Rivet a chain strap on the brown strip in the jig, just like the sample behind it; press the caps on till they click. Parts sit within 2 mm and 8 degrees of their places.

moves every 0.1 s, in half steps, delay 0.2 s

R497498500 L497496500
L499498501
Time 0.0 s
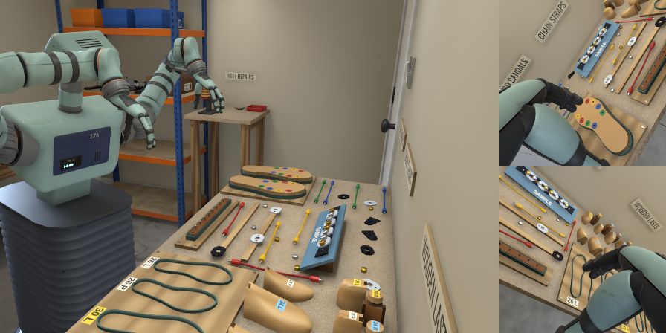C519 R435562477500600500581500441081t513490603i518589604m503590605e365523436 L469554556500600500419500559081t513510603i518411604m503410605e428525640

L508506506497498500500e516514504
L521518510493494504500e533532510
L534532509492490506500e552548510
L541548499493490507500e571560503
L538560479496494507500e585564489
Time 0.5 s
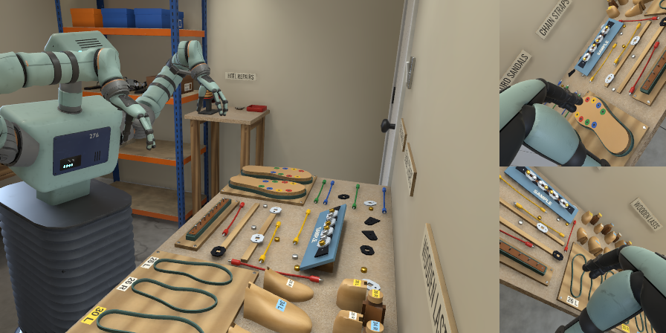C519 R435562477500600500581500441081t513490603i518589604m503590605e365523436 L473558558498600496417500556081t513510603i518411604m503410605e432529642

L528566458499500504500e593562472
R496496499 L516564439503504500500
L503554429507506493500e582530438
L494544435509508492500e568522438
L490526448507508490500e548510446
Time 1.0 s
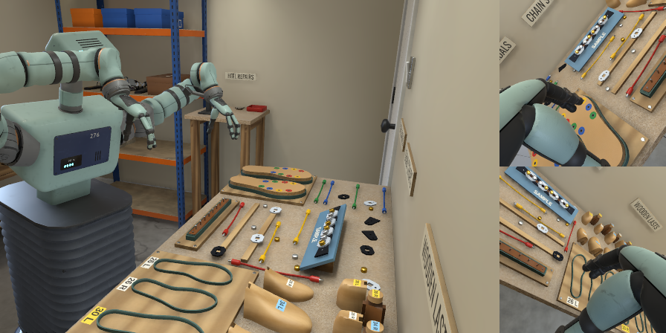C519 R435562477500600500581500441081t513490603i518589604m503590605e365523436 L482575547493600495417497555081t513510603i518411604m503410605e453544637

L492516466506504492500e530500462
L493504484
hold
hold
hold
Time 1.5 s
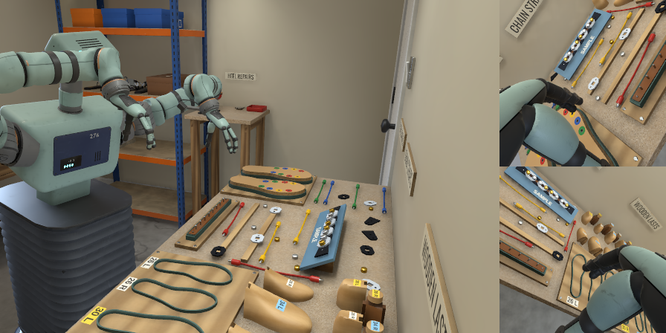C519 R435562477500600500581500441081t513490603i518589604m503590605e365523436 L481581537500600500419499558081t513510603i518411604m503410605e464546625

hold
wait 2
L494494500
L494492500
hold
hold
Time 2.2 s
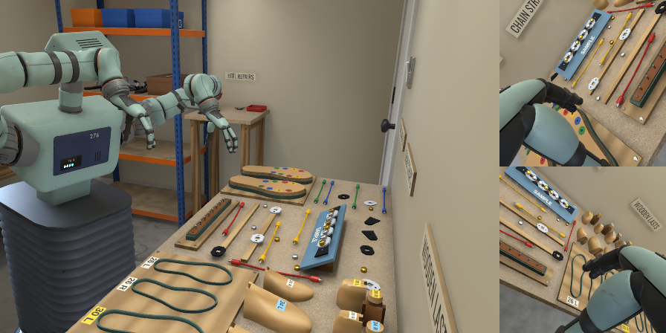C519 R435562477500600500581500441081t513490603i518589604m503590605e365523436 L480581537500600500419500558081t513510603i518411604m503410605e464546626

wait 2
Li499500500m500510501
Li497500500m500537490
Li496500500m501549470
Li496500500m502537462
Lm502517470
Lm501505486
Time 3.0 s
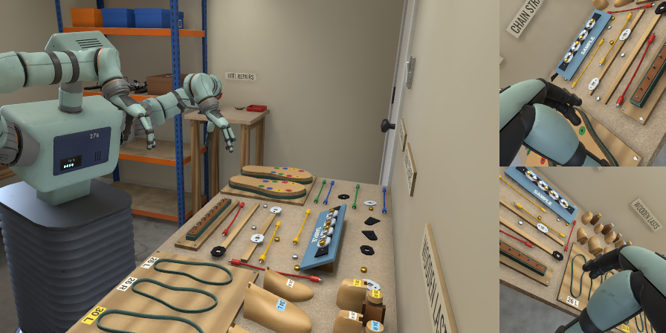C519 R435562477500600500581500441081t513490603i518589604m503590605e365523436 L480581537500600500419500558069t513510603i515411604m504446595e464546625

Lm500502494
Lm500501496
R496492496 L497498494t500495501i500505501
R490484490 L499502482t500491500i500510496
R483482477 L500508466499498499500t500489496i500512492
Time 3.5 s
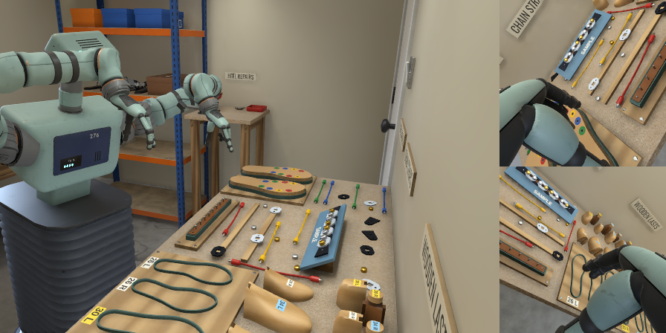C519 R435562477500600500581500441081t513490603i518589604m503590605e365523436 L480581537500600500419500558060t513511603i513412604m505463564e464546625

R475486458 L500512449499496499500t500487489i500510488
R462492439 L500516429501494499500t500488487i500509489
R451496422 L500522412501492499500t500489490i500505494
R445498411 L502526400500490500500t500496495i500503497
R444496409 L503530390499488499500t500497498i500502499
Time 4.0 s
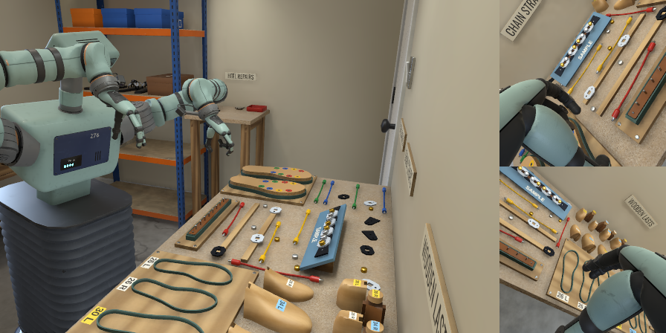C519 R430559468500600500581500441081t513490603i518589604m503590605e356525431 L481584526500600500417500556034t513493595i513430594m505464563e472548613

R445496411 L506532384499488499500t500498499i500502499
R445496411 L505532383499490499500t500493499i501506498m500500498
R445496411 L505532383497490497500t500499500i500502500m500500499
R445496411 L505532383497488497500t501495500i501506499m500500498
R452502421 L505532383499488499500t500502501i500498501m500500501
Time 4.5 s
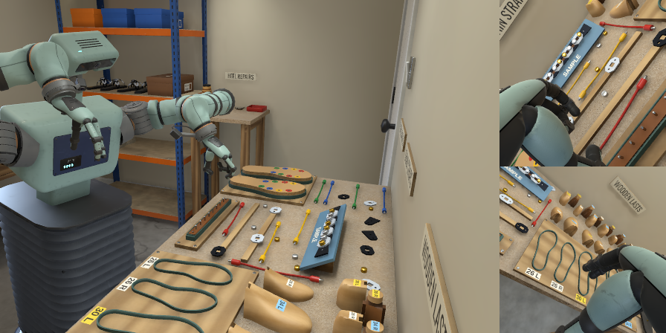C519 R415559443500600500581500441081t513490603i518589604m503590605e332535423 L483593495499600501412499547024t513486590i513435591m505464562e479553579

R462514439 L507532383499488499500
R475516463 L506532390497490497500t500503500
R489506486 L504530402496492499500
R499498501 L506528421496492499500
L506530441497492497500
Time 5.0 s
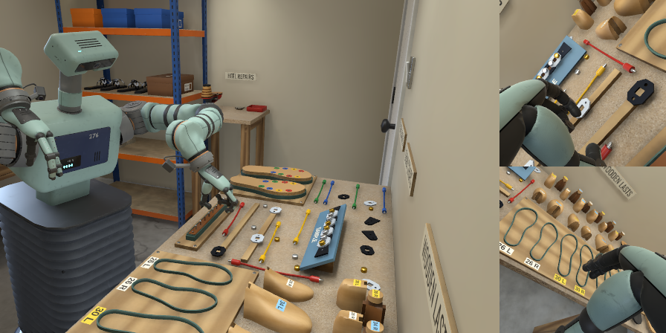C519 R403562423500600500581500441081t513490603i518589604m503590605e315541423 L485603462500600502407499537024t513486591i514435591m505464562e470561546

L504530462
L501526482497498497500
L501518496
L501506501497498500500
hold
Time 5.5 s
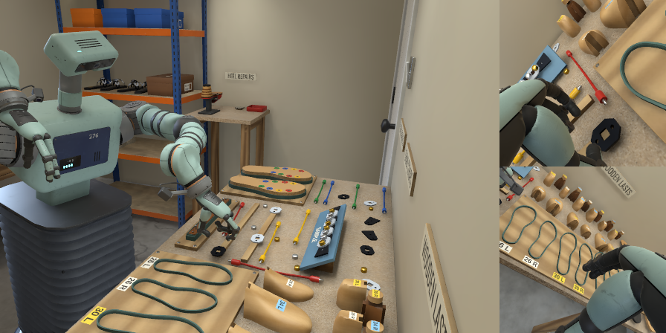C519 R403562423500600500581500441081t513490603i518589604m503590605e314541423 L486612446500600501405500532024t514486590i514435591m505464562e457567529

L499496504
hold
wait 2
R500494506 L500496506
L501496507
R500494506
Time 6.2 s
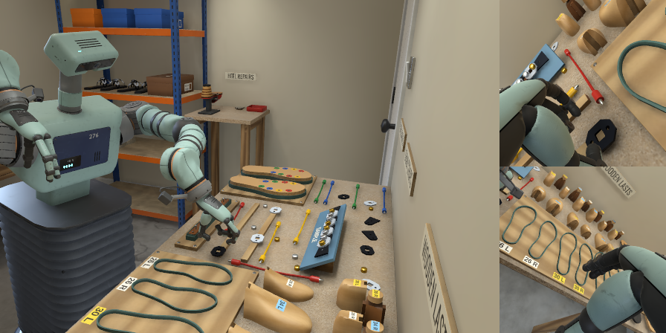C519 R403562423500600500581500441081t513490603i518589604m503590605e314541423 L486613446500600500405500531024t514486590i514435591m505464562e457568529

hold
hold
L496514504
L496530504500502500500
L497526503
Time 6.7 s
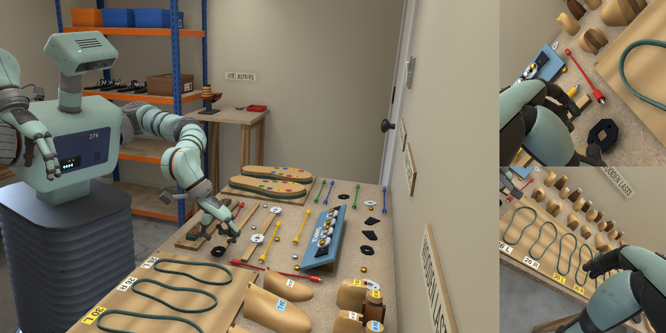C519 R403561423500600500581500441081t513490603i518589604m503590605e315541423 L486614446500600500405500531024t514486590i514435591m505464562e457568530

L499516504
L499506504
hold
hold
Lt500498500i500503500
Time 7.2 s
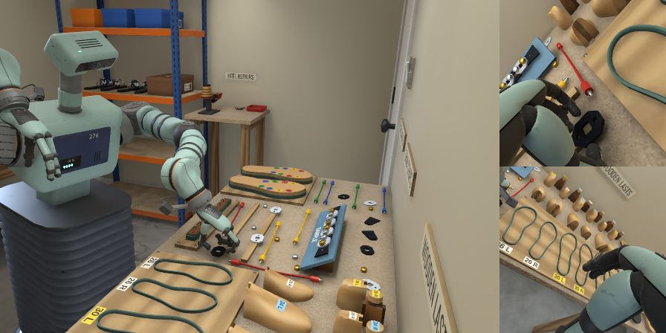C519 R403561423500600500581500441081t513490603i518589604m503590605e315541423 L486620446500600500405500532024t514486590i514435591m505464562e457571530

Lt500496500i500505500
Lt500496500
Lt500497500i500505500
Lt500498500i500505500
Lt500498500i500505500
Lt501497500i501505500
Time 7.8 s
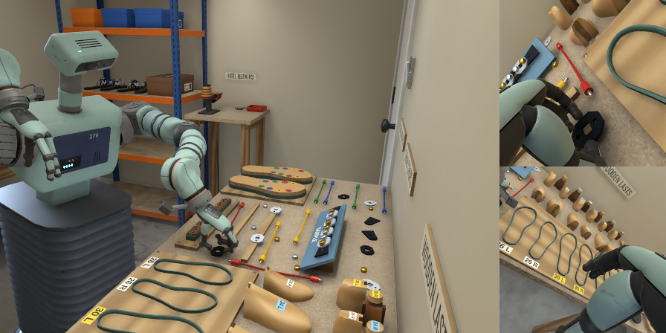C519 R403561423500600500581500441081t513490603i518589604m503590605e315541423 L486620446500600500405500532017t514482590i514441591m505464562e457571530

Lt500500499i500501500
Lt500497499i500503498m500500498
Lm500500497
Lt500496499i501505498
L500490503m500500497
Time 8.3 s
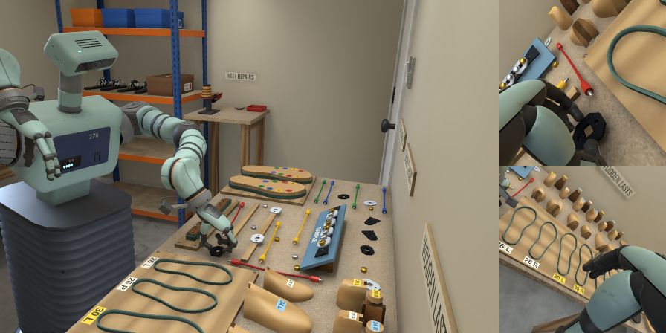C519 R403561423500600500581500441081t513490603i518589604m503590605e315541423 L486619446500600500405500532016t514481590i514443591m505464561e457571530

L500480503m500500497
L497468508
L497458517m500500497
L494458534
L490462552e539476545
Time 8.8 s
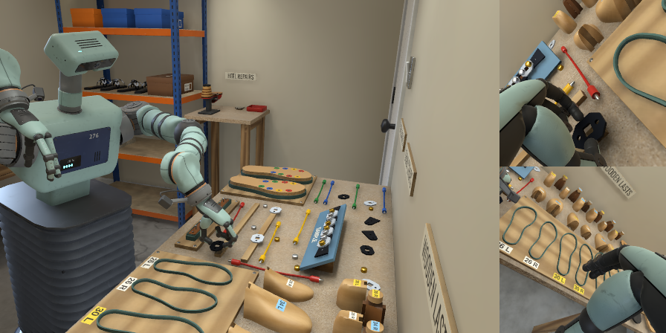C519 R403562423500600500581500441081t513490603i518589604m503590605e315541423 L486615447500600500405501532015t514481591i514443592m505464557e458569530

L487472566499500501500e547478558
L486484576m500499499e545484565
L487492581
L486496579500502503500
L484498581
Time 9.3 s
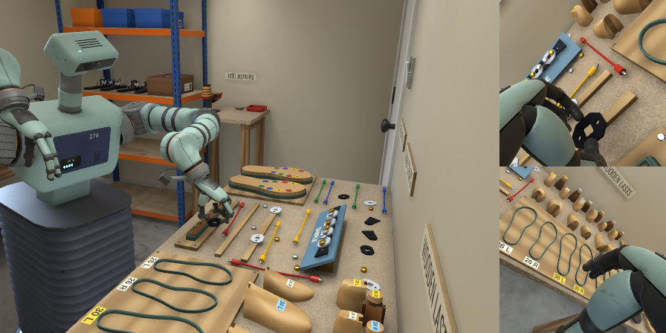C519 R403561423500600500581500441081t513490603i518589604m503590605e315541423 L483608463501600498405501532015t514481591i514443592m505463555e469563544

L486498579
L487498572
L489502562
L491508545
L496510527499500501500
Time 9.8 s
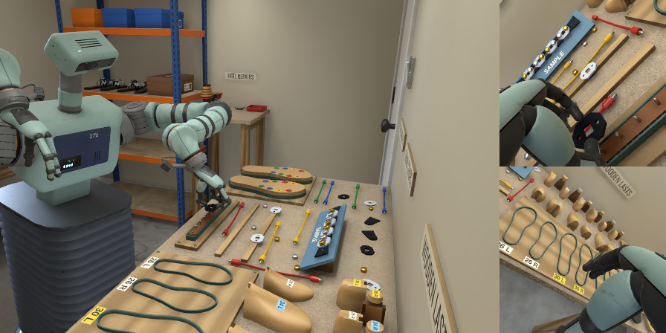C519 R403561423500600500581500441081t513490603i518589604m503590605e315541423 L479608483500600498406501533016t514481591i514443592m505463554e477560563

L499506513
hold
hold
hold
hold
hold
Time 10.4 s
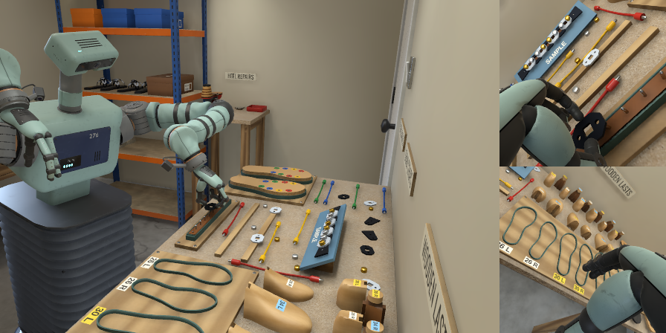C519 R403561423500600500581500441081t513490603i518589604m503590605e315541423 L478610488499600497406500533016t514481591i514443592m505463554e479561569

L499498501
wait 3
L500504503499498504500
L501512501499496507500
L501510501499496507500
L499508501
L497512503
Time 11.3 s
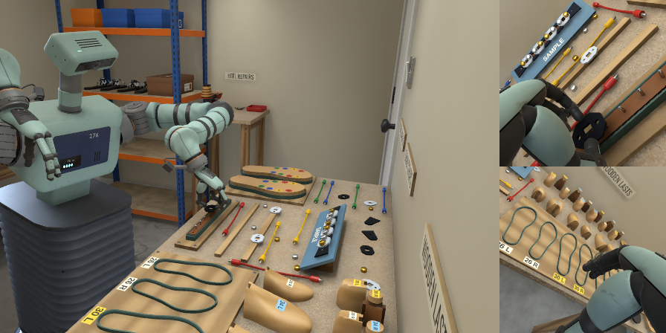C519 R403561423500600500581500441081t513490603i518589604m503590605e315541423 L479612488496600497405498531016t514481591i514443592m505463554e479562569

L497516503
L500510503
L500502503
hold
hold
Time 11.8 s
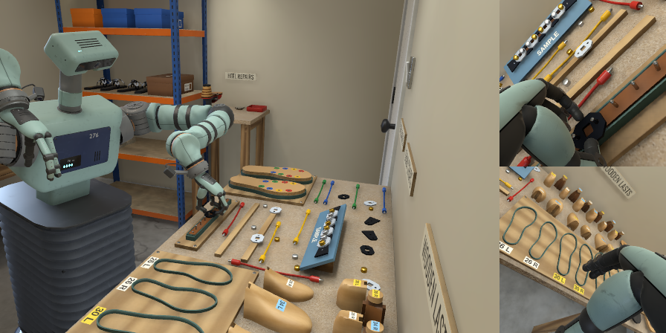C519 R403561423500600500581500441081t513490603i518589604m503590605e315541423 L478615487495600496405496531016t514481591i514443592m505463554e479564569

Li500504499
Lt500499500i500501500
Lt500501500i500499500
Lt500502500
Lt500503500i500498500
Lt500503500i500497500
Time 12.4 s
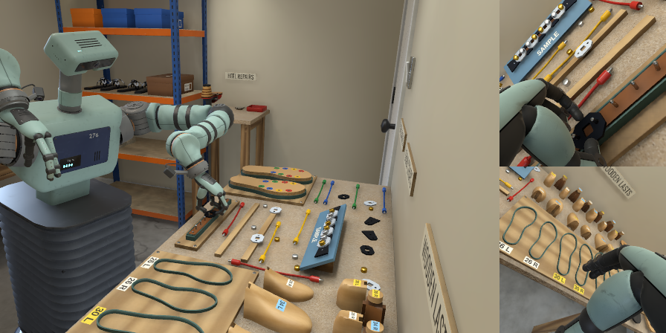C519 R403561423500600500581500441081t513490603i518589604m503590605e315541423 L478615487495600496405496531016t514481591i514442591m505463554e479564569

Lt499505500i499494500m500500501
R497496503 Lt499503500m500501504
Lm500501506
Lm500501506
L500494503t500499500m500500504
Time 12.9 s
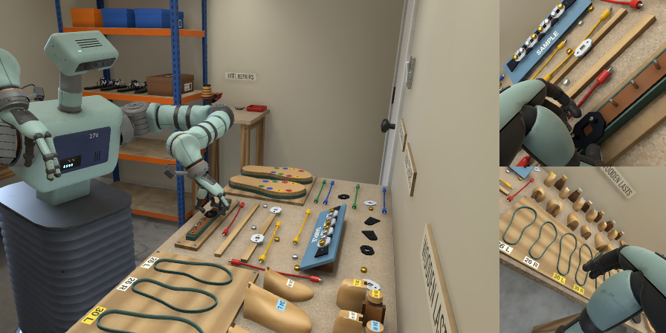C519 R403561423500600500581500441081t513490603i518589604m503590605e315541423 L478616487495600496405496531024t513486591i513436592m505463557e479564569

L500484503
L499470501
L499456501m500500501
L499444501
L497440503
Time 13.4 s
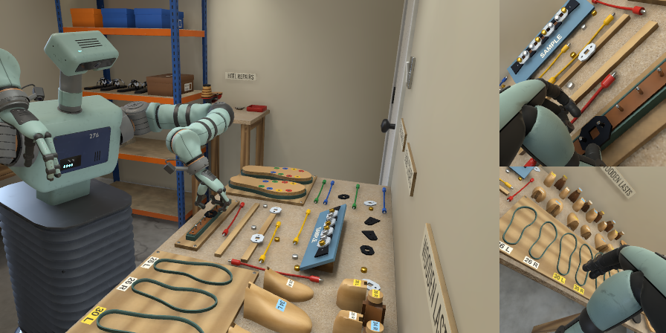C519 R403561423500600500581500441081t513490603i518589604m503590605e314541423 L478612487495600496405496531023t513486591i513436592m505464562e479562569

L497442503
L500442503
L501446501
L500466503
hold
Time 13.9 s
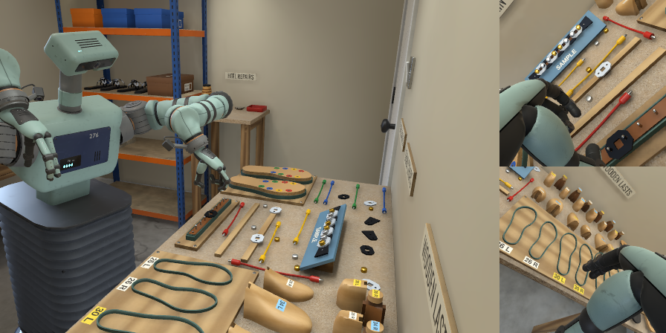C519 R403561423500600500581500441081t513490603i518589604m503590605e314541423 L478596487495600496405496531023t513485591i513436592m505464562e478553569

L499496501
hold
hold
B506501501
B517503504
B528505506
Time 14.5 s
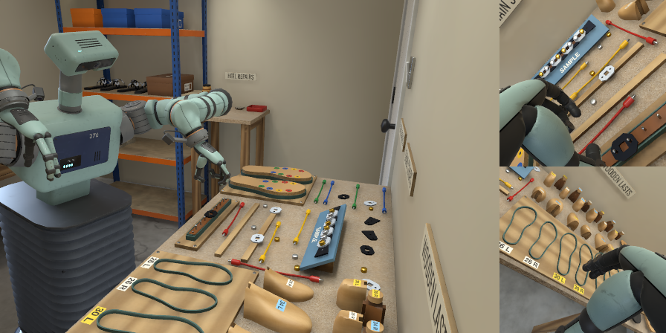C519 R403561423500600500581500441081t513490603i518589604m503590605e315541423 L478593487495600496405496531023t513485591i513436592m505464562e477551569

B538506508
B546507510
B552509511
B555510512
B555509512
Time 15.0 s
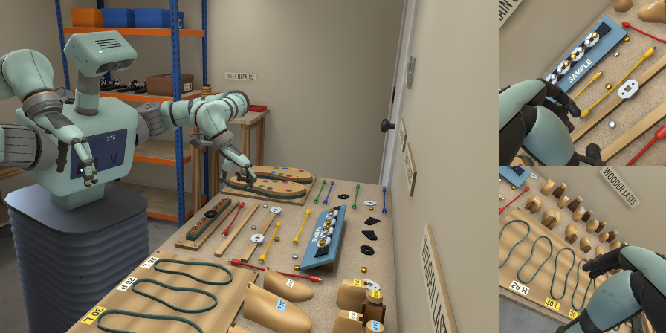C519 R426562416500600500583500444081t513490603i518589604m503590605e334541415 L499594482495600496404496528023t513485591i513436592m505464562e492551565

B552509512
B548508511
B541507509
B531505507
B521504505
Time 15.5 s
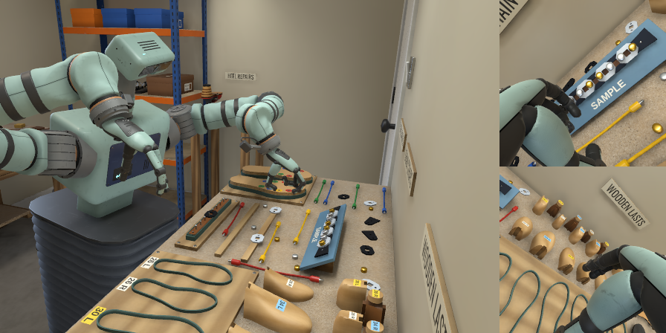C519 R458562407500600500585500447081t513490603i518589604m503590605e366541402 L528594476495600496403496523023t513485591i513436592m505464562e518551559

B510502502
hold
hold
hold
hold
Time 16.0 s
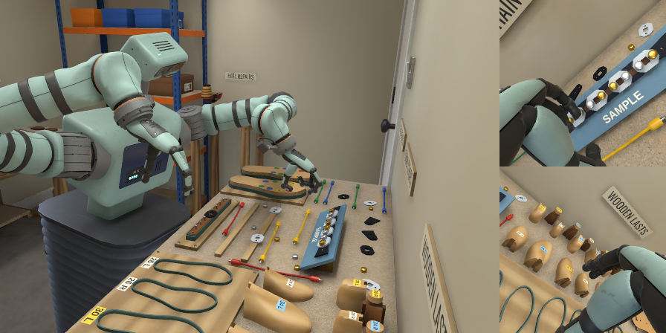C519 R466561405500600500586500448081t513490603i518589604m503590605e377541398 L536593476495600496403496522023t513485591i513436592m505464562e527551557

hold
hold
hold
hold
hold
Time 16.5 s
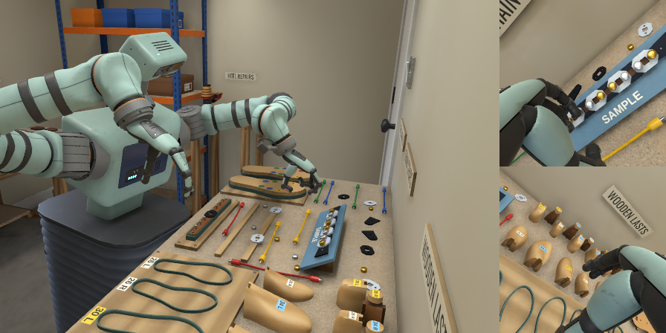C519 R466562405500600500586500448081t513490603i518589604m503590605e378541397 L536594475495600496403496522023t513485591i513436592m505464562e527551557

R496488496 L513500501501508499500t500502500i500498500
R492480486 L528504500504518499500t500507501i500493502
R483482475 L544510499506530497500t500509504i500491504
R476488465 L558512496507540496500
R475492460 L568514497506546494500
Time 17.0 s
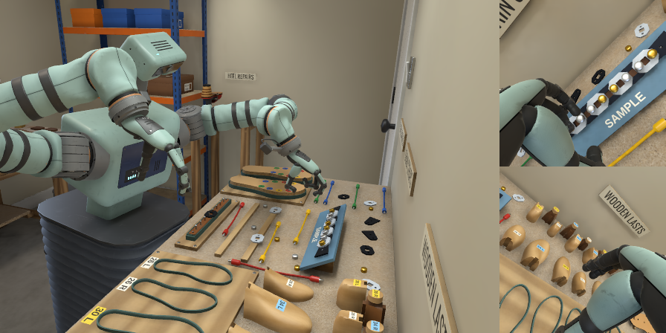C519 R465559402500600500586500448081t513490603i518589604m503590605e377541398 L540594475496600499405496532029t513489591i513431593m505464562e528553558

R475498460 L574516497506548494500
R477508466 L576516497506550492500
R482516473 L578516496506552489500
R489510486 L576518497506552489500
R496502496 L575520496503550489500
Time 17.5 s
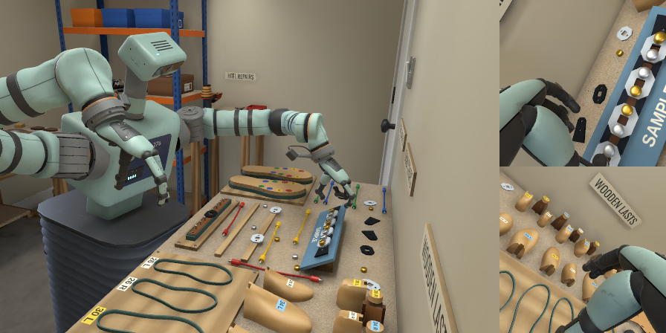C519 R458560391500600500586500448081t513490603i518589604m503590605e369543399 L560599473502600506429497570037t513495595i513426596m505464562e530565560

L571528497501550490500
L565536497503550489500
R499496504 L550542499500546489500
L531546500499540490500
L516538501500530492500
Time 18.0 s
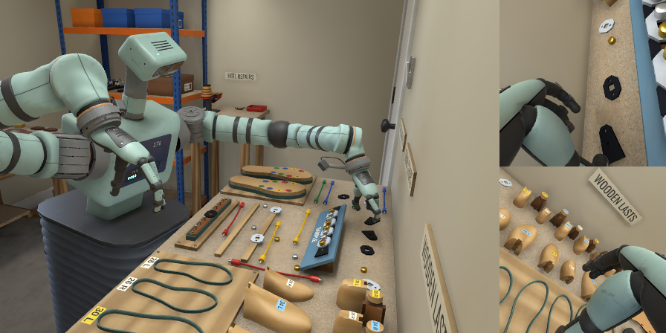C519 R458562390500600500586500448081t513490603i518589604m503590605e368543400 L580608472515599506469499595037t513495595i513426596m505464562e529573554

L504526501500518494500
L500510503500510497500
L497500503
hold
hold
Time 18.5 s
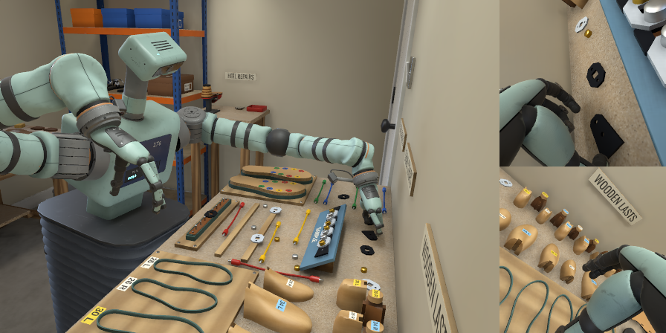C519 R458561390500600500586500448081t513490603i518589604m503590605e368543400 L584616472520598502490500599037t513495595i513426596m505464562e527579549

L499512504500504500500
L500526506500506500500
L500522506499504499500
L500510503
L500506503500500500500
L500508503t499498498i499503497
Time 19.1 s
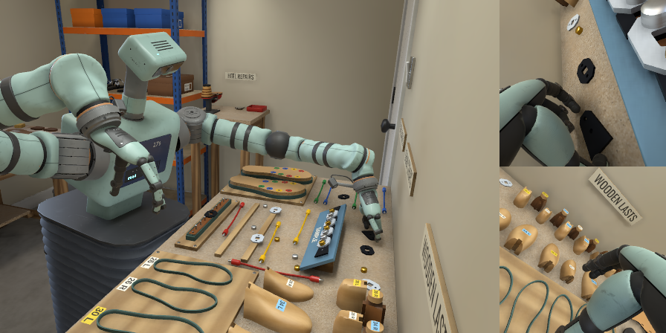C519 R458562390500600500586500448081t513490603i518589604m503590605e368543400 L585621472521598501493500600037t513495595i513427595m505464562e527581549

L500508503t500495496i500506496
L500508503
Lt501494498i501505499
Li501505500
Lt501495500
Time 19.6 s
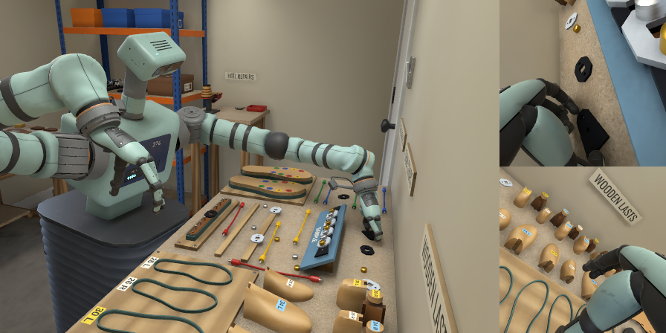C519 R458562390500600500586500448081t513490603i518589604m503590605e368543400 L585622472521598501493500600031t513491591i513431591m505464562e527582548

Lt500498500i500500501
Lt500498500i500502500m500500499
L499500504t500496499i500504499m500500497
L499492504
L497482503m500500497
L497466503500496500500m500500497
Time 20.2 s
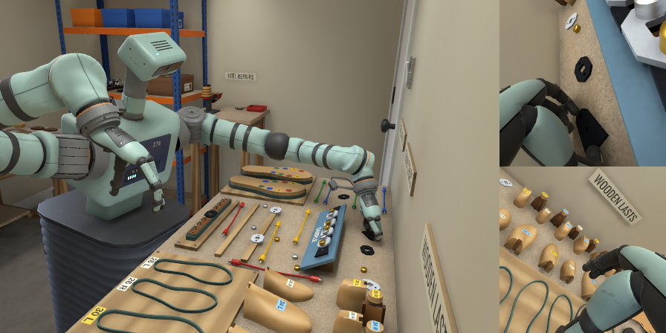C519 R458561390500600500586500448081t513490603i518589604m503590605e368543400 L585622472521598501493500600027t513487591i513433591m505464561e527582548

L494454503500492500500
L482446501500486500500m500500497
L466444497500482500500
L445452496500476500500e507474530
L422466493499472501500m500499498e507474533
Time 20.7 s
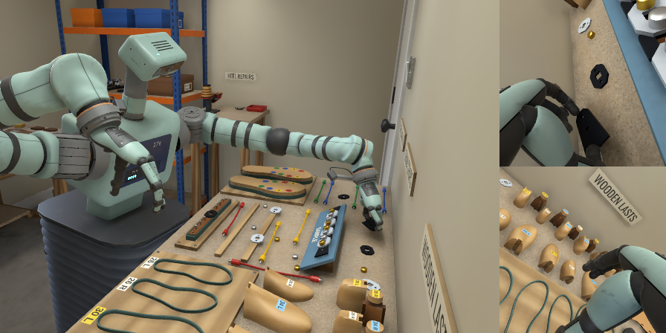C519 R458561390500600500586500448081t513490603i518589604m503590605e368543400 L583613472521598503486500599026t513487591i513433591m505464557e528578551

L405480490499470501500
L393490488500466503500
L385496487500464503500
L381498486500462503500
L380498484500462503500
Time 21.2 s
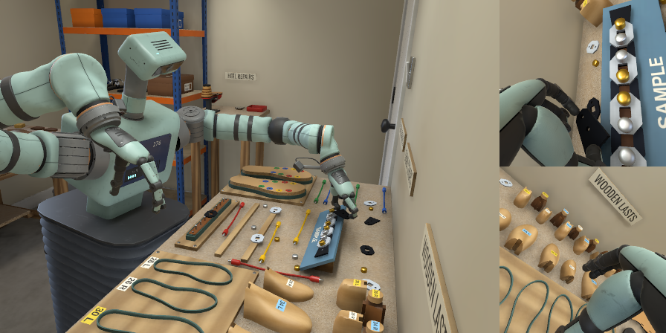C519 R458561390500600500586500448081t513490603i518589604m503590605e367543400 L561605469519598508460500592027t513487591i513433591m505463554e530571559

L380498484500462503500
L381496486500462503500
L381496486499462501500
L381498486500462500500
L384498486501462501500
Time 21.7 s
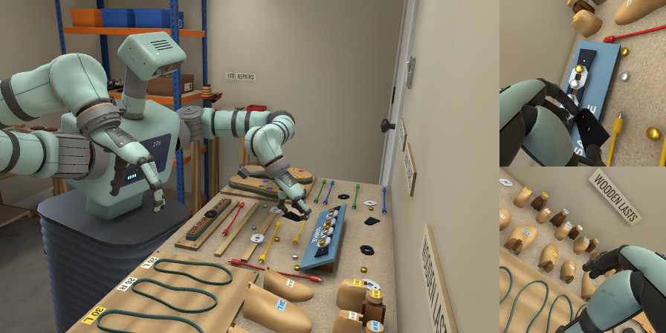C519 R458561390500600500586500448081t513490603i518589604m503590605e368543400 L528605465514598513430500571027t513487591i513433591m505463554e528564548

L394502487500466503500
L408510490499468501500
L429522494499474501500
L451530496499480501500
L473530499500484503500
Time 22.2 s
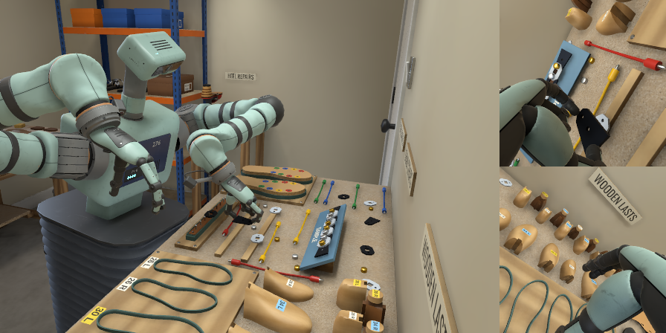C519 R458562390500600500586500448081t513490603i518589604m503590605e368543400 L498607461509598517410501544027t513487591i513433591m505463554e515549525

L489524503500490503500
L497510503499496501500
L499500501
hold
hold
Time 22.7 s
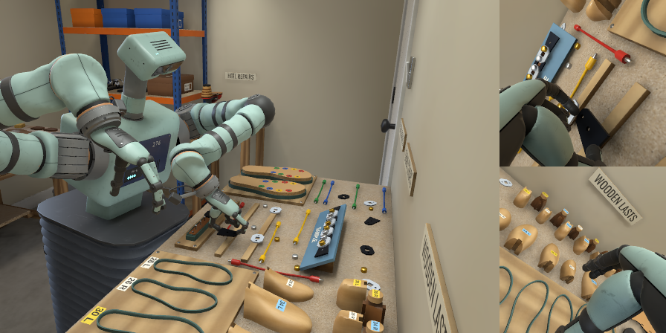C519 R458562390500600500586500448081t513490603i518589604m503590605e368543400 L491614460506598517405500532027t513487591i513433591m505463554e509548517

L499512504496500501500
L497524506490498504500
L497522506
L499512504
L499504501
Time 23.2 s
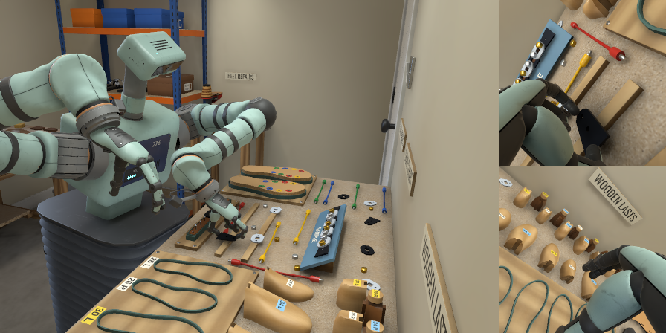C519 R458562390500600500586500448081t513490603i518589604m503590605e368543400 L491618460504599513405499531027t513487591i513433591m505463554e510551518

L499500501
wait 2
Lt500498500i501504500
Lt500499500i500501500
Lt500501500i500499500
Lt499501500i500498500
Lt499502500i500497501
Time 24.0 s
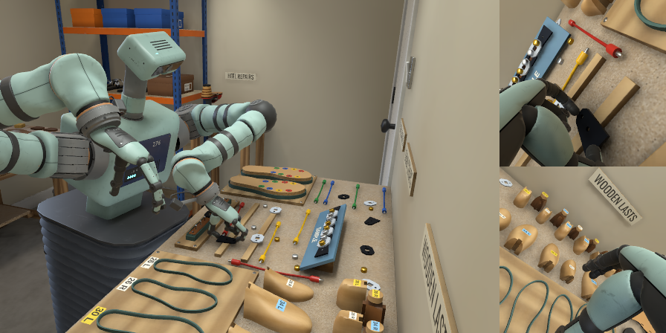C519 R458561390500600500586500448081t513490603i518589604m503590605e368543400 L491619460504599513405500531027t513487591i513433591m505463554e510552518

Lt500503501i500497502
Lt501504502i500497503
Lt502504503m500501503
Lt501503502m500500505
Lt500502501m500501506
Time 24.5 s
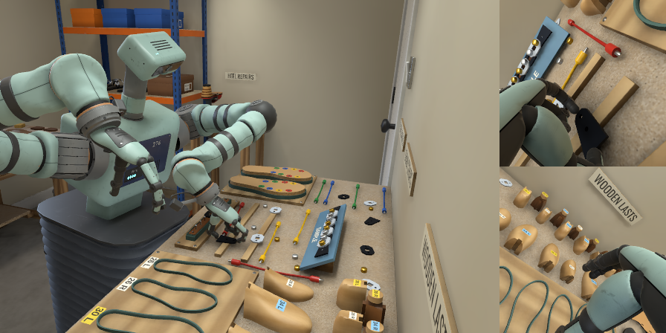C519 R458562390500600500586500448081t513490603i518589604m503590605e368543400 L491620460504599513405499531032t513490591i513429593m505463554e511552518

L500496503t499501500m500500505
L500494503
L500492503t500498498i500503497m500500502
L500490503t500494497i500505497
L497490503500504500500i500505498
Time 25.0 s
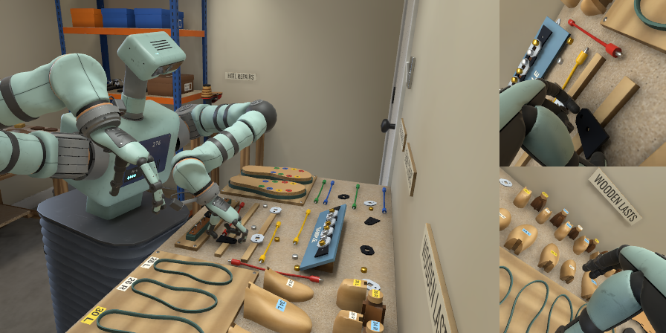C519 R458561390500600500586500448081t513490603i518589604m503590605e368543400 L491619460504599513405499532035t513493593i513428594m505463561e511552518

L497492503497520500500t500496499i500504500e518522516
L500492503496536501500t500498500i500501500e534538531
L501492504496550501500t500496499i500503499m500500499e540546543
L499492504496558501500t500499500i500502500m500500501e541554550
L499490504496560504500i500502500m500499500
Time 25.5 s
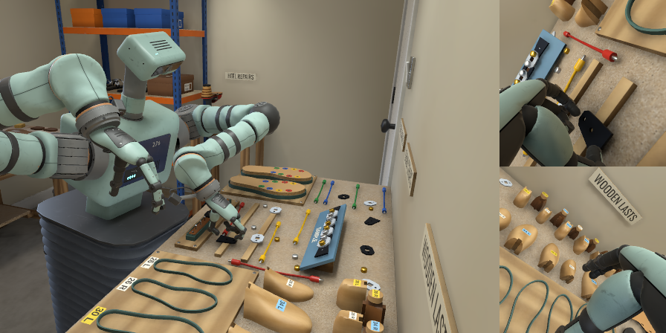C519 R458562390500600500586500448081t513490603i518589604m503590605e368543400 L491618460505599511411500545026t513487591i513434592m505464562e514555522

L499492504496560504500t500498500i500504500m500500498
L499492501496560504500t500501500i500501500m499500500
L499492501499560504500t500498499i500503499m500500499
L500492503499560504500t501500500i500499500m500500501
L500492503497560506500
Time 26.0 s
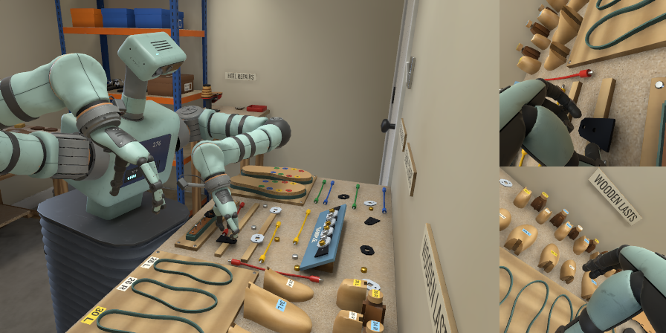C519 R458561390500600500586500448081t513490603i518589604m503590605e368543400 L490616460506600504450500586022t513485590i514438591m505463561e524569536

L499492501497560506500m500500501
L500492500499562504500
L499494499500562506500
L499494499500556506500
L499494501500534503500
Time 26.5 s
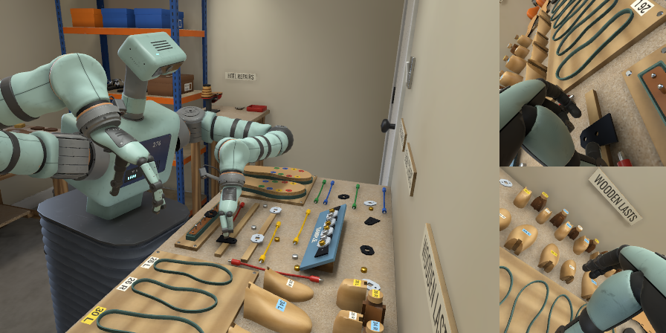C519 R458561390500600500586500448081t513490603i518589604m503590605e368543400 L490614459503600500506500600022t514485590i514437591m505463562e527577547

L499496501500512500500
hold
hold
L501514504
L501530504500502500500
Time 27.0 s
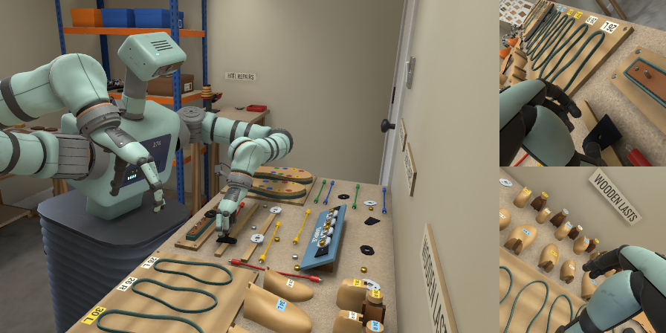C519 R458561390500600500586500448081t513490603i518589604m503590605e368543400 L490614459500600500532500595022t514485590i514437591m505463562e527579548

L500528503
L500518503t500498500i500503500
L499508504t500496500i500505500
Lt500495500
Li500504501
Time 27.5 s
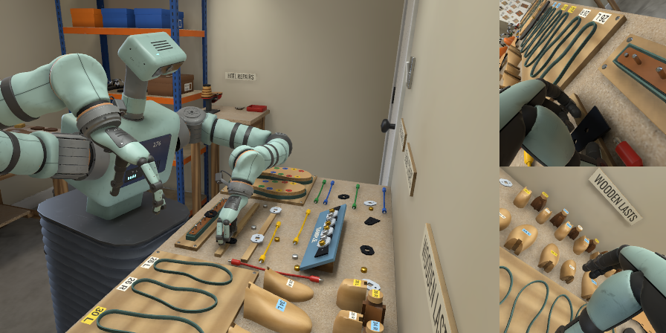C519 R458562390500600500586500448081t513490603i518589604m503590605e368543400 L491620459500600500533500594022t514484590i514437591m505463562e527583548

L500500503i500504501
Lt500498500i500504501
Lt500498500i500504500
Lt500501500i500501500
Lt500499499i500502499m500500499
Lt500498499i500503499m500500497
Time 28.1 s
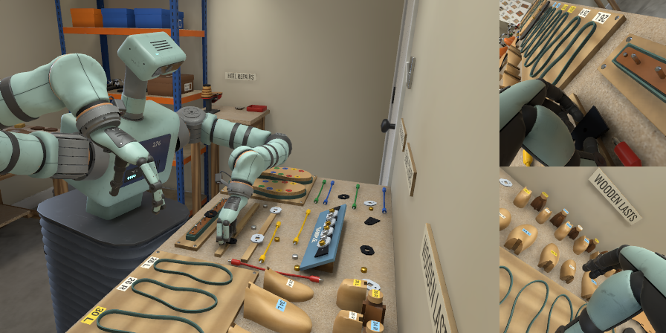C519 R458562390500600500586500448081t513490603i518589604m503590605e368543400 L490620459500600500533500594014t514479590i514443591m505463562e527583548

L500498503t501497499
L500490503i501504500m500500497
L497482503500496500500m500500497
L496470504500474500500t500497499
L494462506500450500500t499498500i500503499m500500497e503468494
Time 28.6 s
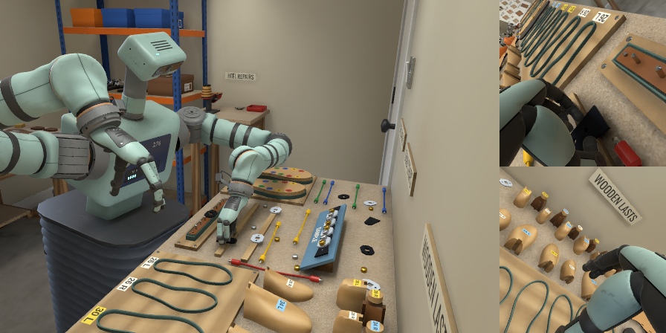C519 R458562390500600500586500448081t513490603i518589604m503590605e368543400 L491619459500600500533500594012t514479590i514444591m505463559e527583548

L490462510500440500500t499499500
L483464514500440500500m500500499
L479472518499440501500t500498499
L474480520500438503500t501497498i501505498
L470486524500438503500t501496498
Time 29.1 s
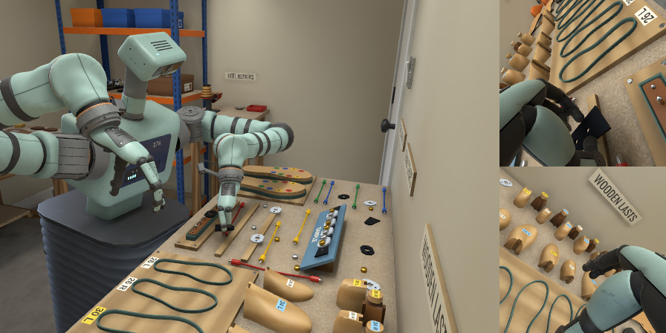C519 R458561390500600500586500448081t513490603i518589604m503590605e368543400 L488611461500600500491500600012t514478591i514444592m505463556e527572546

L469490525500440500500m500500499
L469494525500440500500t500496499
L469496525499438501500
L469498525499438501500
L470500524499440501500
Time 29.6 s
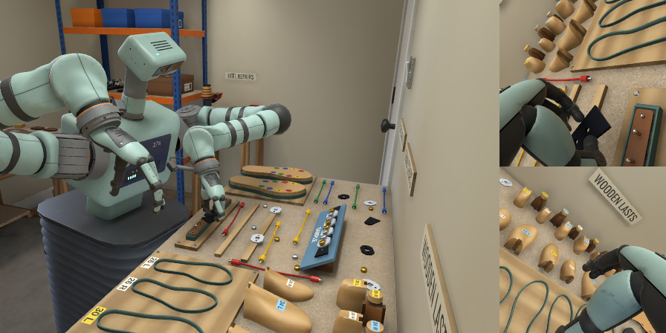C519 R458561390500600500586500448081t513490603i518589604m503590605e368543400 L481608467499600499437500578012t515478591i514444592m505463555e522555535

L474504520500446503500
L480510514501456501500e417404462
L490506510500474500500e428414479
Le472466497
L500496503t500497498
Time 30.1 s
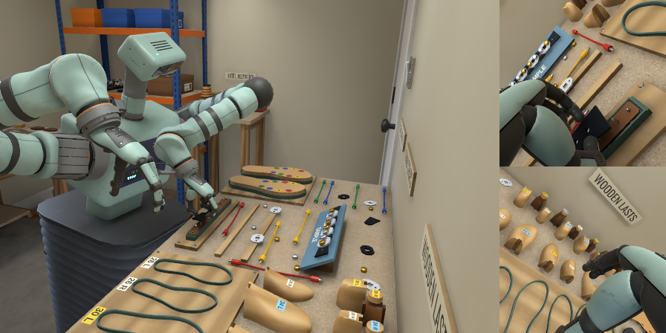C519 R458562390500600500586500448081t513490603i518589604m503590605e368543400 L474610472499600498407500536012t514478591i514444592m505463555e504532521

Lt500498499i501504499
Lm500500501
Lm500500502
L494498494
L492498483501502499500
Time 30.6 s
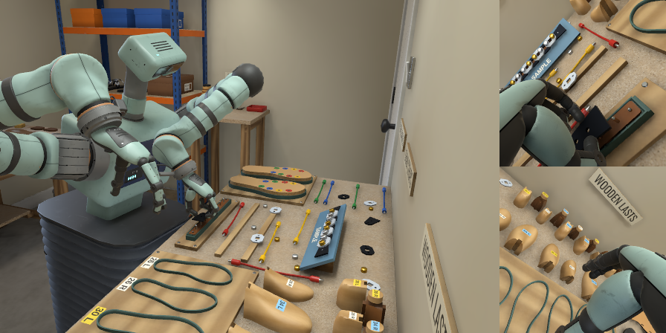C519 R458562390500600500586500448081t513490603i518589604m503590605e368544400 L474610472499600498405500532012t514478591i515444592m505463555e500528521

L490500476503502500500
L489502472503502500500
L489500472501502499500
L489500472501502499500
L490500479501500499500
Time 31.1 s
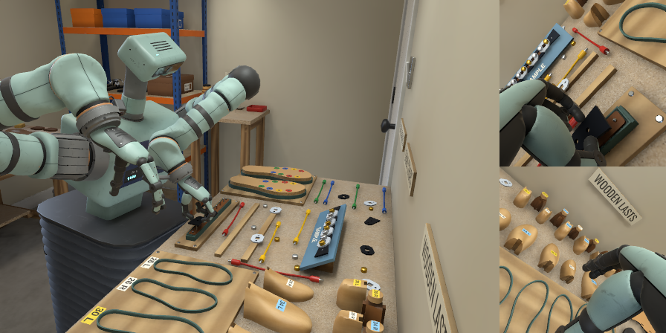C519 R458562390500600500586500448081t513490603i518589604m503590605e368544400 L471611467500600500406500533012t514478591i515444592m505463557e498529517

L496502493
L499504501
L500506503
L500510503
L500516503
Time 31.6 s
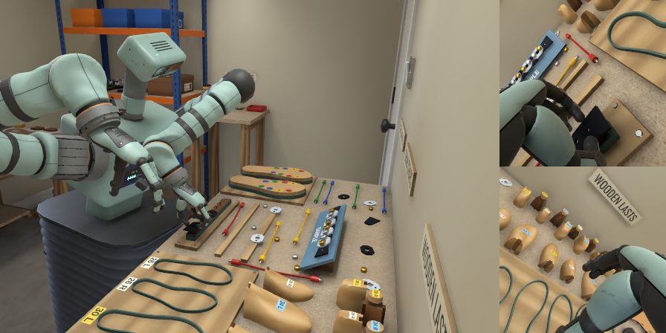C519 R458561390500600500586500448081t513490603i518589604m503590605e368544400 L470612462501600501406500534012t514478591i515444592m505463557e495531513

L500514503
hold
hold
hold
Li500504498
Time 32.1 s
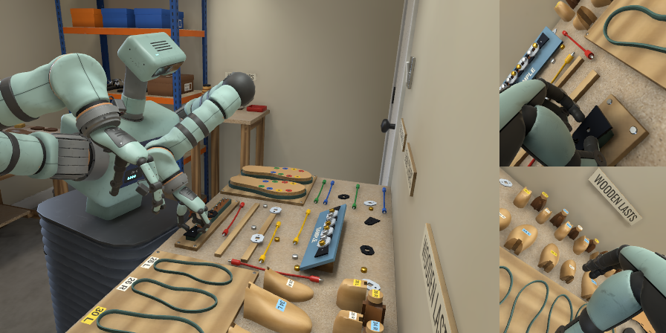C519 R458561390500600500586500448081t513490603i518589604m503590605e368544400 L470615462501600501406501534012t515479591i515445592m505463557e495533512

Lt499497499
Li500505498m500500499
Lt500496499i501505498m500500498
hold
hold
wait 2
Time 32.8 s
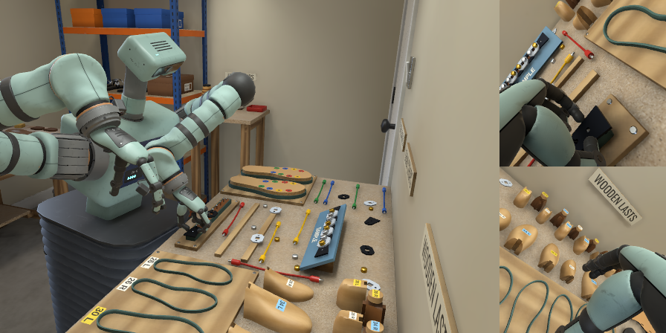C519 R458561390500600500586500448081t513490603i518589604m503590605e368544400 L470615462501600501406500534012t514478591i515445592m505463555e495533512

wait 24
Lt500497499i501503499
Lt500499500i500501500
Lt500501500i500499500
Lt500502500i500498500
Lt500503500i500497500
Lt499504500i499497500
L497498503t499505500i499495500m500500502
Lt499503500m500500505
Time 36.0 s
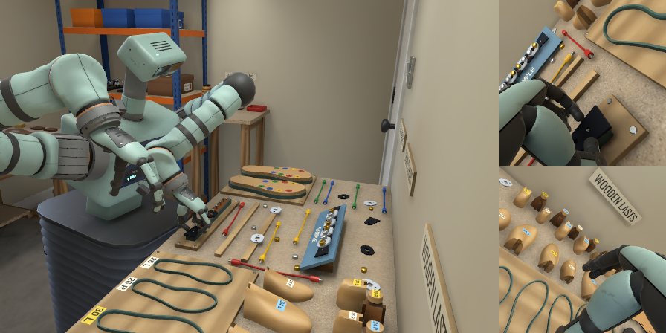C519 R458562390500600500586500448081t513490603i518589604m503590605e368544400 L470616462501600501406500534015t514480591i515443592m505463555e495533512

Lt500501500m500500505
Lm500500505
L500492503i500499500
L500480503m500500502
L504468501t500502500i500497500e508492511
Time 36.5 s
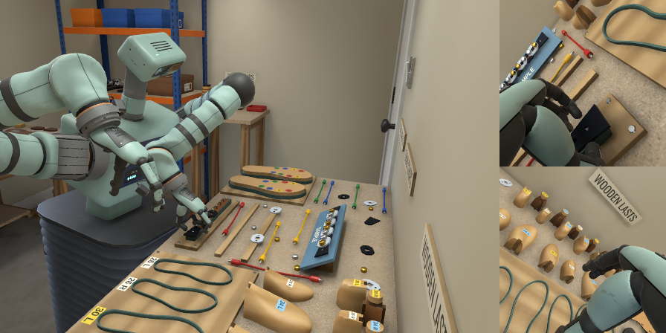C519 R458561390500600500586500448081t513490603i518589604m503590605e368544400 L470616462501600501406500534021t513484591i514438592m505463560e495533512

L516456501m500500501e514488520
L537454500500496500500t500502500e525486531
L566468499500494500500e542504537
L595482496500494500500
L610492495500492500500
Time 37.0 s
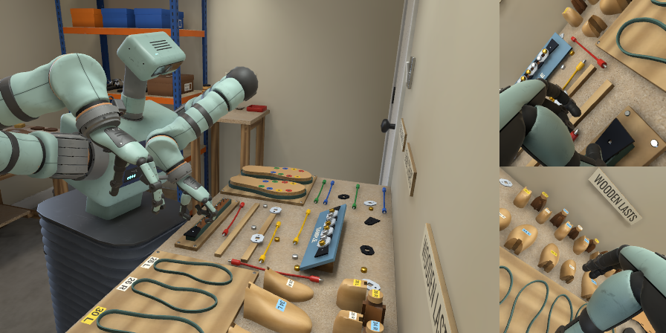C519 R457562390500600500586500448081t513490603i518589604m503590605e368543400 L474607462501600501405500533024t514486591i514435592m505463562e498529517

L613498495499492499500
L612498496499492499500
L612496496499492499500
L613498495499492499500
L615498493499492499500
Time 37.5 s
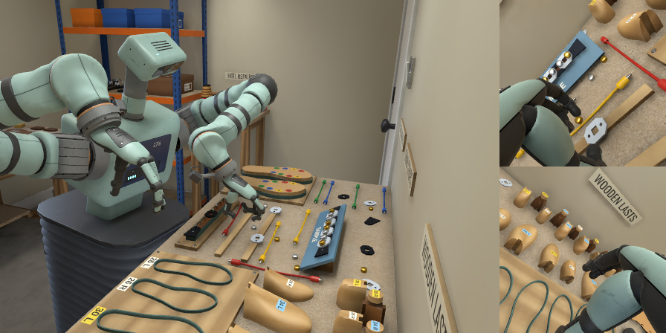C519 R458561390500600500586500448081t513490603i518589604m503590605e368543400 L504605459500600501403500526025t514486591i514435592m505463562e512536529

L615496493499492499500
L612496493499492499500
L613498495499492499500
L613498495499492499500
L612496493499492499500
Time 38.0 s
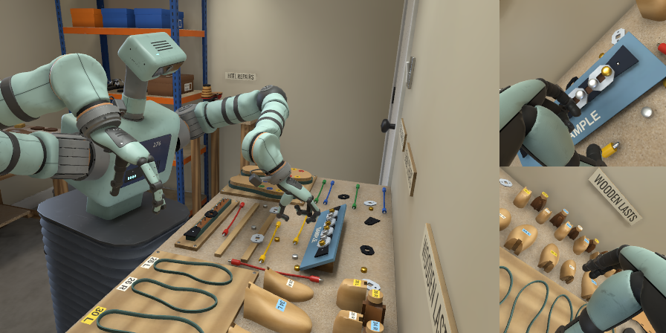C519 R458561390500600500586500448081t513490603i518589604m503590605e368543400 L536605457500600501402499518025t514486591i514435592m505463562e519545535

L609500493497492497500
L598510493497494497500
L583520493497494497500
L559532497
L535538499499496499500
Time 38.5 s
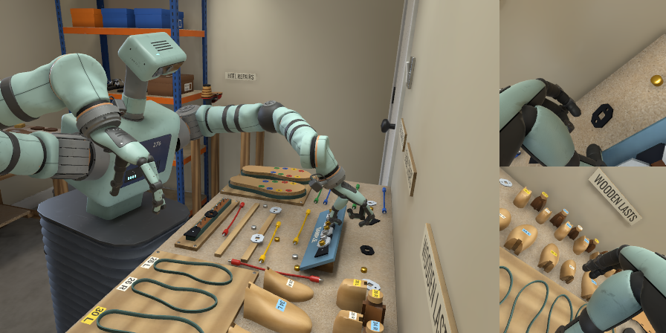C519 R458561390500600500586500448081t513490603i518589604m503590605e368543400 L567607455499600501401499511025t514486591i514435592m505463562e519556529

L516532499
L503522500
L497508503
L494500503
hold
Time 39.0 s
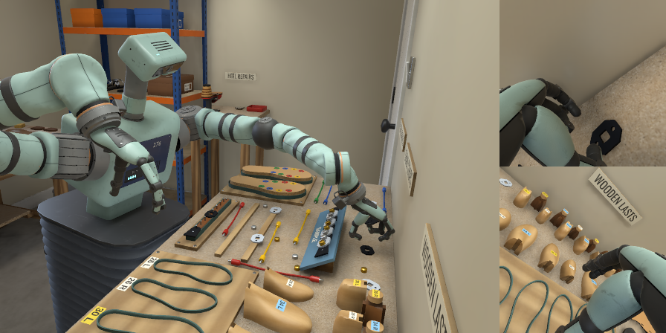C519 R458562390500600500586500448081t513490603i518589604m503590605e368543400 L577616454499600501400499507025t514486591i514435592m505463562e516565522

hold
hold
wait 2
L494496506
hold
hold
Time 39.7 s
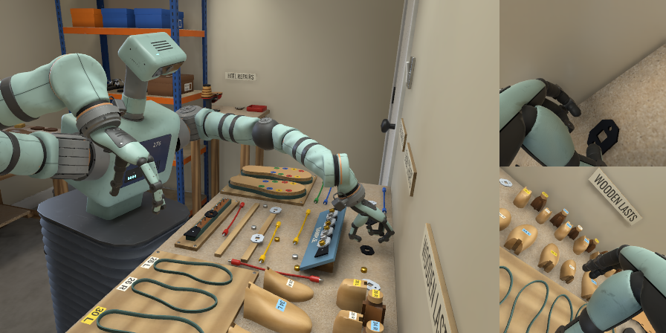C519 R458562390500600500586500448081t513490603i518589604m503590605e368543400 L577616454500600500400500508025t514486591i514435592m505463562e516565522

L496514504499500499500
L493528501
L494522503
L496510504
L497506506
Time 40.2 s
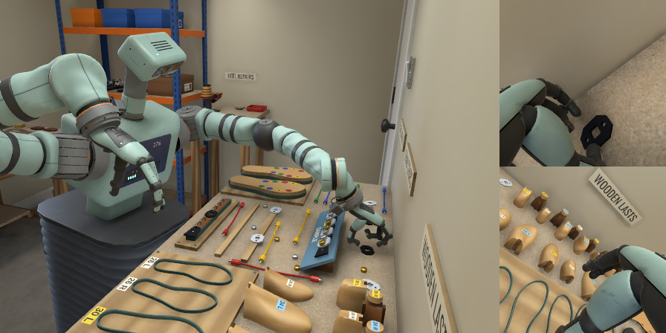C519 R458561390500600500586500448081t513490603i518589604m503590605e368543400 L576620454500600500400500508025t514486591i514435592m505463562e516567522

L497504506
L497502503
hold
hold
Lt500497500i500503500
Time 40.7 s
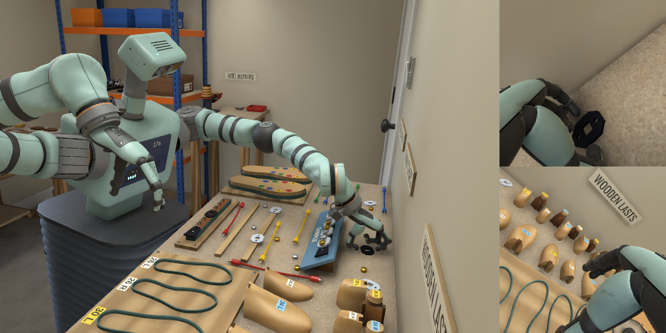C519 R458561390500600500586500448081t513490603i518589604m503590605e368543400 L576622454501600500400501508025t513486591i514435591m505463562e516568522

Lt500495500i500505500
hold
Li501505501
Li501504501
Lt501499500i501504501
Lt501498500i500505500
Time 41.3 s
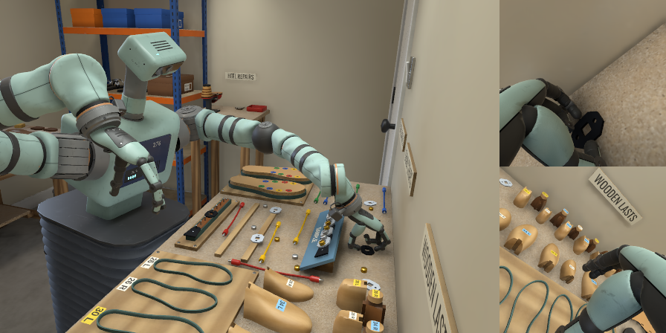C519 R458562390500600500586500448081t513490603i518589604m503590605e368543400 L576622454500600500400500508018t513482590i514439591m505463562e516569522

Li500503500
Lt500499499i500501499m500500499
Lt500497499i501503499m500500497
L497498506
L497490506t500496499i500504499m500500497
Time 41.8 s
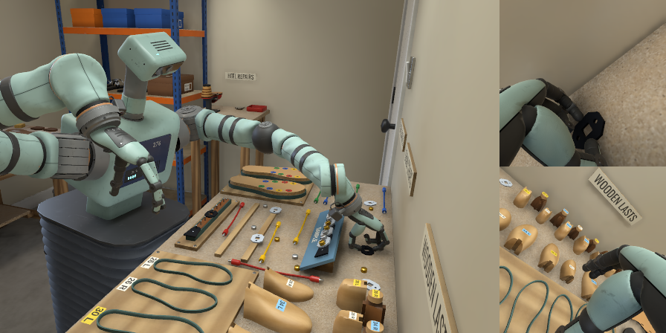C519 R458561390500600500586500448081t513490603i518589604m503590605e368543400 L576622454501600500400501508016t514481591i514442591m505463562e516568522

L497480506t500497499m500500497
L497466506
L496456504m500500497
L496450504
L499446504
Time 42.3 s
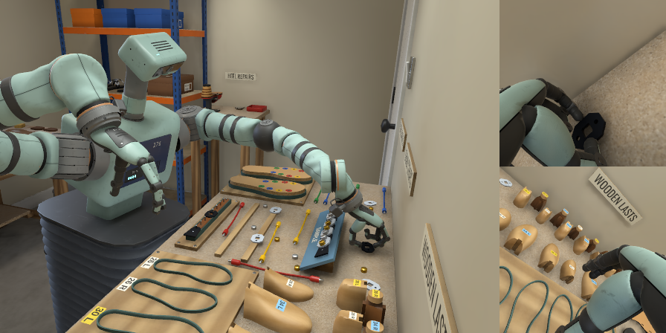C519 R458562390500600500586500448081t513490603i518589604m503590605e368543400 L576618454500600500400500508015t514480591i514442591m505463558e516566523

L499444504m500499498
L497446506
L496446504
L497448506
L497456506
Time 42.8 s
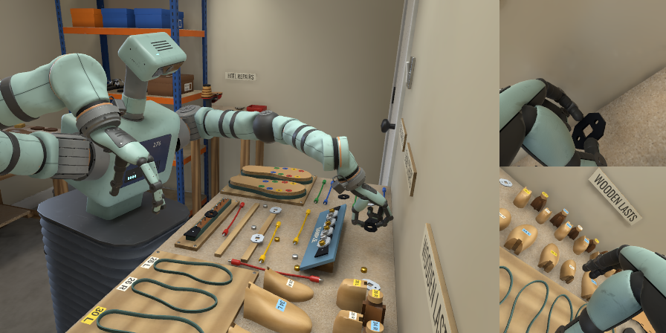C519 R458562390500600500586500448081t513490603i518589604m503590605e368543400 L576604454500600500400500508015t514480591i514442591m505462554e516560523

L497468506
L497482503
hold
hold
L497498506
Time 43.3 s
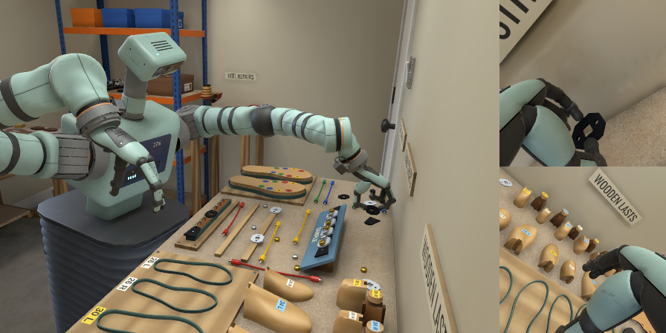C519 R458561390500600500586500448081t513490603i518589604m503590605e368543400 L576595454500600500400500508016t514480591i514442591m505462554e514556522

hold
L497492506
L497486506
hold
hold
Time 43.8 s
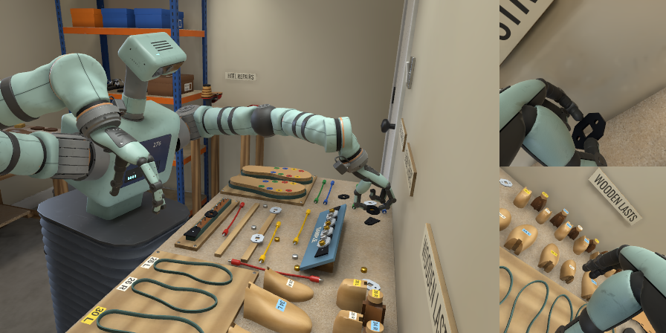C519 R458561390500600500586500448081t513490603i518589604m503590605e368543400 L576594454500600500400500508016t514480591i514442591m505462554e514556522

hold
hold
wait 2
Lt499497499i501505499e494498494
L497498506
hold
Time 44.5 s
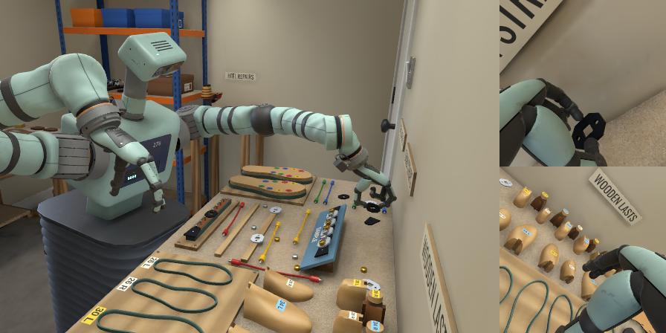C519 R458562390500600500586500448081t513490603i518589604m503590605e368543400 L576594454500600500400500508016t514480591i514442591m505462554e514555522

hold
B500501500
B496508500
B490521500
B484535500
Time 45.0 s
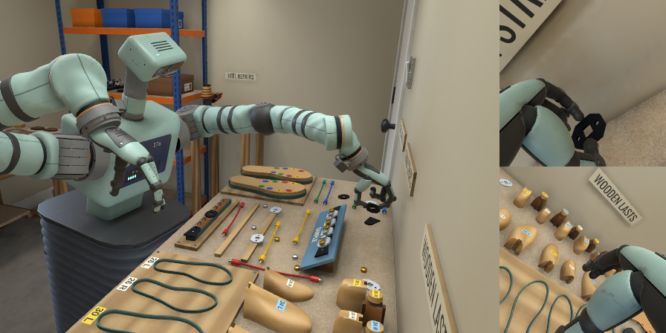C519 R458562390500600500586500448081t513490603i518589604m503590605e368544400 L576594454500600500400500508015t513480591i514442592m505462554e514554522

B479543500
B478545500
B480541501
B485531500
B492517500
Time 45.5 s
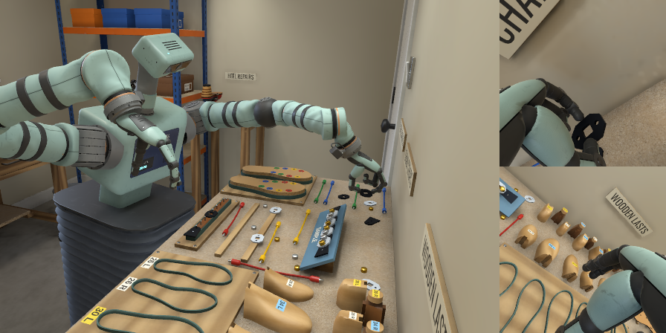C519 R460560415500600499586500448081t513490603i518589604m503590605e370543421 L578593479500600499400500508015t513480591i514442592m505462554e517554543

hold
hold
hold
hold
hold
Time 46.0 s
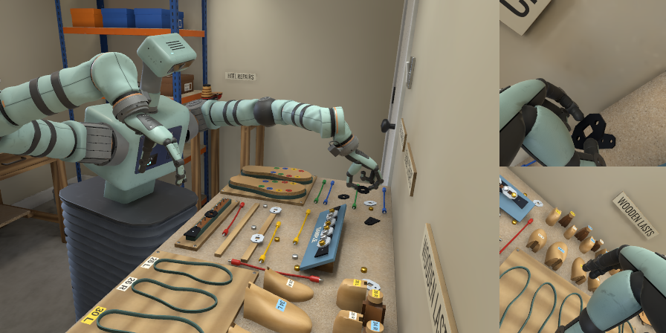C519 R461562419500600501586501448081t513490603i518589604m503590605e371544430 L579594484500600500400500508015t513480591i514442592m505462554e517555552

hold
hold
hold
hold
hold
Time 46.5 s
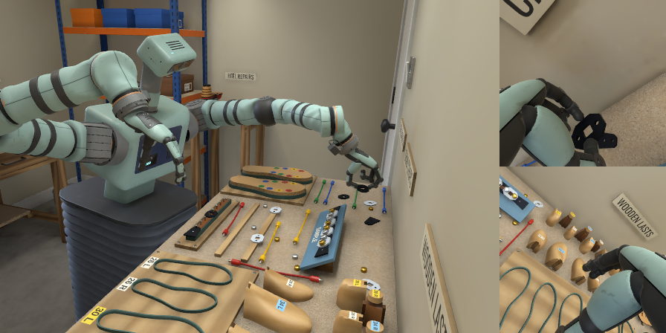C519 R461561421500600500586500448081t513490603i518589604m503590605e371544430 L579594485500600500400500507015t513480591i514442592m505462554e517554552

R494486497 L483498506
R489480486 L467500504500502500500
R480484474 L453502501499504501500
R475492463 L436504498497504500500
R473504459 L415506497497506500500
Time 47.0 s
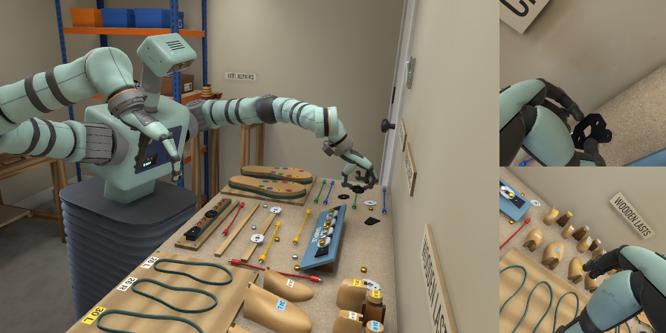C519 R459559418500600500586500448081t513490603i518589604m503590605e370543430 L574594484500600500400500509015t513480591i514442592m505462554e519553555

R476512465 L400508496499508501500
R484508482 L391508496499508501500
L385508493497508503500e492474500
L383510493499508504500e486474491
L383510493499508504500e483482480
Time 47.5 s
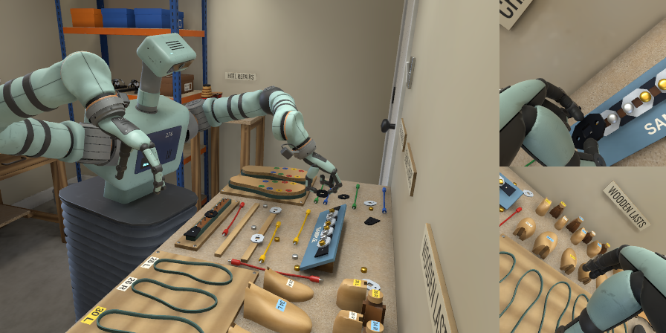C519 R454561409500600500586500449081t513490603i518589604m503590605e365544432 L549597482501600497401502515015t513480591i514442592m505462554e522548563

L384510491499508501500
L383510493499510501500
L383510493497510503500
L383508493497508503500
L383510493500508503500
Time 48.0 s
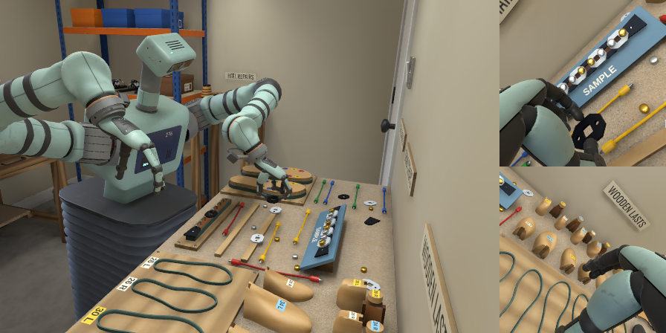C519 R454561409500600500586500448081t513490603i518589604m503590605e365544432 L516601479500600495403501524015t513480591i514442592m505462554e517541558

L384510491500508503500
L394508493497508503500
L407510494497508503500
L424514497499506501500
L443518497499504501500
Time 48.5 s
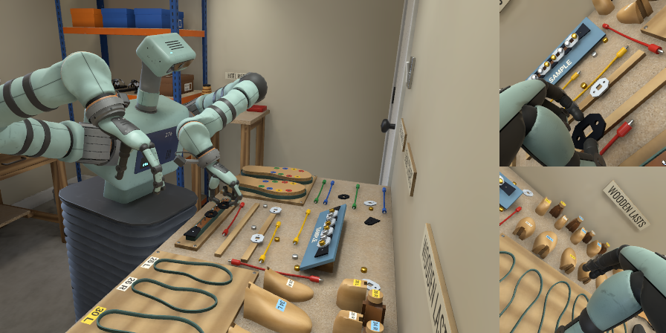C519 R454561409500600500586500448081t513490603i518589604m503590605e366544432 L485604477498600494405500531015t513480591i514442592m505462554e505536547

L466520500499504501500
L484520501
L494512503
hold
hold
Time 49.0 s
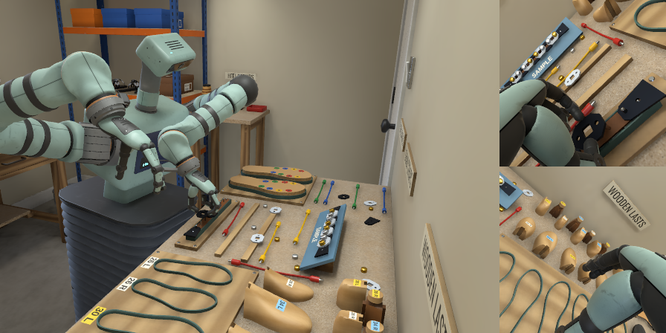C519 R454561409500600500586500448081t513490603i518589604m503590605e366544432 L474610476497600493406500534015t513480591i514442592m505462554e498537540

hold
hold
hold
L503496500
hold
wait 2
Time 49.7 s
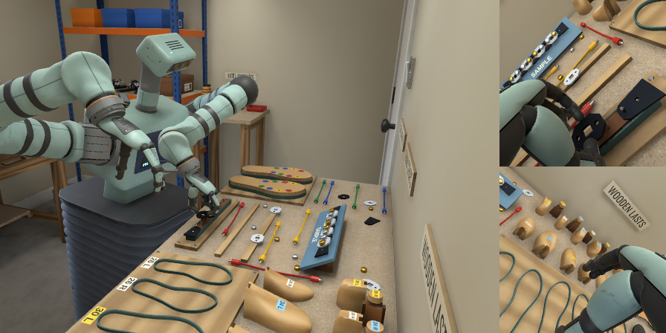C519 R454561409500600500586500448081t513490603i518589604m503590605e366544432 L474610475497600493406500534015t513480591i514442592m505462554e498537540

L499502501499498499500
L497508500499494499500e496514490
L499510501
L499510501
R500496503 L499512504
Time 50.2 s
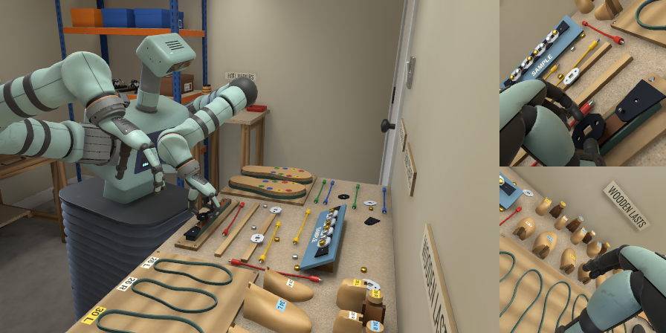C519 R454561409500600500586500448081t513490603i518589604m503590605e366544432 L474612475498600492405500532015t513480591i514442592m505462554e497538539

L499518504
hold
hold
L500498503
hold
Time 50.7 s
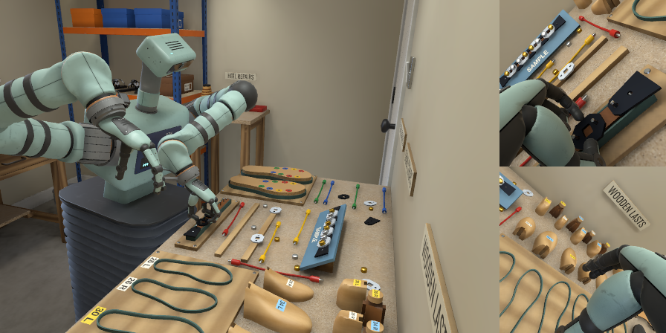C519 R454561409500600500586500448081t513490603i518589604m503590605e366545432 L474615475498600492405500532015t513480591i515443592m505462554e497541538

hold
hold
hold
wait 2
Lt500498499i500504498
Lt500499500i500501500
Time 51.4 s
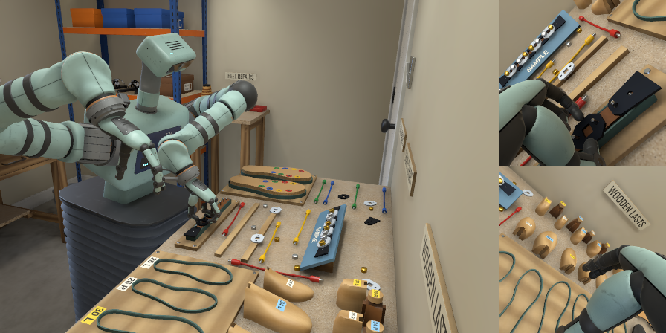C519 R454561409500600500586500448081t513490603i518589604m503590605e366544432 L474615475498600492405500532015t513480591i515443592m505462554e497541538

Lt500501500i500499500
Lt500502500i500498500
Lt500503500i500497500
Lt500503500i500497500
Lt499504500i499495500m500501503
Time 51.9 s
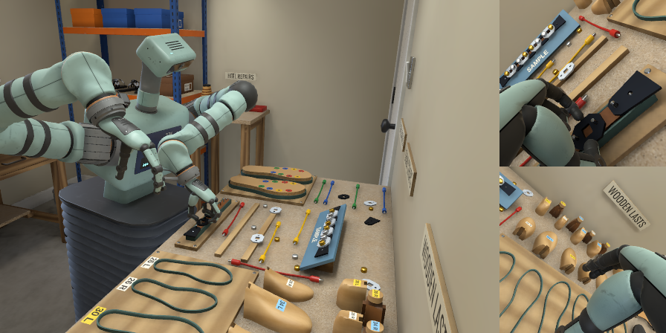C519 R454562409500600500586500448081t513490603i518589604m503590605e366545432 L474615475498600492405500532017t513482591i514441592m505462554e497541538

Lt500503500m500500505
Lm500500505
Lm500500505
L499494501
L499484501
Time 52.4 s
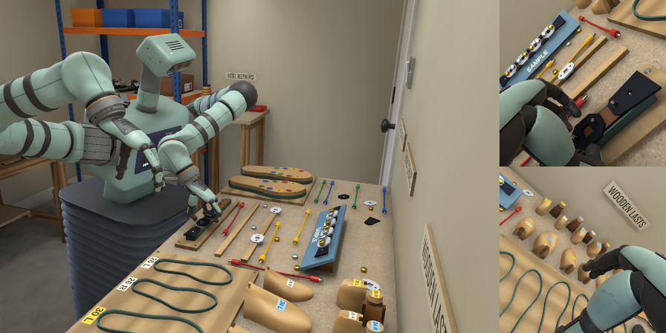C519 R454561409500600500586500448081t513490603i518589604m503590605e366545432 L474615475498600492405500532024t513486591i513436592m505463559e497541538

L501470504t500499500m500500501
L514456506500502500500
L530452507501504499500
L562464511504508499500
L589480516504510499500
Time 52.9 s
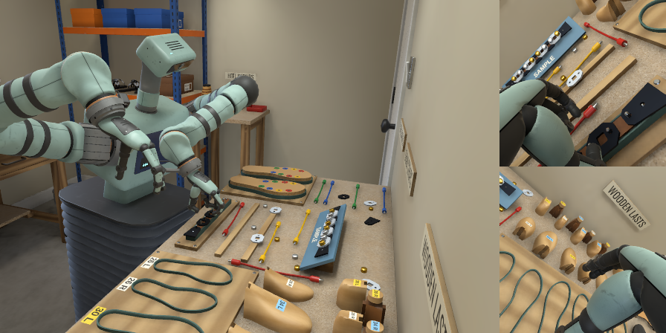C519 R454561409500600500586500448081t513490603i518589604m503590605e366544432 L477608475498600493405500533024t513485591i513436592m505463562e498538540

L605492517504510499500
L610496517506512497500
L610498520506512497500e559538557
L610498520504512496500e554542557
L610498520504512496500
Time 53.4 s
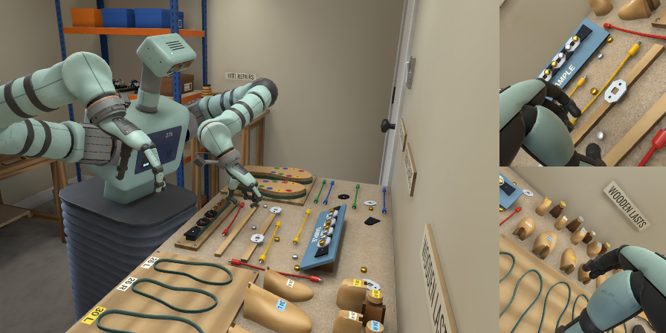C519 R454562409500600500586500448081t513490603i518589604m503590605e366545432 L503605479499600498409500542023t513485591i513436592m505463562e513540554

L610498520504512496500
L610496517504512496500
L610496517504512496500
L610498520504512496500
L610498520504512496500
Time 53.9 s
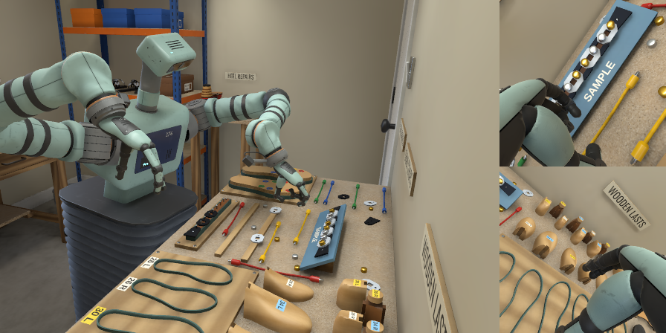C519 R454561409500600500586500448081t513490603i518589604m503590605e365544432 L535605484502600503415500552023t513485591i513436592m505463562e525550568

L609496519504512496500
L609496519504512496500
L609496519503512494500
L607500517503512494500
L599508517503512494500
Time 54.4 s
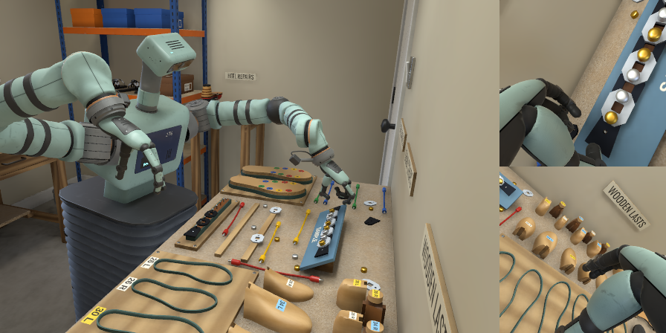C519 R454561409500600500586500448081t513490603i518589604m503590605e365544432 L563605488504600507421499561023t513485591i513436592m505463562e529557574

L585516514501510496500
L561528510501508496500
L538538507501508496500
L518534504
L504526501500502497500
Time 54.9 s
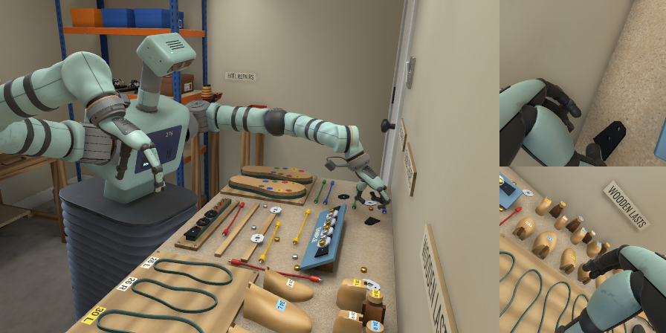C519 R454562409500600500586500448081t513490603i518589604m503590605e365544432 L590611493508599509428499569023t513485591i513436592m505463562e526566566

L497512503
hold
hold
hold
hold
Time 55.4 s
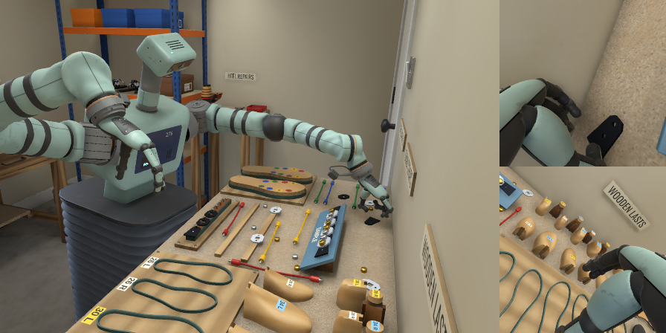C519 R454561409500600500586500448081t513490603i518589604m503590605e365544432 L592616493510599510429500570023t513485591i513436592m505463562e525570563

hold
L493496504
hold
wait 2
L494506506
L493516507
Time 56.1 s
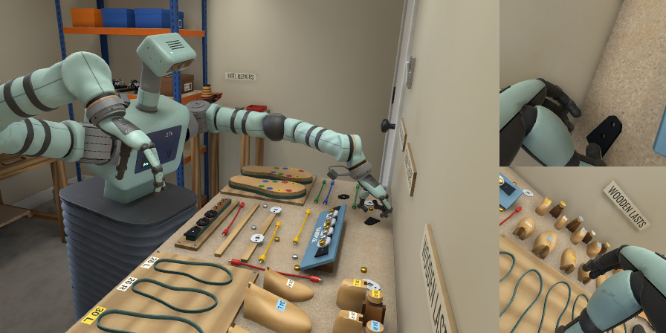C519 R454561409500600500586500448081t513490603i518589604m503590605e365544432 L592616493510599510429500570023t513485591i513436592m505463562e526570564

L494518508
L499514507
L500508506
L497506506
L497506506
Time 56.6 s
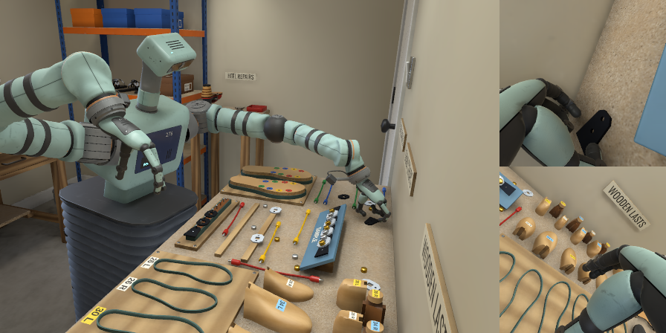C519 R454561409500600500586500448081t513490603i518589604m503590605e365544432 L591620493510599510429500570023t513485591i513436592m505463562e526572565

L497506506t500498500i500503500
Lt501496500i501505500
hold
Li501505500
Lt500498499i500505500
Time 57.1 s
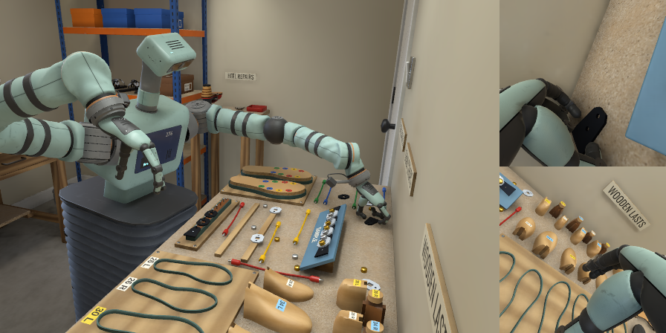C519 R454561409500600500586500448081t513490603i518589604m503590605e365544432 L591622493510599509429501570021t513484591i514438592m505463562e526573565

Lt500498499i500505500
Lt500497500i500505501
Lt500497500i500505500
Lt500500499i500501500
Lt500498498i501503498m500500498
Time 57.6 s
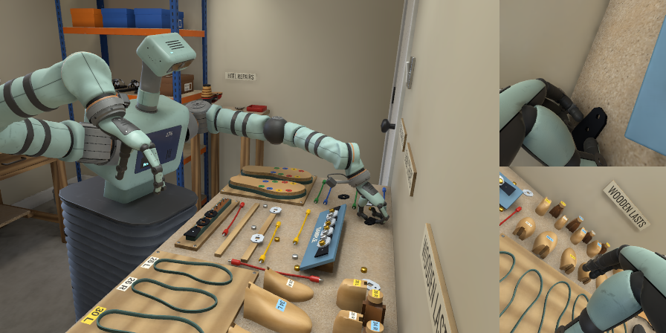C519 R454561409500600500586500448081t513490603i518589604m503590605e365544432 L591622493510599509429501570014t514480590i514444591m505463562e526573565

Lm500500497
L497490506t501496499i501505499
L497480506t500496499m500500497
L496466504
L493456504500498500500m500500497
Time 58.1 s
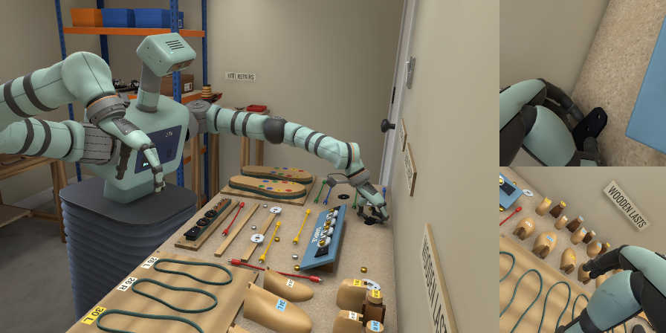C519 R454562409500600500586500448081t513490603i518589604m503590605e365544432 L591621494510599509429500570014t514480590i515443591m505463559e526572565

L482448507500496500500e506466511
L467444510500494500500t500498499i500504498m500500498
L446450514500492500500t500499499
L424462517500490503500t500498499m500500501
L407478522500488503500m500500501
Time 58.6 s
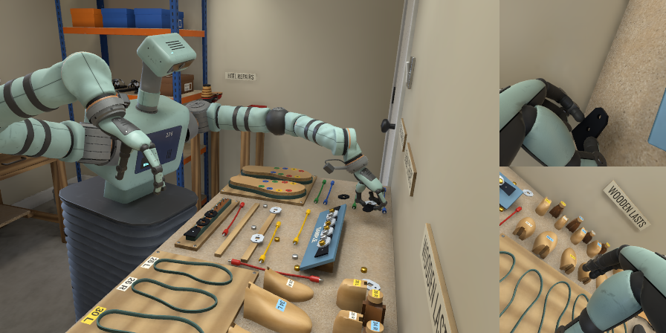C519 R454562409500600500586500448081t513490603i518589604m503590605e365544432 L588610494510599510427501568014t514479591i514444592m505463556e528564570

L392490525499488501500i501505498
L388496527500488503500t500497499m500500499
L390498525500486503500
L388498524500486503500m500500498e494468506
L388498524501488501500e490460496
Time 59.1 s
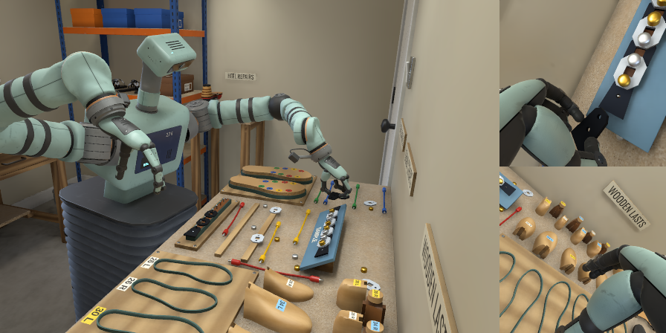C519 R454561409500600500586500448081t513490603i518589604m503590605e365544432 L562605500509599510420501560014t515480591i514444592m505463556e531555584

L388498524501488501500e490466490
L388498524500486503500e486466477
L388496524500486503500e483462472
L388496524500488503500
L387498522501488501500
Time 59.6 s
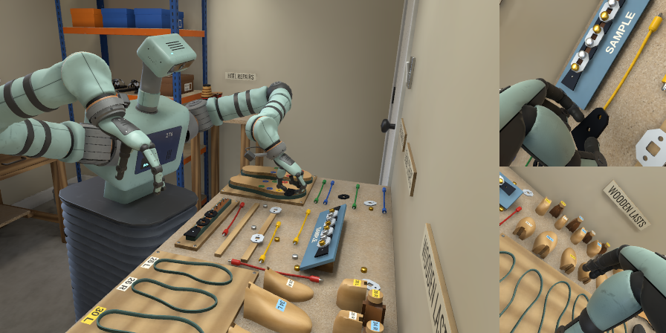C519 R454561409500600500586500448081t513490603i518589604m503590605e366545432 L531605506507599510413501549014t515480591i514444592m505463554e528545584

L390498522501488501500
L397498521500488503500
L405498521500488503500
L421504517501490501500
L439514513501492501500
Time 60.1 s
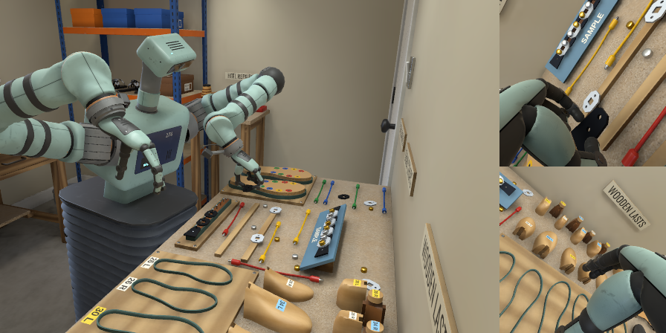C519 R454561409500600500586500448081t513490603i518589604m503590605e366545432 L502605512505599510408501539014t515480591i514444592m505463554e519532571

L462520510t499497498
L482518507500498503500t499498499i500503499m500500501
L493510504m500500502
hold
Lm500500502
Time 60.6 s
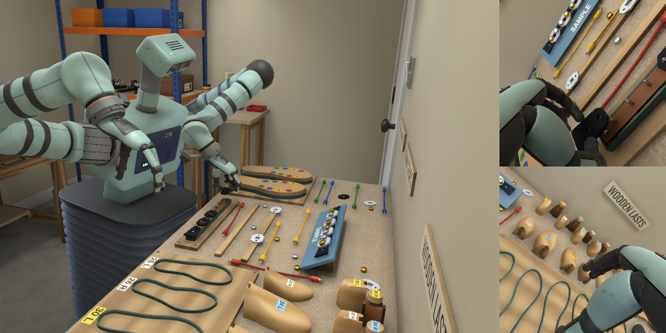C519 R454562409500600500586500448081t513490603i518589604m503590605e366545432 L487609514504599511406500533014t514480591i514444592m505463554e510527561

hold
hold
hold
L501498501
L503500500
hold
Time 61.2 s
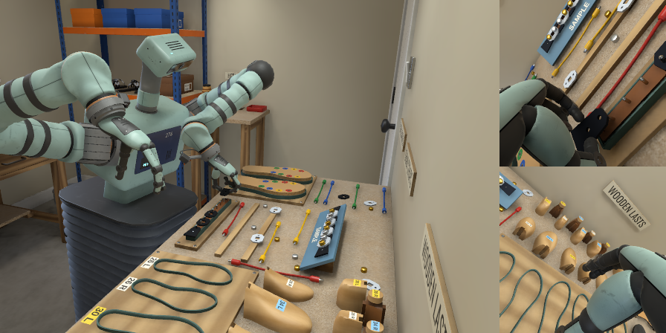C519 R454561409500600500586500448081t513490603i518589604m503590605e366545432 L487610514503599511406500533014t514480591i514444592m505463557e510527560

hold
hold
L500504503496500501500
L501510501490500504500
L501510501492500503500e517524503
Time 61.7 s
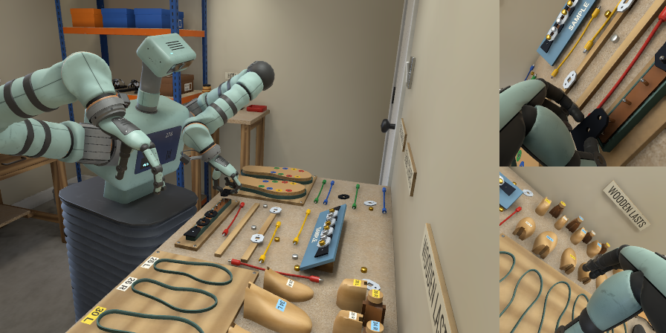C519 R454561409500600500586500448081t513490603i518589604m503590605e366545432 L488610514503599510406500533014t514480591i514444592m505463557e511528560

L499508501
L497512503
L497518503
L500512503
hold
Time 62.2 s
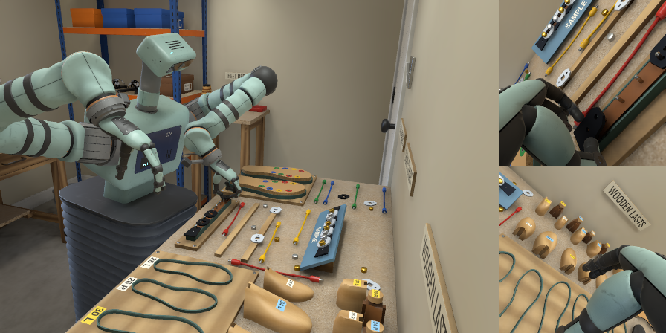C519 R454561409500600500586500448081t513490603i518589604m503590605e366544432 L488614514502600506406500533014t514480591i514444592m505463557e513532560

hold
L500496503t500498499i501504499
L500490503m500500499
L500484503t500497498i501505498
L499480504501500499500
L497484503513500496500m500500499
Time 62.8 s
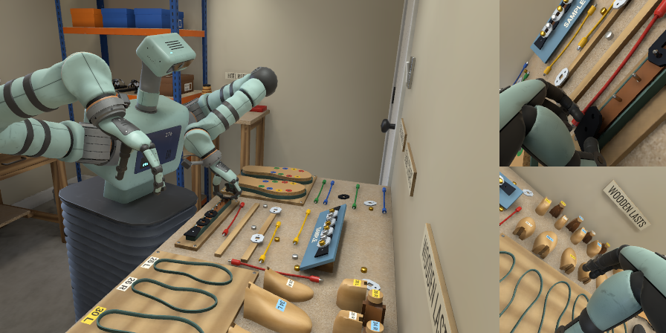C519 R454562409500600500586500448081t513490603i518589604m503590605e366544432 L488615514502600506406500533014t514479591i515444592m505463557e513532560

L497490500524500493500
L497492497527498490500
L499492499528498489500
L499492501530498490500
L497492503527498490500e472500469
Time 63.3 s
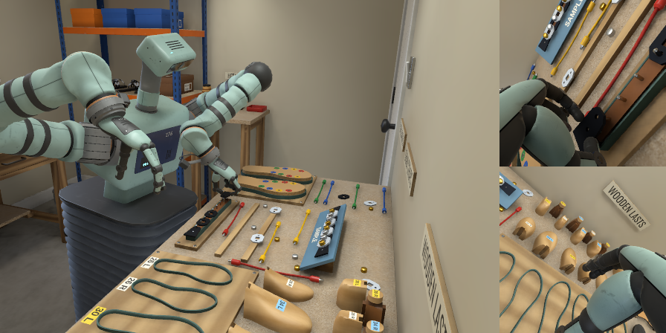C519 R454561409500600500586500448081t513490603i518589604m503590605e366544432 L488612514507598521405499533014t514479591i515443592m505463555e508528556

L499494501516500496500e484504482
L499496501
L500496503500500500500
hold
hold
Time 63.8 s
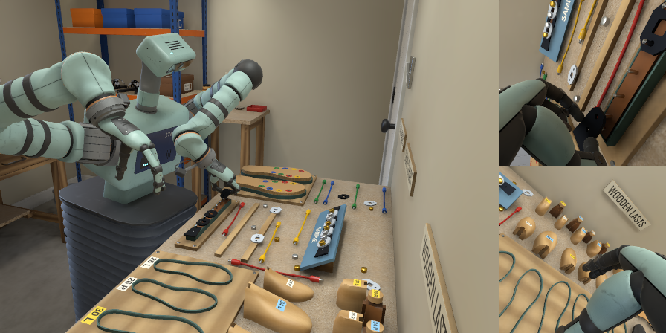C519 R454562409500600500586500448081t513490603i518589604m503590605e366544432 L488610514512591539405499532014t514479591i515443592m505463555e501526550

L500500503492500503500
L501502504482500507500
L500502506477500508500
L500502506479500507500e534518523
L500500503487500504500
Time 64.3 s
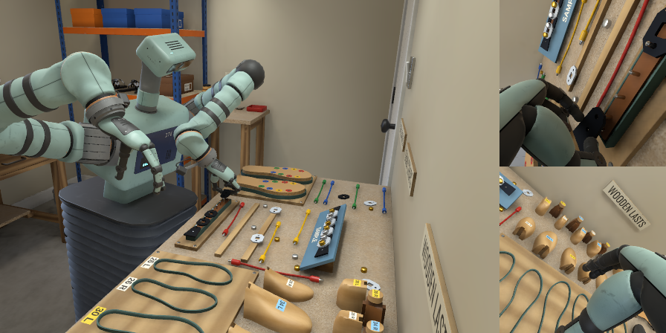C519 R454562409500600500586500448081t513490603i518589604m503590605e366544432 L488611514510594533405499532014t514479591i515443592m505463555e504527552

hold
hold
hold
hold
L499498504
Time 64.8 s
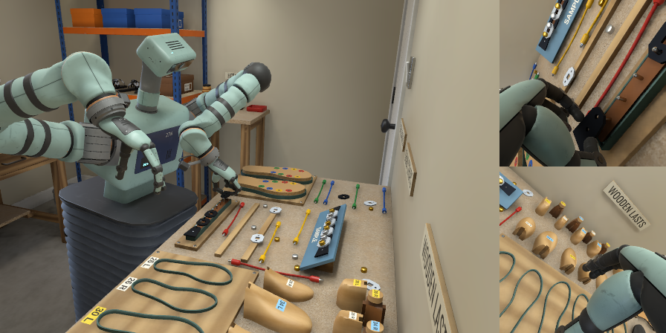C519 R454561409500600500586500448081t513490603i518589604m503590605e366544432 L488612514506597523405499532014t514479591i515443592m505463555e508529555

L497500503
L499502501
L500502503
L500504503
L500504503
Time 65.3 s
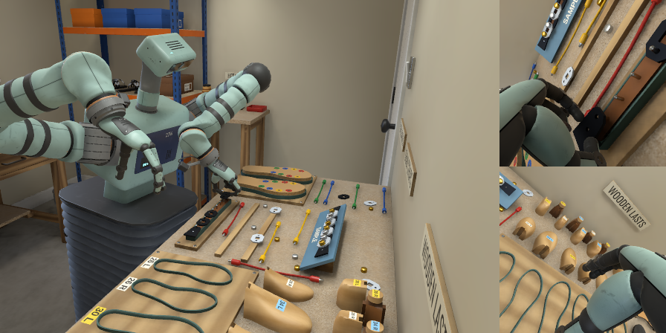C519 R454561409500600500586500448081t513490603i518589604m503590605e366544432 L488612514506597523405499532014t514479591i515443592m505463555e508529555

L499504501
L499510501
L500512503
L500506503
hold
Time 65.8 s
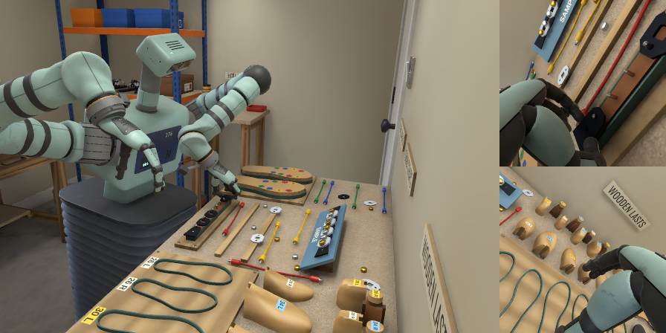C519 R454561409500600500586500448081t513490603i518589604m503590605e366544432 L488615514506597523405499532014t514479591i515443592m505463555e508530554

Lt500497499m500500499
hold
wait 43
Lt501498499
Lt500499500i500502500
Lt500501500i500499500
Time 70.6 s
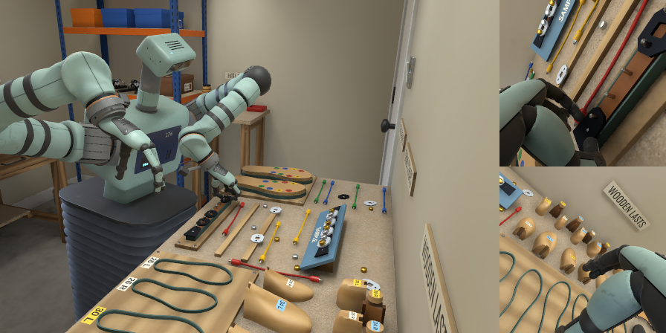C519 R454561409500600500586500448081t513490603i518589604m503590605e366544432 L488615514506597523405499532014t514479591i515443592m505463554e508531553

hold
Lt500503500i500497500
Li500497500
Lt499504500i499495500m500500502
Lm500500504
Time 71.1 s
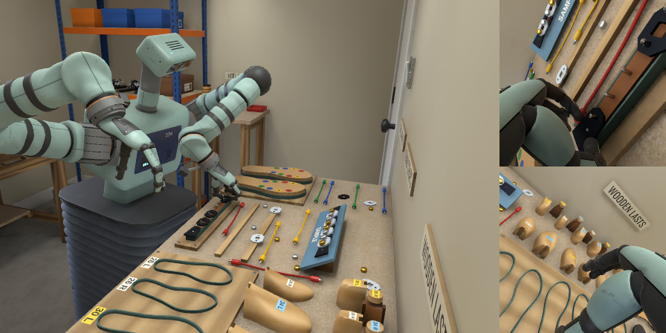C519 R454562409500600500586500448081t513490603i518589604m503590605e366544432 L488616514506597523405499532015t514480591i514442592m505463554e508531553

Lm500500505
Lm500500505
Lm500500504
L500486503
L501472504t500502500i500498500
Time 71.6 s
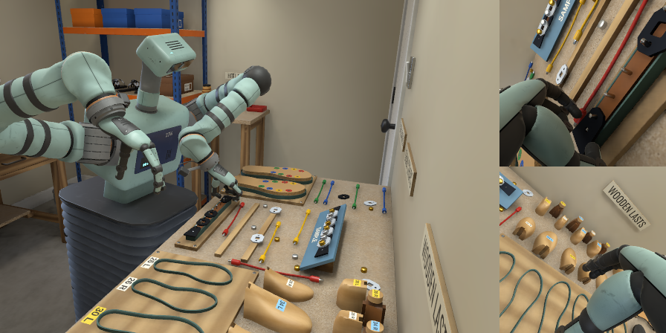C519 R454561409500600500586500448081t513490603i518589604m503590605e366544432 L488616514506597523405499532022t513484591i514437592m505463560e508531553

L514464509499504501500
L534462511496510501500
L564474519494514503500
L588490526494520503500
L605498529493522501500
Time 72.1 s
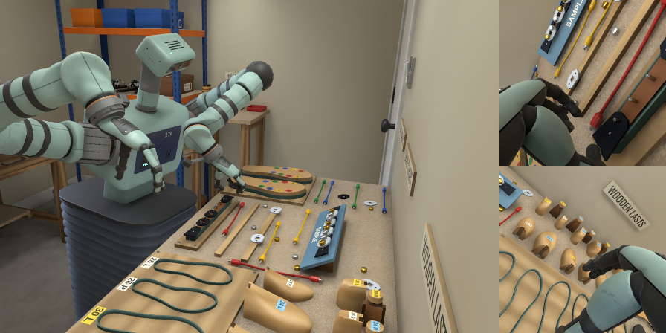C519 R454561409500600500586500448081t513490603i518589604m503590605e366544432 L491609515506597522407498535024t513486591i514435592m505463562e511528561

L612498530493522501500
L610496531493524501500
L610496531493524501500
L612498533493524501500
L612498533494524503500
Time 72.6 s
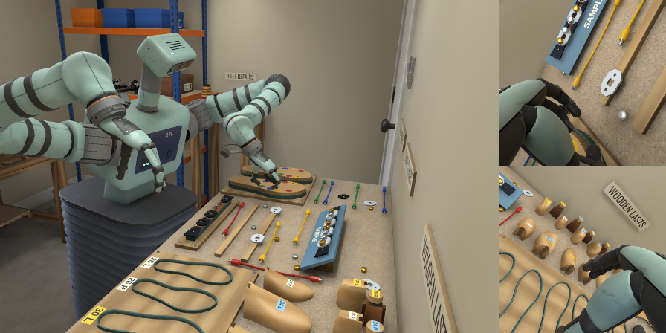C519 R454561409500600500586500448081t513490603i518589604m503590605e366544432 L520608522507599514416498554025t513486591i514435592m505463562e528542593

L613496531493524504500
L613496529493524504500
L612498530493526504500
L610498529493526504500
L602500526494522503500
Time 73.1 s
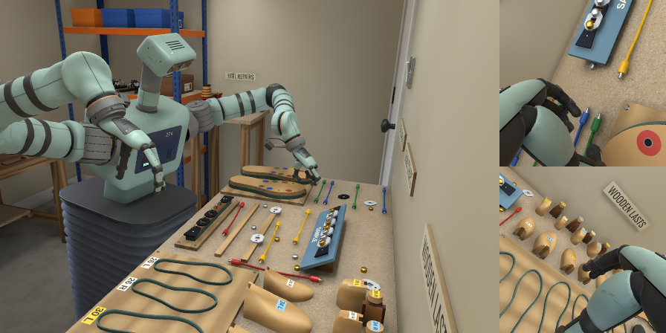C519 R454561409500600500586500448081t513490603i518589604m503590605e366544432 L552608530505600507430499572025t513486591i514435592m505463562e528552618

L592506524494520503500
L572518519496518501500
L549528513497514503500
L527528507499510501500
L511522503499506499500
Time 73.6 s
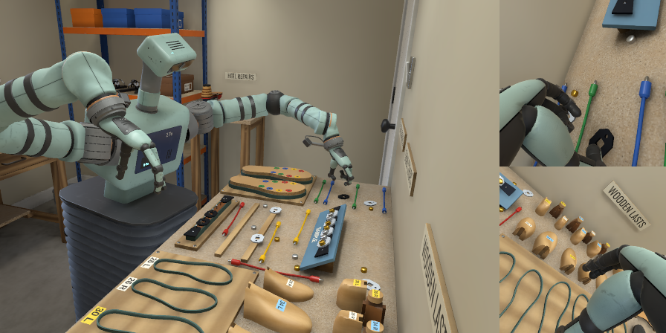C519 R454561409500600500586500448081t513490603i518589604m503590605e366544432 L579610536501600501447500585025t513486591i514435592m505463562e529559619

L501512501
L497502500500502500500
hold
hold
hold
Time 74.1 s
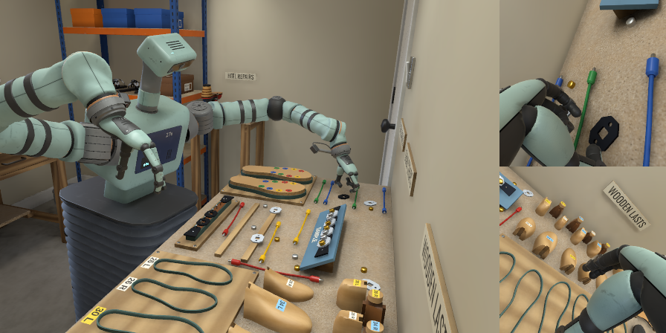C519 R454561409500600500586500448081t513490603i518589604m503590605e365544432 L583616537500600500451500587025t513486591i514435592m505463562e530563617

hold
hold
L496496501
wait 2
L496514501500488500500
L494528500500478500500
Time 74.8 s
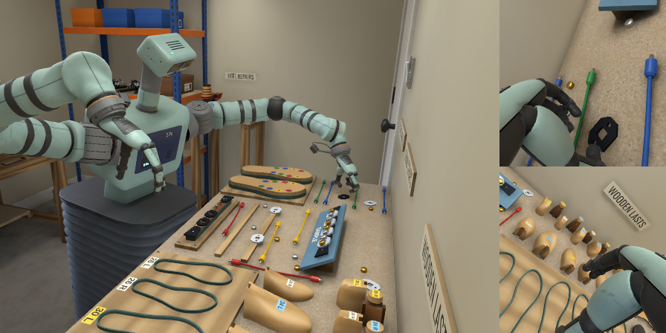C519 R454561409500600500586500448081t513490603i518589604m503590605e365544432 L583616537500600500451500587025t513486591i514435592m505463562e530563617

L497522500499484499500
L497512500500494500500
L497508503
L499506501
hold
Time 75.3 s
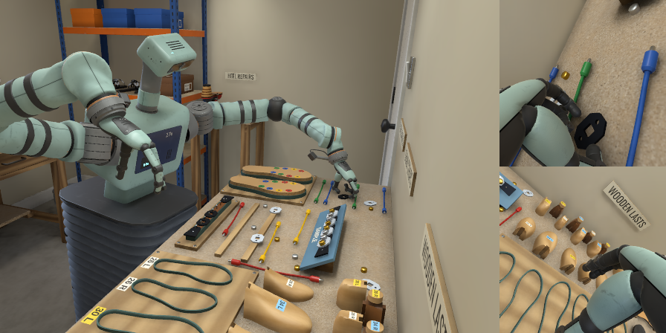C519 R454561409500600500586500448081t513490603i518589604m503590605e366544432 L582621537500600500442500581025t513486591i514435592m505463562e530564617

Li500499500
Lt500497500i500503500
Lt501495500i501505500
hold
Li501505501
Li500505501
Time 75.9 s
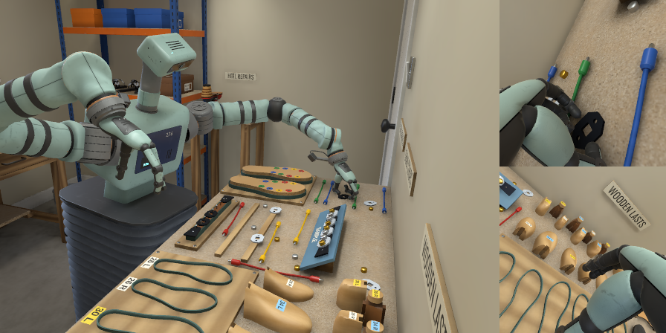C519 R454561409500600500586500448081t513490603i518589604m503590605e366544432 L582622537500600500442500581020t513483591i514439591m505463562e530564617

Lt500499500i500505501
Lt500497500i500501500
Lt500499499i500501499
Lt500497498i501503498m500500498
Lt500498499m500500497
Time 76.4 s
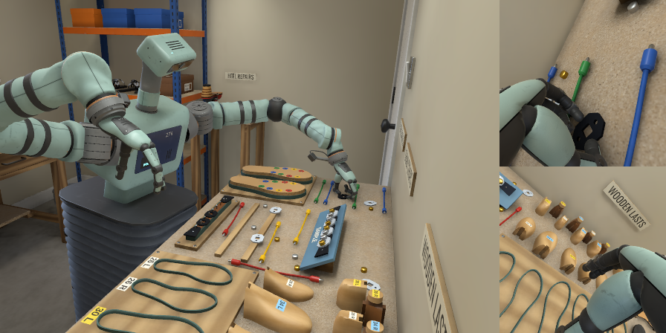C519 R454561409500600500586500448081t513490603i518589604m503590605e366544432 L582622537500600500442500581016t514481591i514442591m505463562e530564617

Lt500497499i501505499
L499490501m500500497
L499480501
L497466503499498499500m500500497
L492456500499496499500
L477452494500494500500
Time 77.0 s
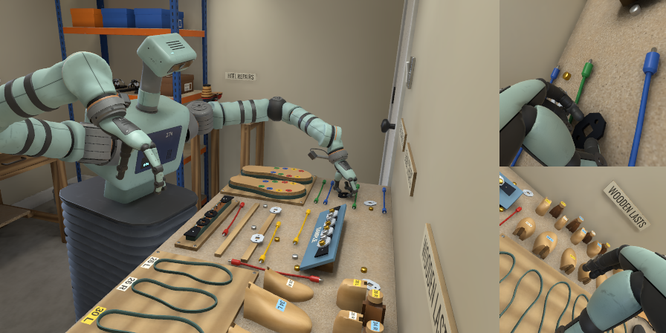C519 R454561409500600500586500448081t513490603i518589604m503590605e366544432 L582619537500600500442500581015t514480591i515442592m505463558e530564617

L462454487500490503500m500500498
L441464480499488501500
L422474473500486500500e494468500
L410486469500484500500
L402494464499484501500
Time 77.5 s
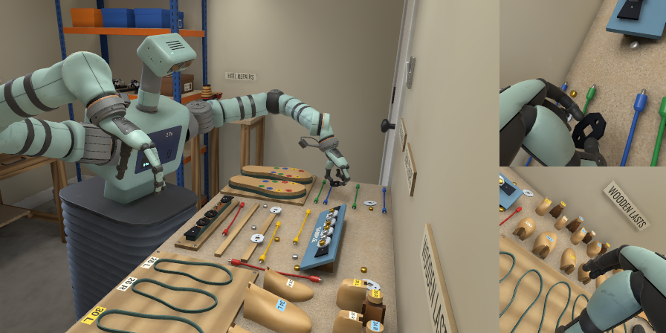C519 R454561409500600500586500448081t513490603i518589604m503590605e365544432 L572609533500600499435501576015t514480591i515442592m505463555e528557619

L400498464500484503500
L400498464500484503500
L398498463499482501500
L398498466499482501500
L398496466500482503500
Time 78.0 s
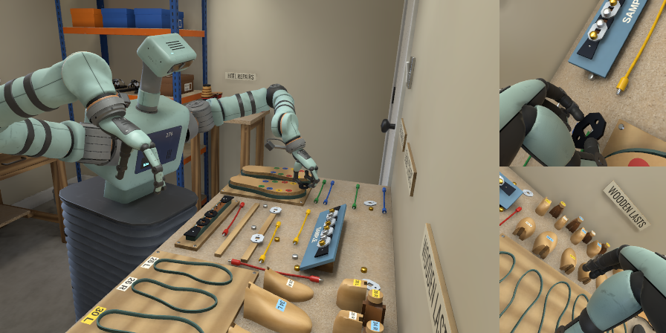C519 R454561409500600500586500448081t513490603i518589604m503590605e366544432 L545608523500600499424501565015t514480591i515442592m505463554e529551614

L398496463500482503500
L400498464499484501500
L400498464499484501500
L400498464499482501500
L401496466499482501500
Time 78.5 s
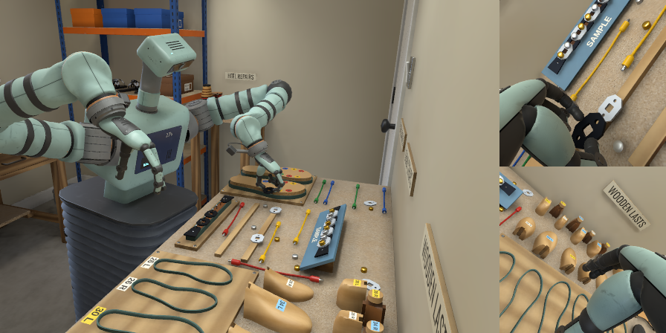C519 R454561409500600500586500448081t513490603i518589604m503590605e366544432 L516608512500600499414501552015t514480591i515442592m505463554e529546593

L404496469499484501500
L411498470499486501500
L425500476499486501500
L442500481499490501500
L460504489500494503500
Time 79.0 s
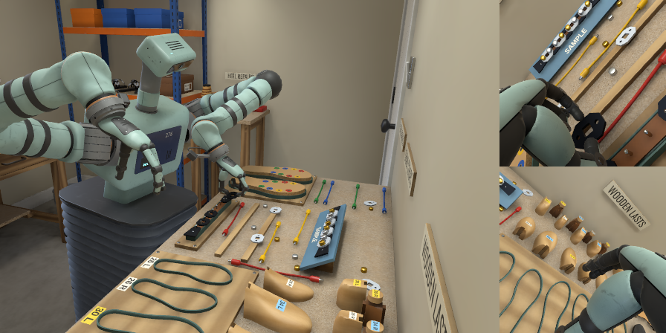C519 R454562409500600500586500448081t513490603i518589604m503590605e366544432 L490608503500600498407501538015t514480591i515442592m505463554e517535564

L477510494499496501500
L490506499
hold
hold
hold
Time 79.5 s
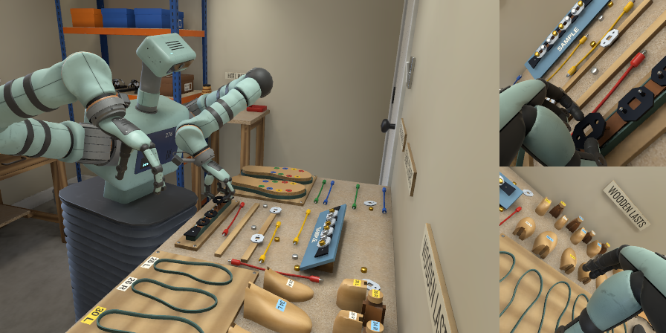C519 R454561409500600500586500448081t513490603i518589604m503590605e366544432 L483610500500600497406501533015t514480591i515442592m505463554e509533554

hold
L500498503500498500500
hold
L500498503500500500500
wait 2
L499504504493500501500
L499510504487500501500
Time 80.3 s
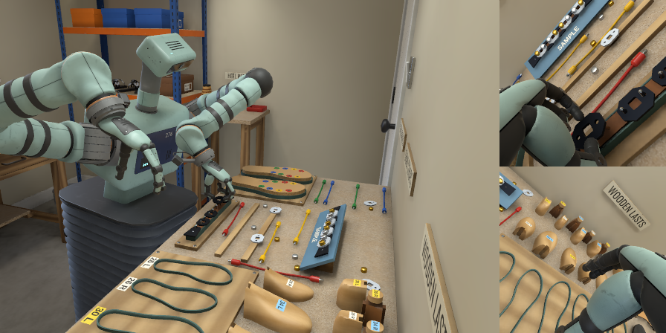C519 R454561409500600500586500448081t513490603i518589604m503590605e366544432 L483610500499600497405500533015t514480591i515442592m505463554e509533554

L500508503
L499508501497500500500
L497514503e492496491
L497516503e484486490
L499508501e492492494
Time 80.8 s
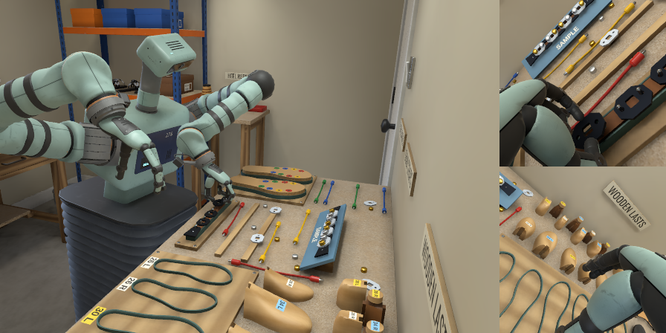C519 R454561409500600500586500448081t513490603i518589604m503590605e366544432 L483613500499600492405502532015t514480591i515442592m505463554e511535554

L500502503
hold
hold
hold
hold
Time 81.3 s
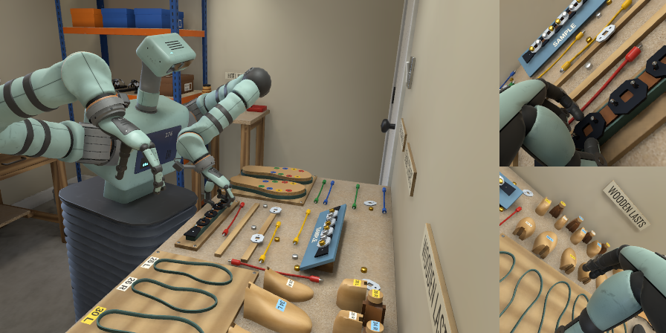C519 R454561409500600500586500448081t513490603i518589604m503590605e366544432 L483615500499600491405502532015t514480591i515442592m505463554e508532552

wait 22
Lt500498499i500505498
Lt500499500i500502499
Lt500501500i500499500
hold
Lt500502500i500498500
Lt500503500i500497500
Lt499505500i499495500
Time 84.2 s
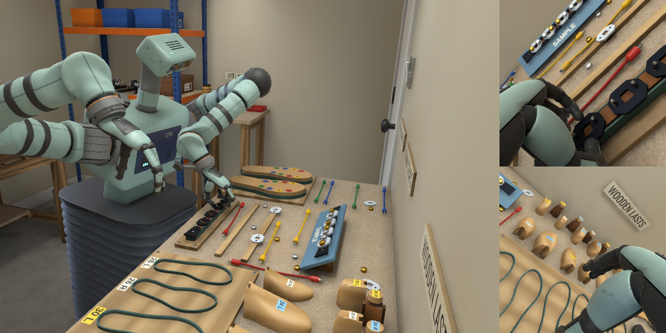C519 R454561409500600500586500448081t513490603i518589604m503590605e366544432 L483616500499600492405502532016t514481591i515442592m505463554e508532552

Li499495500m500500504
Lt499502500m500500505
Lm500500505
Lm500500504
L499486501m500500503
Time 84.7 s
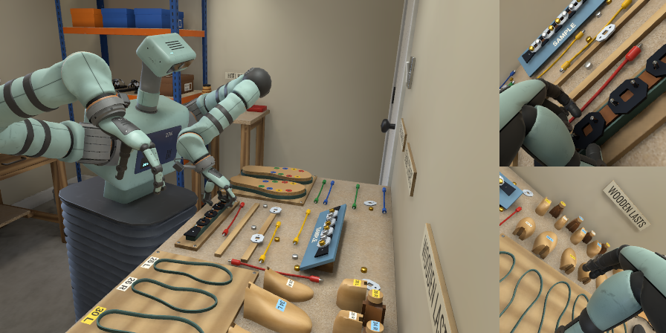C519 R454561409500600500586500448081t513490603i518589604m503590605e366544432 L483616500499600492405502532024t513486591i514436592m505463558e508532552

L500474503t500501500i500499500
L511466506500504500500
L530462510500508500500m500500501
L559472514500512500500
L586488519503516500500
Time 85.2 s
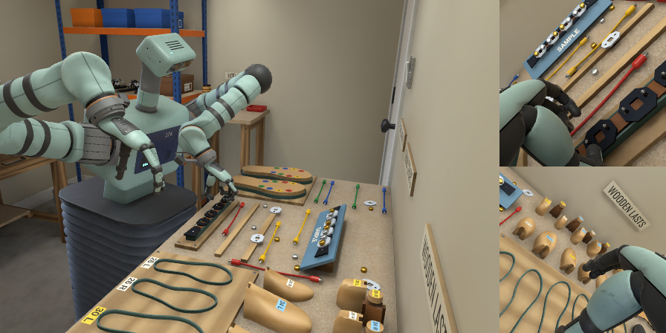C519 R454561409500600500586500448081t513490603i518589604m503590605e366544432 L485610500499600492406502535025t513487591i514435592m505463562e509530555

L602496523503520500500
L607498526501520499500
L607498526501520499500
L606498524501522499500
L607496526500522497500
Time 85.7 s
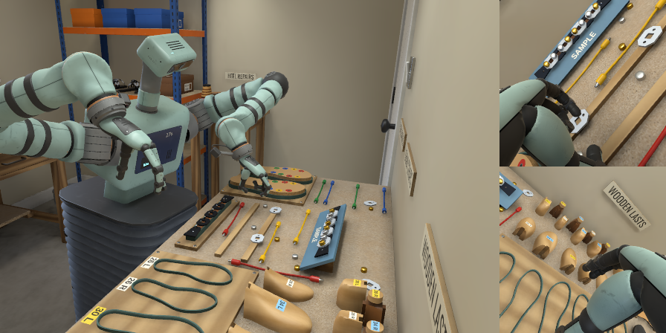C519 R454561409500600500586500448081t513490603i518589604m503590605e366544432 L511608506497600494413500550025t513487591i514435592m505463562e524537579

L610498526501520496500
L609498524503522497500
L609496524501522499500
L606496524500520497500
L606498524501522496500
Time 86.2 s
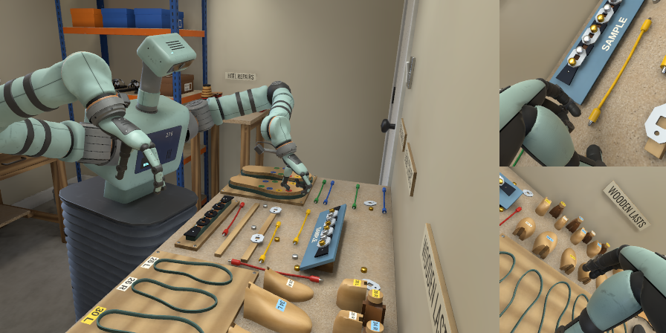C519 R454561409500600500586500448081t513490603i518589604m503590605e366544432 L541608512497600497425500567025t513487591i514435592m505463562e530547601

L609496524503522497500
L609496524500522497500
L607498523500522497500
L606498524501522496500
L600500521501520496500
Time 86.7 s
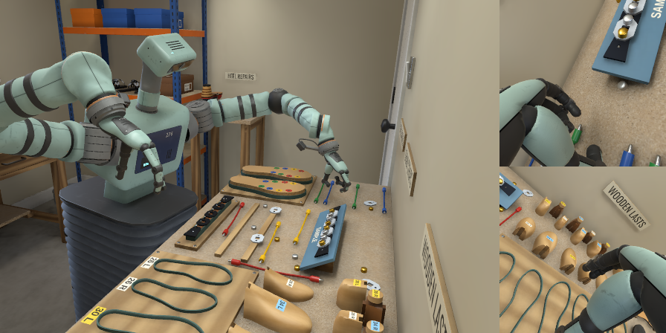C519 R454561409500600500586500448081t513490603i518589604m503590605e366544432 L572608518497600498440500580025t513487591i514435592m505463562e531555607

L593504520501518496500
L574516517501516496500
L552528513501514496500
L530530507501510499500
L510526501501508499500
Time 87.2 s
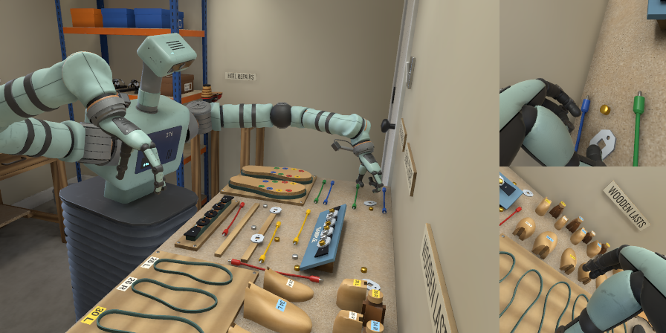C519 R454561409500600500586500448081t513490603i518589604m503590605e365544432 L596610524499600499454500589025t513487591i514435592m505463562e533565594

L500516500
hold
hold
hold
hold
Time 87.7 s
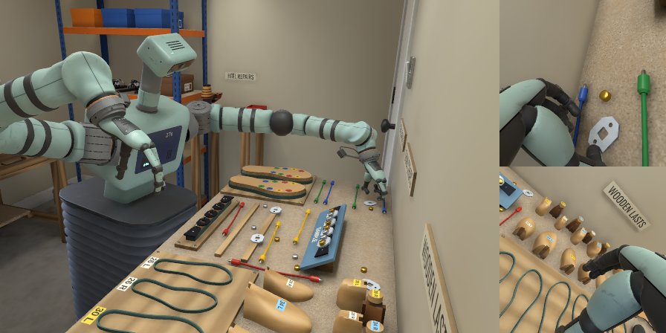C519 R454561409500600500586500448081t513490603i518589604m503590605e365544432 L601616524500600500459500591025t513487591i514435592m505463562e532570586

hold
L493496501
hold
L494496503
hold
hold
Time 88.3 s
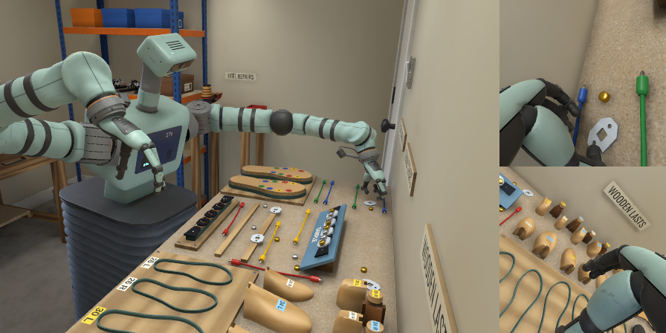C519 R454561409500600500586500448081t513490603i518589604m503590605e365544432 L601616524500600500459500591025t513487591i514435592m505463562e532570587

L494512503500492500500
L492528506500486500500
L493522504
L496510504
L496506501
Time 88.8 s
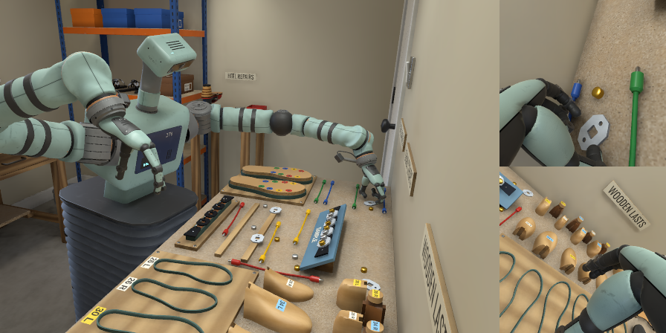C519 R454561409500600500586500448081t513490603i518589604m503590605e365544432 L600620524500600500454500589025t513487591i514435592m505463562e533571590

L497504503t500497500i500503500
L497502503t500495500i500505500
L497500503
Li501505500
Li501505500
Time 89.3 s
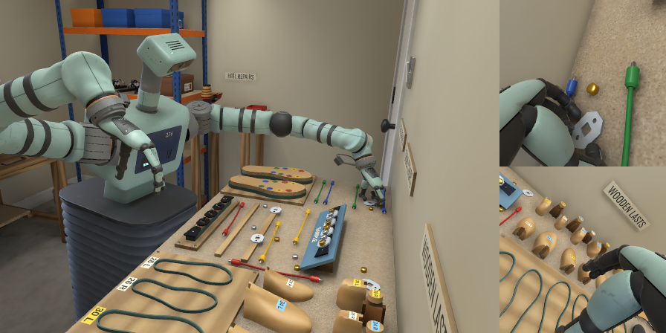C519 R454561409500600500586500448081t513490603i518589604m503590605e365544432 L600622524500600500454500589021t513484591i514438591m505463562e533573590

Lt501499500i501505500
Lt501497500i500505501
Lt500501500i499500500
Lt500498499i500502499m500500499
Lt500497498i501503498m500500497
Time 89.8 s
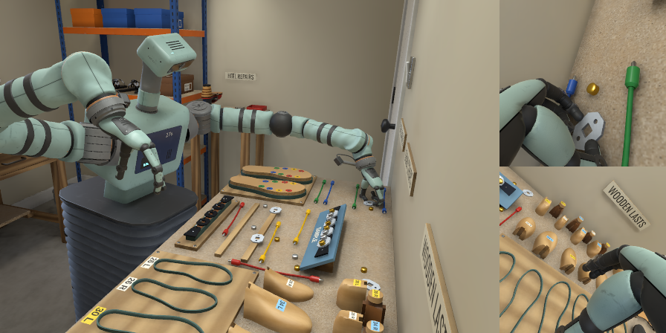C519 R454561409500600500586500448081t513490603i518589604m503590605e365544432 L600622524500600500454500589016t514482591i514443592m505463562e533573590

L497498503t500496499i501504499
L497490503m500500497
L497480503m500500497
L496466501499498499500
L493454501499496499500m500500497e500472503
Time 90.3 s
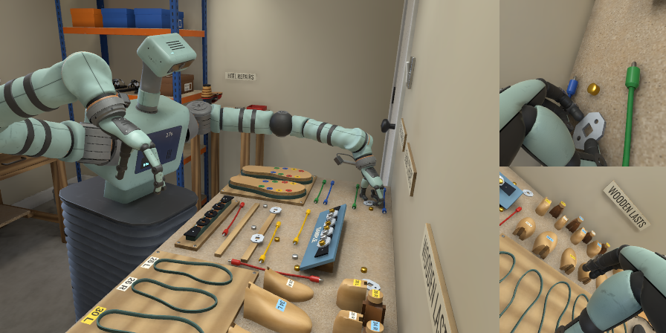C519 R454561409500600500586500448081t513490603i518589604m503590605e365544432 L600621524500600500454500589015t514481591i515443591m505463559e533572590

L482448499500494500500
L467444493500490500500
L448452484500488500500m500499498
L427464477499486501500
L410478472500484503500
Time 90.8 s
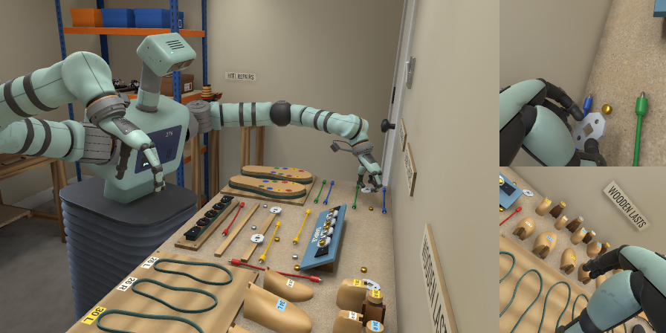C519 R454561409500600500586500448081t513490603i518589604m503590605e365544432 L595609523501600500448500585015t514480591i515443592m505463556e533564595

L397490467500484503500
L393496466499484501500
L393496466499482501500e493464490
L391498464500482503500e494468475
L394498464500484503500e494472466
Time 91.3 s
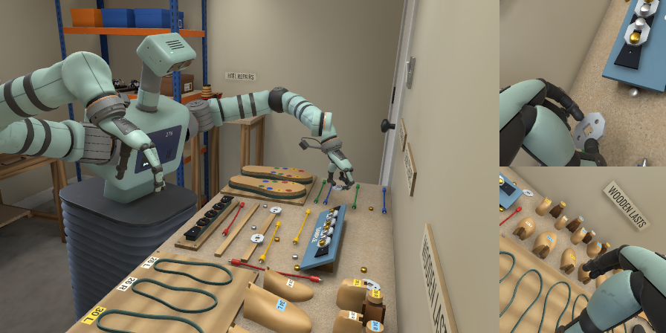C519 R454561409500600500586500448081t513490603i518589604m503590605e365544432 L569605514500600499436501576016t514480591i515443592m505462554e531553603

L394498464500484503500
L393496466499482501500
L394496467499482501500
L395496466500482503500
L394498464500482503500
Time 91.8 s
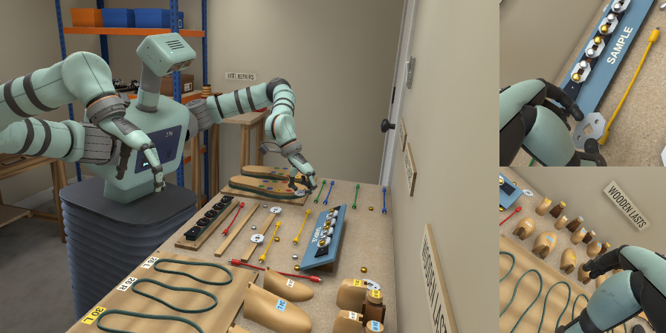C519 R454561409500600500586500448081t513490603i518589604m503590605e365544432 L539605504500600499424501565016t514480591i515443592m505462554e529544594

L393498466499482501500
L394498467499482501500
L395496466499484501500
L394496467499484501500
L395496469499482501500
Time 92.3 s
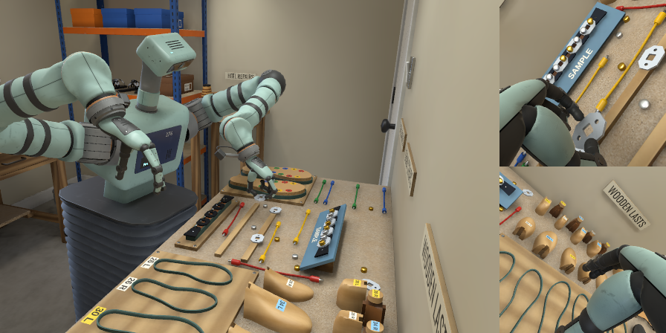C519 R454562409500600500586500448081t513490603i518589604m503590605e365544432 L509605493499600498414500551016t514480591i515443592m505462554e521535572

L401498469500484500500
L410500472500486500500
L427506477499488501500
L445512484499490501500
L467516493499492501500
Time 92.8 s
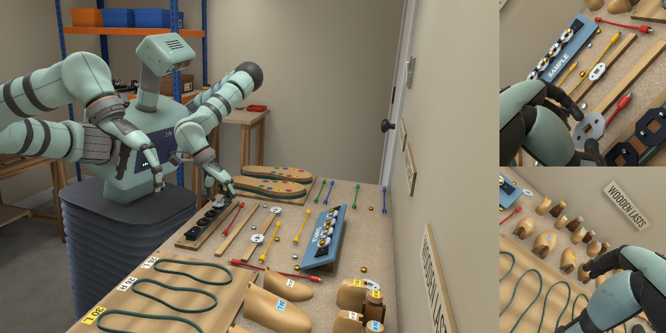C519 R454561409500600500586500448081t513490603i518589604m503590605e366544432 L482606484500600498407501537016t514480591i515443592m505462554e502528549

L484518499
L494510500
L499502501
hold
hold
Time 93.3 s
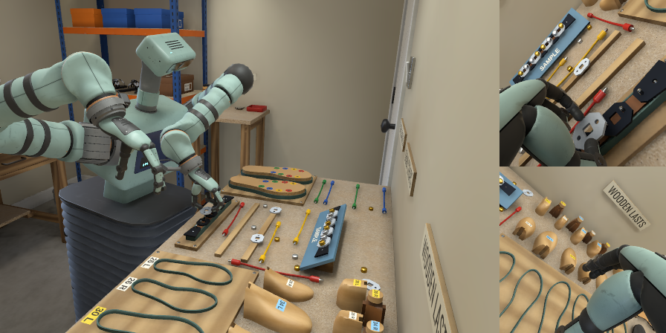C519 R454561409500600500586500448081t513490603i518589604m503590605e366544432 L476610482500600498406500533016t514480591i515443592m505462554e494529542

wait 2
L501496504
L503496503
hold
L500498503
hold
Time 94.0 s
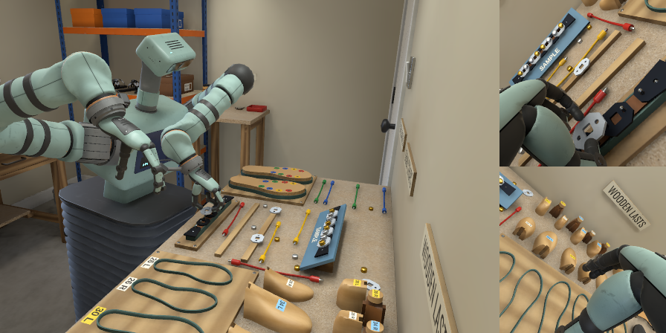C519 R454561409500600500586500448081t513490603i518589604m503590605e366544432 L476610482499600497406500533016t514480591i515443592m505462554e494529542

hold
L500502503499498501500
L500508503496498504500
L500510503
L500508503
L499510501499500499500
L499512501
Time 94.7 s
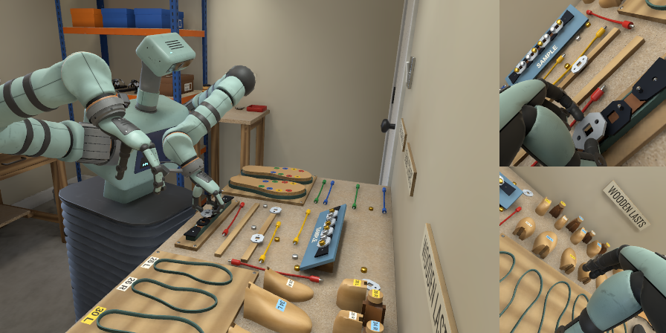C519 R454561409500600500586500448081t513490603i518589604m503590605e366544432 L477612482498600496405499532016t514480591i515443592m505462554e495531542

L500508503
hold
hold
hold
hold
Lt499498499
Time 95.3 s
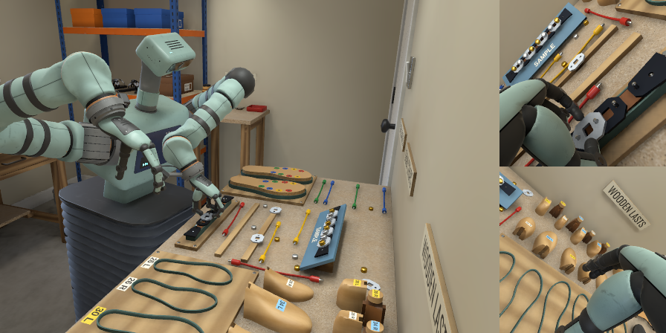C519 R454561409500600500586500448081t513490603i518589604m503590605e366544432 L476615482498600495405500532016t514480591i515443592m505462554e495532541

Lt500499500i500501500
Lt500501500i500499500
Lt500502500i500498500
Lt500503500i500497500
Lt500503500i500497500
Lt499504500i499495500m500501503
Lm500500505
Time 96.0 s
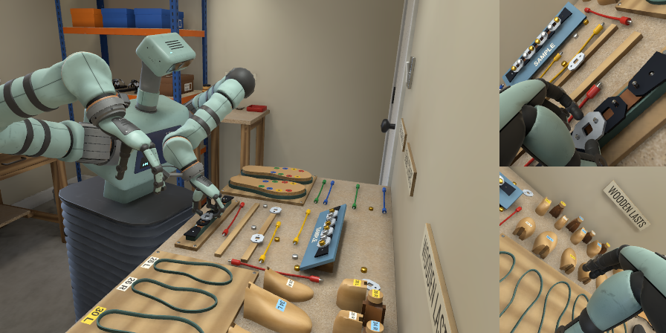C519 R454562409500600500586500448081t513490603i518589604m503590605e366544432 L477615482498600495405500532018t514482591i515441592m505462554e495532541

Lm500500505
Lm500500505
L500496503
L500484503
L499470501t500499500m500500501
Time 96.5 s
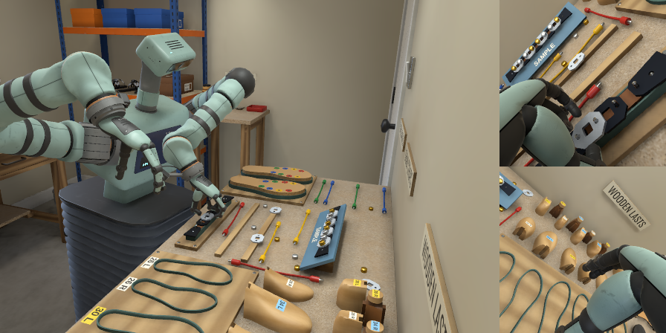C519 R454561409500600500586500448081t513490603i518589604m503590605e366544432 L477615482498600495405500532024t513486591i514436592m505463560e495532541

L497456503
L499446504
L500444503
L500444503
L499444501
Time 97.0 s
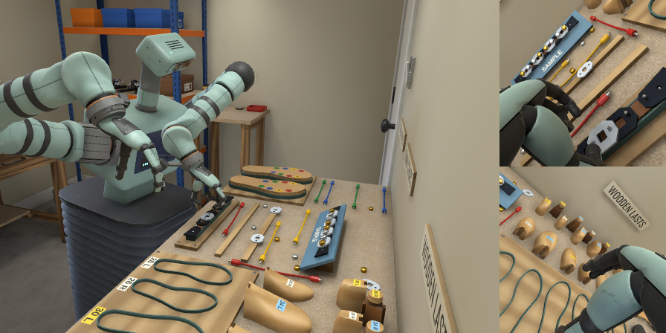C519 R454561409500600500586500448081t513490603i518589604m503590605e366544432 L476606482498600495405500532024t513485591i514436592m505463562e495527544

L499450501
L500468503
L500488503
hold
hold
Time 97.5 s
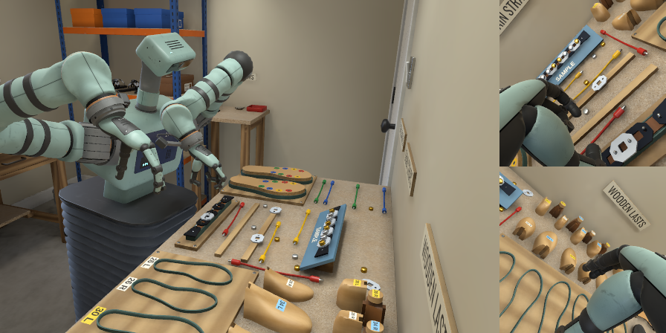C519 R454561409500600500586500448081t513490603i518589604m503590605e366544432 L476594482498600495405500532023t513485591i514436592m505463562e493520549

B500497502
B500489509
B501477519
B503465529
B504455537
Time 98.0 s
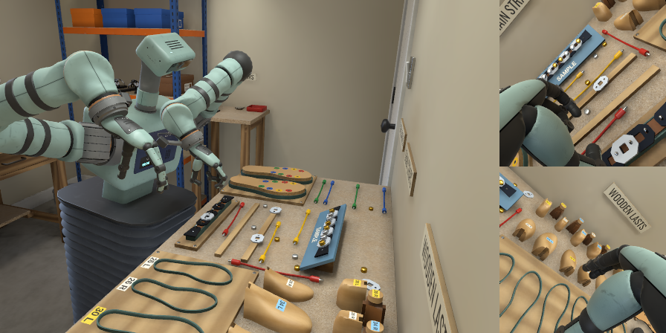C519 R456561408500600500587500450081t513490603i518589604m503590605e366544430 L477593481498600495405500530023t513485591i514436592m505463562e492520548

B504448544
B504442549
B505438552
B506437552
B506439551
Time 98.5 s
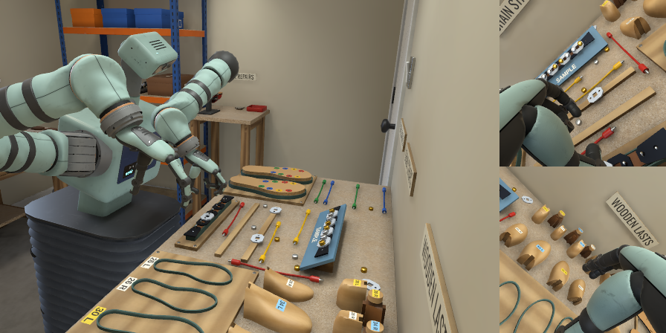C519 R468561392500600500594500465081t513490603i518589604m503590605e376544403 L477594468499600495401500515023t513485591i514436592m505463562e483520538

B505443548
B504449543
B503457536
B502467527
B501478518
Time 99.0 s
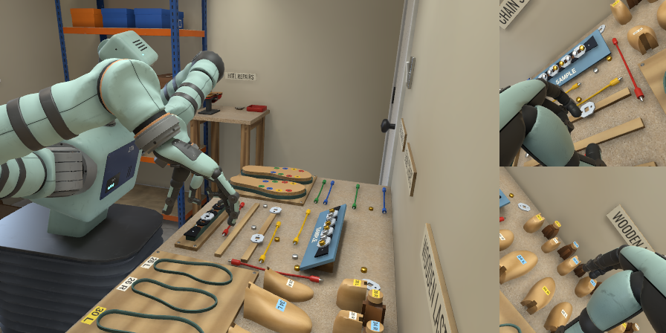C519 R485562377500600500598500483081t513490603i518589604m503590605e393544370 L481594454500600495400500496023t513485591i514436592m505463562e473520524

B501490508
hold
hold
L497496503
hold
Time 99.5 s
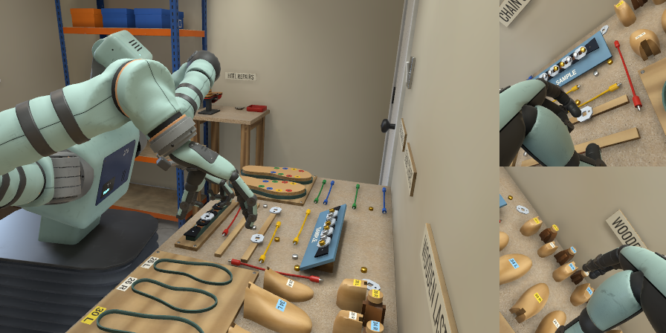C519 R490561375500600500599500487081t513490603i518589604m503590605e400544361 L482594451500600495400500492023t513485591i514436592m505463562e470520519

hold
hold
hold
hold
hold
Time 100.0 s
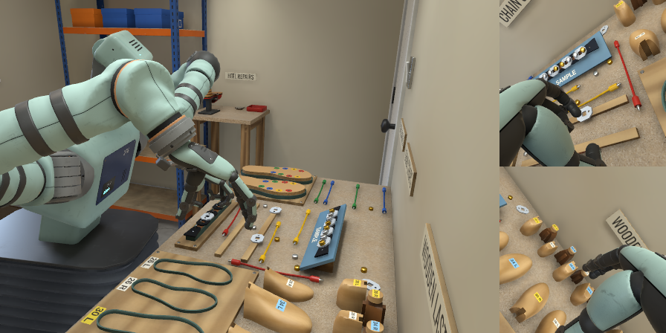C519 R490562375500600500599500487081t513490603i518589604m503590605e400544361 L482594450500600495400500492023t513485591i514436592m505463562e470520519

L508502506500504500500t500501500i499499500
L523510511500508500500
L538518518503512500500i500499500
L551524526503516500500
L557528528501518499500
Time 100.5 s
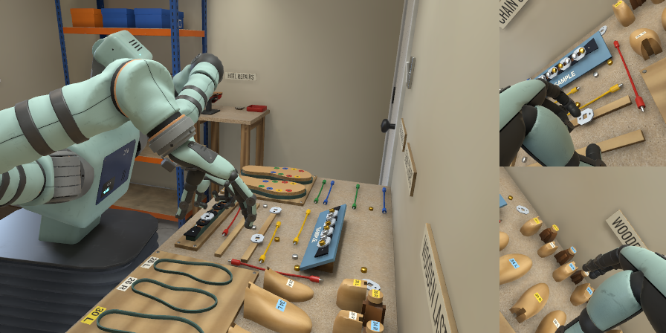C519 R490561375500600500599500487081t513490603i518589604m503590605e400544361 L485595452500600495400500496024t513486591i513435592m505463562e473522521

L559528528501520499500
L558530527503520500500
L557532526503520500500
L548536523501518499500
L538538518501516499500
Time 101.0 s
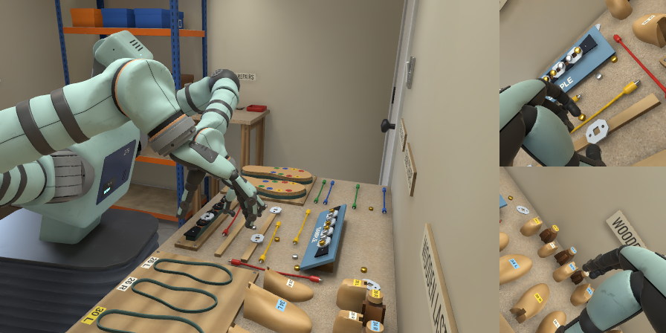C519 R490561375500600500599500487081t513490603i518589604m503590605e400544361 L502604459499600499401499514025t513486591i514435592m505463562e484533533

L524532513501512499500
L510524507500508497500
L500510503
L497500503
L497498503500500500500
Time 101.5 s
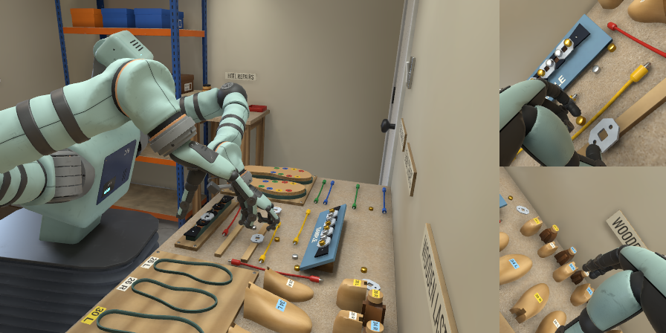C519 R490561375500600500599500487081t513490603i518589604m503590605e400544361 L510613462500600500403500526025t513486591i514435592m505463562e489543539

hold
L499498501
L497512500
L497526500
L497526500
L497518503
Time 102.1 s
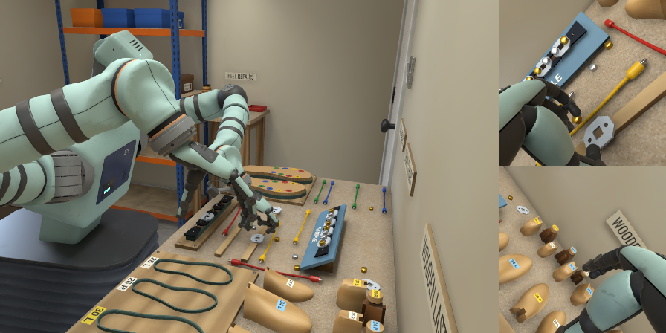C519 R490561375500600500599500487081t513490603i518589604m503590605e400544361 L509615462500600500403500526025t513486591i514435592m505463562e489544539

L497506503
hold
hold
Lt501495500i500505500
hold
Li501505500
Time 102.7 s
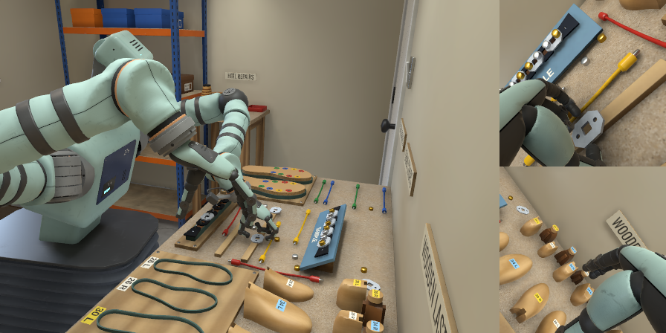C519 R490561375500600500599500487081t513490603i518589604m503590605e400544361 L509620462500600500403500526025t513486591i514435592m505463562e490547538

Li501505500
Li501505500
Lt500498500i500505500
Lt500501499i500501499
Lt500498499i500502499m500500498
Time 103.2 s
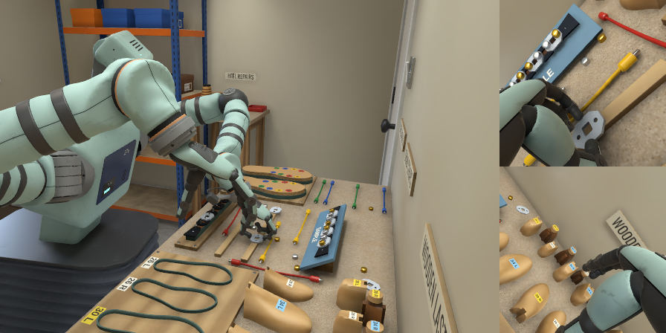C519 R490561375500600500599500487081t513490603i518589604m503590605e400544361 L509620462500600500403500526016t514481591i514442592m505463562e490547538

L499494501i500502498m500500497
L499484501t500496499i500504499
L496474504t500496499i501505499m500500497
L490464504
L476458507500502500500m500500497
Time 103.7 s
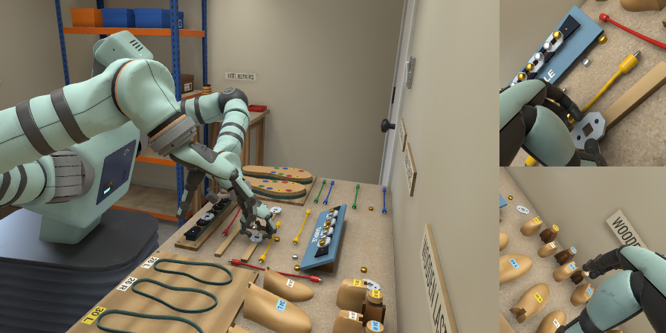C519 R490562375500600500599500487081t513490603i518589604m503590605e400544361 L509618462500600500403500526016t514481591i514443591m505463559e490546538

L458460508499504501500
L446468511
L439478513500502500500m500500498
L435488514500504500500
L435494514499504501500
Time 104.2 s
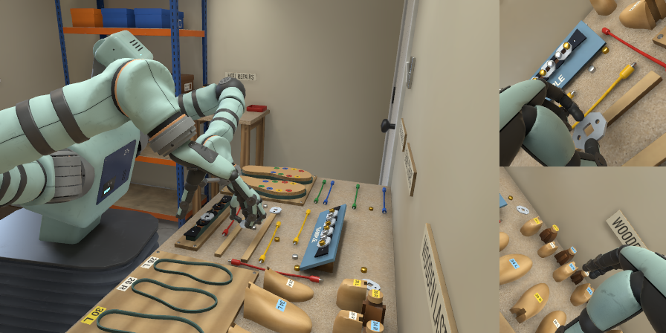C519 R490561375500600500599500487081t513490603i518589604m503590605e400544361 L501609464500600499404500528015t514481591i515443592m505463556e487538541

L436496515
L436498515499502501500
L436498513
L436500513501504501500
L448504513
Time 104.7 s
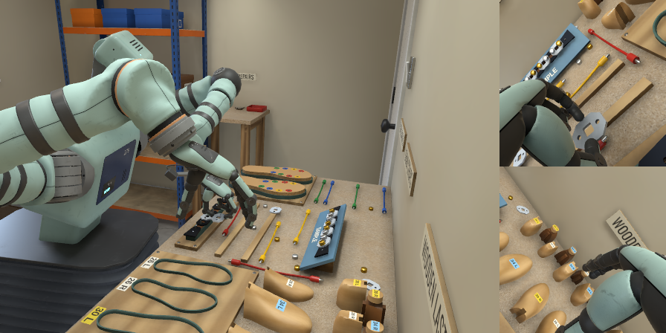C519 R490561375500600500599500487081t513490603i518589604m503590605e400544361 L484608467500600498405501530015t514481591i515443592m505463554e484532539

L467508510499502501500
L483508506
hold
hold
hold
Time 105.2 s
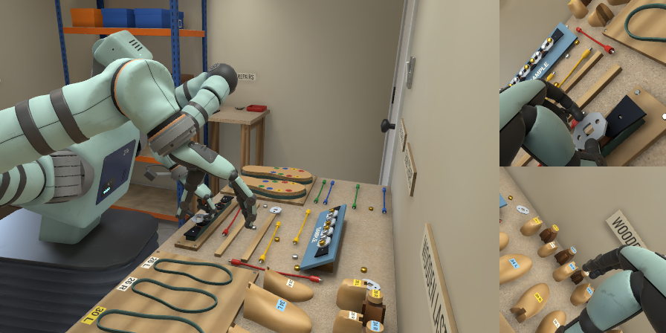C519 R490561375500600500599500487081t513490603i518589604m503590605e400544361 L472610469499600497405500533015t514481591i515443592m505463554e482529535

L499504501497498503500
L500512503493498507500
L500510503
L500508503
L499510501499500499500
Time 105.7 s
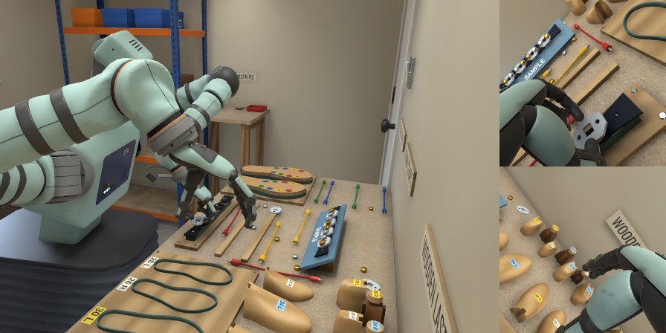C519 R490561375500600500599500487081t513490603i518589604m503590605e400544361 L472612469496600495405498532015t514481591i515443592m505463554e483531536

L497510500
L497506503
hold
hold
L499498501
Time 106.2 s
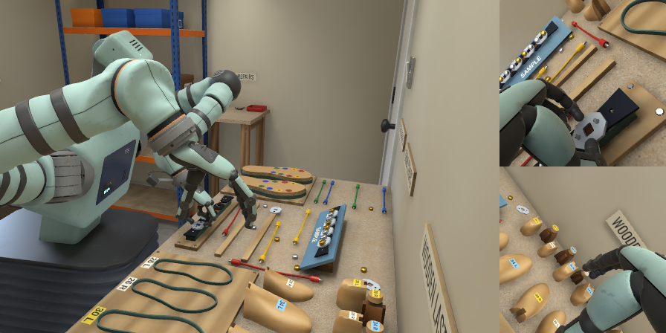C519 R490561375500600500599500487081t513490603i518589604m503590605e400544361 L472615469496600494405498532015t514481591i515443592m505463554e484533535

hold
Ri499500500m500494500
Ri497500500m500472495
Ri496500500m501453477
Ri496500500m502457464
Rm503476467
Rm501492481
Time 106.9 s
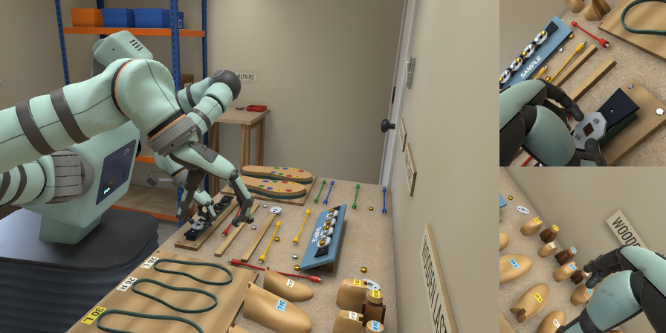C519 R490561375500600500599500487073t513490603i515589604m502561599e400544361 L472615469496600494405498532015t514481591i515443592m505463554e484533535

hold
Rm500499495
Rt500502501i500497501 Lt500497499i500504499
Rt500508501i500492499 Lt500499500i500501500
Rt500510498i500488493 Lt500501500i500499500
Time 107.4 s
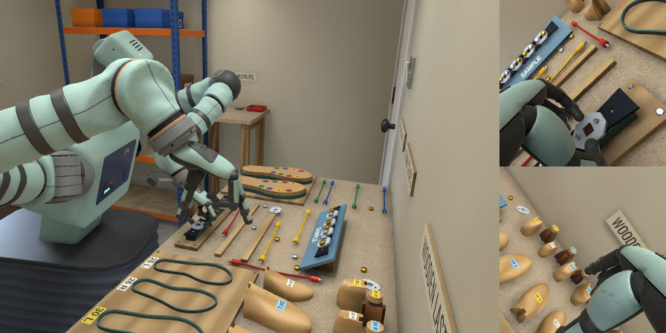C519 R490561375500600500599500487060t513490603i513588604m505536565e400544361 L472615469496600494405498532015t514481591i515443592m505463554e484533535

Rt500512494i500488489 Lt500502500
Ri500490488 Lt500503500i500498500
Ri500492492 Lt500503500i500497500
Rt497498492i500497496 Lt499505500i499494500m500500502
Ri500498499 Lt499503499m500501505
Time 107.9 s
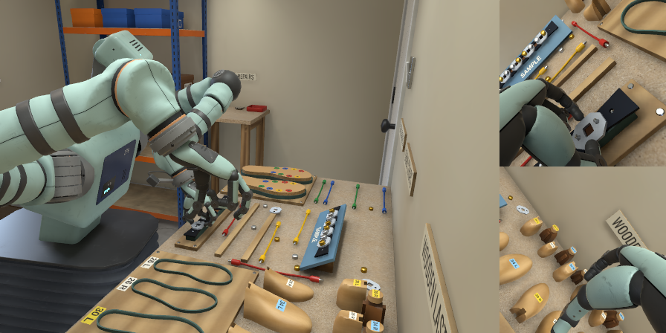C519 R490562375500600500599500487034t516507603i513571595m505536563e400544361 L472615469496600494405498532018t514482591i514442592m505463554e484533535

Rt499499488i500498500 Li499497499m500500505
Rt499506492i500498500 Lm500500505
Rt500504500i501495499m500500499 Lt500499500
Rt499499499i500499500 Lm500500502
Rt500502498i500501500
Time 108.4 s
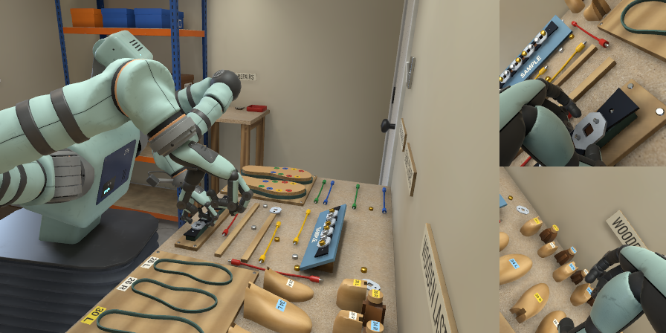C519 R490561375500600500599500487030t513509593i513565591m505536563e400544361 L472615469496600494405498532024t513486590i513436591m505463560e484533535

Rt500501497 Lm500500501
Rt500503498
Rt500503499i500498500
R500498503t500502499i500500501 L499496501
R508502509500496500500t500501500 L499484501
R521508516497492500500i500501500 L500470506
R535514524497488500500 L511464520500498500500
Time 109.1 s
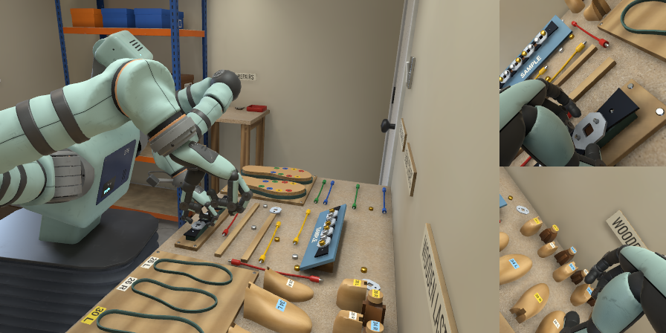C519 R490562375500600500599500487024t513514591i513564591m505536562e400544361 L472615469496600494405498532023t513485590i513436591m505463562e484533535

R548522531497484500500 L525464537
R564530541494478500500 L544474558500496500500
R576536548493474499500 L556482576501496499500
R585540554493472499500 L563486586503496500500
R589544555493468499500 L562486591503494500500
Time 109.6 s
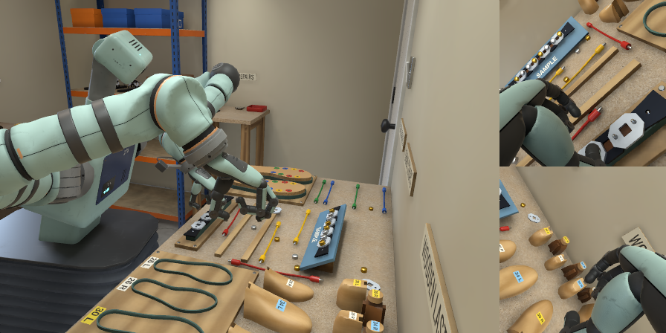C519 R502568381499600497600501501024t513514591i513565591m505536562e412545361 L478607477496600494405498530023t513485590i513436591m505463562e484530549

R590546557493468496500 L559486593503494497500
R589546555493468496500 L556484596503496497500
R589544555493468496500e592528541 L552484598501496499500
R592544555494470494500 L548484602501494499500
R592544555493470493500 L542484605504494499500
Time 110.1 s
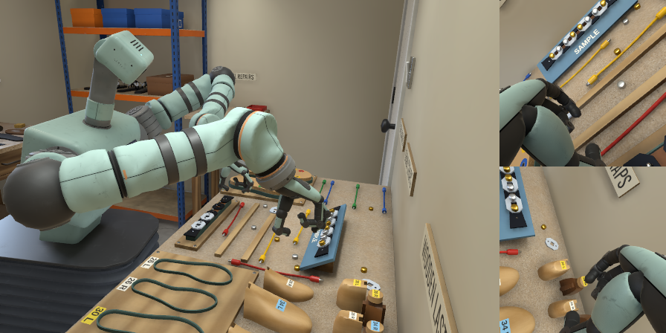C519 R527581396502600491595501530024t513514591i513565591m505536562e437550367 L496603502497600495403499526023t513485590i513436591m505463562e477535581

R592546555493468493500 L535484606504494499500
R590548554494468494500 L525484608501494499500
R588548551494468494500 L518484609501496499500
R572554544493472493500 L510484612504496499500
R552562533493476493500 L501482612504494499500
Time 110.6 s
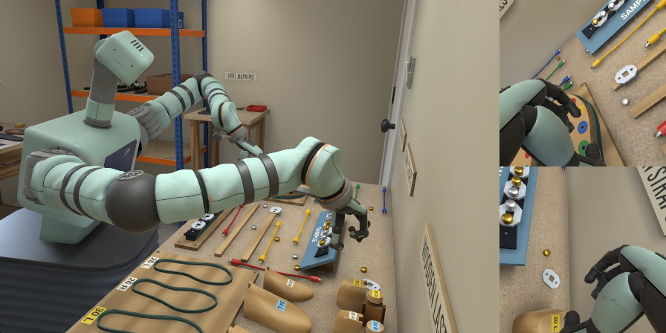C519 R554595411508599487582501557024t513514591i513565591m505536562e461561385 L507600531498600496402499521023t513485590i513436591m505463562e457541606

R525562517497484494500 L494482610503494500500
R506556506499492496500 L490484609503496500500
R499542499 L484482606504496499500
R496528499 L483482605504494499500e425524515
R496512499 L484486589e443524508
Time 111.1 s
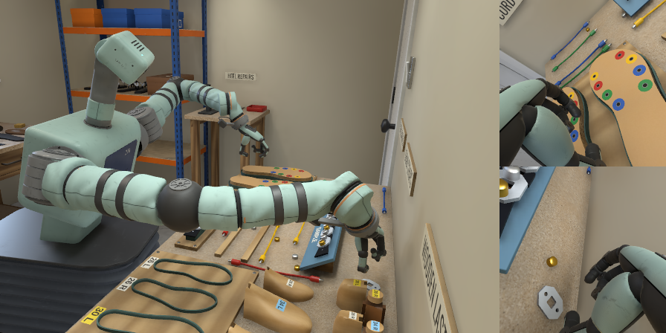C519 R567611419515598486569500572024t513514591i513565591m505536562e473571403 L508596563499600498401499517023t513485590i513436591m505463562e431548619

R496502499 L486490568503498500500
L491494537503498500500
hold
L497496497
hold
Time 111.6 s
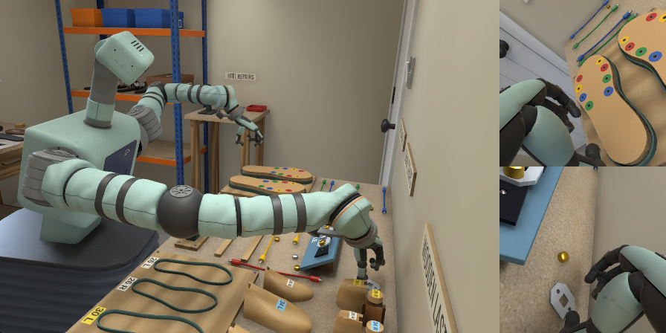C519 R567616419515598485569500572024t513514591i513565591m505536562e473573403 L504594584500600500401500513023t513485590i513436591m505463562e415553622

hold
hold
R493496499 L499496496
R493496496 L497496494
R493496496
L497496497
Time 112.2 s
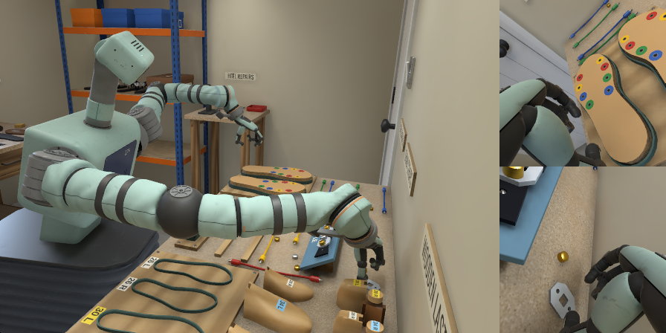C519 R567616419515598485569500572024t513514591i513565591m505536562e472573403 L504593584500600500401500513023t513485590i513436591m505463562e415553621

hold
hold
R499508501500512500500
R500516503500522500500
R499518499500514500500
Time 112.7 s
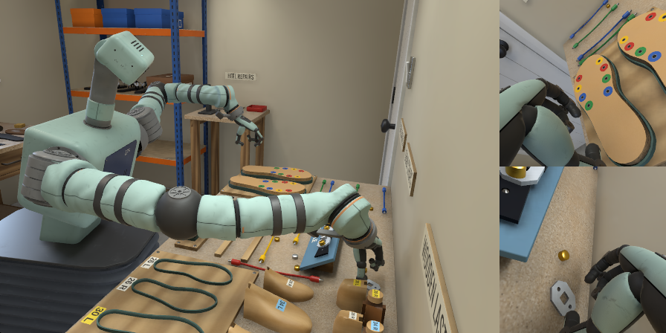C519 R566616418515598485570500571024t513514591i513565591m505536562e472573402 L504593584500600500401500513023t513485590i513436591m505463562e415553621

R499514496
R497510497
R496508499
R497506497
R497504497t500503500i500497500
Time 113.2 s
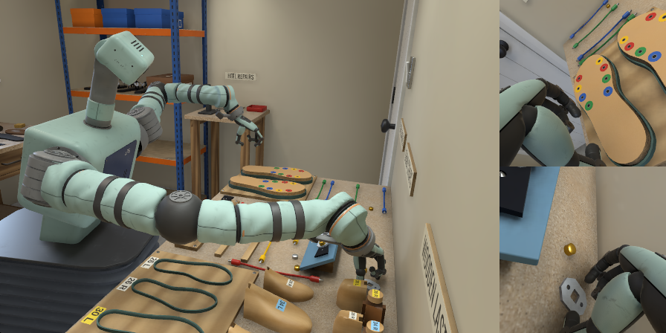C519 R567621418513598484576500565024t513514591i513565591m505536562e472575402 L504593584500600500401500513023t513485590i513436591m505463562e415553621

Rt501505500i501495500
hold
Ri501495500
Ri500495500
R496498499t500501500i500495500
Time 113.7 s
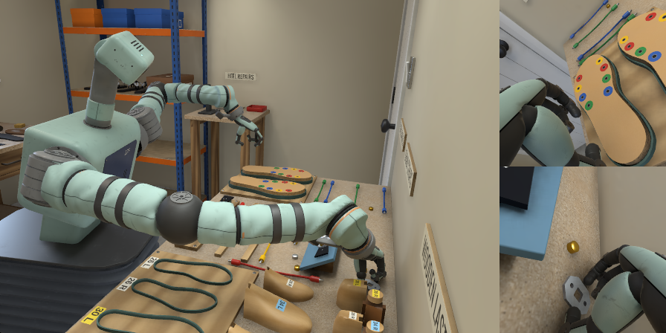C519 R567622418513598484576500565018t514518591i514561591m505536562e472576402 L504593584500600500401500513023t513485590i513436591m505463562e415553621

Rt500502500i500495501
Rt500500499i500499500
Rt500503499i500498499m500500498
R496500499m500500497
R496498499t501505499i501496499
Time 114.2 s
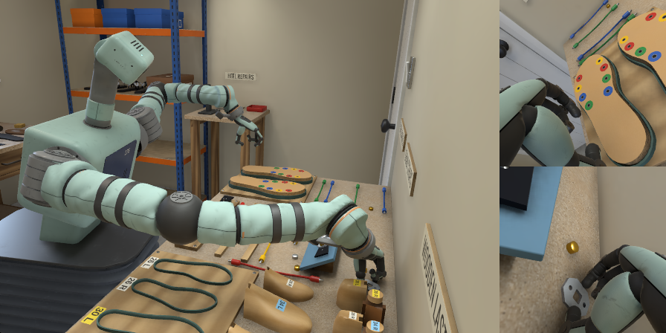C519 R567622418513598484576500565016t514518591i514557592m505536562e472576403 L504593584500600500401500513023t513485590i513436591m505463562e415553621

R496490499t501504499m500500497e503490508 L499496499
R497480500i501495498
R496466499t500503499m500500497
R494456500t500502499i500496499
R494442500501502499500m500501499
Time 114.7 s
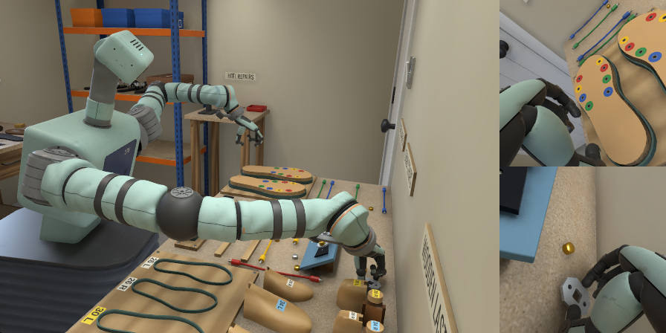C519 R567619418513598484576500565015t514520591i515557592m505536558e472574403 L504593584500600500401500513023t513485590i513436591m505463562e415552622

R490436504500504500500
R470448521500510500500
R445468544501518501500
R425484561501524501500
R414494569501528501500e472460460
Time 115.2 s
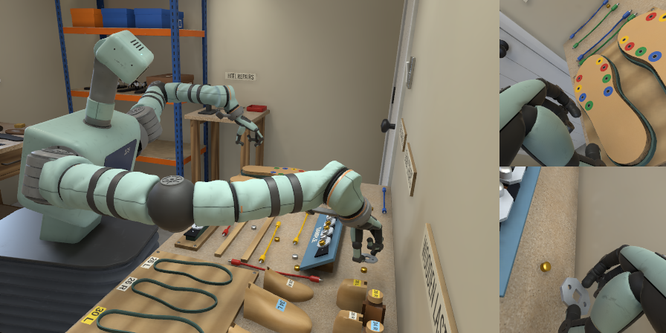C519 R563606421513598483580500560015t514520591i514557592m505537556e470567398 L504593584500600500401500513023t513485590i513436591m505463562e415552621

R412498573503528500500i501496498
R412500573501528501500t500503499i501495498
R412498573501528501500m500500499
R412498573503528503500
R412498573503528503500
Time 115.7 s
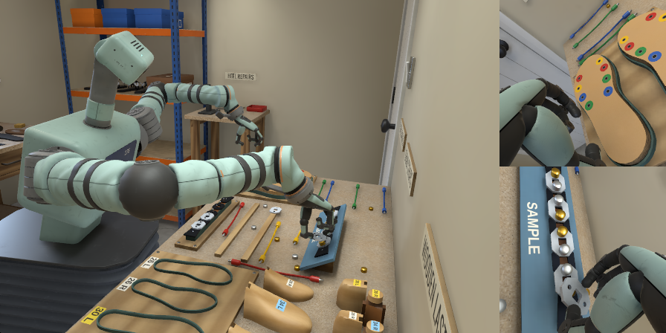C519 R540605441508598481593500537015t514520591i514557592m505537556e463557387 L504593584500600500401500513023t513485590i513436591m505463562e415553621

R412498573501528501500m500500499
R414498575501528501500
R414496575500528503500
R412496573500528503500
R412498573501528501500
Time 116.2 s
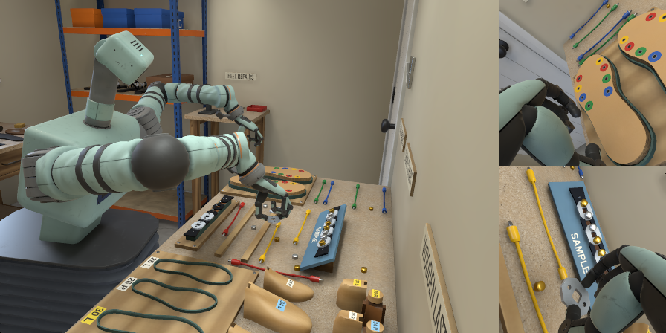C519 R519605459503598481599499514015t514520591i514557592m505537555e466548395 L504593584500600500401500513023t513485590i513436591m505463562e415553621

R414498572500528500500
R414496572500528500500
R418496568501526501500
R426498559501524501500
R440506548501520501500
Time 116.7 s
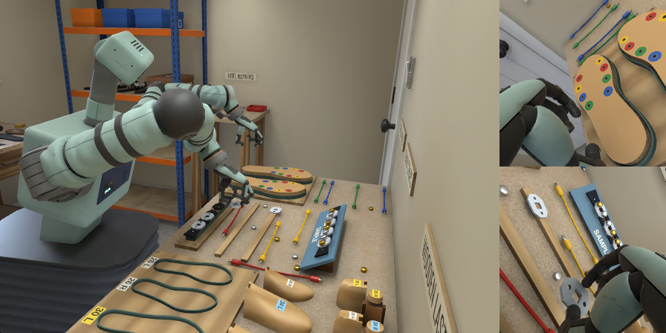C519 R493605481498598481599499484015t514520591i514557592m505537555e469533421 L504593584500600500401500513023t513485590i513436591m505463562e415552621

R455512537501516501500
R470518521501512501500
R486518508501508501500
R494510503t499503499
Rt499502499i500496498
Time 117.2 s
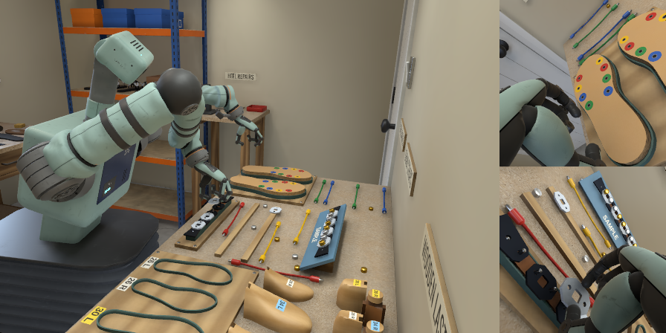C519 R480609492494598482595500468015t514520591i514557592m505537555e466527443 L504593584500600500401500513023t513485590i513436591m505463562e416552621

Rm500500501
Ri501496498m500500502
hold
hold
R500498497
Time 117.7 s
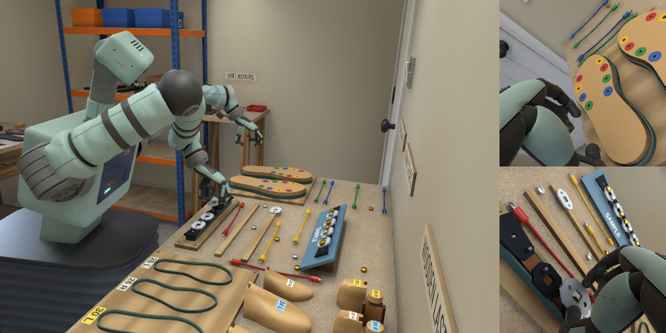C519 R480610492494598483595500468015t514519591i514557592m505537556e466527444 L504593584500600500401500513023t513485590i513436591m505463562e415552621

hold
R500498497
hold
hold
hold
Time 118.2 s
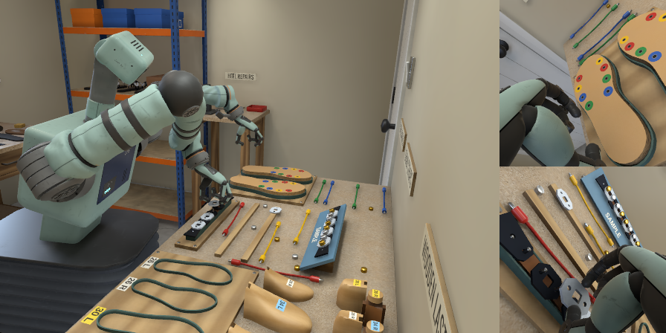C519 R480610492494598483595500468015t514519591i515557592m505537557e466527444 L504593584500600500401500513023t513485590i513436591m505463562e415552621

R499504499508506500500
R500512497516512501500
R500510497
R499508499
R497510500501502501500
R497510500
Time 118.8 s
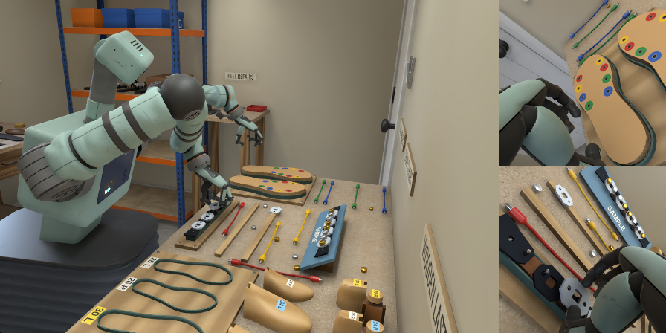C519 R481612492492599490593503463015t514519591i515557592m505537557e468529442 L504593584500600500401500513023t513485590i513436591m505463562e415552621

R497506497
hold
hold
hold
Rt500502499i500497499
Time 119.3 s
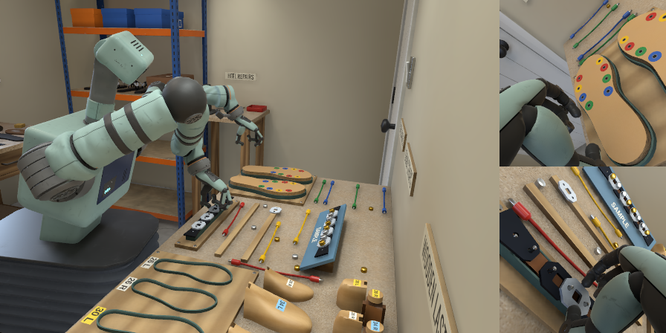C519 R480615492492599490593504462015t514519591i515557591m505537557e468531442 L504593584500600500401500513023t513485590i513436591m505463562e415552621

Rt500501500i500499500
Rt500499500i500501500
Rt500498500
Rt500497500i500503500
Rt500497500i500503500
Rt499496500i499506500m500500502
Rt500498499m500499504
Ri499503500m500499504
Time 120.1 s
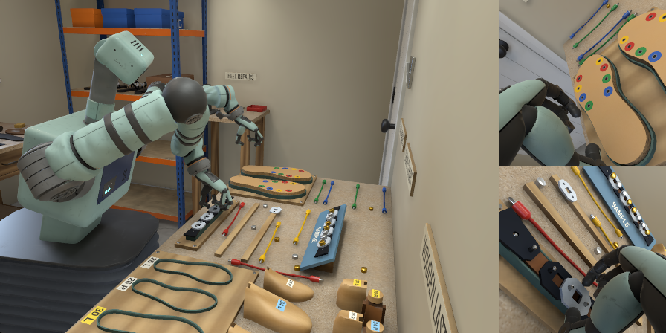C519 R480615492491599490593504462019t514517591i515560591m505537557e468531442 L504593584500600500401500513023t513485590i513436591m505463562e415552621

Rm500500503
R499494499m500500502
R499484499
R501472499t500499500i500501500m500500501
R518468504501500499500
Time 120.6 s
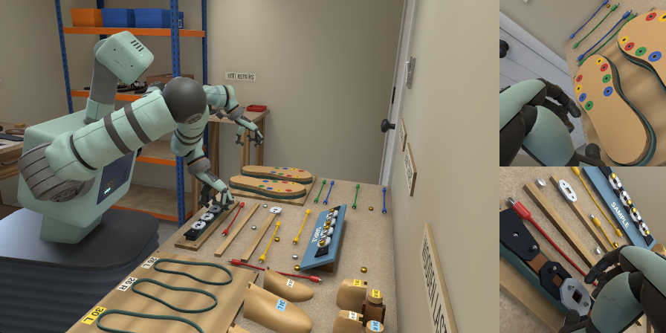C519 R480614492492599490593504462023t514515590i513564591m505536561e468531442 L504593584500600500401500513023t513485590i513436591m505463562e415552621

R541470510503500497500
R565480514504502496500e516526490
R582492517506502494500
R589498519506500494500
R590498520507500493500
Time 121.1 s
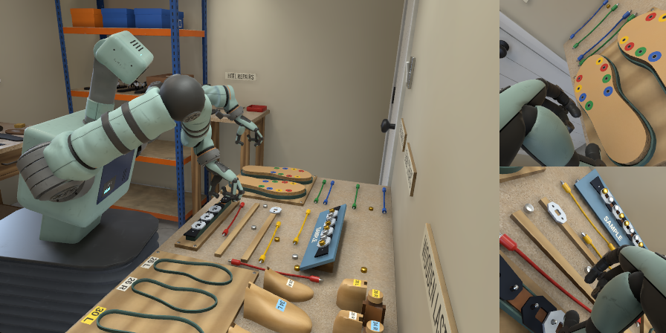C519 R490608495493599492592503462025t514514590i513565591m505536562e469530440 L504593584500600500401500513023t513485590i513436591m505463562e415552621

R588498520507502493500
R585500520506502494500
R572508516506500494500
R554518511504500493500
R531522506503500494500
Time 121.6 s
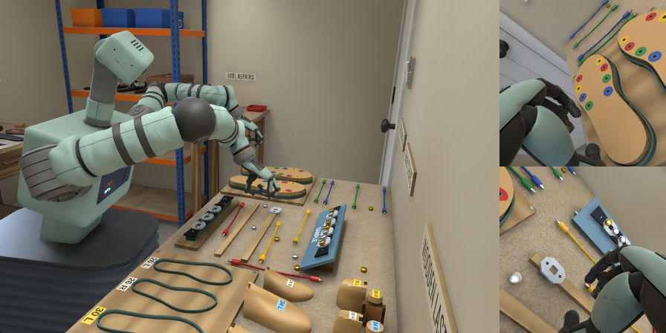C519 R515608501497600497592502461025t514514590i513565591m505536562e473542442 L504593584500600500401500513023t513485590i513436591m505463562e415552621

R513520501504500496500
R501512501503500497500
hold
hold
hold
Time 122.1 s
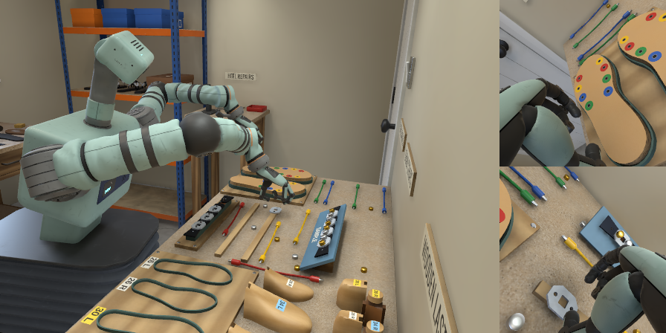C519 R524613503500600500592500460025t514514590i513565591m505536562e475549445 L504593584500600500401500513023t513485590i513436591m505463562e415552621

R499512499
R497528500
R496526499
R496516499
R496508499
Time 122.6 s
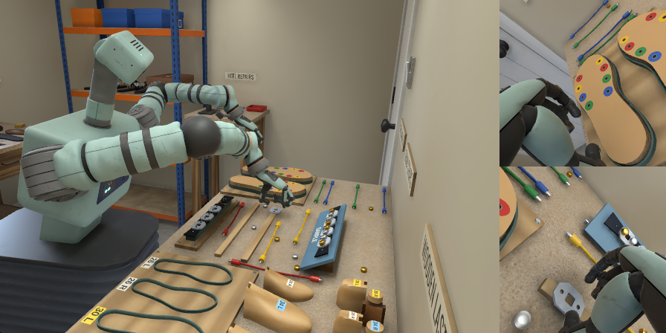C519 R524617503500600500592500460025t514514590i513565591m505536562e476551445 L504593584500600500401500513023t513485590i513436591m505463562e415552621

hold
R499496499
R499496499t500503500i500497500
Rt500505500i500495500
hold
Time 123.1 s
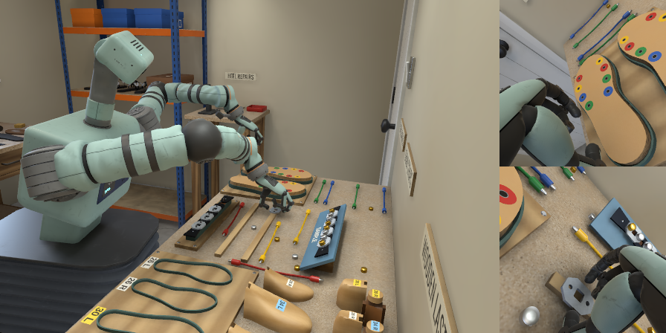C519 R523620503500600500592500460025t514514590i513565591m505536562e476552445 L504593584500600500401500513023t513485590i513436591m505463562e415552621

Ri500495500
Ri500495500
Rt500501500i500495500
Rt500501500i500499500
Ri500499499
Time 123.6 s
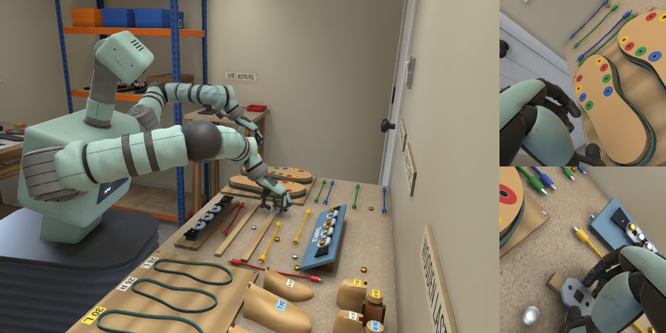C519 R523620503500600500592500460016t514518590i514558592m505536562e476552445 L504593584500600500401500513023t513485590i513436591m505463562e415552621

R499496499t500503499i500497499m500500497
R499488499
R496480499t501503499i501495499
R490468499501498499500m500500497
R484460499t500503499
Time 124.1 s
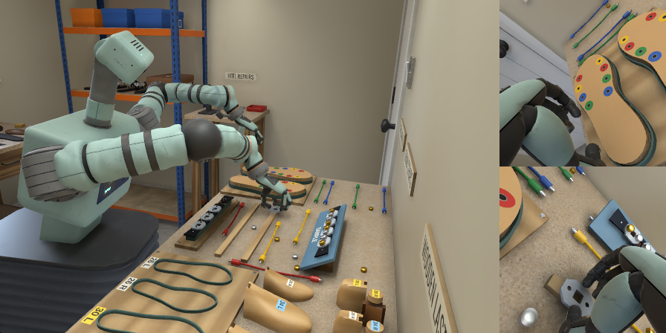C519 R523618503500600500592500460015t514520591i514558592m505537560e476552445 L504593584500600500401500513023t513485590i513436591m505463562e415552621

R467458499500498500500m500500497
R449462500500496500500
R439472501
R434484501501498501500m500501498
R431490501501496501500
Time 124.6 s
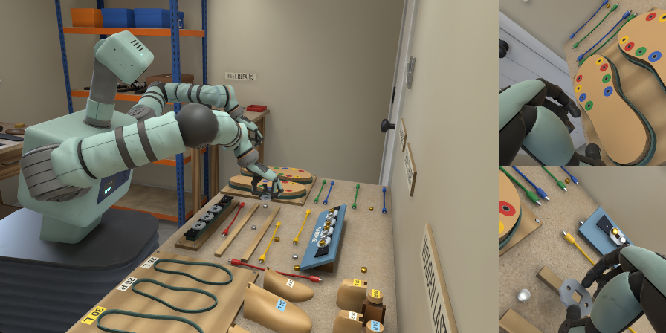C519 R515609504501600501593499463015t514519591i515557592m505537556e474544443 L504593584500600500401500513023t513485590i513436591m505463562e415552621

R431494501
R431498501500498500500
R431498501500496500500e491484508
R434500501501496501500e494490506
R439502501
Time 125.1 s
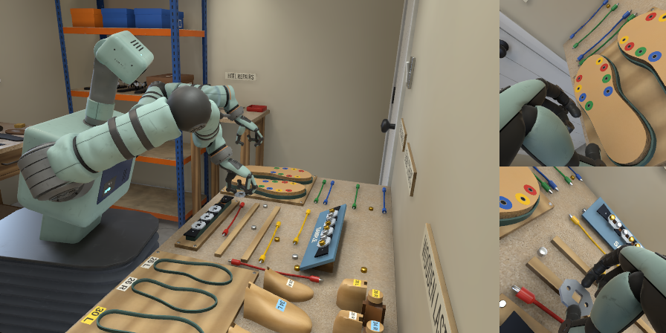C519 R496608504501600502594499466015t514520591i515557592m505538554e470535443 L504593584500600500401500513023t513485590i513436591m505463562e415552621

R456506501
R475508500500498500500
R487506499
hold
hold
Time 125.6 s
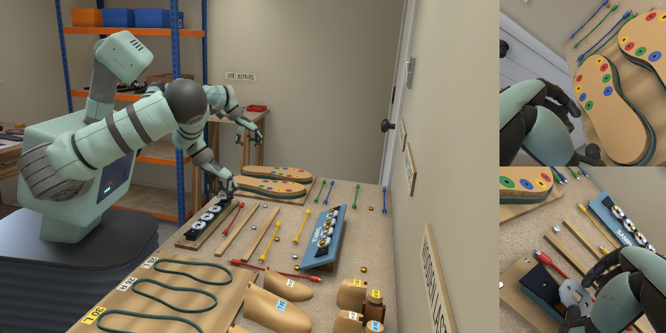C519 R485610505501600502595499468015t514520591i515557592m505538554e468532445 L504593584500600500401500513023t513485590i513436591m505463562e415552621

hold
R499504499504498499500
R499510499507496496500
R499510499
R499508499
R499508499
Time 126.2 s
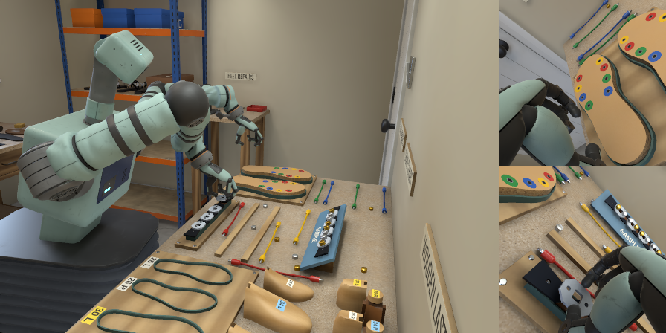C519 R485612505502600505595499469015t514520591i515557592m505538554e469533445 L504593584500600500401500513023t513485590i513436591m505463562e415552622

R496510499
R496506499
hold
R499498499
hold
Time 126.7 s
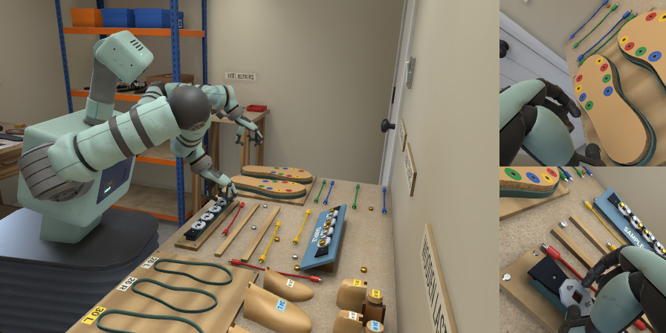C519 R485614505503600505595499469015t514520591i515557592m505538554e470535445 L504593584500600500401500513023t513485590i513436591m505463562e415552621

Ri501496499
Rt500501500i500499500
Rt500499500i500501500
Rt500498500i500502500
Rt500497500i500503500
Rt499496500i499505500m500500502
Ri499505500m500499504
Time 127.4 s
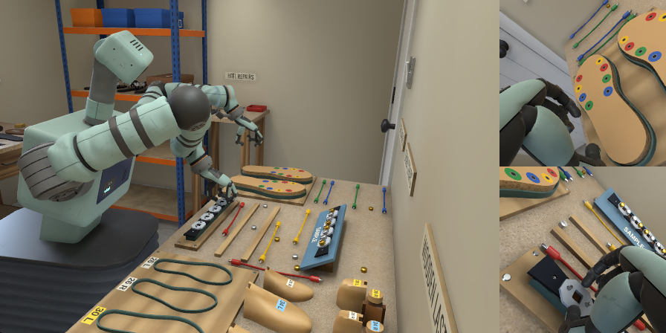C519 R485615505503600505595499469017t514519591i515558592m505538554e470535445 L504593584500600500401500513023t513485590i513436591m505463562e415552621

Rm500499506
hold
Ri500501499m500500504
R499494499
R499484499
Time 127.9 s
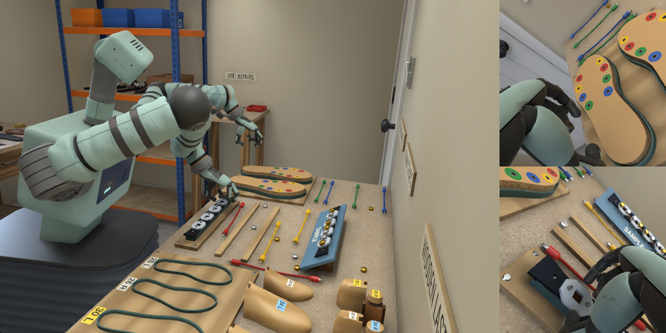C519 R485615505503600505595499469023t513515591i514564592m505536560e470535445 L504593584500600500401500513023t513485590i513436591m505463562e415552621

R499470496500498500500t501504499i500497500
R506460483497486500500t501506499i500495500
R517456466496472501500
R534468444494460503500t500499500i500499500
R547484422492452500500t500501499i500498499m500500499
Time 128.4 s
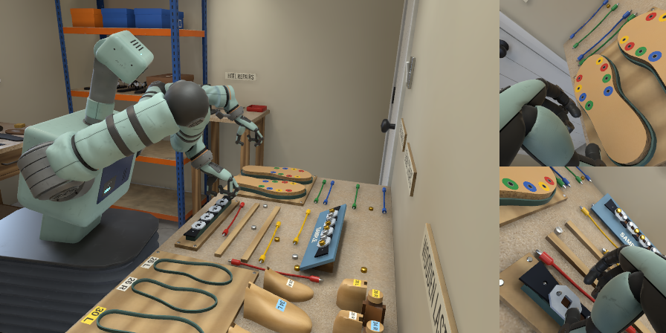C519 R485609504503600504597499474019t514518590i514562591m505537562e469532441 L504593584500600500401500513023t513485590i513436591m505463562e415552621

R553494414492450500500t500501500i500498500m500500501
R553496414492448500500t499500500m500500501
R550498414492448497500t500500501
R550498414490448496500t500501500i500499500m500500499
R550498414490446496500t501504499i501497499m500500497
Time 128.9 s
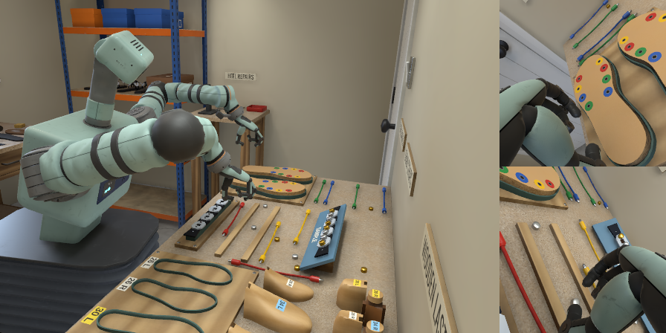C519 R498605484500600498598500519015t514520590i514558591m505537562e470543407 L504593583500600500401500513023t513485590i513436591m505463562e415552621

R551498412492446494500t500501500i500500501m500500499
R551498412492448494500m500500501
R551498412492448494500i499502501
R550498414493446493500i500501500
R550498414494446492500
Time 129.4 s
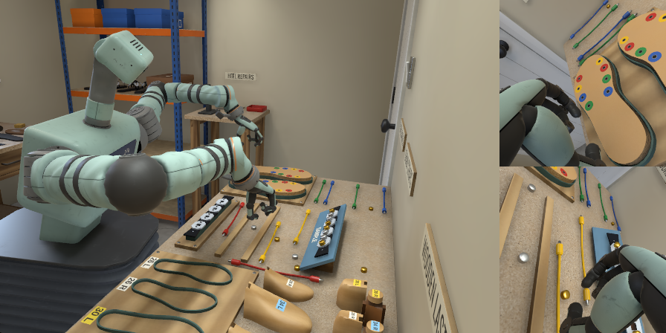C519 R512605462506600493580499560013t514522590i514557591m505537561e458554383 L504593584500600500401500513023t513485590i513436591m505463562e415552622

R548498415494448492500
R544502422494452492500
R528522449496466493500
R513540476497480494500
R503536492499490499500
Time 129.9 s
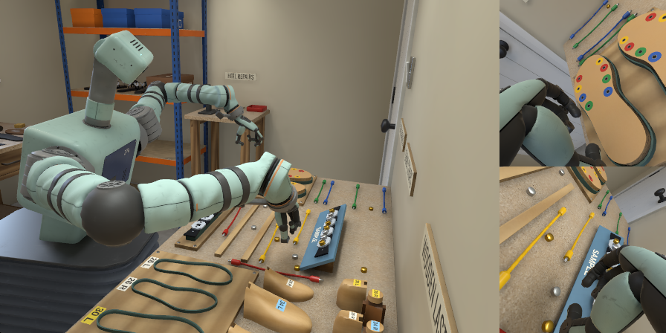C519 R528605436517598493538499592014t514521591i514558592m505537562e453562376 L504593583500600500401500513023t513485590i513436591m505463562e415552621

R497526497
R497512500499500499500
hold
hold
hold
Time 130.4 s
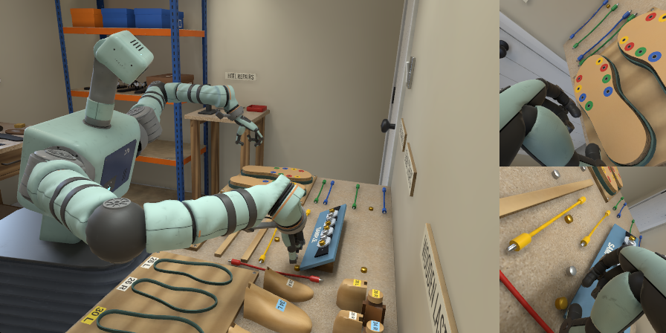C519 R530614433520598494529500596014t514521591i514558592m505537562e454568376 L504593583500600500401500513023t513485590i513436591m505463562e415552621

R500510497
R503524494
R504524496
R503518497
R501514499
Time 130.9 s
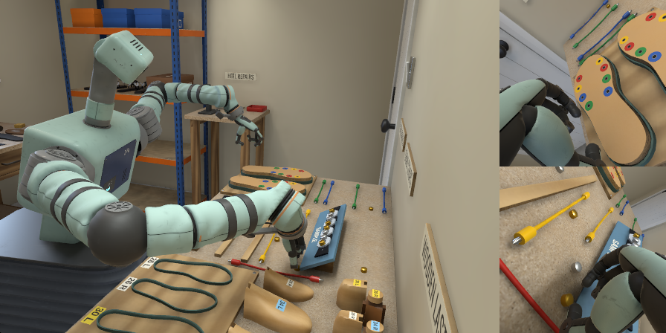C519 R531618432520598494529500596014t514521591i514558592m505537562e454570376 L504593584500600500401500513023t513485590i513436591m505463562e415552621

R501512499
R499510499
R499506499t500503500i500497500
R499502499t501505500i501495500
hold
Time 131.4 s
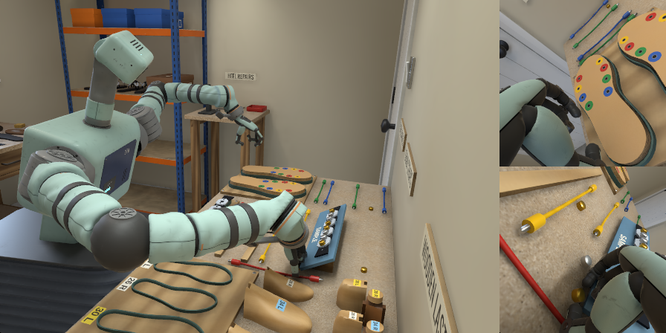C519 R532622432520598494529500596014t514521590i514558592m505537562e455573377 L504593584500600500401500513023t513485590i513436591m505463562e415552622

Ri501495500
Ri500495500
Rt500502500
Rt500503500i500496501
Rt500503500i500496501
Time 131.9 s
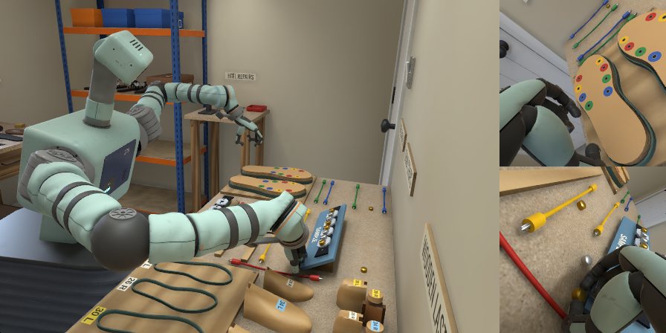C519 R532622432520598494529500596006t514525591i515551591m505537562e455573377 L504593584500600500401500513023t513485590i513436591m505463562e415552621

Rt500500499i500499500
Rt501503498i501497498m500500498
Rm500500497
R494500500
R490496501m500500497
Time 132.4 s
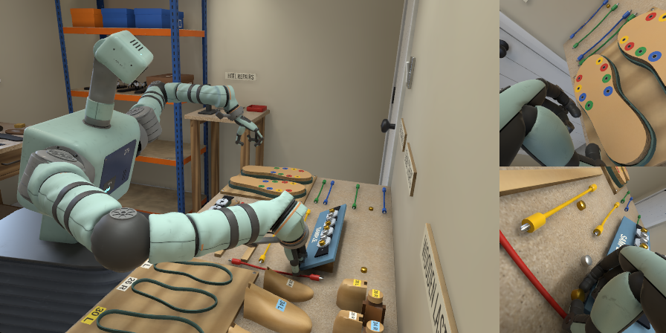C519 R532622432520598494529500596004t514526590i516549591m505537561e455573377 L504593584500600500401500513023t513485590i513436591m505463562e415552622

R492488500i500497500
R494478500m500500497
R497466500
R499456499
R497444500
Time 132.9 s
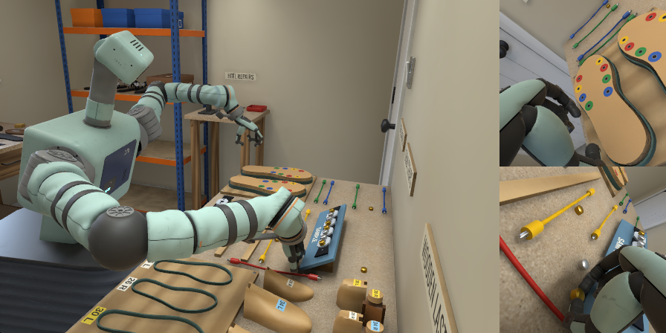C519 R531619433520598494529500596004t515526590i515549592m505537557e454572376 L504593583500600500401500513023t513485590i513436591m505463562e415552622

R493438504500504500500
R473450527500520500500
R452470551500534500500
R436486569500542500500
R428494580500548500500
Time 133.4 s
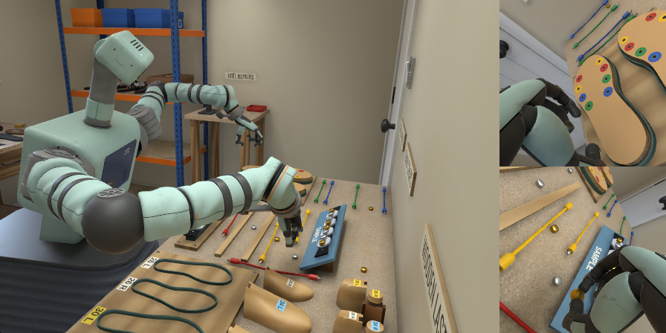C519 R527606437519598491539500592004t515526590i515548592m505537556e453564375 L504593583500600500401500513023t513485590i513436591m505463562e415552622

R425496583501550501500
R425498583501550501500e535462544
R425498583501552501500
R425496583503552500500
R425496583503552500500
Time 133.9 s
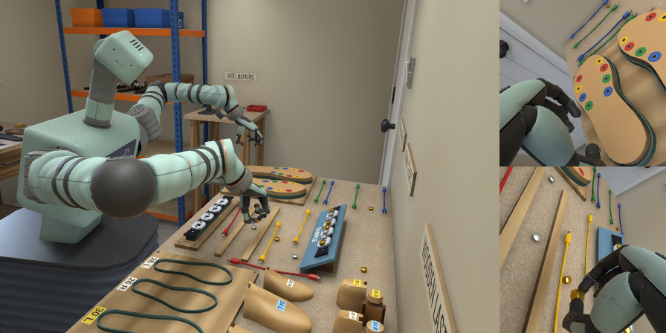C519 R507605459513598483576501565004t515526590i515548592m505537556e455553380 L504593583500600500401500513023t513485590i513436591m505463562e415552622

R426496582501550501500
R432496576501548501500
R436500569500544500500
R448506555500538500500
R459514541503530500500
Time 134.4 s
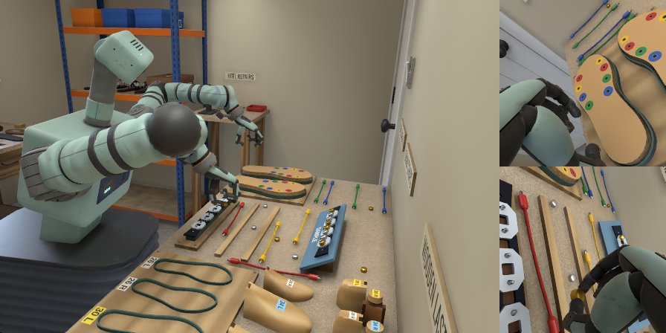C519 R487605481505598479597500524004t515526590i515548592m505537556e469538410 L504593584500600500401500513023t513485590i513436591m505463562e415552621

R474520523503520500500
R489520508501514501500
R494510503
hold
hold
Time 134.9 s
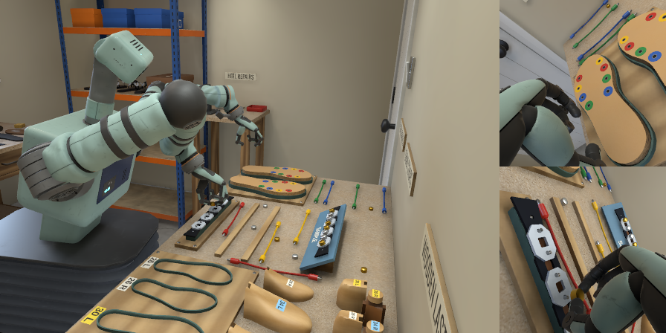C519 R479610489500598479600500502004t515526590i515548592m505537556e469531433 L504593584500600500401500513023t513485590i513436591m505463562e416552621

R500504497
R500510497
R500510497
R499506499
R499504499
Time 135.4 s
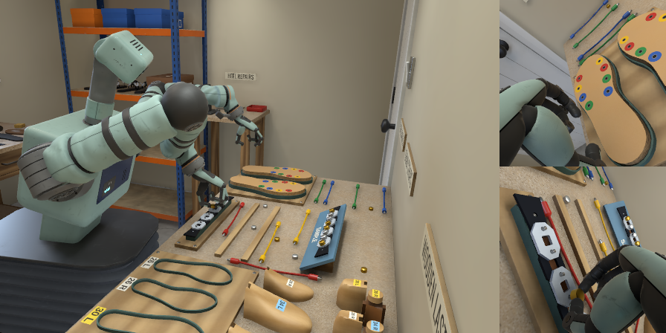C519 R480612489500598479600500502004t515526590i515548592m505537556e470532434 L504593584500600500401500513023t513485590i513436591m505463562e415552621

R497502497
R496500499
hold
R499498499
hold
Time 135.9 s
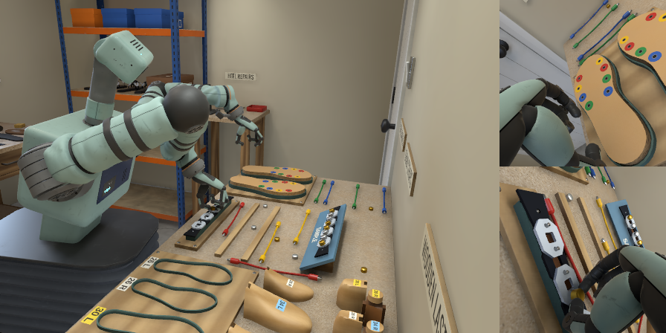C519 R480614489500598479600500502004t515526590i515548592m505537556e470533434 L504593584500600500401500513023t513485590i513436591m505463562e415552621

Ri500498499
Rt500501500i500499500
Rt500499500i500501500
Rt500498500i500501500
Rt500498500i500502500
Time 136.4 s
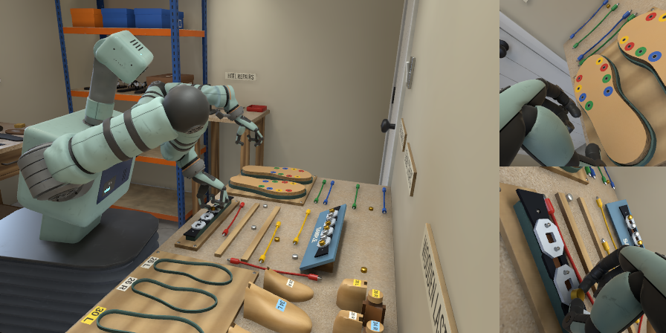C519 R480614489500598479600500502004t515526590i515549592m505537556e471534434 L504593584500600500401500513023t513485590i513436591m505463562e415552622

Rt500497500i500503500
Rt499496500i499506500m500500501
Rt499498500m500500503
Rm500500505
Rt500501500
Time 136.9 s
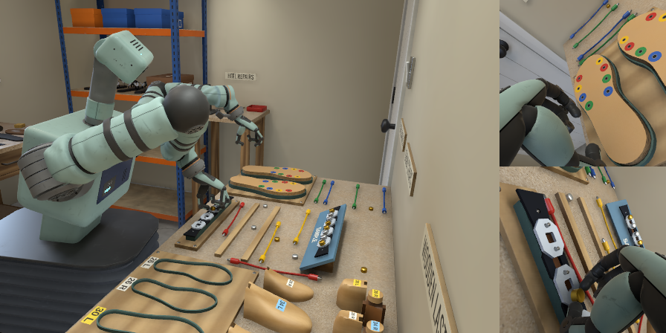C519 R480614489500598479600500502011t514522590i515554592m505537557e471534434 L504593584500600500401500513023t513485590i513436591m505463562e415552622

R499494499m500500503
R499484499501498499500
R500472497501494499500t500499500i500502499
R516472490506474500500
R533478485508452503500i500502500
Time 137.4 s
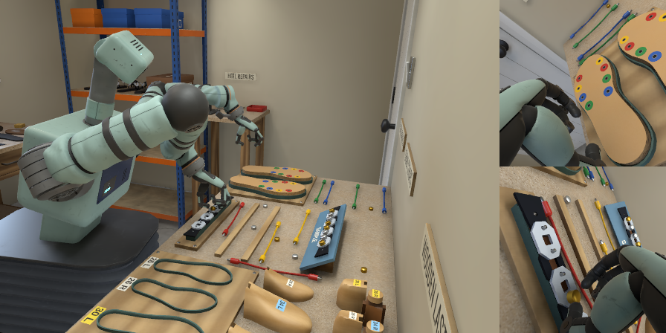C519 R480612489501598480600500504012t514522590i514556592m505536562e470533433 L504593584500600500401500513023t513485590i513436591m505463562e415552621

R544486479508444503500
R550494476510444501500
R551498477510444501500
R550498479507444504500
R548498480506444506500
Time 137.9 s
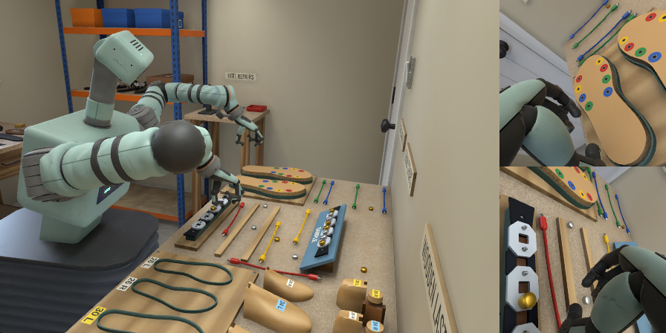C519 R491608485505599489588500547014t514521590i514558592m505536562e471545408 L504593583500600500401500513023t513485590i513436591m505463562e415552622

R548502480507442507500
R548512480507442507500
R544518482506444506500
R527522487506454503500
R511520494506468503500
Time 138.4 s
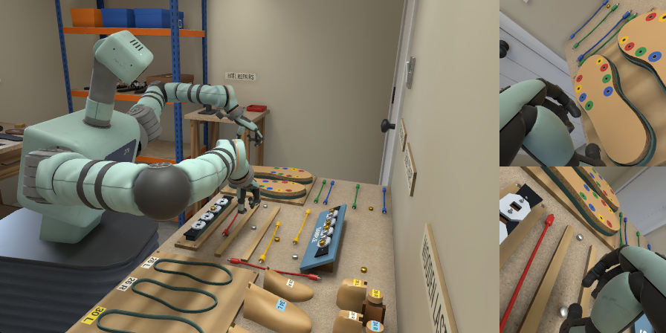C519 R505610480502600498551501586014t514521590i514558592m505536562e467560393 L504593584500600500401500513023t513485590i513436591m505463562e415552622

R501510499501484501500
hold
hold
R497498497
hold
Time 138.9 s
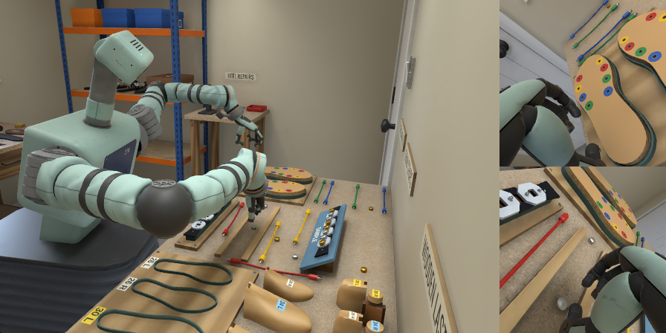C519 R508614480500600500533500594014t514521590i514558592m505536562e467567392 L504593584500600500401500513023t513485590i513436591m505463562e415552621

hold
R499518499500498500500
R499540496
R499538496
R499526499t500503500i500497500
R497512500t501505500i501495500
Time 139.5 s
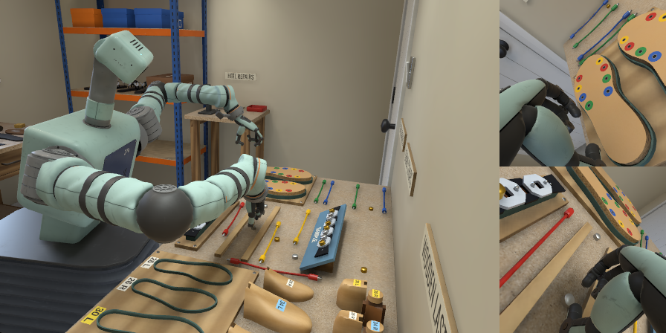C519 R508619479500600500532500595014t514521590i514558592m505536562e467570392 L504593584500600500401500513023t513485590i513436591m505463562e415552621

hold
Ri500495500
Ri500496500
Rt500501500i500496500
Rt500502500i501496501
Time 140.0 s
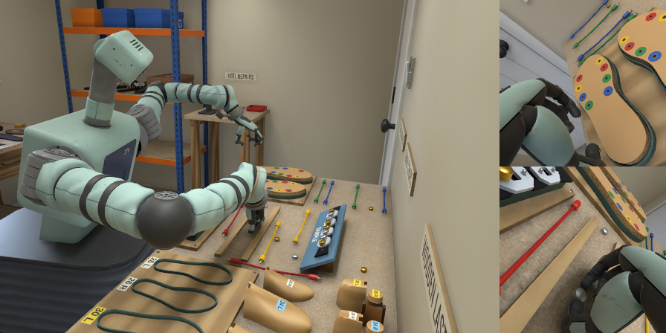C519 R508622479500600500532500595007t515526590i515553591m505536562e467572393 L504593584500600500401500513023t513485590i513436591m505463562e415552622

Rt500499501i500500501
R497500497t500500499i500499499
Rt500501499i500499499m500500497
R497498497t500503499i500497499
R497490497
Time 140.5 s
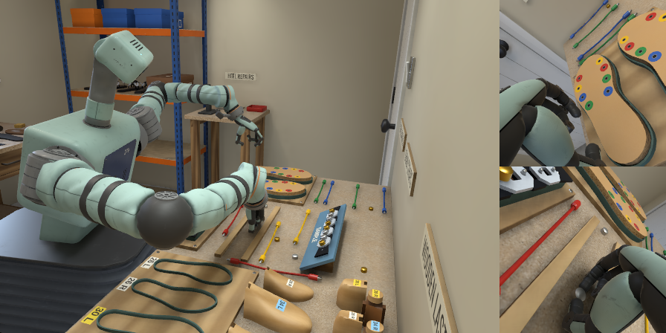C519 R508622479500600500532500595005t515526590i515550591m505536562e467572393 L504593584500600500401500513023t513485590i513436591m505463562e415552621

R497480497500502500500m500500497
R497466500500508500500
R494456503500518500500i500498500
R484454507500534500500
R473454513500548500500
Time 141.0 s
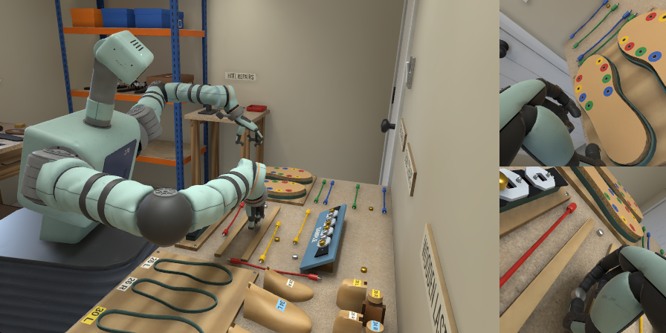C519 R508619479500600500535500594004t515527590i515549591m505537557e467570392 L504593584500600500401500513023t513485590i513436591m505463562e415552621

R462462521500554500500
R455474528500556500500
R450484530500556500500
R449490531500556500500t501503499i501497498
R449494531501554501500i501496498
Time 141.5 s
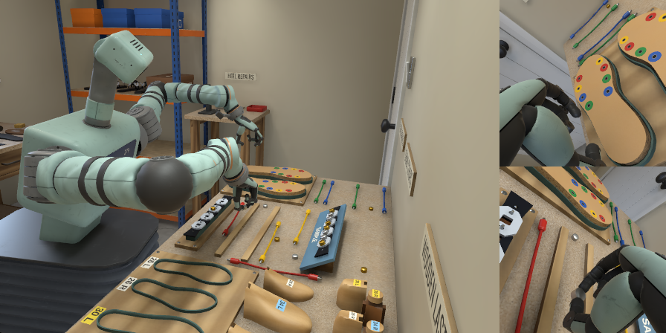C519 R500609484500600500571500570004t515527590i515549592m505537557e468556395 L504593584500600500401500513023t513485590i513436591m505463562e415552621

R449496531501554501500
R448498530500556500500m500501499
R450502530500554500500
R465508521500542500500
R482512510500528500500
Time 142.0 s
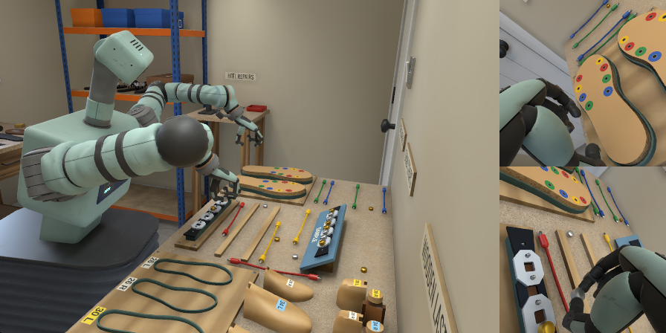C519 R487608493500600500597500525003t515527590i516549591m505537557e472542415 L504593584500600500401500513023t513485590i513436591m505463562e415552622

R490508501i500497499
R496502499501504501500t500502500i500498499
Rm500499501
hold
Rt500503499
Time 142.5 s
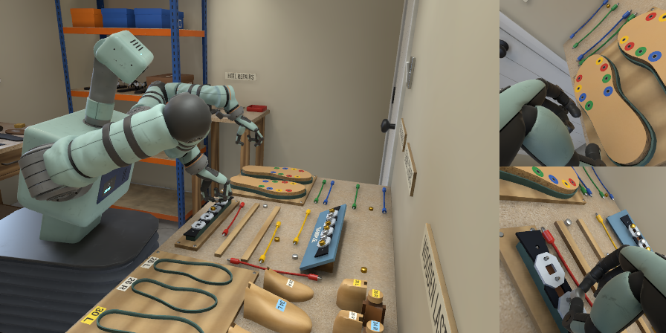C519 R482611496500600500600500502004t515527590i515549592m505537556e472537428 L504593584500600500401500513023t513485590i513436591m505463562e416552621

hold
R497500497501500499500
R499506496
R499510496
R497508497
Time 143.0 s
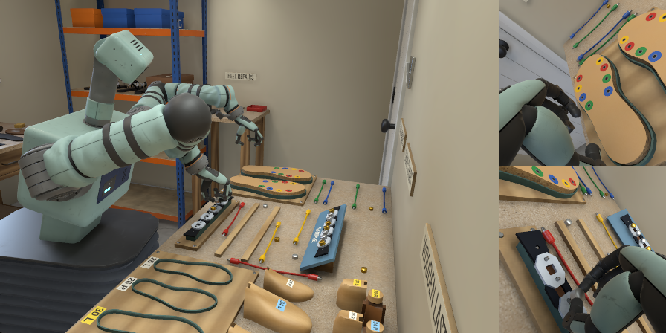C519 R482611496500600500600500502004t515527591i515549591m505536557e472537428 L504593584500600500401500513023t513485590i513436591m505463562e415552621

R497506500
R497504500
hold
hold
R499498499t500502499
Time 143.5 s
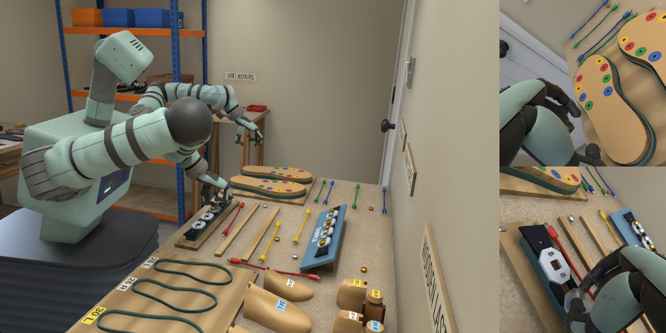C519 R482614496500600500600500502004t515527591i515549591m505536557e473539429 L504593584500600500401500513023t513485590i513436591m505463562e415552621

Rt500501500i500499500
Rt500499500i500501500
Rt500499500i500502500
Rt500498500i500502500
Rt500497500i500503500
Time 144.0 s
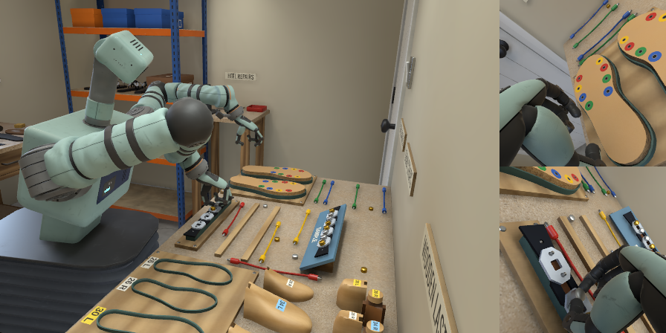C519 R482614496500600500600500502004t515526591i515549592m505536557e473539429 L504593584500600500401500513023t513485590i513436591m505463562e415552621

Rt500495500i499505500m500500501
Rt500498500m500500503
Rm500500504
Rm500500504
R497496497i500501500
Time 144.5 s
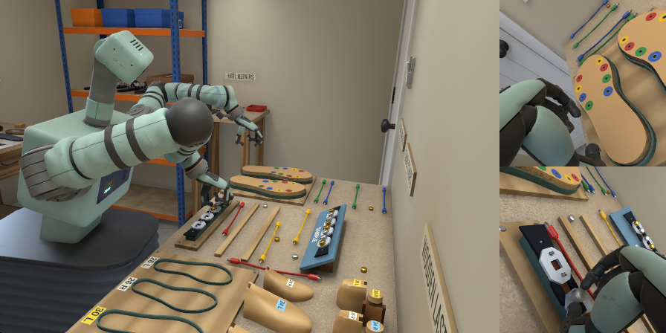C519 R482614496500600500600500502011t515522591i514555592m505536558e473539429 L504593584500600500401500513023t513485590i513436591m505463562e415552621

R497484497
R500470497t500498500i500502500
R513462487500502500500
R531460475e494498455
R554470455500504500500
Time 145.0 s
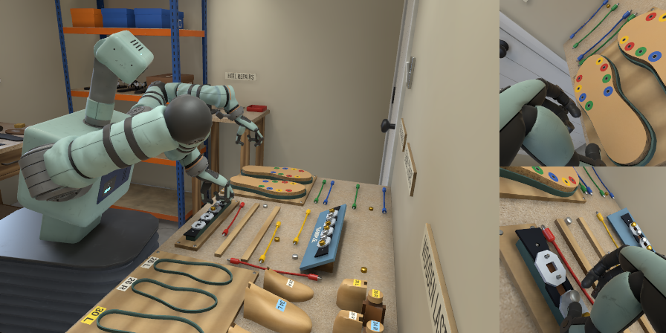C519 R482611495500600500600500502012t514522591i514557592m505536562e472537428 L504593584500600500401500513023t513485590i513436591m505463562e415552621

R574486441500504500500
R584494434500504500500
R588496429500506500500
R589496428500506497500
R591496429500506497500
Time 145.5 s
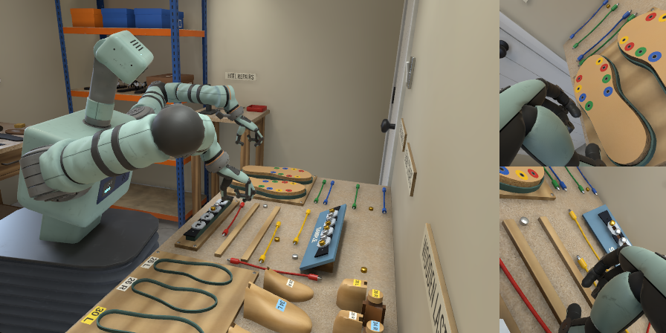C519 R499605483499600500600501499014t514521591i514558592m505536562e470540411 L504593583500600500401500513023t513485590i513436591m505463562e415552621

R591496429499506499500
R591498429499506499500
R591498429
R591496429501504499500
R589496428501506499500
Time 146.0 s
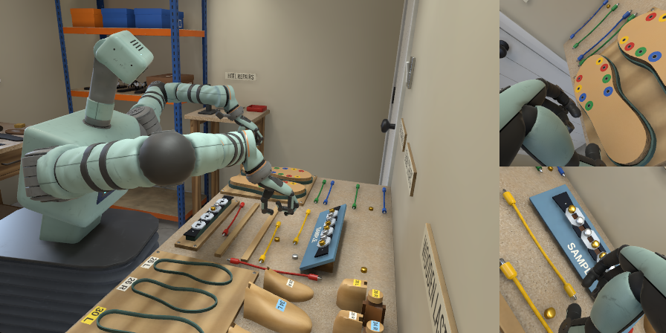C519 R525605463499600500600501493014t514521591i514558592m505536562e468548399 L504593584500600500401500513023t513485590i513436591m505463562e415552621

R588496429500506497500
R589496431500506497500
R591498432500506497500
R584498437500506497500
R571502446
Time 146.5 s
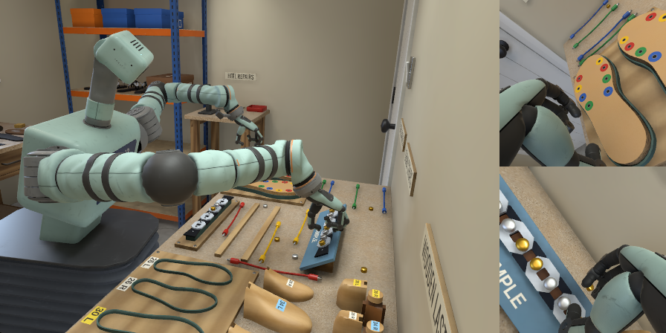C519 R551605443499600500599501488014t514521591i514558592m505536562e469556398 L504593584500600500401500513023t513485590i513436591m505463562e415552622

R545520466500502497500
R521538484500502497500
R507536496
R499526501
R496512501
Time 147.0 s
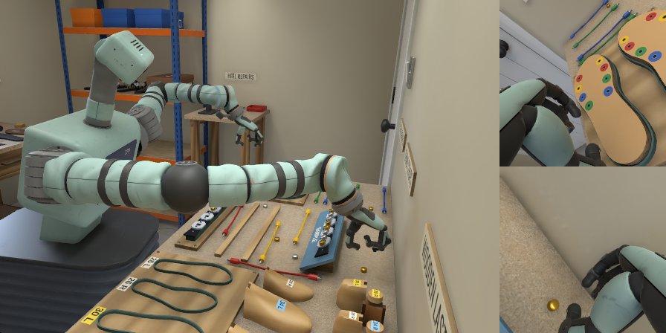C519 R567610431499600500599501485014t514521591i514558592m505536562e474564407 L504593584500600500401500513023t513485590i513436591m505463562e415552622

hold
hold
hold
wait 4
R496518499
R496538499
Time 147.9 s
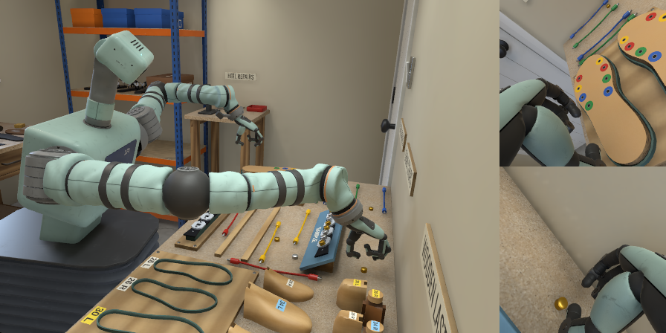C519 R568614431500600500599500485014t514521591i514558592m505536562e474566408 L504593584500600500401500513023t513485590i513436591m505463562e415552622

R496536499
R496524499e504510510
R496512499
hold
hold
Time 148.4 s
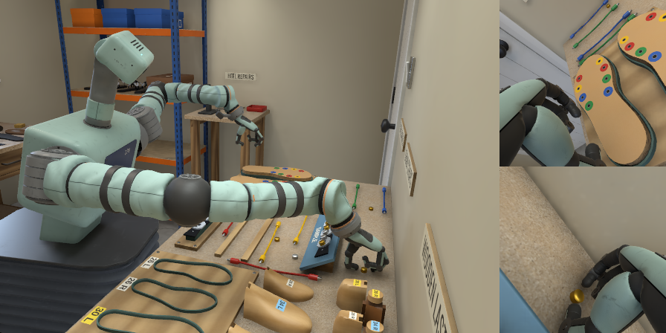C519 R568622431500600500599500485014t514521591i514558592m505536562e474569408 L504593584500600500401500513023t513485590i513436591m505463562e415552622

Rt500503500i500497500
Rt500505500i500495500
hold
Ri500495501
Rt500502500i500495501
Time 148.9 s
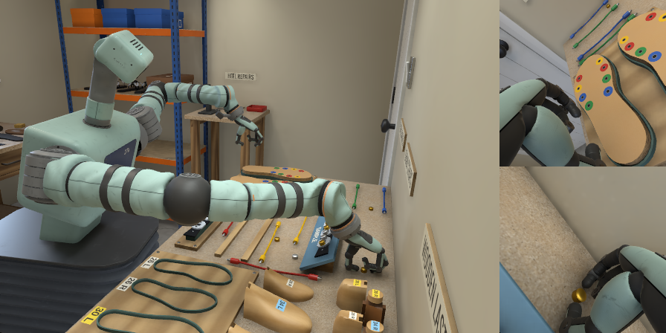C519 R568622431500600500599500485011t514523591i514556591m505536562e474569408 L504593584500600500401500513023t513485590i513436591m505463562e415552622

Rt500502500
Rt500502500i501495500
Rt500499499i500499499
Rt500501498i500497498m500500499
Rm500500497
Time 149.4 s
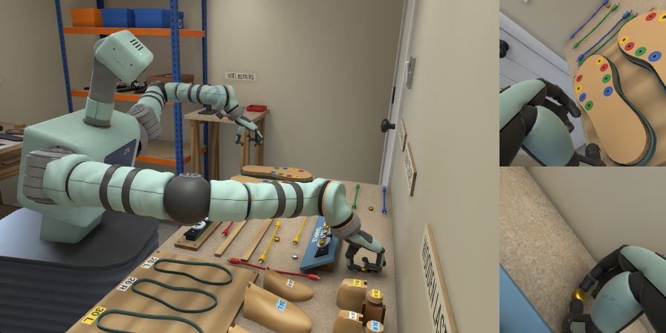C519 R568622431500600500599500485004t514526591i515550592m505536562e474569408 L504593584500600500401500513023t513485590i513436591m505463562e415552622

Rt500503499
R496488499i500498500m500500497
R496478499t501502500m500500497
R496466499t501503499i501497499
R497456500
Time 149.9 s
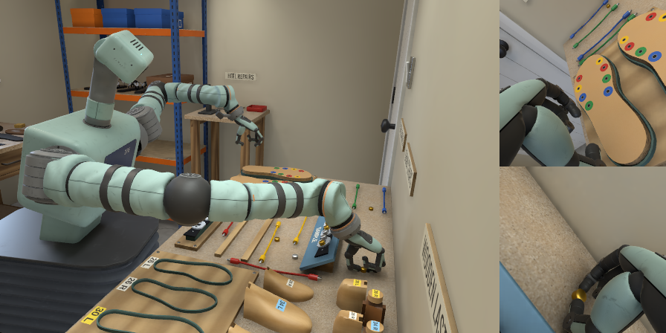C519 R567622431500600500599500485004t514526590i515549591m506536559e474569408 L504593584500600500401500513023t513485590i513436591m505463562e415552622

R497444500
R493438501
R473448521
R448464544
R431480561
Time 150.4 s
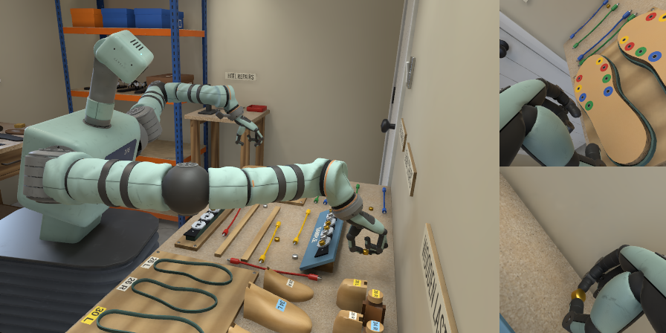C519 R567609432500600500599500485004t515526590i516549591m506536557e474563407 L504593584500600500401500513023t513485590i513436591m505463562e415552622

R421494571e490470484
R418498573
R416498575
R415498576
R416498575
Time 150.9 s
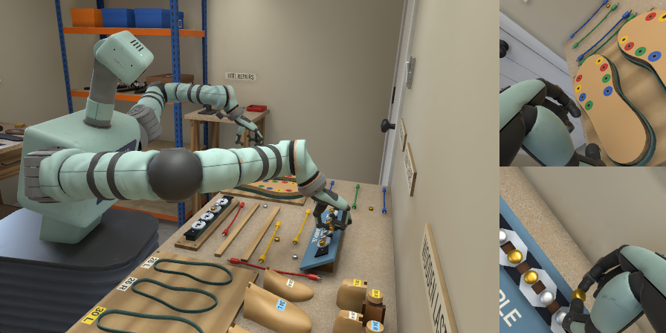C519 R549605448501600500599499485004t515526590i516549591m506536557e470554401 L504593584500600500401500513023t513485590i513436591m505463562e415552621

R416498575
R415500576
R418498576
R418498576
R416498575
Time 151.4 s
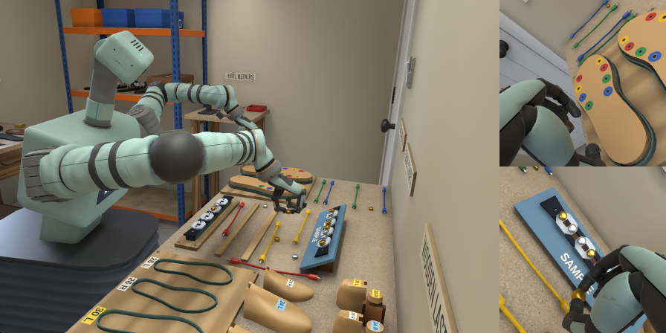C519 R527605470501600500599499485004t515526590i516549591m506536557e471548406 L504593584500600500401500513023t513485590i513436591m505463562e415552621

R416498575
R418498576
R419498575
R423498568
R431498561
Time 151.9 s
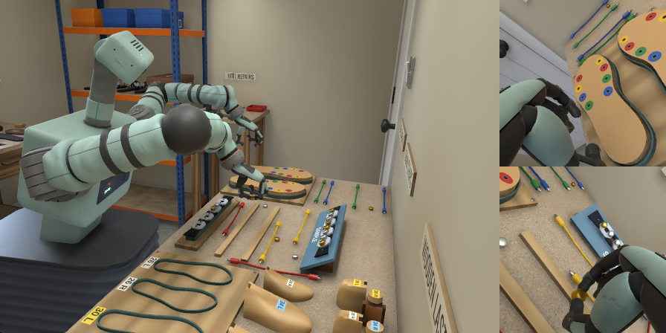C519 R504605491501600500599499485004t515526590i516549591m506536557e472540423 L504593584500600500401500513023t513485590i513436591m505463562e415552621

R443506551
R456516538
R473520521
R486520508
R496512501
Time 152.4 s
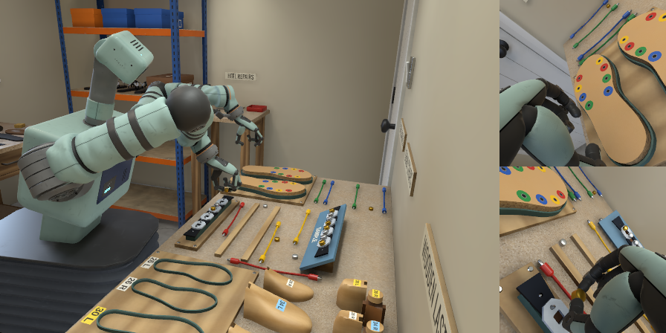C519 R487607507501600500599500485004t515526590i516549591m506536557e470535442 L504593584500600500401500513023t513485590i513436591m505463562e415552621

R499502499500500500500
hold
hold
hold
R499496499
R500496497
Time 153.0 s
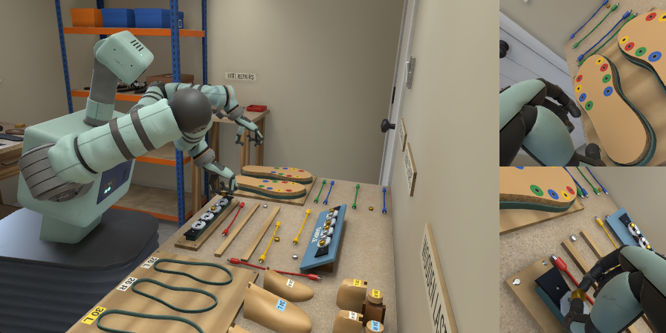C519 R486611508500600500599500485004t515526590i516549591m506536557e471536444 L504593584500600500401500513023t513485590i513436591m505463562e415552621

hold
hold
hold
R499504499
R499510499
R497510497
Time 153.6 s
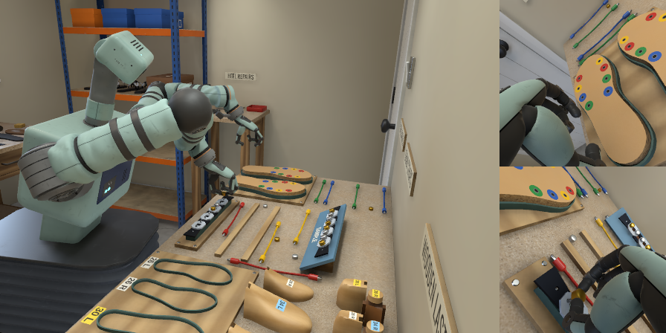C519 R486611508500600500599500485004t515526590i516549591m506536557e471536444 L504593584500600500401500513023t513485590i513436591m505463562e415552621

R497508497
R499504499
R499502499
hold
hold
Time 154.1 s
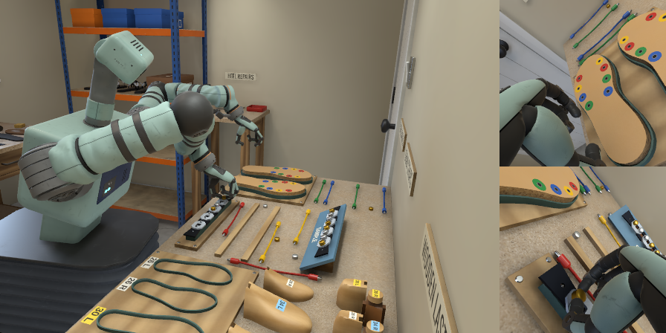C519 R486614508500600500599500485004t515526590i516549591m506536557e471538445 L504593584500600500401500513023t513485590i513436591m505463562e415552621

hold
Rt501501500i500498499
Rt501500500i500499500
Rt500499500i500501500
Rt499498500i500502500
Rt499497500i500503500
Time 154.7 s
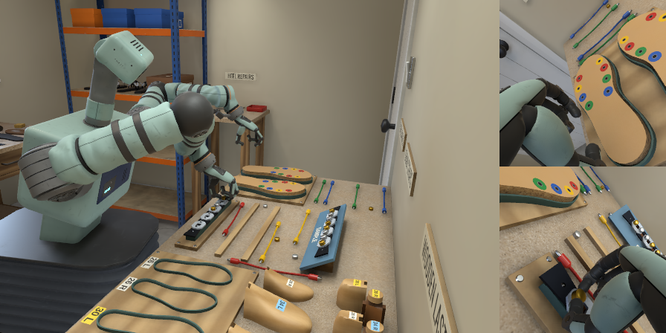C519 R486614508500600500599500485004t515526590i516549591m506536557e472538445 L504593584500600500401500513023t513485590i513436591m505463562e415552621

Rt500497500i500503500
Rt500497500i499505500m500500501
Rt500499500i499505500m500500503
Rm500500504
Rt500501500m500500504
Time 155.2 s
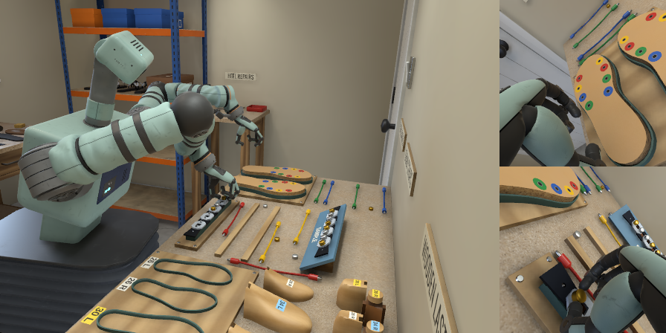C519 R486614508500600500599500485010t515522590i516553592m506536557e472538445 L504593584500600500401500513023t513485590i513436591m505463562e415552621

R499490499
R499478499m500500502
R506470500500486500500t499498500i499502500
R523470503500462500500
R537478506500448500500t500499500
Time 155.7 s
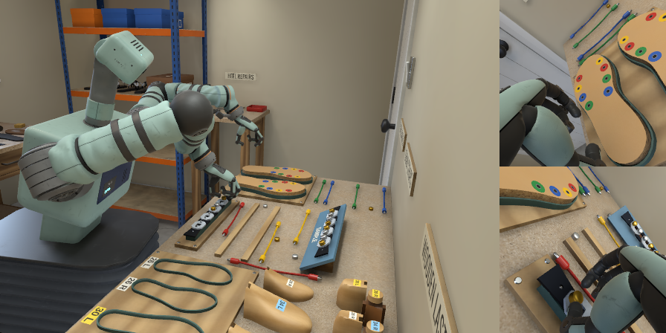C519 R486612508500600500599500485012t514522590i515557592m505536562e471537444 L504593584500600500401500513023t513485590i513436591m505463562e415552621

R545490506500444500500
R548496506501442499500
R547498507501442499500
R547498507501442499500
R547498507501442499500
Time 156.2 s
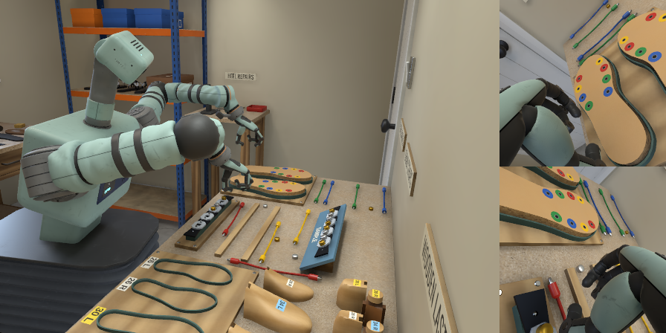C519 R497608510500600500595500531014t514521590i514558592m505536562e476548429 L504593584500600500401500513023t513485590i513436591m505463562e415552621

R547498507500442500500
R548500509500442500500
R545506509501442499500
R541514507501442499500
R530520501501452499500
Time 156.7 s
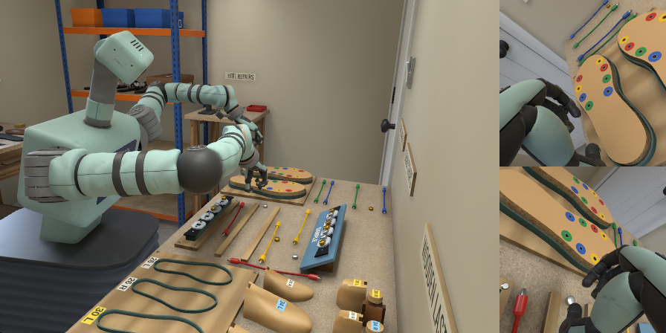C519 R511608513500600499564501576014t514521590i514558592m505536562e478562423 L504593584500600500401500513023t513485590i513436591m505463562e415552622

R513524499501470499500
R501518499501486499500
hold
R496498499499498499500
hold
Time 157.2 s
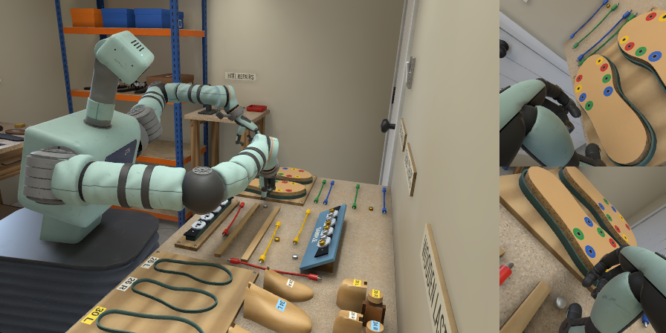C519 R518614514500600500533500594014t514521590i514558592m505536562e478573426 L504593584500600500401500513023t513485590i513436591m505463562e415552621

hold
R499518499
R497538497
R496536499
R496524499t500503500i500497500
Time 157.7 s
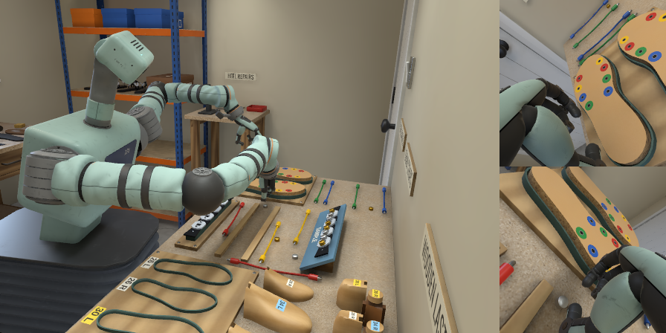C519 R518616514500600500532500595014t514521590i514558592m505536562e478574426 L504593584500600500401500513023t513485590i513436591m505463562e415552621

R497512497t501505500i501495500
Rt500504500
R499500499t500503500i500495500
Ri500495500
hold
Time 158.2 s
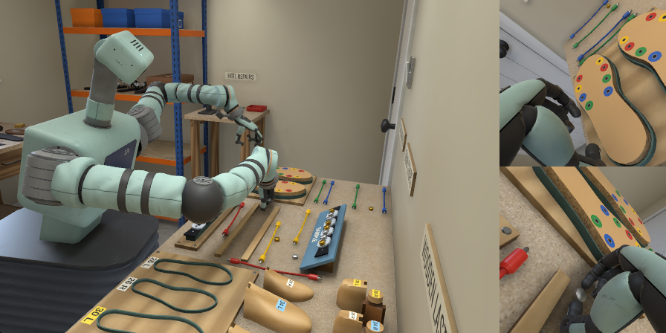C519 R517622514500600500532500595008t515525590i515555591m505536562e478578426 L504593584500600500401500513023t513485590i513436591m505463562e415552621

Rt500502500i500496501
Rt500499500i500501500
Rt500500499i500499499m500500499
Rt500501499m500500497
R497496497i500498500
R497488497m500500497
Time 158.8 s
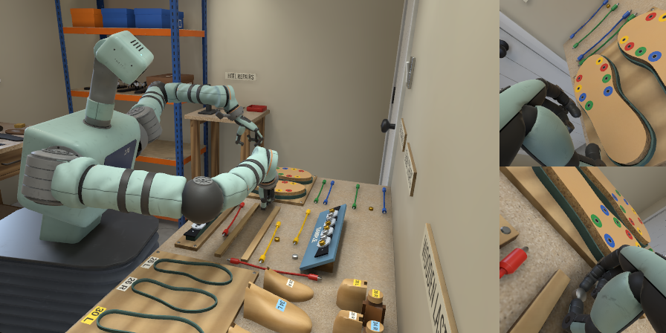C519 R517622514500600500532500595005t515526590i515550591m506536562e478578426 L504593584500600500401500513023t513485590i513436591m505463562e415552622

R497480497t500502500i500497500m500500497
R496466499
R496456499500502500500t500503499m500500498
R492450497500516500500i500497499m500501498
R483448494500532500500
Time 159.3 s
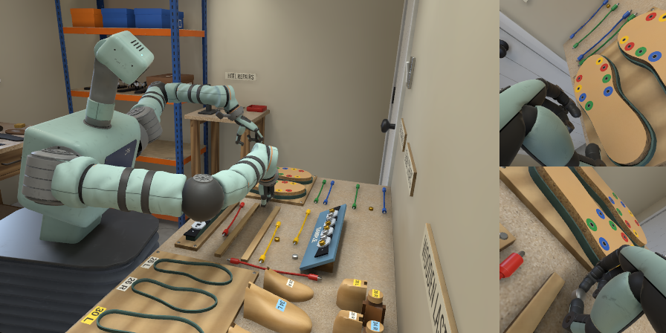C519 R517619514500600500532500595004t515526590i515549591m506536557e478576426 L504593584500600500401500513023t513485590i513436591m505463562e415552621

R468460487500546500500
R451476482500554500500
R443486480500558500500
R443494480501562501500
R443496480501562501500
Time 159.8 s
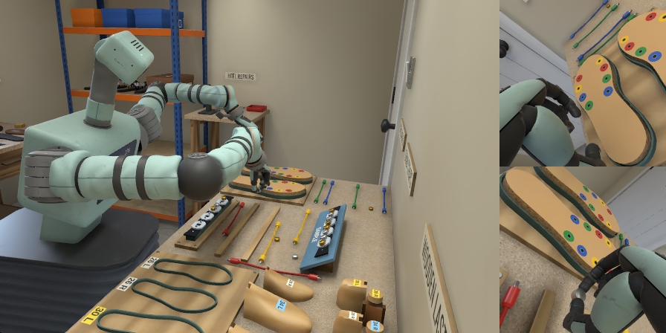C519 R511608512500600500562500579004t514527590i515549591m506537556e478562421 L504593584500600500401500513023t513485590i513436591m505463562e415552621

R443496480500560500500
R443496480500560500500
R442498481500562503500
R442500481500562503500
R445502481499558501500
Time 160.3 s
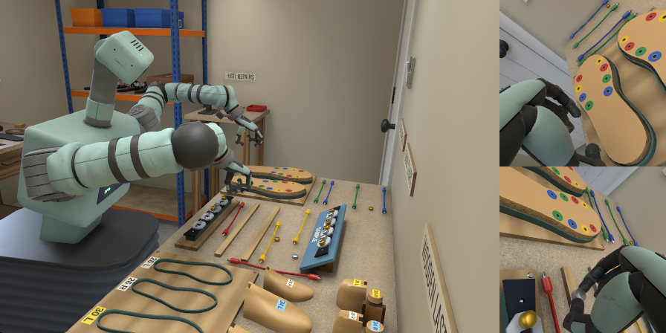C519 R495608506501600500595499532004t514527590i515549591m506537556e475547425 L504593584500600500401500513023t513485590i513436591m505463562e415552621

R460508486499546501500
R477514491499530501500
R490510496499516501500t501502500
Rm500500501
hold
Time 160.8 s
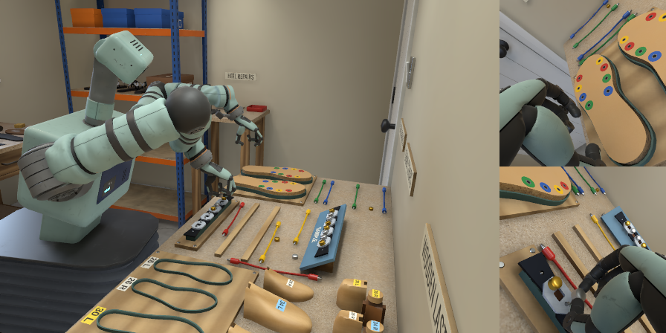C519 R484610502501600500599499486004t514527590i515549591m506537556e471534438 L504593584500600500401500513023t513485590i513436591m505463562e415552621

hold
hold
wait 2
R496498499
hold
hold
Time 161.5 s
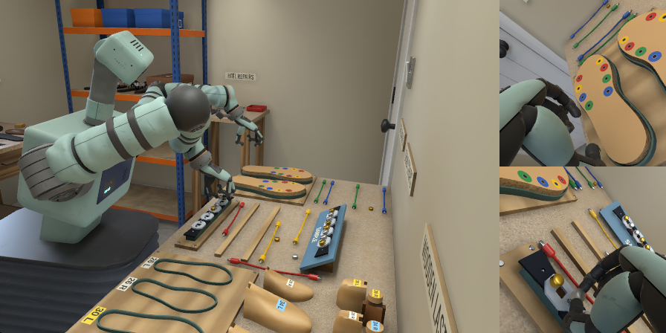C519 R484611502500600500599500484004t515526591i515549591m506537556e470534439 L504593584500600500401500513023t513485590i513436591m505463562e415552621

hold
R499504499
R499510496
R499510496
R499506499
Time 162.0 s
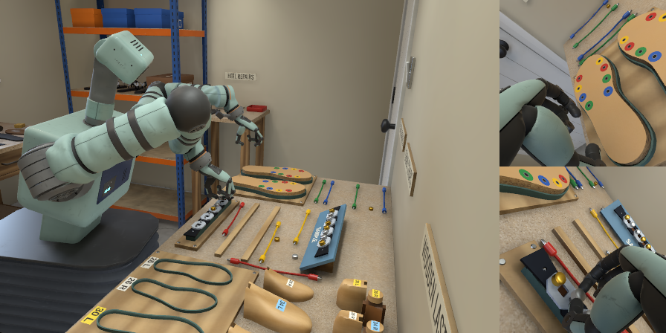C519 R484612502500600500599500484004t515526591i515549591m506537556e471534440 L504593584500600500401500513023t513485590i513436591m505463562e415552621

R497504500
R497502500
hold
hold
R497498497i500498499
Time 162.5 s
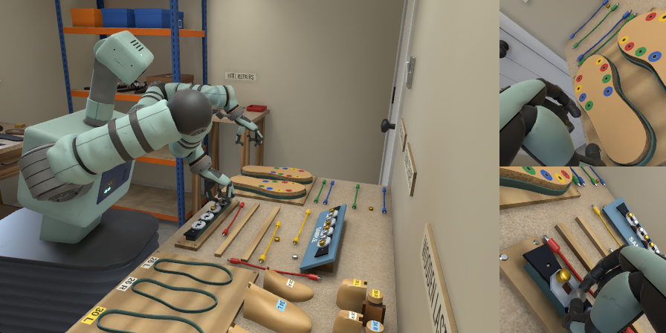C519 R484614502500600500599500484004t515526591i515549591m506537556e471536440 L504593584500600500401500513023t513485590i513436591m505463562e415552621

Rt500501500i500499500
Rt500499500i500501500
Rt500498500
Rt500498500i500502500
Rt500497500i500503500
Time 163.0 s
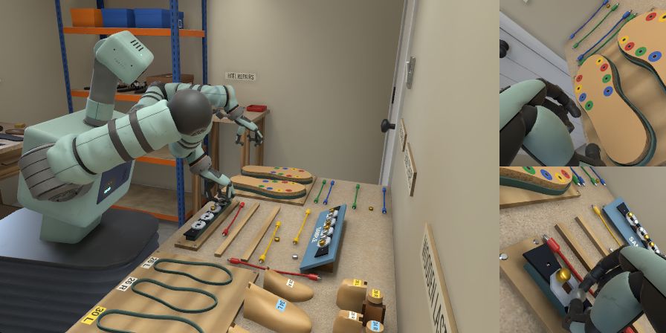C519 R484614502500600500599500484006t515526591i515550592m506537556e471536440 L504593584500600500401500513023t513485590i513436591m505463562e415552621

Rt499496500i499504500
Rt500498500i499505500m500499502
Rm500499504
Rt500501500m500500504
R499494499m500500504
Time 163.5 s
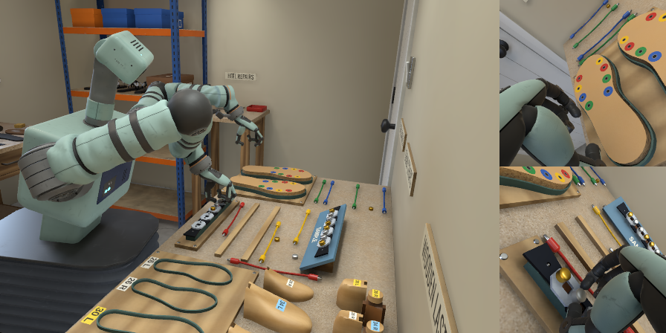C519 R484614502500600500599500484012t514522591i515554592m506537557e471536440 L504593584500600500401500513023t513485590i513436591m505463562e415552621

R499484499
R497470500
R497458500
R497450497
R497446497
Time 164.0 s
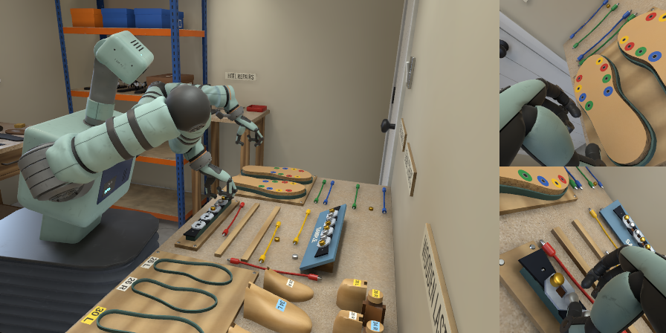C519 R484610502500600500599500484011t515522591i514556592m506536562e470534440 L504593584500600500401500513023t513485590i513436591m505463562e415552621

R499446499e492482483
R499448499e492484486
R499452499
R497468500
hold
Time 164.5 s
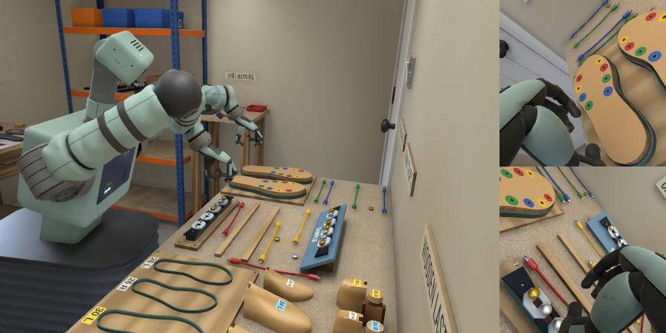C519 R484596502500600500599500484011t515522591i514556592m506536562e467527436 L504593584500600500401500513023t513485590i513436591m505463562e415552621

R497496497
hold
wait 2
B499502496
B497509485
B495519469
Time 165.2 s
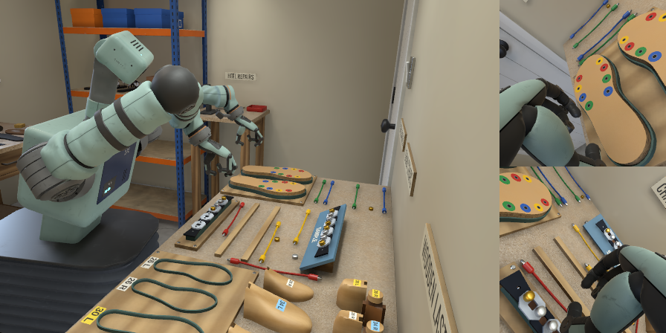C519 R484593502500600500599500484011t515522591i514556592m506536562e465525435 L504593583500600500401500513023t513485590i513436591m505463562e415552621

B493528455
B492535444
B491539436
R500498500 B491541432
B491541433
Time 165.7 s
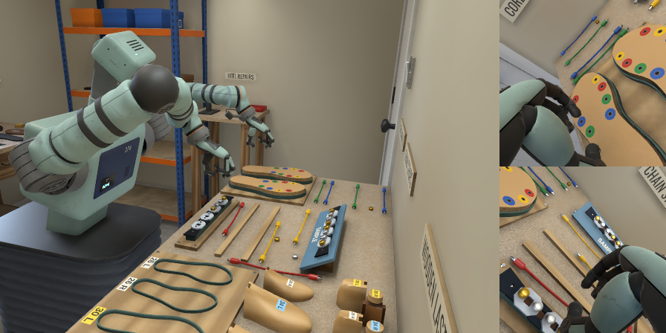C519 R482593500500600500595500469011t515522591i514556592m506536562e456524437 L516593577500600500404500529023t513485590i513436591m505463562e431552628

B491538439
B492532448
B494524460
B496515475
hold
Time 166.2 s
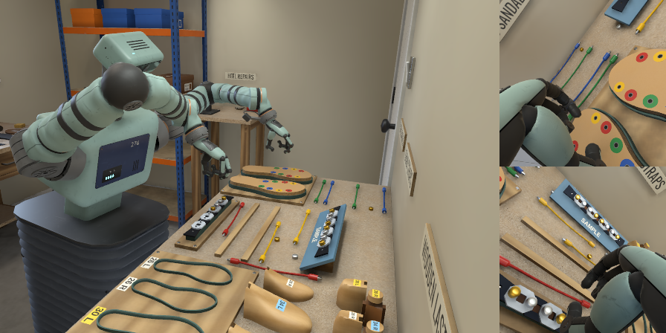C519 R481593498500600500585500448011t515522591i514556592m506536562e439525442 L531594566500600500413500550023t513485590i513436591m505463562e461552634

hold
hold
hold
hold
R497488494 L508500494500496500500t501497500i501503500
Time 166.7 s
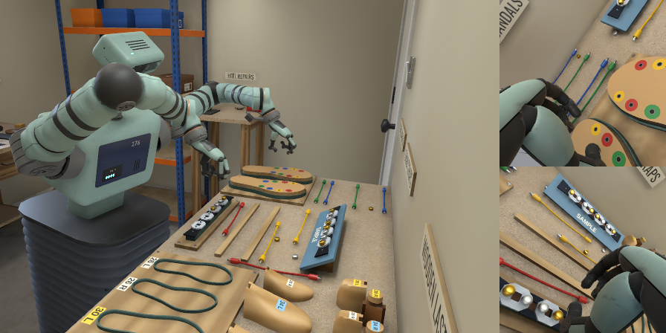C519 R480593497500600500584500445011t515522591i514556592m506536562e436525443 L532593563500600500415500553023t513485590i513436591m505463562e467552634

R492480480 L521502482500492500500t501496500i501505500
R486482458 L534506469500488500500t501496500
R482488439 L545508461501484499500i500503500
R476494419 L560512452501480499500t500497500
R471496405 L569514445499478499500t500501500i500502500
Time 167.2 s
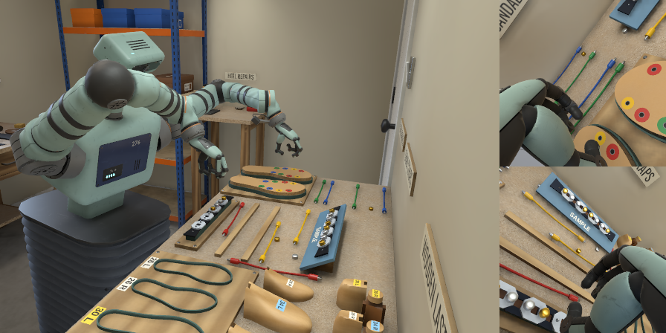C519 R478591491500600500584500445011t515522591i514556592m506536562e433523439 L539595559499600500411499546017t514482590i514441591m505463562e473550631

R469498398500498500500e439530405 L572516442499476499500t500498499i501504499m500500498
R468498397e430536407 L574516444500474497500t500501500i500500501m500500501
R463498395e420534419 L574516444500476497500t500498500i500502500m500500499
R463496395e410536426 L571514444500476497500t500499500i499498500m500500501e562496412
R462496397499500501500 L572514445500474497500t500499500i500499500e557498407
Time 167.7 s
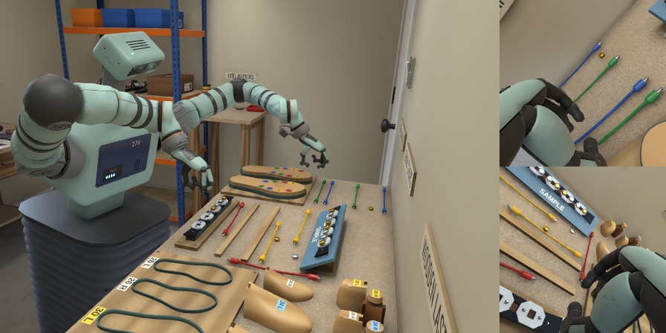C519 R471590464501600501584500446011t515522591i514556592m506536562e417528415 L559600543499600500403499525014t514480590i515443591m505463562e493546614

R461498398 L574514444500474497500e553504400
R461496398 L574516444500476497500
R458496398 L574514444500476497500
R456498399 L574516444500476497500
R456498399499498501500 L571516446500476497500
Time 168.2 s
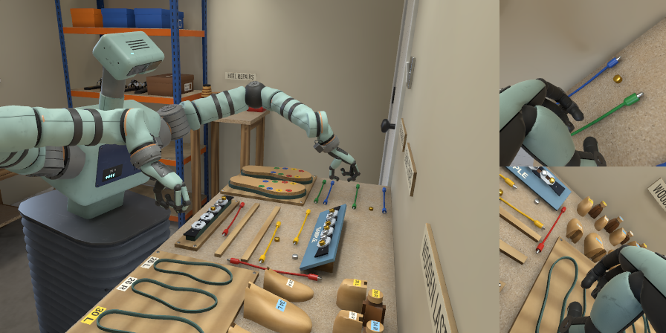C519 R461590435500600501585500447011t515522591i514556592m506536562e388538398 L580606528499600500400499502014t514479590i514442592m505463562e508547588

R456496399 L558518456500478497500
R458498404 L544518465500484497500
R465508425499500499500 L527518479500488497500
R473516448 L513520493500492497500
R486510475 L503512500500496497500
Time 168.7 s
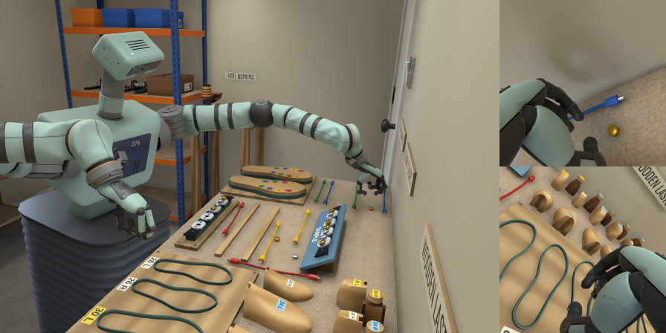C519 R449591407500600500585500447011t515522591i514556592m506536562e359545397 L596612515499600500401499483014t514479590i514442592m505463562e513558559

hold
hold
hold
R499496501
L496496504
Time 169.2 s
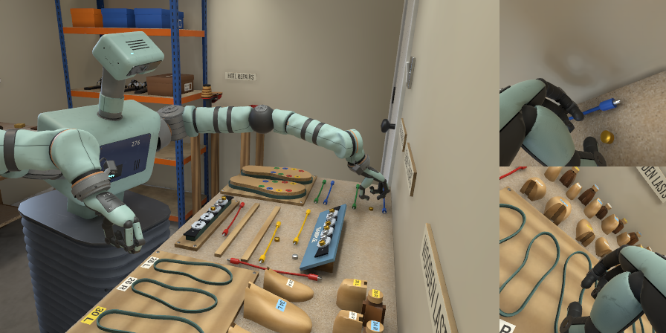C519 R447593402500600500585500447011t515522591i514556592m506536562e353546399 L597614514500600500402500480014t514479590i514442592m505463562e513561554

hold
L496496504
hold
hold
R499498501
L494504500
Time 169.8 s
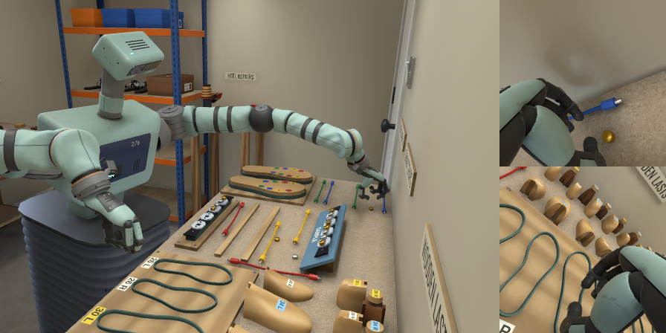C519 R447593402500600500585500447011t515522591i514556592m506536562e353546399 L597614515500600500402500480014t514479590i514442592m505463562e513561554

L490518496
L492522494
L494520500
L496516501
L497514503
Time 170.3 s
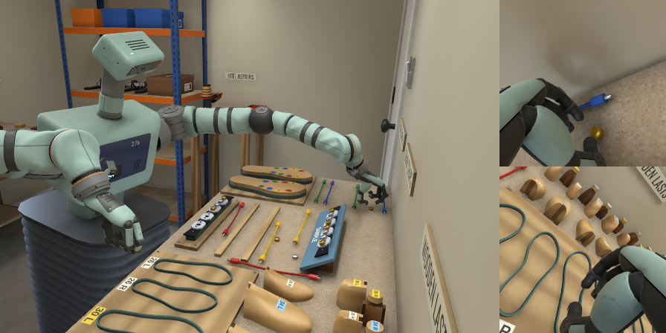C519 R447593402500600500585500447011t515522591i514556592m506536562e353546399 L597618514500600500402500480014t514479590i514442592m505463562e513562554

L497512503
L494508503
L494504503t500495500i500505500
hold
L497500503t501496500
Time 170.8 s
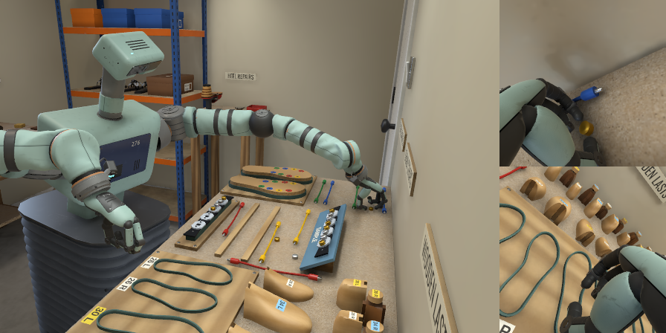C519 R447593402500600500585500447011t515522591i514556592m506536562e353546399 L596622514500600500402500480014t514479590i514442591m505463562e514565554

Li501504500
Lt500499500i500504500
Lt500498500i500504501
Lt500498500i500504501
Lt500501500i500500501
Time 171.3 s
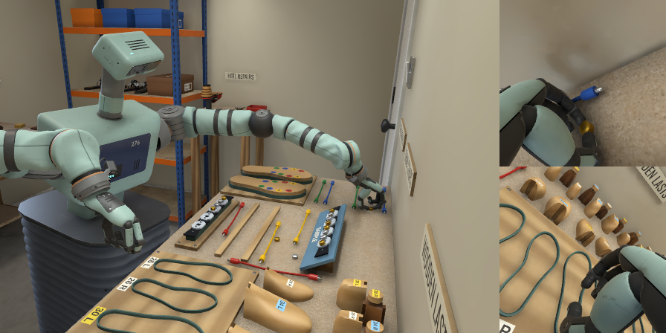C519 R447593402500600500585500447011t515522591i514556592m506536562e353546399 L597622514500600500402500480005t514474590i515449591m505463562e514565553

Lt500499499i500502499m500500499
Li500501499m500500497
L496496501t501496499i501503499
L496486501m500500497
L497472503500502500500m500500497
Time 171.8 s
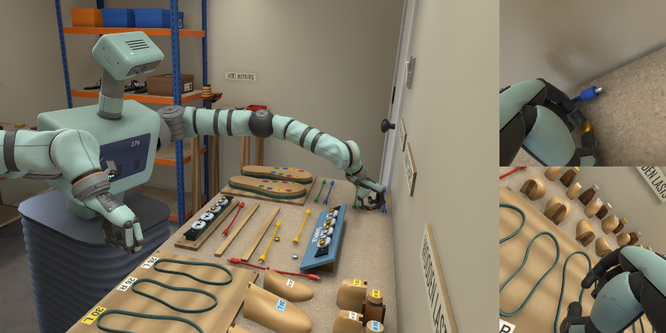C519 R447593402500600500585500447011t515522591i514556592m506536562e353546399 L597622514500600500402500480004t514474590i515450591m505463560e514565553

L494460503i500503499
L486450500499504499500t500498499i500502499m500500498
L476444496500508500500e497460517
L460446489500510500500
L438456480500512500500m500500501
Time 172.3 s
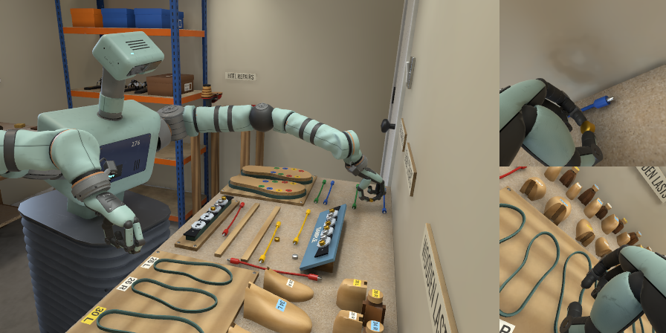C519 R447593402500600500585500447011t515522591i514556592m506536562e353546399 L595613513501600500401500483004t515473590i515451591m505463557e514560556

L417470473499514501500
L401484466499514501500
L394494462501514501500
L390496460501516501500
Re506502497 L390498460500516503500i500503499e492474503
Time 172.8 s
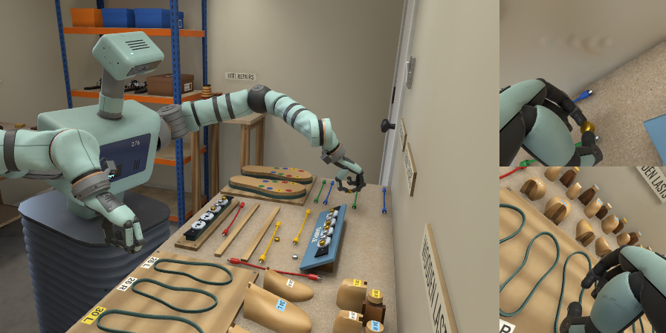C519 R447593402500600500585500447011t515522591i514556592m506536562e353546399 L574605505501600500400501495004t515473590i515451591m505463557e512547567

L390498460500516503500t500497499m500500499e490472493
L388498459500518503500e493480487
L388498459500516503500
L388498459500516503500m500500499
L388496459499518501500
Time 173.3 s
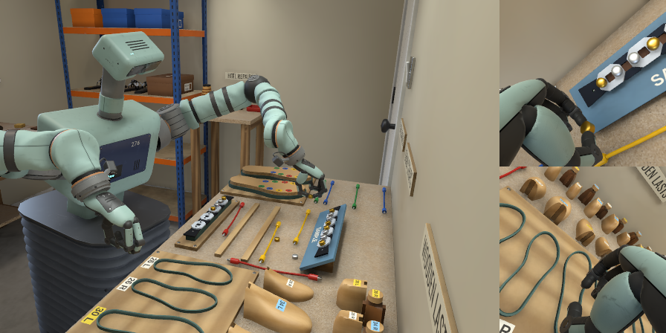C519 R447593402500600500585500447011t515522591i514556592m506536562e353546399 L544605494501600500401501511003t515473590i515451592m505463557e509540569

L388498459500516500500
L388498459501516501500
L390498460500516503500
L390498460499516501500
L390496460500518500500
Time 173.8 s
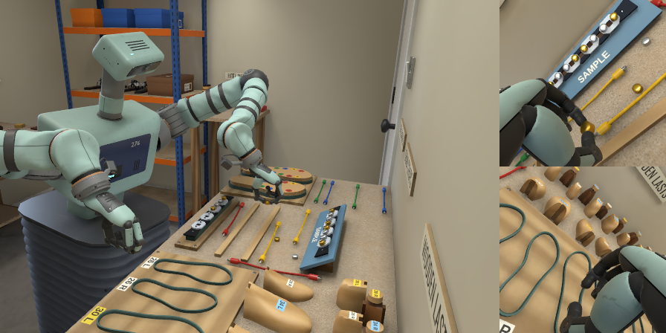C519 R447593402500600500585500447011t515522591i514556592m506536562e353546399 L513605482501600500404501526003t514473590i515451592m506463556e506534559

L390496460500518503500
L395498463500516503500i501504498
L405498467500514500500
L419502473500512500500
L435512480499510501500
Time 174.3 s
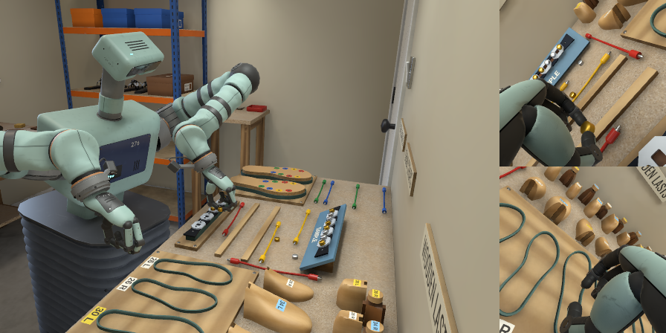C519 R447593402500600500585500447011t515522591i514556592m506536562e353546399 L484605471501600500409500541003t514473590i515451591m506463556e498529540

L456518487499508501500
L477522494499506501500
L493516499t500498500i500502499
L499506501m500500501
hold
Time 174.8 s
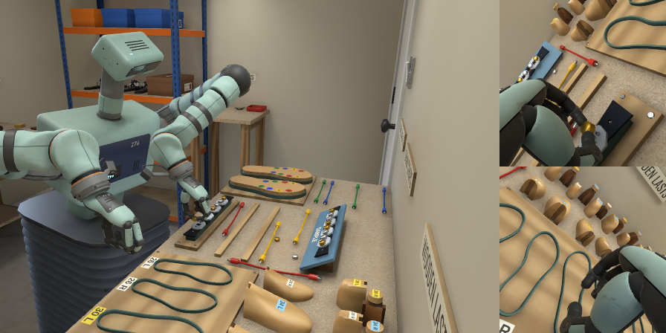C519 R447593402500600500585500447011t515522591i514556592m506536562e353546399 L471610466500600500412500548003t514473590i516451591m506463556e492529528

Lt501497499
hold
hold
hold
L504498504
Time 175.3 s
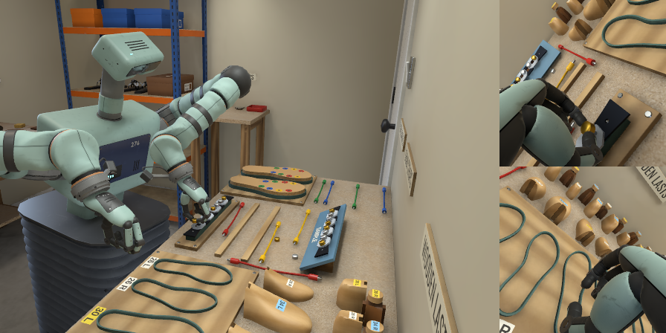C519 R447593402500600500585500447011t515522591i514556592m506536562e353546399 L471611466500600500412500548004t515473591i515451591m506463557e492530527

hold
hold
hold
L500502503
L501508504
L500508503
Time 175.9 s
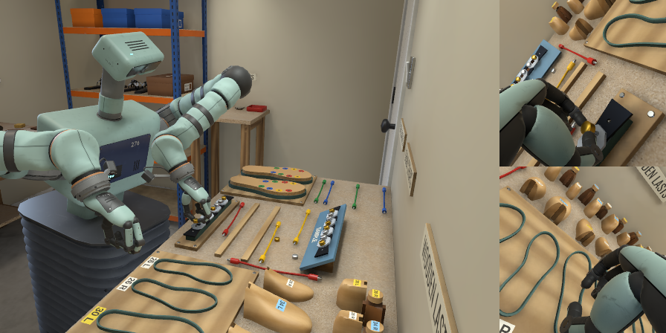C519 R447593402500600500585500447011t515522591i514556592m506536562e353546399 L471611466500600500412500548004t515473591i515451591m506463557e492530528

L500506503
L500504503
L497502503
L497502503
hold
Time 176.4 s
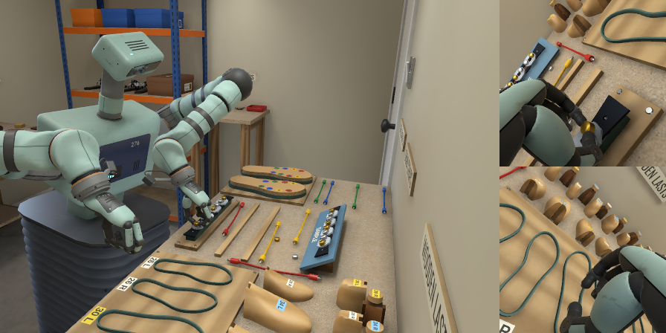C519 R447593402500600500585500447011t515522591i514556592m506536562e353546399 L472613466500600500412500548004t515473591i515451591m506463557e493531527

hold
L500496503
hold
hold
hold
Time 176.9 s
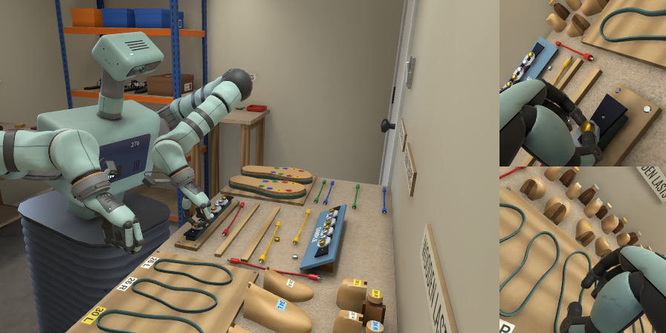C519 R447593402500600500585500447011t515522591i514556592m506536562e353546399 L472614466500600500412500548004t515473591i515451591m506463557e493532527

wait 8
Lt500498499
Lt500499500i500501500
Lt500501500i500499500
hold
Lt500502500i500498500
Lt500503500i500497500
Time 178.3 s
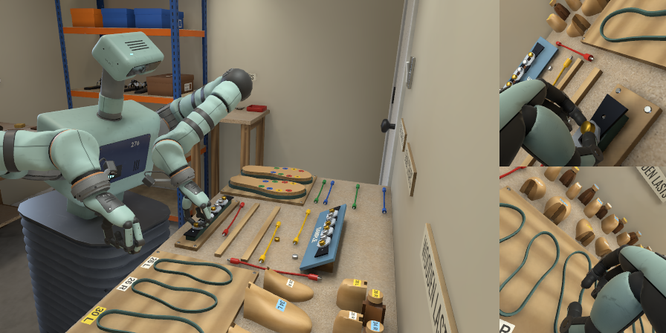C519 R447593402500600500585500447011t515522591i514556592m506536562e353546399 L472614466500600500412500548005t515474591i515450592m506463557e493532527

Lt500505501i500496500
Lt500503500i499495500m500500502
Lt500501500m500500504
Lm500500504
Lm500500503
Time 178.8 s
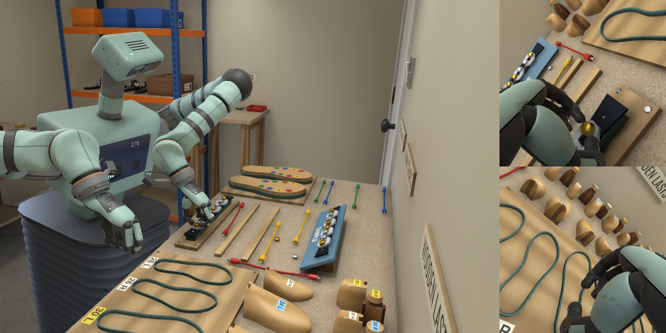C519 R447593402500600500585500447011t515522591i514556592m506536562e353546399 L472614466500600500412500548012t515478591i515445592m505463558e493532527

L499486501500502500500m500500502
L501474501501504501500t500501500i500499500
L517468497500516500500i500498500
L538470487500532500500
L564480479500544500500
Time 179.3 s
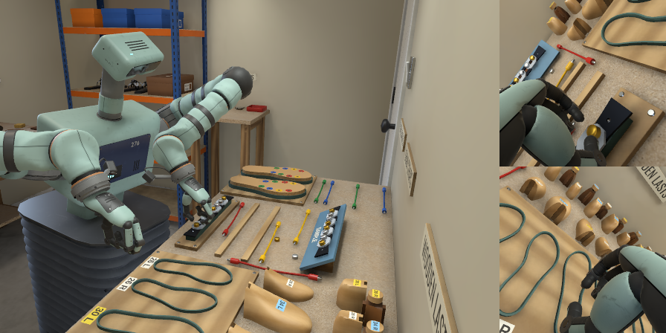C519 R447593402500600500585500447011t515522591i514556592m506536562e353546399 L472610466500600500414500551012t515478591i514443592m505463562e493530528

L582492472500554500500
L589496471499558501500
L591498469499558501500
L589498468499558499500
L589496468499558499500
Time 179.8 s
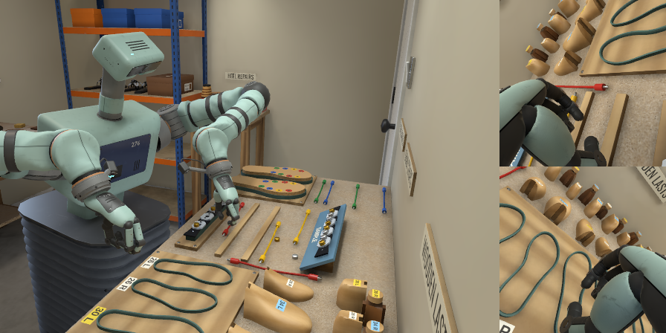C519 R447593402500600500585500447011t515522591i514556592m506536562e353546399 L492607459499600501447498585014t515479591i514442592m505463562e507542544

L592496468497558500500
L592498468497558500500
L589498468499558499500
L585498469497558497500
L567510476496548499500
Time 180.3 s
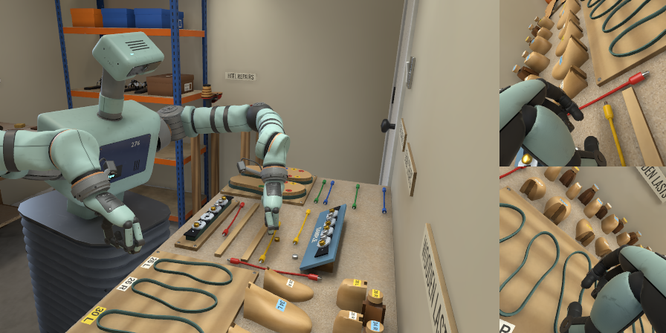C519 R447593402500600500585500447011t515522591i514556592m506536562e353546399 L518607449499600502499498600014t515479591i514442592m505463562e511558546

L542526486499536499500
L518530496500520497500
L501526501
L499514504
hold
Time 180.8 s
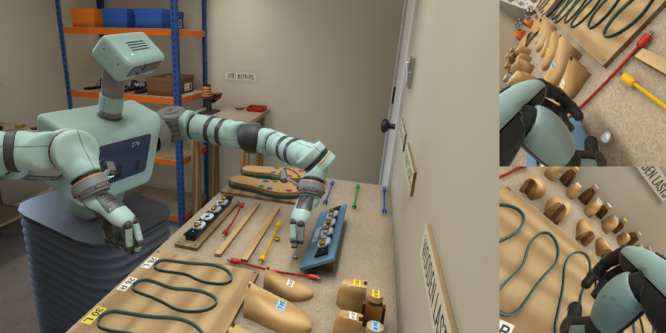C519 R447593402500600500585500447011t515522591i514556592m506536562e353546399 L531613444499600500532500595014t515479591i514442592m505463562e505570528

hold
hold
hold
L496496504
hold
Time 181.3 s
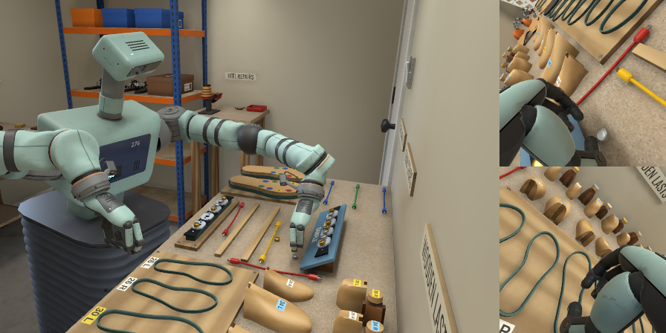C519 R447593402500600500585500447011t515522591i514556592m506536562e353546399 L531614444500600500532500595014t515479591i514442592m505463562e505571528

L496496504
hold
hold
L497518503
L497538503
L499536504
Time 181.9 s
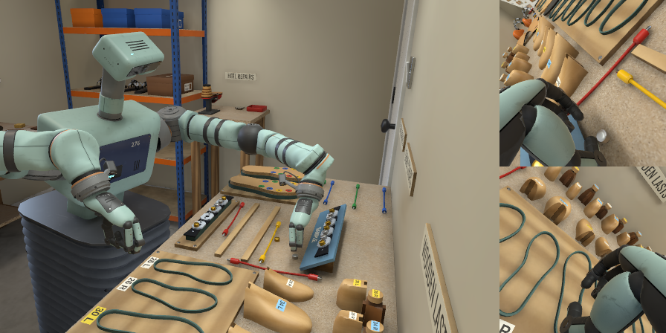C519 R447593402500600500585500447011t515522591i514556592m506536562e353546399 L531614444500600500532500595014t515479591i514442592m505463562e505571529

L499524504t500497500i500503500
L497512503t500495500i500505500
hold
L497500506500502500500i501505500
Li500505501
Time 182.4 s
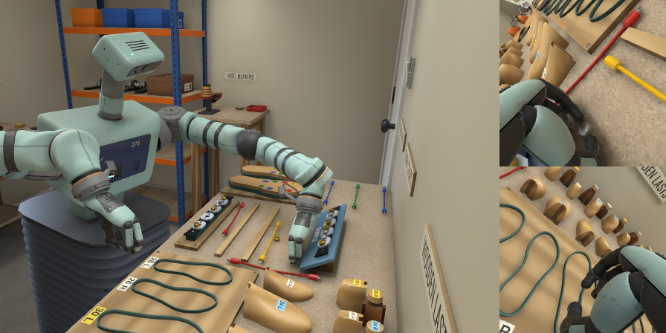C519 R447593402500600500585500447011t515522591i514556592m506536562e353546399 L531622443500600500532500595010t515477591i514444591m505463562e504576528

Lt500499500
Lt500498500i500505501
Lt500501500i500501500
Lt500499498i500502498m500500499
Lm500500497
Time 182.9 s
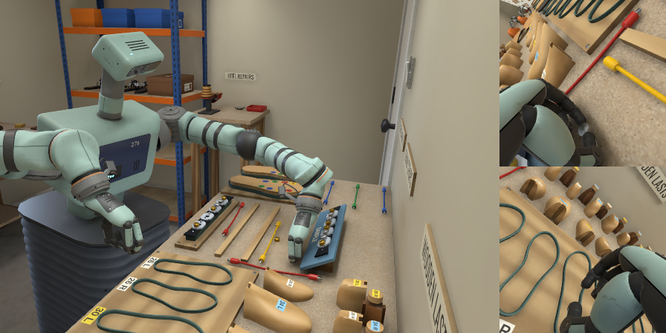C519 R447593402500600500585500447011t515522591i514556592m506536562e353546399 L531622444500600500533500594004t514474591i515450592m506463562e504576528

L499498504t501497499i501503499
L499490504i500503500m500500497
L499478504
L499464504t500498500i500502500m500500498
L496454504e497472494
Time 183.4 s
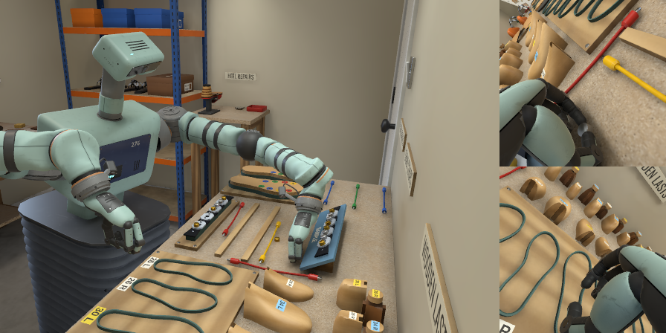C519 R447593402500600500585500447011t515522591i514556592m506536562e353546399 L531622444500600500533500594004t515473590i515451591m506463559e504576528

L496444504
L494436506500496500500
L475450517500480500500
L450468527500462500500
L433482538500454500500
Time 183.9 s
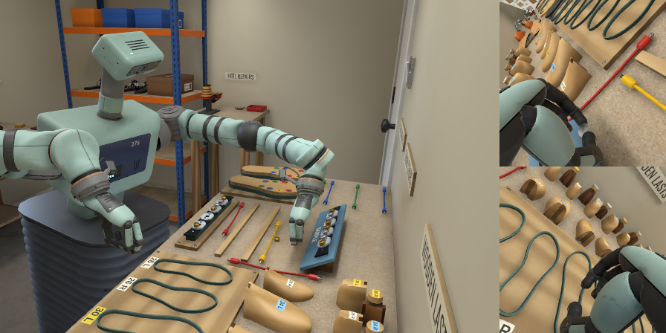C519 R447593402500600500585500447011t515522591i514556592m506536562e353546399 L531609444500600500532500595004t515474591i515451592m506463557e505568529

L424492542499450501500
L418498542499450501500e504436552
L418498542500450503500t500497499i500503499
L419498541500448503500
L421498539500448503500i501504498m500500499
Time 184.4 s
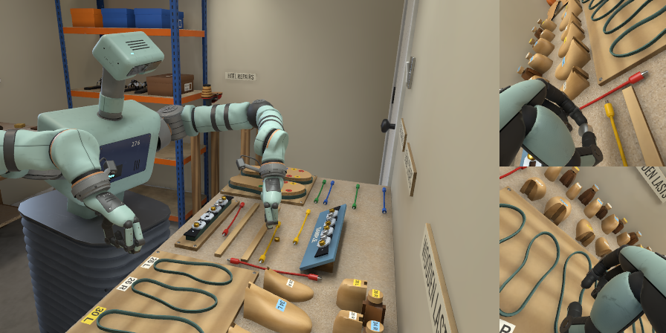C519 R447593402500600500585500447011t515522591i514556592m506536562e353546399 L513605453501600500489500599004t515474591i515451592m506463557e511554550

L419496541500448503500t501496499
L419496541501446501500
L419498541501448501500
L421498539501448501500
L429504537501452501500
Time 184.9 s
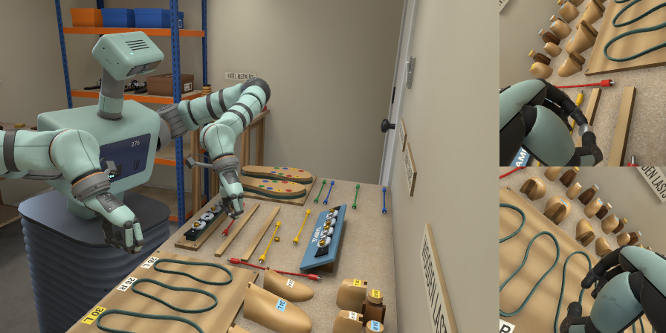C519 R447593402500600500585500447011t515522591i514556592m506536562e353546399 L491605464500600499443501582003t515473591i516451592m506463556e506538549

L442514530501458501500
L462520521501468501500
L483522511501480501500t500497499
L494514506500490500500t500498499i500503499
hold
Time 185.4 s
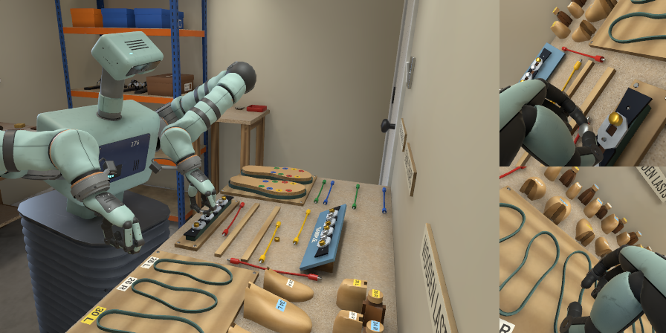C519 R447593402500600500585500447011t515522591i514556592m506536562e353546399 L474608472500600499415501553003t515473591i516451592m506463556e495527535

L497498503m500500501
Lt500497499
hold
hold
hold
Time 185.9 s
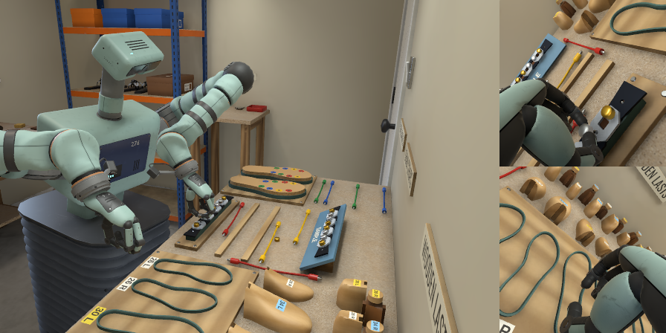C519 R447593402500600500585500447011t515522591i514556592m506536562e353546399 L473611472500600499413501549004t515474591i515452592m506463557e494527532

L501498501
hold
L499498501
hold
hold
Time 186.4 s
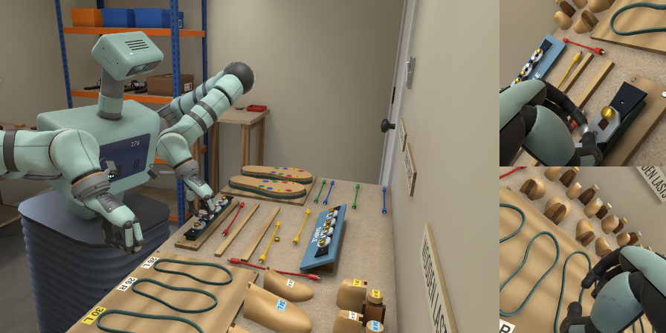C519 R447593402500600500585500447011t515522591i514556592m506536562e353546399 L473611472500600500413500549004t515474591i515451592m506463557e494527532

L500502500501500501500
L500508500
L499510501500498500500
L499508501
L500504503
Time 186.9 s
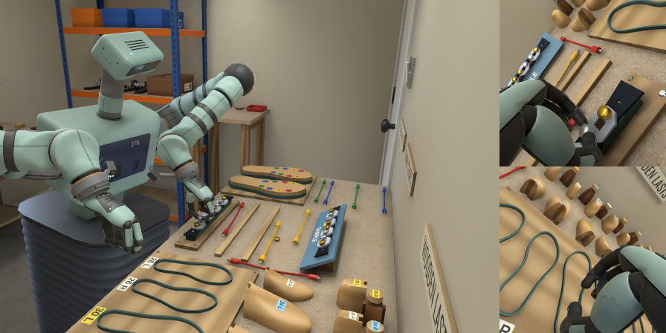C519 R447593402500600500585500447011t515522591i514556592m506536562e353546399 L473612472500600500413499549004t515474591i515451592m506463557e494528532

L500502503
hold
hold
hold
hold
hold
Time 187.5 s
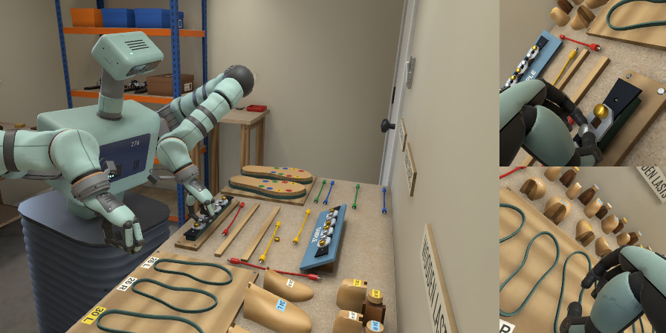C519 R447593402500600500585500447011t515522591i514556592m506536562e353546399 L473614472500600500412500548004t515474591i515451592m506463557e494529531

hold
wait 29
Lt500498500i500502499
Lt500499500i500501500
Lt500501500i500499500
Lt500502500i500498500
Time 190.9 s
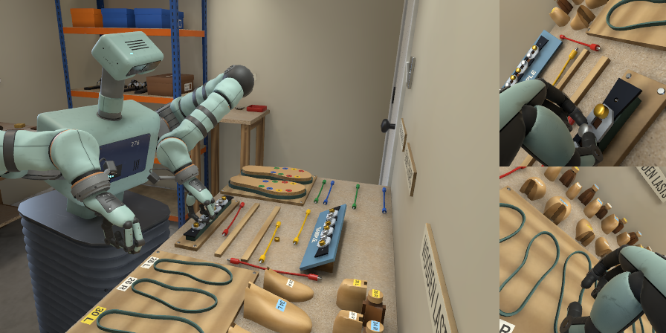C519 R447593402500600500585500447011t515522591i514556592m506536562e353546399 L473614472500600500412500548004t515474591i515451592m506463557e494529531

Lt500503500i500497500
Lt500503500i500497500
Lt500504500i499494500m500500502
Lt500501500m500500503
Lm500500504
hold
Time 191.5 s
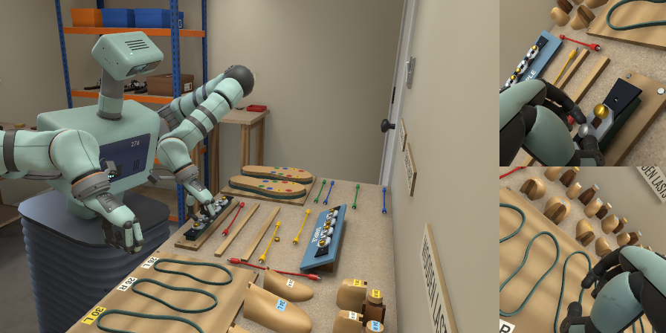C519 R447593402500600500585500447011t515522591i514556592m506536562e353546399 L473614472500600500412500548010t514478591i515447592m506463557e494529531

L500492503m500500502
L500480503
L506468506t500502499i500498499
L524460510496500501500
L548464517493500504500t500501500
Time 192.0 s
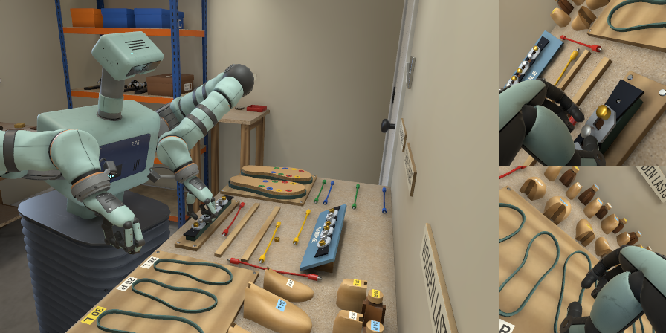C519 R447593402500600500585500447011t515522591i514556592m506536562e353546399 L473612472500600500412500548012t514478591i514444592m506464562e494528531

L575478527492500506500m500500501
L596490534489500506500
L612496538486500506500
L619496540486500506500
L619498540487500507500
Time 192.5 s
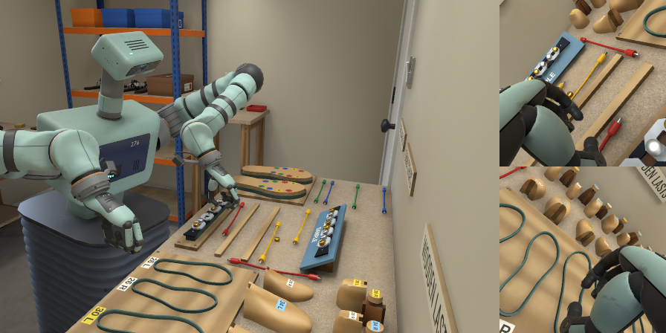C519 R447593402500600500585500447011t515522591i514556592m506536562e353546399 L490605477495600493412499548014t514479591i514442591m506464562e503531551

L617498538487500507500
L616498540487500504500
L617496538487500504500e498524558
L619498540487500507500
L617498538486500506500
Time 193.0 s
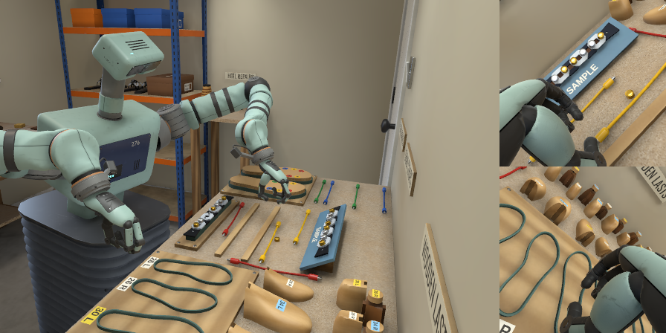C519 R447593402500600500585500447011t515522591i514556592m506536562e353546399 L523605487489598481413499549014t514479591i514442591m506464563e509543579

L617498538486500506500
L613498537489500506500
L600500533490500504500
L578510524492500503500
L542532514493500501500
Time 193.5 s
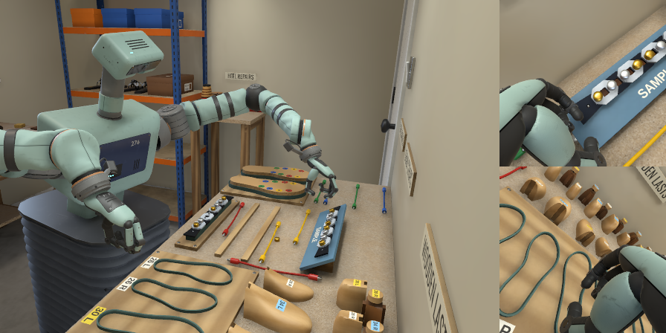C519 R447593402500600500585500447011t515522591i514556592m506536562e353546399 L556605497482593469413499549014t514479591i514442591m506464563e509550587

L513544504
L501536501
L497522500
hold
hold
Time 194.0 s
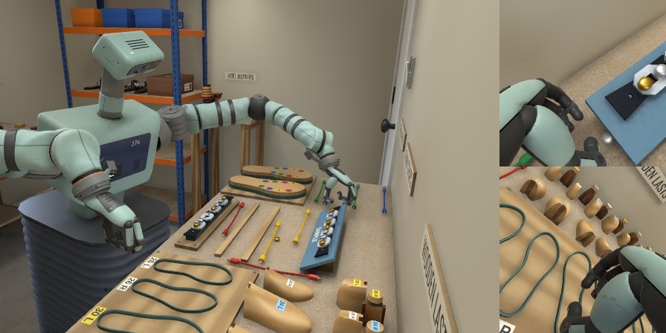C519 R447593402500600500585500447011t515522591i514556592m506536562e353546399 L568614500480591465413500549014t514479591i514442591m506464563e511558585

hold
hold
hold
L496496499
hold
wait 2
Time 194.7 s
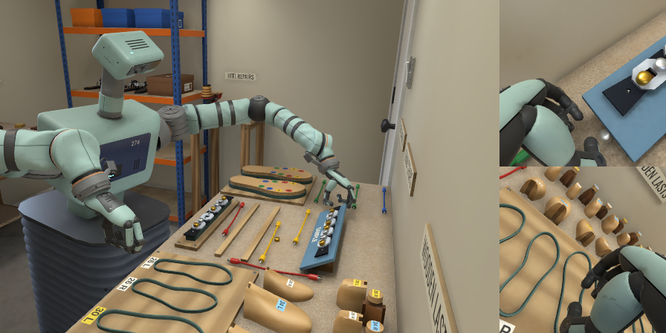C519 R447593402500600500585500447011t515522591i514556592m506536562e353546399 L567615500480591465413500549014t514479591i514442591m506464563e511558585

L494508497
L490520493
L492520491
L493514493
L493512496
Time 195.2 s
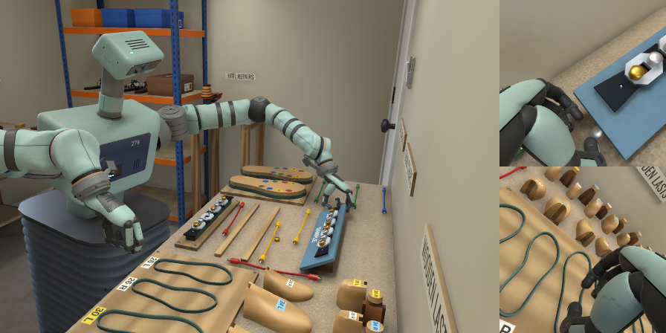C519 R447593402500600500585500447011t515522591i514556592m506536562e353546399 L566618499480591465413500549014t514479591i514442591m506464563e512559584

L493512496e504504487
L496510496e503504489
L497506497t500497500i500502501e501506493
L497502500500498500500t500495500i500504501e501504493
Li500505500e503504492
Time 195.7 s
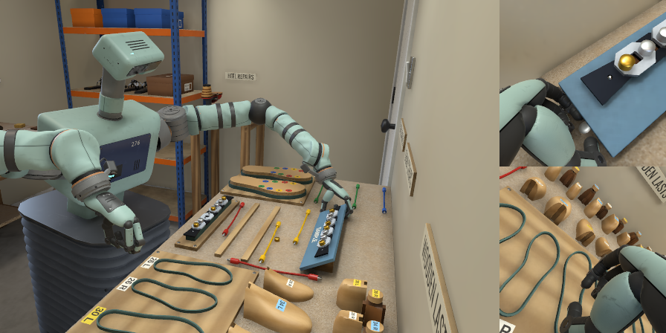C519 R447593402500600500585500447011t515522591i514556592m506536562e353546399 L565622497480591465413500549014t514479590i514442591m506464563e512560582

Li500505500
Li501505500
Li501505500
Lt500498500i501505500
Lt500497500i500505500
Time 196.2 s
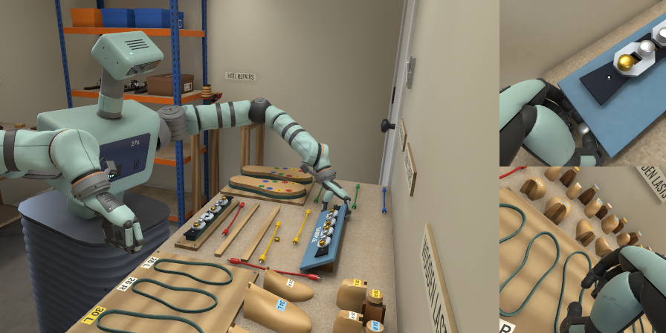C519 R447593402500600500585500447011t515522591i514556592m506536562e353546399 L565622497480591465412500548006t515475590i515449592m506464563e512560582

Lt500501500i500501500
Lt500499499i500502498m500500498
Lm500500497
L501498513t500497499i500503499
L506494523m500500497
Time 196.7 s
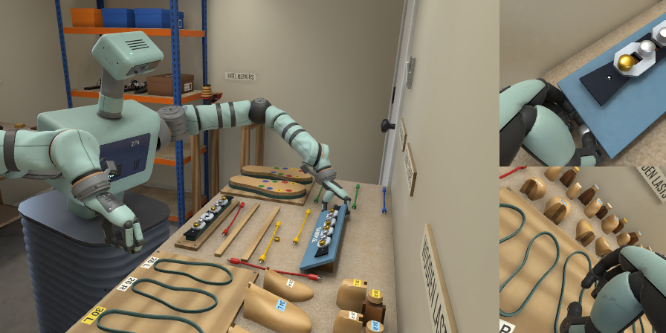C519 R447593402500600500585500447011t515522591i514556592m506536562e353546399 L565622497480591465412500548005t515474590i515451591m506464562e512560582

L503488517
L499478507i500502500m500500497
L499464501i500502499
L497454500
L497444500t500498500
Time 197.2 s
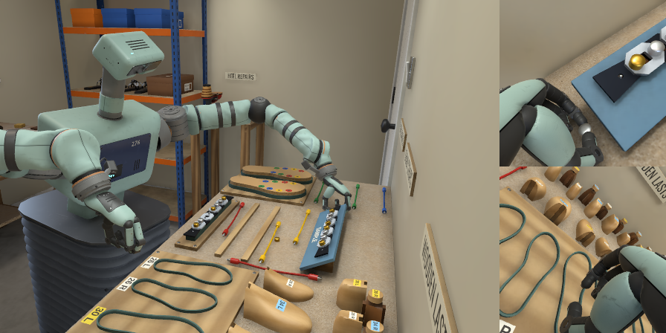C519 R447593402500600500585500447011t515522591i514556592m506536562e353546399 L566619500480591465412500548004t515474590i515451592m506463557e512560584

L492438500500502500500
L462452493500508500500
L431470484499512501500
L408486479500514500500e491478514
L394494473500518500500e493478510
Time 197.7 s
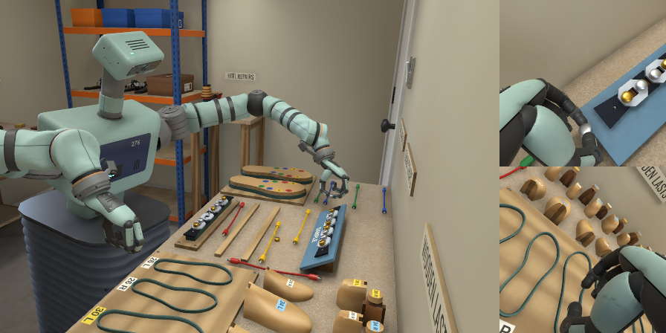C519 R447593402500600500585500447011t515522591i514556592m506536562e353546399 L561606499479591465414500551004t515474590i515451592m506463557e510554587

L384496471499520501500
L378498471499520501500
L378498471500518500500t500496499i501503499
L378498471501520501500i501504499
L377498470500520503500
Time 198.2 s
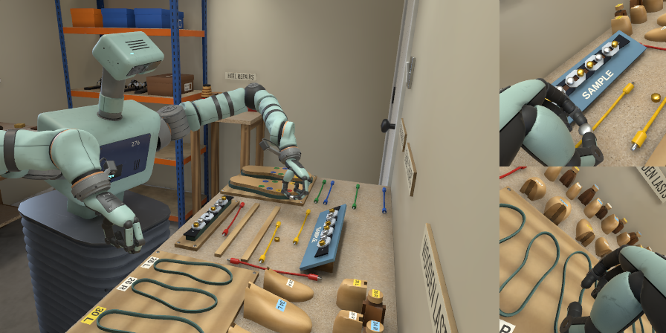C519 R447593402500600500585500447011t515522591i514556592m506536562e353546399 L530605491474591469424501565004t515474591i515451592m506463557e507549591

L378498469500520503500i500504498
L380498470501520501500m500499499e510492456
L381498471499520501500e510492451
L390498474499518501500
L404500477500516500500
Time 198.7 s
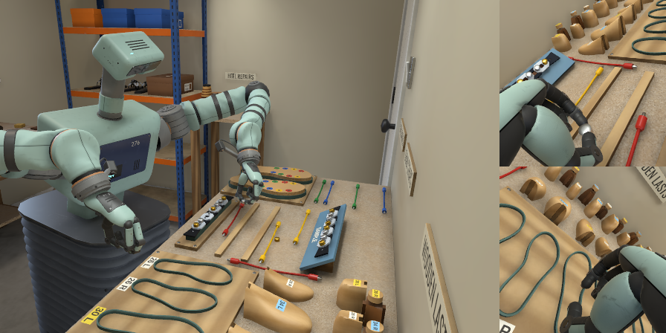C519 R447593402500600500585500447011t515522591i514556592m506536562e353546399 L497605483469592475437500577004t514474591i515452592m506463556e509546584

L424508483500514500500
L443516489499510501500
L466520494499506501500t501497499
L484520499499504501500i501503498
L493512501m500501501
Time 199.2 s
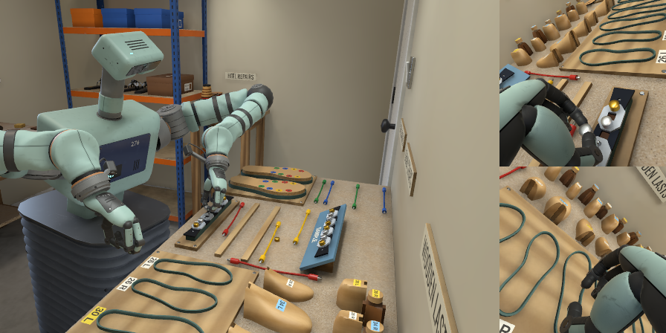C519 R447593402500600500585500447011t515522591i514556592m506536562e353546399 L476608477466591478447500585004t514474591i515452592m506463556e511547571

hold
Lt500497499
hold
hold
hold
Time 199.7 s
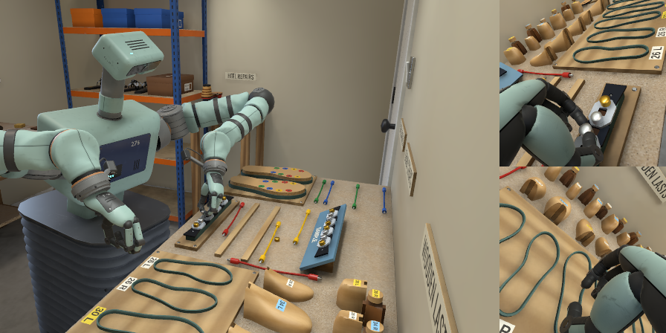C519 R447593402500600500585500447011t515522591i514556592m506536562e353546399 L474611477465591478448500585004t515474591i516452592m506463556e512550569

L501498504
hold
hold
L500496503
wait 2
L501504501501502499500
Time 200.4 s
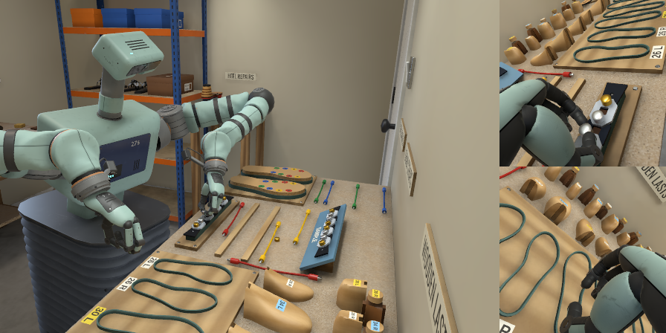C519 R447593402500600500585500447011t515522591i514556592m506536562e353546399 L475611477465591478448500585004t515474591i516452592m506464556e512550570

L501510501
L500510503
L499506501
L499504501
L499504501
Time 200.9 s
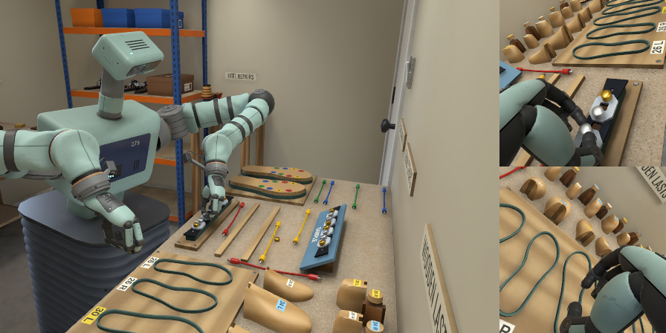C519 R447593402500600500585500447011t515522591i514556592m506536562e353546399 L475613477465592479449500586004t515474591i516452592m506464556e512551570

hold
hold
hold
hold
hold
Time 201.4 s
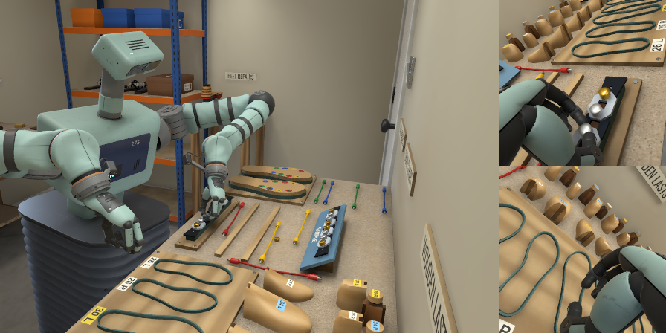C519 R447593402500600500585500447011t515522591i514556592m506536562e353546399 L475614477465592479449500586004t515474591i516452592m506464556e513552569

hold
hold
hold
hold
hold
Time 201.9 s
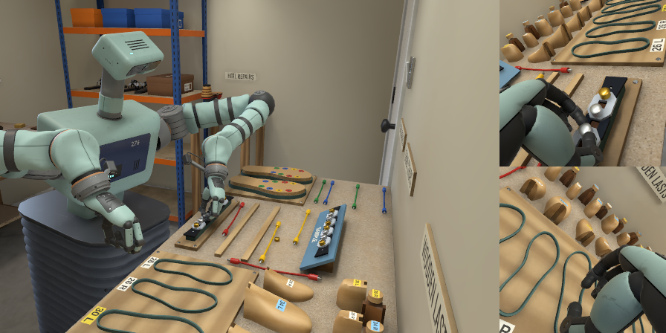C519 R447593402500600500585500447011t515522591i514556592m506536562e353546399 L475614477465592479449500586004t515474591i516452592m506464556e513552569

hold
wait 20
Li500502499m500500501
hold
hold
hold
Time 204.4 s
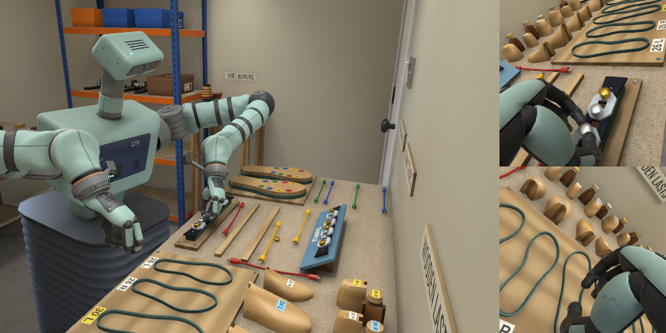C519 R447593402500600500585500447011t515522591i514556592m506536562e353546399 L475614477465592479449500586004t515474591i516452592m506464557e513552569

Lt500498499i500502500
Lt500499500i500501500
Lt500501500i500499500
Lt500502500i500498499
Lt500502500i500498500
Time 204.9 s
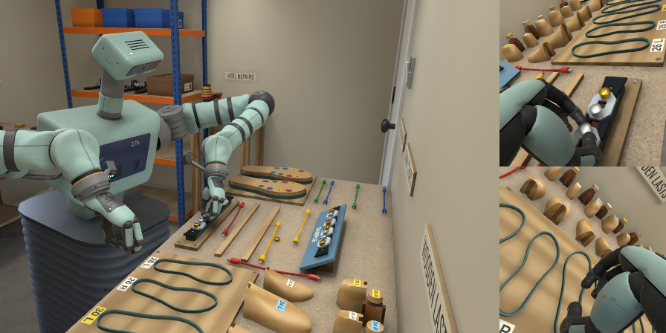C519 R447593402500600500585500447011t515522591i514556592m506536562e353546399 L475614477465592479449500586004t515474591i515451592m506464557e513552569

Lt500503500i500497500
Lt499504500i499494500m500500501
Lt499502500m500500503
Lm500500504
Lt500499500
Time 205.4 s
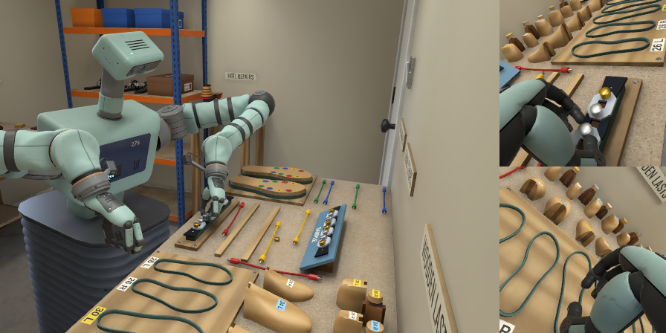C519 R447593402500600500585500447011t515522591i514556592m506536562e353546399 L475614477465592479449500586011t514478591i515446592m506464558e513552569

L500494503
L500482503m499500501
L506472500501506499500t500501500i500498500
L527472493504518493500m500500501
L550476485506528489500
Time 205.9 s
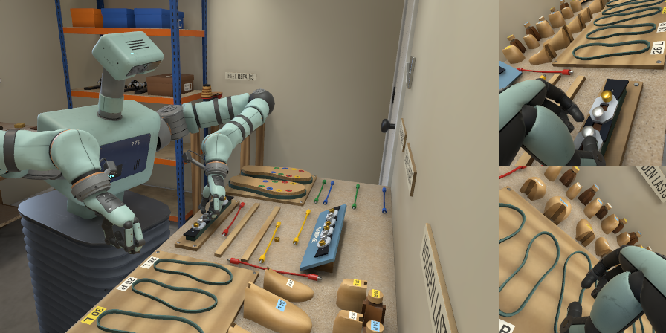C519 R447593402500600500585500447011t515522591i514556592m506536562e353546399 L476612477465592480449500586012t514478591i514444592m505464562e512551570

L565486480506534486500t500501500
L574492478506536483500
L575496476504538482500
L572496479503538480500
L572498482500538480500
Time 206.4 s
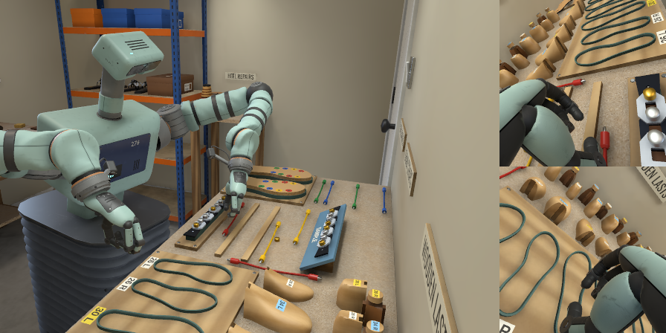C519 R447593402500600500585500447011t515522591i514556592m506536562e353546399 L492608472473596494476499597014t514479591i514442592m505464562e511545568

L572498482499540482500
L572500479499538482500
L569504482499536482500
L559512486497534483500
L545520489496528484500
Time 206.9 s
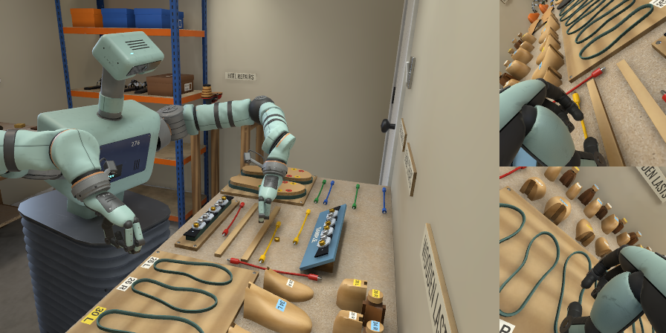C519 R447593402500600500585500447011t515522591i514556592m506536562e353546399 L513608466489599502513500599014t514479591i514442592m505464562e513555561

L525522494496520487500
L508518500497512492500e500514486
L501510501
hold
hold
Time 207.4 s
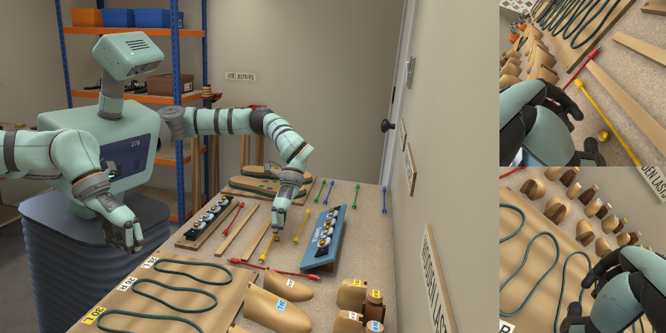C519 R447593402500600500585500447011t515522591i514556592m506536562e353546399 L523614464500600500532500595014t514479591i514442592m505464562e514563555

hold
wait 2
L497494503
hold
hold
L499518501500502500500
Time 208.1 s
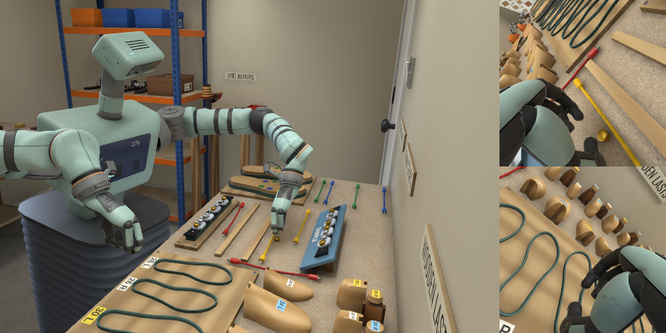C519 R447593402500600500585500447011t515522591i514556592m506536562e353546399 L522614464500600500532500595014t514479591i514442592m505464562e514563555

L499538501
L499536501
L500524503t500497500i500503500
L499512504t501495500i501505500
hold
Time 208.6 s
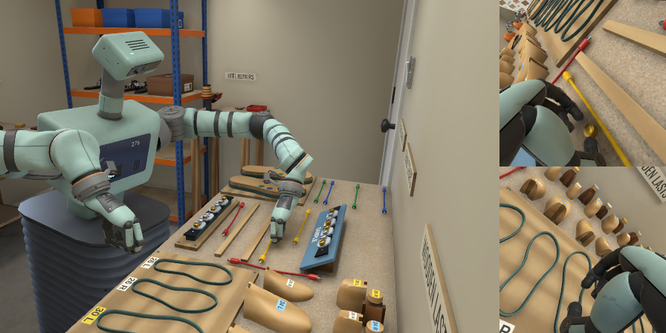C519 R447593402500600500585500447011t515522591i514556592m506536562e353546399 L522621463500600500533500594014t514479591i514442592m505464562e514567555

Li500505500
Li500505501
Lt500499500
Lt500498500i501504501
Lt500501500i500501500
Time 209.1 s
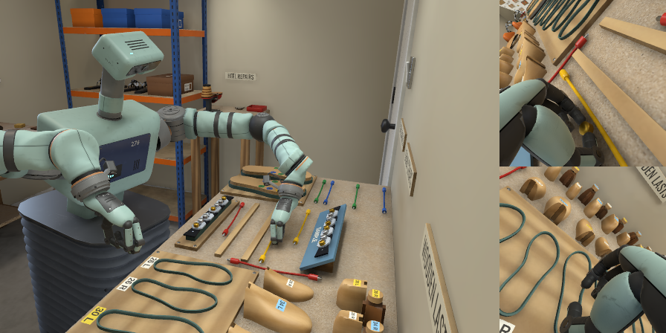C519 R447593402500600500585500447011t515522591i514556592m506536562e353546399 L522622463500600500533500594005t515474591i515449591m506464562e514568555

Lt500499499i500502499m500500499
Lm500500497
Lt500497499i500503499
L500490503m500500497
L500480503500498500500m500500497
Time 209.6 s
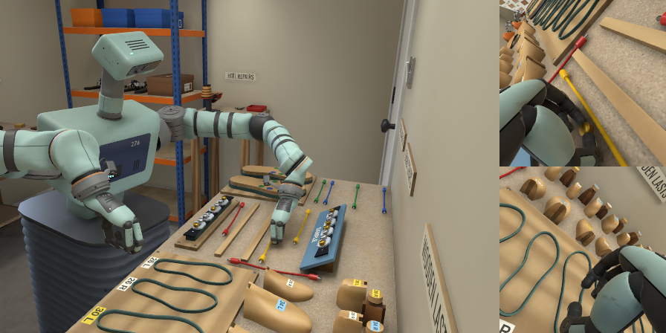C519 R447593402500600500585500447011t515522591i514556592m506536562e353546399 L522622463500600500533500594005t515474590i515451591m506464561e514568555

L497466503500492500500t501497499
L492456506500484500500i501503499m500500498
L480452511500470500500e497444523
L465452518500458500500e494430528
L448462527500448500500
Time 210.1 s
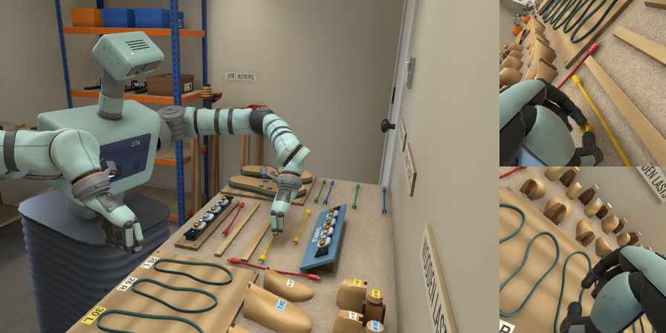C519 R447593402500600500585500447011t515522591i514556592m506536562e353546399 L521615464500600501524500597004t515474590i515451591m506463557e514564556

L433474532500444500500
L425486535500442500500
L424494537501440501500
L425496535501440501500
L426496534500440500500
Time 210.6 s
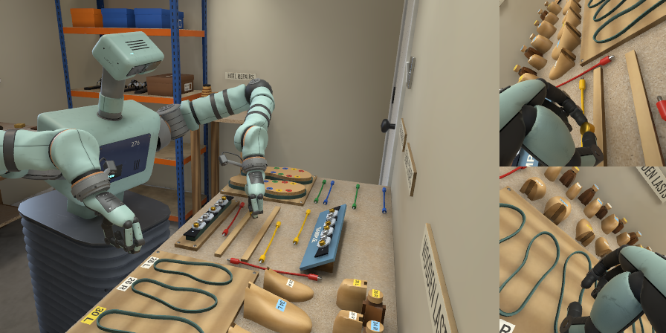C519 R447593402500600500585500447011t515522591i514556592m506536562e353546399 L505608472501600500473500596004t515474590i516451592m506463557e510542564

L426496534499440501500
L426496534499442501500
L433500532501448501500
L445504527501454501500
L463510520501466501500
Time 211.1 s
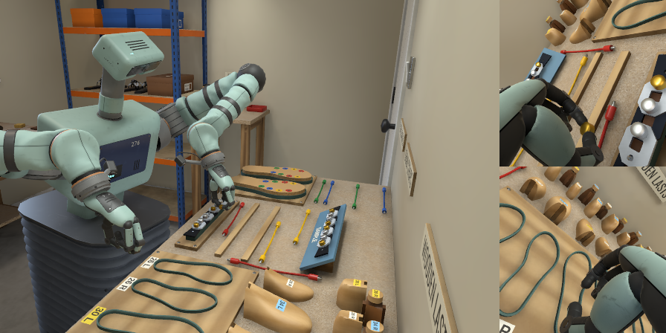C519 R447593402500600500585500447011t515522591i514556592m506536562e353546399 L485608481500600499426501568004t515474590i516451592m506463557e503530555

L480514511503478500500
L492508506
L497500503500496500500
hold
hold
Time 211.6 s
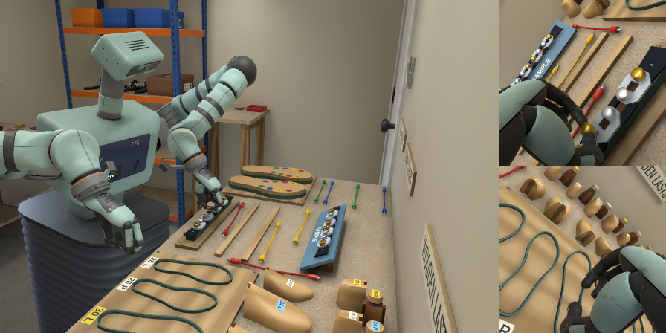C519 R447593402500600500585500447011t515522591i514556592m506536562e353546399 L478610484500600500413500549004t515474590i516451592m506463557e496524543

L500504503
L501510504
L500510503
L500508503
L500506503
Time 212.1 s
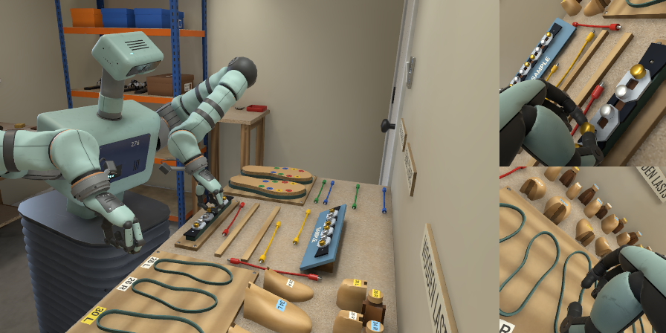C519 R447593402500600500585500447011t515522591i514556592m506536562e353546399 L478612484500600500413500548004t515474590i516451592m506463557e496524542

hold
L499500501
hold
hold
hold
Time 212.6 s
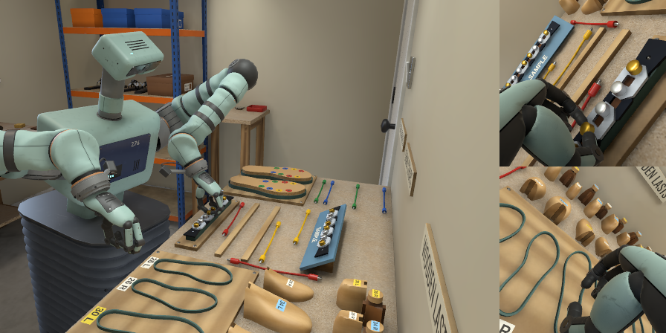C519 R447593402500600500585500447011t515522591i514556592m506536562e353546399 L478614484500600500413500549004t515474590i516451592m506463557e497526541

hold
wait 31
Ri500499500 Lt501497499m500499499
Rt500505500i501495500 Lt501499500i500501500
Lt500501500i500499500m500501500
Ri501495500 Lm500501501
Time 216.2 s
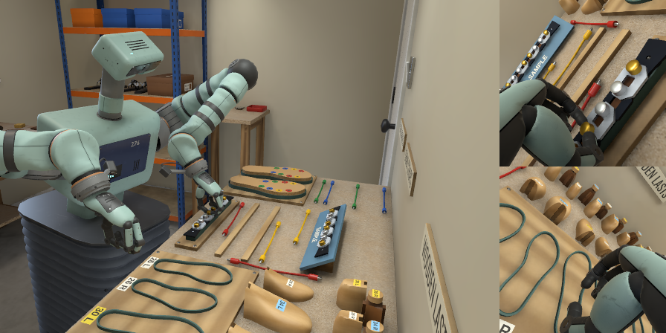C519 R447593402500600500585500447011t515523591i514556592m506536562e353546399 L478614484500600500413500549004t515474590i516451592m506463556e497526541

Ri500495500 Lt500502500i500498500
Rt500501500i500496500 Lt500502500i500498500
Rt500502500 Lt500504500i500497500
Rt500502500 Lt499503500i499495500m500500502
Rt500504500 Lt499501500i499495500m500500503
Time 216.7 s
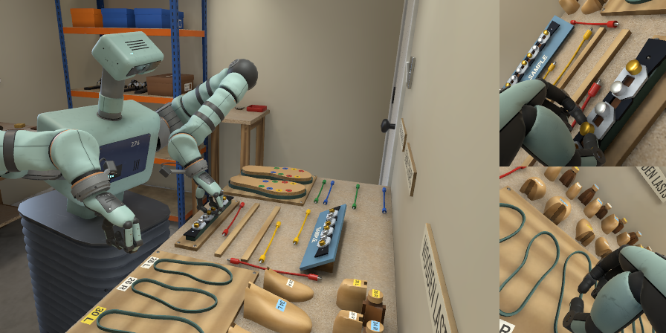C519 R447593402500600500585500447002t515528591i515548592m506536562e353546399 L478614484500600500413500549008t515476590i516449592m506464557e497526541

Rt500501499i500497499 Lm500500504
Rt500502498m500500498 Lm500500503
R503498511t500500499i500499500m499500500 L499488504t500499500m500500503
R508500523t500501500i500501500 L499474504
R517502537500498500500t500501501m500500501 L513468510
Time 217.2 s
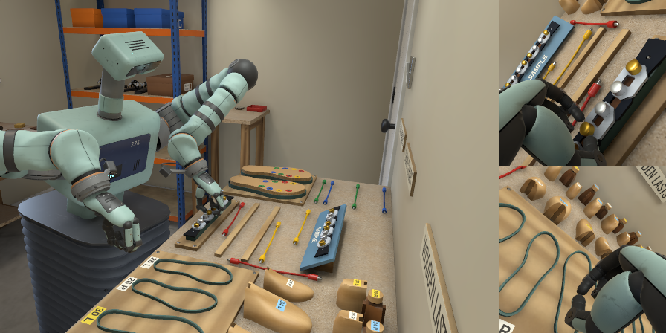C519 R447593402500600500585500447000t515531590i516546591m506536561e353546399 L478614484500600500413500548012t514478590i515444592m506464561e497526541

R525506551 L532468524
R534510571e565490486 L554472540499502501500
R539512585500498500500e588490489 L573478551
R545514599e606494490 L582482562
R545518610500498500500e623492499 L582482565501502499500
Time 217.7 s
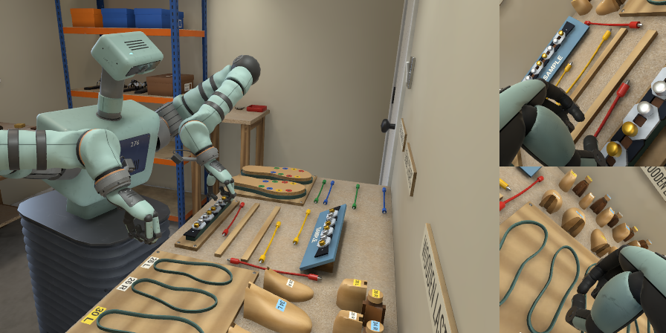C519 R454596416500600500586500448000t515532590i516547591m505536562e364545396 L487606490499600500413500549011t514478591i515444592m506464562e499524555

R541518615500498500500 L579482568
R538518617501498499500 L573482574
R532518612501498499500 L568482579
R525514599500498500500 L563482584500502500500
R520512582 L556480588
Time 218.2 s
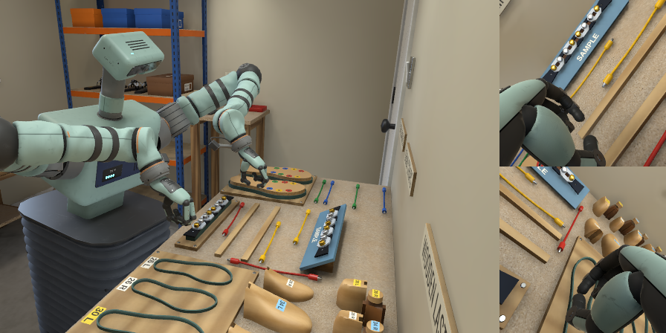C519 R466602446500600500587500450000t515532590i516547591m505536562e397542398 L509602509499600500414500550011t514478591i515444592m506464562e501532588

R515514567501498499500 L548480591
R508516545 L539480593501502499500
R504516524 L534480596
R499512510 L528480599
R497504503 L524482600501502499500e433550561
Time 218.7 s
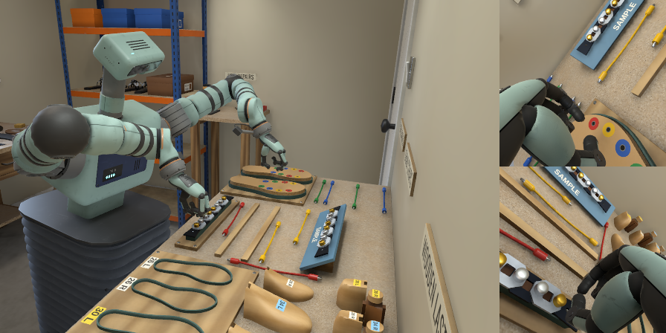C519 R471607465500600499587500451000t515532590i516547591m505536562e420540410 L524597535499600499415500552011t514478591i515444592m506464562e488544618

L520484591e442548547
R499498499500498500500 L513486575e456536530
L507488547
L501492518
hold
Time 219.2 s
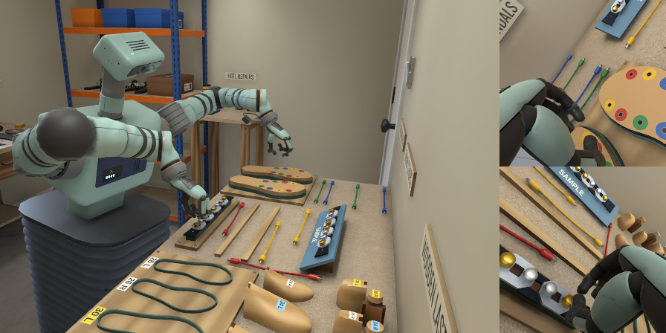C519 R471608466500600499588500452000t515532590i516547591m505536562e422542411 L530594559500600499415500553011t514478591i515444592m506464562e470557633

hold
hold
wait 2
L496496496
hold
hold
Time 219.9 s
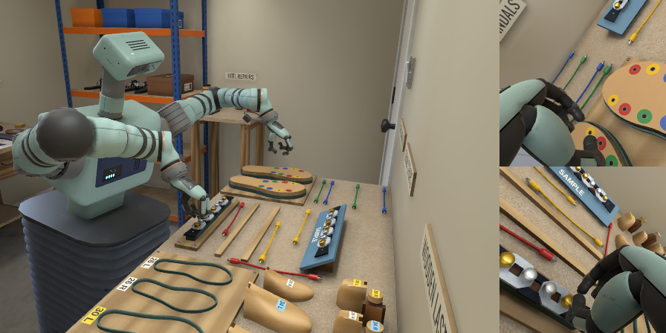C519 R471608465500600500588500452000t515532590i516547591m505536562e422542411 L530594560500600500415500553011t514478591i515444592m506464562e469558634

hold
R496506499
R496516496
R497522497
R499524499
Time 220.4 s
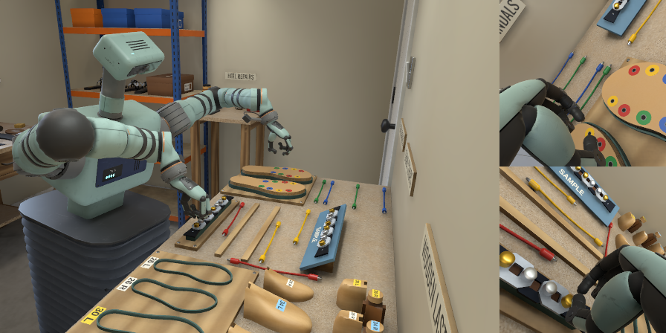C519 R471609465500600500588500452000t515532590i516547591m505536562e422542411 L530594560500600500415500553011t514478591i515444592m506464562e469557634

R497522500
R497526500501502501500t500499501
R499524499t501503500i501496500m500500499
R499520499t502509497i502491497m500500497
R497498500t503516493i503485493
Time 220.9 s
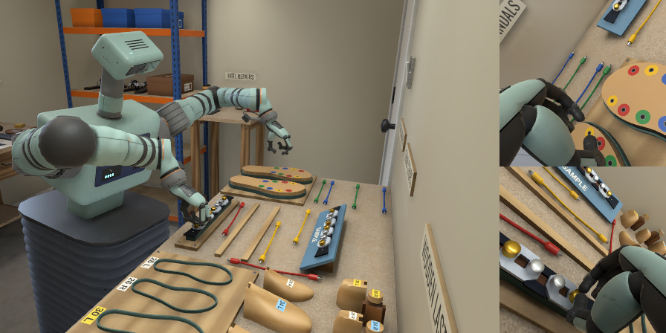C519 R471613465501600500587499451000t514532588i516547589m505536562e423545411 L529593560500600500415500553011t514478591i515444592m506464562e469557634

R499478504t503517492i502485492m500500497
R507476524t502514493i500489494m500500497
R510490541t501496503i499504503m500500503
R506508531t501496502i499504502
R500520511i499504502
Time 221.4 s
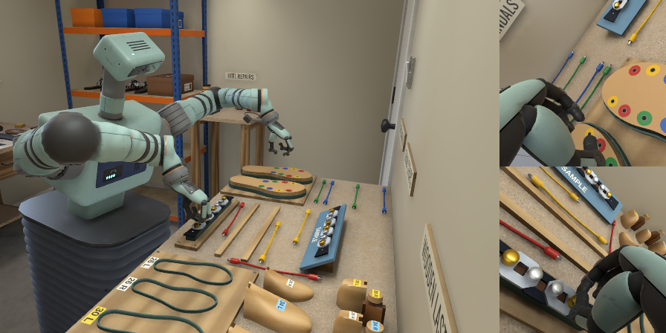C519 R472611467500600500587500451000t514535588i517543589m506537558e425543413 L530594560500600500415500553011t514478591i515444592m506464562e469558634

R499522499
R496526496
Ri499502502
R497518497t501502501i500498501m500500499
R497498497t501508498i501492498m500500497
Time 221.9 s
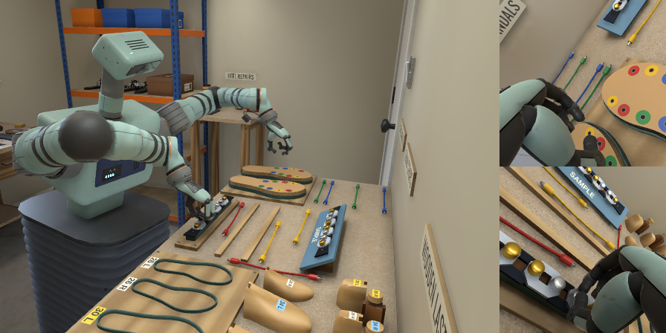C519 R473613471501600500587499451000t514533587i516546589m506537562e429544416 L530593560500600500415500553011t514478591i515444592m506464562e469557634

R499478501t503514494i503486494
R506478523t503514492i503487492m500500497
R508490542t500497502i499503502m500500502
R506508531m500499503
R501520510
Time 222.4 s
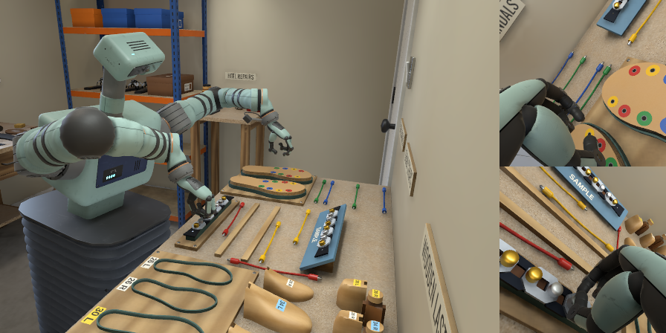C519 R474611473500600500587500451000t515535589i516544590m506537559e430541418 L530594560500600500415500553011t514478591i515444592m506464562e469558634

R499524499m500500502
R494526497t500498502
R496524499t500498502
R497520497t500502501i500497501m500501499
R497498497t502508498i502491498m500500497
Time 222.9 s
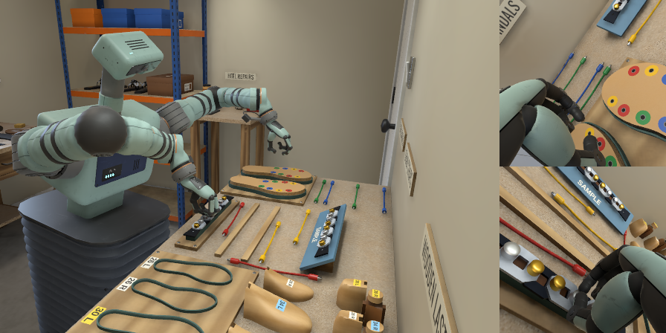C519 R475613478501600500587499451000t515533587i516547589m506536562e434543422 L530593560500600500415500553011t514478591i515444592m506464562e469557634

R499480501t503515493i503486493
R504478521i502486491m500500497
R508490540t499496502i497504502m500500502
R504508533
R500520511
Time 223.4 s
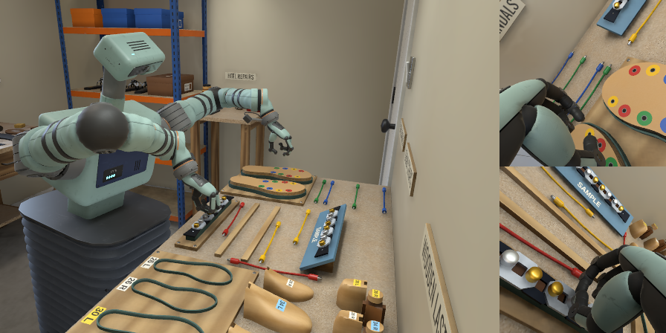C519 R476611479500600500587500451000t514536588i517544590m506536559e434540424 L530594560500600500415500553011t514478591i515444592m506464562e469558634

R499522499
R497526497t501498502i499502502
R497526497t501500501i500500501
R497518497t502505500i501495500m500500498
R497498497t503512496i502489496m500500497
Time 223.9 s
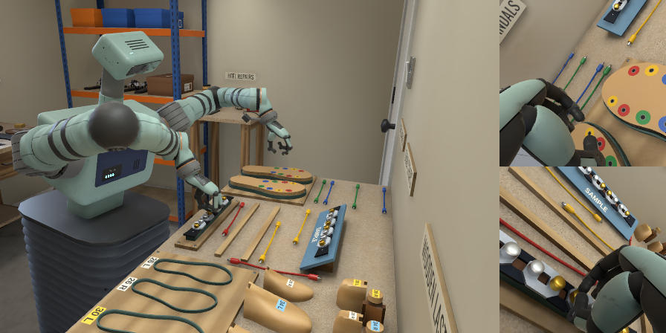C519 R477613484501600500587499451000t514533587i516546588m506536562e438542428 L530593560500600500415500553011t514478591i515444592m506464562e469557634

R499478501t503516493i502485493e496494496
R506478523m500500497e508492517
R510490541t500496502i499504502m500500502e523498540
R506508531i499504502m499500504
R500520508
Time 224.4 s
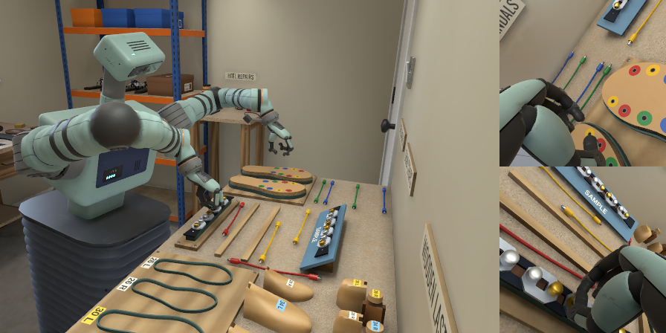C519 R478611486500600500587500451000t515536589i517543589m506536559e438540430 L530594560500600500415500553011t514478591i515444592m506464562e469558634

R497524497t500498501
R497526497
R497524497t500500501i500500501m500500499
R497518497t501505500i501495500m500500498
R497498497t502511496i502489496m500500497
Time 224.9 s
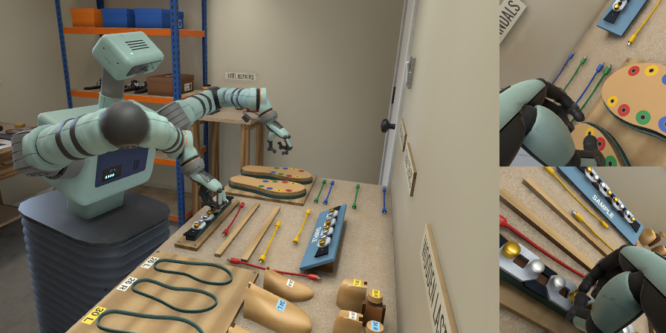C519 R479613490501600500587499451000t515533587i516546589m505536563e441542434 L529593560500600500415500553011t514478591i515444592m506464562e469557634

R499478501t503517492i503485492
R506478523t502514492i502487492m500500497
R510490541t499496502i499504503m500500502
R506508531m500500502
R501520510
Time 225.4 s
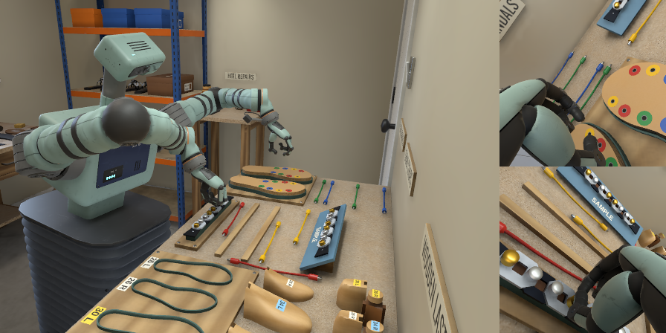C519 R480611492500600500587500451000t515536588i516544589m505536559e441540436 L530594560500600500415500553011t514478591i515444592m506464562e469558634

R499524499t500498501m500500502
R496526496
R497524497
R497518497t501503500i500497500m500500499
R497498497t502510497i502491497m500500497
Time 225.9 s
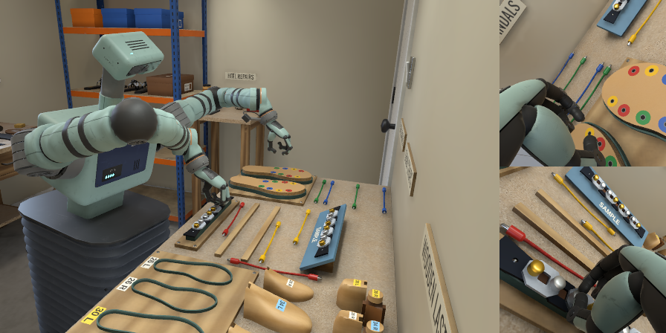C519 R481613496501600500587499451000t514533587i516546589m505536562e444542440 L530593560500600500415500553011t514478591i515444592m506464562e469557634

R499478501t503516493i503485493
R504478521m500500497
R508490540t500497502i499504503m500500502e515508533
R506508531m500500502e517520525
R500520511
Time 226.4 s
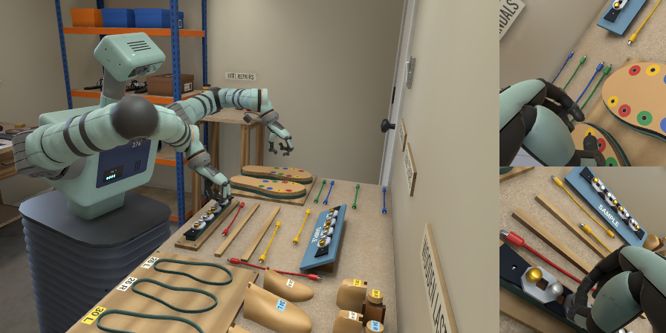C519 R482611498500600500587500451000t515535589i516543590m505536559e444539442 L530594560500600500415500553011t514478591i515444592m506464562e469558634

R499524499t500498501m500501502
R497526497
R497524497t500498503
R497520497t500500501i500499501m500500499
R497498497t501506498i501493498m500500497
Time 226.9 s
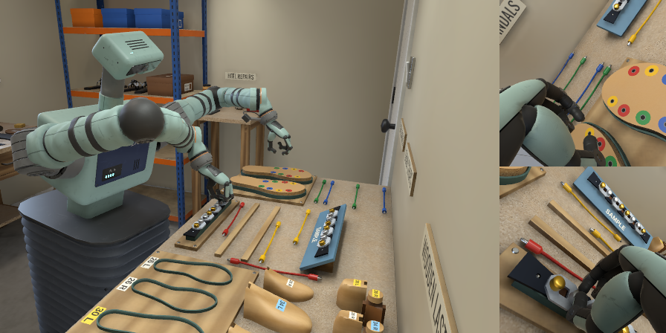C519 R483613502501600500587499451000t515533588i516546589m505537562e446542446 L529593560500600500415500553011t514478591i515444592m506464562e469557634

R499478501t502513494i502488494
R506478523t502515492i503487492m500500497
R508490540t499497502i499504503m500500502
R506508531t499496502m500500502
R501520510
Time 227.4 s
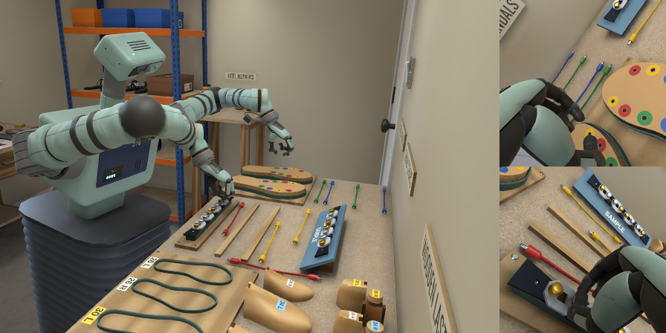C519 R485611504500600500587500451000t515535588i516544589m505537559e446540448 L530594560500600500415500553011t514478591i515444592m506464562e469557634

R499524499m500500502
R496526496t500498502m500500501
R497524497t501500501i500500501
R497518497t501505500i501495500m500500498
R497498497t502511496i502489496m500500497
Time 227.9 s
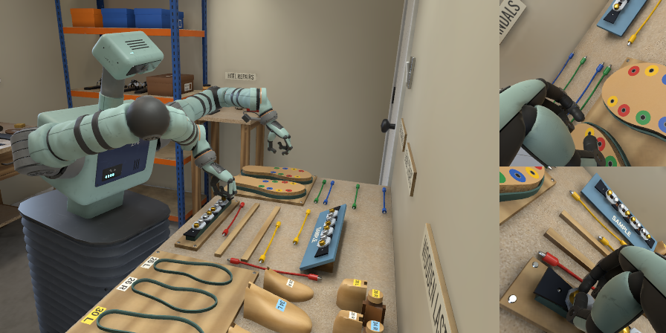C519 R486613508501600500587499451000t515533587i516546589m505537562e448542452 L530593560500600500415500553011t514478591i515444592m506464562e469557634

R497478497t503517492i503485492
R496476499t502514492i502487492m500500497e497496494
R494484500t500497502i499503502m500500502e500502497
Rm500500502
hold
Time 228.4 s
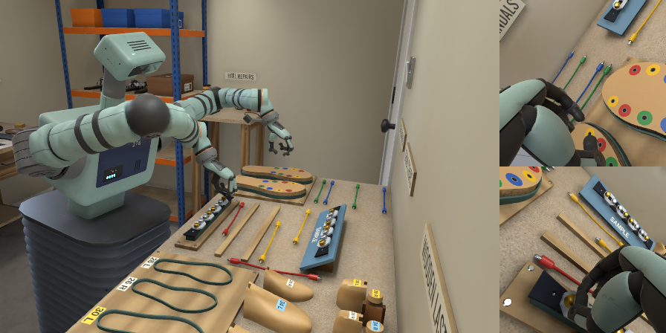C519 R486611508500600500587500451000t515536588i516544589m505537559e447541451 L530594560500600500415500553011t514478591i515444592m506464562e469557634

Rm500500502
hold
R497498497
R497498497
hold
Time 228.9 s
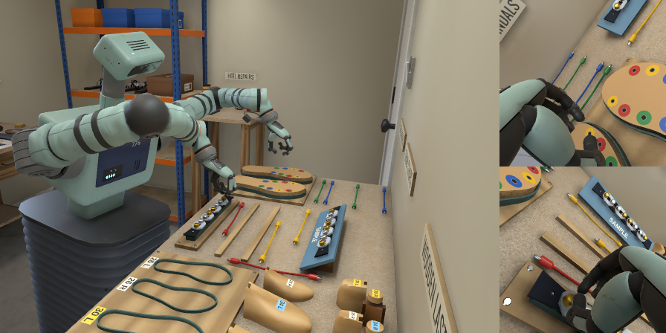C519 R486610508500600500587500451000t515532590i515547592m506536562e447541451 L530594560500600500415500553011t514478591i515444592m506464562e469557634

R499498499
hold
hold
R492486497t500494500i499506500
R486470494t499488501i498511500
R476458487t499488501i499510500
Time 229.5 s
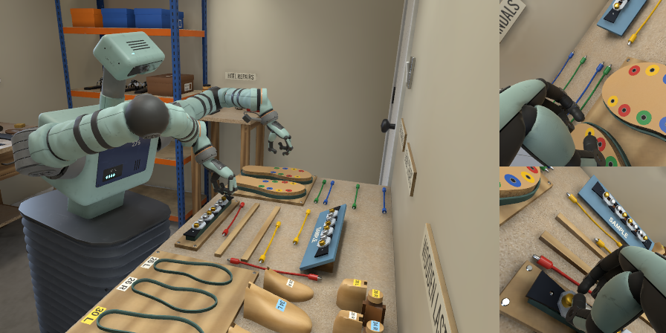C519 R486610508500600500587500451000t515532590i515548592m506536562e447541451 L530594560500600500415500553011t514478591i515444592m506464562e469557634

R465452482
R458448480t500497500
R456450479i500501500
R455452477
R459454479
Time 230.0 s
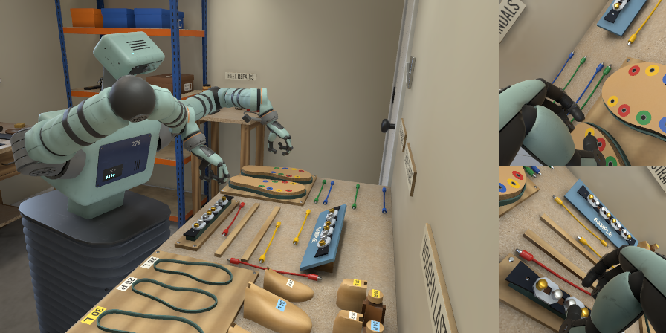C519 R478598504500600500587500451015t514520591i514558592m506537562e441531447 L530593560500600500415500553011t514478591i515444592m506464562e469557634

R473470487
hold
hold
hold
hold
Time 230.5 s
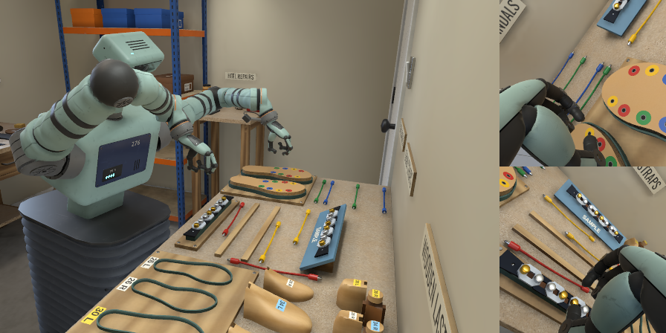C519 R471591500500600500587500451015t514520591i514559592m506537562e434523442 L530593560500600500415500553011t514478591i515444592m506464562e469557634

hold
hold
hold
hold
hold
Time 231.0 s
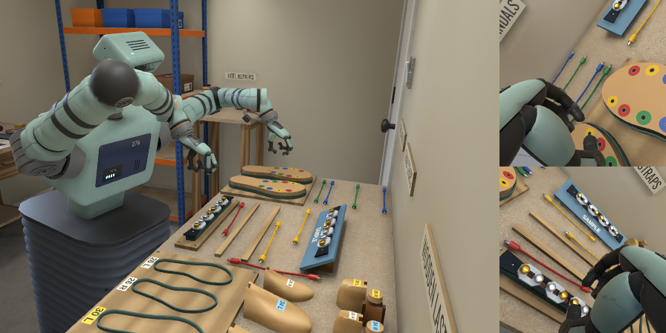C519 R471591500500600500587500451015t514520591i514559592m506537562e435523443 L530593560500600500415500553011t514478591i515444592m506464562e469557634

hold
hold
hold
hold
hold
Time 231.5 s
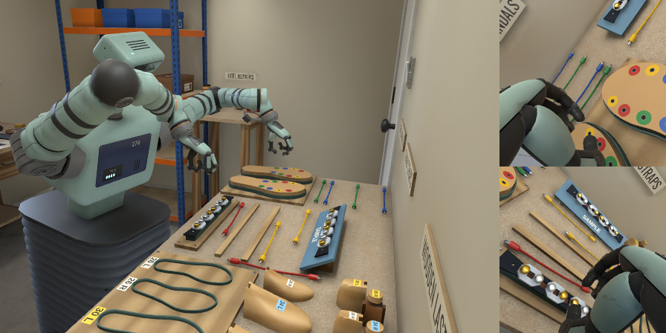C519 R471591500500600500587500451015t514520591i514559592m506537562e435523443 L530594560500600500415500553011t514478591i515444592m506464562e469557634

done
